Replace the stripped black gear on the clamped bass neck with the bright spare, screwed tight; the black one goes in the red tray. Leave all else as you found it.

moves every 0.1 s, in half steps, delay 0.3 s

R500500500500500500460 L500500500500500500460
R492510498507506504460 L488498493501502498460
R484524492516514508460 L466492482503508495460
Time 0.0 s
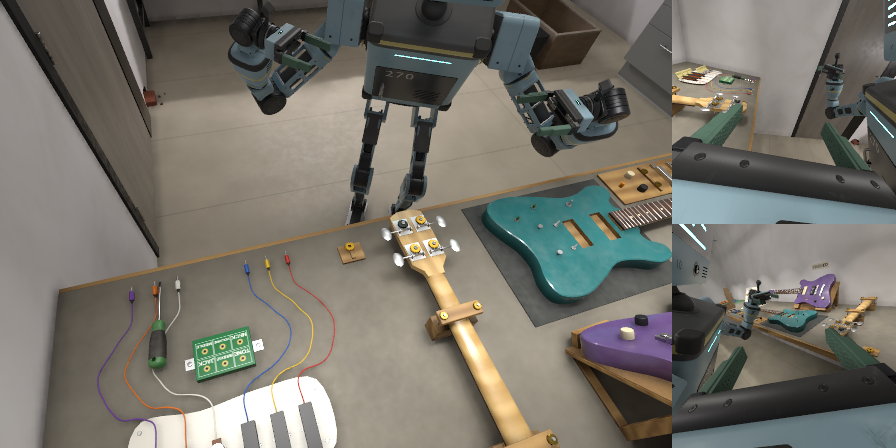C554 R499638480590508458458497409110e455706530 L627646443401508487486497599110e692705493

R469540489528522512472 L443486470503512490462
R456552488537530516500 L425484462506514487500
R444556488541538518500 L414482460507516485500e460446411
R437556492541542518500 L410480464505518484500e444448410
R431554498541544518500 L405480471505518484500e436448417
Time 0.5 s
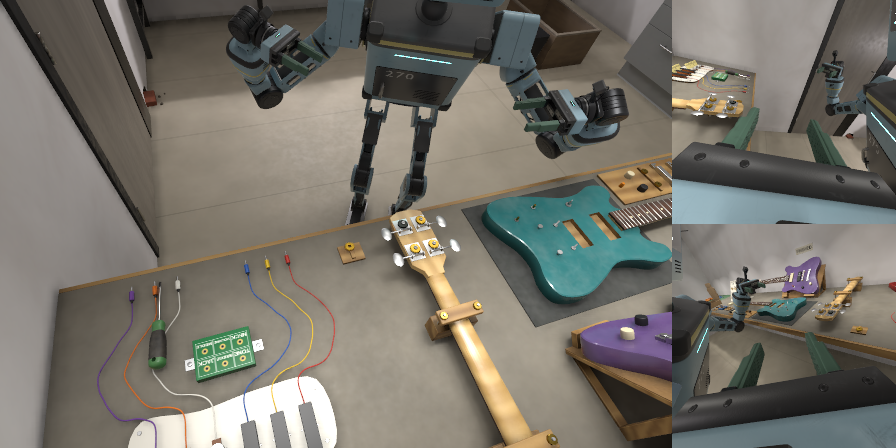C554 R494644478583521449447507416058e452704536 L618644438401513494493496600060e691700486

R427552505539546517500 L401480478507518485500e429448424
R424548510535548516500 L399480486508516484500e424448433
R418542516533550515500e486472550 L400480491506516483500
R414534523530552516500e484464558 L402482497506518483500
R410530530526554515500e487460560 L402484504508518484500
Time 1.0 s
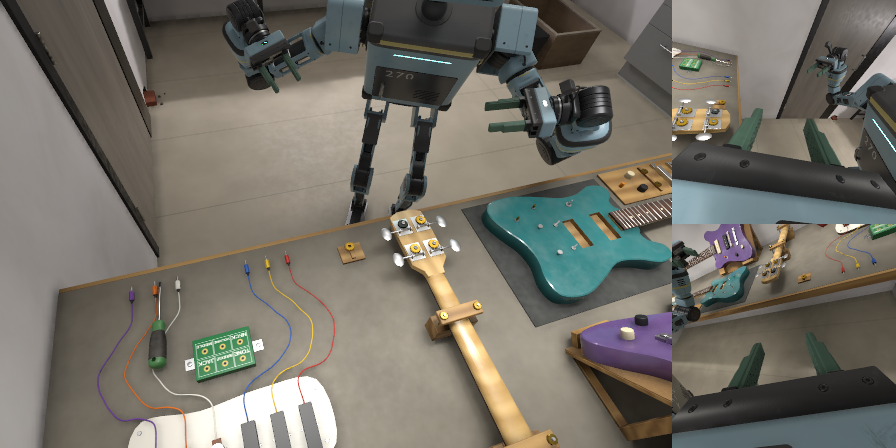C554 R476659477553554435416522450058e445696551 L592639430405528512509489599058e676686463

R408524536524554514500e491462562 L402484508508518484500
R408518540521556515500e493460561 L401482513506520483500
R409510546518556516500e497468552 L400482519505522480500
R413504551514554515500e501468549 L404484524506522478500
R423500547510548515500e503468546 L407484526507522476500
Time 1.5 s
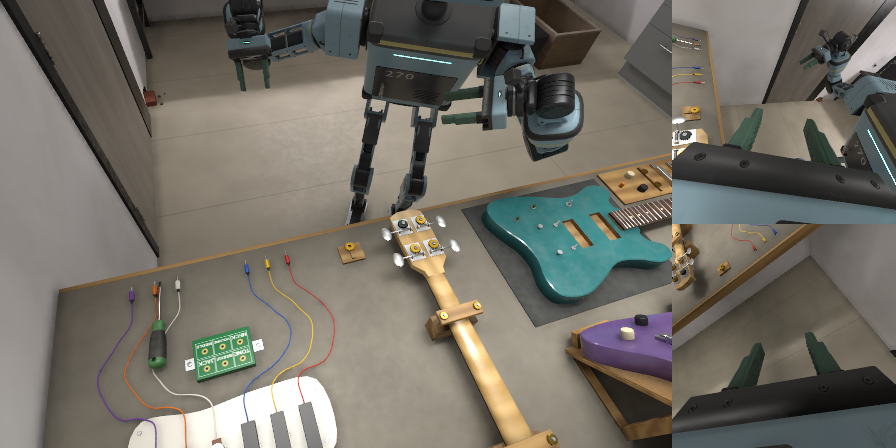C554 R451668484511576436401516503058e442688566 L565635430414541530524480595058e653671450

R439498540508540514500e503474534 L410484530508524475500
R460496527506526509500e500484519 L422484528509522477500
R484498511502510504500e500492507 L440486522507518481500
L464492513503512488500
R502500501500500500500 L485498505
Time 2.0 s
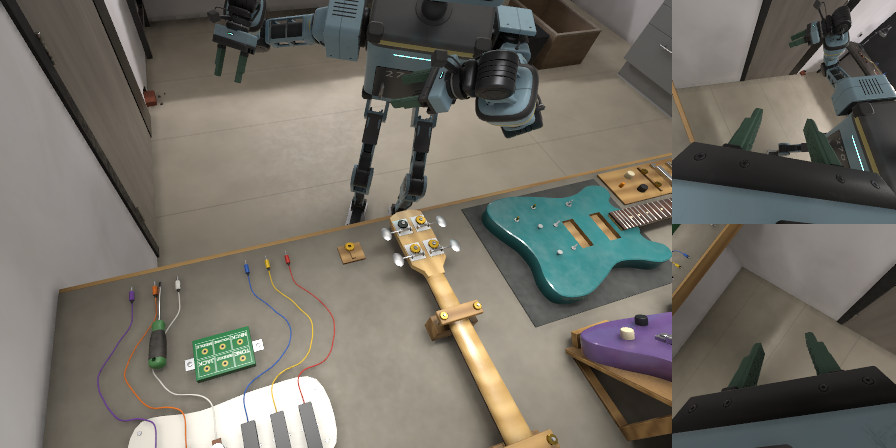C554 R431668496474581447411501546058e442679579 L540630437434556551539467586058e625650447

L498500499500500500500
R501500498
hold
B500499501
B502497503
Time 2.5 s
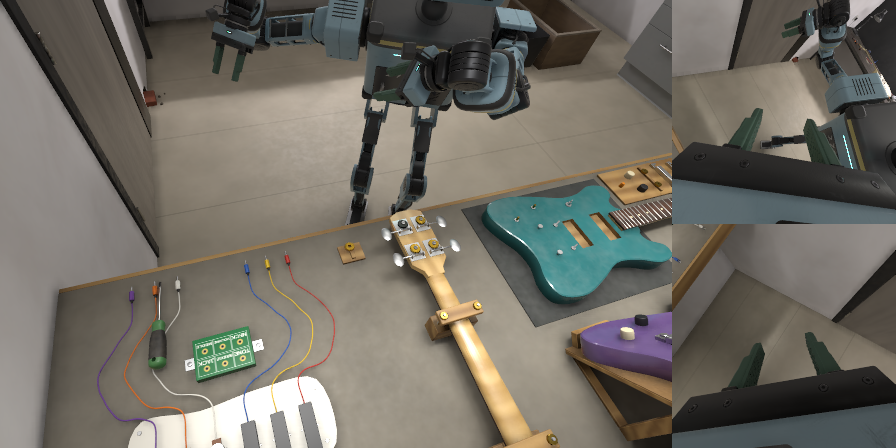C554 R430668497472581448412500548058e442678580 L533629440442559557542462582058e612639452

B504494506
B505491508
B507488511
B509485514
B511483517
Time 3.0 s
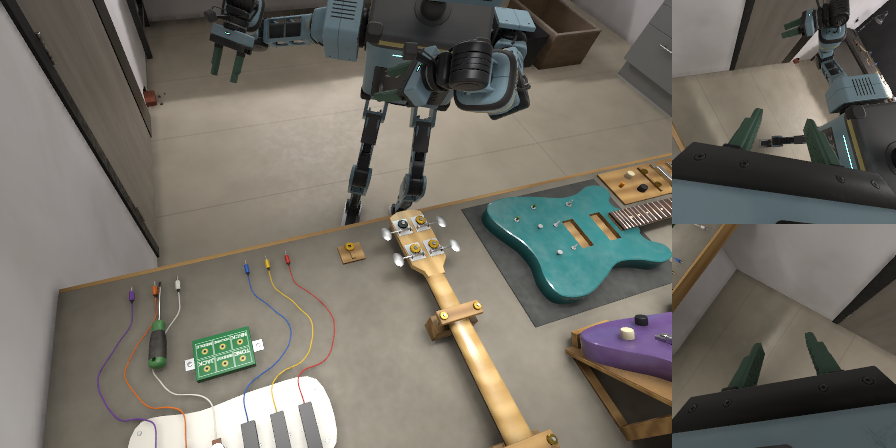C554 R430668495472581448412500547058e440678578 L533628439442559556541462583058e612639451

B512480519
B513478522
B515475524
B517473526
B518471528
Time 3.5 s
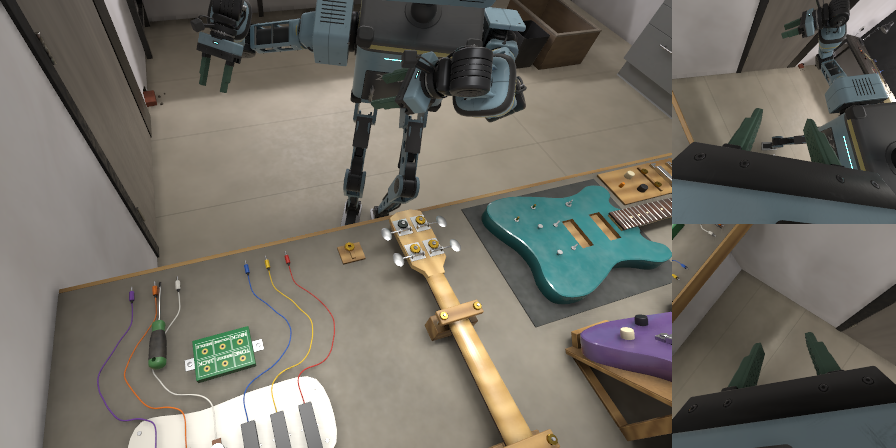C554 R423668481476581446409500541058e430678566 L531628431438559552536462585058e609639450

B519469530
B520468532
B521466534
B522465535
B523464535
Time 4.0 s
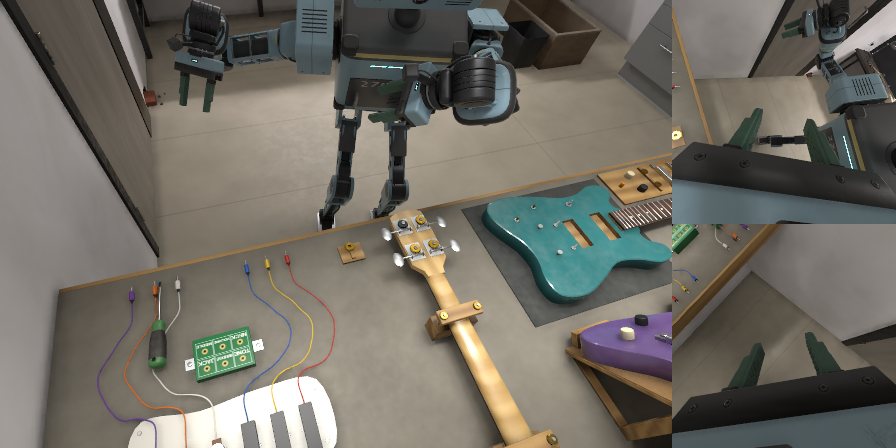C554 R416668457482581444405500531058e414678544 L528628420433559545527462589058e604639446

B524463536
B524462537
B524462538
B524461538
B524461538
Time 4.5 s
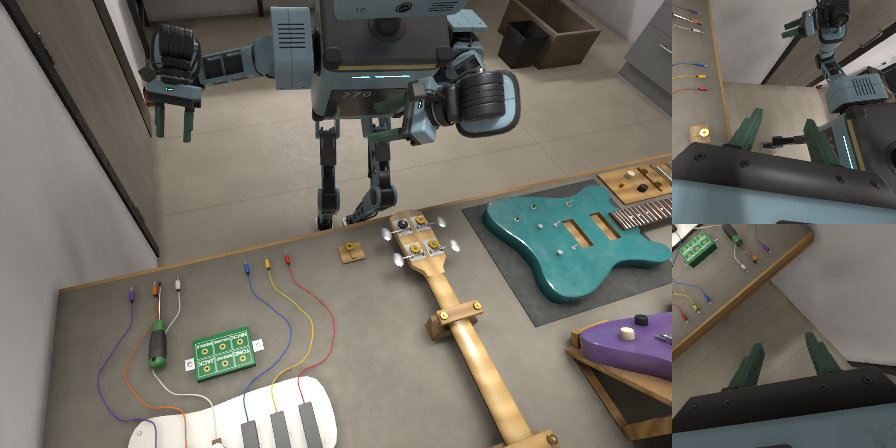C554 R410668426490581442402500518058e397678512 L526628404427559536514462591058e598639440

B524462537
B524463537
B523463536
B523464535
B522465534
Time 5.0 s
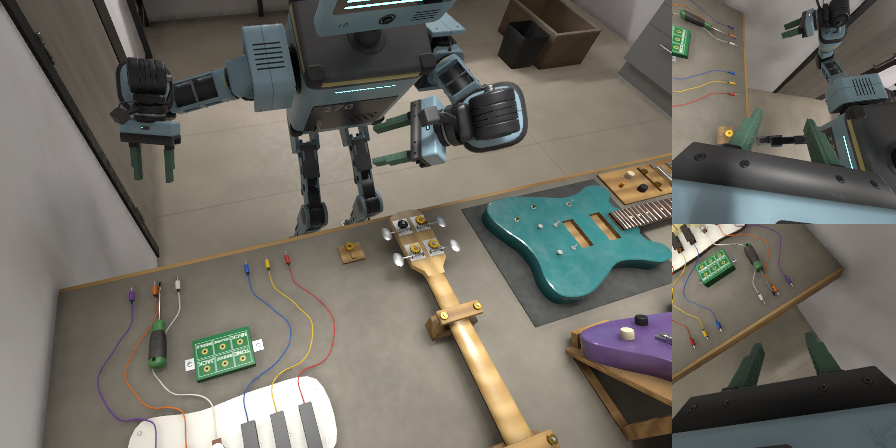C554 R408668392498581441400500504058e383678475 L526628387423559525501462592058e592639434

B521466534
B520467532
B519469530
B518471528
B517473526
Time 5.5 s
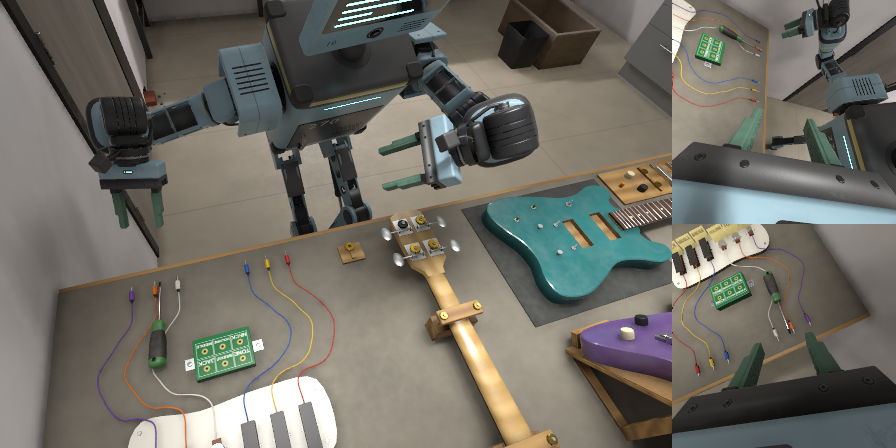C554 R411668361506581442400500490058e375678440 L529628372420559514489462592058e588639427

B515475524
B514478522
B512480520
B510483517
B509485514
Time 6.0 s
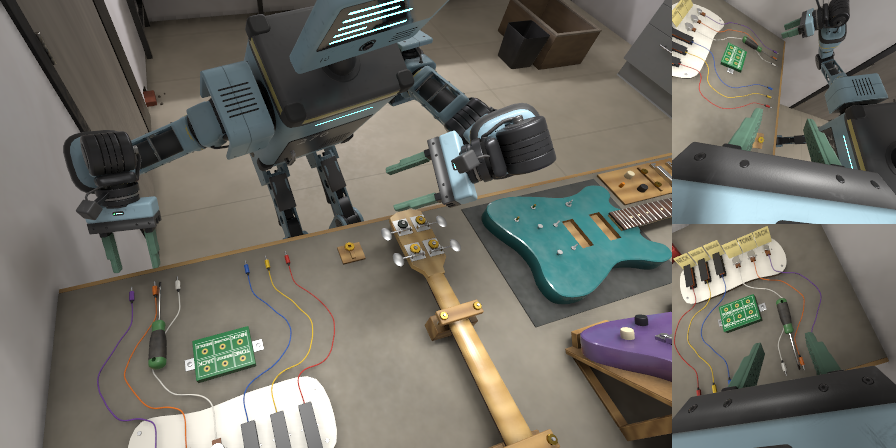C554 R416668338512581443402500480058e372678411 L532629360419559506479462590058e585639421

B507488511
B506491509
B504494506
B502497503
hold
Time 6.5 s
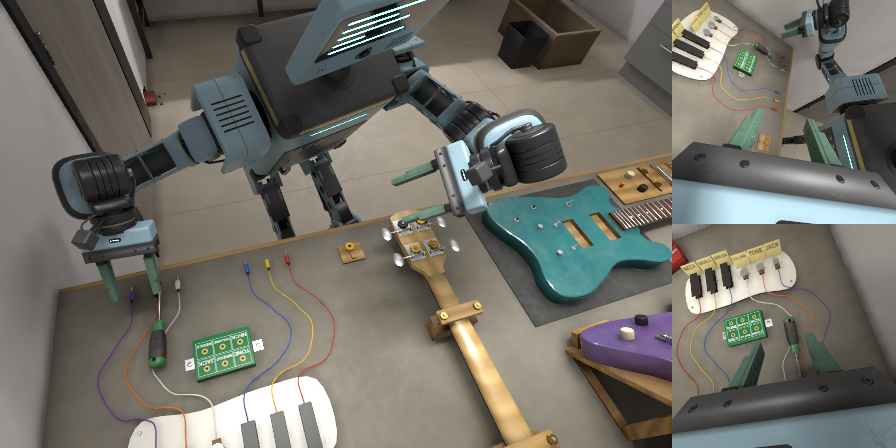C554 R420668325515581443403500475058e371678395 L534629354419559502474462589058e584639417

hold
hold
hold
R495524501
R490552505
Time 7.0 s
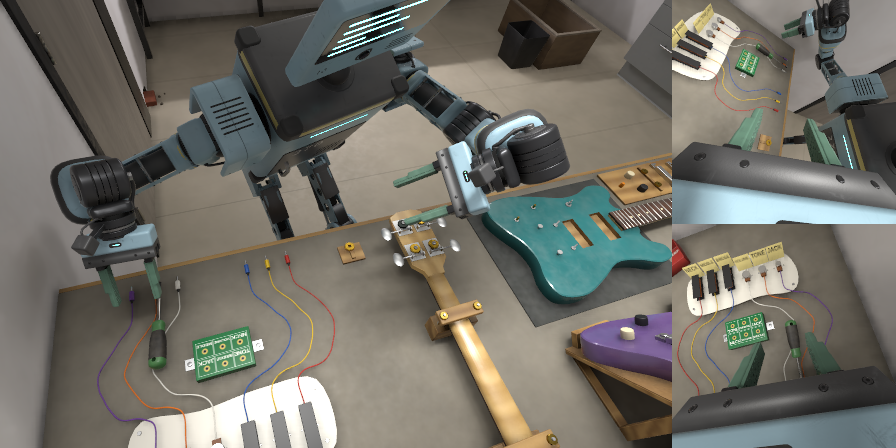C554 R420668324515581443403500474058e372678392 L535628353419559501474462589058e584639417

R488572509500502500500
R488582509
R491578506
R495564504
R498546499
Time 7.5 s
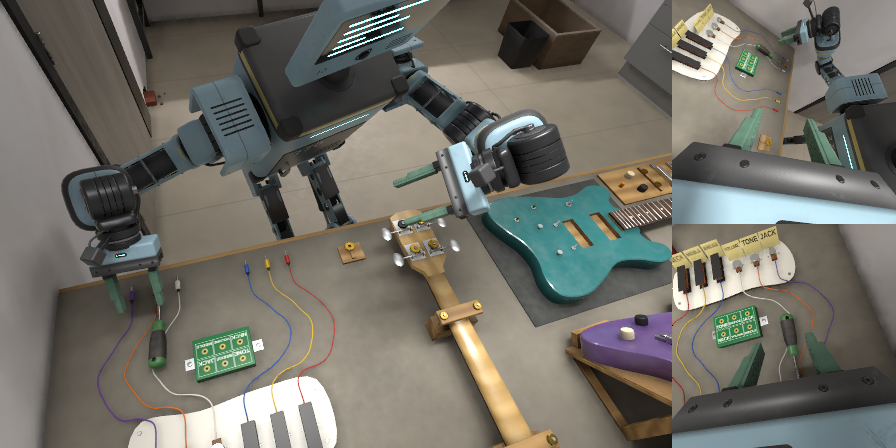C554 R418680325515581443403500475058e372685399 L534628353419559501474462589058e584639417

R499530497
R499516497
R501506498
hold
hold
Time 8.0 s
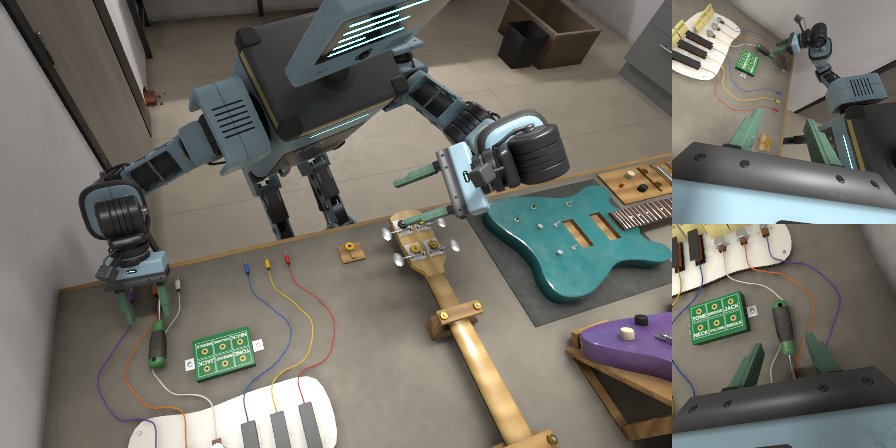C554 R417693325515581443403500475058e374693409 L534628353419559501474462589058e584639417

hold
R500512496
R502526489
R503538488500502500500
R503542488
R503540488
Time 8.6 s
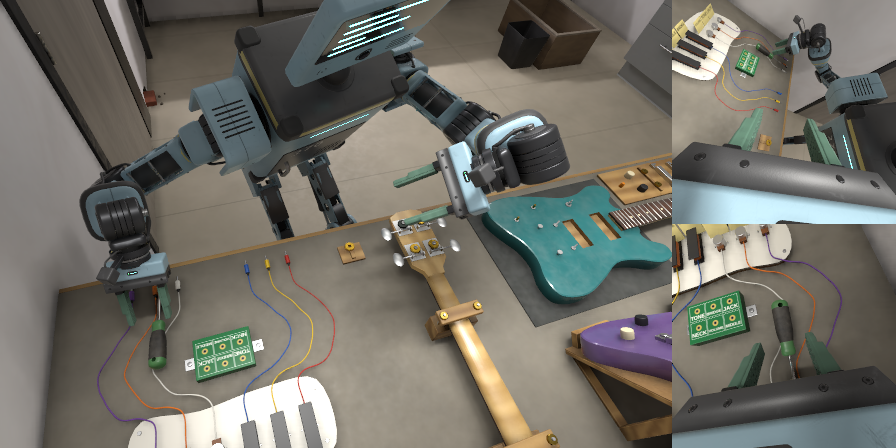C554 R418695325515581443403500475058e374693409 L535628353419559501474462589058e584639416

R503534490
R501526494
R499518497500500500460
R500510500500500500460
R500502500500500500460
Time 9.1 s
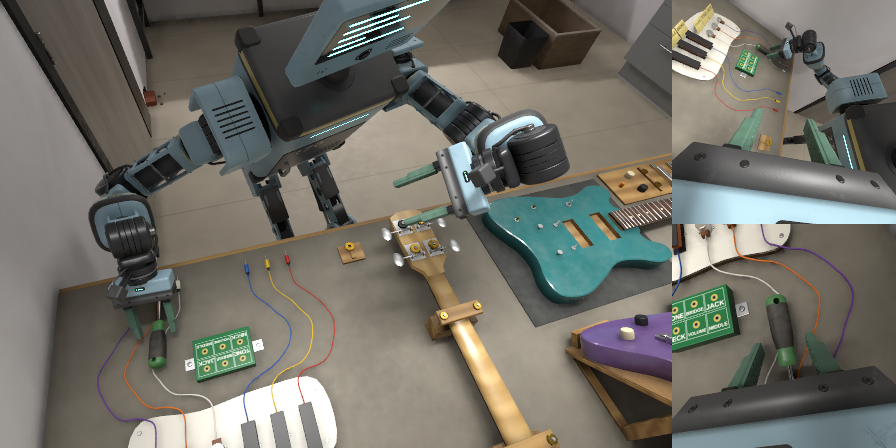C554 R418705321515581443403500475058e375696412 L534628353419559501474462589058e584639417

R500500500500500500460
hold
hold
R500496500
R500480500
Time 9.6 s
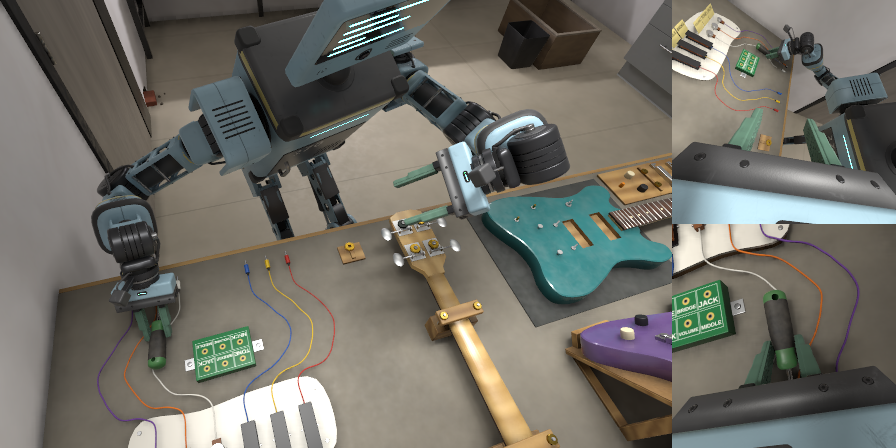C554 R418708321515581443403500475030e375697413 L535628353419559501474462589058e584639417

R504462500500498500500
R521450501504492498500
R541448501506484494500
R568460504508474491500
R589472507510464487500
R601476514510458483500
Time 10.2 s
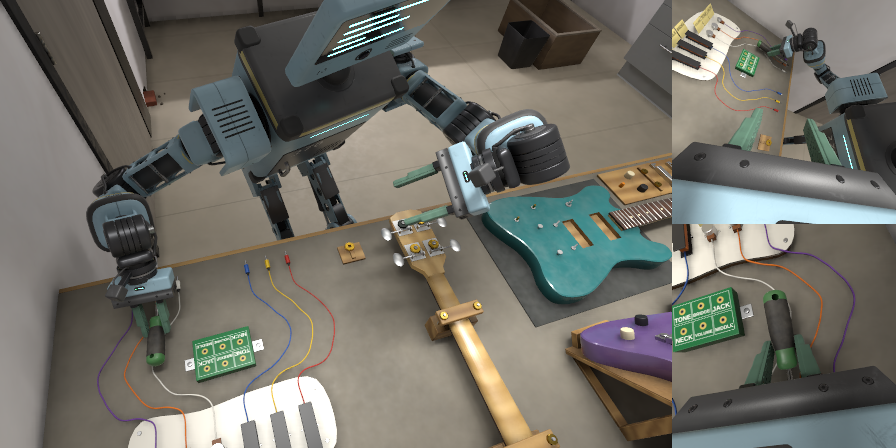C554 R420701321517581444404501473030e374694408 L534628353419559501474462589058e584639416

R605476519510456480500e502468450
R606472522508456479500
R602468524508458479500
R600462528506458478500
R600456532504458474500
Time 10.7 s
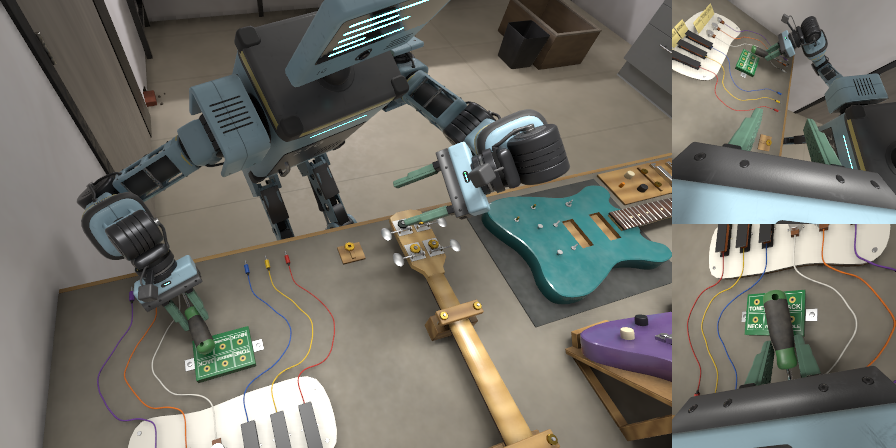C554 R444692324543582462419516444030e374686394 L534629353419559501474462589058e584639416

R598450536502458473500
R593446540502458473500
R587442541501458471500
R584438543501460468500 L497502501500500500497
R580434546501460468500 L486508501
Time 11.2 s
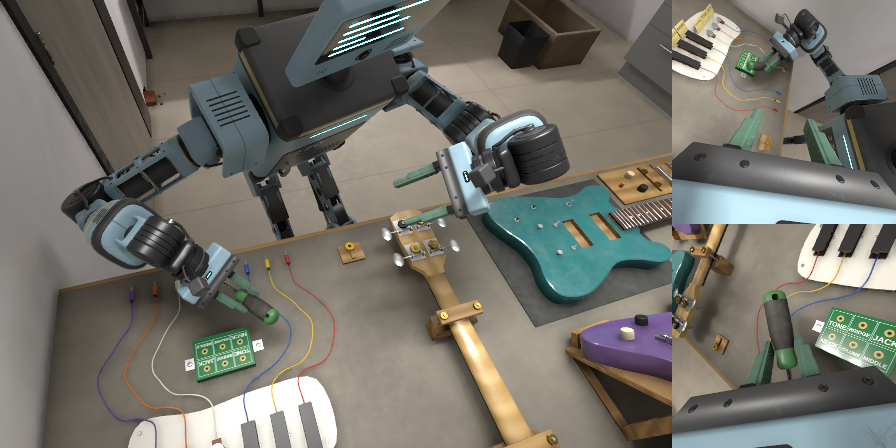C554 R471682333569572488451533419030e377675380 L534628353419559501474462589058e584639416

R576430548500460465500 L474516501
R565428546498464464500 L465522500
R558428544498468464500e521398480 L462524501
R546436537499472467500 L467522501
R536450529499478474500 L474518501
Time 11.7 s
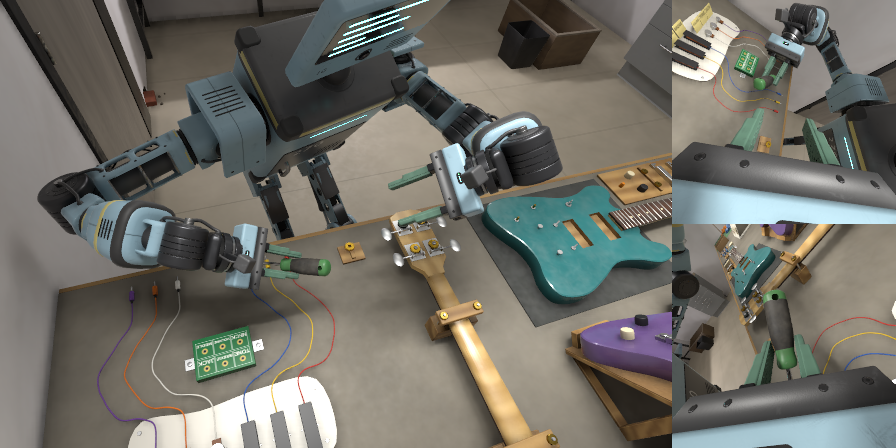C554 R493665345584550519495542409030e380655369 L532630353419559501474462589055e583641416

R520470517499488483500 L484512500
R508488507
L498500499
hold
L500500500
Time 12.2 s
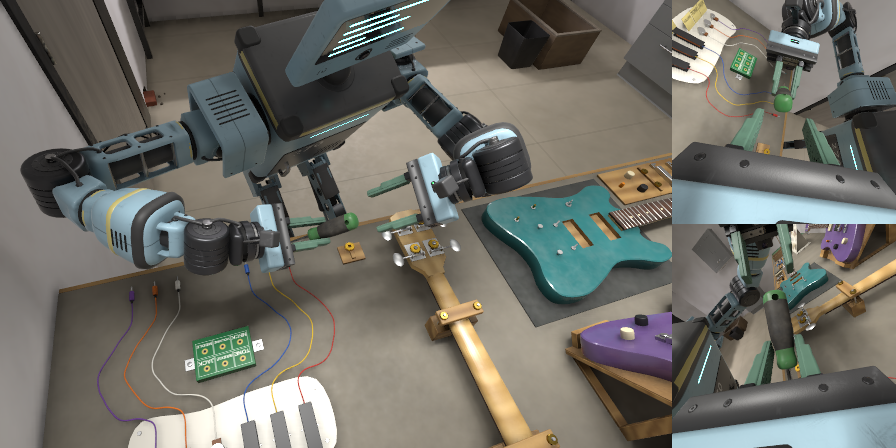C554 R504651354588529538525538411030e385636365 L524635353419559501474462589055e582646415

hold
hold
L491504499
L479510499
L468516499
L463520499
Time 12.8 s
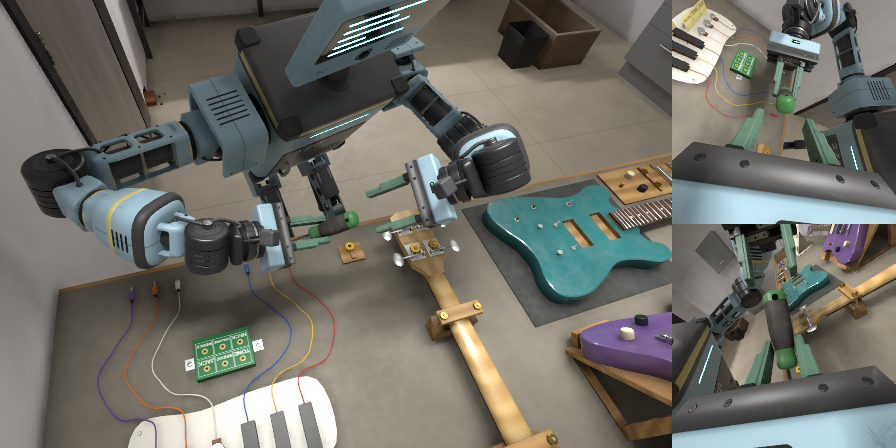C554 R504651354588528538526538411030e385637365 L523636353419559501474462589055e582646415

L459526499
L458528500
L460526501
L467524501
L474520501
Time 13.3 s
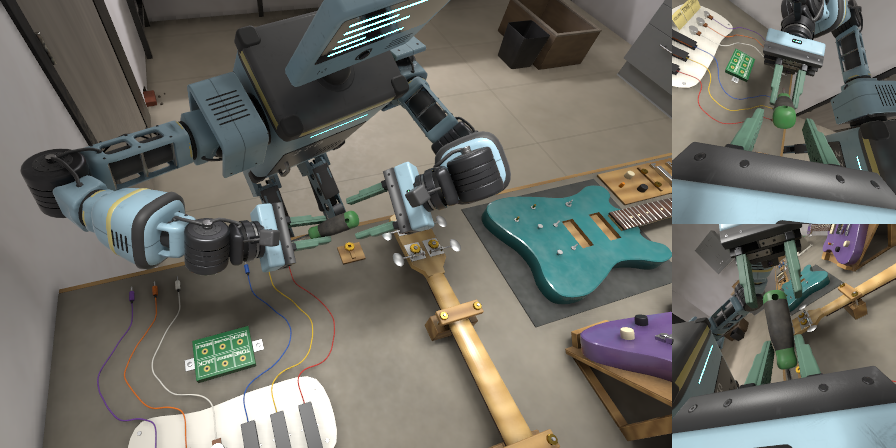C554 R504651354588528538526538411030e385637365 L514641353419559501474462589055e579650414

L481514500
hold
L497502501
L500500500500500500460
L500500500500500500460
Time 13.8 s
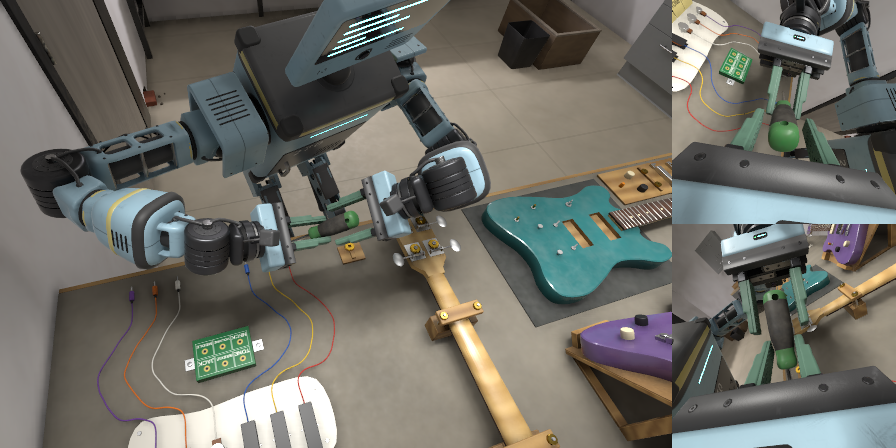C554 R504651354588528538526538411030e385637365 L506646353419559501474462589055e577655413

L500500500500500500460
L500500500500500500463
hold
hold
hold
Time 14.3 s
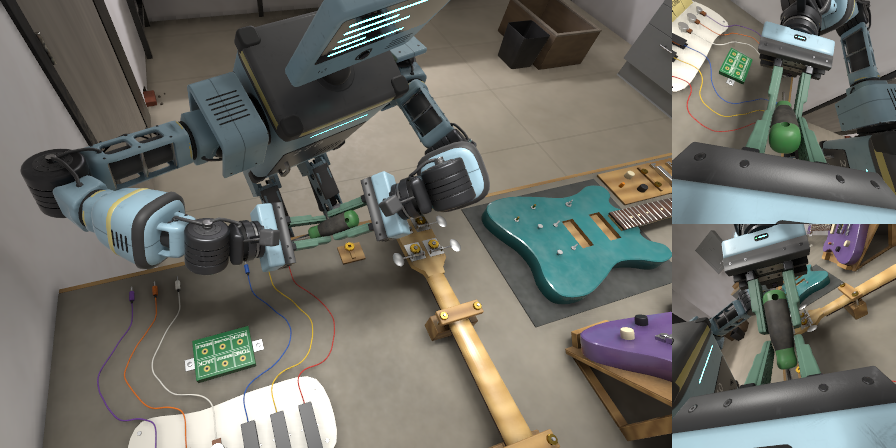C554 R504651354588528538526538411030e385637365 L506647353419559501474462589033e576655413

hold
R500500500500500500526
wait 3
R500500500
hold
R490498497
R476492490
R459488482
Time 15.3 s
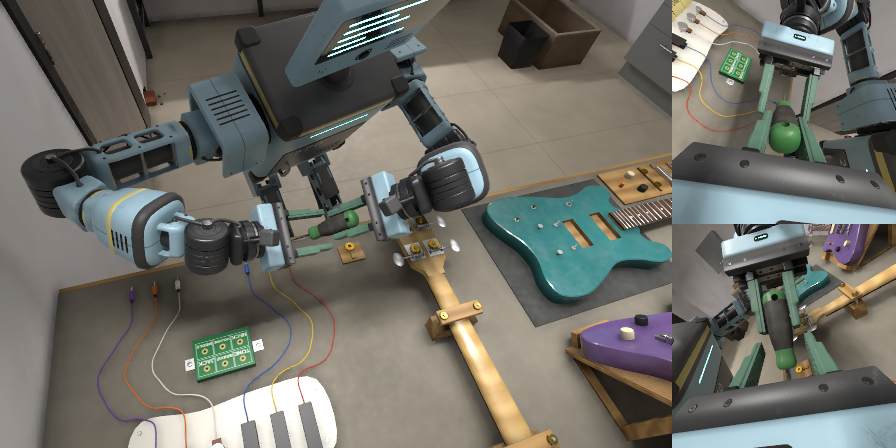C554 R504651354588528538526538411056e385637365 L506647353419559501474462589033e576655413

R450488479
R447492480 L505500503495506497500
R450498482 L514500511483514490500
R455504485 L524502519471526482500
R461508488 L531502526461536476500
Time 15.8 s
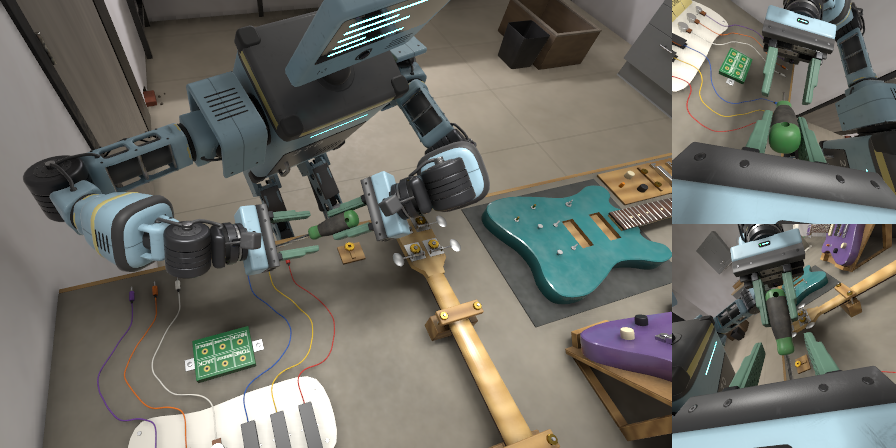C554 R496648351588528538526538411056e381645368 L506647353419559501474462589033e576655413

R465508488 L535500531457542474500e528470512
R468510490 L539496533457546474500e533464515
R475512494502500501466 L541494532460548474500e527466514
R484514495 L544492531463548473500e531458519
R492516498 L546488532465552472500e535438523
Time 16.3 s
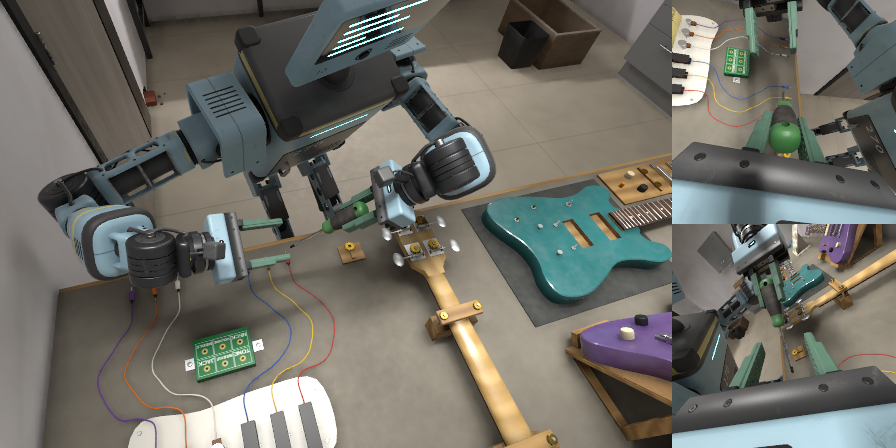C554 R484649346588528538526538411056e379659371 L513647359431573502495492600033e581650414

R501520503 L548484536468556471500e538426534
R504520505 L548484536470558472500e534426537
R505520503 L548486536472558474500e529434536
R503518502 L550486537477558472500e524438538
R503514502 L552484538480560471500e520438540
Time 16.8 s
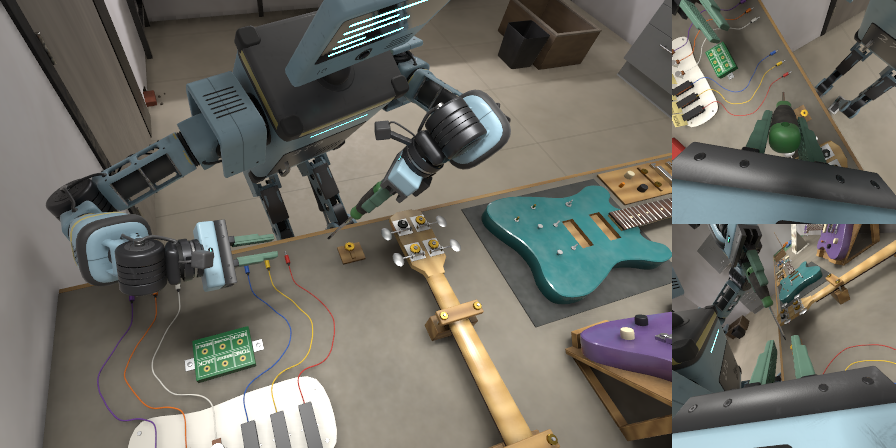C554 R481653346588528538526539412022e378665373 L525644368454589502544521587033e590635420

R503510502 L553484539484562472500e517442541
L553482539487562471500e515446542
L550482537490558473500e513462533
L545486534493554477500e512476526
L537498524497542482500e512480526
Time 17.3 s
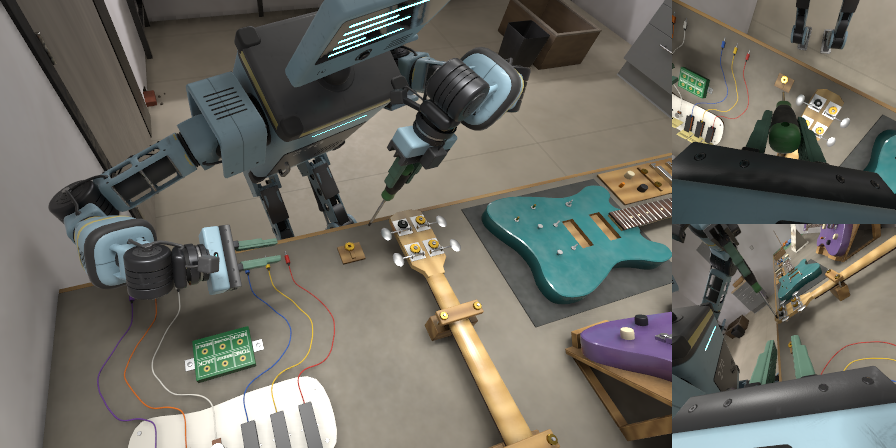C554 R482658346588528538526539412022e378667373 L539641378479598501588518544033e596618431

L523514516498526487500e513486522
L511524509500514493500e513502510
L503526502499506497500e511512502
L501520498e507510500
hold
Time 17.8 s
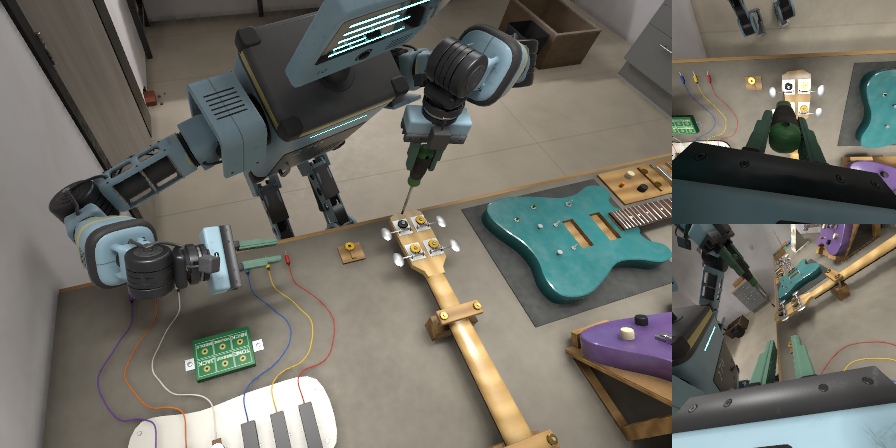C554 R482658346588528538526539412022e378667373 L550639386499600500600501502033e600611439

hold
hold
hold
R500504500499500502500 L500500500
R501508503502500504500e504508498
R502514504503500507500e504512498
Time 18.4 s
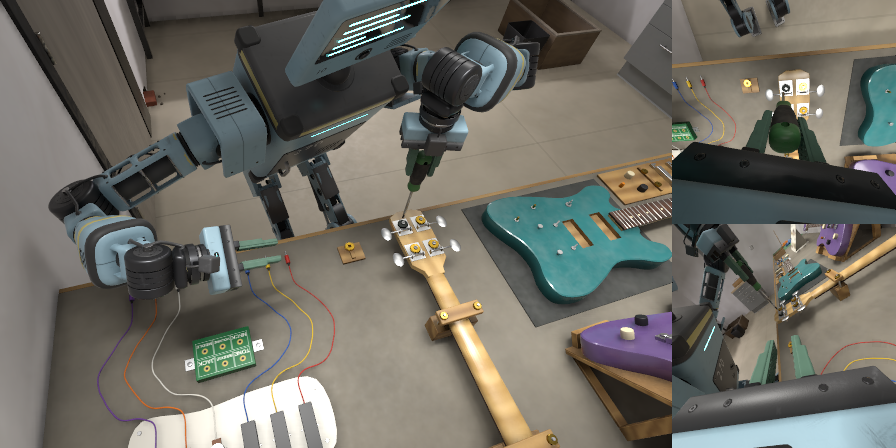C554 R482658346588528538526539412022e378667374 L551643386500600500600500499033e601613439

R504520505505500508500e503512499
R505526508507500511500e507516497
R506532509508500514500e510522495
R508536510509500517500e510522495
R512540512510502518500e514524492
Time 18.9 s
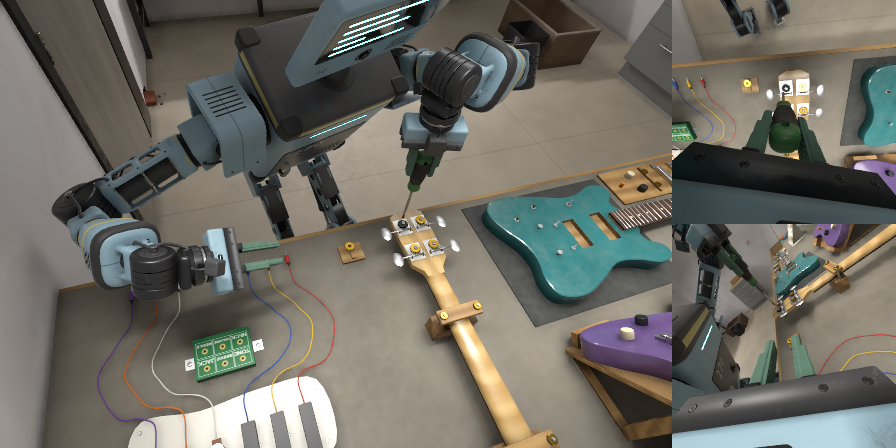C554 R482661347586532539524543413022e379669373 L551643386500600500600500499033e601613439

R515542514509502520500e518528490
R518544516508502521500e522528487
R522546518508502526500e526528483
R525548517508502526500e531528479
R529546518505502526500e535526477
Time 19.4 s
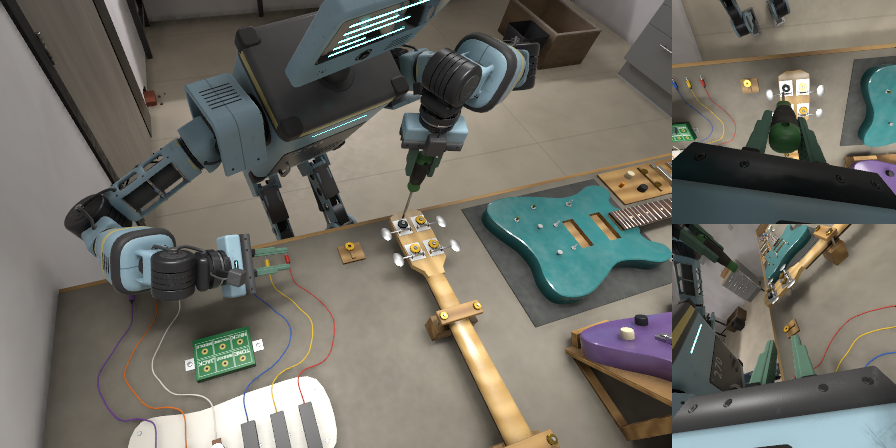C554 R485672350581542541515553417022e383675371 L551643386500600500600500499033e601613439

R534544518504504528500e540524473
R535542519501504529500e544520470
R536540517499506529500e547516468
R539534517494508529500e551512465
R541530513491508527500e554506465
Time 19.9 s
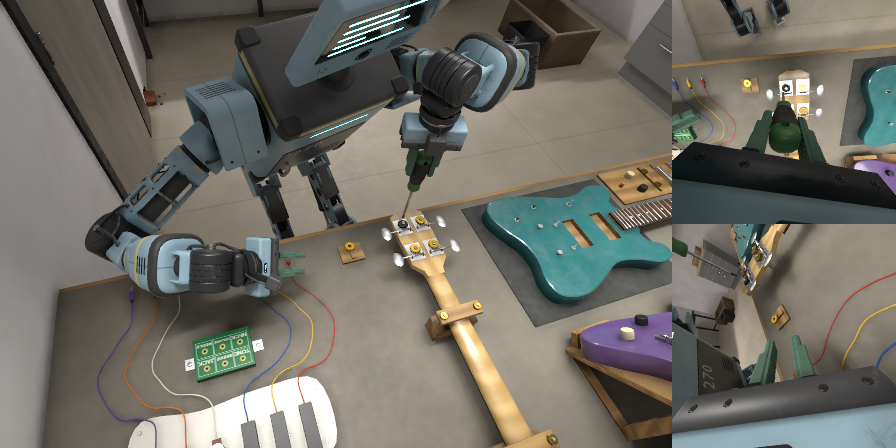C554 R493685356569559542499560420022e392683365 L551643386500600500600500499033e601613439

R540524510489510526500e557500464
R539520509486512527500e555494463
R538516507483514525500e557488464
R537510504479516520500e556484466
R537504501478516517500e555480468
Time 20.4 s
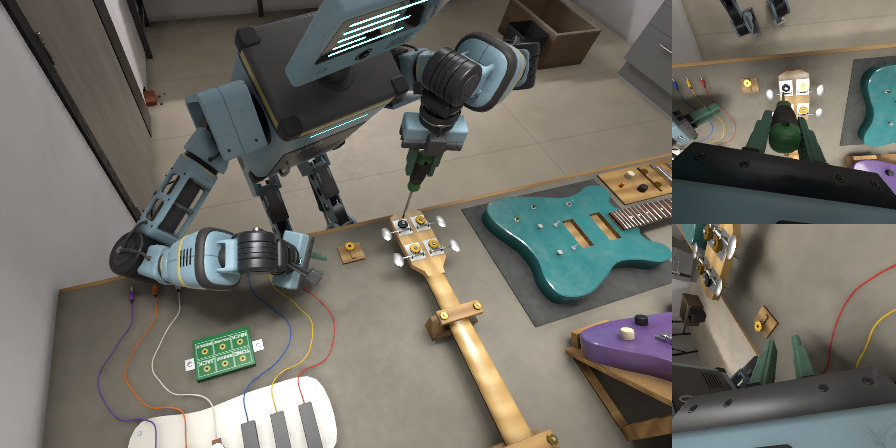C554 R504693360554578533477550417022e406686356 L551643386500600500600500499033e601613439

R533500499477516514500e551474470
R530496497477518512500e549470473
R526494495476518509500e545470476
R525490494476516504500e542470481
R523488493477514503500e538468483
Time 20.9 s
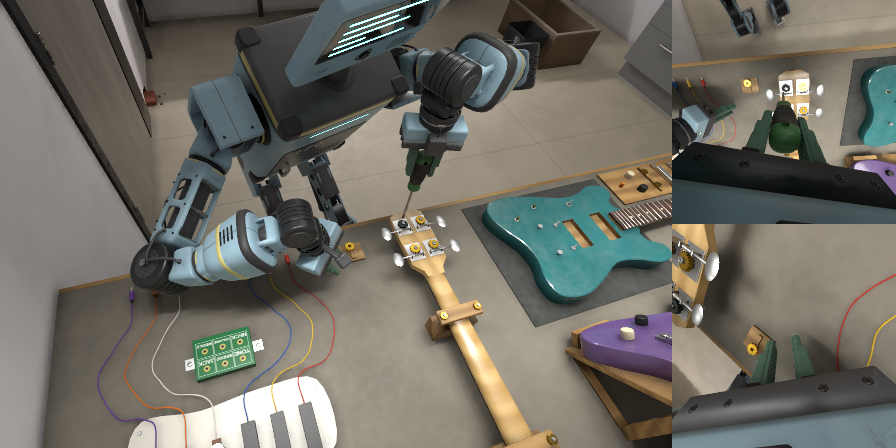C554 R514695360542590508458528414022e421681347 L551643386500600500600500499033e601613439

R520488494480514502500e534468486
R518488494481512500500e531472488
R513486494484510500500e524476491
R509488496487508499500e520480494
R509490496489506498500e515482495
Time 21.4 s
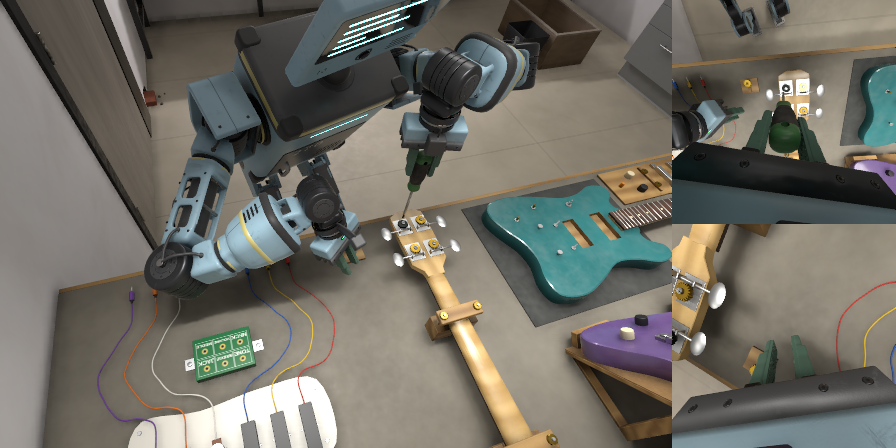C554 R520692358538591484445508417022e432672341 L551643386500600500600500499033e601613439

R507494497491504499500e512488496
hold
hold
hold
L502506501
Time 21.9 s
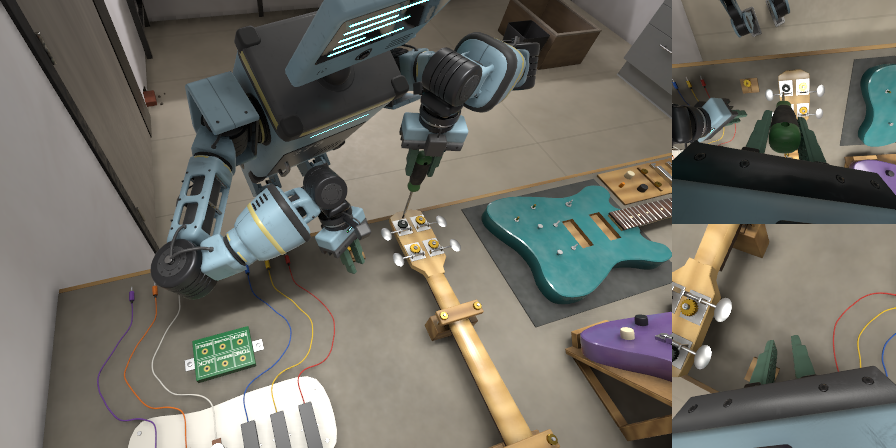C554 R523690357537588472440500420022e437667340 L551644386500600500600500499033e601613439

L505514503
L507518504
L507518504
L503516502
L502512501
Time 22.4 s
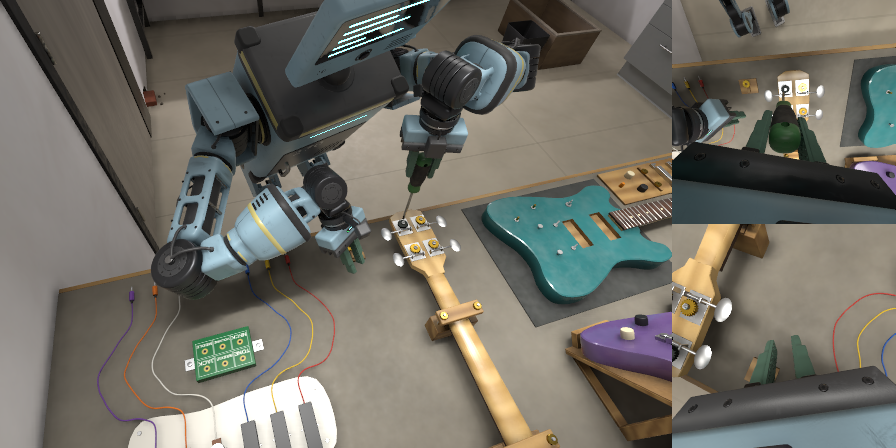C554 R522690357537588472440500420022e438667340 L551645387500600500600500499033e602614439

L500512500
L500514500500492500500
L500510500500456500500e499488506
L498504499500416500500e498476515
L498502499500398500500
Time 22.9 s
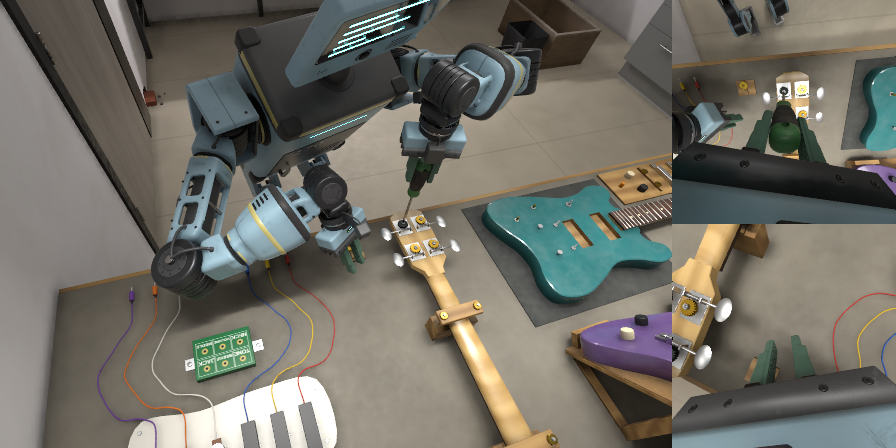C554 R522690357537588472440500420022e438667340 L552650387500600500600500500033e604616440

R500500500500502500500 L498502499500394500500
L498502499499394502500e492470516
L498502499499394502500
L498502499500394500500
L498502499500394500500e486470515
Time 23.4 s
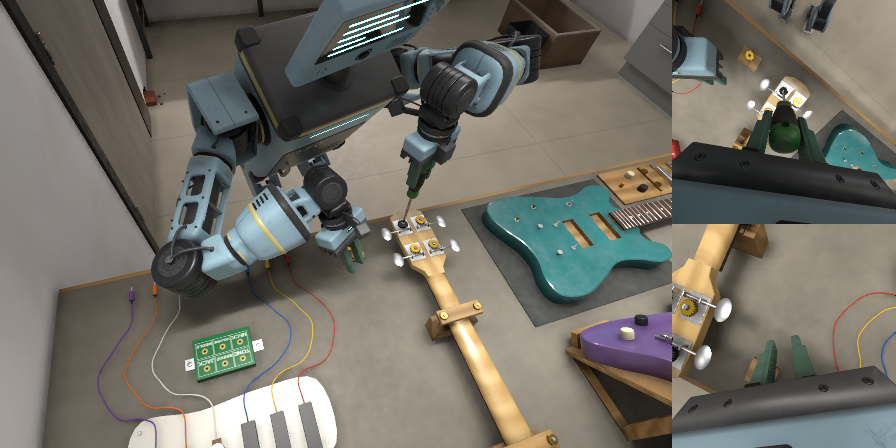C554 R522690357537588471439500421022e438667340 L552650387500600500569499573033e603611442

L498502499500394500500
L498502499500396500500
L498502499500396500500e491486506
R501500498 L499502497500398500500
L501502498499400502500e500500500
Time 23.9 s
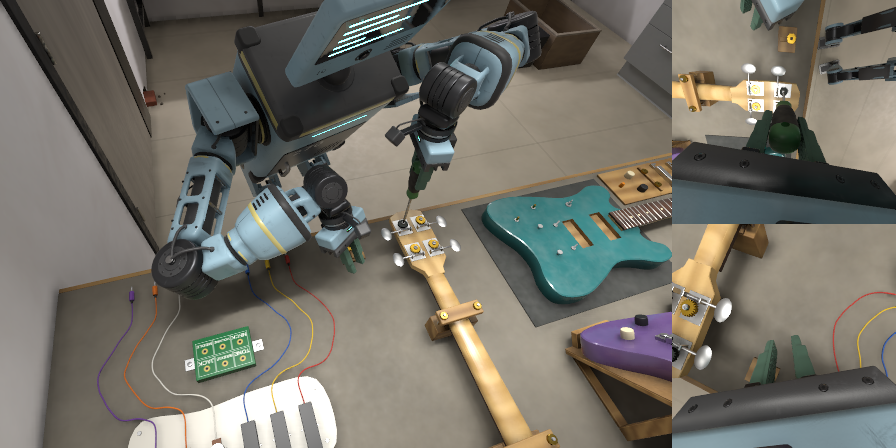C554 R522690358537588471439500421022e438667339 L552650387500600500475500597033e600603446

L501502498499400502500e504504498
L501502498499400502500e502504497
L499502497500398500500e502504497
L498502499500398500500e501502498
L500502500499400502500e503504499
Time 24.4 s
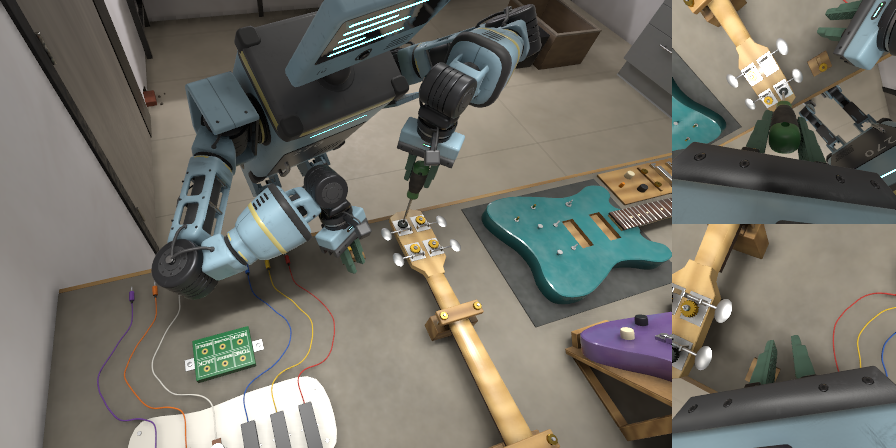C554 R523690357537588471439500421022e438667339 L552650387500600500407501536033e599600448

L503502499499400502500
L501502498499398502500e503502502
L500502500499398502500
L500502500499400502500e504504500
L500502500499400502500
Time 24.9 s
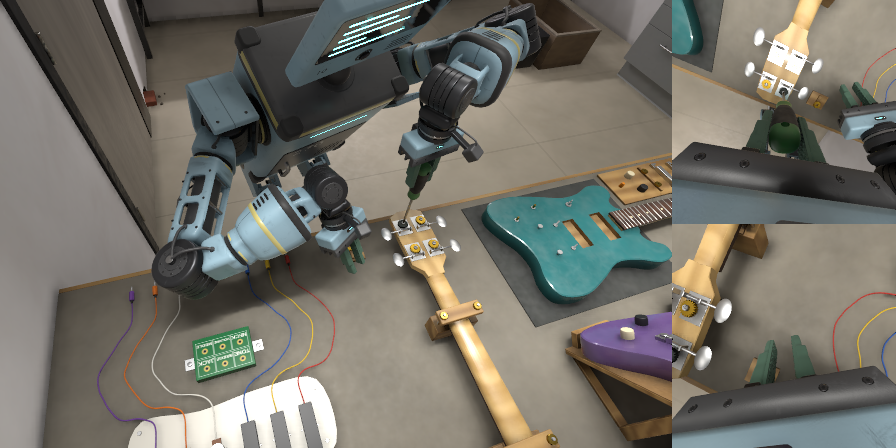C554 R523690357537588471439500421022e438667340 L552650387501600500417501444033e598600448

L500502500499400502500e503502502
L500500500499414502500
L500494500499454502500e504504500
L498488499499502502500
L499490497499556502500
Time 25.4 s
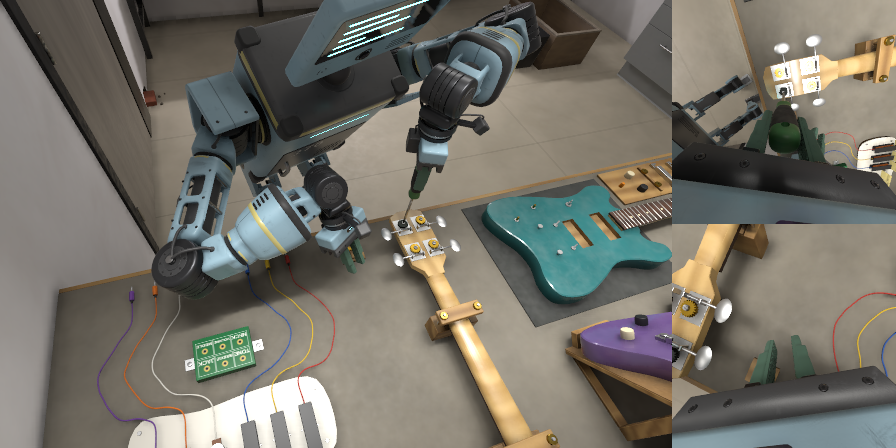C554 R523690357537588471439500421022e438667340 L552650387501600500496500400033e598600448

L501496498500592500500
L500500500501604498500
L498500499499606497500
L498500499500606500500
L497500501500606500500
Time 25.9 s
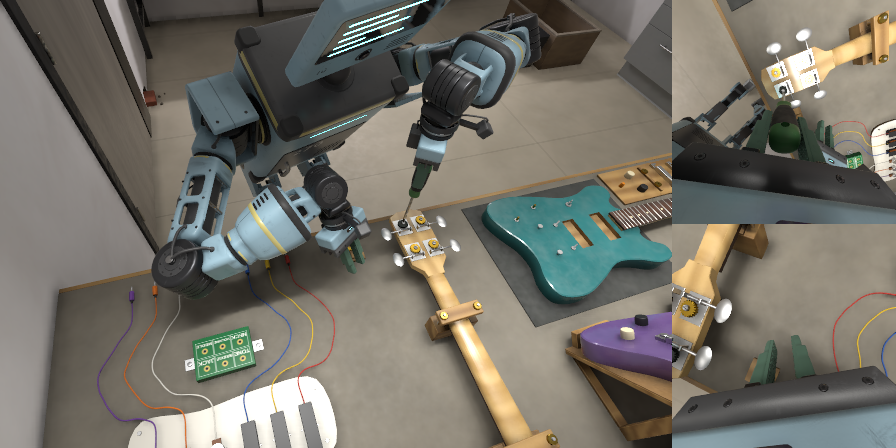C554 R523690357537588471439500421022e438667340 L552648386500600500461500408033e600603446

L499500502500606500500
L499500502501606498500e504522486
L497500501501606498500
L497500501500606500500
L500500500500606500500
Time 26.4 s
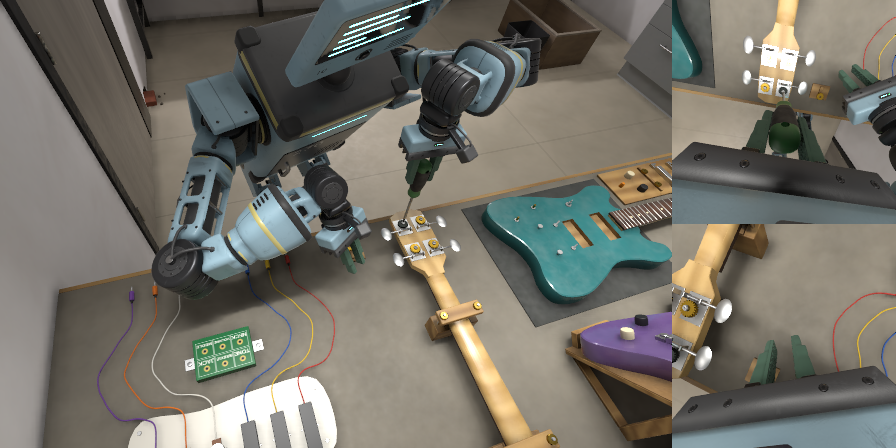C554 R523690357537588471439500421022e438667339 L552648387500600500401500483033e603612441

L502500501500606500500e504518493
L501500503500604500500e500500500
L499498502500606500500
L499498502500606500500e501496503
L502500501501604498500e501496503
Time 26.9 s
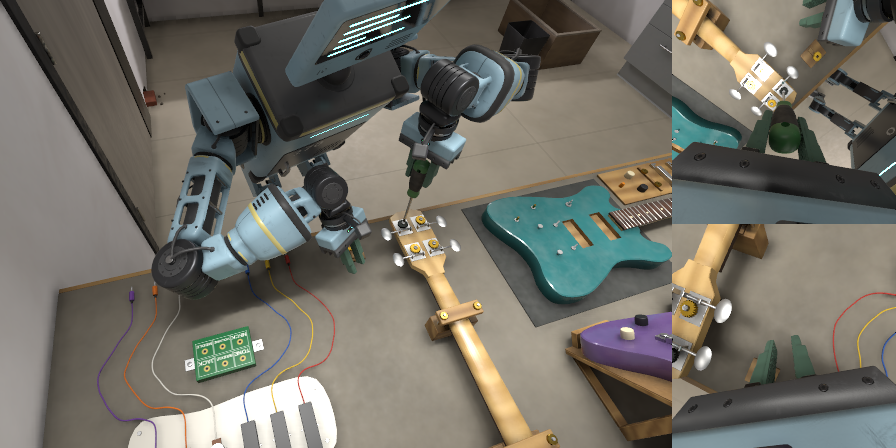C554 R523690357537588471439500421022e438667340 L552648387500600500433500574033e604618438

L502500501498602499500e502498504
L502500501500602500500e501498503
L502498501501602498500
L502500501501602498500e501504498
L500502500500600500500e501496503
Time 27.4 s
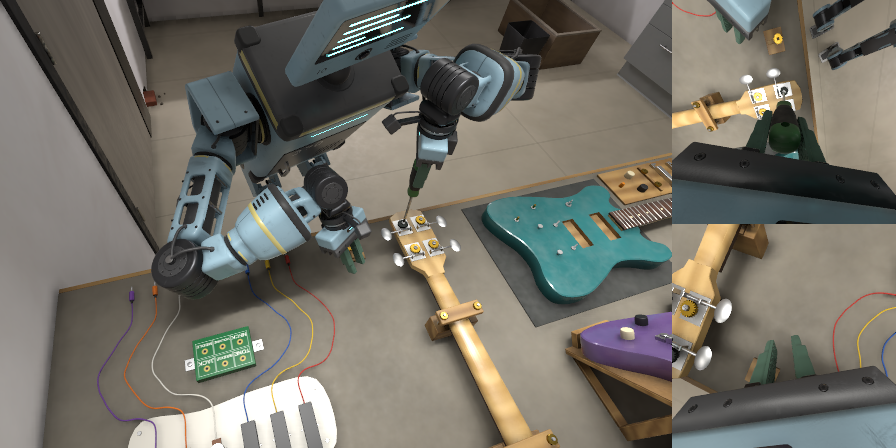C554 R523690357537588471439500421022e438667340 L552648387500600500524500597033e604618438

L502498501500600500500
L502498501500600500500e500500500
L501500498501596498500
L501500498500564500500
L500500500500524500500
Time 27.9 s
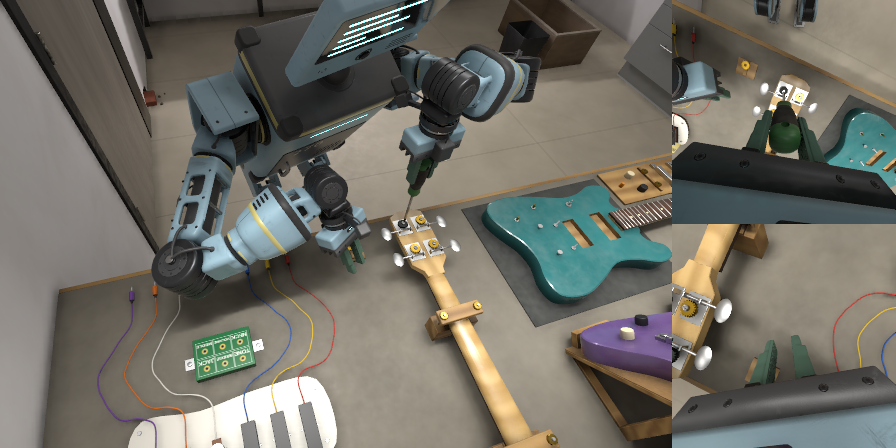C554 R523690357537588471439500421022e438667340 L552648387500600500593500537033e604619438

Le500492504
hold
L500500500500500500500
hold
hold
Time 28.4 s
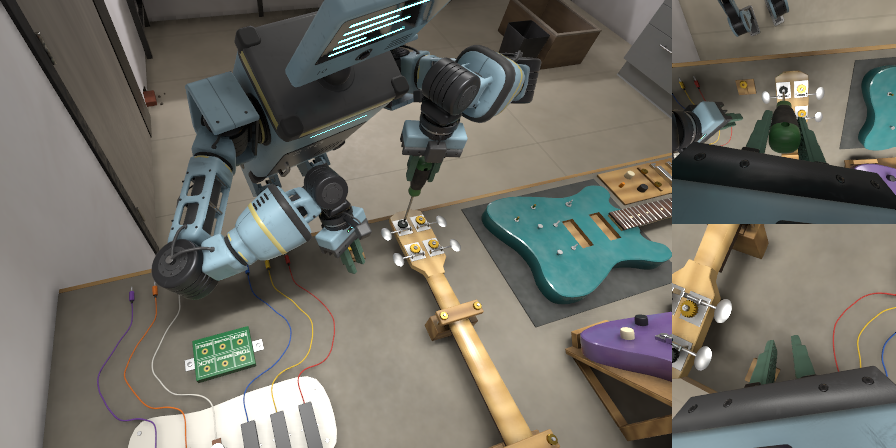C554 R523690357537588471439500421022e438667340 L552648387501600500600499500033e604619437

L500506500
L499514502500496500500e503494507
L499512502500460500500e502472520
L500504500500420500500e496464519
L498502499500400500500
L498504499500394500500
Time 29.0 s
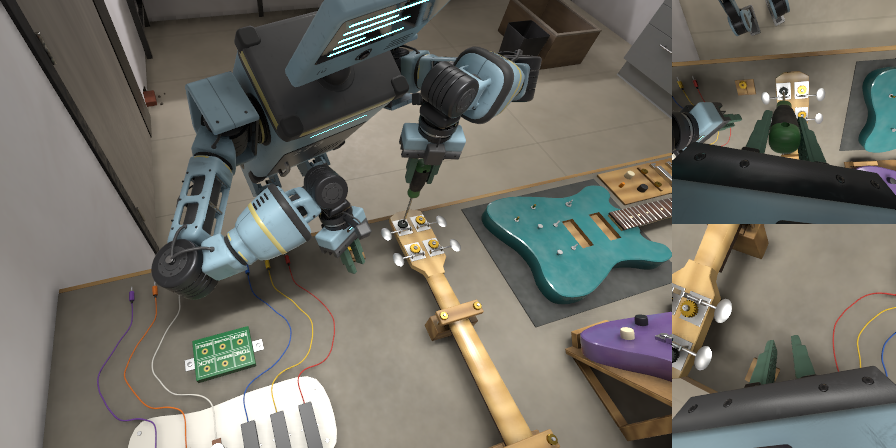C554 R523690357537588471439500421022e438667340 L552650387500600500600500505033e605619438

L498504499500394500500
L498504499500398500500
L498504499500398500500
L498504499499396502500
L498504499499394502500e489472514
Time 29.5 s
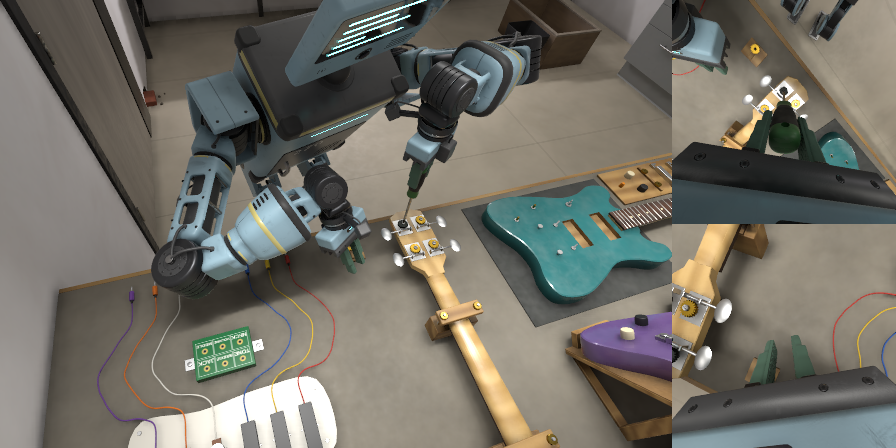C554 R523690357537588471439500421022e438667340 L552650387501600500555500584033e603611442

R500500500 L498504499500394500500
L499504497500394500500
L499504497500396500500e485472514
L499504497499396502500
L499504497500398500500e497496501
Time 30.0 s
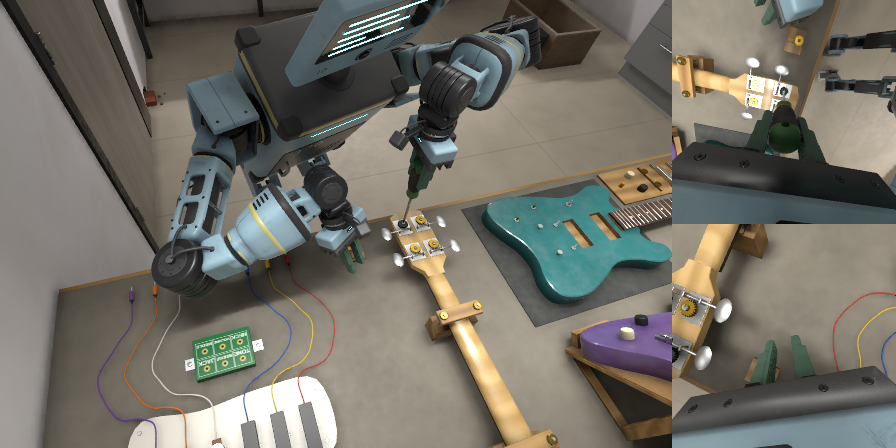C554 R522690357537588471439500421022e438667340 L552650387501600500460500592033e601604446

L499504497500398500500e502506497
L501504498499400502500e504506498
L500504500499400502500e503504499
L500504500499400502500e501500498
L501504498499398502500e499498502
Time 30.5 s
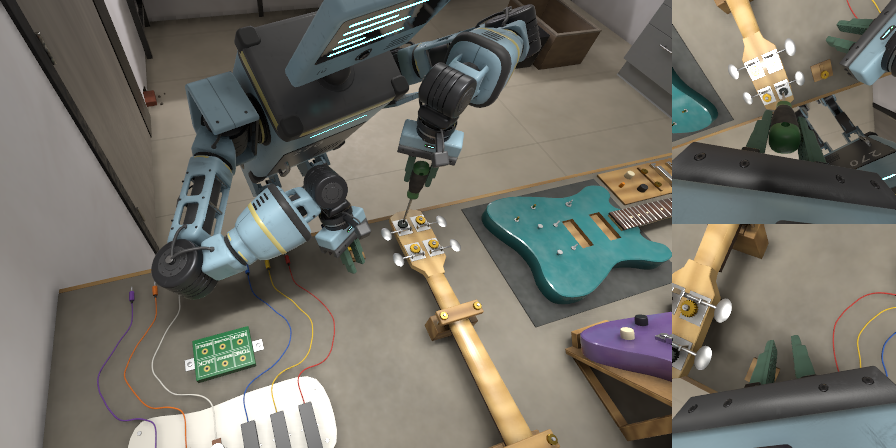C554 R523690357537588471439500421022e438667340 L552650387501600500402501519033e598600447

L501504498501398503500e500500500
L501504498499400502500e502504497
L500504500499400502500e500500500
L500504500499400502500e503504499
L500504500499400502500
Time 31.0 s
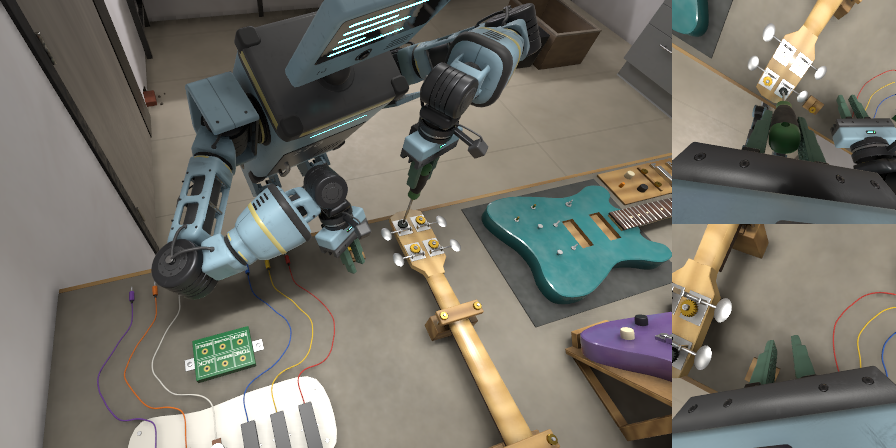C554 R523690357537588471439500421022e438667340 L552650387501600500428500431033e598600448

L498502499499412502500
L498494499500450500500e497496501
L498490499500498500500e512520488
L499492497499550502500e525550473
L501498498500588500500e524552472
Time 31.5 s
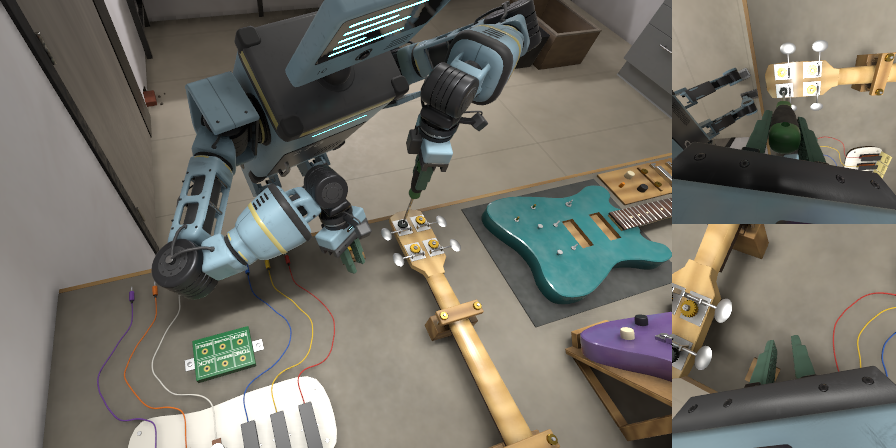C554 R523690357537588471439500421022e438667339 L552650387501600500506500400033e598598449

L500500500500604500500
L497498501500606500500
L497500501501604498500e503518488
L498500499501602498500
L498498499500602500500
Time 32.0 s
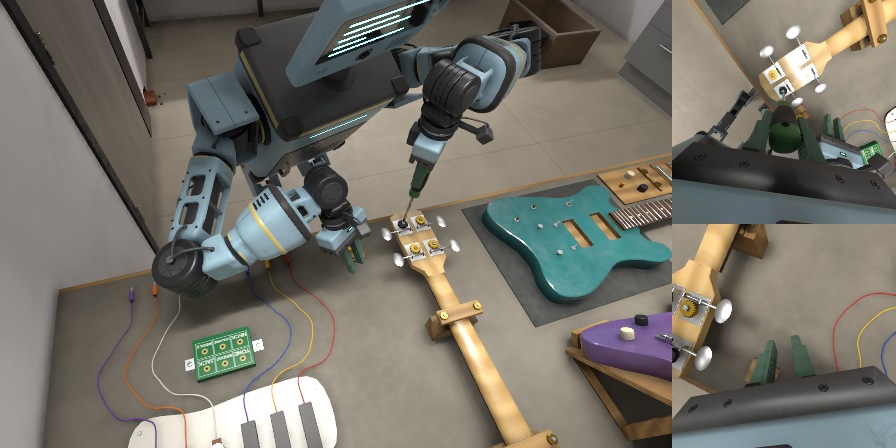C554 R523690357537588471439500421022e438667340 L552648387500600500445500416033e602608444

L497500501500604500500e504522489
L499500502500606500500
L499500502500606500500
L500500500500604500500
L499500502500606500500e499502497
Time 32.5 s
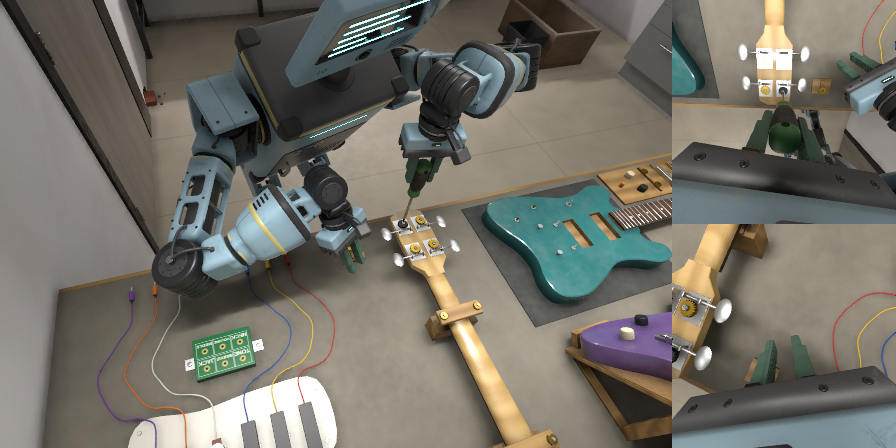C554 R523690357537588471439500421022e438667340 L552648387500600500400500499033e603614440

L499500502500606500500
L501498503498606499500e501496503
L502500501498606499500e501496503
L502498501500606500500
L501500503501604498500e500500500
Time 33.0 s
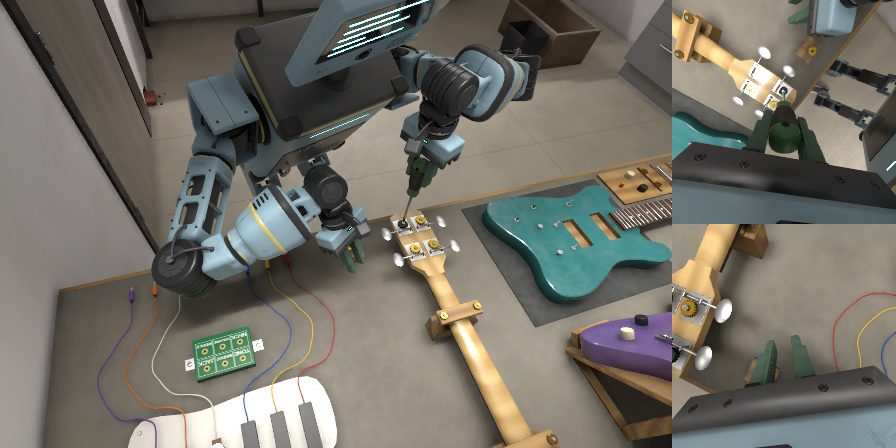C554 R523690357537588471439500421022e438667339 L551648387500600500445500583033e604618438

L500502500501602498500
L500498500500600500500e501498503
L502500501500600500500e502498504
L502498501500602500500e503502502
L502500501501602498500e501496503
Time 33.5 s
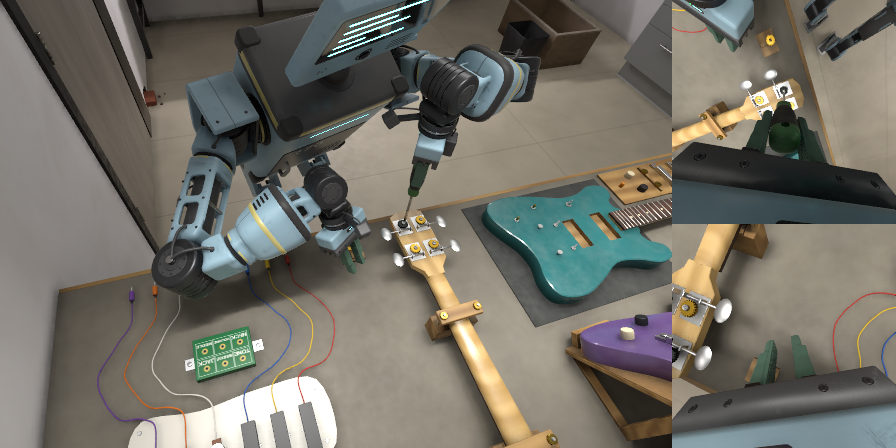C554 R522690357537588471439500421022e438667340 L551648387500600500539500592033e604619438

L501500498501600498500
L501500498500600500500e500500500
L500500500500572500500e500490507
L502498501
L500500500500506500500
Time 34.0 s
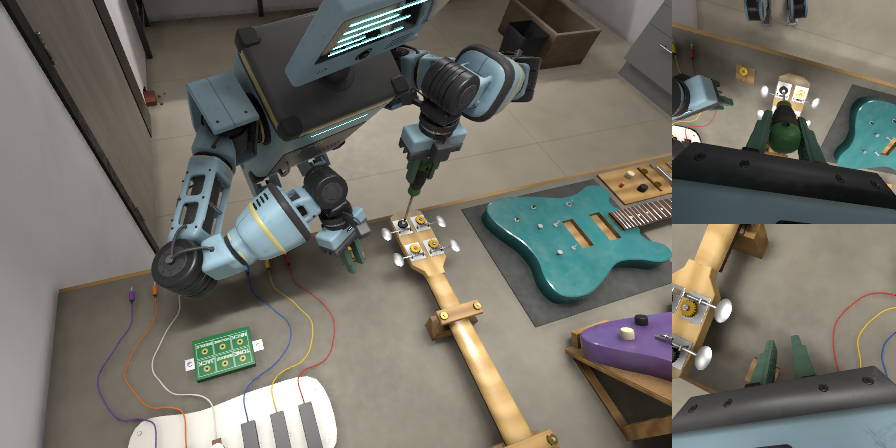C554 R523690357537588471439500421022e438667340 L552648387500600500598500522033e604619438

L500500500
hold
L500504500e500492504
L500512500e502490508
L500510500500468500500e501480514
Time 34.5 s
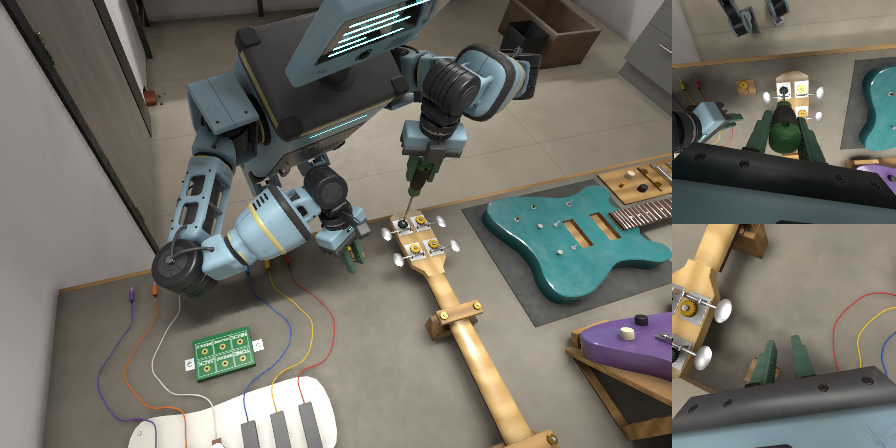C554 R523690357537588471439500421022e438667339 L552648387500600500600500499033e604618438

L500504500498426499500e496468519
L497502501498402499500
L498502499500398500500
L498502499500398500500
L498502499500396500500
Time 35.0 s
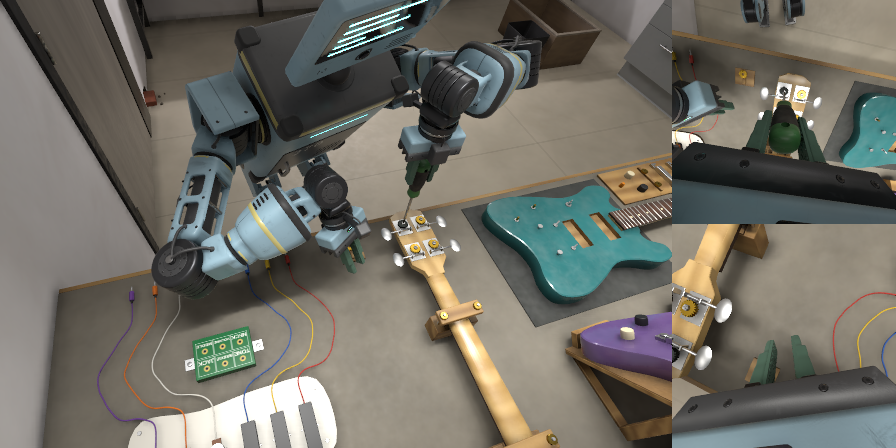C554 R523690357537588471439500421022e438667340 L552650387500600500594500535033e604613441

L498502499499394502500
L498502499499394502500
L498504499499394502500e488470516
L498504499500394500500
L499504497500396500500
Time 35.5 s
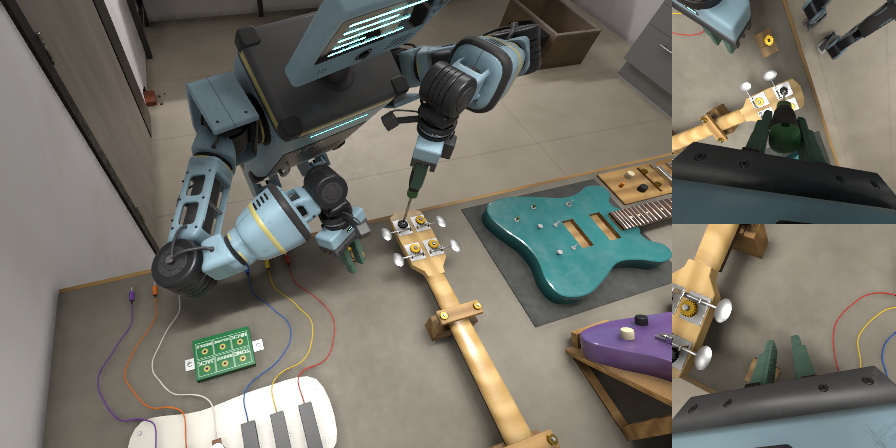C554 R523690357537588471439500421022e438667340 L552650387501600500523500597033e602607444

L499504497499398502500
L499504497499398502500e497498501
L499504497499400502500e502506497
L501504498499400502500e502504497
L501504498499400502500e504504498
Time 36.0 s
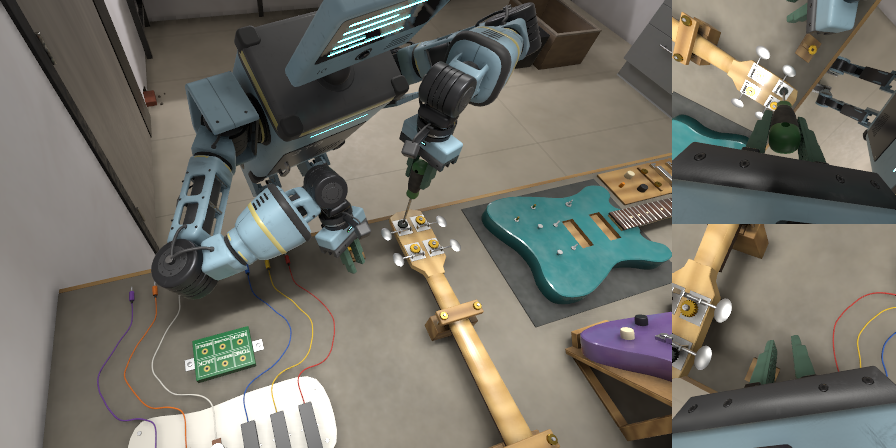C554 R523690357537588471439500421022e438667340 L552650387501600500432501573033e598600448

L501504498499398502500e501502498
L501504498499398502500e502506497
L501504498499400502500
L501504498499400502500e500500500
L501504498499398502500
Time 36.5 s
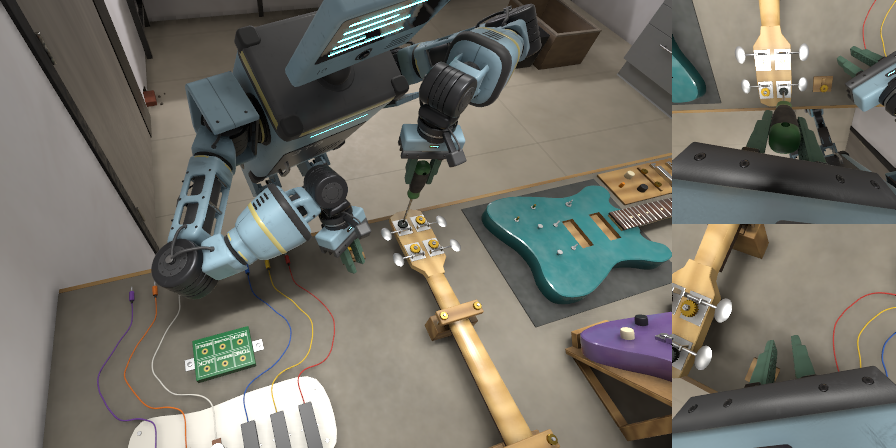C554 R523690357537588471439500421022e438667340 L552650387501600500401501486033e599600448

L501504498499398502500e504504498
L500504500499400502500
L500504500499400502500e502502501
L500502500499404502500
L498496499499438502500e500500500
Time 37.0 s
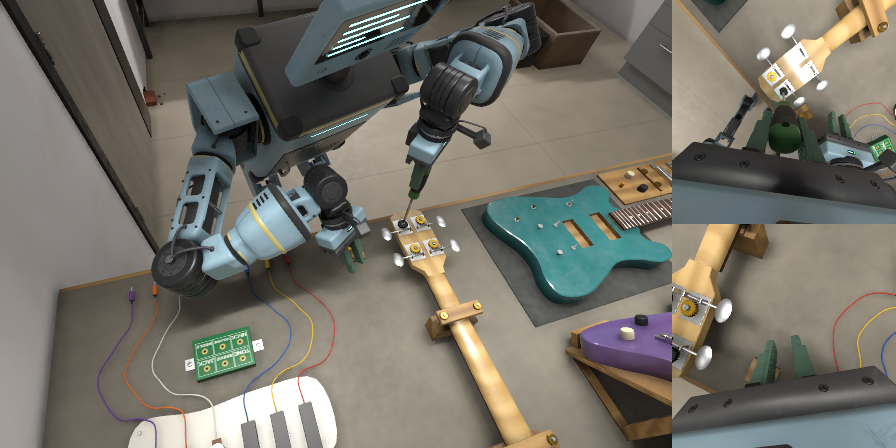C554 R523690357537588471439500421022e438667340 L552650387501600500454501411033e598600448

L498490499499482502500e506510494
L499490497499536502500e522542476
L501494498500580500500e526556469
L501500498501602498500
L498500499501606498500
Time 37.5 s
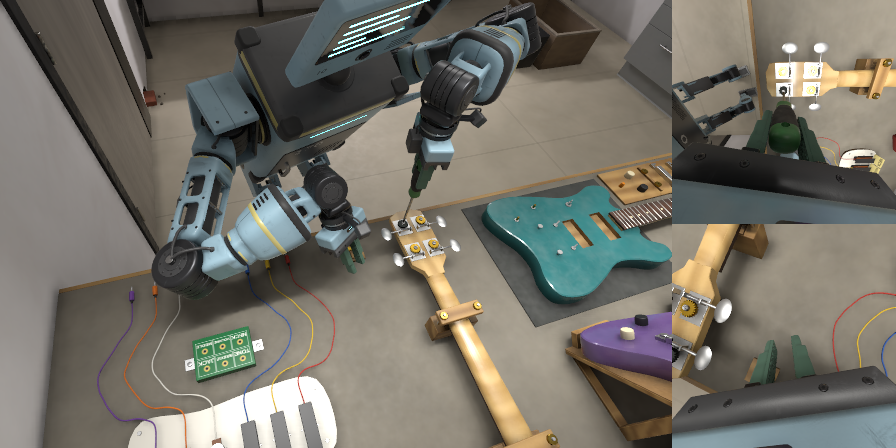C554 R522690357537588471439500421022e438667339 L552648387500600500503500400033e598600448

L497500501500604500500e503516490
L497500501500602500500
L499498502500602500500
L498500499500604500500
L498500499500604500500e503520488
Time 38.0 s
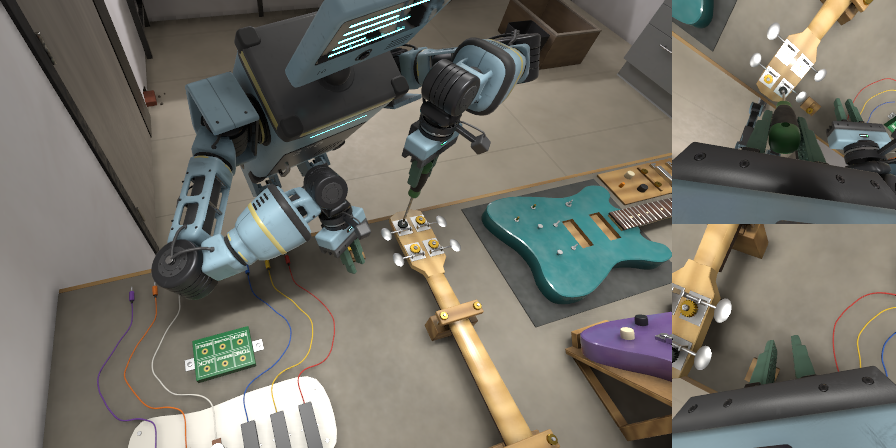C554 R522690357537588471439500421022e438667339 L552648386500600500421500439033e602610442

L499500502500604500500
L501500503498606499500
L499500502500606500500e503506499
L499500502501606498500
L499498502501606498500e499496502
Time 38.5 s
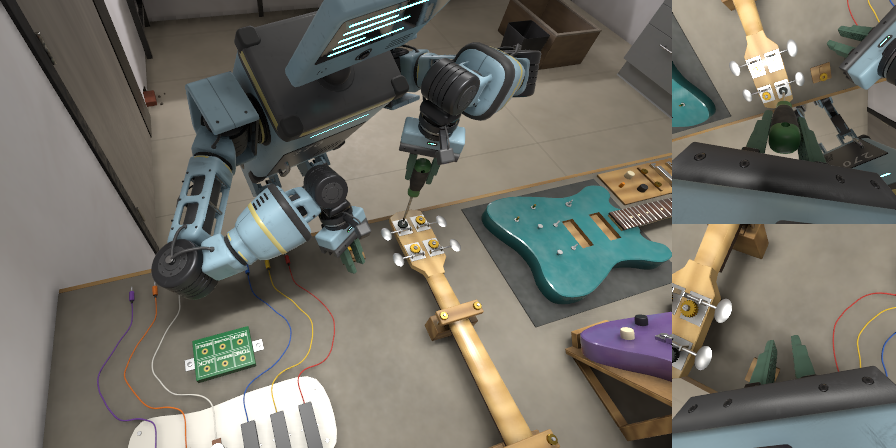C554 R523690357537588471439500421022e438667339 L551648387500600500405500532033e603616439

L499500502500606500500e502498504
L502498501500606500500e502500501
L502500501500604500500e500500500
L502500501500602500500
L502500501498602499500e502502501
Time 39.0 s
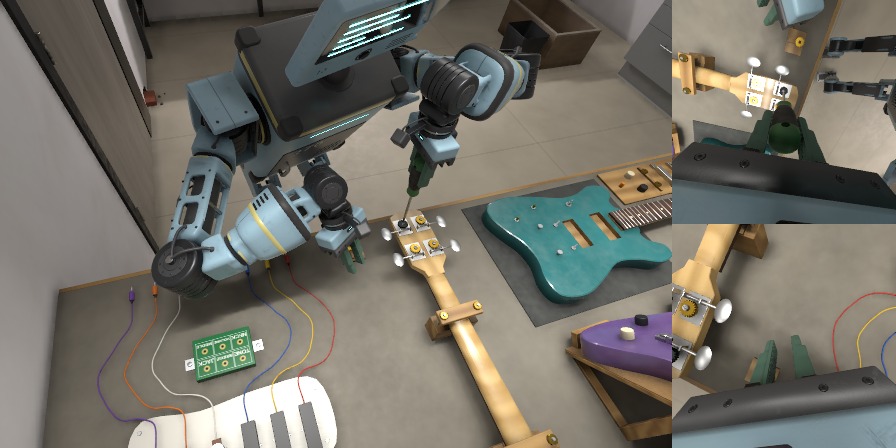C554 R523690357537588471439500421022e438667340 L551648387500600500476500597033e604617438

L500500500501600498500e501496503
L502498501501600498500e501504498
L502500501500600500500e502498504
L503502499500602500500
L501498498500602500500e499496502
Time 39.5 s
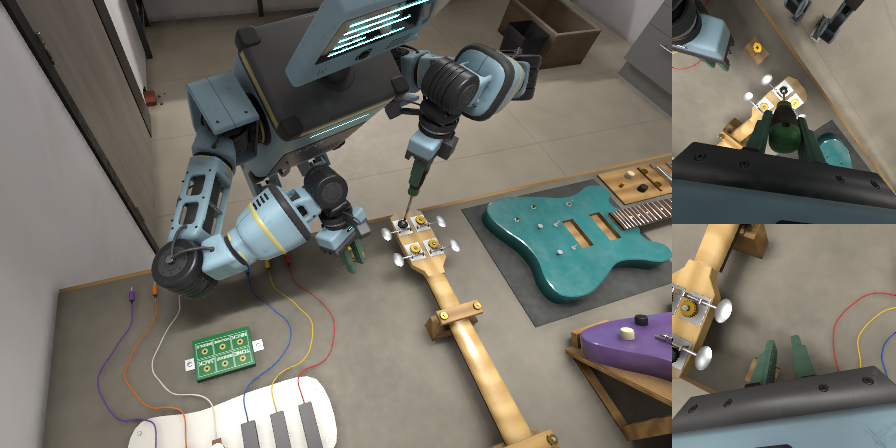C554 R523690357537588471439500421022e438667340 L552648387501600500566500575033e604618438

L500500500501582498500
L500498500499542497500e500494504
L500500500500512500500
hold
hold
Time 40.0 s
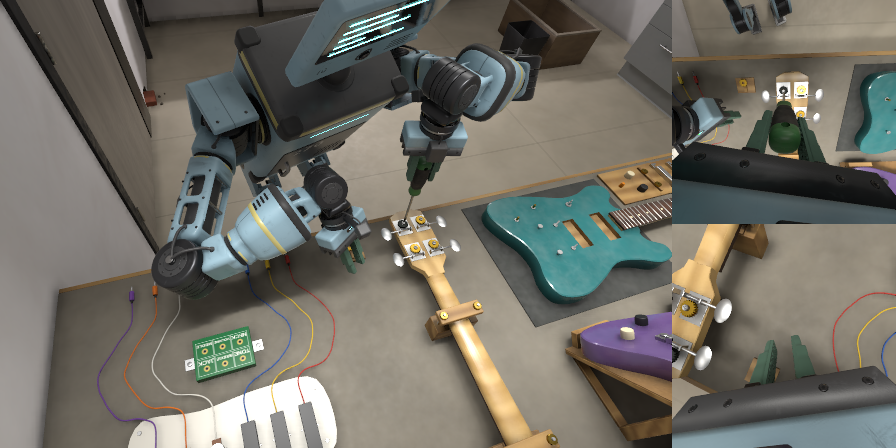C554 R523690357537588471439500421022e438667340 L552648387501600500600499501033e604618438

L500508500e502496504
L500514500500492500500e500488507
L500508500500456500500e498474515
L498504499500416500500e496468519
L497502501498400499500
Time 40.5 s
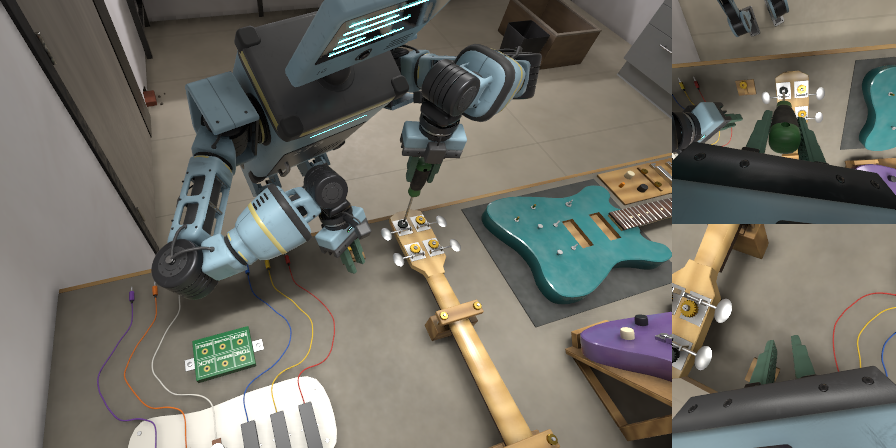C554 R523690357537588471439500421022e438667340 L552649387500600500600500500033e604618439

L497502501500398500500
L498502499500396500500
L498502499500396500500
L498502499500396500500
L498502499499394502500
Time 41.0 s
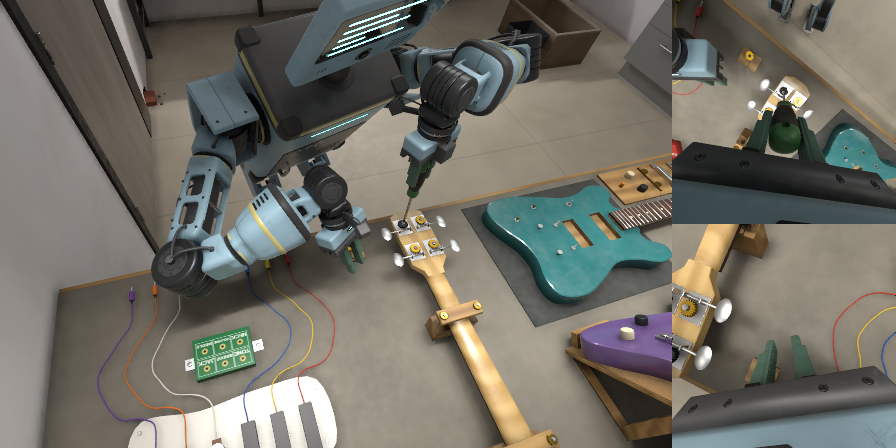C554 R523690357537588471439500421022e438667340 L552650387500600500569500572033e603611442

L498502499499394502500e488472516
L498502499500394500500
L499502497500396500500
L499502497500398500500
L501502498499400502500e499496502
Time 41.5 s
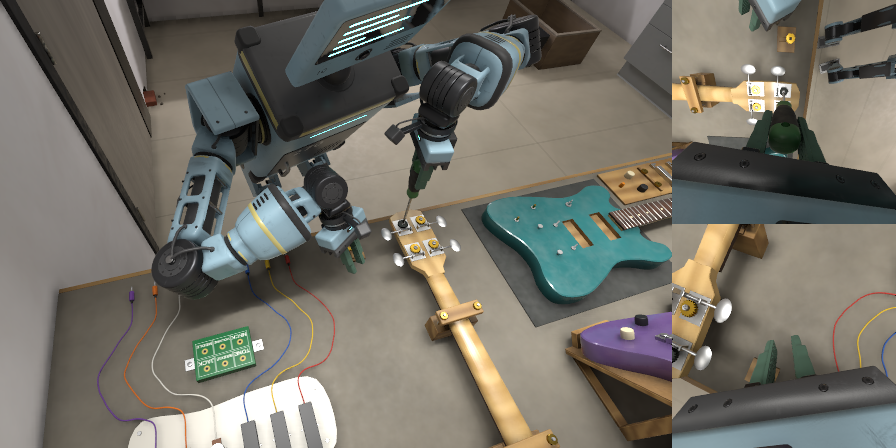C554 R523690357537588471439500421022e438667340 L552650387500600500477500597033e601604446

L500502500499400502500e504504498
L501502498499398502500e502504497
L499502497500398500500e502506497
L501502498500400500500
L501502498499400502500e503504499
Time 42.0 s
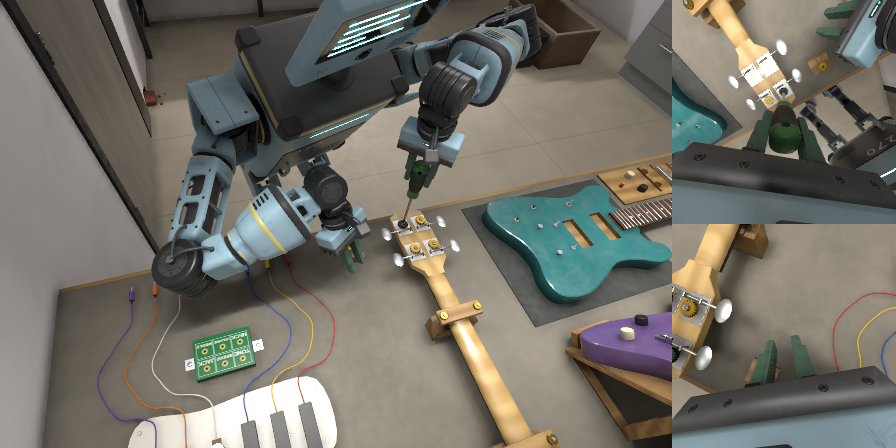C554 R523690357537588471439500421022e438667340 L552649387501600500407501537033e599600448

L500502500499398502500
L500502500499398502500e502500501
L500502500499400502500
L500502500499400502500e505506499
L500502500499400502500
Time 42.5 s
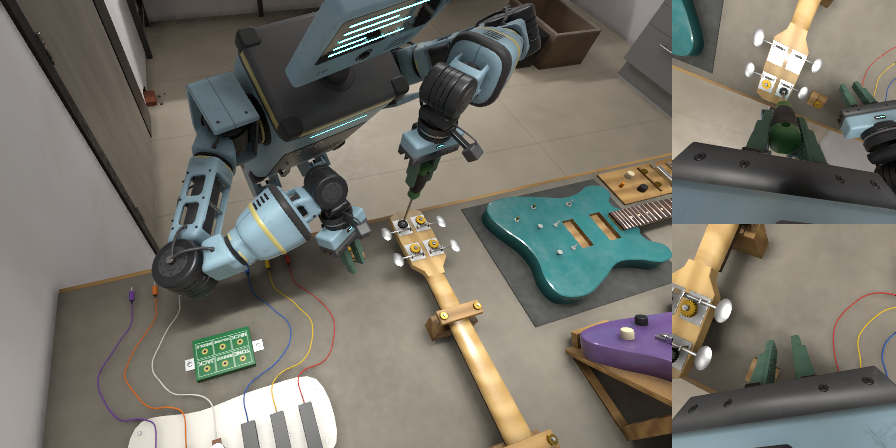C554 R523690357537588471439500421022e438667339 L552649387501600500416501445033e598600448

L500502500498400503500e503502502
L500500500499412502500
L500494500499450502500e503504499
L498488499499498502500
L499490497499552502500
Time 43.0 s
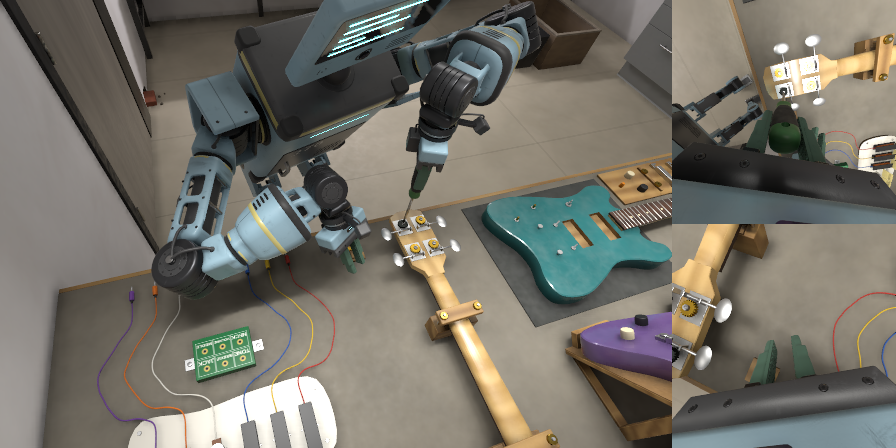C554 R523690357537588471439500421022e438667340 L552649387501600500494500400033e598599448

L501496498500590500500
L500500500501604498500
L498500499501604498500
L498500499500604500500
L498500499500606500500
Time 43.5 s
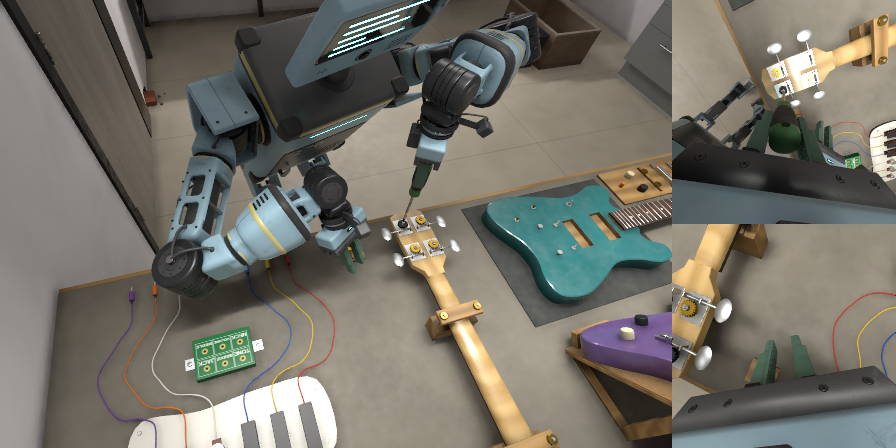C554 R523690357537588471439500421022e438667339 L552648387500600500462500407033e600603446

L499500502500606500500
L497500501500606500500e506522487
L499500502500606500500
L499500502498606499500
L499500502501606498500
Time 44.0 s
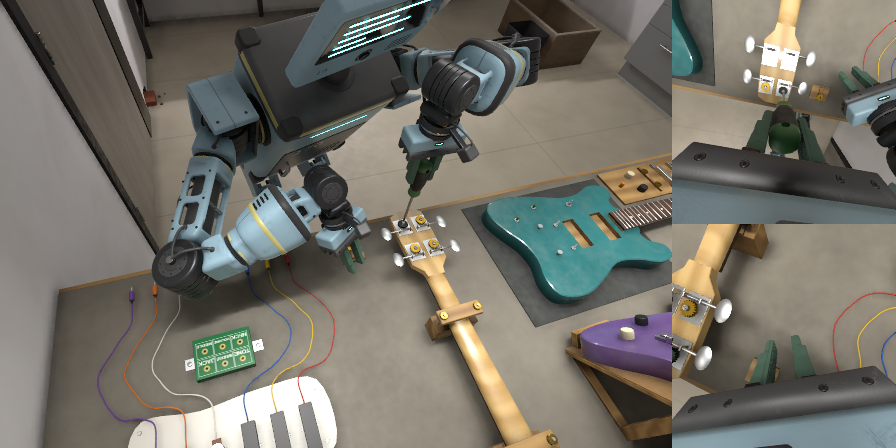C554 R523690357537588471439500421022e438667339 L552648387500600500402500481033e603612441

L500500500501606498500e500520488
L500500500500606500500e502502501
L501500503500606500500
L501498503500606500500e501496503
L499500502501604498500e501498503
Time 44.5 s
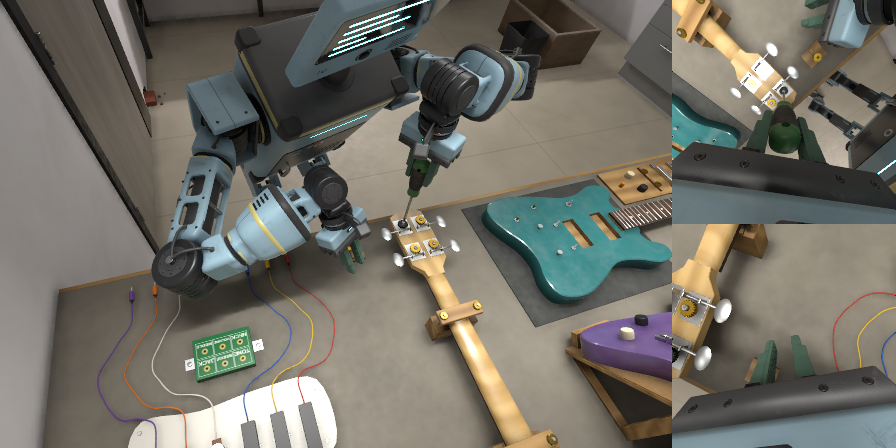C554 R522690357537588471439500421022e438667340 L551648387500600500431500572033e603618438

L500498500498602499500e500500500
L502500501500602500500e502500501
L502500501501602498500
L502500501501602498500e500500500
L500500500500602500500e501498503
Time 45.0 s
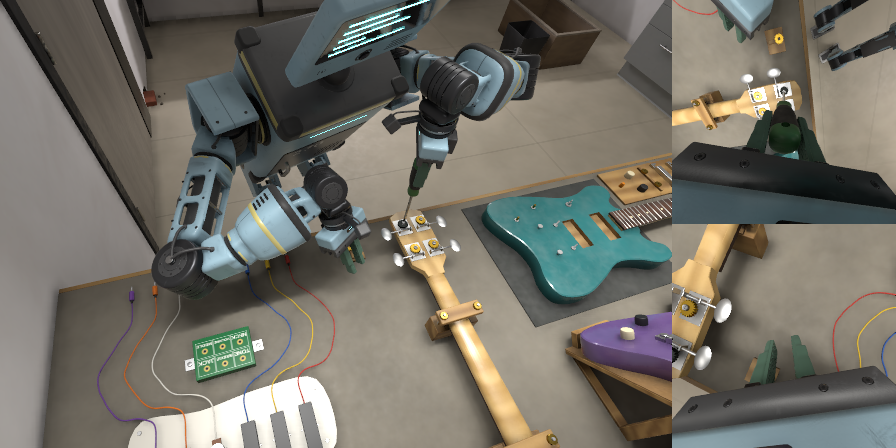C554 R522690357537588471439500421022e438667340 L551648387500600500522500598033e604618438

L502498501500600500500e503506499
L503500499501600498500e500500500
L501500498501598498500e500500500
L500500500500566500500
L500500500500526500500
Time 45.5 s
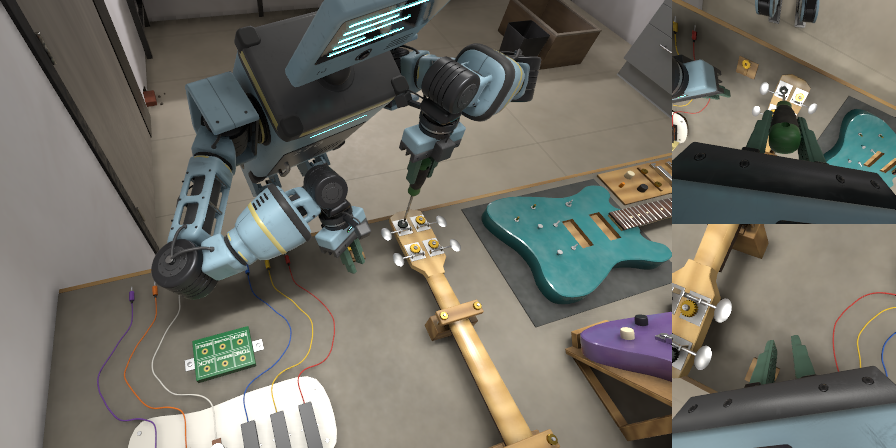C554 R523690357537588471439500421022e438667340 L552648387500600500592500538033e604619438

L502500501500506500500
hold
hold
L500504500e501496503
L500512500500496500500e502490508
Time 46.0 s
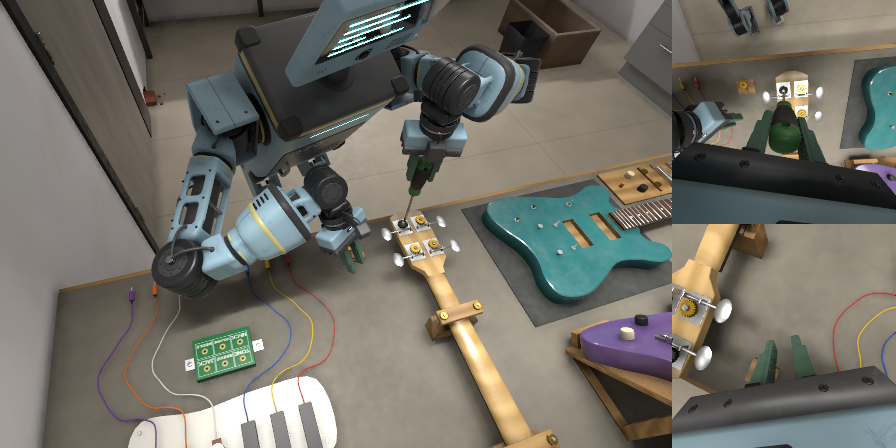C554 R523690357537588471439500421022e438667340 L552648387500600500600500499033e604619437

L498510499500464500500e500474516
L498504499500422500500e498468520
L498502499500400500500
L498502499500396500500
L498502499500396500500
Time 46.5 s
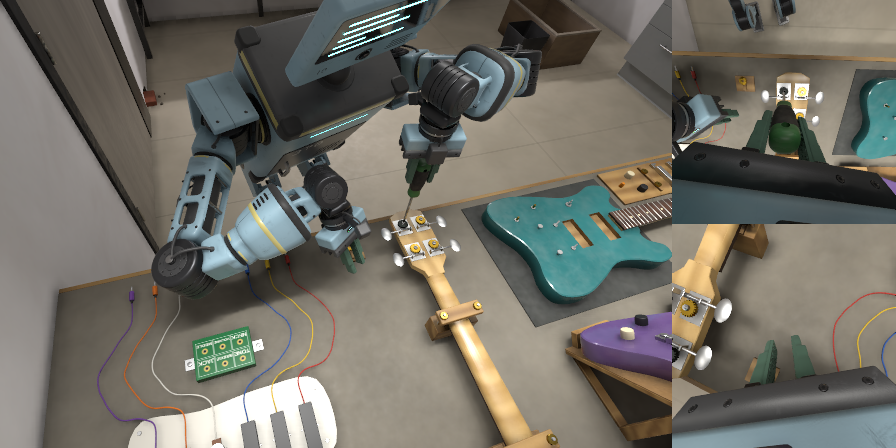C554 R523690357537588471439500421022e438667340 L552649387500600500598500519033e604617439

L498502499500398500500
L498502499500398500500
L498502499500396500500
L498502499499394502500e491472515
L498502499499394502500
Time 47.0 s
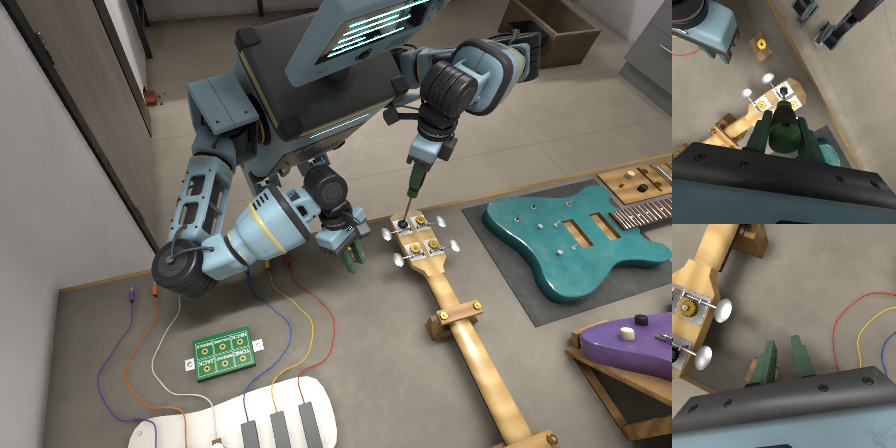C554 R523690357537588471439500421022e438667339 L552649387500600500540500592033e603610442

L498502499500394500500
L498502499500394500500e484470516
L500502500500396500500
L501502498499398502500e499496502
L501502498499400502500e503504495
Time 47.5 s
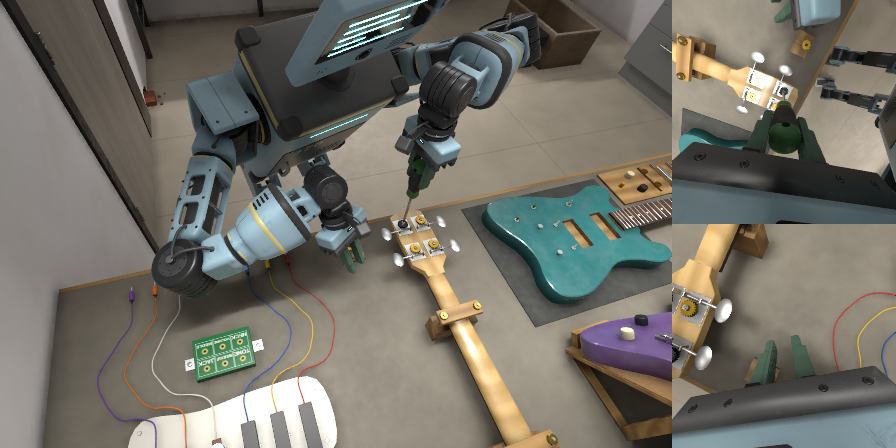C554 R523690357537588471439500421022e438667340 L551649387501600500444500583033e600603446

L501502498501400503500e502504497
L501502498502400501500e501504498
L500502500500398500500e501504498
L500502500499400502500
L500502500499400502500e502500501
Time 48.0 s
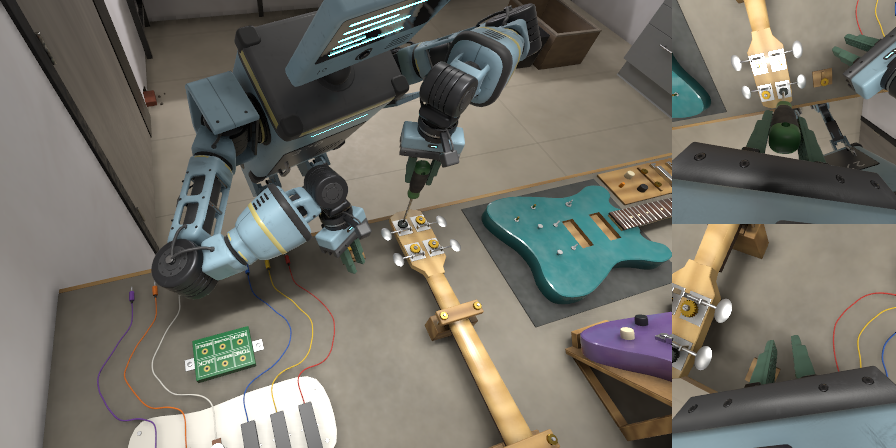C554 R523690357537588471439500421022e438667340 L552649386501600500400501502033e598600448

L500502500499400502500e504506498
L500502500501398503500e503502499
L500502500501398503500e504504500
L500502500499400502500
L500500500499410502500e498492508
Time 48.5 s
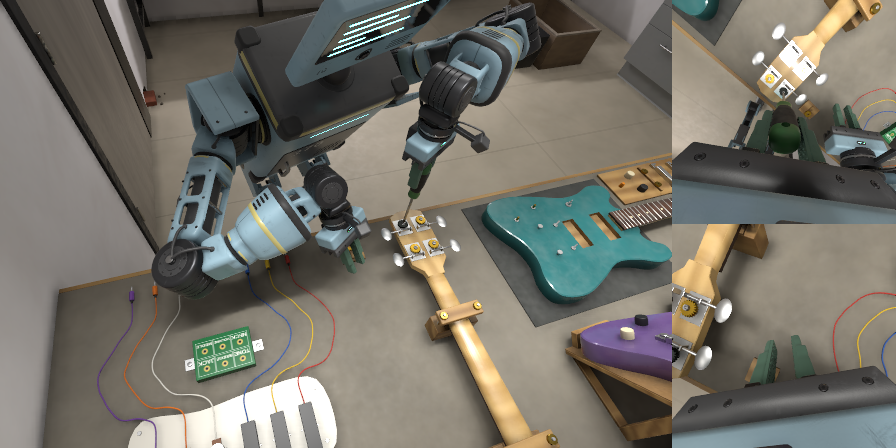C554 R523690357537588471439500421022e438667340 L552649387501600500441501420033e598600448

L498494499499446502500
L498490499499492502500e509512494
L498490499499546502500e526546476
L501496498500586500500e526556472
L501500498500602500500
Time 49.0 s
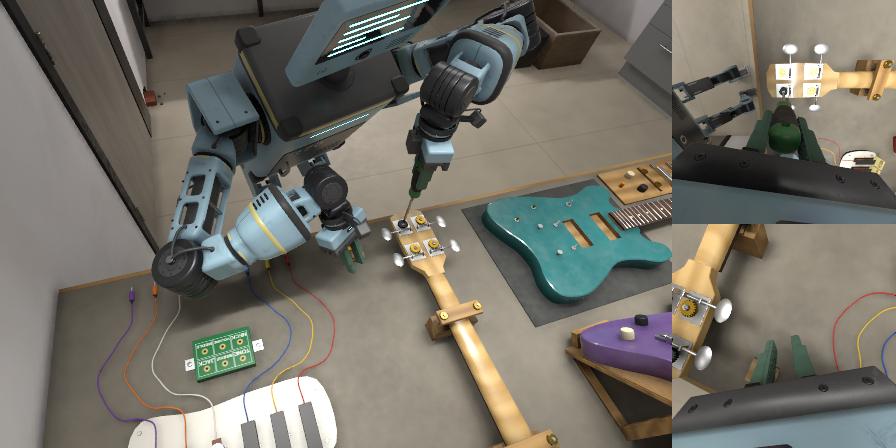C554 R523690357537588471439500421022e438667340 L552649387501600501507501400033e597598449

L498498499500606500500
L497498501499604497500e504518489
L497500501499602497500
L500500500500602500500e503516490
L500500500502604501500
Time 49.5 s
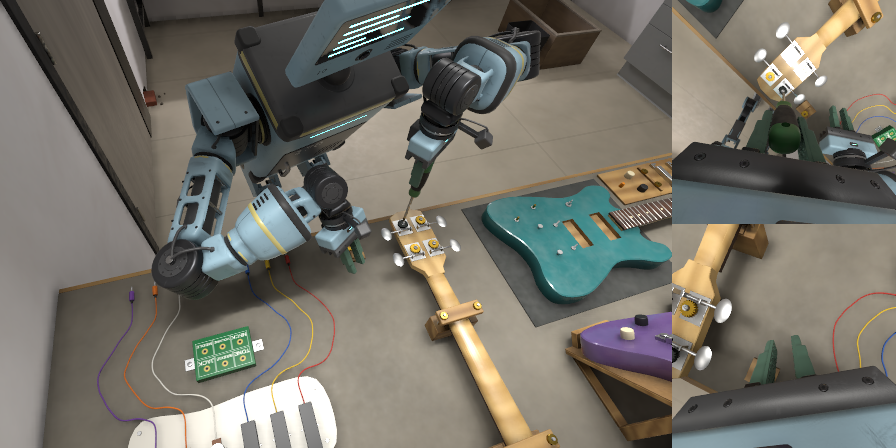C554 R523690357537588471439500421022e438667339 L552648386500600500431500428033e602609443

L500500500500606500500
L499500502500606500500
L499500502501606498500
L499500502501606498500e499502497
L499500502500606500500
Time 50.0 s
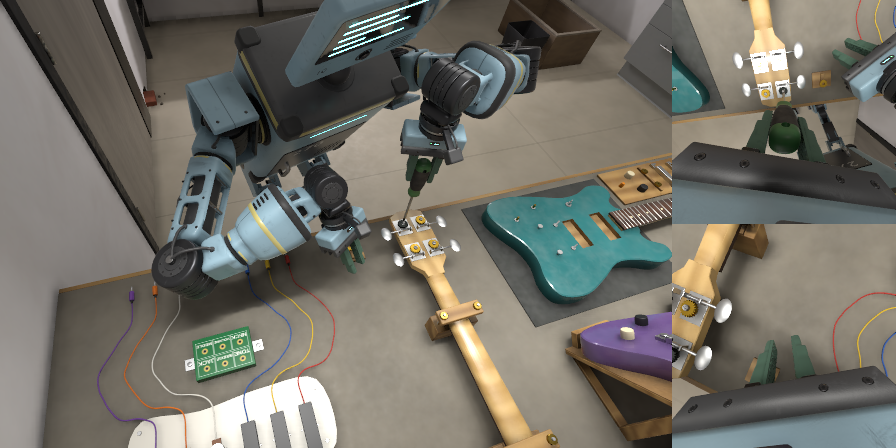C554 R523690357537588471439500421022e438667340 L552648387500600500401500517033e603615439

L499498502500606500500e502498504
L499500502500606500500e501498503
L501498503500606500500
L502500501500604500500e502502501
L502500501500602500500e501496503
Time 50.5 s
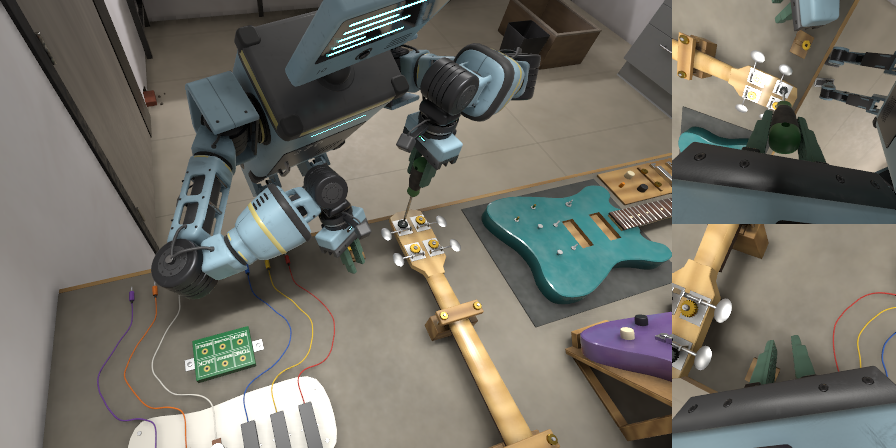C554 R523690357537588471439500421022e438667340 L551648387501600500461500592033e604618438

L502498501500600500500e502498504
L502500501500600500500e502500501
L502500501499600497500
L500500500499602497500e501498503
L501500498501602498500e499498502
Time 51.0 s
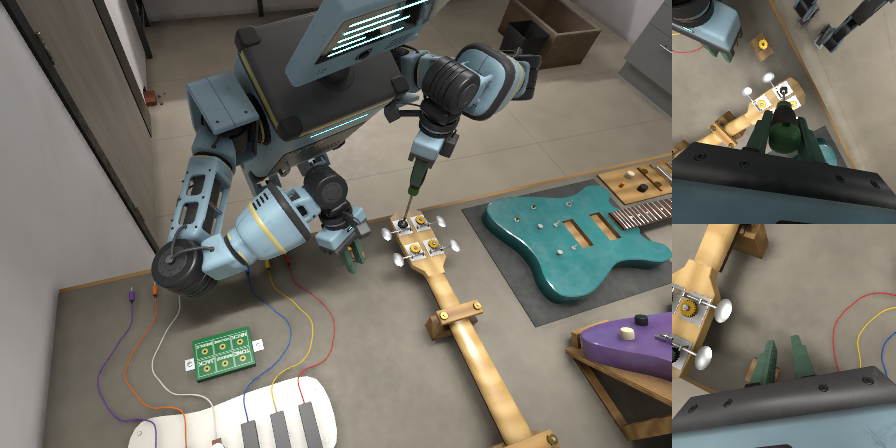C554 R523690357537588471439500421022e438667340 L552648387500600500554500584033e604618438

L503498499500600500500e501498503
L500500500500574500500e500492504
L500500500500534500500
hold
hold
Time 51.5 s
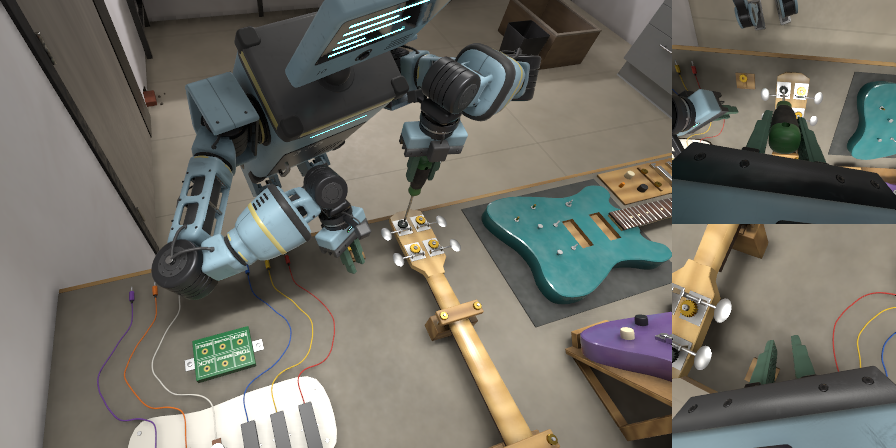C554 R523690357537588471439500421022e438667339 L552648387500600500600500508033e604618438

L500500500500500500500
L500506500e500492504
L500512500500494500500e501486510
L500508500500456500500e498474515
L498504499500416500500e494468517
L498502499500398500500
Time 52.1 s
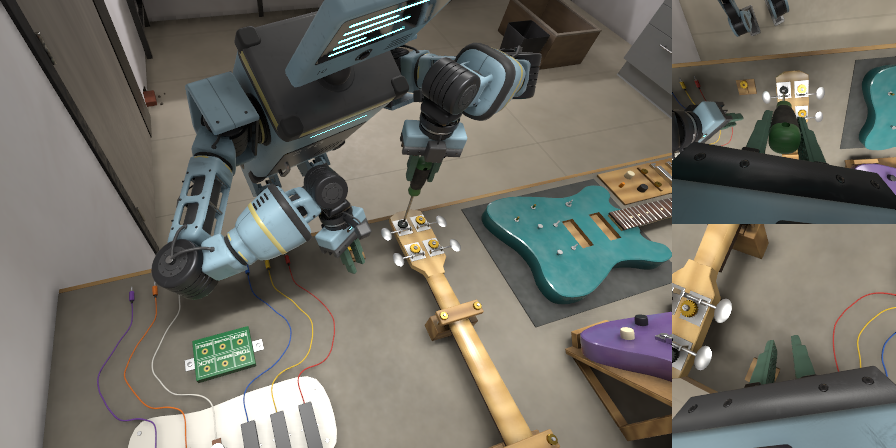C554 R523690357537588471439500421022e438667340 L552649387500600500600500500033e604617439

L498502499498398499500
L498502499500398500500
L498502499500396500500
L498502499500394500500
L498502499500394500500
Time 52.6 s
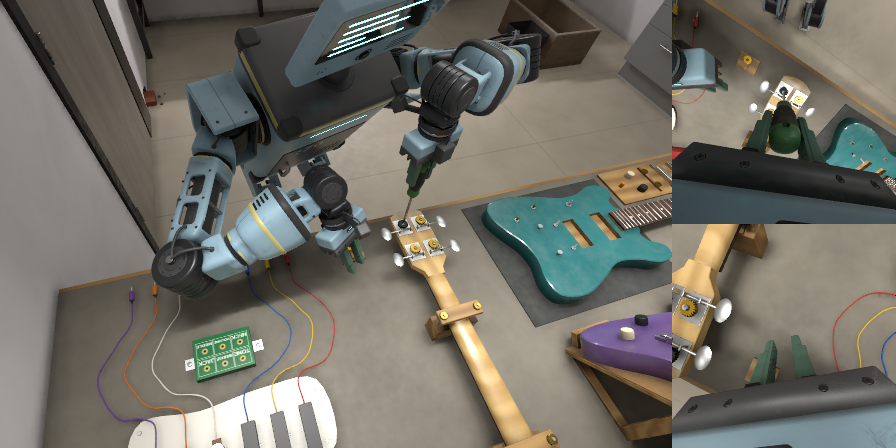C554 R522690357537588471439500421022e438667339 L552649387500600500576500565033e603610443

L498502499499394502500e488470516
L498502499500396500500
L498502499500396500500
L501502498500398500500e494490506
L501502498500398500500e500500500
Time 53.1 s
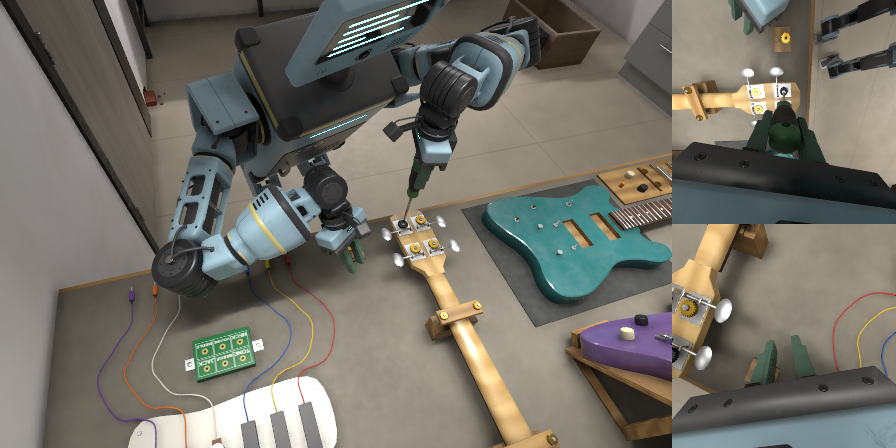C554 R523690357537588471439500421022e438667340 L552649387500600500487500599033e600603446

L501502498499400502500e504504500
L500502500500400500500e500500500
L500502500500398500500e501504498
L501502498500400500500
L501502498501400503500e503504499
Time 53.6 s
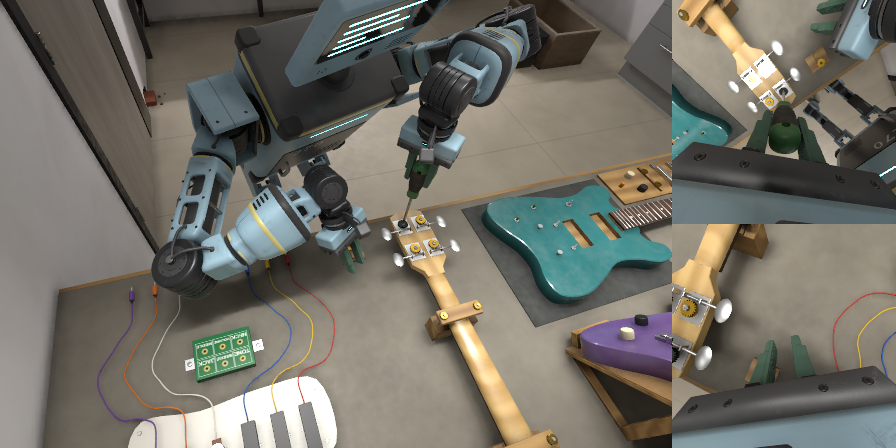C554 R523690357537588471439500421022e438667340 L552649387500600500411500546033e598600447

L500502500499400502500
L500502500499400502500e504502500
L500502500499398502500e504504500
L500502500499398502500e504504500
L500502500499400502500
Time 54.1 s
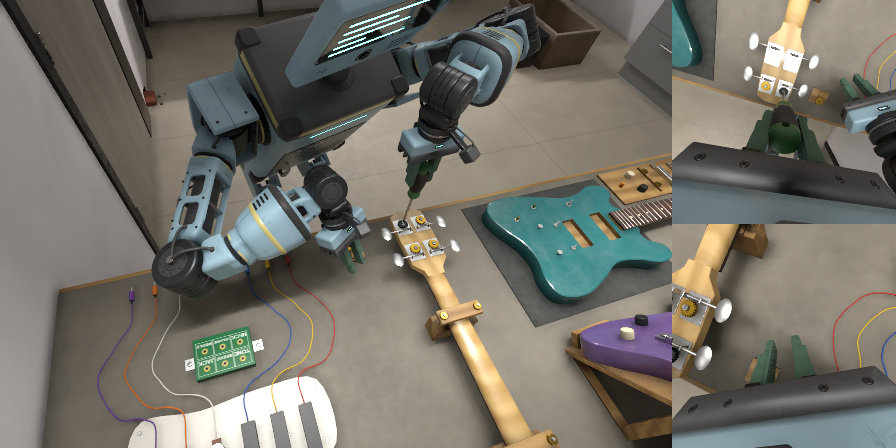C554 R523690357537588471439500421022e438667339 L552649386501600500411501454033e598599448

L500502500499400502500e502498504
L500500500499412502500
L500494500499450502500e502500504
L500488500499496502500e511518493
L498490499499550502500e525550473
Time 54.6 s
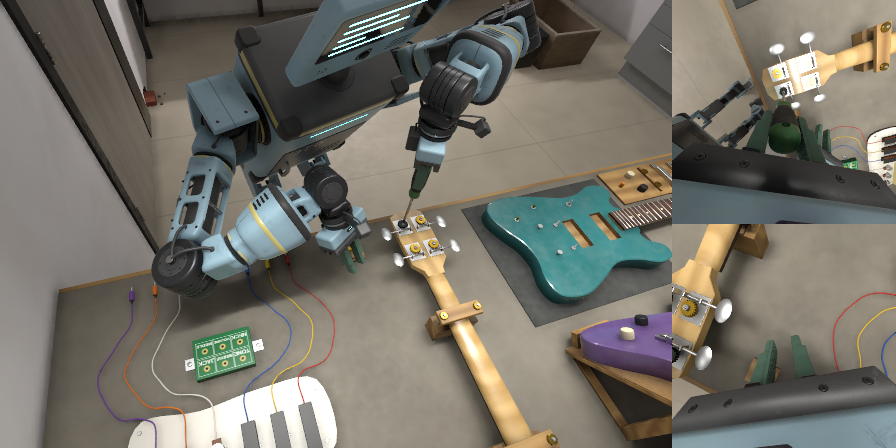C554 R523690357537588471439500421022e438667340 L552649387501600500486500401033e598599448

L499496497500590500500e525554471
L501500498500604500500
L498500499500606500500
L497500501501604498500e503516490
L498500499501602498500
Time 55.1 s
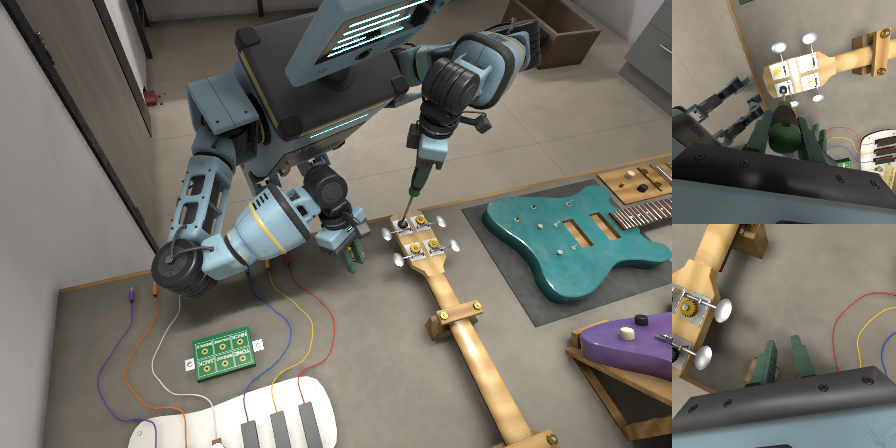C554 R523690357537588471439500421022e438667340 L552648387501600500472500404033e601606444

L500498500500602500500
L500500500500604500500
L499500502500606500500e503522488
L497500501500606500500
L499500502500606500500e501514491
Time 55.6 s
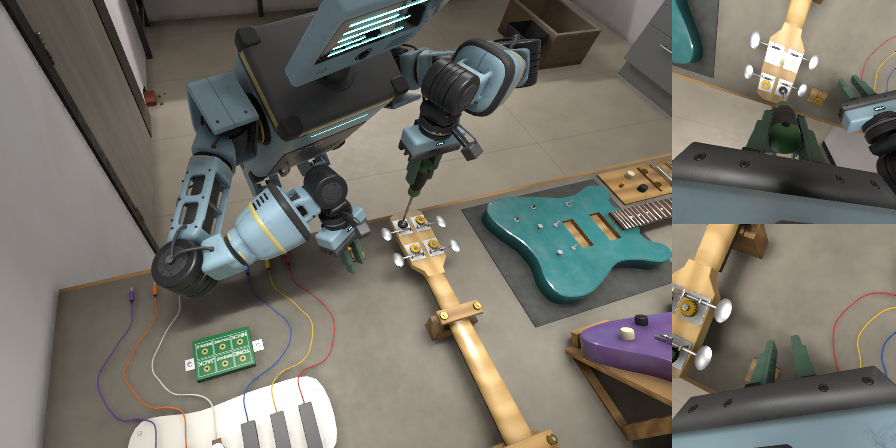C554 R522690357537588471439500421022e438667340 L552648386500600500405500470033e603613440

L499500502501606498500e500500500
L499500502498606499500
L499498502500606500500e501498503
L502500501501606498500
L501498503500604500500e501496503
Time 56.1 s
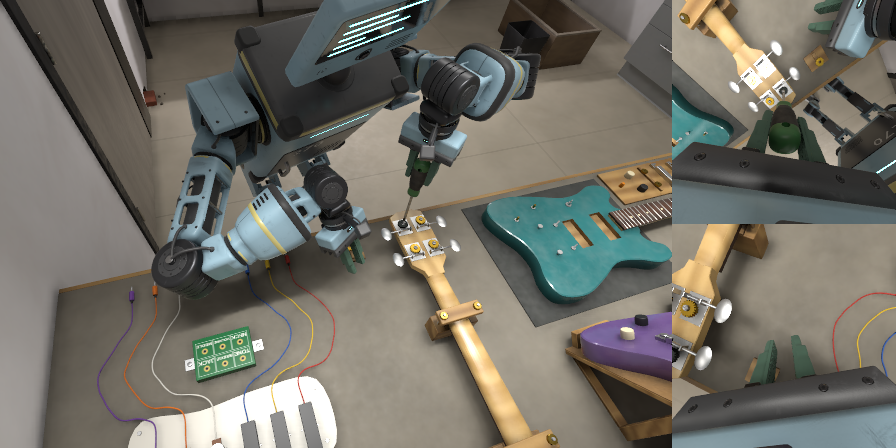C554 R523690357537588471439500421022e438667340 L551648387500600500423500564033e603617438

L501500503500602500500e502496504
L502498501500602500500
L502500501500602500500e502502501
L500502500501602498500
L502500501499600497500e500500500
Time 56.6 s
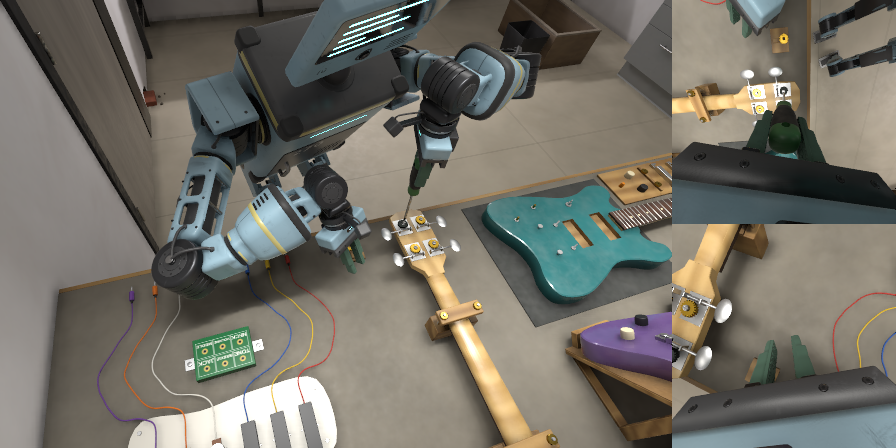C554 R523690357537588471439500421022e438667340 L551648387500600500511500599033e604617438

L503500499500600500500e501496503
L503498499500600500500
L501500498500600500500e499496502
L500500500501572498500
L500498500500530500500
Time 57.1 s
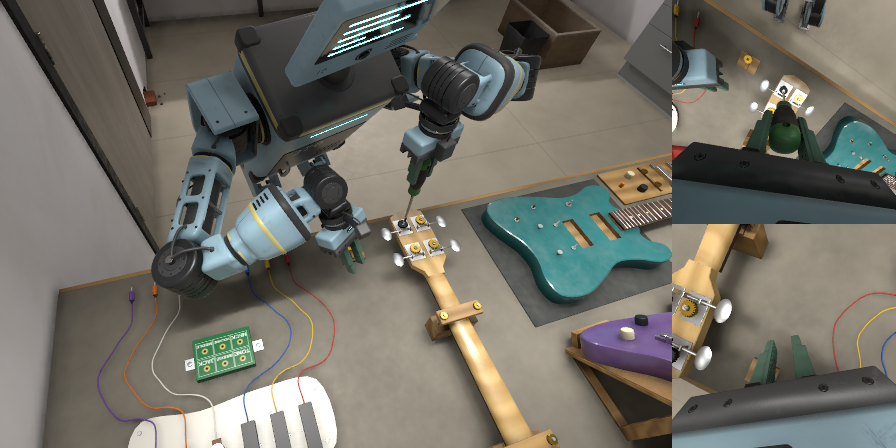C554 R523690357537588471439500421022e438667340 L552648387500600500587500549033e604618438

L500500500
L500500500500500500500
hold
hold
hold
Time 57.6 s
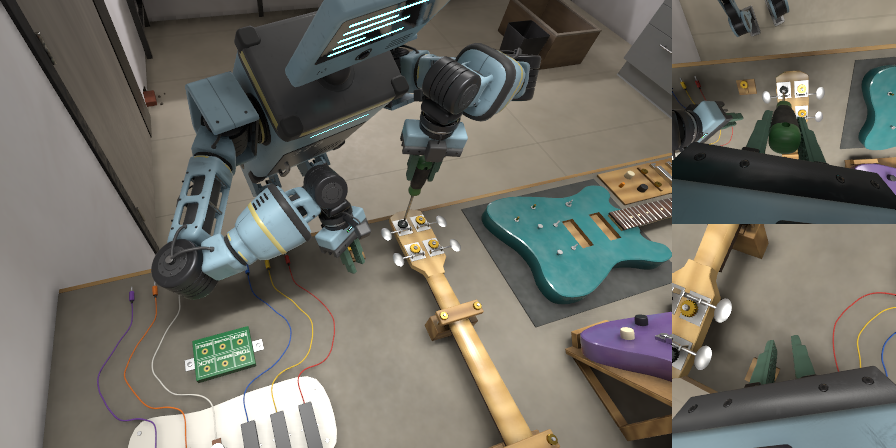C554 R523690357537588471439500421022e438667340 L552648387500600500600500500033e604618438

hold
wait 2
L501500503e500490507
L501502503e499484509
L501508503e500488507
L499512502500494500500e502490508
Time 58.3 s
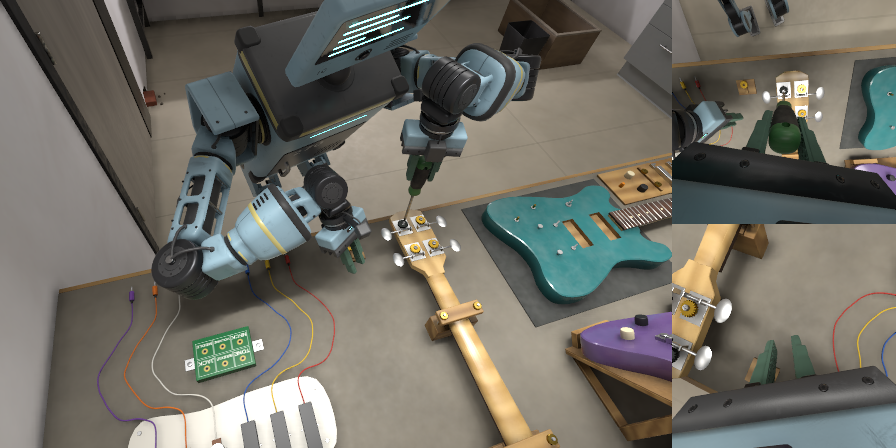C554 R523690357537588471439500421022e438667340 L552648387500600500600500500033e604618438

L498510499500458500500e500484512
L498504499500418500500e496478511
L498504499500400500500
L498504499499396502500
L498504496499396502500
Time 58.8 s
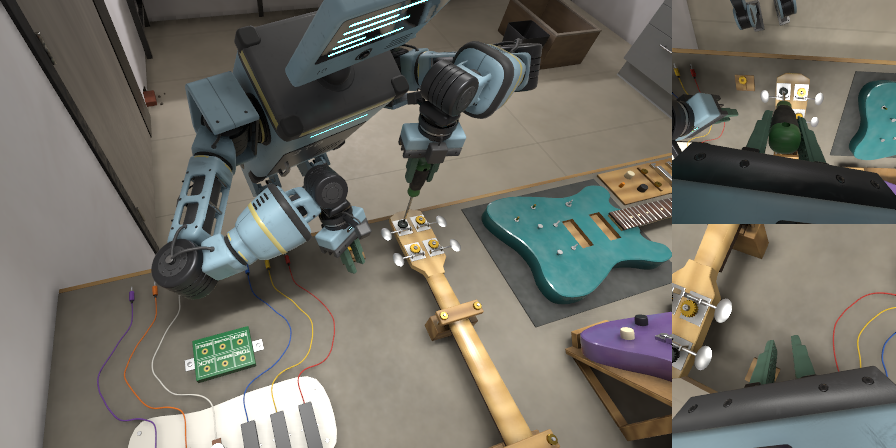C554 R523690357537588471439500421022e438667340 L552649388500600500598500521033e604614441

L498504496500396500500
L498504496500396500500
L499504497499396502500e490474513
L499504497499396502500
L500504496500394500500
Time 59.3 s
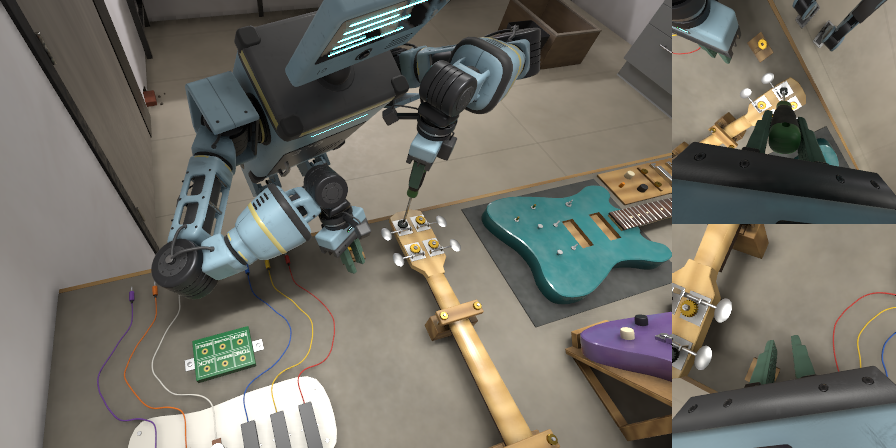C554 R522690357537588471439500421022e438667340 L551649387501600500538500592033e602608443

L500504496500396500500e498500499
L502504497500396500500e502506497
L504504498499396502500e504506498
L501504498499396502500e502500501
L501504498500396500500e501502498
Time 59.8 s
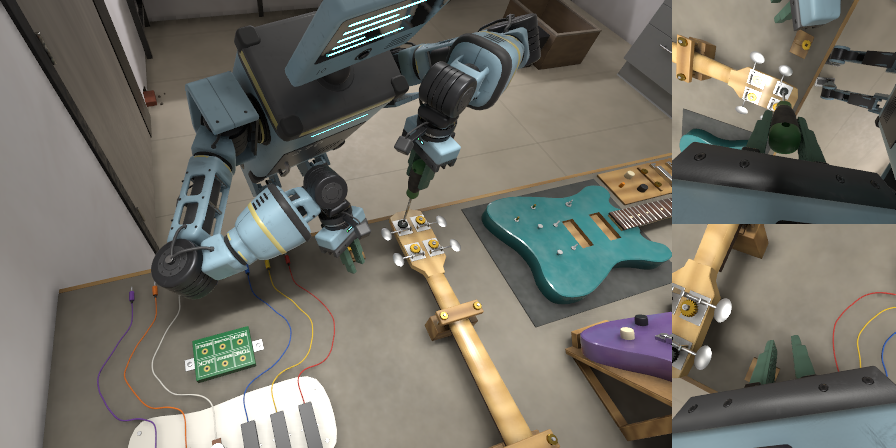C554 R522690357537588471439500421022e438667340 L551649387501600500445500583033e600603445

L501504498500396500500
L503504499500396500500e501500503
L503504499500394500500e502502501
L503504499500394500500e504504500
L503504499500396500500
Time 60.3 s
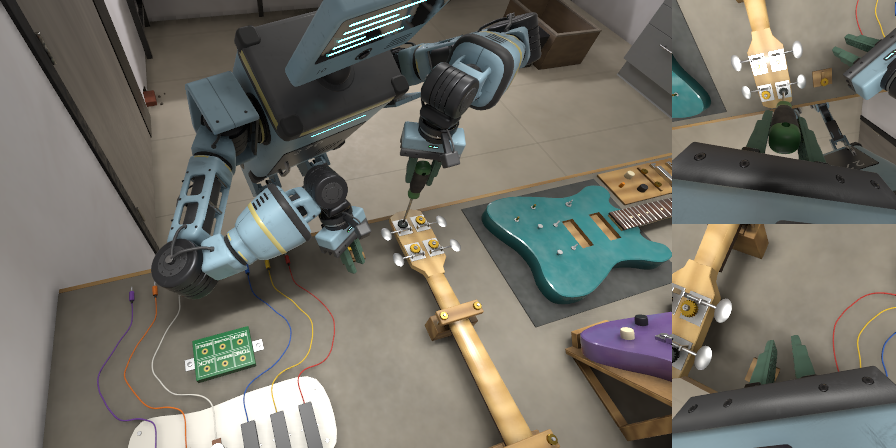C554 R523690357537588471439500421022e438667340 L552649386500600500400500502033e600603446

L502504501500396500500e502500504
L502504501498396499500
L502504501500396500500e502500504
L501504503500396500500
L501504503500398500500
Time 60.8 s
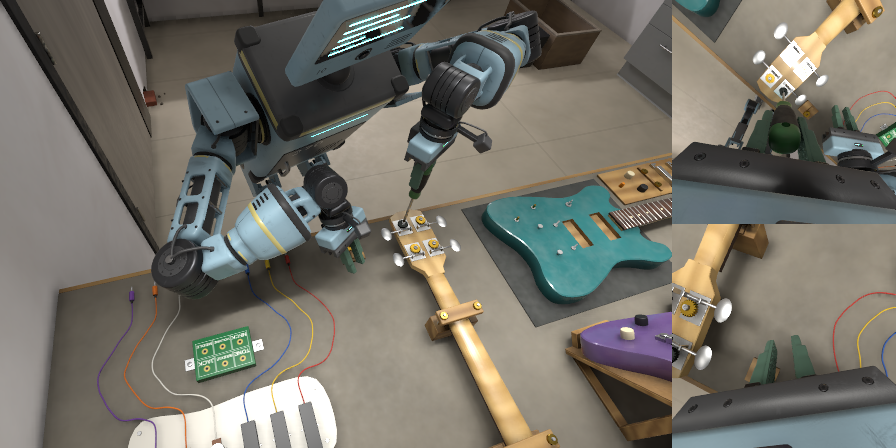C554 R522690357537588471439500421022e438667340 L553649387500600500443500418033e600603446

L501502503500404500500
L499496502500440500500e495492504
L500490500500478500500
hold
L500494500
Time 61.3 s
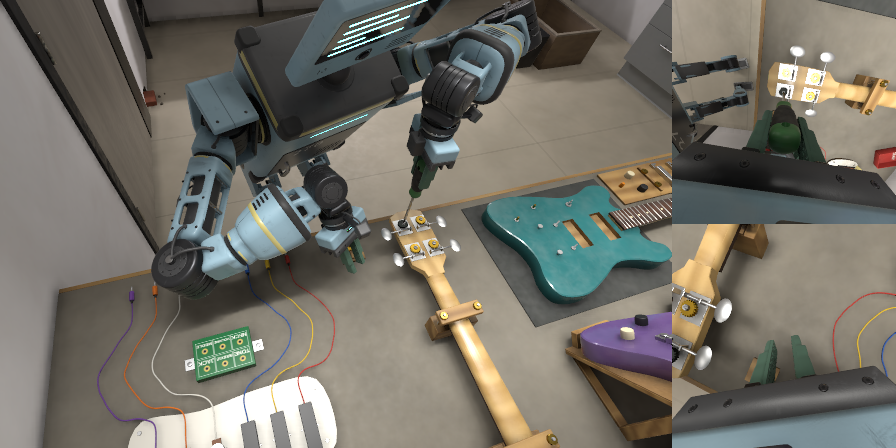C554 R522690357537588471439500421022e438667340 L553649387501600500530500405033e598599449

hold
hold
L504488500e509512494
R503498502 L513474501500502500500e513518494
R522490513502510501500e538486495 L537468501500508500500e519514507
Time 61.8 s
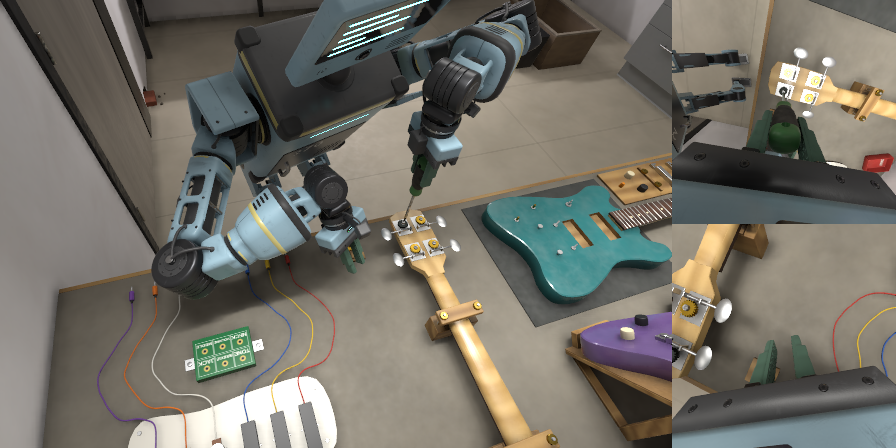C554 R523690357537588471439500421022e438667340 L553648387500600500534500406033e598599449

R542480528503520502500e575462492 L562468502500512500500
R559466542505528503500e599426494 L583472506500516500500
R566458554505534503500e610402503 L595480508500518500500
R566462561505538503500e612394519 L599484511500520500500
R562472568505540503500e610398534 L598488515500520500500
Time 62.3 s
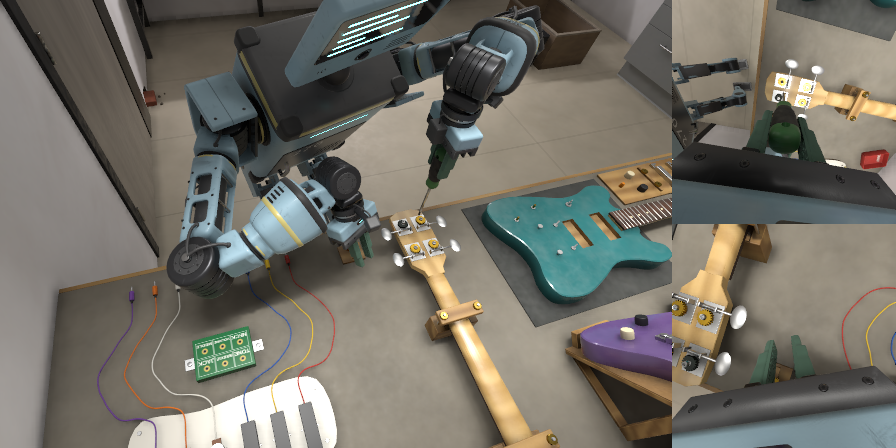C554 R529687361533589470432501427022e446663339 L563641388500600500527500404033e602602450

R557480572504540500500e602404548 L599490518499520497500
R550488572502540501500e591408557 L597492521501520498500
R542494558500532500500e572426555 L580492518500518500500
R535504542500520500500e551456543 L560496513500514500500
R523512521503510499500e528482524 L531498507
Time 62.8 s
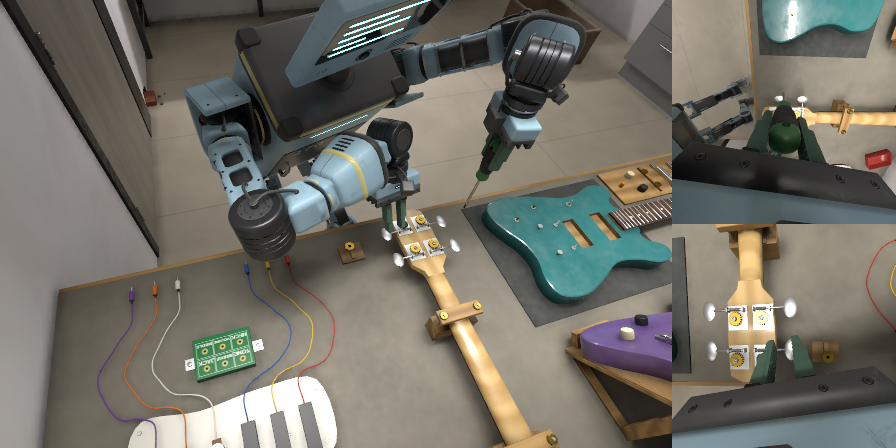C554 R545679379518591464410501457022e476636345 L590637391500600500508500400033e612607459

R510512506 L509498501
R503508499
R500504500
hold
hold
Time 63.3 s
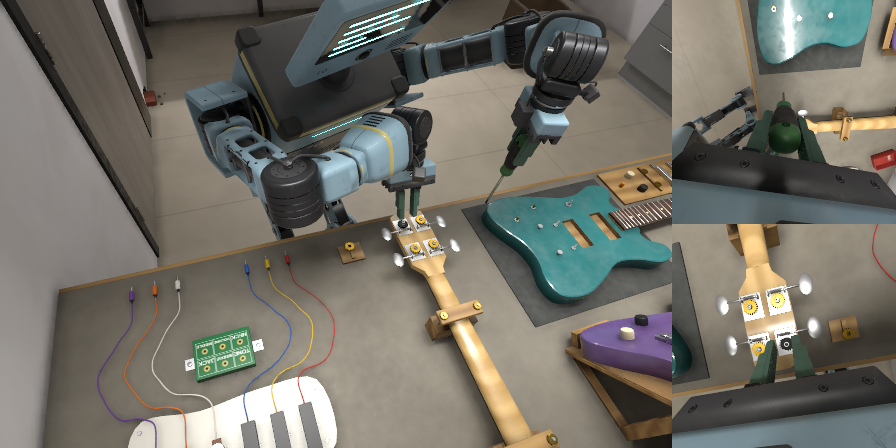C554 R552681386513592462405501470022e489625355 L600636394500600500500500400033e616609464

hold
R500510500
R501520498
R499526497
R499524497
R501518498
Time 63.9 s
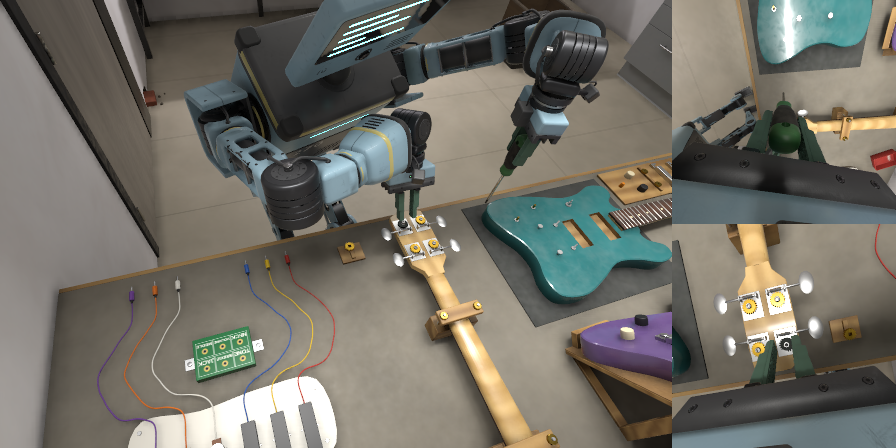C554 R552682386513592462405501469022e489626355 L600636394500600500500500400033e616609464

R500512500
hold
R500502500
R500500500498500499478
hold
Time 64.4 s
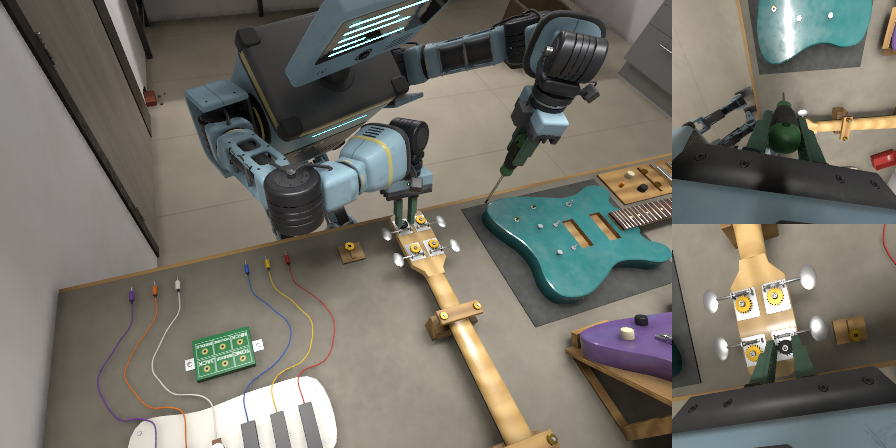C554 R552687386513592463405501469022e489629354 L600636394500600500500500400033e616609464

R500500500500500500500
hold
hold
R500498500500496500500
R500498500500492500500
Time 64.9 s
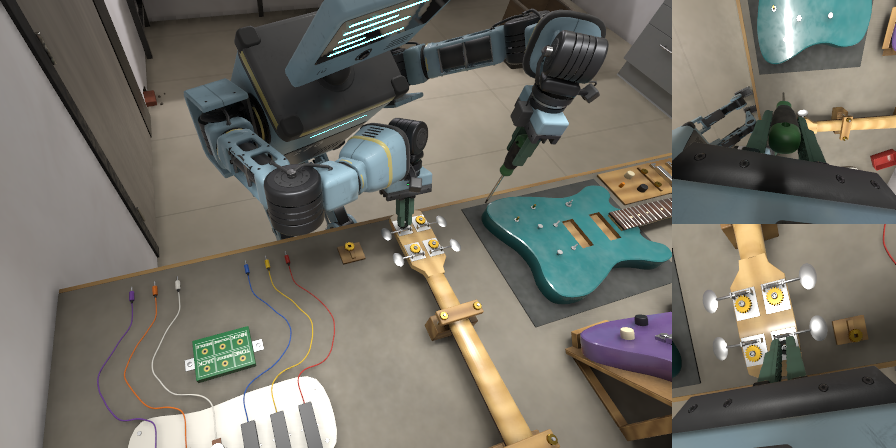C554 R552687386513592462405501469008e489629354 L600636394500600500500500400033e616609464

R500494500500492500500
R498488499500492500500
R488482497
R473478495500502500500
R448484490500506500500
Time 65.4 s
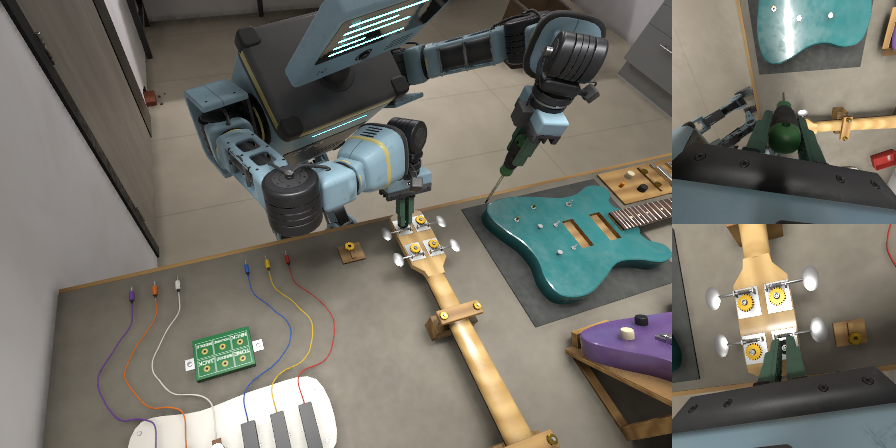C554 R552686386515592463406501465008e489629354 L600636394500600500500500400033e616609464

R422494486500508500500
R408508489500508500500
R407520495500506500500e440500476
R416534503
R429544509
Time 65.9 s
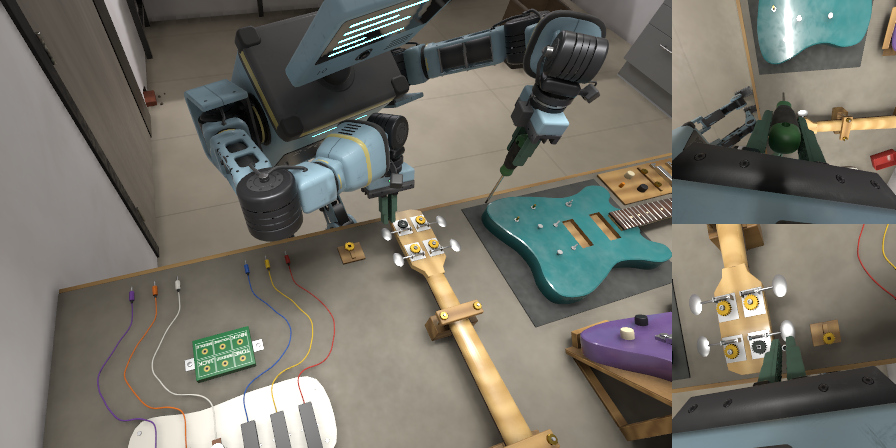C554 R539683384515592462406502467008e480627349 L600636394500600500500500400033e616609464

R451552512
R471554513
R487542511
R495526504
R499514502
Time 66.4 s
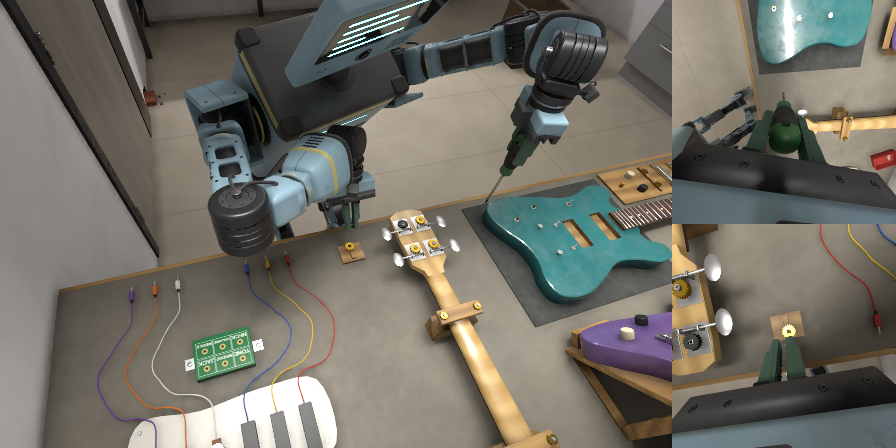C554 R520694385514592462405502469008e468630344 L600636394500600500500500400033e616609464

hold
hold
R500500500
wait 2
R504504486
R507506474
R506508471
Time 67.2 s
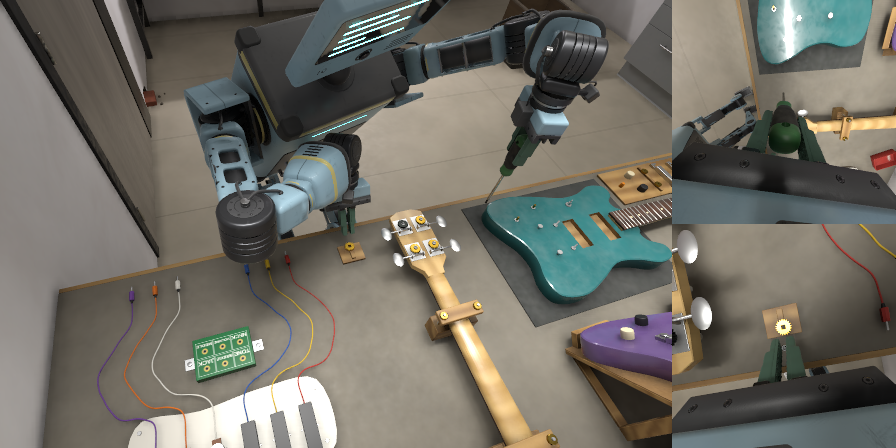C554 R518699387514592463405502469008e470635343 L600636394500600500500500400033e616609464

R505510473
R505510480e489500498
R503510490
R502510497
R500510500
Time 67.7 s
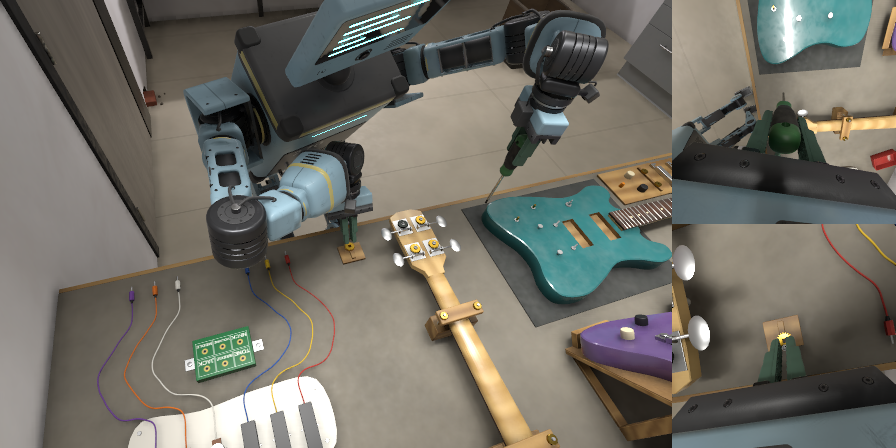C554 R520701381514592463405502469008e466637342 L600636394500600500500500400033e616609464

R500508500
R500506500
R500504500
R500502500499502502500
hold
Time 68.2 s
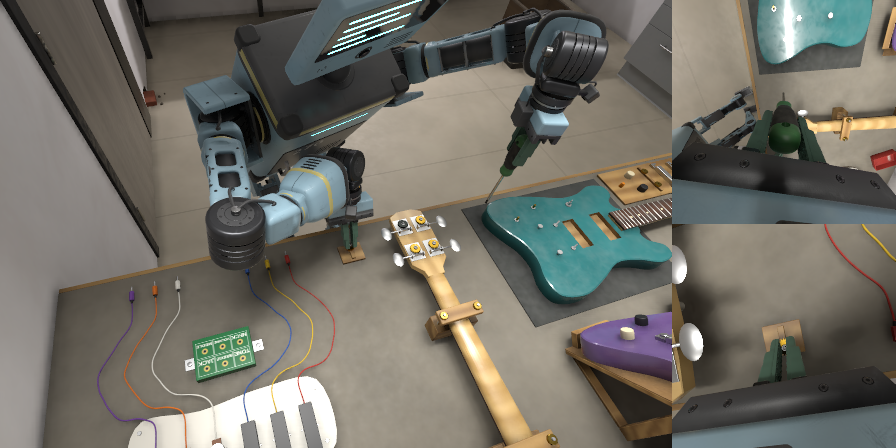C554 R520704379514592463405502469008e465638341 L600636394500600500500500400033e616609464

R500502500500500500500
hold
hold
R500502500500500500510
hold
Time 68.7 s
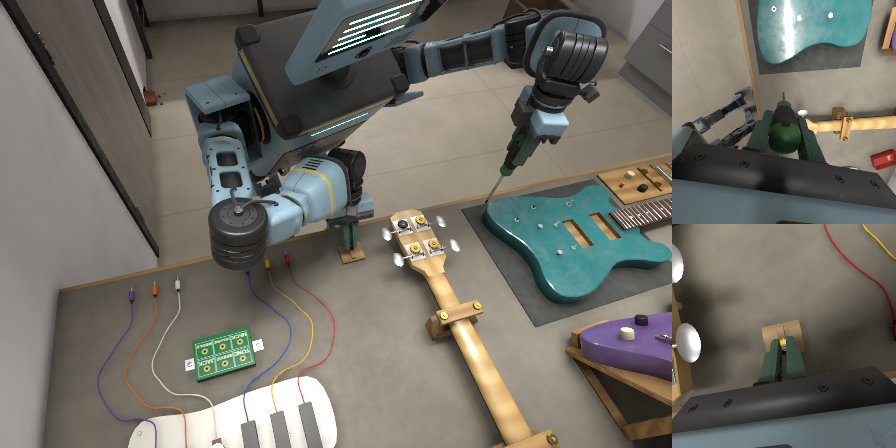C554 R520704379513592462405501470008e466638342 L600636394500600500500500400033e616609464

hold
hold
R498490499500500500516
R497472501
R502448504
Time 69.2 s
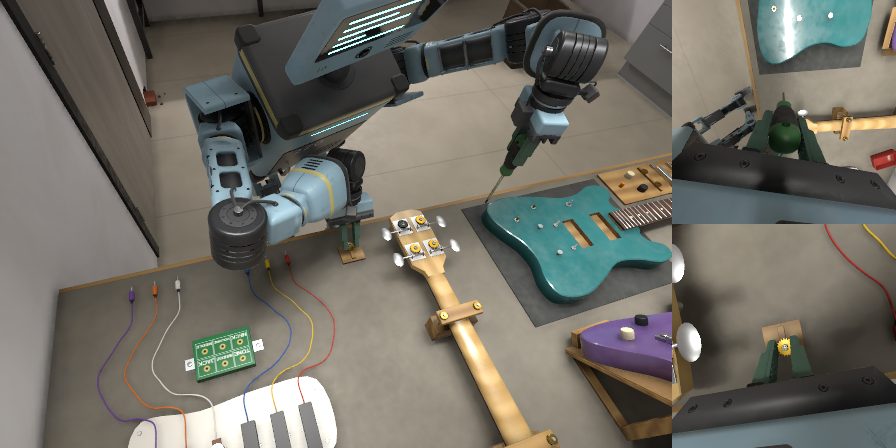C554 R520704380513592462405501470018e466638342 L600636394500600500500500400033e616609464

R508426510
R528422512e515446518
R555436514
R579454517
R592470518502500501500
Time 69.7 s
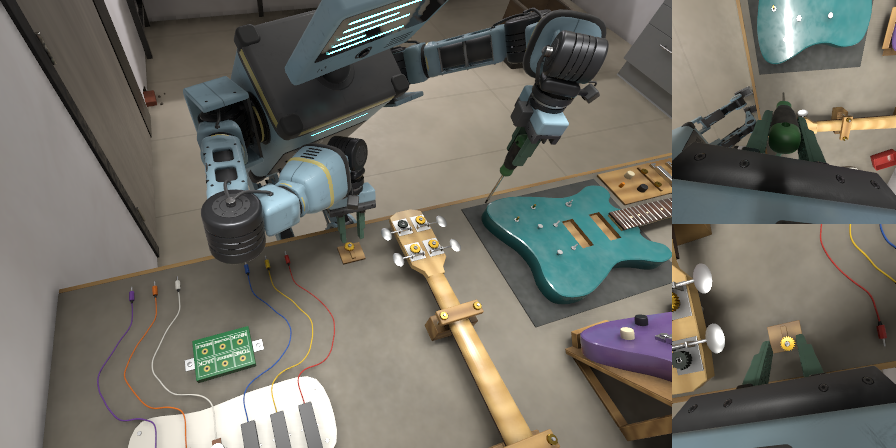C554 R521694380513591462405501470034e465632343 L600636394500600500500500400033e616609464

R590486517
R584498516
R564506513
R540512510
R520510505
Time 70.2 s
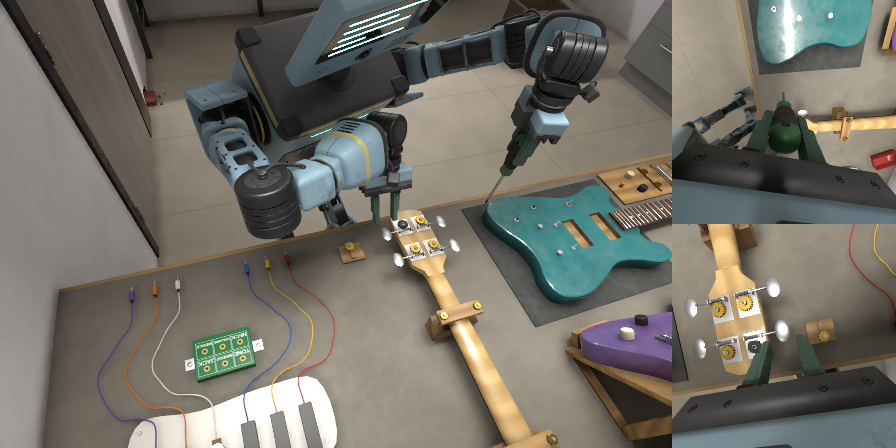C554 R541682385512592463405501470034e481625350 L600636394500600500500500400033e616609464

hold
R503502499
hold
R500500500
hold
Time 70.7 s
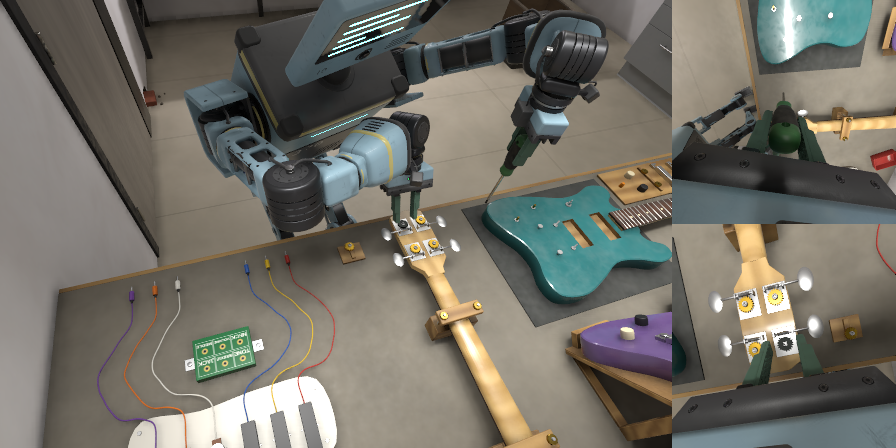C554 R552684387513592462405501470034e489627355 L600636394500600500500500400033e616609464

hold
R500508500
R500518500
R500522500
R500522500
R500518500
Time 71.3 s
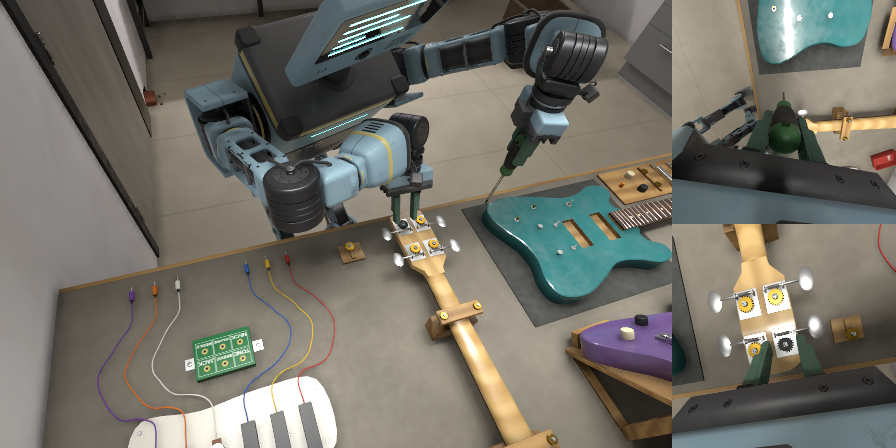C554 R552685387513592462405501470034e489627355 L600636394500600500500500400033e616609464

R500512500
hold
hold
R500500500500500500466
hold
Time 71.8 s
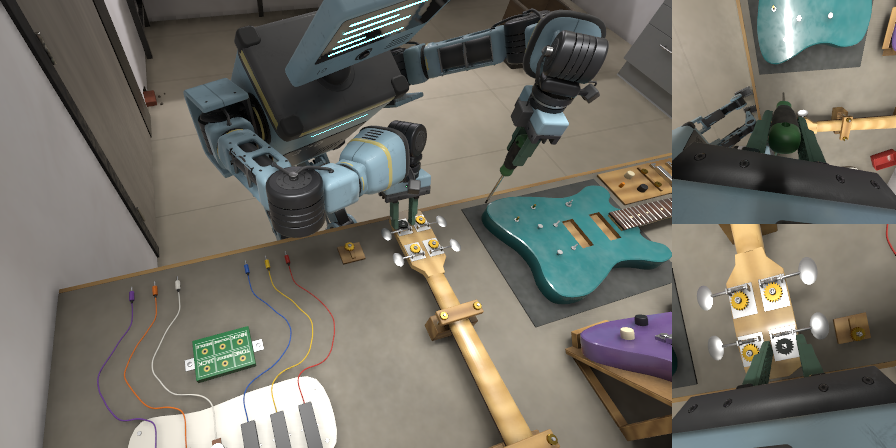C554 R552690387513592462405501470034e490630354 L600636394500600500500500400033e616609464

hold
hold
hold
R500494500
R500486500e496484502
R497476498
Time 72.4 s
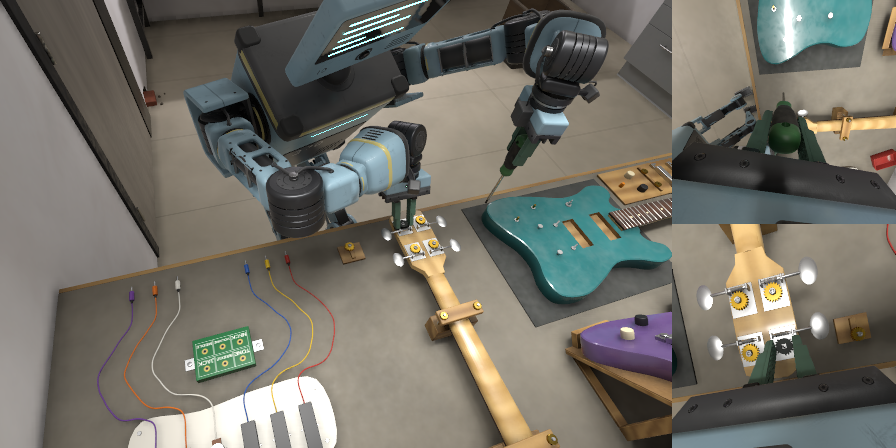C554 R552690387513592462405501470024e490630354 L600636394500600500500500400033e616609464

R492468490
R481464470
R475464445498498499500
R485476423497498498500
R500490411497498498500
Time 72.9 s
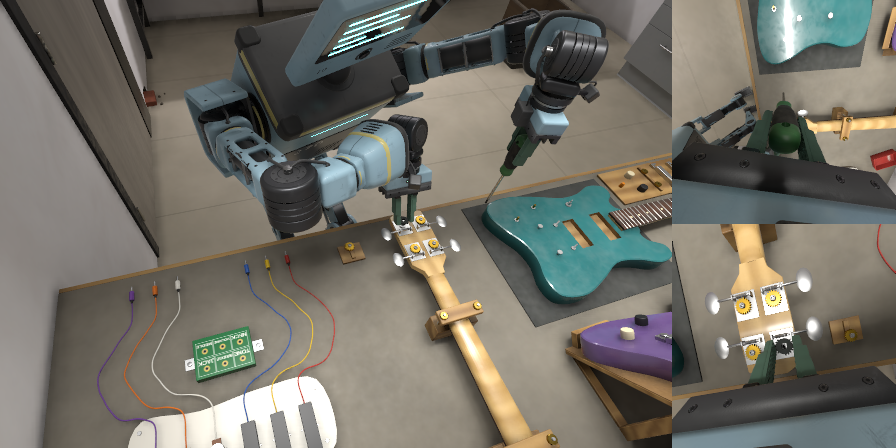C554 R551684385513592462405501469024e488627354 L600636394500600500500500400033e616609464

R511500404495496497500
R514504403495494497500
R512506402493494496500
R510506398493496496500e466508487
R504506397493496496500
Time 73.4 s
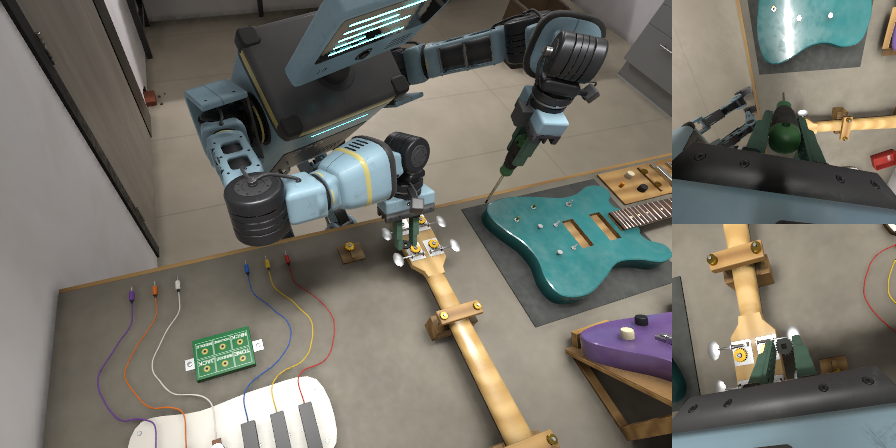C554 R550680363516590460406502467024e475627347 L600636394500600500500500400033e616609464

R499504397493494496500
R496506397492494498500
R494506398492494498500
R490508401493494496500
R485514400493496496500
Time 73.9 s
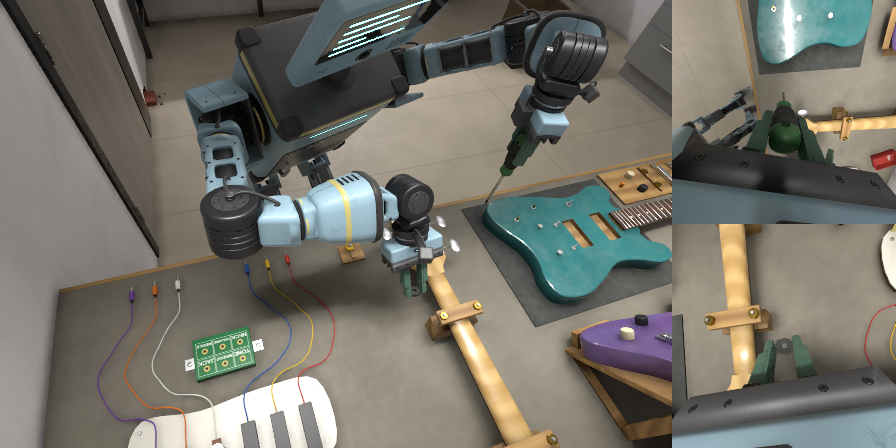C554 R551682335521587456408503462024e465631343 L600636394500600500500500400033e616609464

R481518400493496496500
R480516402493494496500e474514493
R478514400493494496500
R476510401491494495500
R472514404490494497500
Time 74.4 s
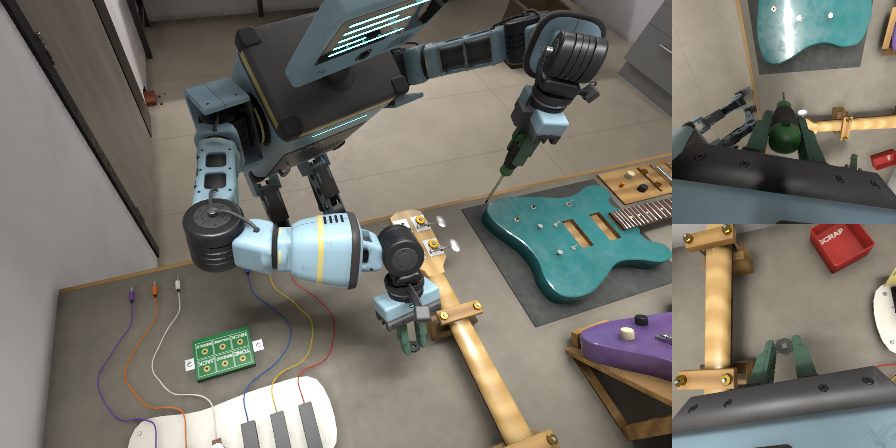C554 R547685307526583451410503457024e457637340 L600636394500600500500500400033e616609464

R472512406490494497500
R471510408491494495500
R468512406491494495500
R466512405491494495500
R465514407490494497500
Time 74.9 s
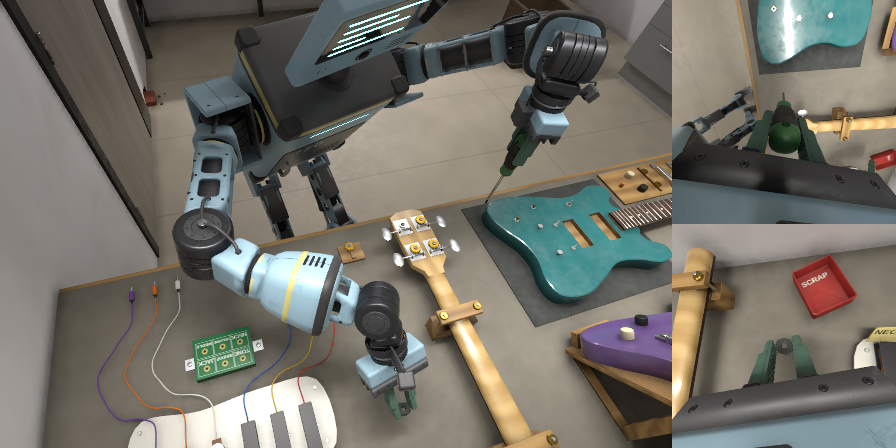C554 R540689280532578447413503452024e452642339 L600636394500600500500500400033e616609464

R470518419490494497500
R478524435492496498500
R488530462
R495530485498500499500
R499520497
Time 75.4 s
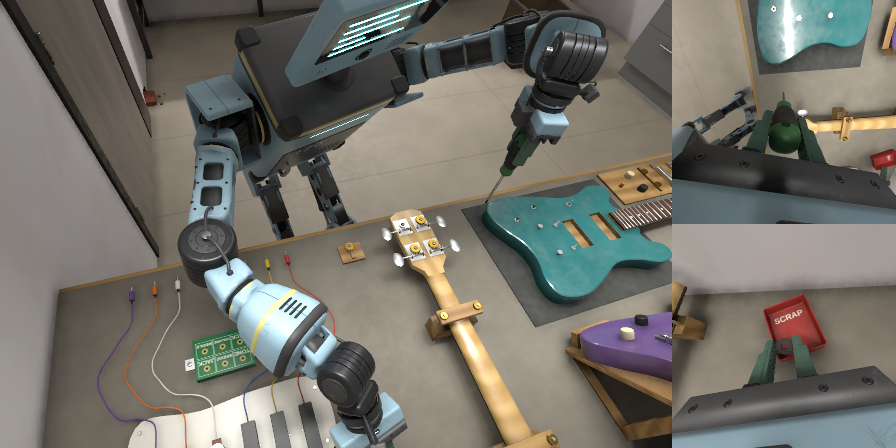C554 R532693256538573443416501447024e453649338 L600636394500600500500500400033e616609464

R500510500
hold
hold
hold
R510512487
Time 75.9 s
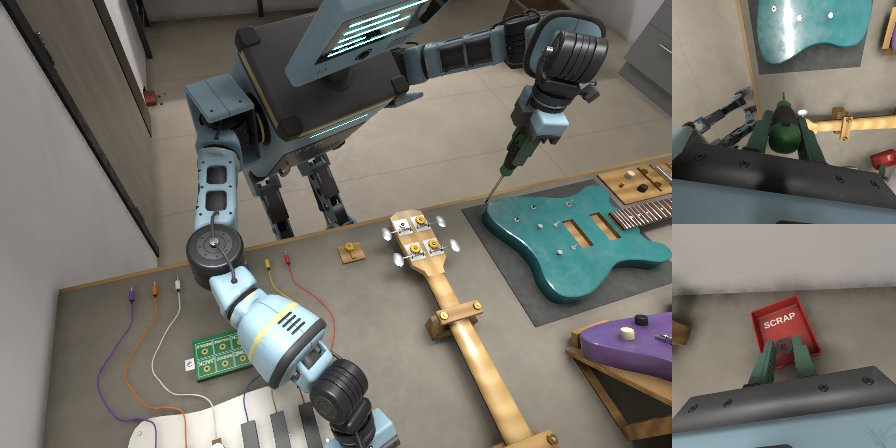C554 R531698252538572442416501446024e455653338 L600636394500600500500500400033e616609464

R516526477
R516536477
R511532481
R506524490
R502516497
hold
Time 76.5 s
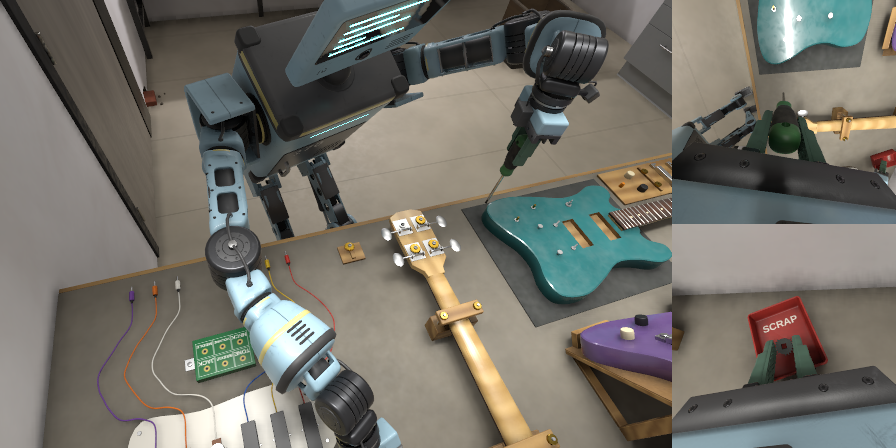C554 R533703249538572442416501446024e464656340 L600636394500600500500500400033e616609464

R500502500500498500500
hold
hold
R500502500500500500510
hold
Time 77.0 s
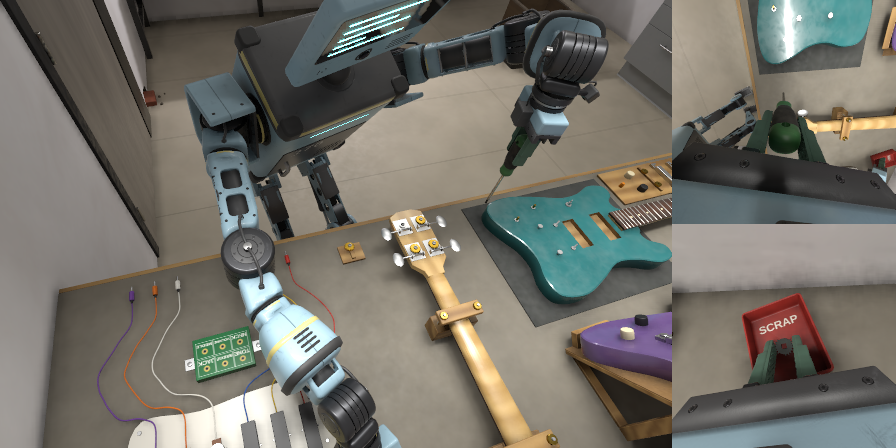C554 R534707247538572442416501446024e468659341 L600636394500600500500500400033e616609464

hold
hold
R499496502
R497480505
R494462510
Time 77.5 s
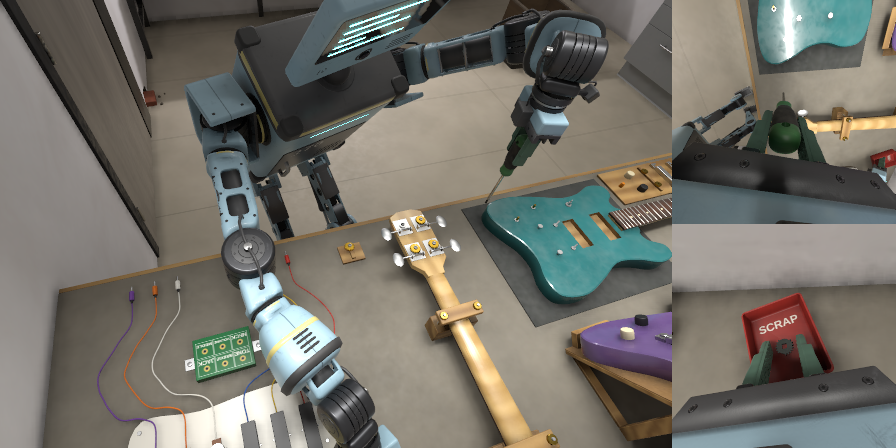C554 R534707247539572442416501446034e468659341 L600636394500600500500500400033e616609464

R490448524500502500500
R486448543502502501500e429454485
R488462567504504500500
R492482586508504502500
R498494597510506503500
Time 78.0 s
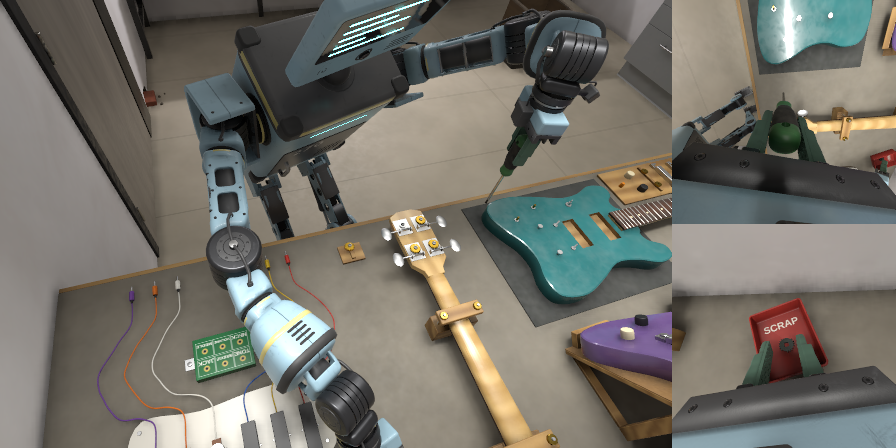C554 R533700250538572442416501446034e460655339 L600636394500600500500500400033e616609464

R500500600510506503500
R501502603509506505500
R501502603510506506500
R503502600511506504500
R503502600510506503500e492482502
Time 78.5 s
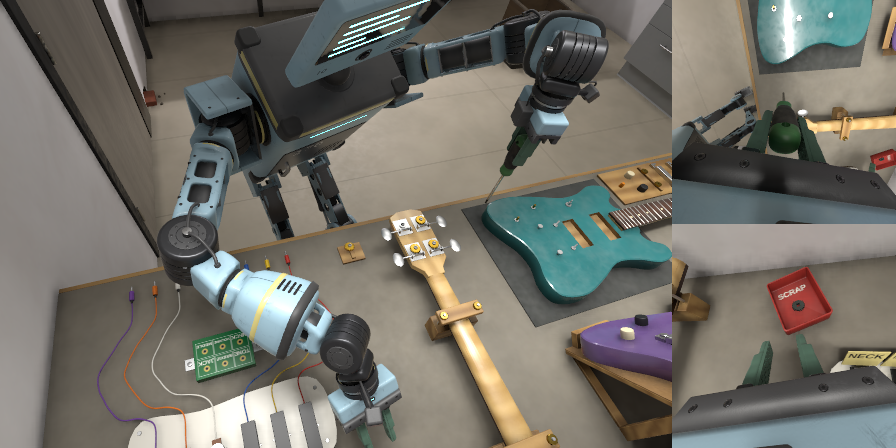C554 R531695273534576445413503450034e444646338 L600636394500600500500500400033e616609464

R502502602509506505500
R501500603509506505500
R499502607510506503500
R497500606510506503500
R497500606509506505500e519488500
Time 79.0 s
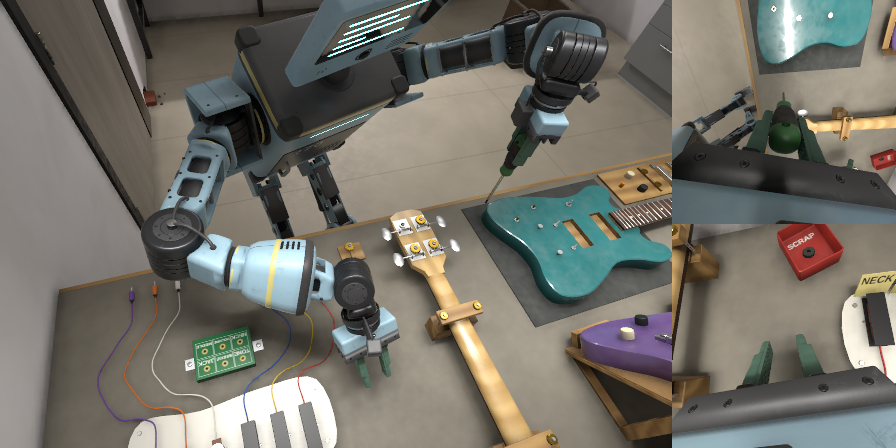C554 R531695301528581449411503455034e440642338 L600636394500600500500500400033e616609464

R497500606507506504500e522484502
R495500605507506504500e525484501
R490500602509506505500
R487498599507506504500
R483500602508504502500
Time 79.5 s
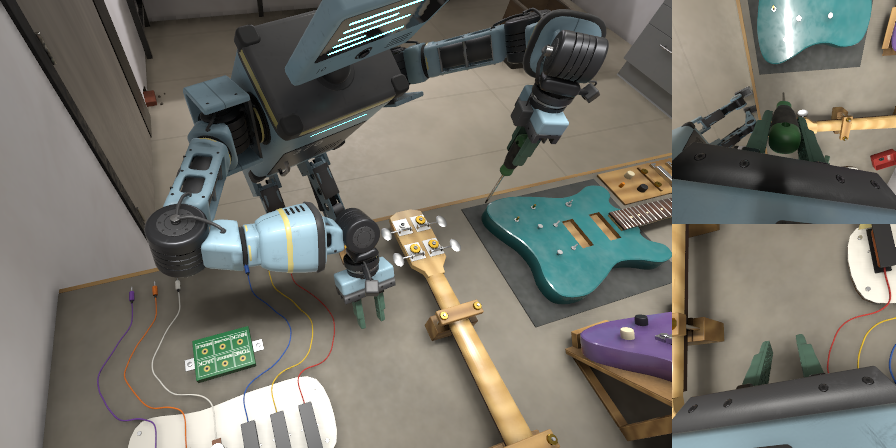C554 R530695330523586454408503461034e443639339 L600636394500600500500500400033e616609464

R480502603508504502500e539492505
R479500601507506504500e545484506
R479502597507506504500e550490507
R479508590507504504500e551498508
R484512570e546500509
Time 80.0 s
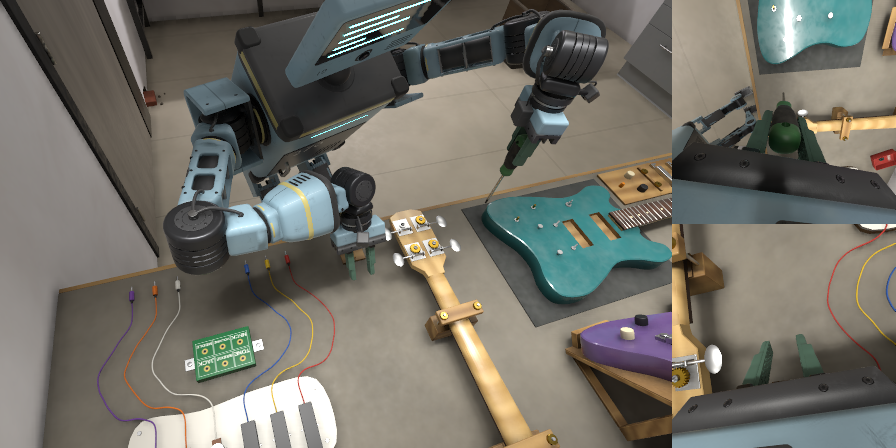C554 R525695358518589458406503466034e451637339 L600636394500600500500500400033e616609464

R487522548503502502500e537508508
R493520526
R499512509
R501510503
hold
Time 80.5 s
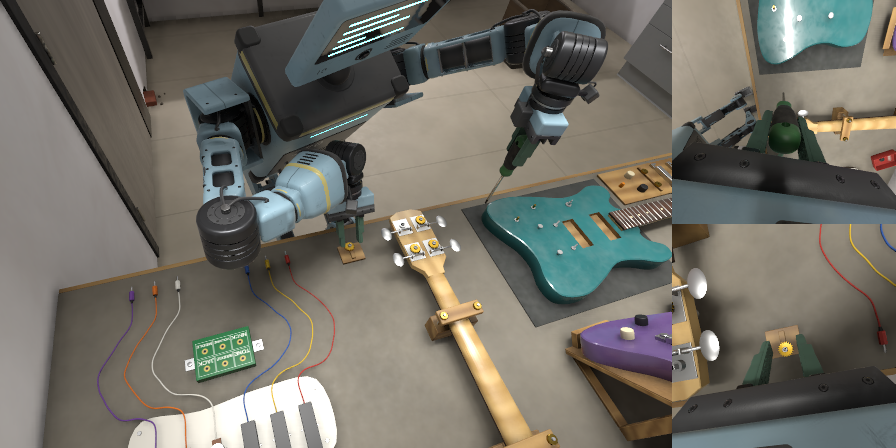C554 R520698379514591462405501469034e464637341 L600637394500600500500500400033e616610464

hold
R500500500
hold
hold
R500508500
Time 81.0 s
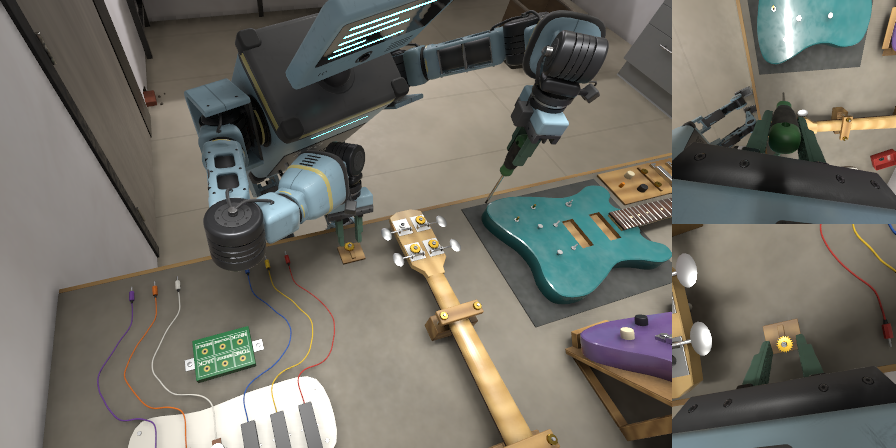C554 R520700380513592462405501470034e465638341 L600636394500600500500500400033e616610464

R500518500
R500524500
R500524500
R502520501
R502512501
R500506500
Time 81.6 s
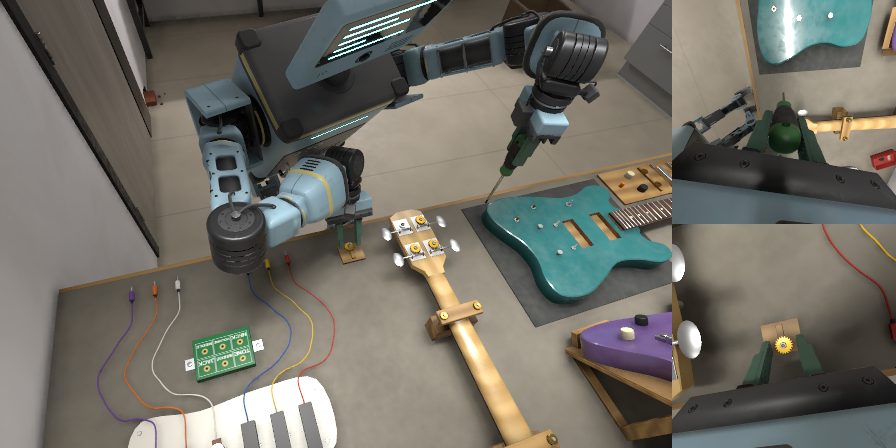C554 R520704380513592462405501470034e465640341 L600636394500600500500500400033e616610464

hold
hold
R500500500500500500466
hold
hold
hold
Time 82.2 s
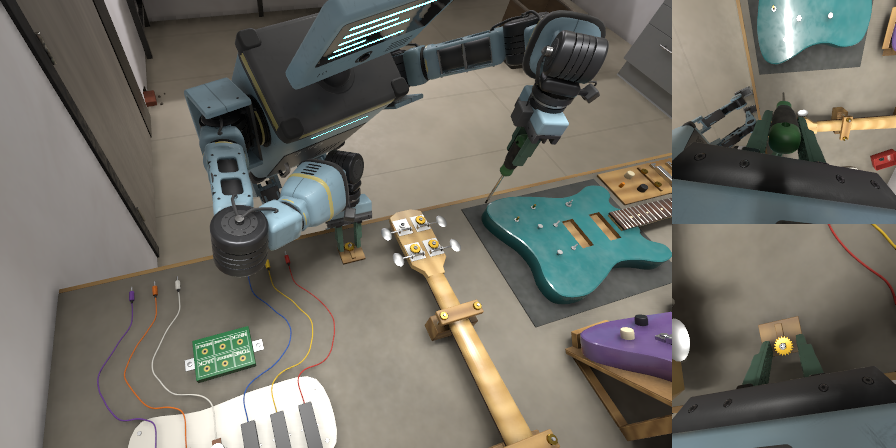C554 R520706380513592462405501470034e466642341 L600636394500600500500500400033e616610464

R500498500
R500486500
R499470502
R500444504
R509422505e498444511
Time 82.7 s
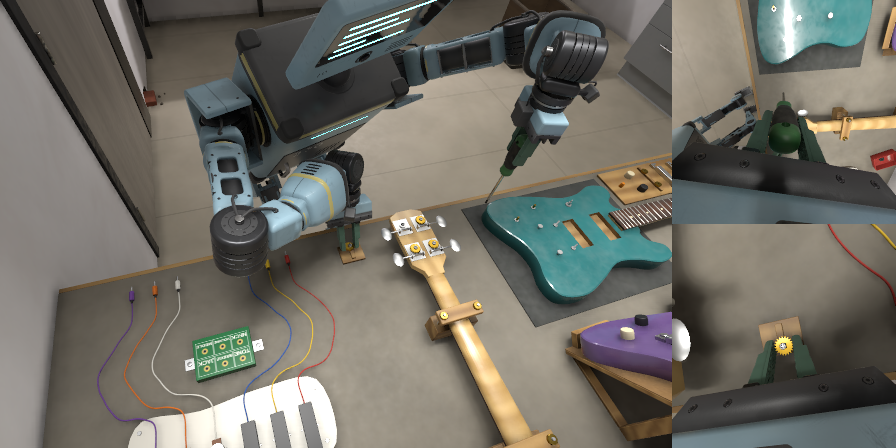C554 R520706380513592462405501469024e466642341 L600636394500600500500500400033e616610464

R530420504
R553430504
R576450509
R589470514
R594488519
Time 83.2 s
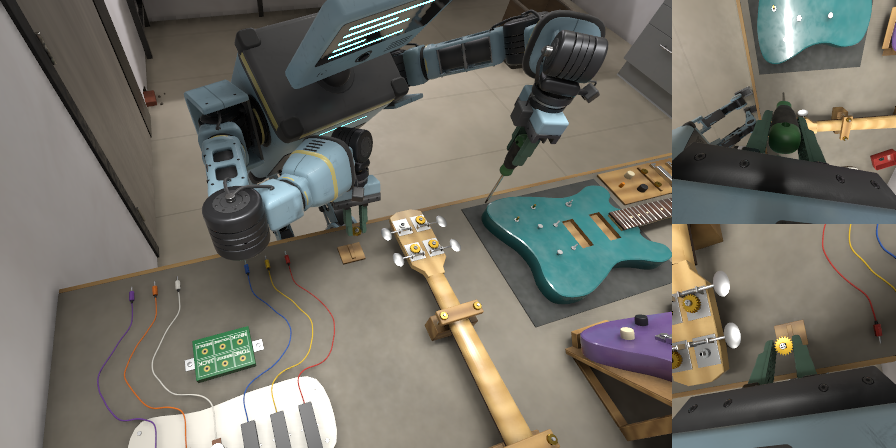C554 R524689381513592462405501470024e466632343 L600636394500600500500500400033e616610464

R589500523
R566510521
R541516513
R519516504
R506514501e503500502
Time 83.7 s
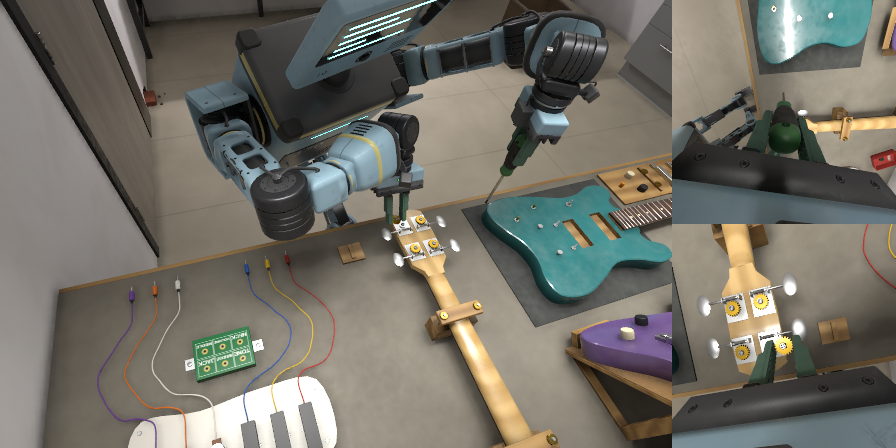C554 R548683386513592462405501470024e485629351 L600636394500600500500500400033e616610464

hold
R500504500
hold
L500500500
hold
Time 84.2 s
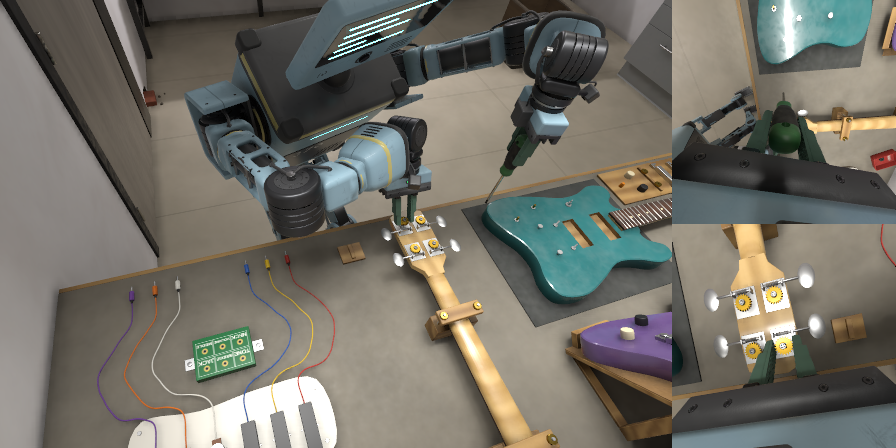C554 R552687387514591462405501470024e489630354 L600636394500600500500500400033e616610464

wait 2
R498502499
R498506499
R498506499
R500504500
R500504500
R502502501
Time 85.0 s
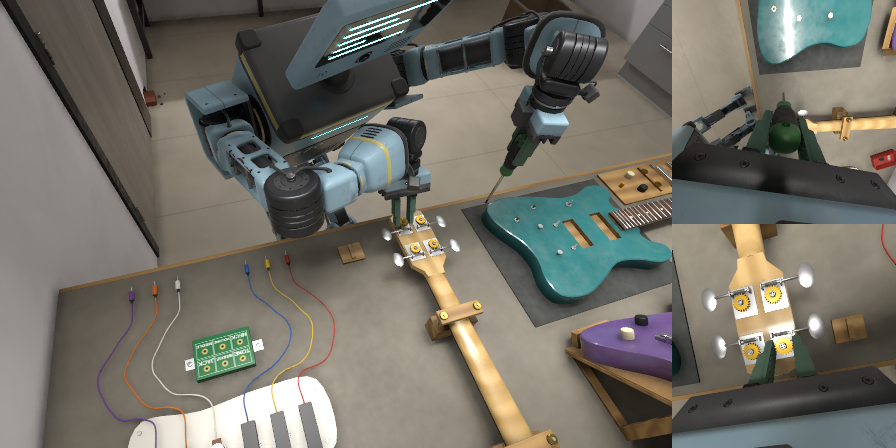C554 R551688387514591462405501470024e489630354 L600636394500600500500500400033e616610464

hold
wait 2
R500502500
R502502501
hold
R502502501
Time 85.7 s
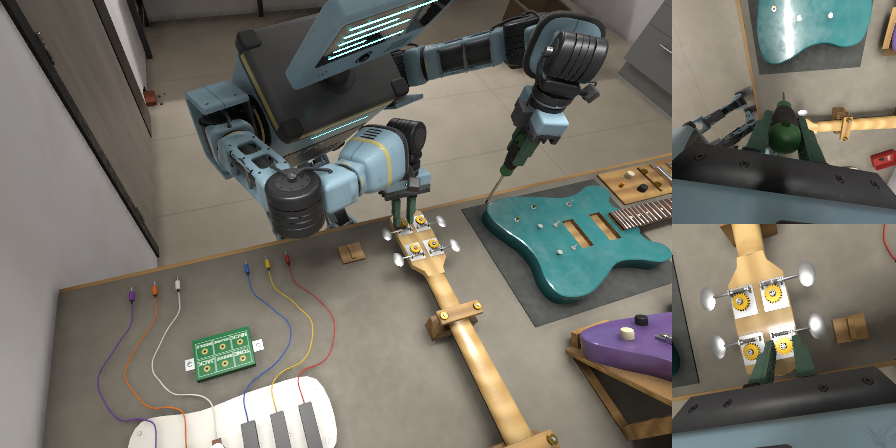C554 R552688387514591462405501470024e490631354 L600636394500600500500500400033e616610464

hold
R499502502
hold
R500502500
hold
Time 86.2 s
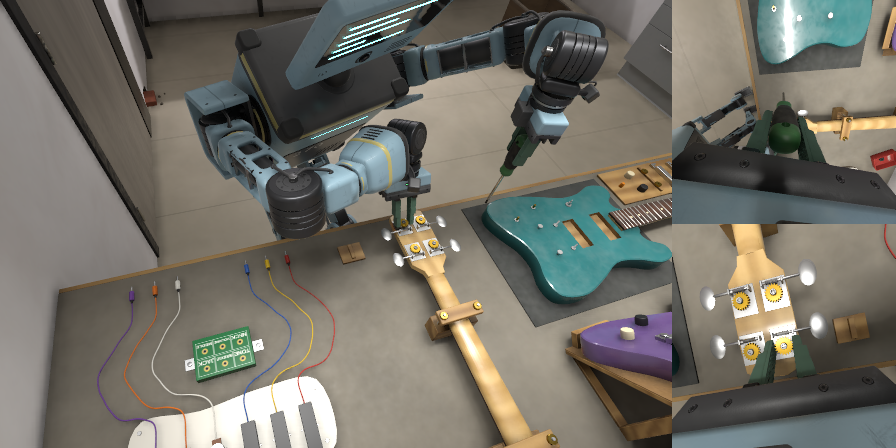C554 R552689387513591462405501470024e490631354 L600636394500600500500500400033e616610464

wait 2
R500502500
R500504500
R500504500
R500504500500500500510
hold
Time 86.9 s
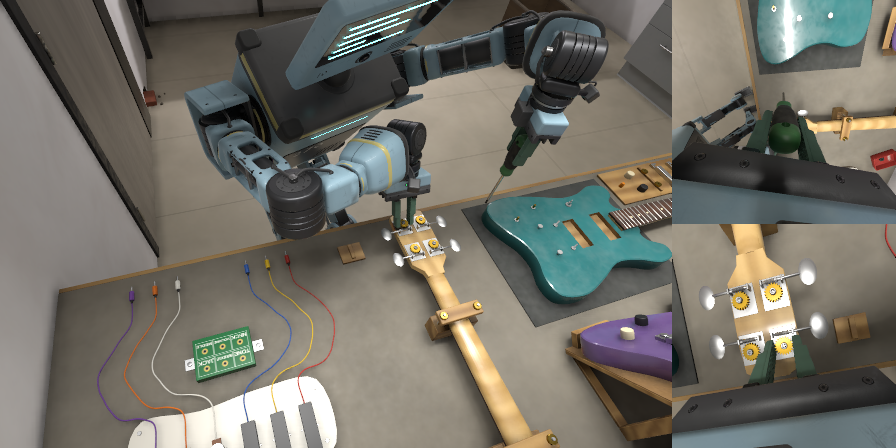C554 R552689387514591462405501470024e490631354 L600636394500600500500500400033e616610464

hold
hold
R500498500 L496500500
R497484501 L474502496
R493470496500498500500 L450502493
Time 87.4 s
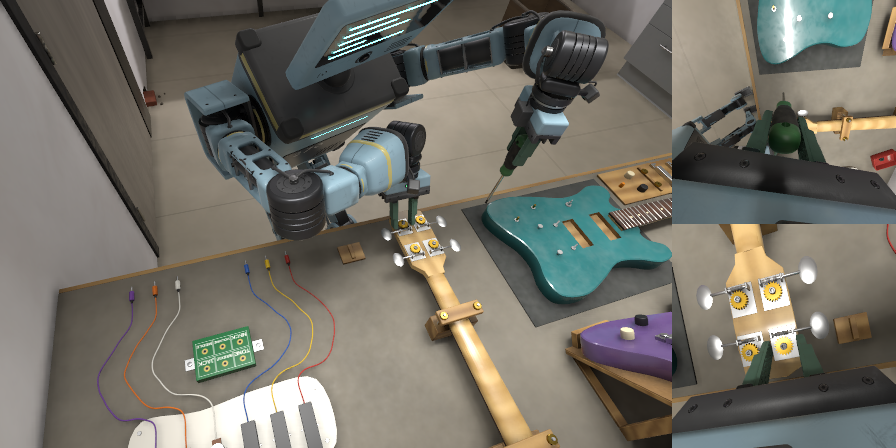C554 R552690387513591462405501470034e490632354 L600636394500600500500500400033e616610464

R482462484500494500500 L426502488
R469464470500486500500 L411504486
R458478449500474500500 L403506486
R451492433499464497500 L403506486
R446502428498460496500 L403508486
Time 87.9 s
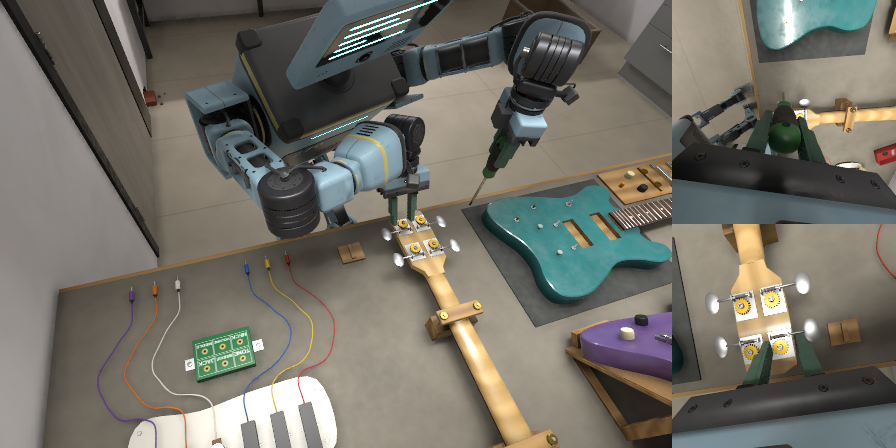C554 R549683385515591462406501466034e487629353 L588637392500600500500500400033e614609461

R443508433497462498500e378522462 L408508486
R437514438497462498500e376524474 L420512489500502500500e464484471
R435516442495464497500e372530484 L435516491
R440522452494468499500e386532492 L453520493
R449528465496474500500 L470522496
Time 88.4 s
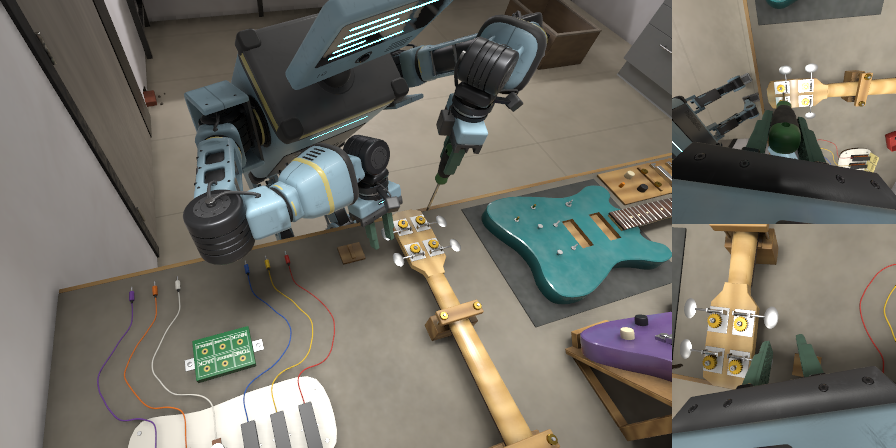C554 R535683367529590468423503437034e460632341 L562639388501600500500500400033e605605451

R469532481498484499500 L487518499
R488534493498494499500 L496512500
R499522497 L498506499
R500506500500500500500
L500500500
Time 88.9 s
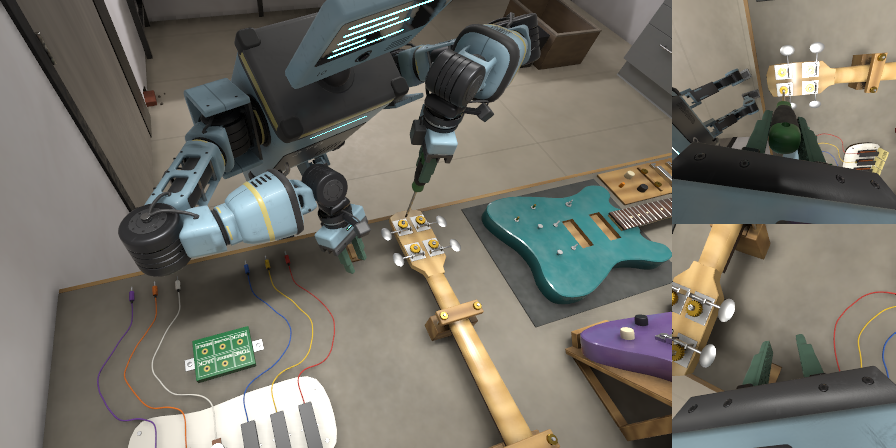C554 R522690358538588473439502420034e432641339 L553644387501600500500500400033e600603446

hold
R500500500
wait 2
L500506500499500502500
L502512501
L502514501
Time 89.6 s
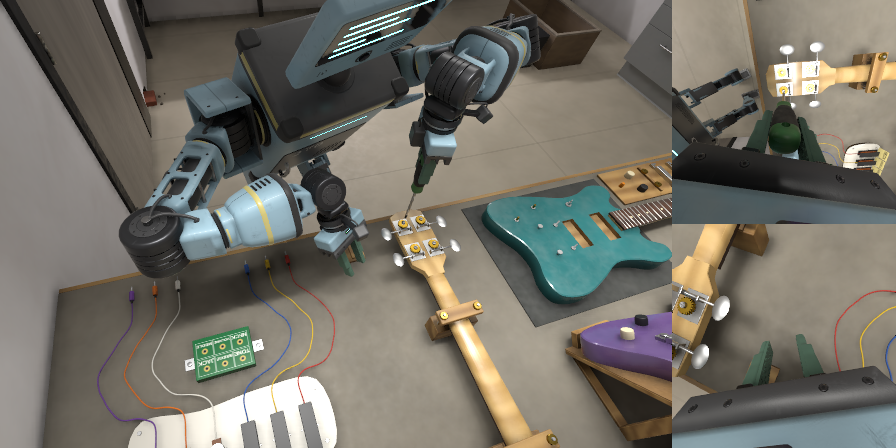C554 R522691358538588473440502420034e432643339 L553645387501600500500500400033e600604446

L500512500
L500514500502500501500
L500514500502506501500
L501510498500544500500
L499506497500584500500
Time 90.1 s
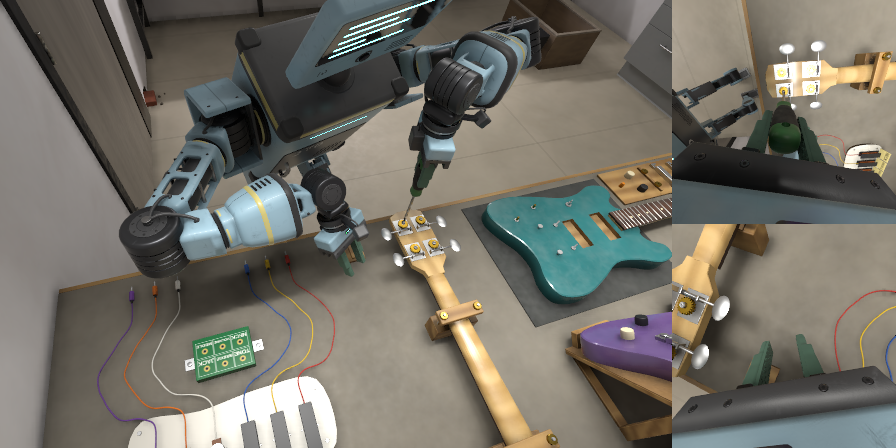C554 R522692358538588473440502420034e432643339 L553648387500600500500500400033e601605446

L499506497500602500500
L499506497500608500500
L499506497499608502500
L498506499497608501500
L498506499498608499500
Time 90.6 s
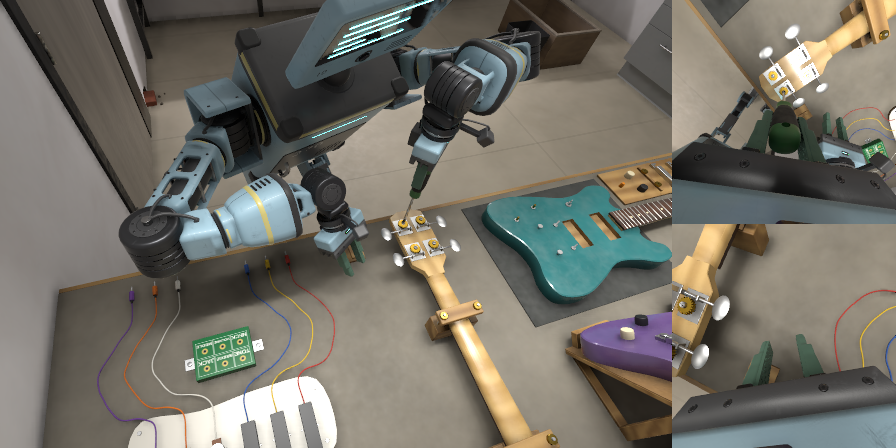C554 R522692358538588473440502420034e432643339 L553649387500600500442500418033e603610443

L498506499500606500500e503524488
L498506499500606500500
L497506501498608499500e501512494
L497506501498608499500e501504498
L500506500500608500500e501506498
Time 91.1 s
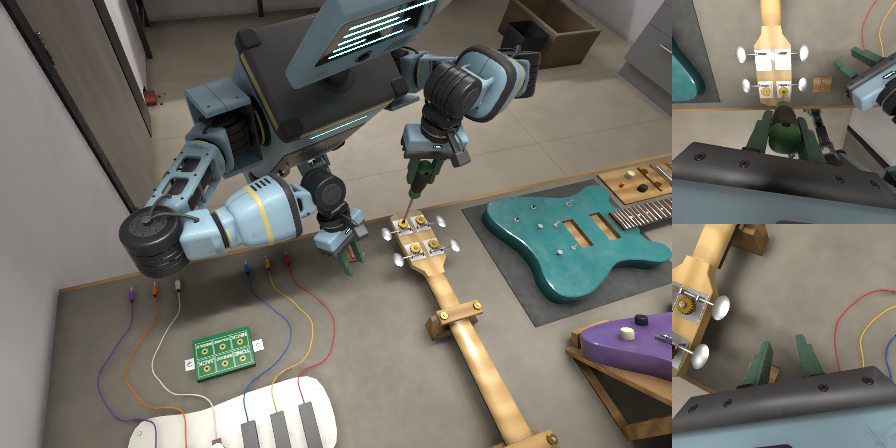C554 R522692358538588473440502420034e432643339 L552649386499600500400499504033e604617439

L500506500500608500500e502502501
L499506502500608500500
L499506502498608499500e502500501
L499506502500606500500
L502506501500606500500e503502502
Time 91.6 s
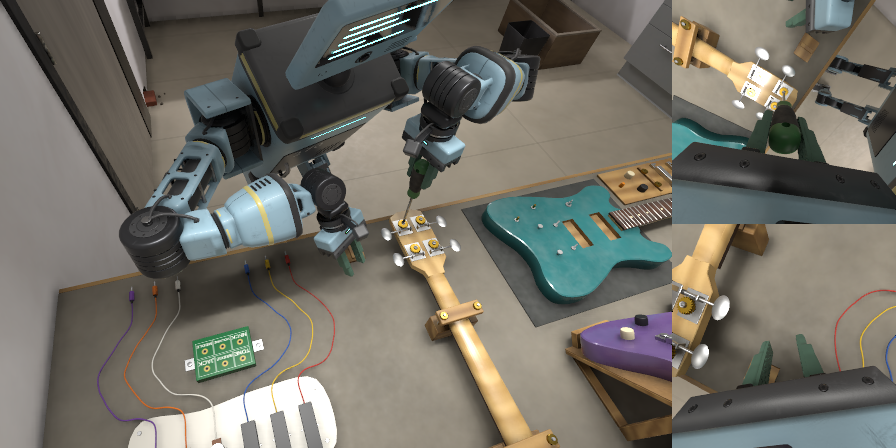C554 R522691358538588473440502420034e432643339 L552649387499600500450499587033e604619438

L502506501500608500500e502498504
L502506501500608500500
L501506503498608499500e503506499
L502506501498606499500e503502502
L502506501500602500500e503502502
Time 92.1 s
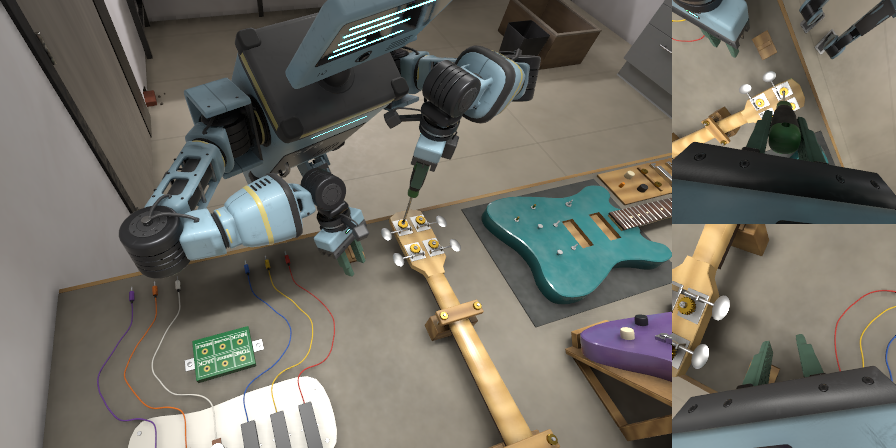C554 R522691358538588473440502420034e432643339 L552649387499600500546500589033e604619438

L503506499500602500500e502502501
L503506499500600500500
L501500498500568500500
L500494500
L500492500500470500500
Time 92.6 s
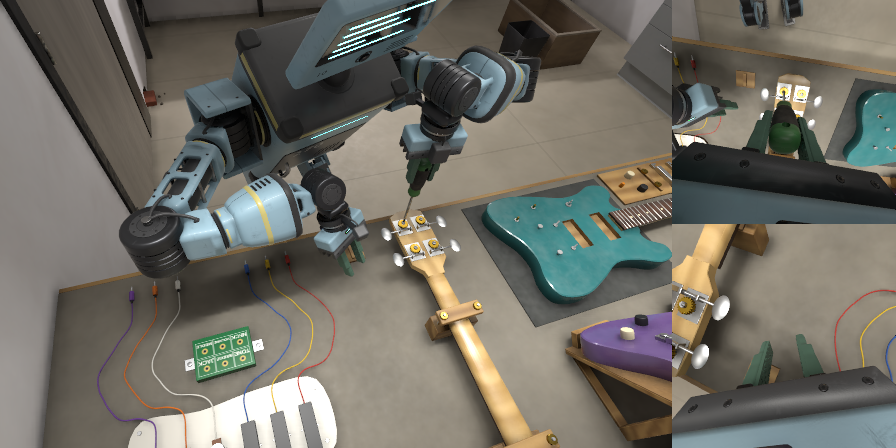C554 R522692358538588473440502420034e432643339 L552649388499600500599501513033e605620438

L497494501500422500500
L497498501500400500500
L498498499502396501500
L498500499502394501500
L498500499500394500500e494472513
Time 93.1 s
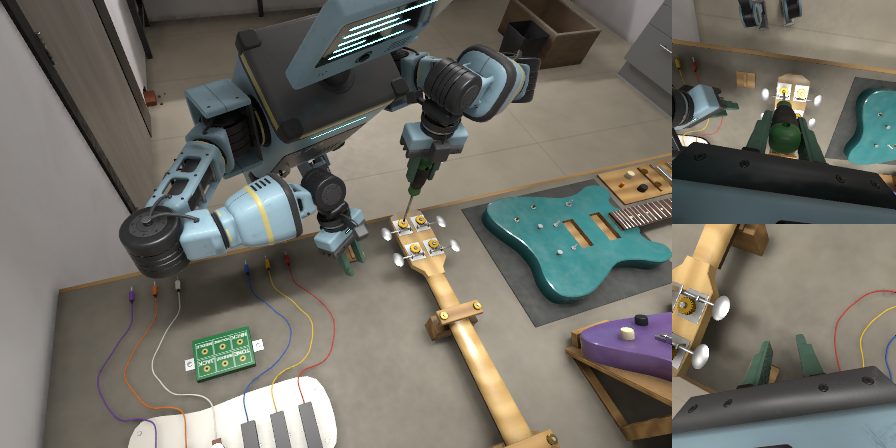C554 R522691358538588473440502420034e432643339 L552648388499600500596501529033e605620438

L498500496500396500500
L498498496502394501500
L499500497502394501500e491470515
L501500498500394500500
L500498500500394500500
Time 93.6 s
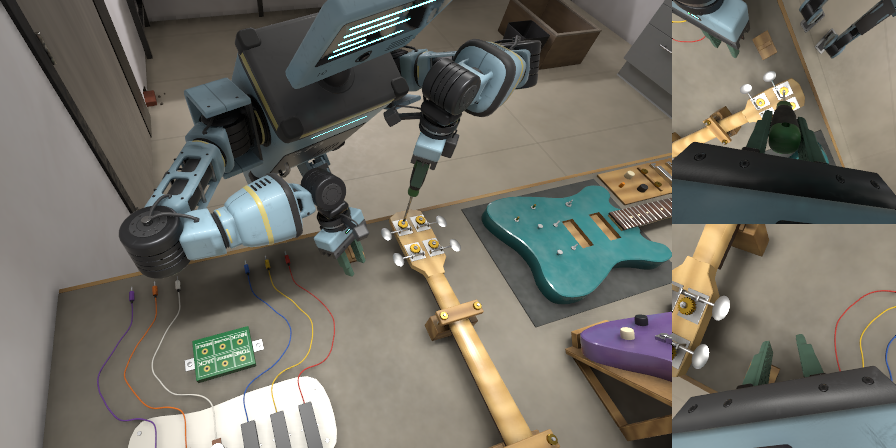C554 R522691358538588473440502420034e432643339 L552648387499600500528500596033e603613441

L501498498500394500500e488470516
L501500498500394500500
L501500498502394501500
L501500498502396501500
L503498499500398500500e493486508
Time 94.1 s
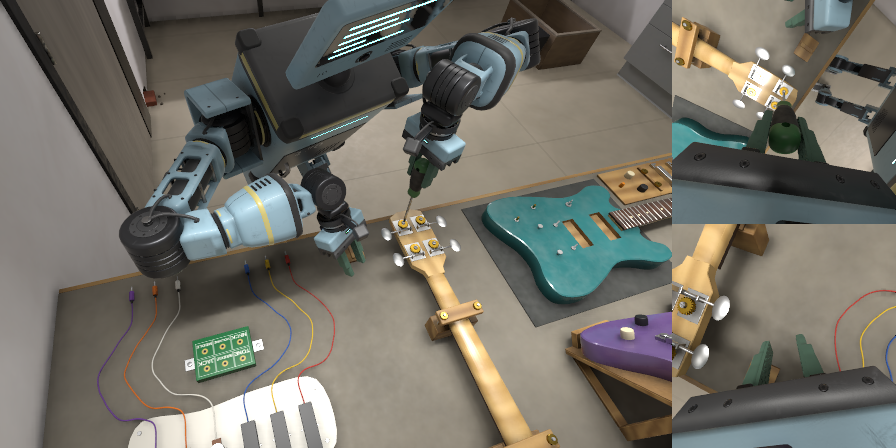C554 R522692358538588473440502420034e432643339 L552648387500600500434500575033e601605445

L503498499500400500500e500496504
L503500499500400500500e499498502
L502500501502400501500e503502499
L501500503502398501500e501498503
L502500501500398500500e502502501
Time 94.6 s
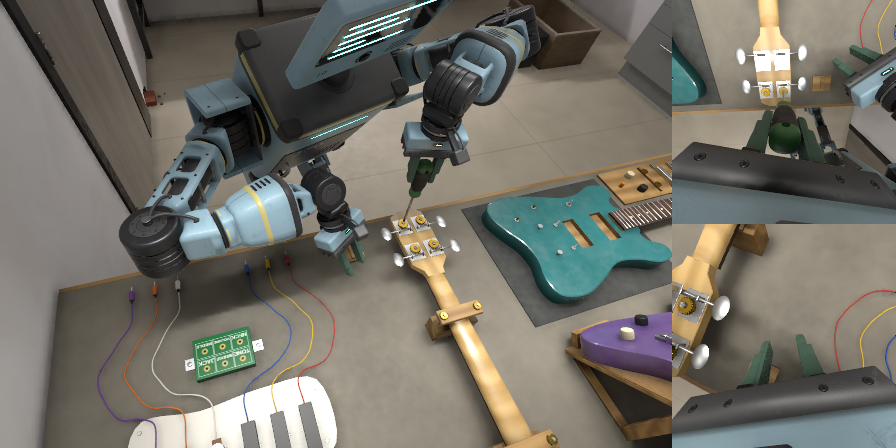C554 R522692358538588473440502420034e432643339 L553648386499600500401499488033e599601448

L502500501501400498500
L502500501502400501500e499496502
L501498503502398501500e501498503
L501500503500416500500
L500500500500454500500
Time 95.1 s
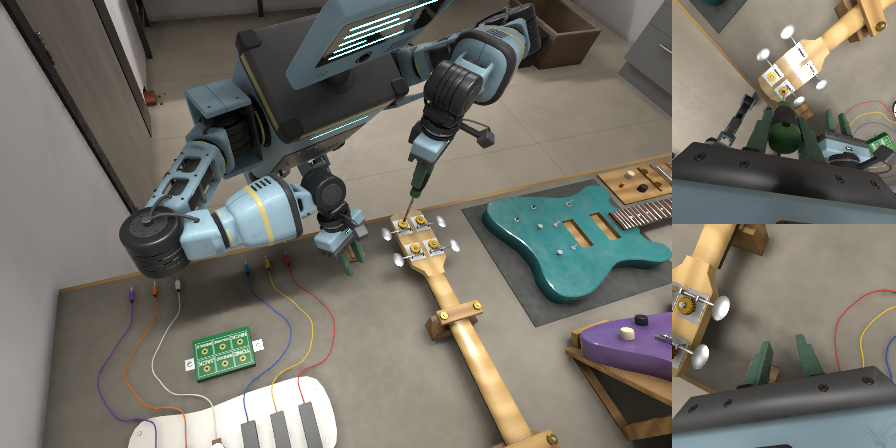C554 R522691358538588473440502420034e432643339 L553648387500600500453500412033e598600449

hold
L500498500
hold
hold
L500508500e509512494
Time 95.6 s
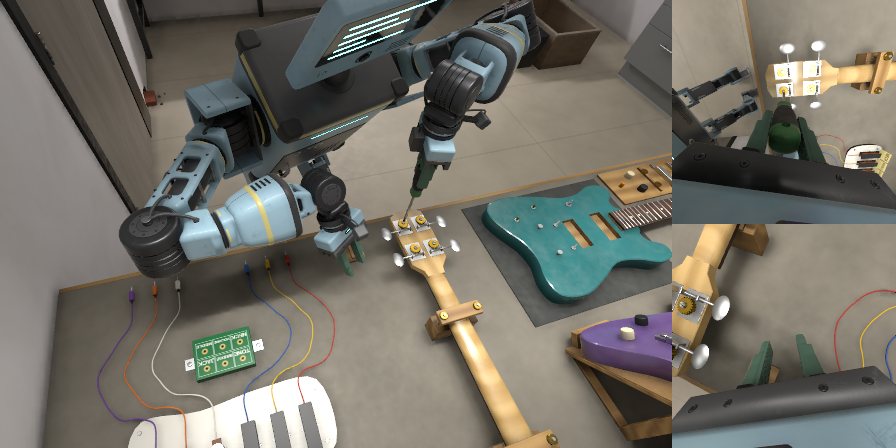C554 R522692358538588473440502420034e432643339 L553648387499600500500500400033e598599450

L500514500500506500500e515526486
L500512500500544500500e526554472
L501506498500584500500e526558469
L502506497500602500500
L499504497500606500500
L498504499498606499500e504520489
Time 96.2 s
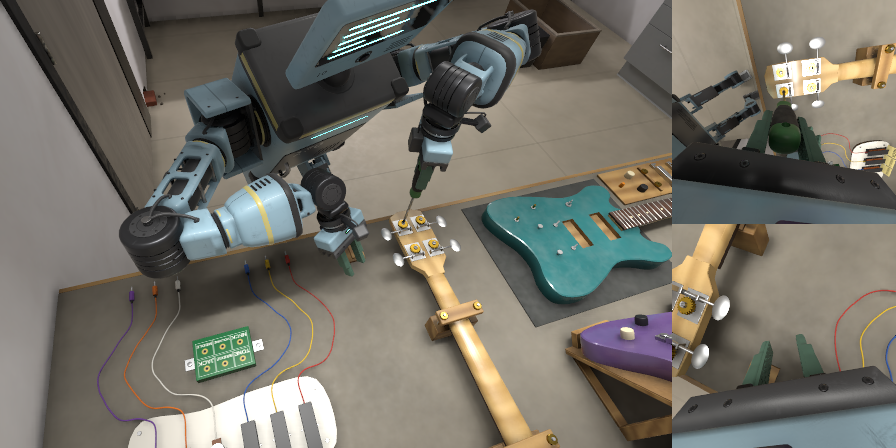C554 R522692358538588473440502420034e432643339 L553649387500600500486500401033e601605446

L498504499498604499500
L498504499500604500500
L498504499500606500500
L498504499500608500500e504526486
L498504499500608500500
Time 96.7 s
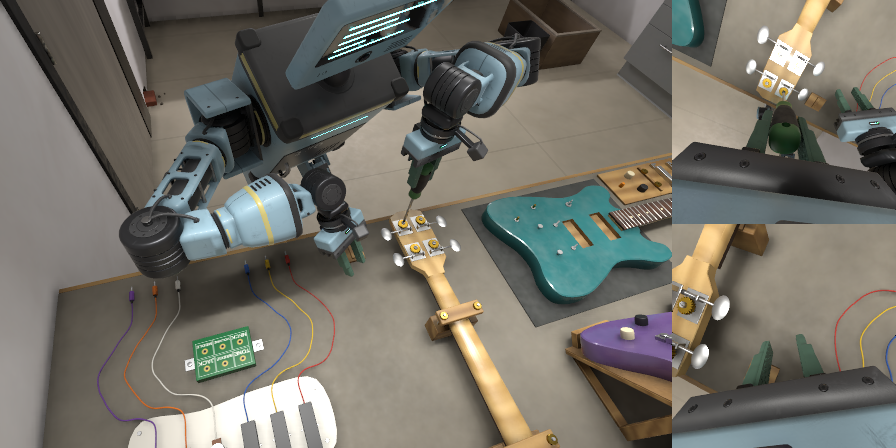C554 R522692358538588473440502420034e432643339 L552650387500600500411500455033e603613442

L499504502500606500500e503514495
L499504502499606502500e503502502
L499504502499608502500
L499504502498608499500e504510498
L499504502498608499500e501496503
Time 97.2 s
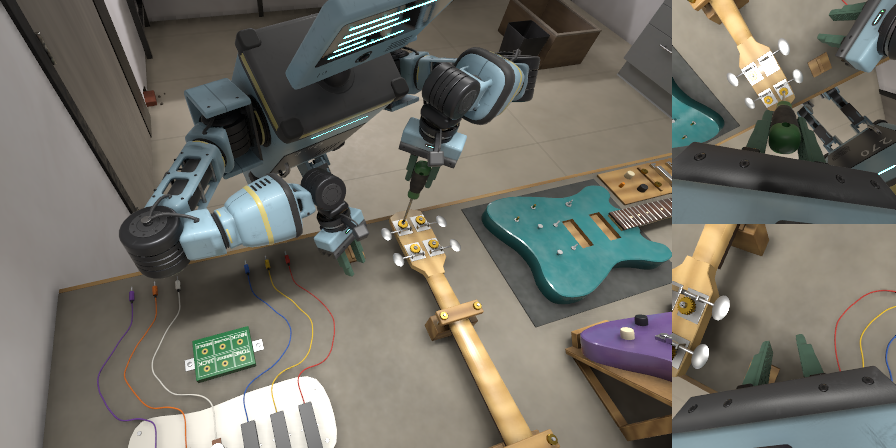C554 R522692358538588473440502420034e432643339 L552650386500600500414500550033e604619438

L499504502500606500500e501498503
L501504503500606500500e502502501
L502504501500608500500e503502502
L502504501500608500500
L502504501500606500500e503506499
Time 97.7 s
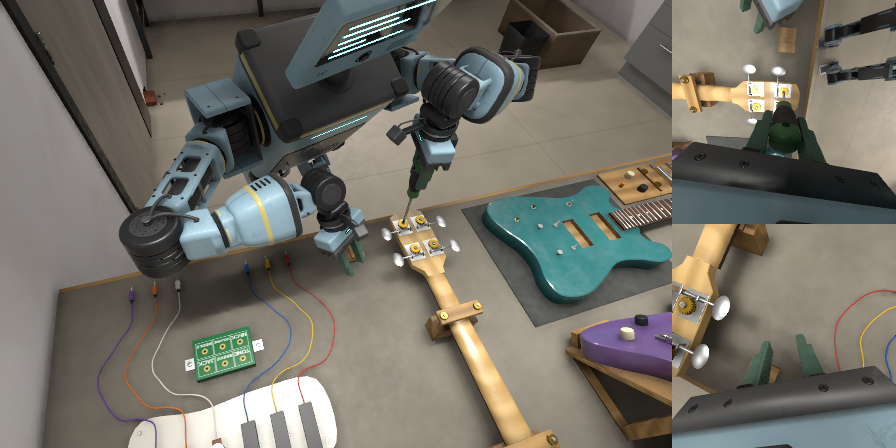C554 R522692358538588473440502420034e432643339 L552650387499600500496500600033e604619438

L502504501498604499500e504500505
L502504501498602499500e503502502
L503504499500602500500e500500500
L503504499500602500500
L502500501500572500500
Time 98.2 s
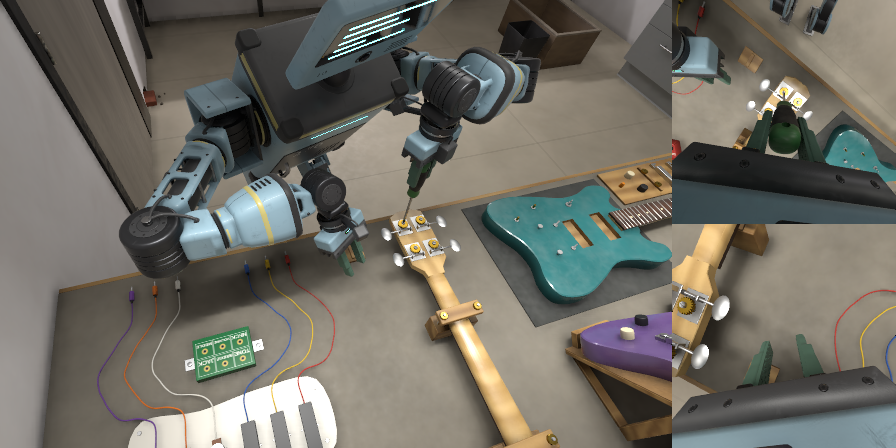C554 R522692358538588473440502420034e432643339 L552650388499600500581501558033e605620438

L500492500
L500490500500476500500
L497492501500428500500
L497498501500400500500
L498500499502394501500
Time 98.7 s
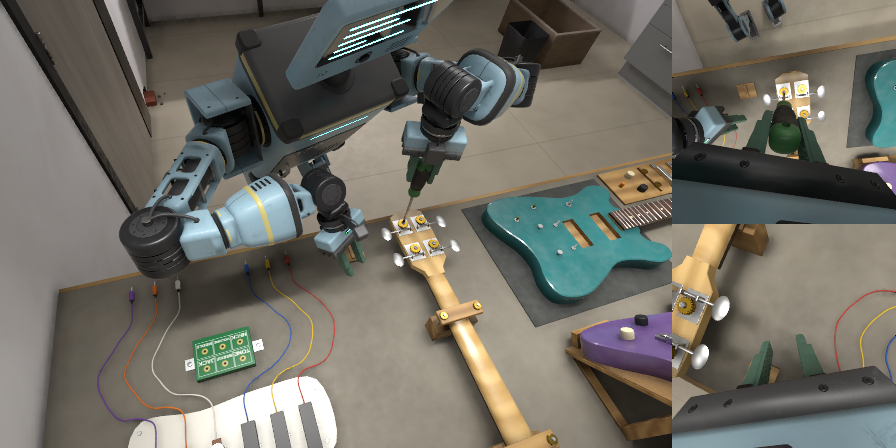C554 R522692358538588473440502420034e432643339 L552649388499600500600501492033e605622437

L499500497502394501500
L498498499502394501500e493470515
L497498498500394500500
L498500499500396500500
L499500497500396500500e492472514
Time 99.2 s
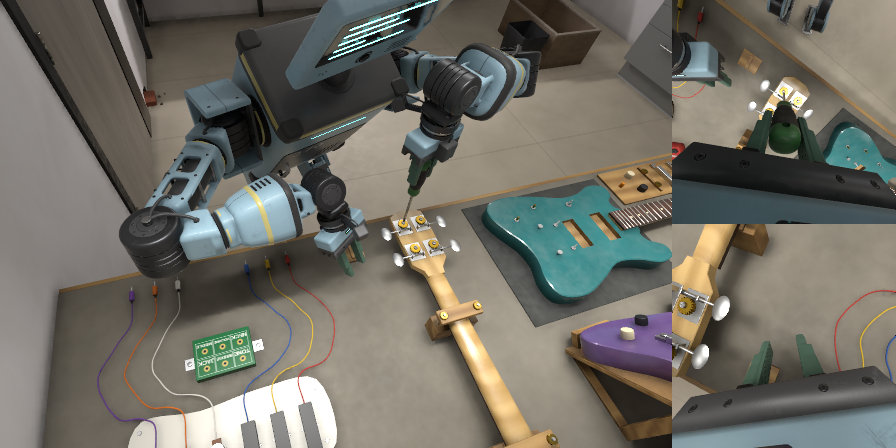C554 R522691358538588473440502420034e432643339 L552648387499600501571500570033e604617440

L501500498500394500500
L499498497502394501500
L501500498502394501500e488470516
L501500498500394500500
L501498498500394500500
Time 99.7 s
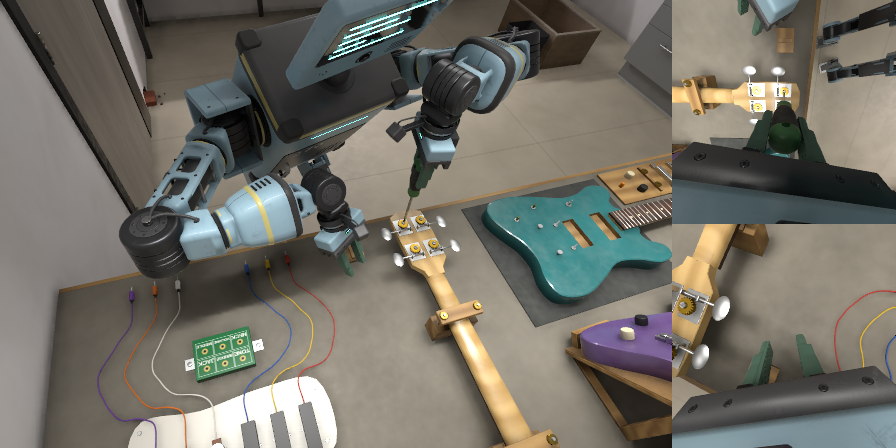C554 R522691358538588473440502420034e432643339 L552648387500600500480500598033e602609444

L501498498500396500500
L503500499500398500500e494488506
L503500499500398500500e499498502
L503500499502400501500e499498502
L502500501502400501500e502500501
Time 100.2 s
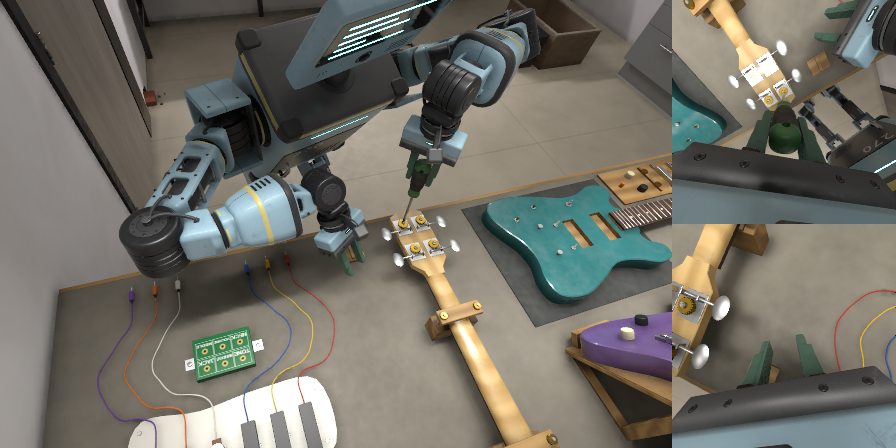C554 R522692358538588473440502420034e432643339 L552648386499600500407499537033e599601448

L502500501500400500500e501498503
L502500501500398500500e500496504
L501498503502398501500e502500501
L501498503502400501500
L502500501502400501500e501498503
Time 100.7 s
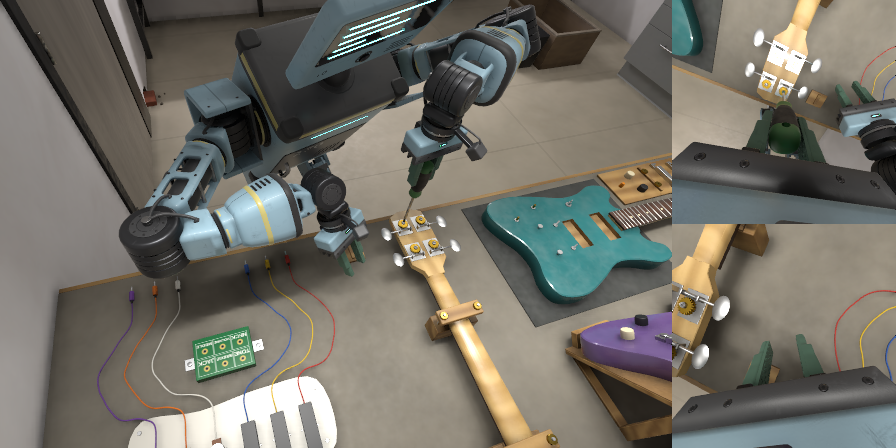C554 R522691358538588473440502420034e432643339 L553648386499600500416499445033e599601448

L501500503500412500500
L502500501500450500500
L500498500500484500500
hold
hold
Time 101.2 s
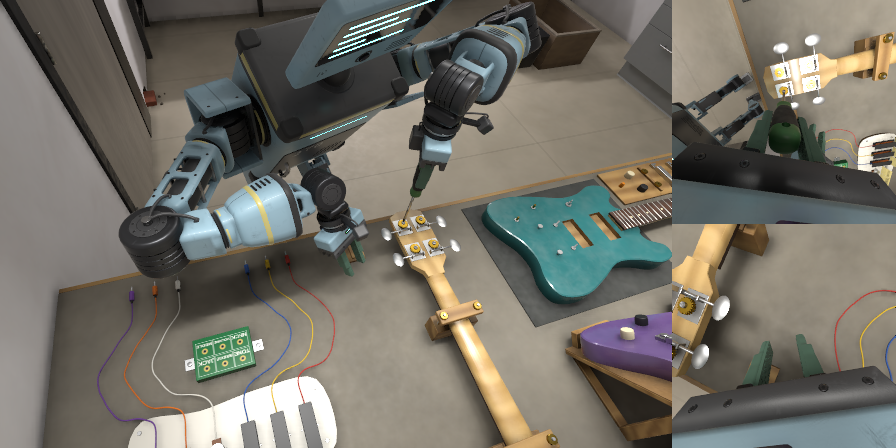C554 R522692358538588473440502420034e432643339 L553649387499600500492500400033e599599449

L500508500500500500500e507514492
L500514500500506500500e515528486
L500510500500544500500e526552472
L499504497500584500500e524556468
L501504498500602500500
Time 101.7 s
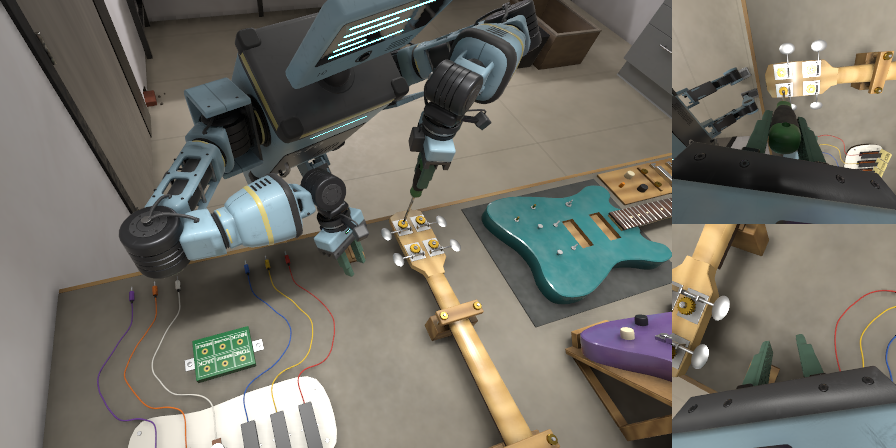C554 R522692358538588473440502420034e432643339 L553649387499600500500500400033e599600449

L499504497500606500500
L499504497500606500500e506522490
L498504499500604500500
L498504499500604500500
L498504499500606500500
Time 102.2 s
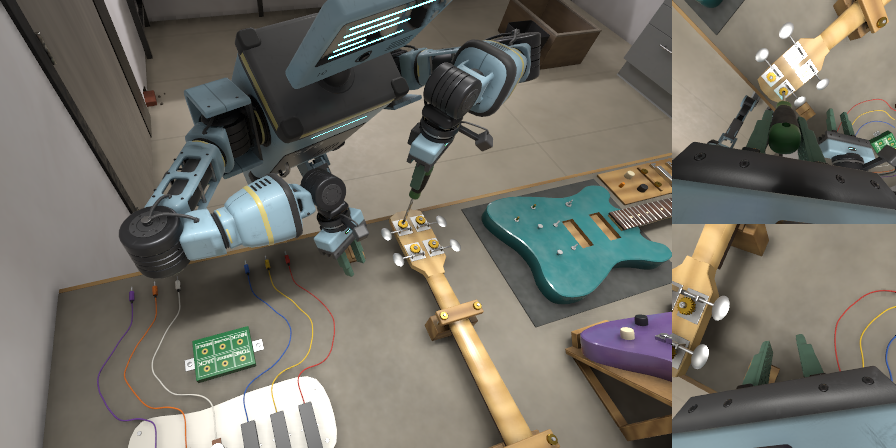C554 R522692358538588473440502420034e432643339 L553650387500600500434500425033e603611443

L500504500499608502500e504522489
L499504502497608501500
L499504502498608499500e502516492
L497504501498608499500e499506495
L498504499500606500500e500508496
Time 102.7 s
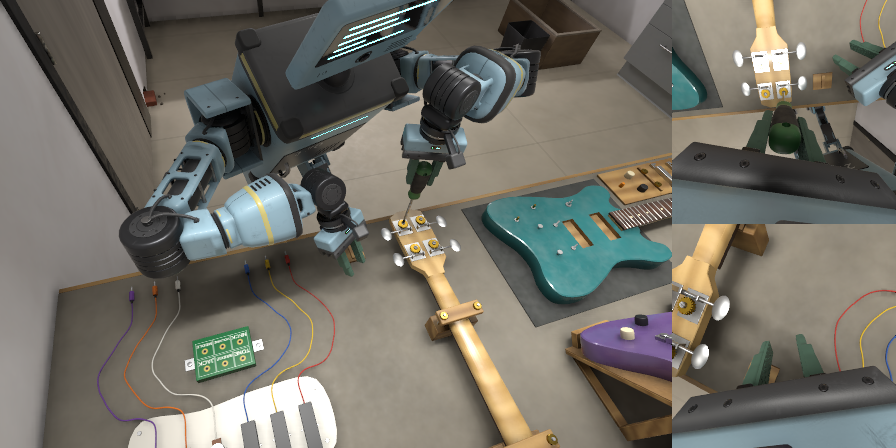C554 R522691358538588473440502420034e432643339 L552650386499600500401499513033e604617439

L499504502500606500500e502508497
L499504502500608500500e502498504
L501504503498608499500e504500505
L501504503498608499500e502510497
L502504501500608500500e502502501
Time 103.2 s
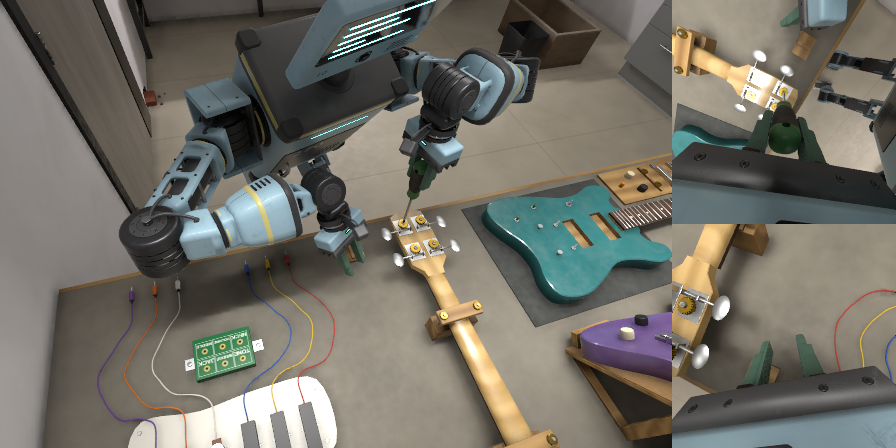C554 R522691358538588473440502420034e432643339 L552650387499600500457499590033e604620438

L502504501500608500500
L502504501500608500500e503502502
L502504501500608500500e501496503
L502504501498606499500
L502504501498606499500e503506499
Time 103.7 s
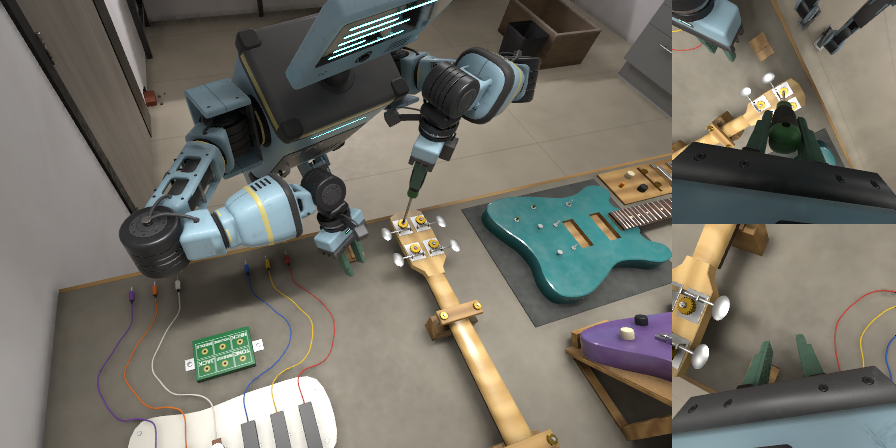C554 R522691358538588473440502420034e432643339 L552650387499600500553500585033e605620438

L503504499500602500500e502502501
L501498498500568500500
L501492498e498510492
L500490500500470500500
L497494501500422500500
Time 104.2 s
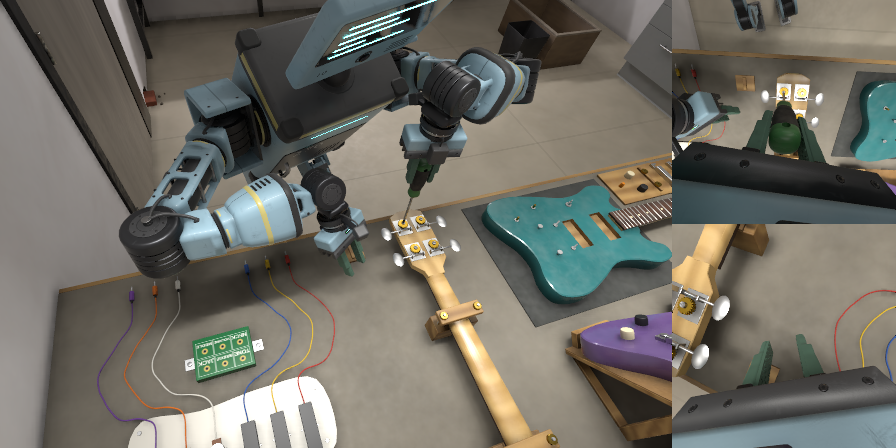C554 R522692358538588473440502420034e432643339 L552650388499600500600501504033e605621438

L497498501500400500500
L498500499502396501500e496472514
L499498497502394501500
L498498499502394501500
L498500499500394500500
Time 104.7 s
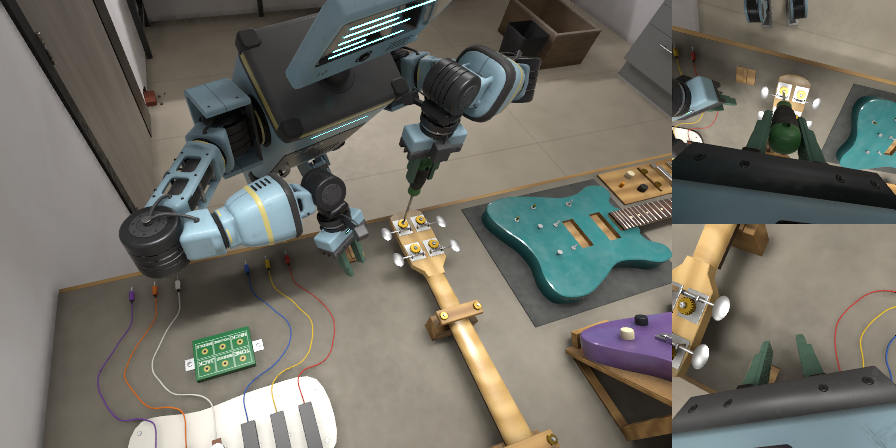C554 R522691358538588473440502420034e432643339 L552649388500600500592500538033e605619438

L498500499500394500500e492470516
L499500497500394500500
L499498497500396500500
L499500497502396501500e488468516
L501500498502394501500
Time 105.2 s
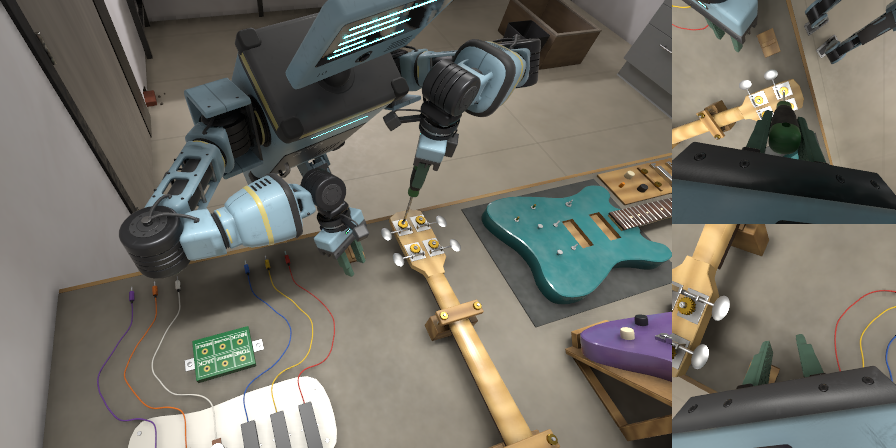C554 R522692358538588473440502420034e432643339 L552649387499600500517500599033e603611442

L501498498500394500500
L501500498500394500500
L501500498500396500500
L503500499500398500500e494488506
L502498501500400500500e503504499
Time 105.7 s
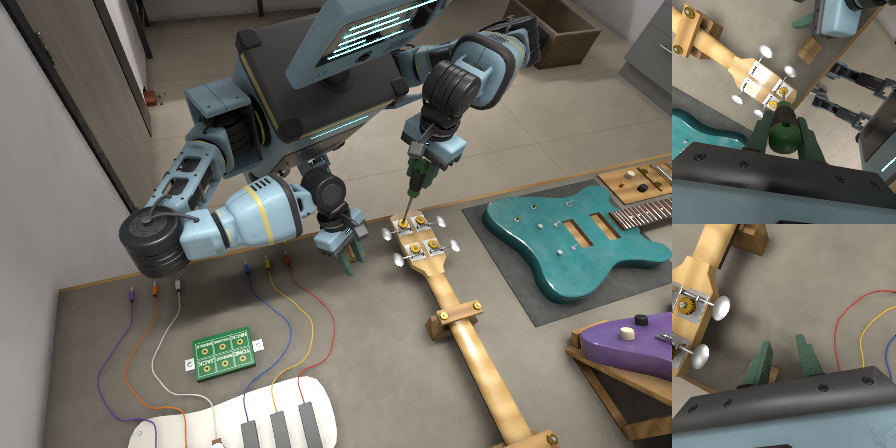C554 R522691358538588473440502420034e432643339 L552649387499600500427499568033e600604446

L502500501502400501500
L503500499502398501500e502502501
L502498501500398500500
L503500502500400500500e499492506
L502498501502400501500e502500501
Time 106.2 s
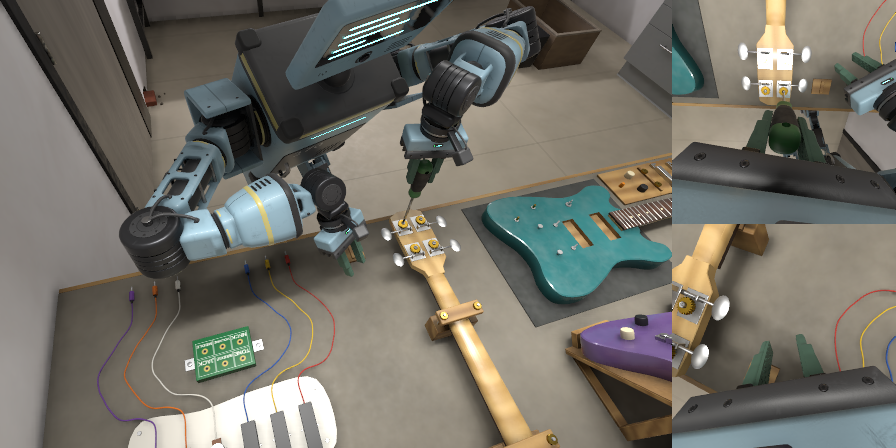C554 R522692358538588473440502420034e432643339 L552649386499600500402499478033e599601448

L502500501502400501500
L501500503502400501500e499498502
L499498502500414500500
L500500500500454500500
L500500500500486500500
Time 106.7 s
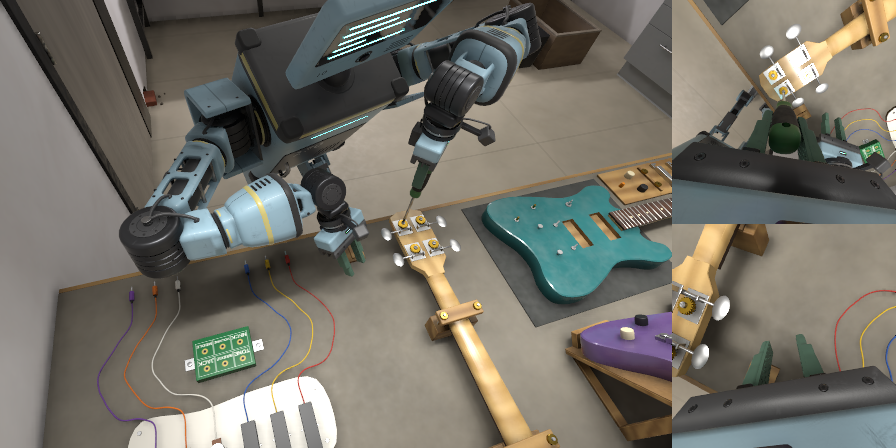C554 R522692358538588473440502420034e432643339 L553649387499600500461500408033e598600449

hold
hold
L499506502e509512494
L499512502500508500500e515526486
L501510498500544500500e526552472
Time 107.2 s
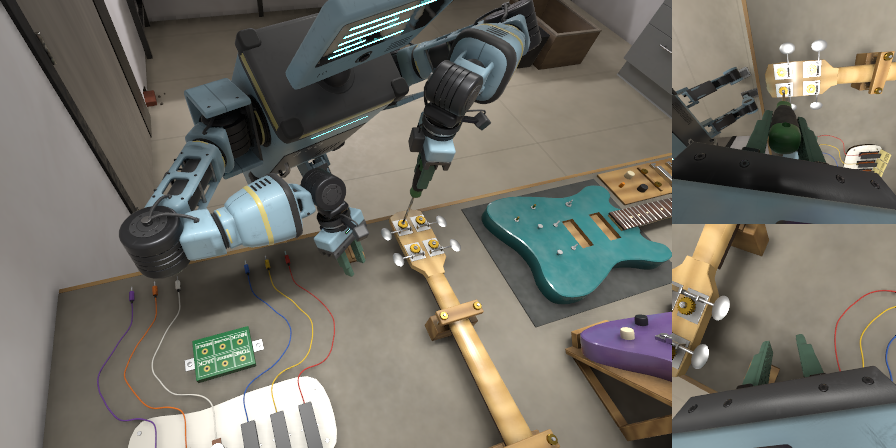C554 R522692358538588473440502420034e432643339 L553649387499600500500500400033e598599450

L501504498500584500500e524558468
L502504497500602500500
L499504497500606500500
L499504497500604500500e506520490
L498504499500604500500
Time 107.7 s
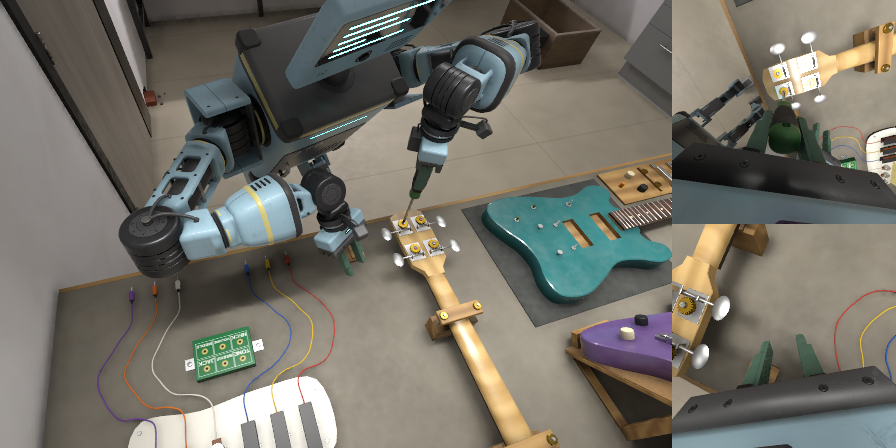C554 R522692358538588473440502420034e432643339 L553650387500600500468500405033e602608445

L498504499500604500500
L498504499500606500500
L498504499500608500500e504524489
L499504502497608501500
L499504502497606501500
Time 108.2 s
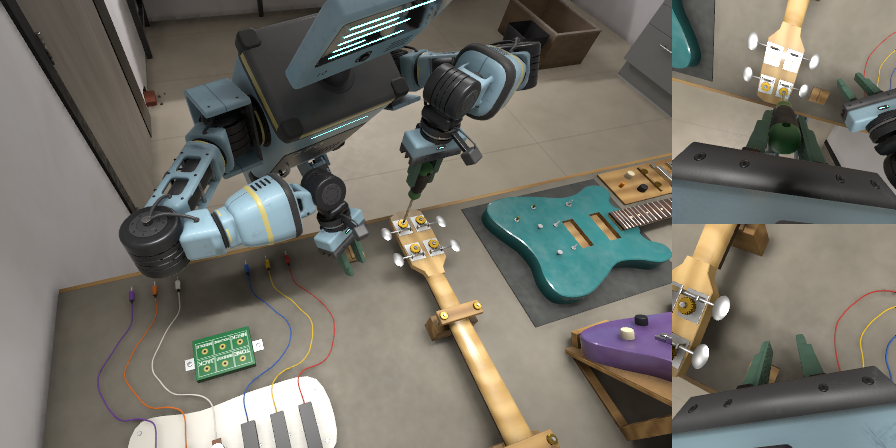C554 R522691358538588473440502420034e432643339 L552650386500600500404500473033e604615441

L499504502500606500500e501504498
L498504499500608500500
L499504502498608499500e503506499
L499504502498608499500e501498503
L499504502500606500500e501496503
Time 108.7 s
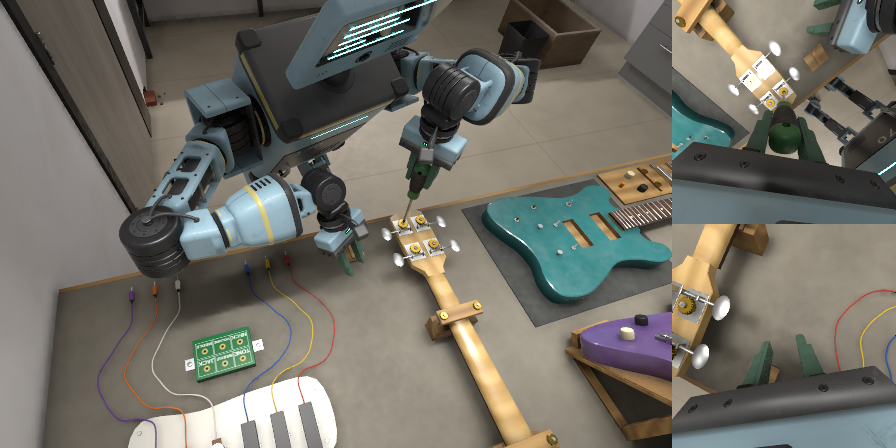C554 R522691358538588473440501420034e432643339 L552650387499600500425499566033e604619438

L500504500500606500500e501504498
L502504501500608500500e502498504
L502504501500608500500
L501504503498606499500e503506499
L502504501498604499500e502498504
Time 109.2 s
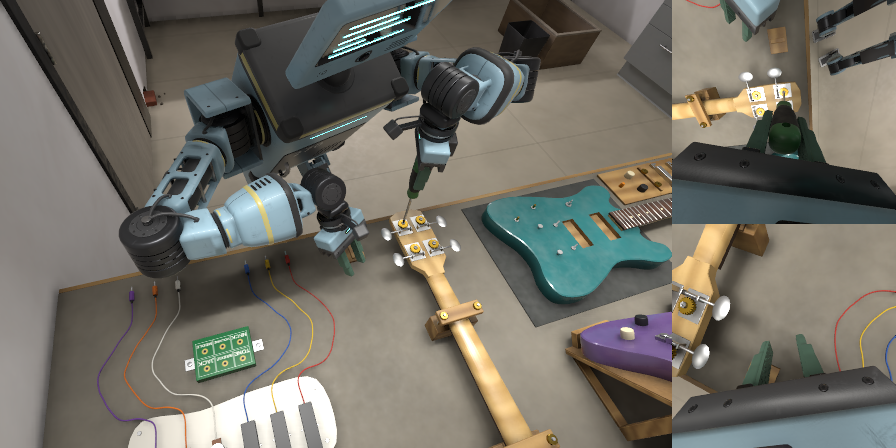C554 R522691358538588473440502420034e432643339 L552650387499600500516500599033e605620438

L502504501500602500500
L503504499500602500500e503506499
L503504499500602500500e500500500
L502498501500572500500
L500492500500530500500e497506493
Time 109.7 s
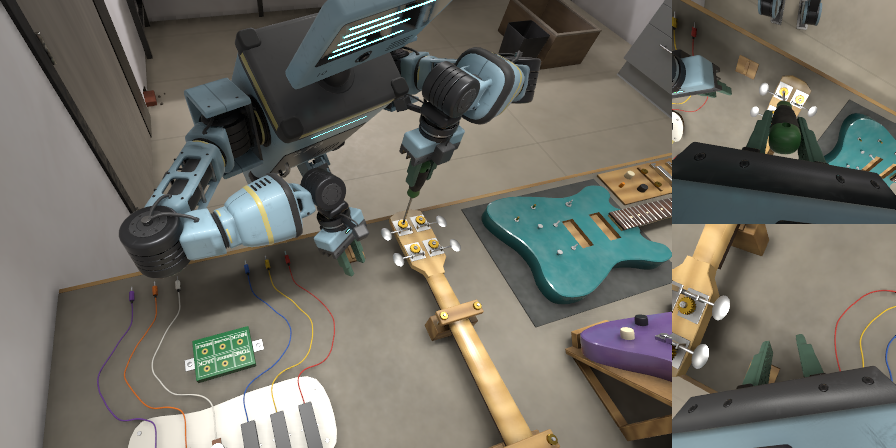C554 R522691358538588473440502420034e432643339 L552650388499600500591501542033e605621438

L500490500500476500500e498498499
L498494499500426500500
L497498501500400500500
L497500501502394501500
L498498499502396501500e495470516
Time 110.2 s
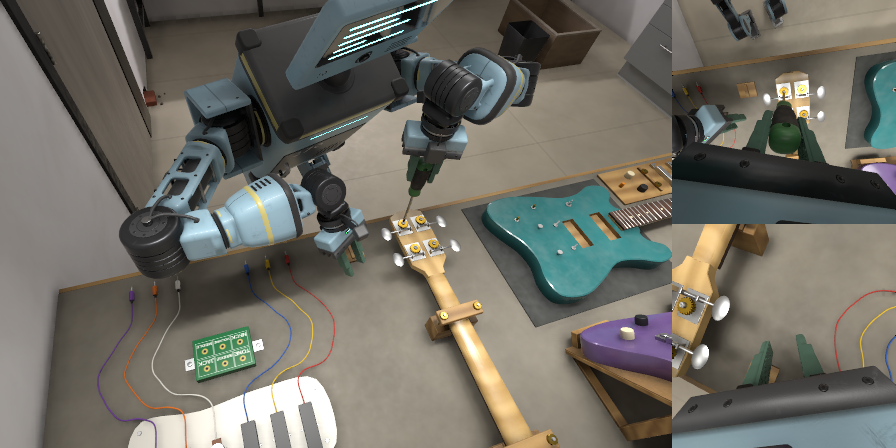C554 R522691358538588473440502420034e432643339 L552649388499600500600501501033e605621437

L498498496502394501500
L499500497500394500500
L498500499500396500500e493472515
L498498499500394500500
L499498497502394501500
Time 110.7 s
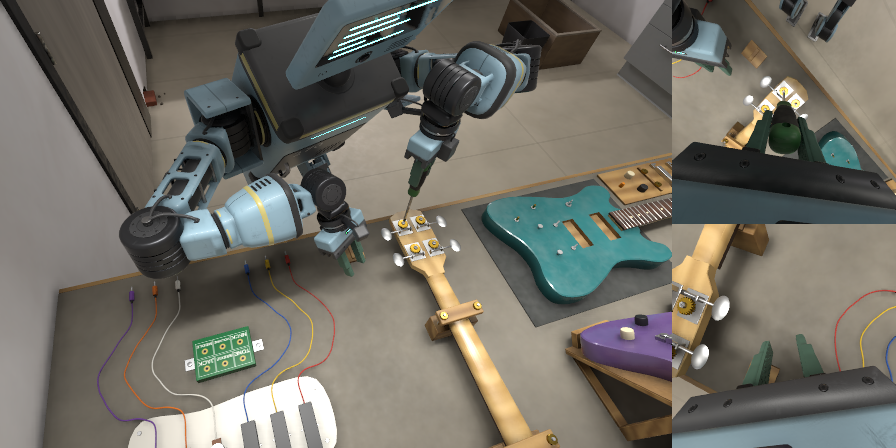C554 R522692358538588473440502420034e432643339 L552649387499600500556500583033e604614441

L499500497502394501500e488470516
L501500498500394500500
L501500498500394500500
L503500499500394500500
L503500499500396500500e492484509
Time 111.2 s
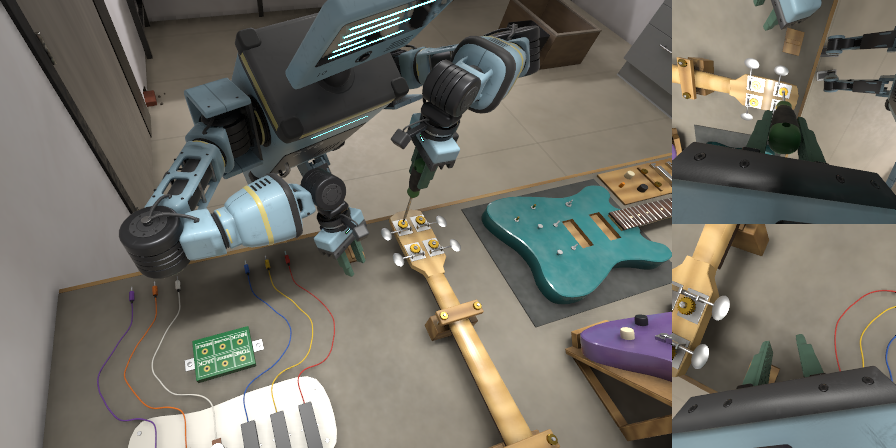C554 R522692358538588473440502420034e432643339 L552649387499600501461499592033e601607445

L501498498502398501500
L501498498502400501500e500498500
L502500501500400500500
L503502502500398500500e502500501
L503500502502400501500
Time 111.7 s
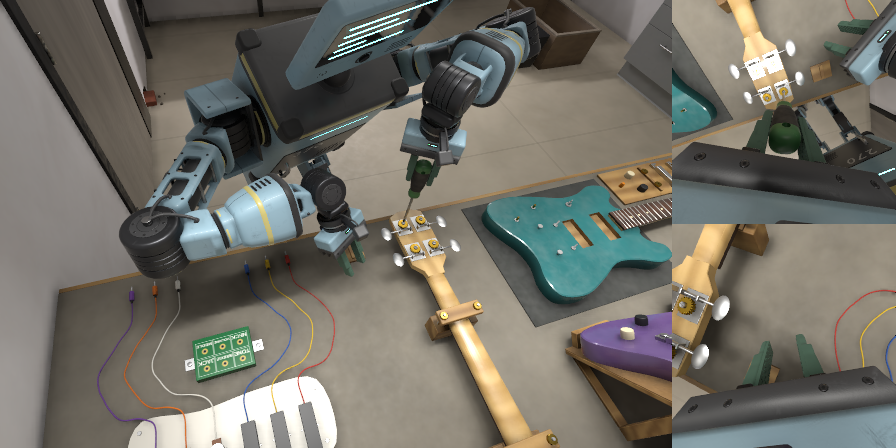C554 R522692358538588473440502420034e432643339 L552649386499600500402499517033e599601448

L502500501502400501500e495492504
L502498501502398501500e499498502
L501498503500400500500e500500500
L502500501500400500500e502502501
L500500500500410500500
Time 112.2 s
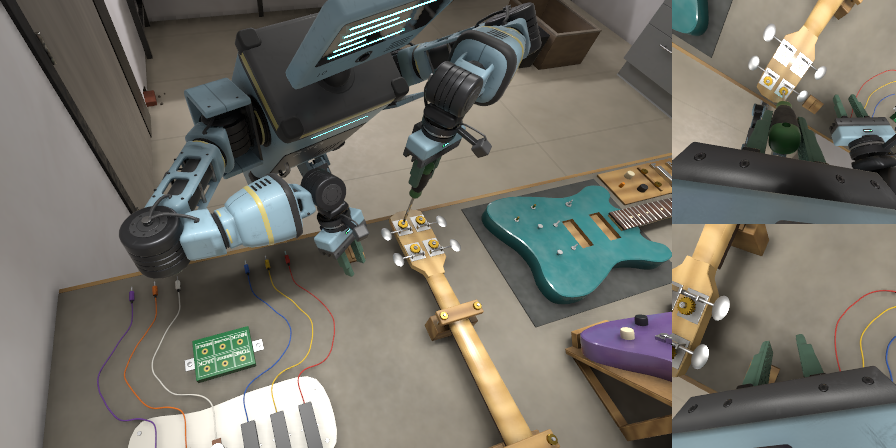C554 R522692358538588473440502420034e432643339 L553649387499600500428499430033e599600449

L499500502502448501500
L499498502
hold
hold
L500506500e506510494
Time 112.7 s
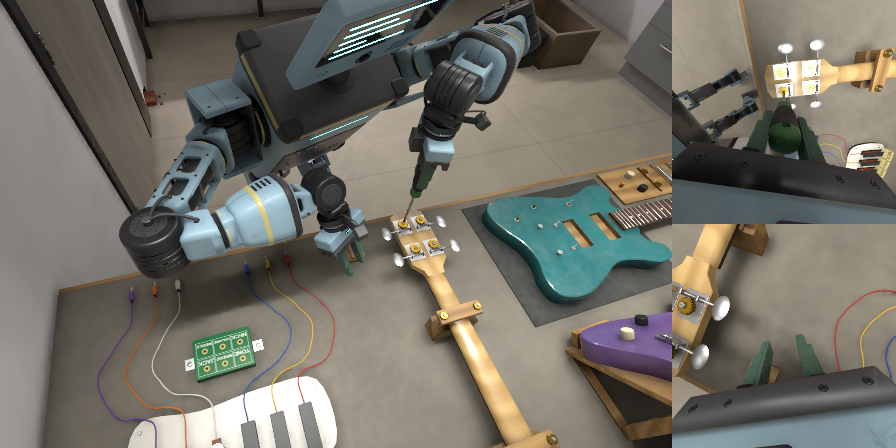C554 R522691358538588473440502420034e432643339 L553649387499600500499500400033e598599450

L500512500500508500500e514522488
L501510498500544500500e525550473
L499504497500584500500e526558469
L501504498500602500500
L499504497497606501500
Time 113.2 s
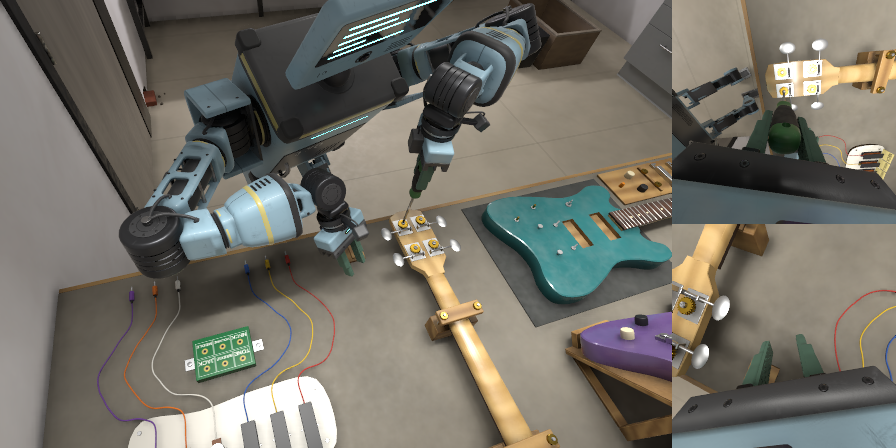C554 R522691358538588473440502420034e432643339 L553650387499600500497500400033e600601448

L498504499497604501500e506520490
L499504497500602500500
L498504499500604500500
L498504499500606500500
L498504499498608499500e503522488
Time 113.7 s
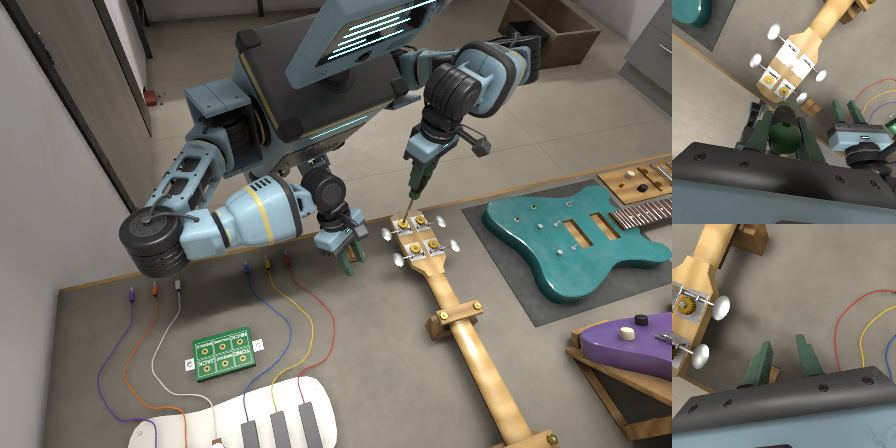C554 R522691358538588473440502420034e432643339 L553650387499600500421500439032e603612442

L497504501498606499500
L497504501500606500500
L500504500500608500500e503506499
L499504502499608502500
L499504502497608501500e503506499
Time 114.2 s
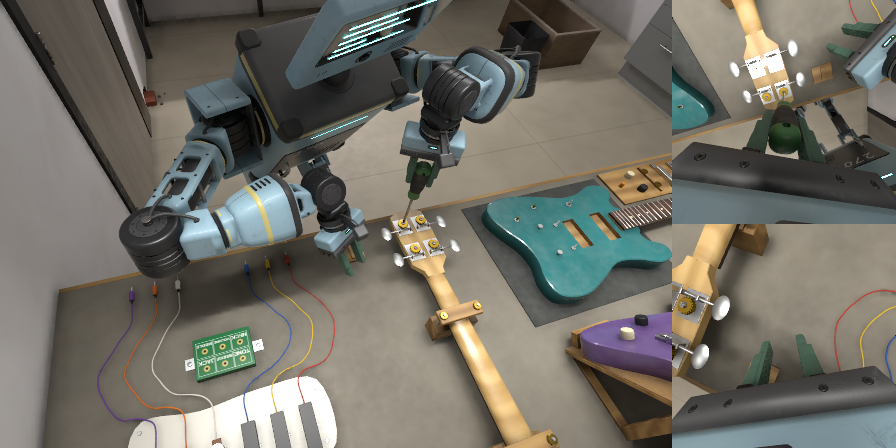C554 R522691358538588473440502420034e432643339 L552650386500600500405500532032e604618439

L499504502500606500500e502498504
L499504502500606500500e501496503
L499504502498606499500
L501504503500608500500e502502501
L502504501500608500500
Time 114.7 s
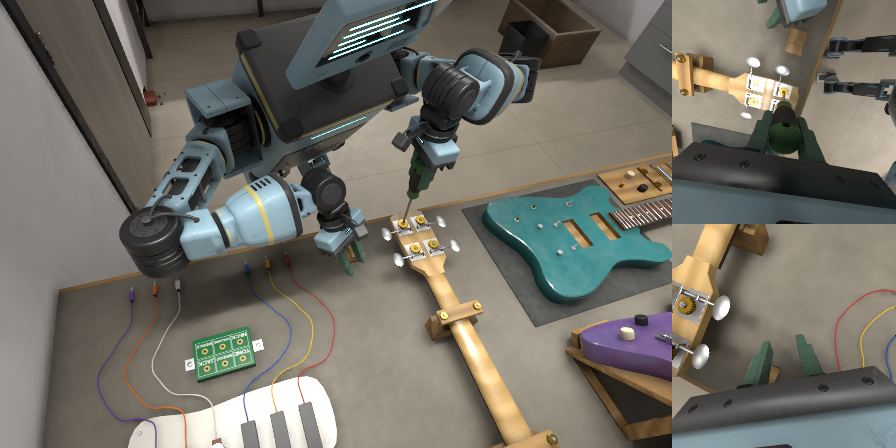C554 R522691358538588473440502420034e432643339 L552650387499600500476500597032e604619438

L502504501500606500500e502502501
L502504501500604500500e501496503
L502504501498602499500
L502504501498602499500e501504498
L503504499500600500500e502498504
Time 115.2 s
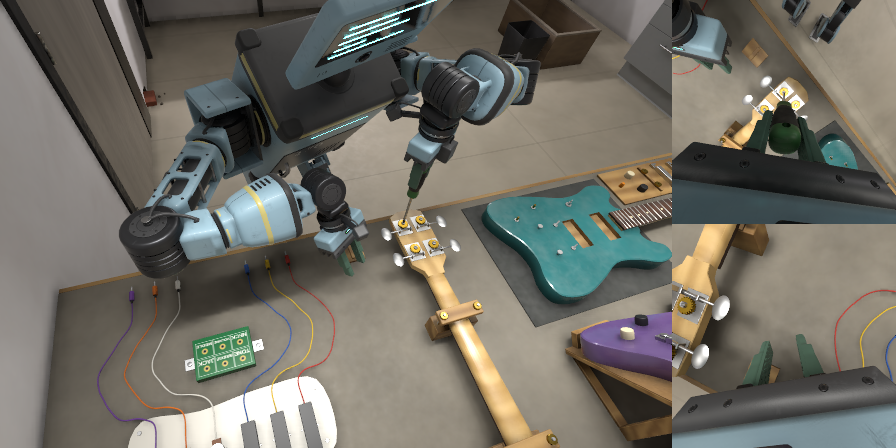C554 R522692358538588473440502420034e432643339 L552650387499600500569500572032e605620438

L503498499500572500500
L500492500e497506493
L498490499501476498500e495498497
L497494501501426498500
L497498501500400500500
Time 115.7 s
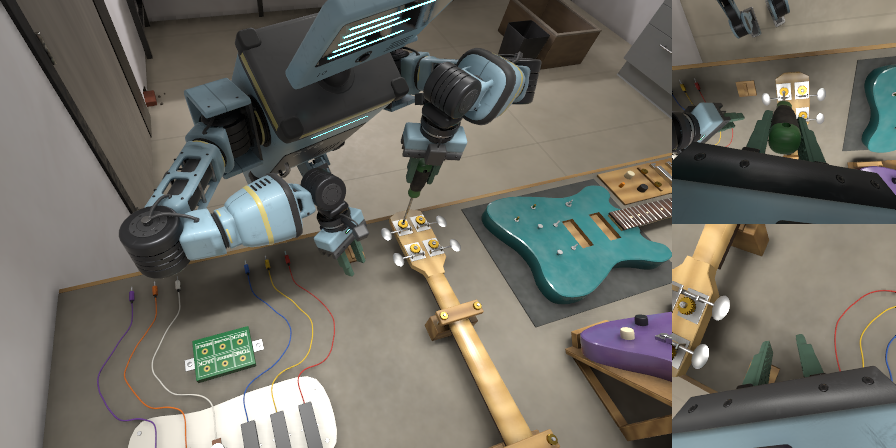C554 R522691358538588473440502420034e432643339 L552650388499600500600501494032e605621438

L498498499499394502500
L498500499502396501500e496472514
L498500499502396501500
L499498497500394500500
L499500497500394500500e492470516
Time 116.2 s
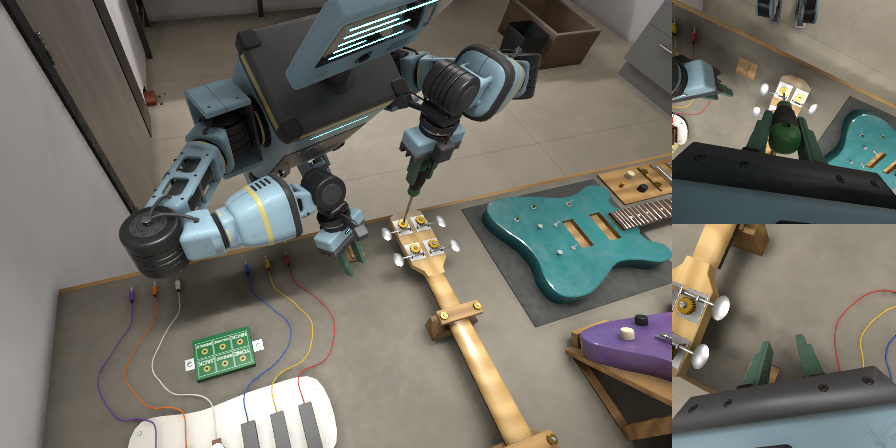C554 R522691358538588473440502420034e432643339 L552649388499600500584501555033e604618439

L499498497500394500500
L499498497502394501500
L498500499502394501500e489472514
L501500498500394500500
L501498498500394500500
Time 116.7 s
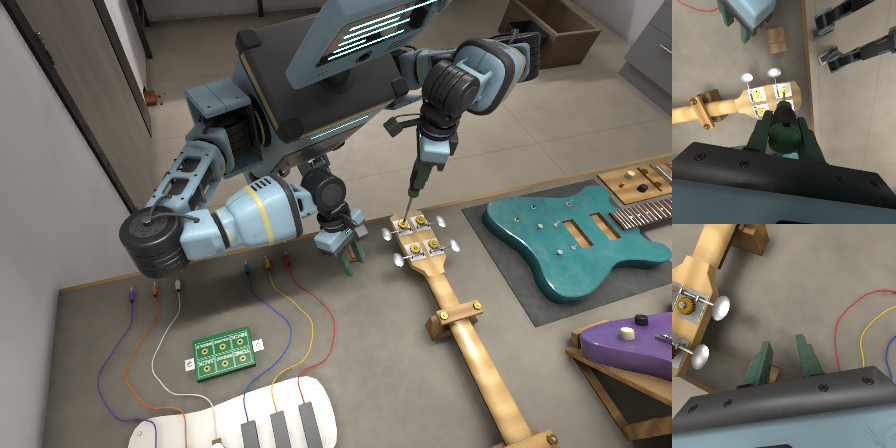C554 R522692358538588473440502420034e432643339 L552649387500600500500500600033e602609443

L501500498500394500500e485470517
L503500499500396500500e492484509
L503500499500398500500
L503500499502400501500e500500500
L502498501502400501500
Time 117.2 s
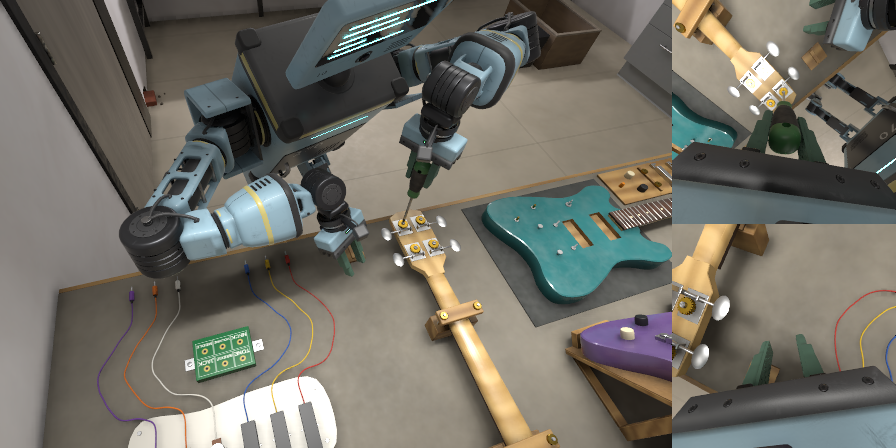C554 R522692358538588473440502420034e432643339 L552649386499600500416499554033e599602447

L502500501500398500500e502500501
L502500501500398500500
L502500501502400501500e499498502
L502498501502400501500e503504499
L502500501500398500500
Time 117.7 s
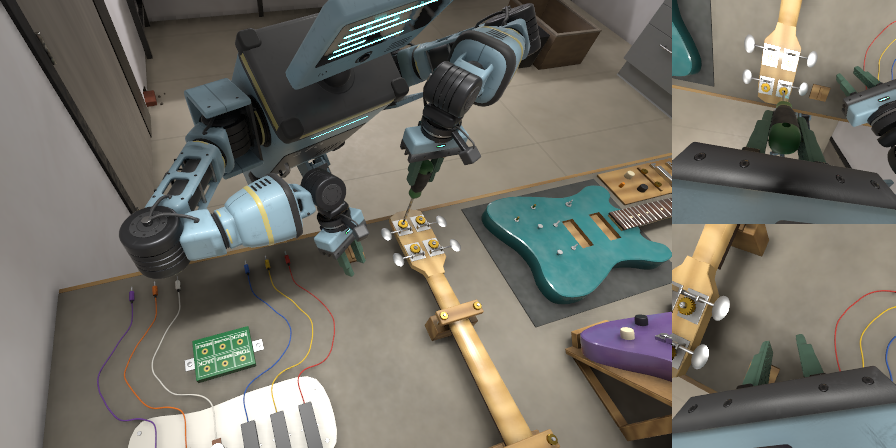C554 R522691358538588473440502420034e432643339 L553649386499600500408499462033e599601448

L501500503500398500500e498494503
L501498503502412501500
L502500501502450501500
hold
hold
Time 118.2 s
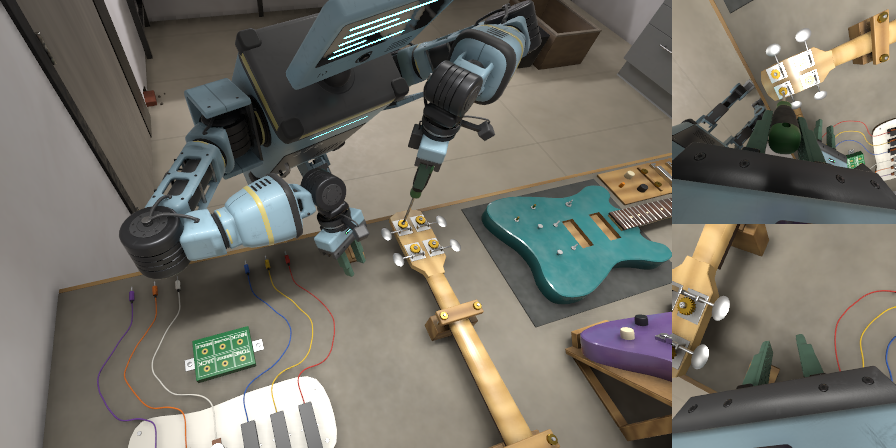C554 R522691358538588473440502420034e432643339 L553649387499600500478499403033e598600449

L499508502500500500500e506510494
L500516500500506500500e514524488
L501514498500544500500e526552472
L499508497500584500500e526558469
L500508496500602500500
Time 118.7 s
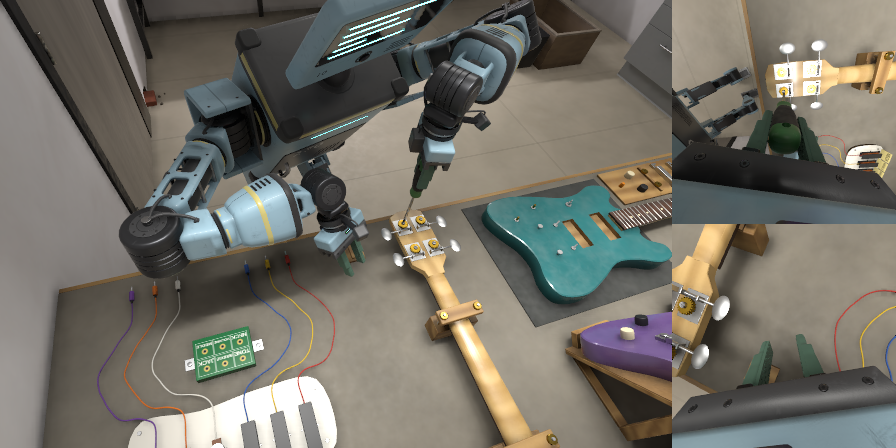C554 R522691358538588473440502420034e432643339 L553649387499600500500500400033e599600449

L499508497500606500500
L499508497499606502500e509524489
L499508497499606502500e508522491
L498508499500606500500e507526488
L498508499498606499500e507528485
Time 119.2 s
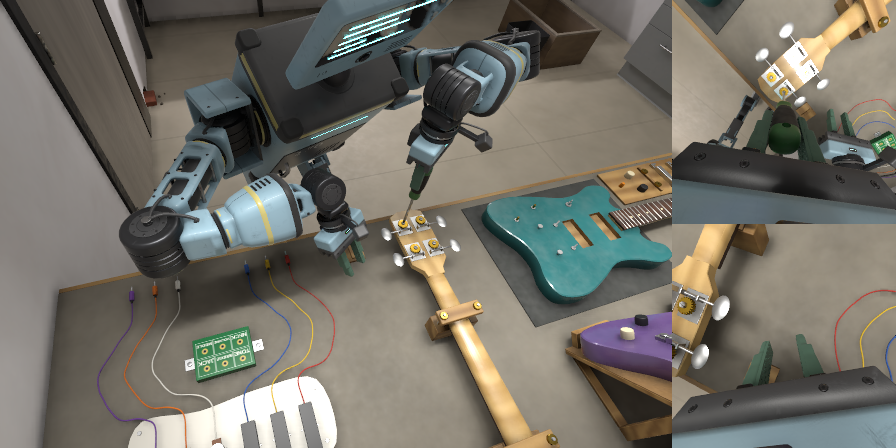C554 R522691358538588473440502420034e432643339 L553650387500600500434500424032e603611443

L498508499498608499500e507530485
L498508499500608500500e503530483
L498508499500608500500e504518493
L497508501500604500500e503506499
L499508502499582502500e503506499
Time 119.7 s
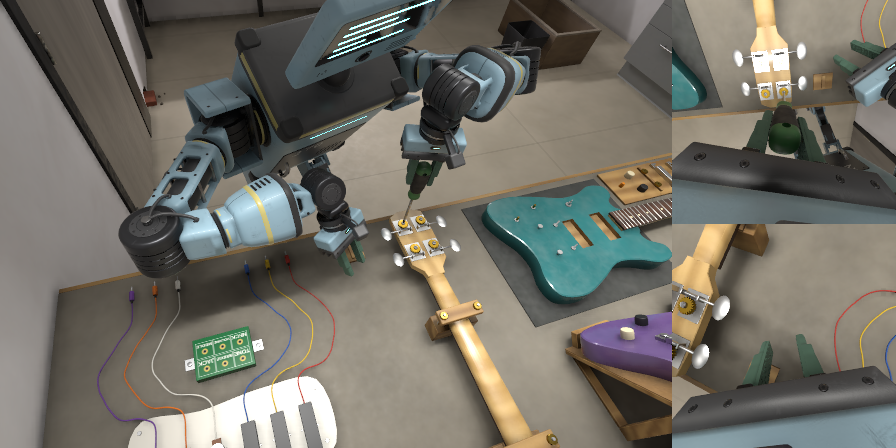C554 R522691358538588473440502420034e432643339 L552650387500600500401500512032e604616440

L500500500500496500500e500500500
L501500498
hold
hold
hold
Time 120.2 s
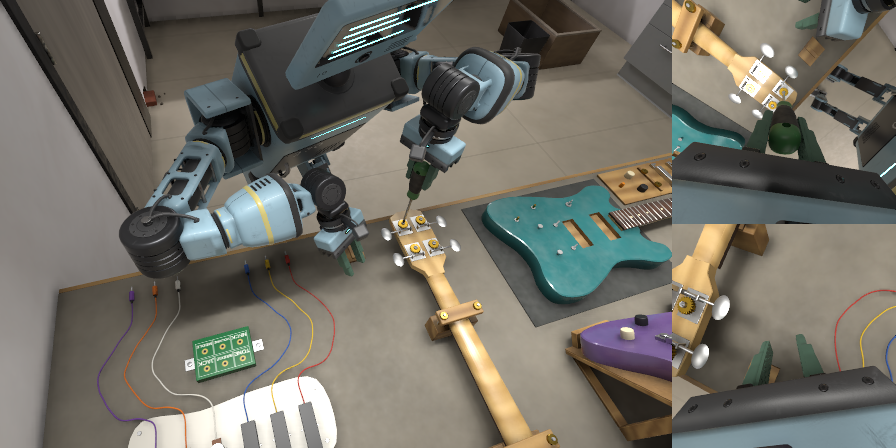C554 R522692358538588473440502420034e432643339 L552650387499600500425500567033e604618439

L500490500
R499498497501498498522 L500480500
R495488485504492493500 L497468498499502502500
R487476471508484484500 L490462494500502504500
R477462456511474474500 L474466482500506512500
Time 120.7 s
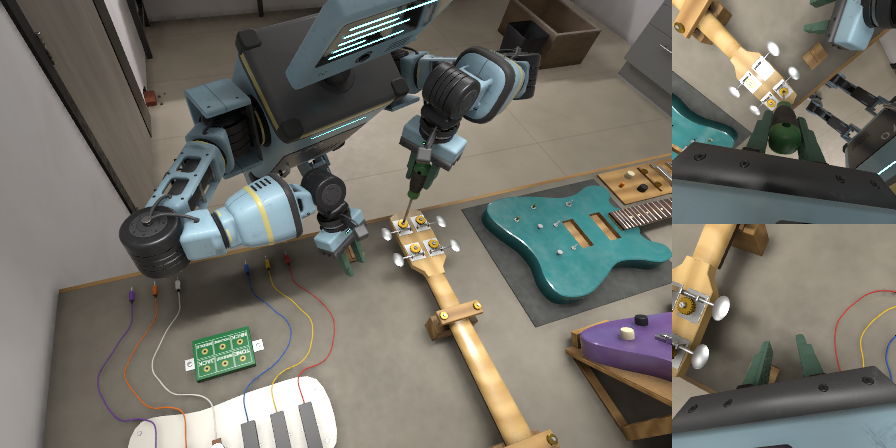C554 R522691358538588473440502420034e432643339 L552649386500600500422499562032e604618439

R468450448514466469500 L456480469501510522500
R458444454513466466500 L438498456499514532500
R450442463512468465500 L427512447497518540500
R438440474512468465500 L424518445495518544500
R430436484510468464500 L424520445495518544500
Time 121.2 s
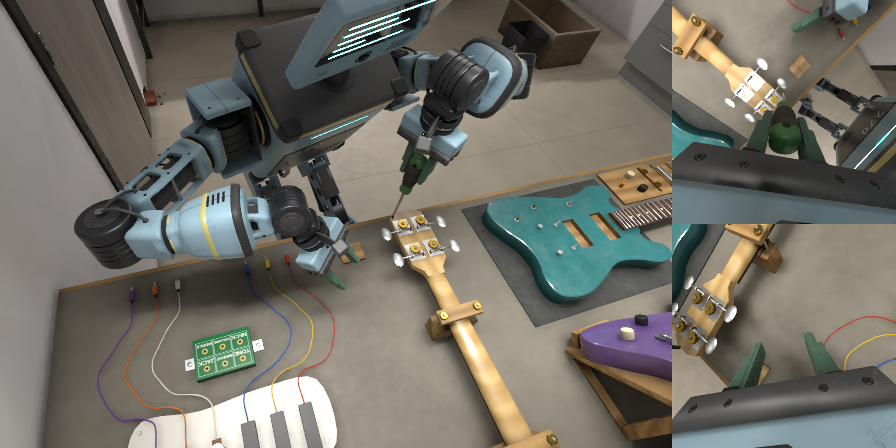C554 R516682348560580491460520411056e411647345 L545642381487599501426490567032e600616435

R427434493510470464500 L421520445491518546500
R425434501509472466500 L420518443489518549500
R425436508507474465500 L425510443488518551500
R427438512507474465500 L428504445486518550500
R439442517507476469500 L441500455488514544500
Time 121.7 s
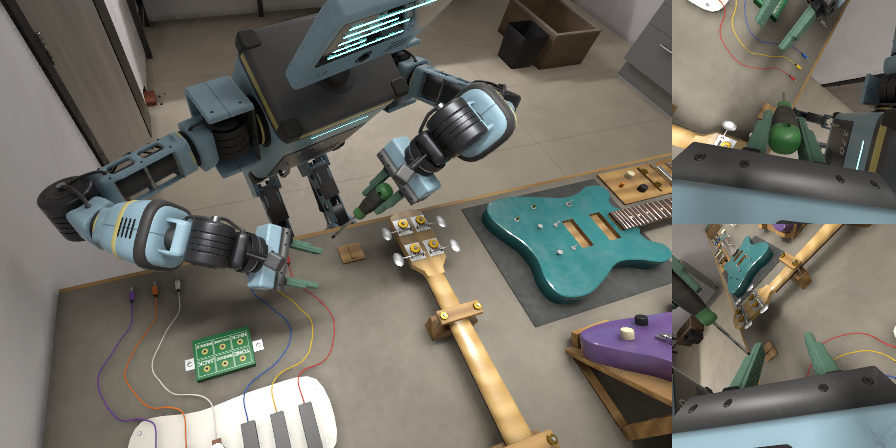C554 R498665342581556518495537407056e387650362 L523647366448585501448468579032e593630424

R455450517506480475500 L456498464491510534500
R487468518505488484500 L477496479493504519500
R515484518503492490500 L492498493
R535494519
R546500516
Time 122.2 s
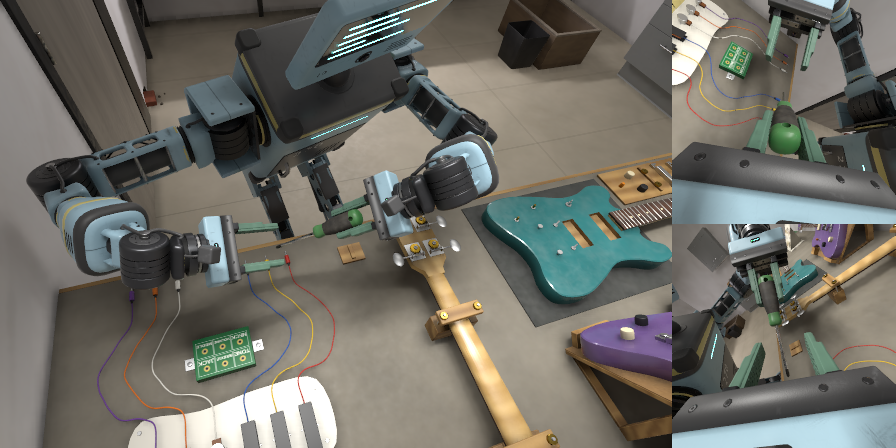C554 R482649345588531536523540411056e377650373 L507647354420559503474461588032e584646416

R541502513 L500500500
R529502510
R515502507
R506500501
R503500499
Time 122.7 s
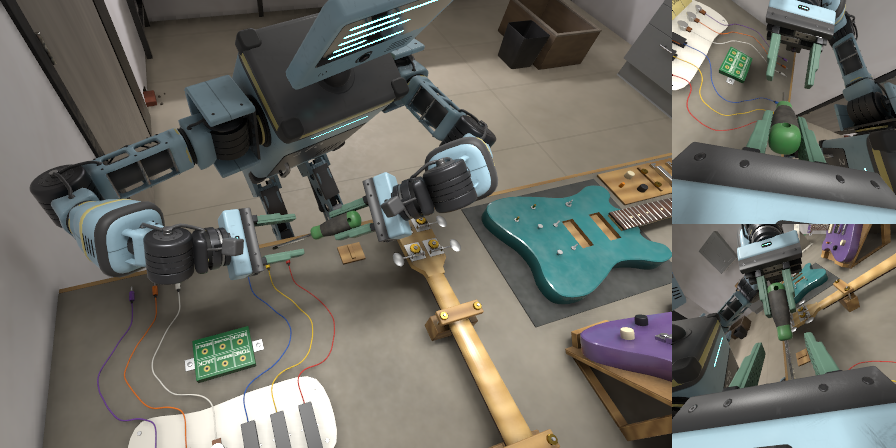C554 R492648349588528539526540412056e380650369 L507647353419559502474462589032e583646415

hold
hold
hold
R510502503501502498500
R521502508501504494500
R532506512
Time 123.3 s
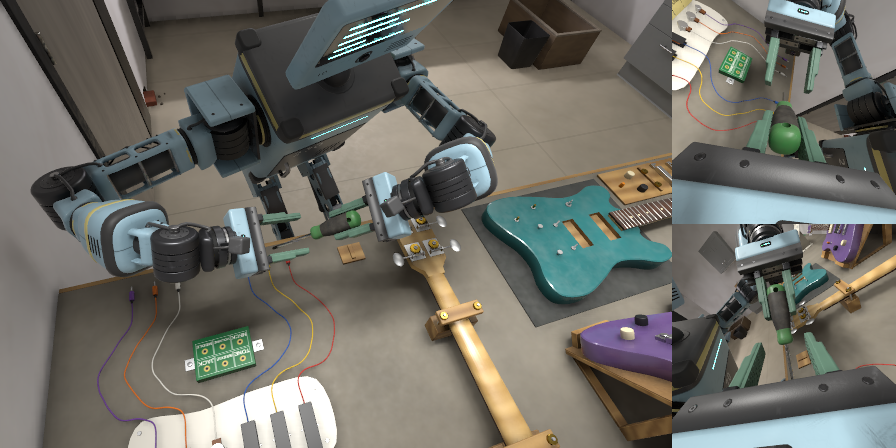C554 R493649350588528539526540412056e381651368 L507647353419559502474462589032e583646415

R538508514502502497500
R538508514
R533508515500500500500
R526506511
R516504508
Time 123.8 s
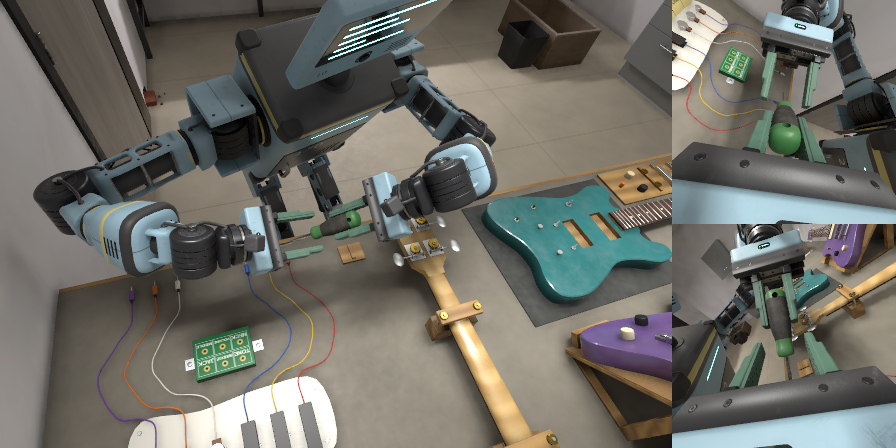C554 R501650352590524537526540412056e383651365 L507647353419559502474462589032e583646415

hold
R502502501
R500500500500500500460
R500500500500500500460
R500500500500500500460
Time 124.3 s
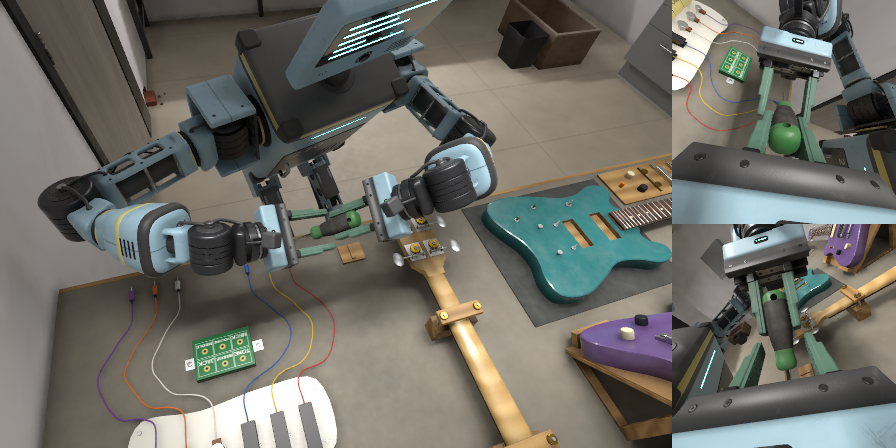C554 R505651355589524538526540412056e386652362 L507647353419559502474462589032e583646415

R500500500500500500467
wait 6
L500500500502502501524
hold
hold
L500500500
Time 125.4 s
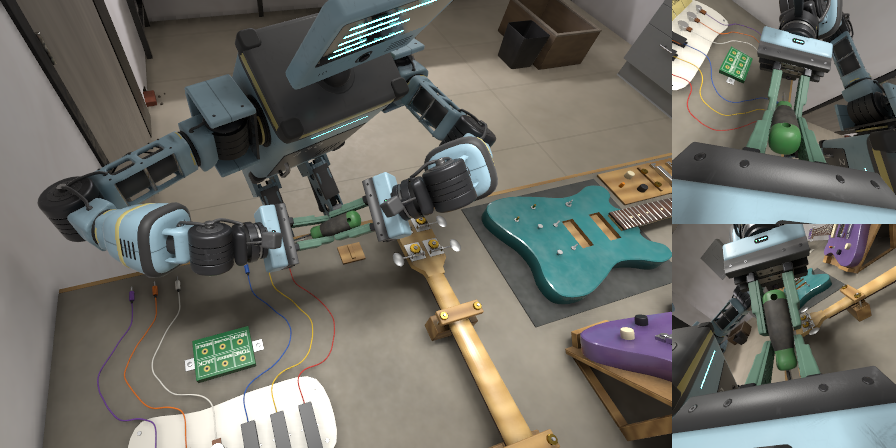C554 R505651355589524538526540412029e386652362 L507647353419559502474462589032e583646415

hold
hold
L507496500
L519488500
L531476500
L539470500
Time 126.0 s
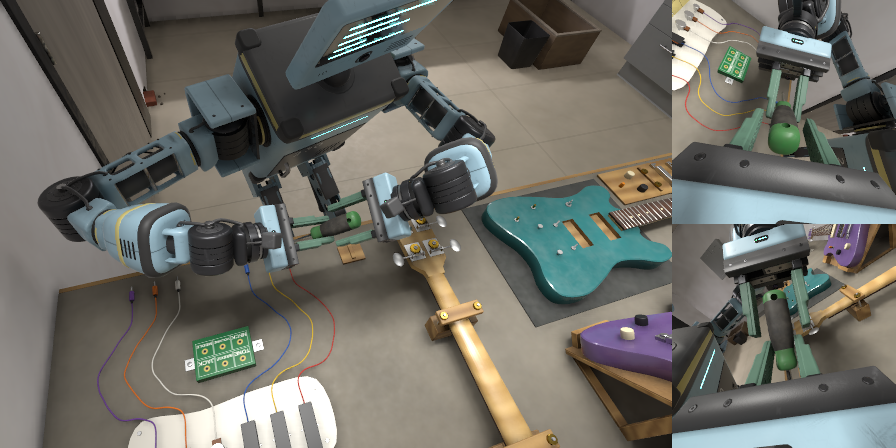C554 R505651355589524538526540412029e386652362 L507647353419559503475461589056e583646415

R492510493500504504500 L547466500
R481530481501512514500 L552464499
R466550468502522524500 L548466498
R450566456501530533500 L538472499
R437574450502536536500 L524480498
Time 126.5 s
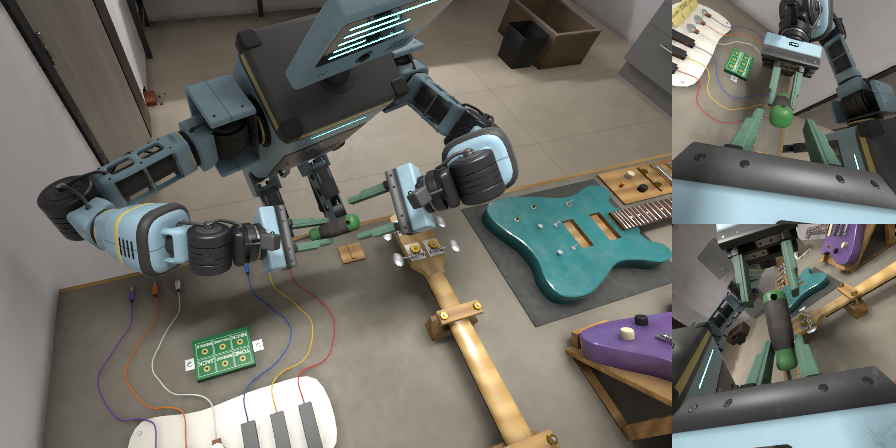C554 R504653353590527535523541412029e386652363 L517640353419558503475461589056e585643417

R429572450502538536500 L512490500
R424568452500538535500
R420564451500538535500
R416558454499538532500
R411554458499540529500e472492551
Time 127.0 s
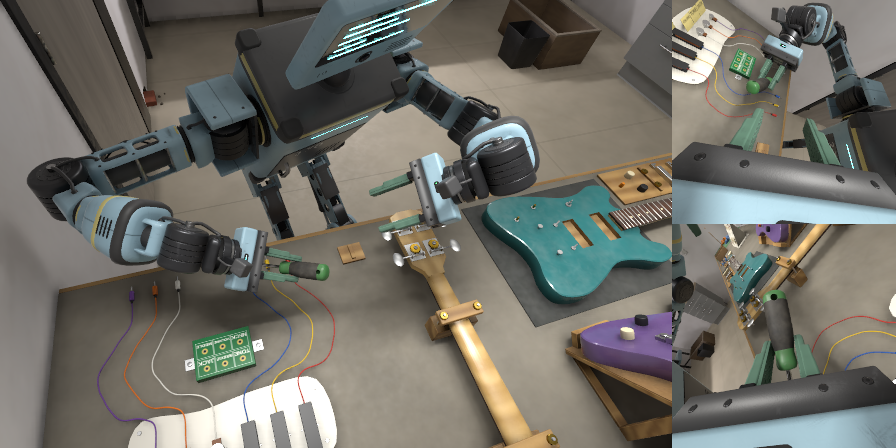C554 R489671341584553509482543411029e377650373 L525634353419558503475461589056e586638418

R409548461496540526500e477492549
R407542465495538523500
R403538467495540523500
R399536470494542525500 L500502500
R396530475493542524500e484482553
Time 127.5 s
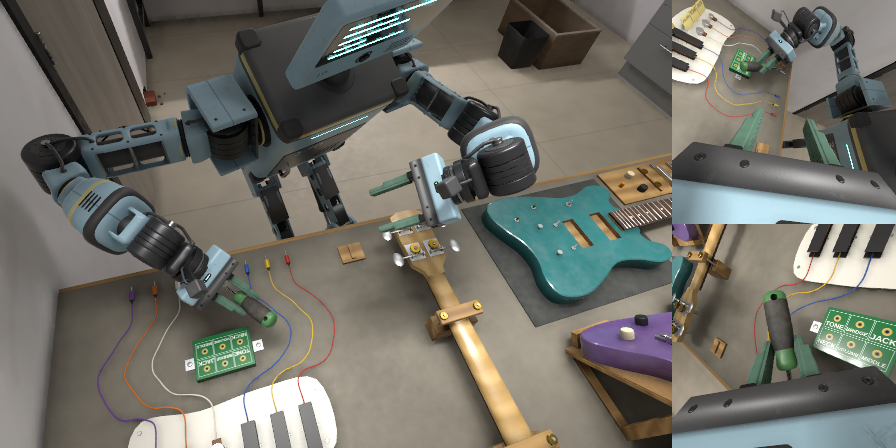C554 R465686330565574480442531425029e369648386 L525634353419558503475461589056e586638418

R394524478492542521500e487484553
R395520481490542520500e491480550
R394520485489540519500e494478548
R410526490491534515500e492490540
R433534495491526511500e497496524
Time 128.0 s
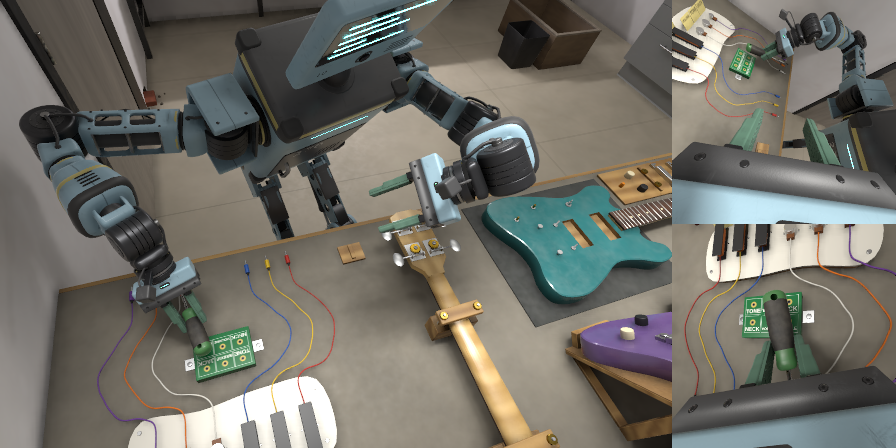C554 R437694322536582456413513453029e365642401 L525634353419558503475461589056e586638418

R460542497494516506500
R482544499498506503500
R496534500
R500522500
R500510500
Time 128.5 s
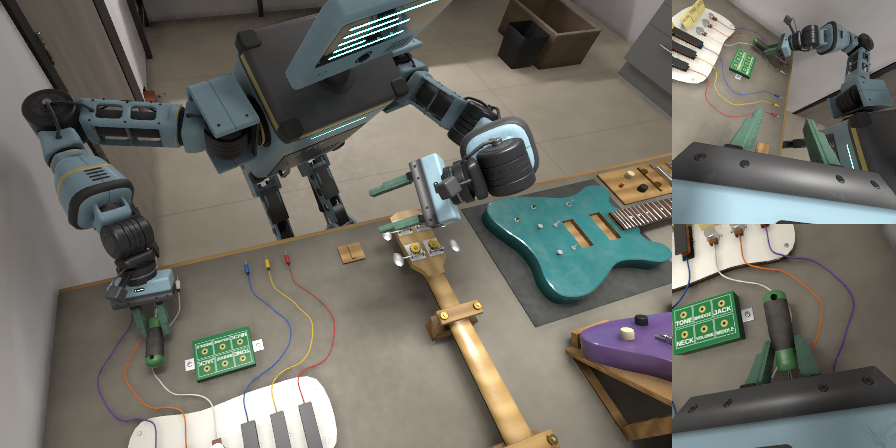C554 R419703321515581443403501475029e363640410 L525635353419558503475461589056e586638418

R500504500
hold
hold
hold
R501502503
R501506503
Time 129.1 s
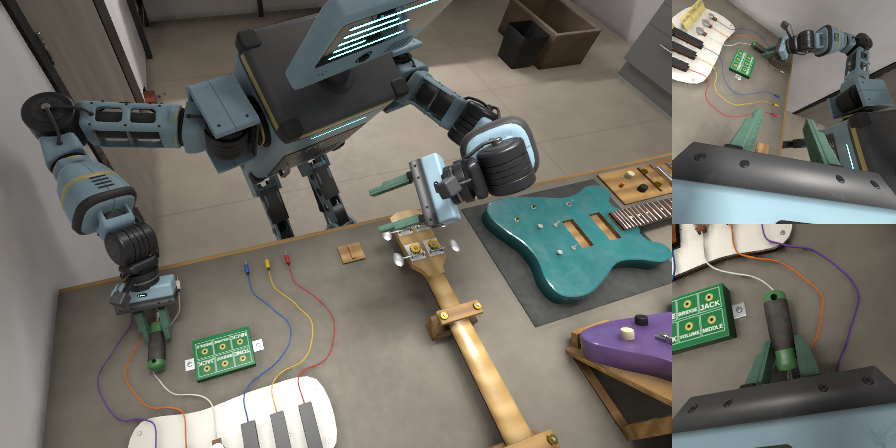C554 R418708320515581443403500475029e364640408 L525634353419558503475461589056e586638418

R499506502
R499506502
R500500500
hold
hold
hold
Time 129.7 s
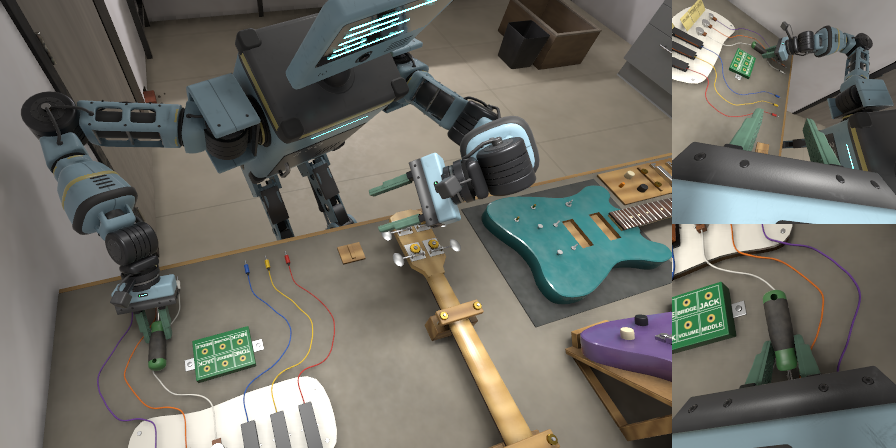C554 R418708321515581443403500475029e363640408 L525634353419558503475461589056e586638418

hold
hold
R500500500500500500527
hold
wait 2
R500498500
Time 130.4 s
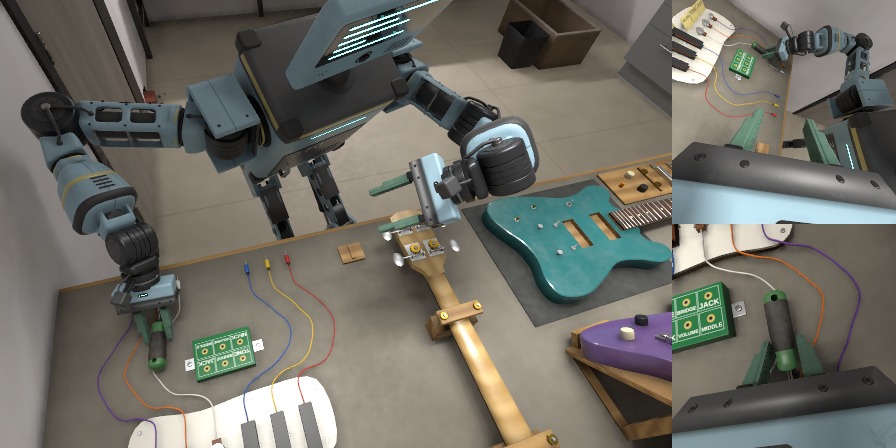C554 R418708321515581443403500475041e364640408 L525634353419558503475461589056e586638418

R500484500
R500464500
R500444500
R500432500
R499424502
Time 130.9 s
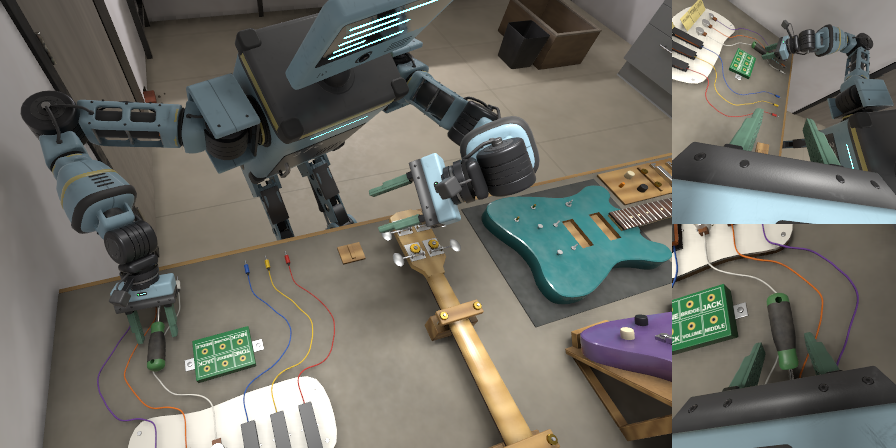C554 R418706321515581443403500475056e364640409 L525634353419558503475461589056e586638418

R502420501e500496512
R502430501e499502506
R500446500
R500470500
R500490500
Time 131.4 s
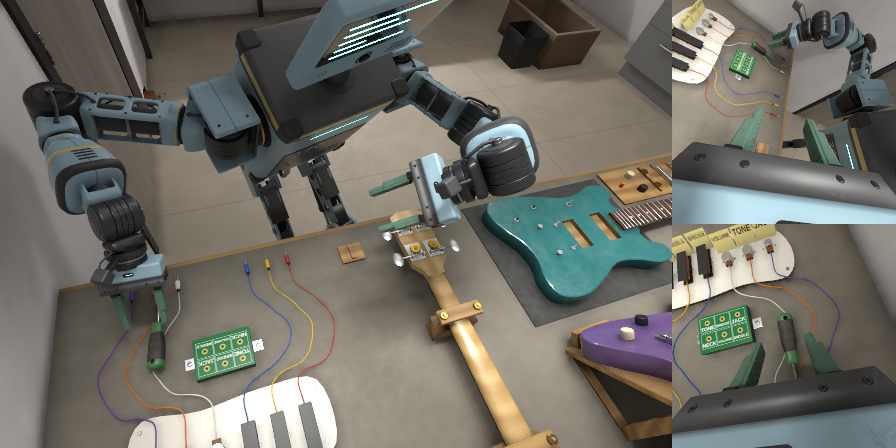C554 R419686321515581443403500475056e364637413 L525634353419558503475461589056e586638418

hold
hold
hold
hold
hold
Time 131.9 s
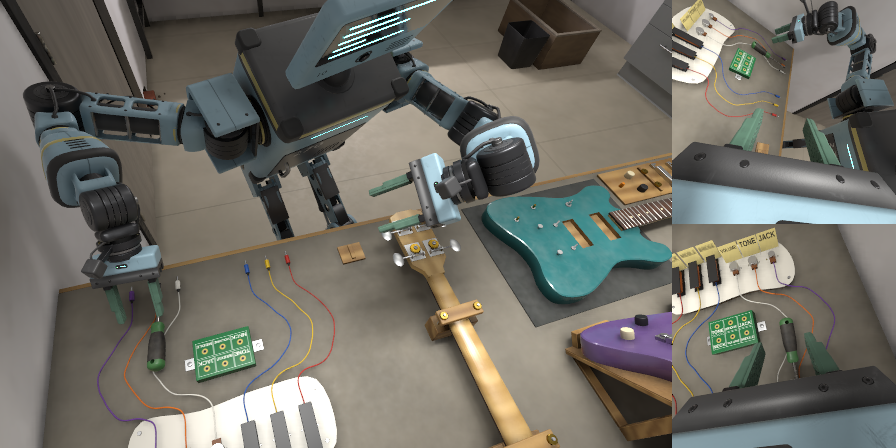C554 R418681321514581443403500475056e363637413 L525634353419558503475461589056e586638418

hold
hold
hold
hold
hold
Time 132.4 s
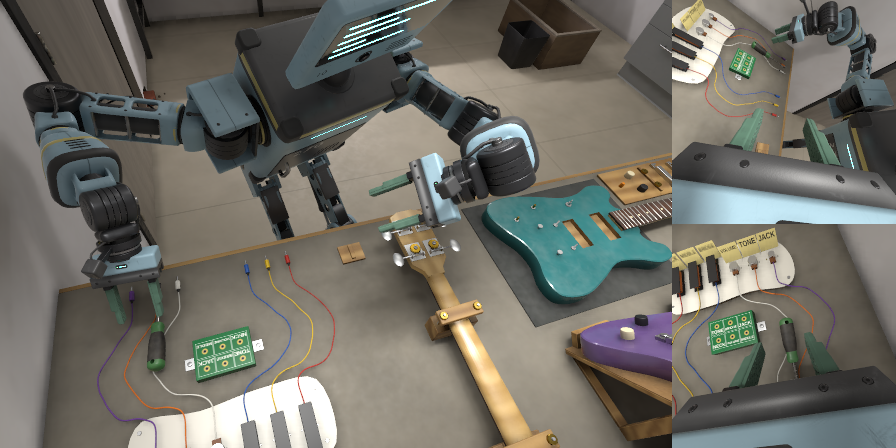C554 R418681321514581443403500475056e363637413 L525634353419558503475461589056e586638418

done
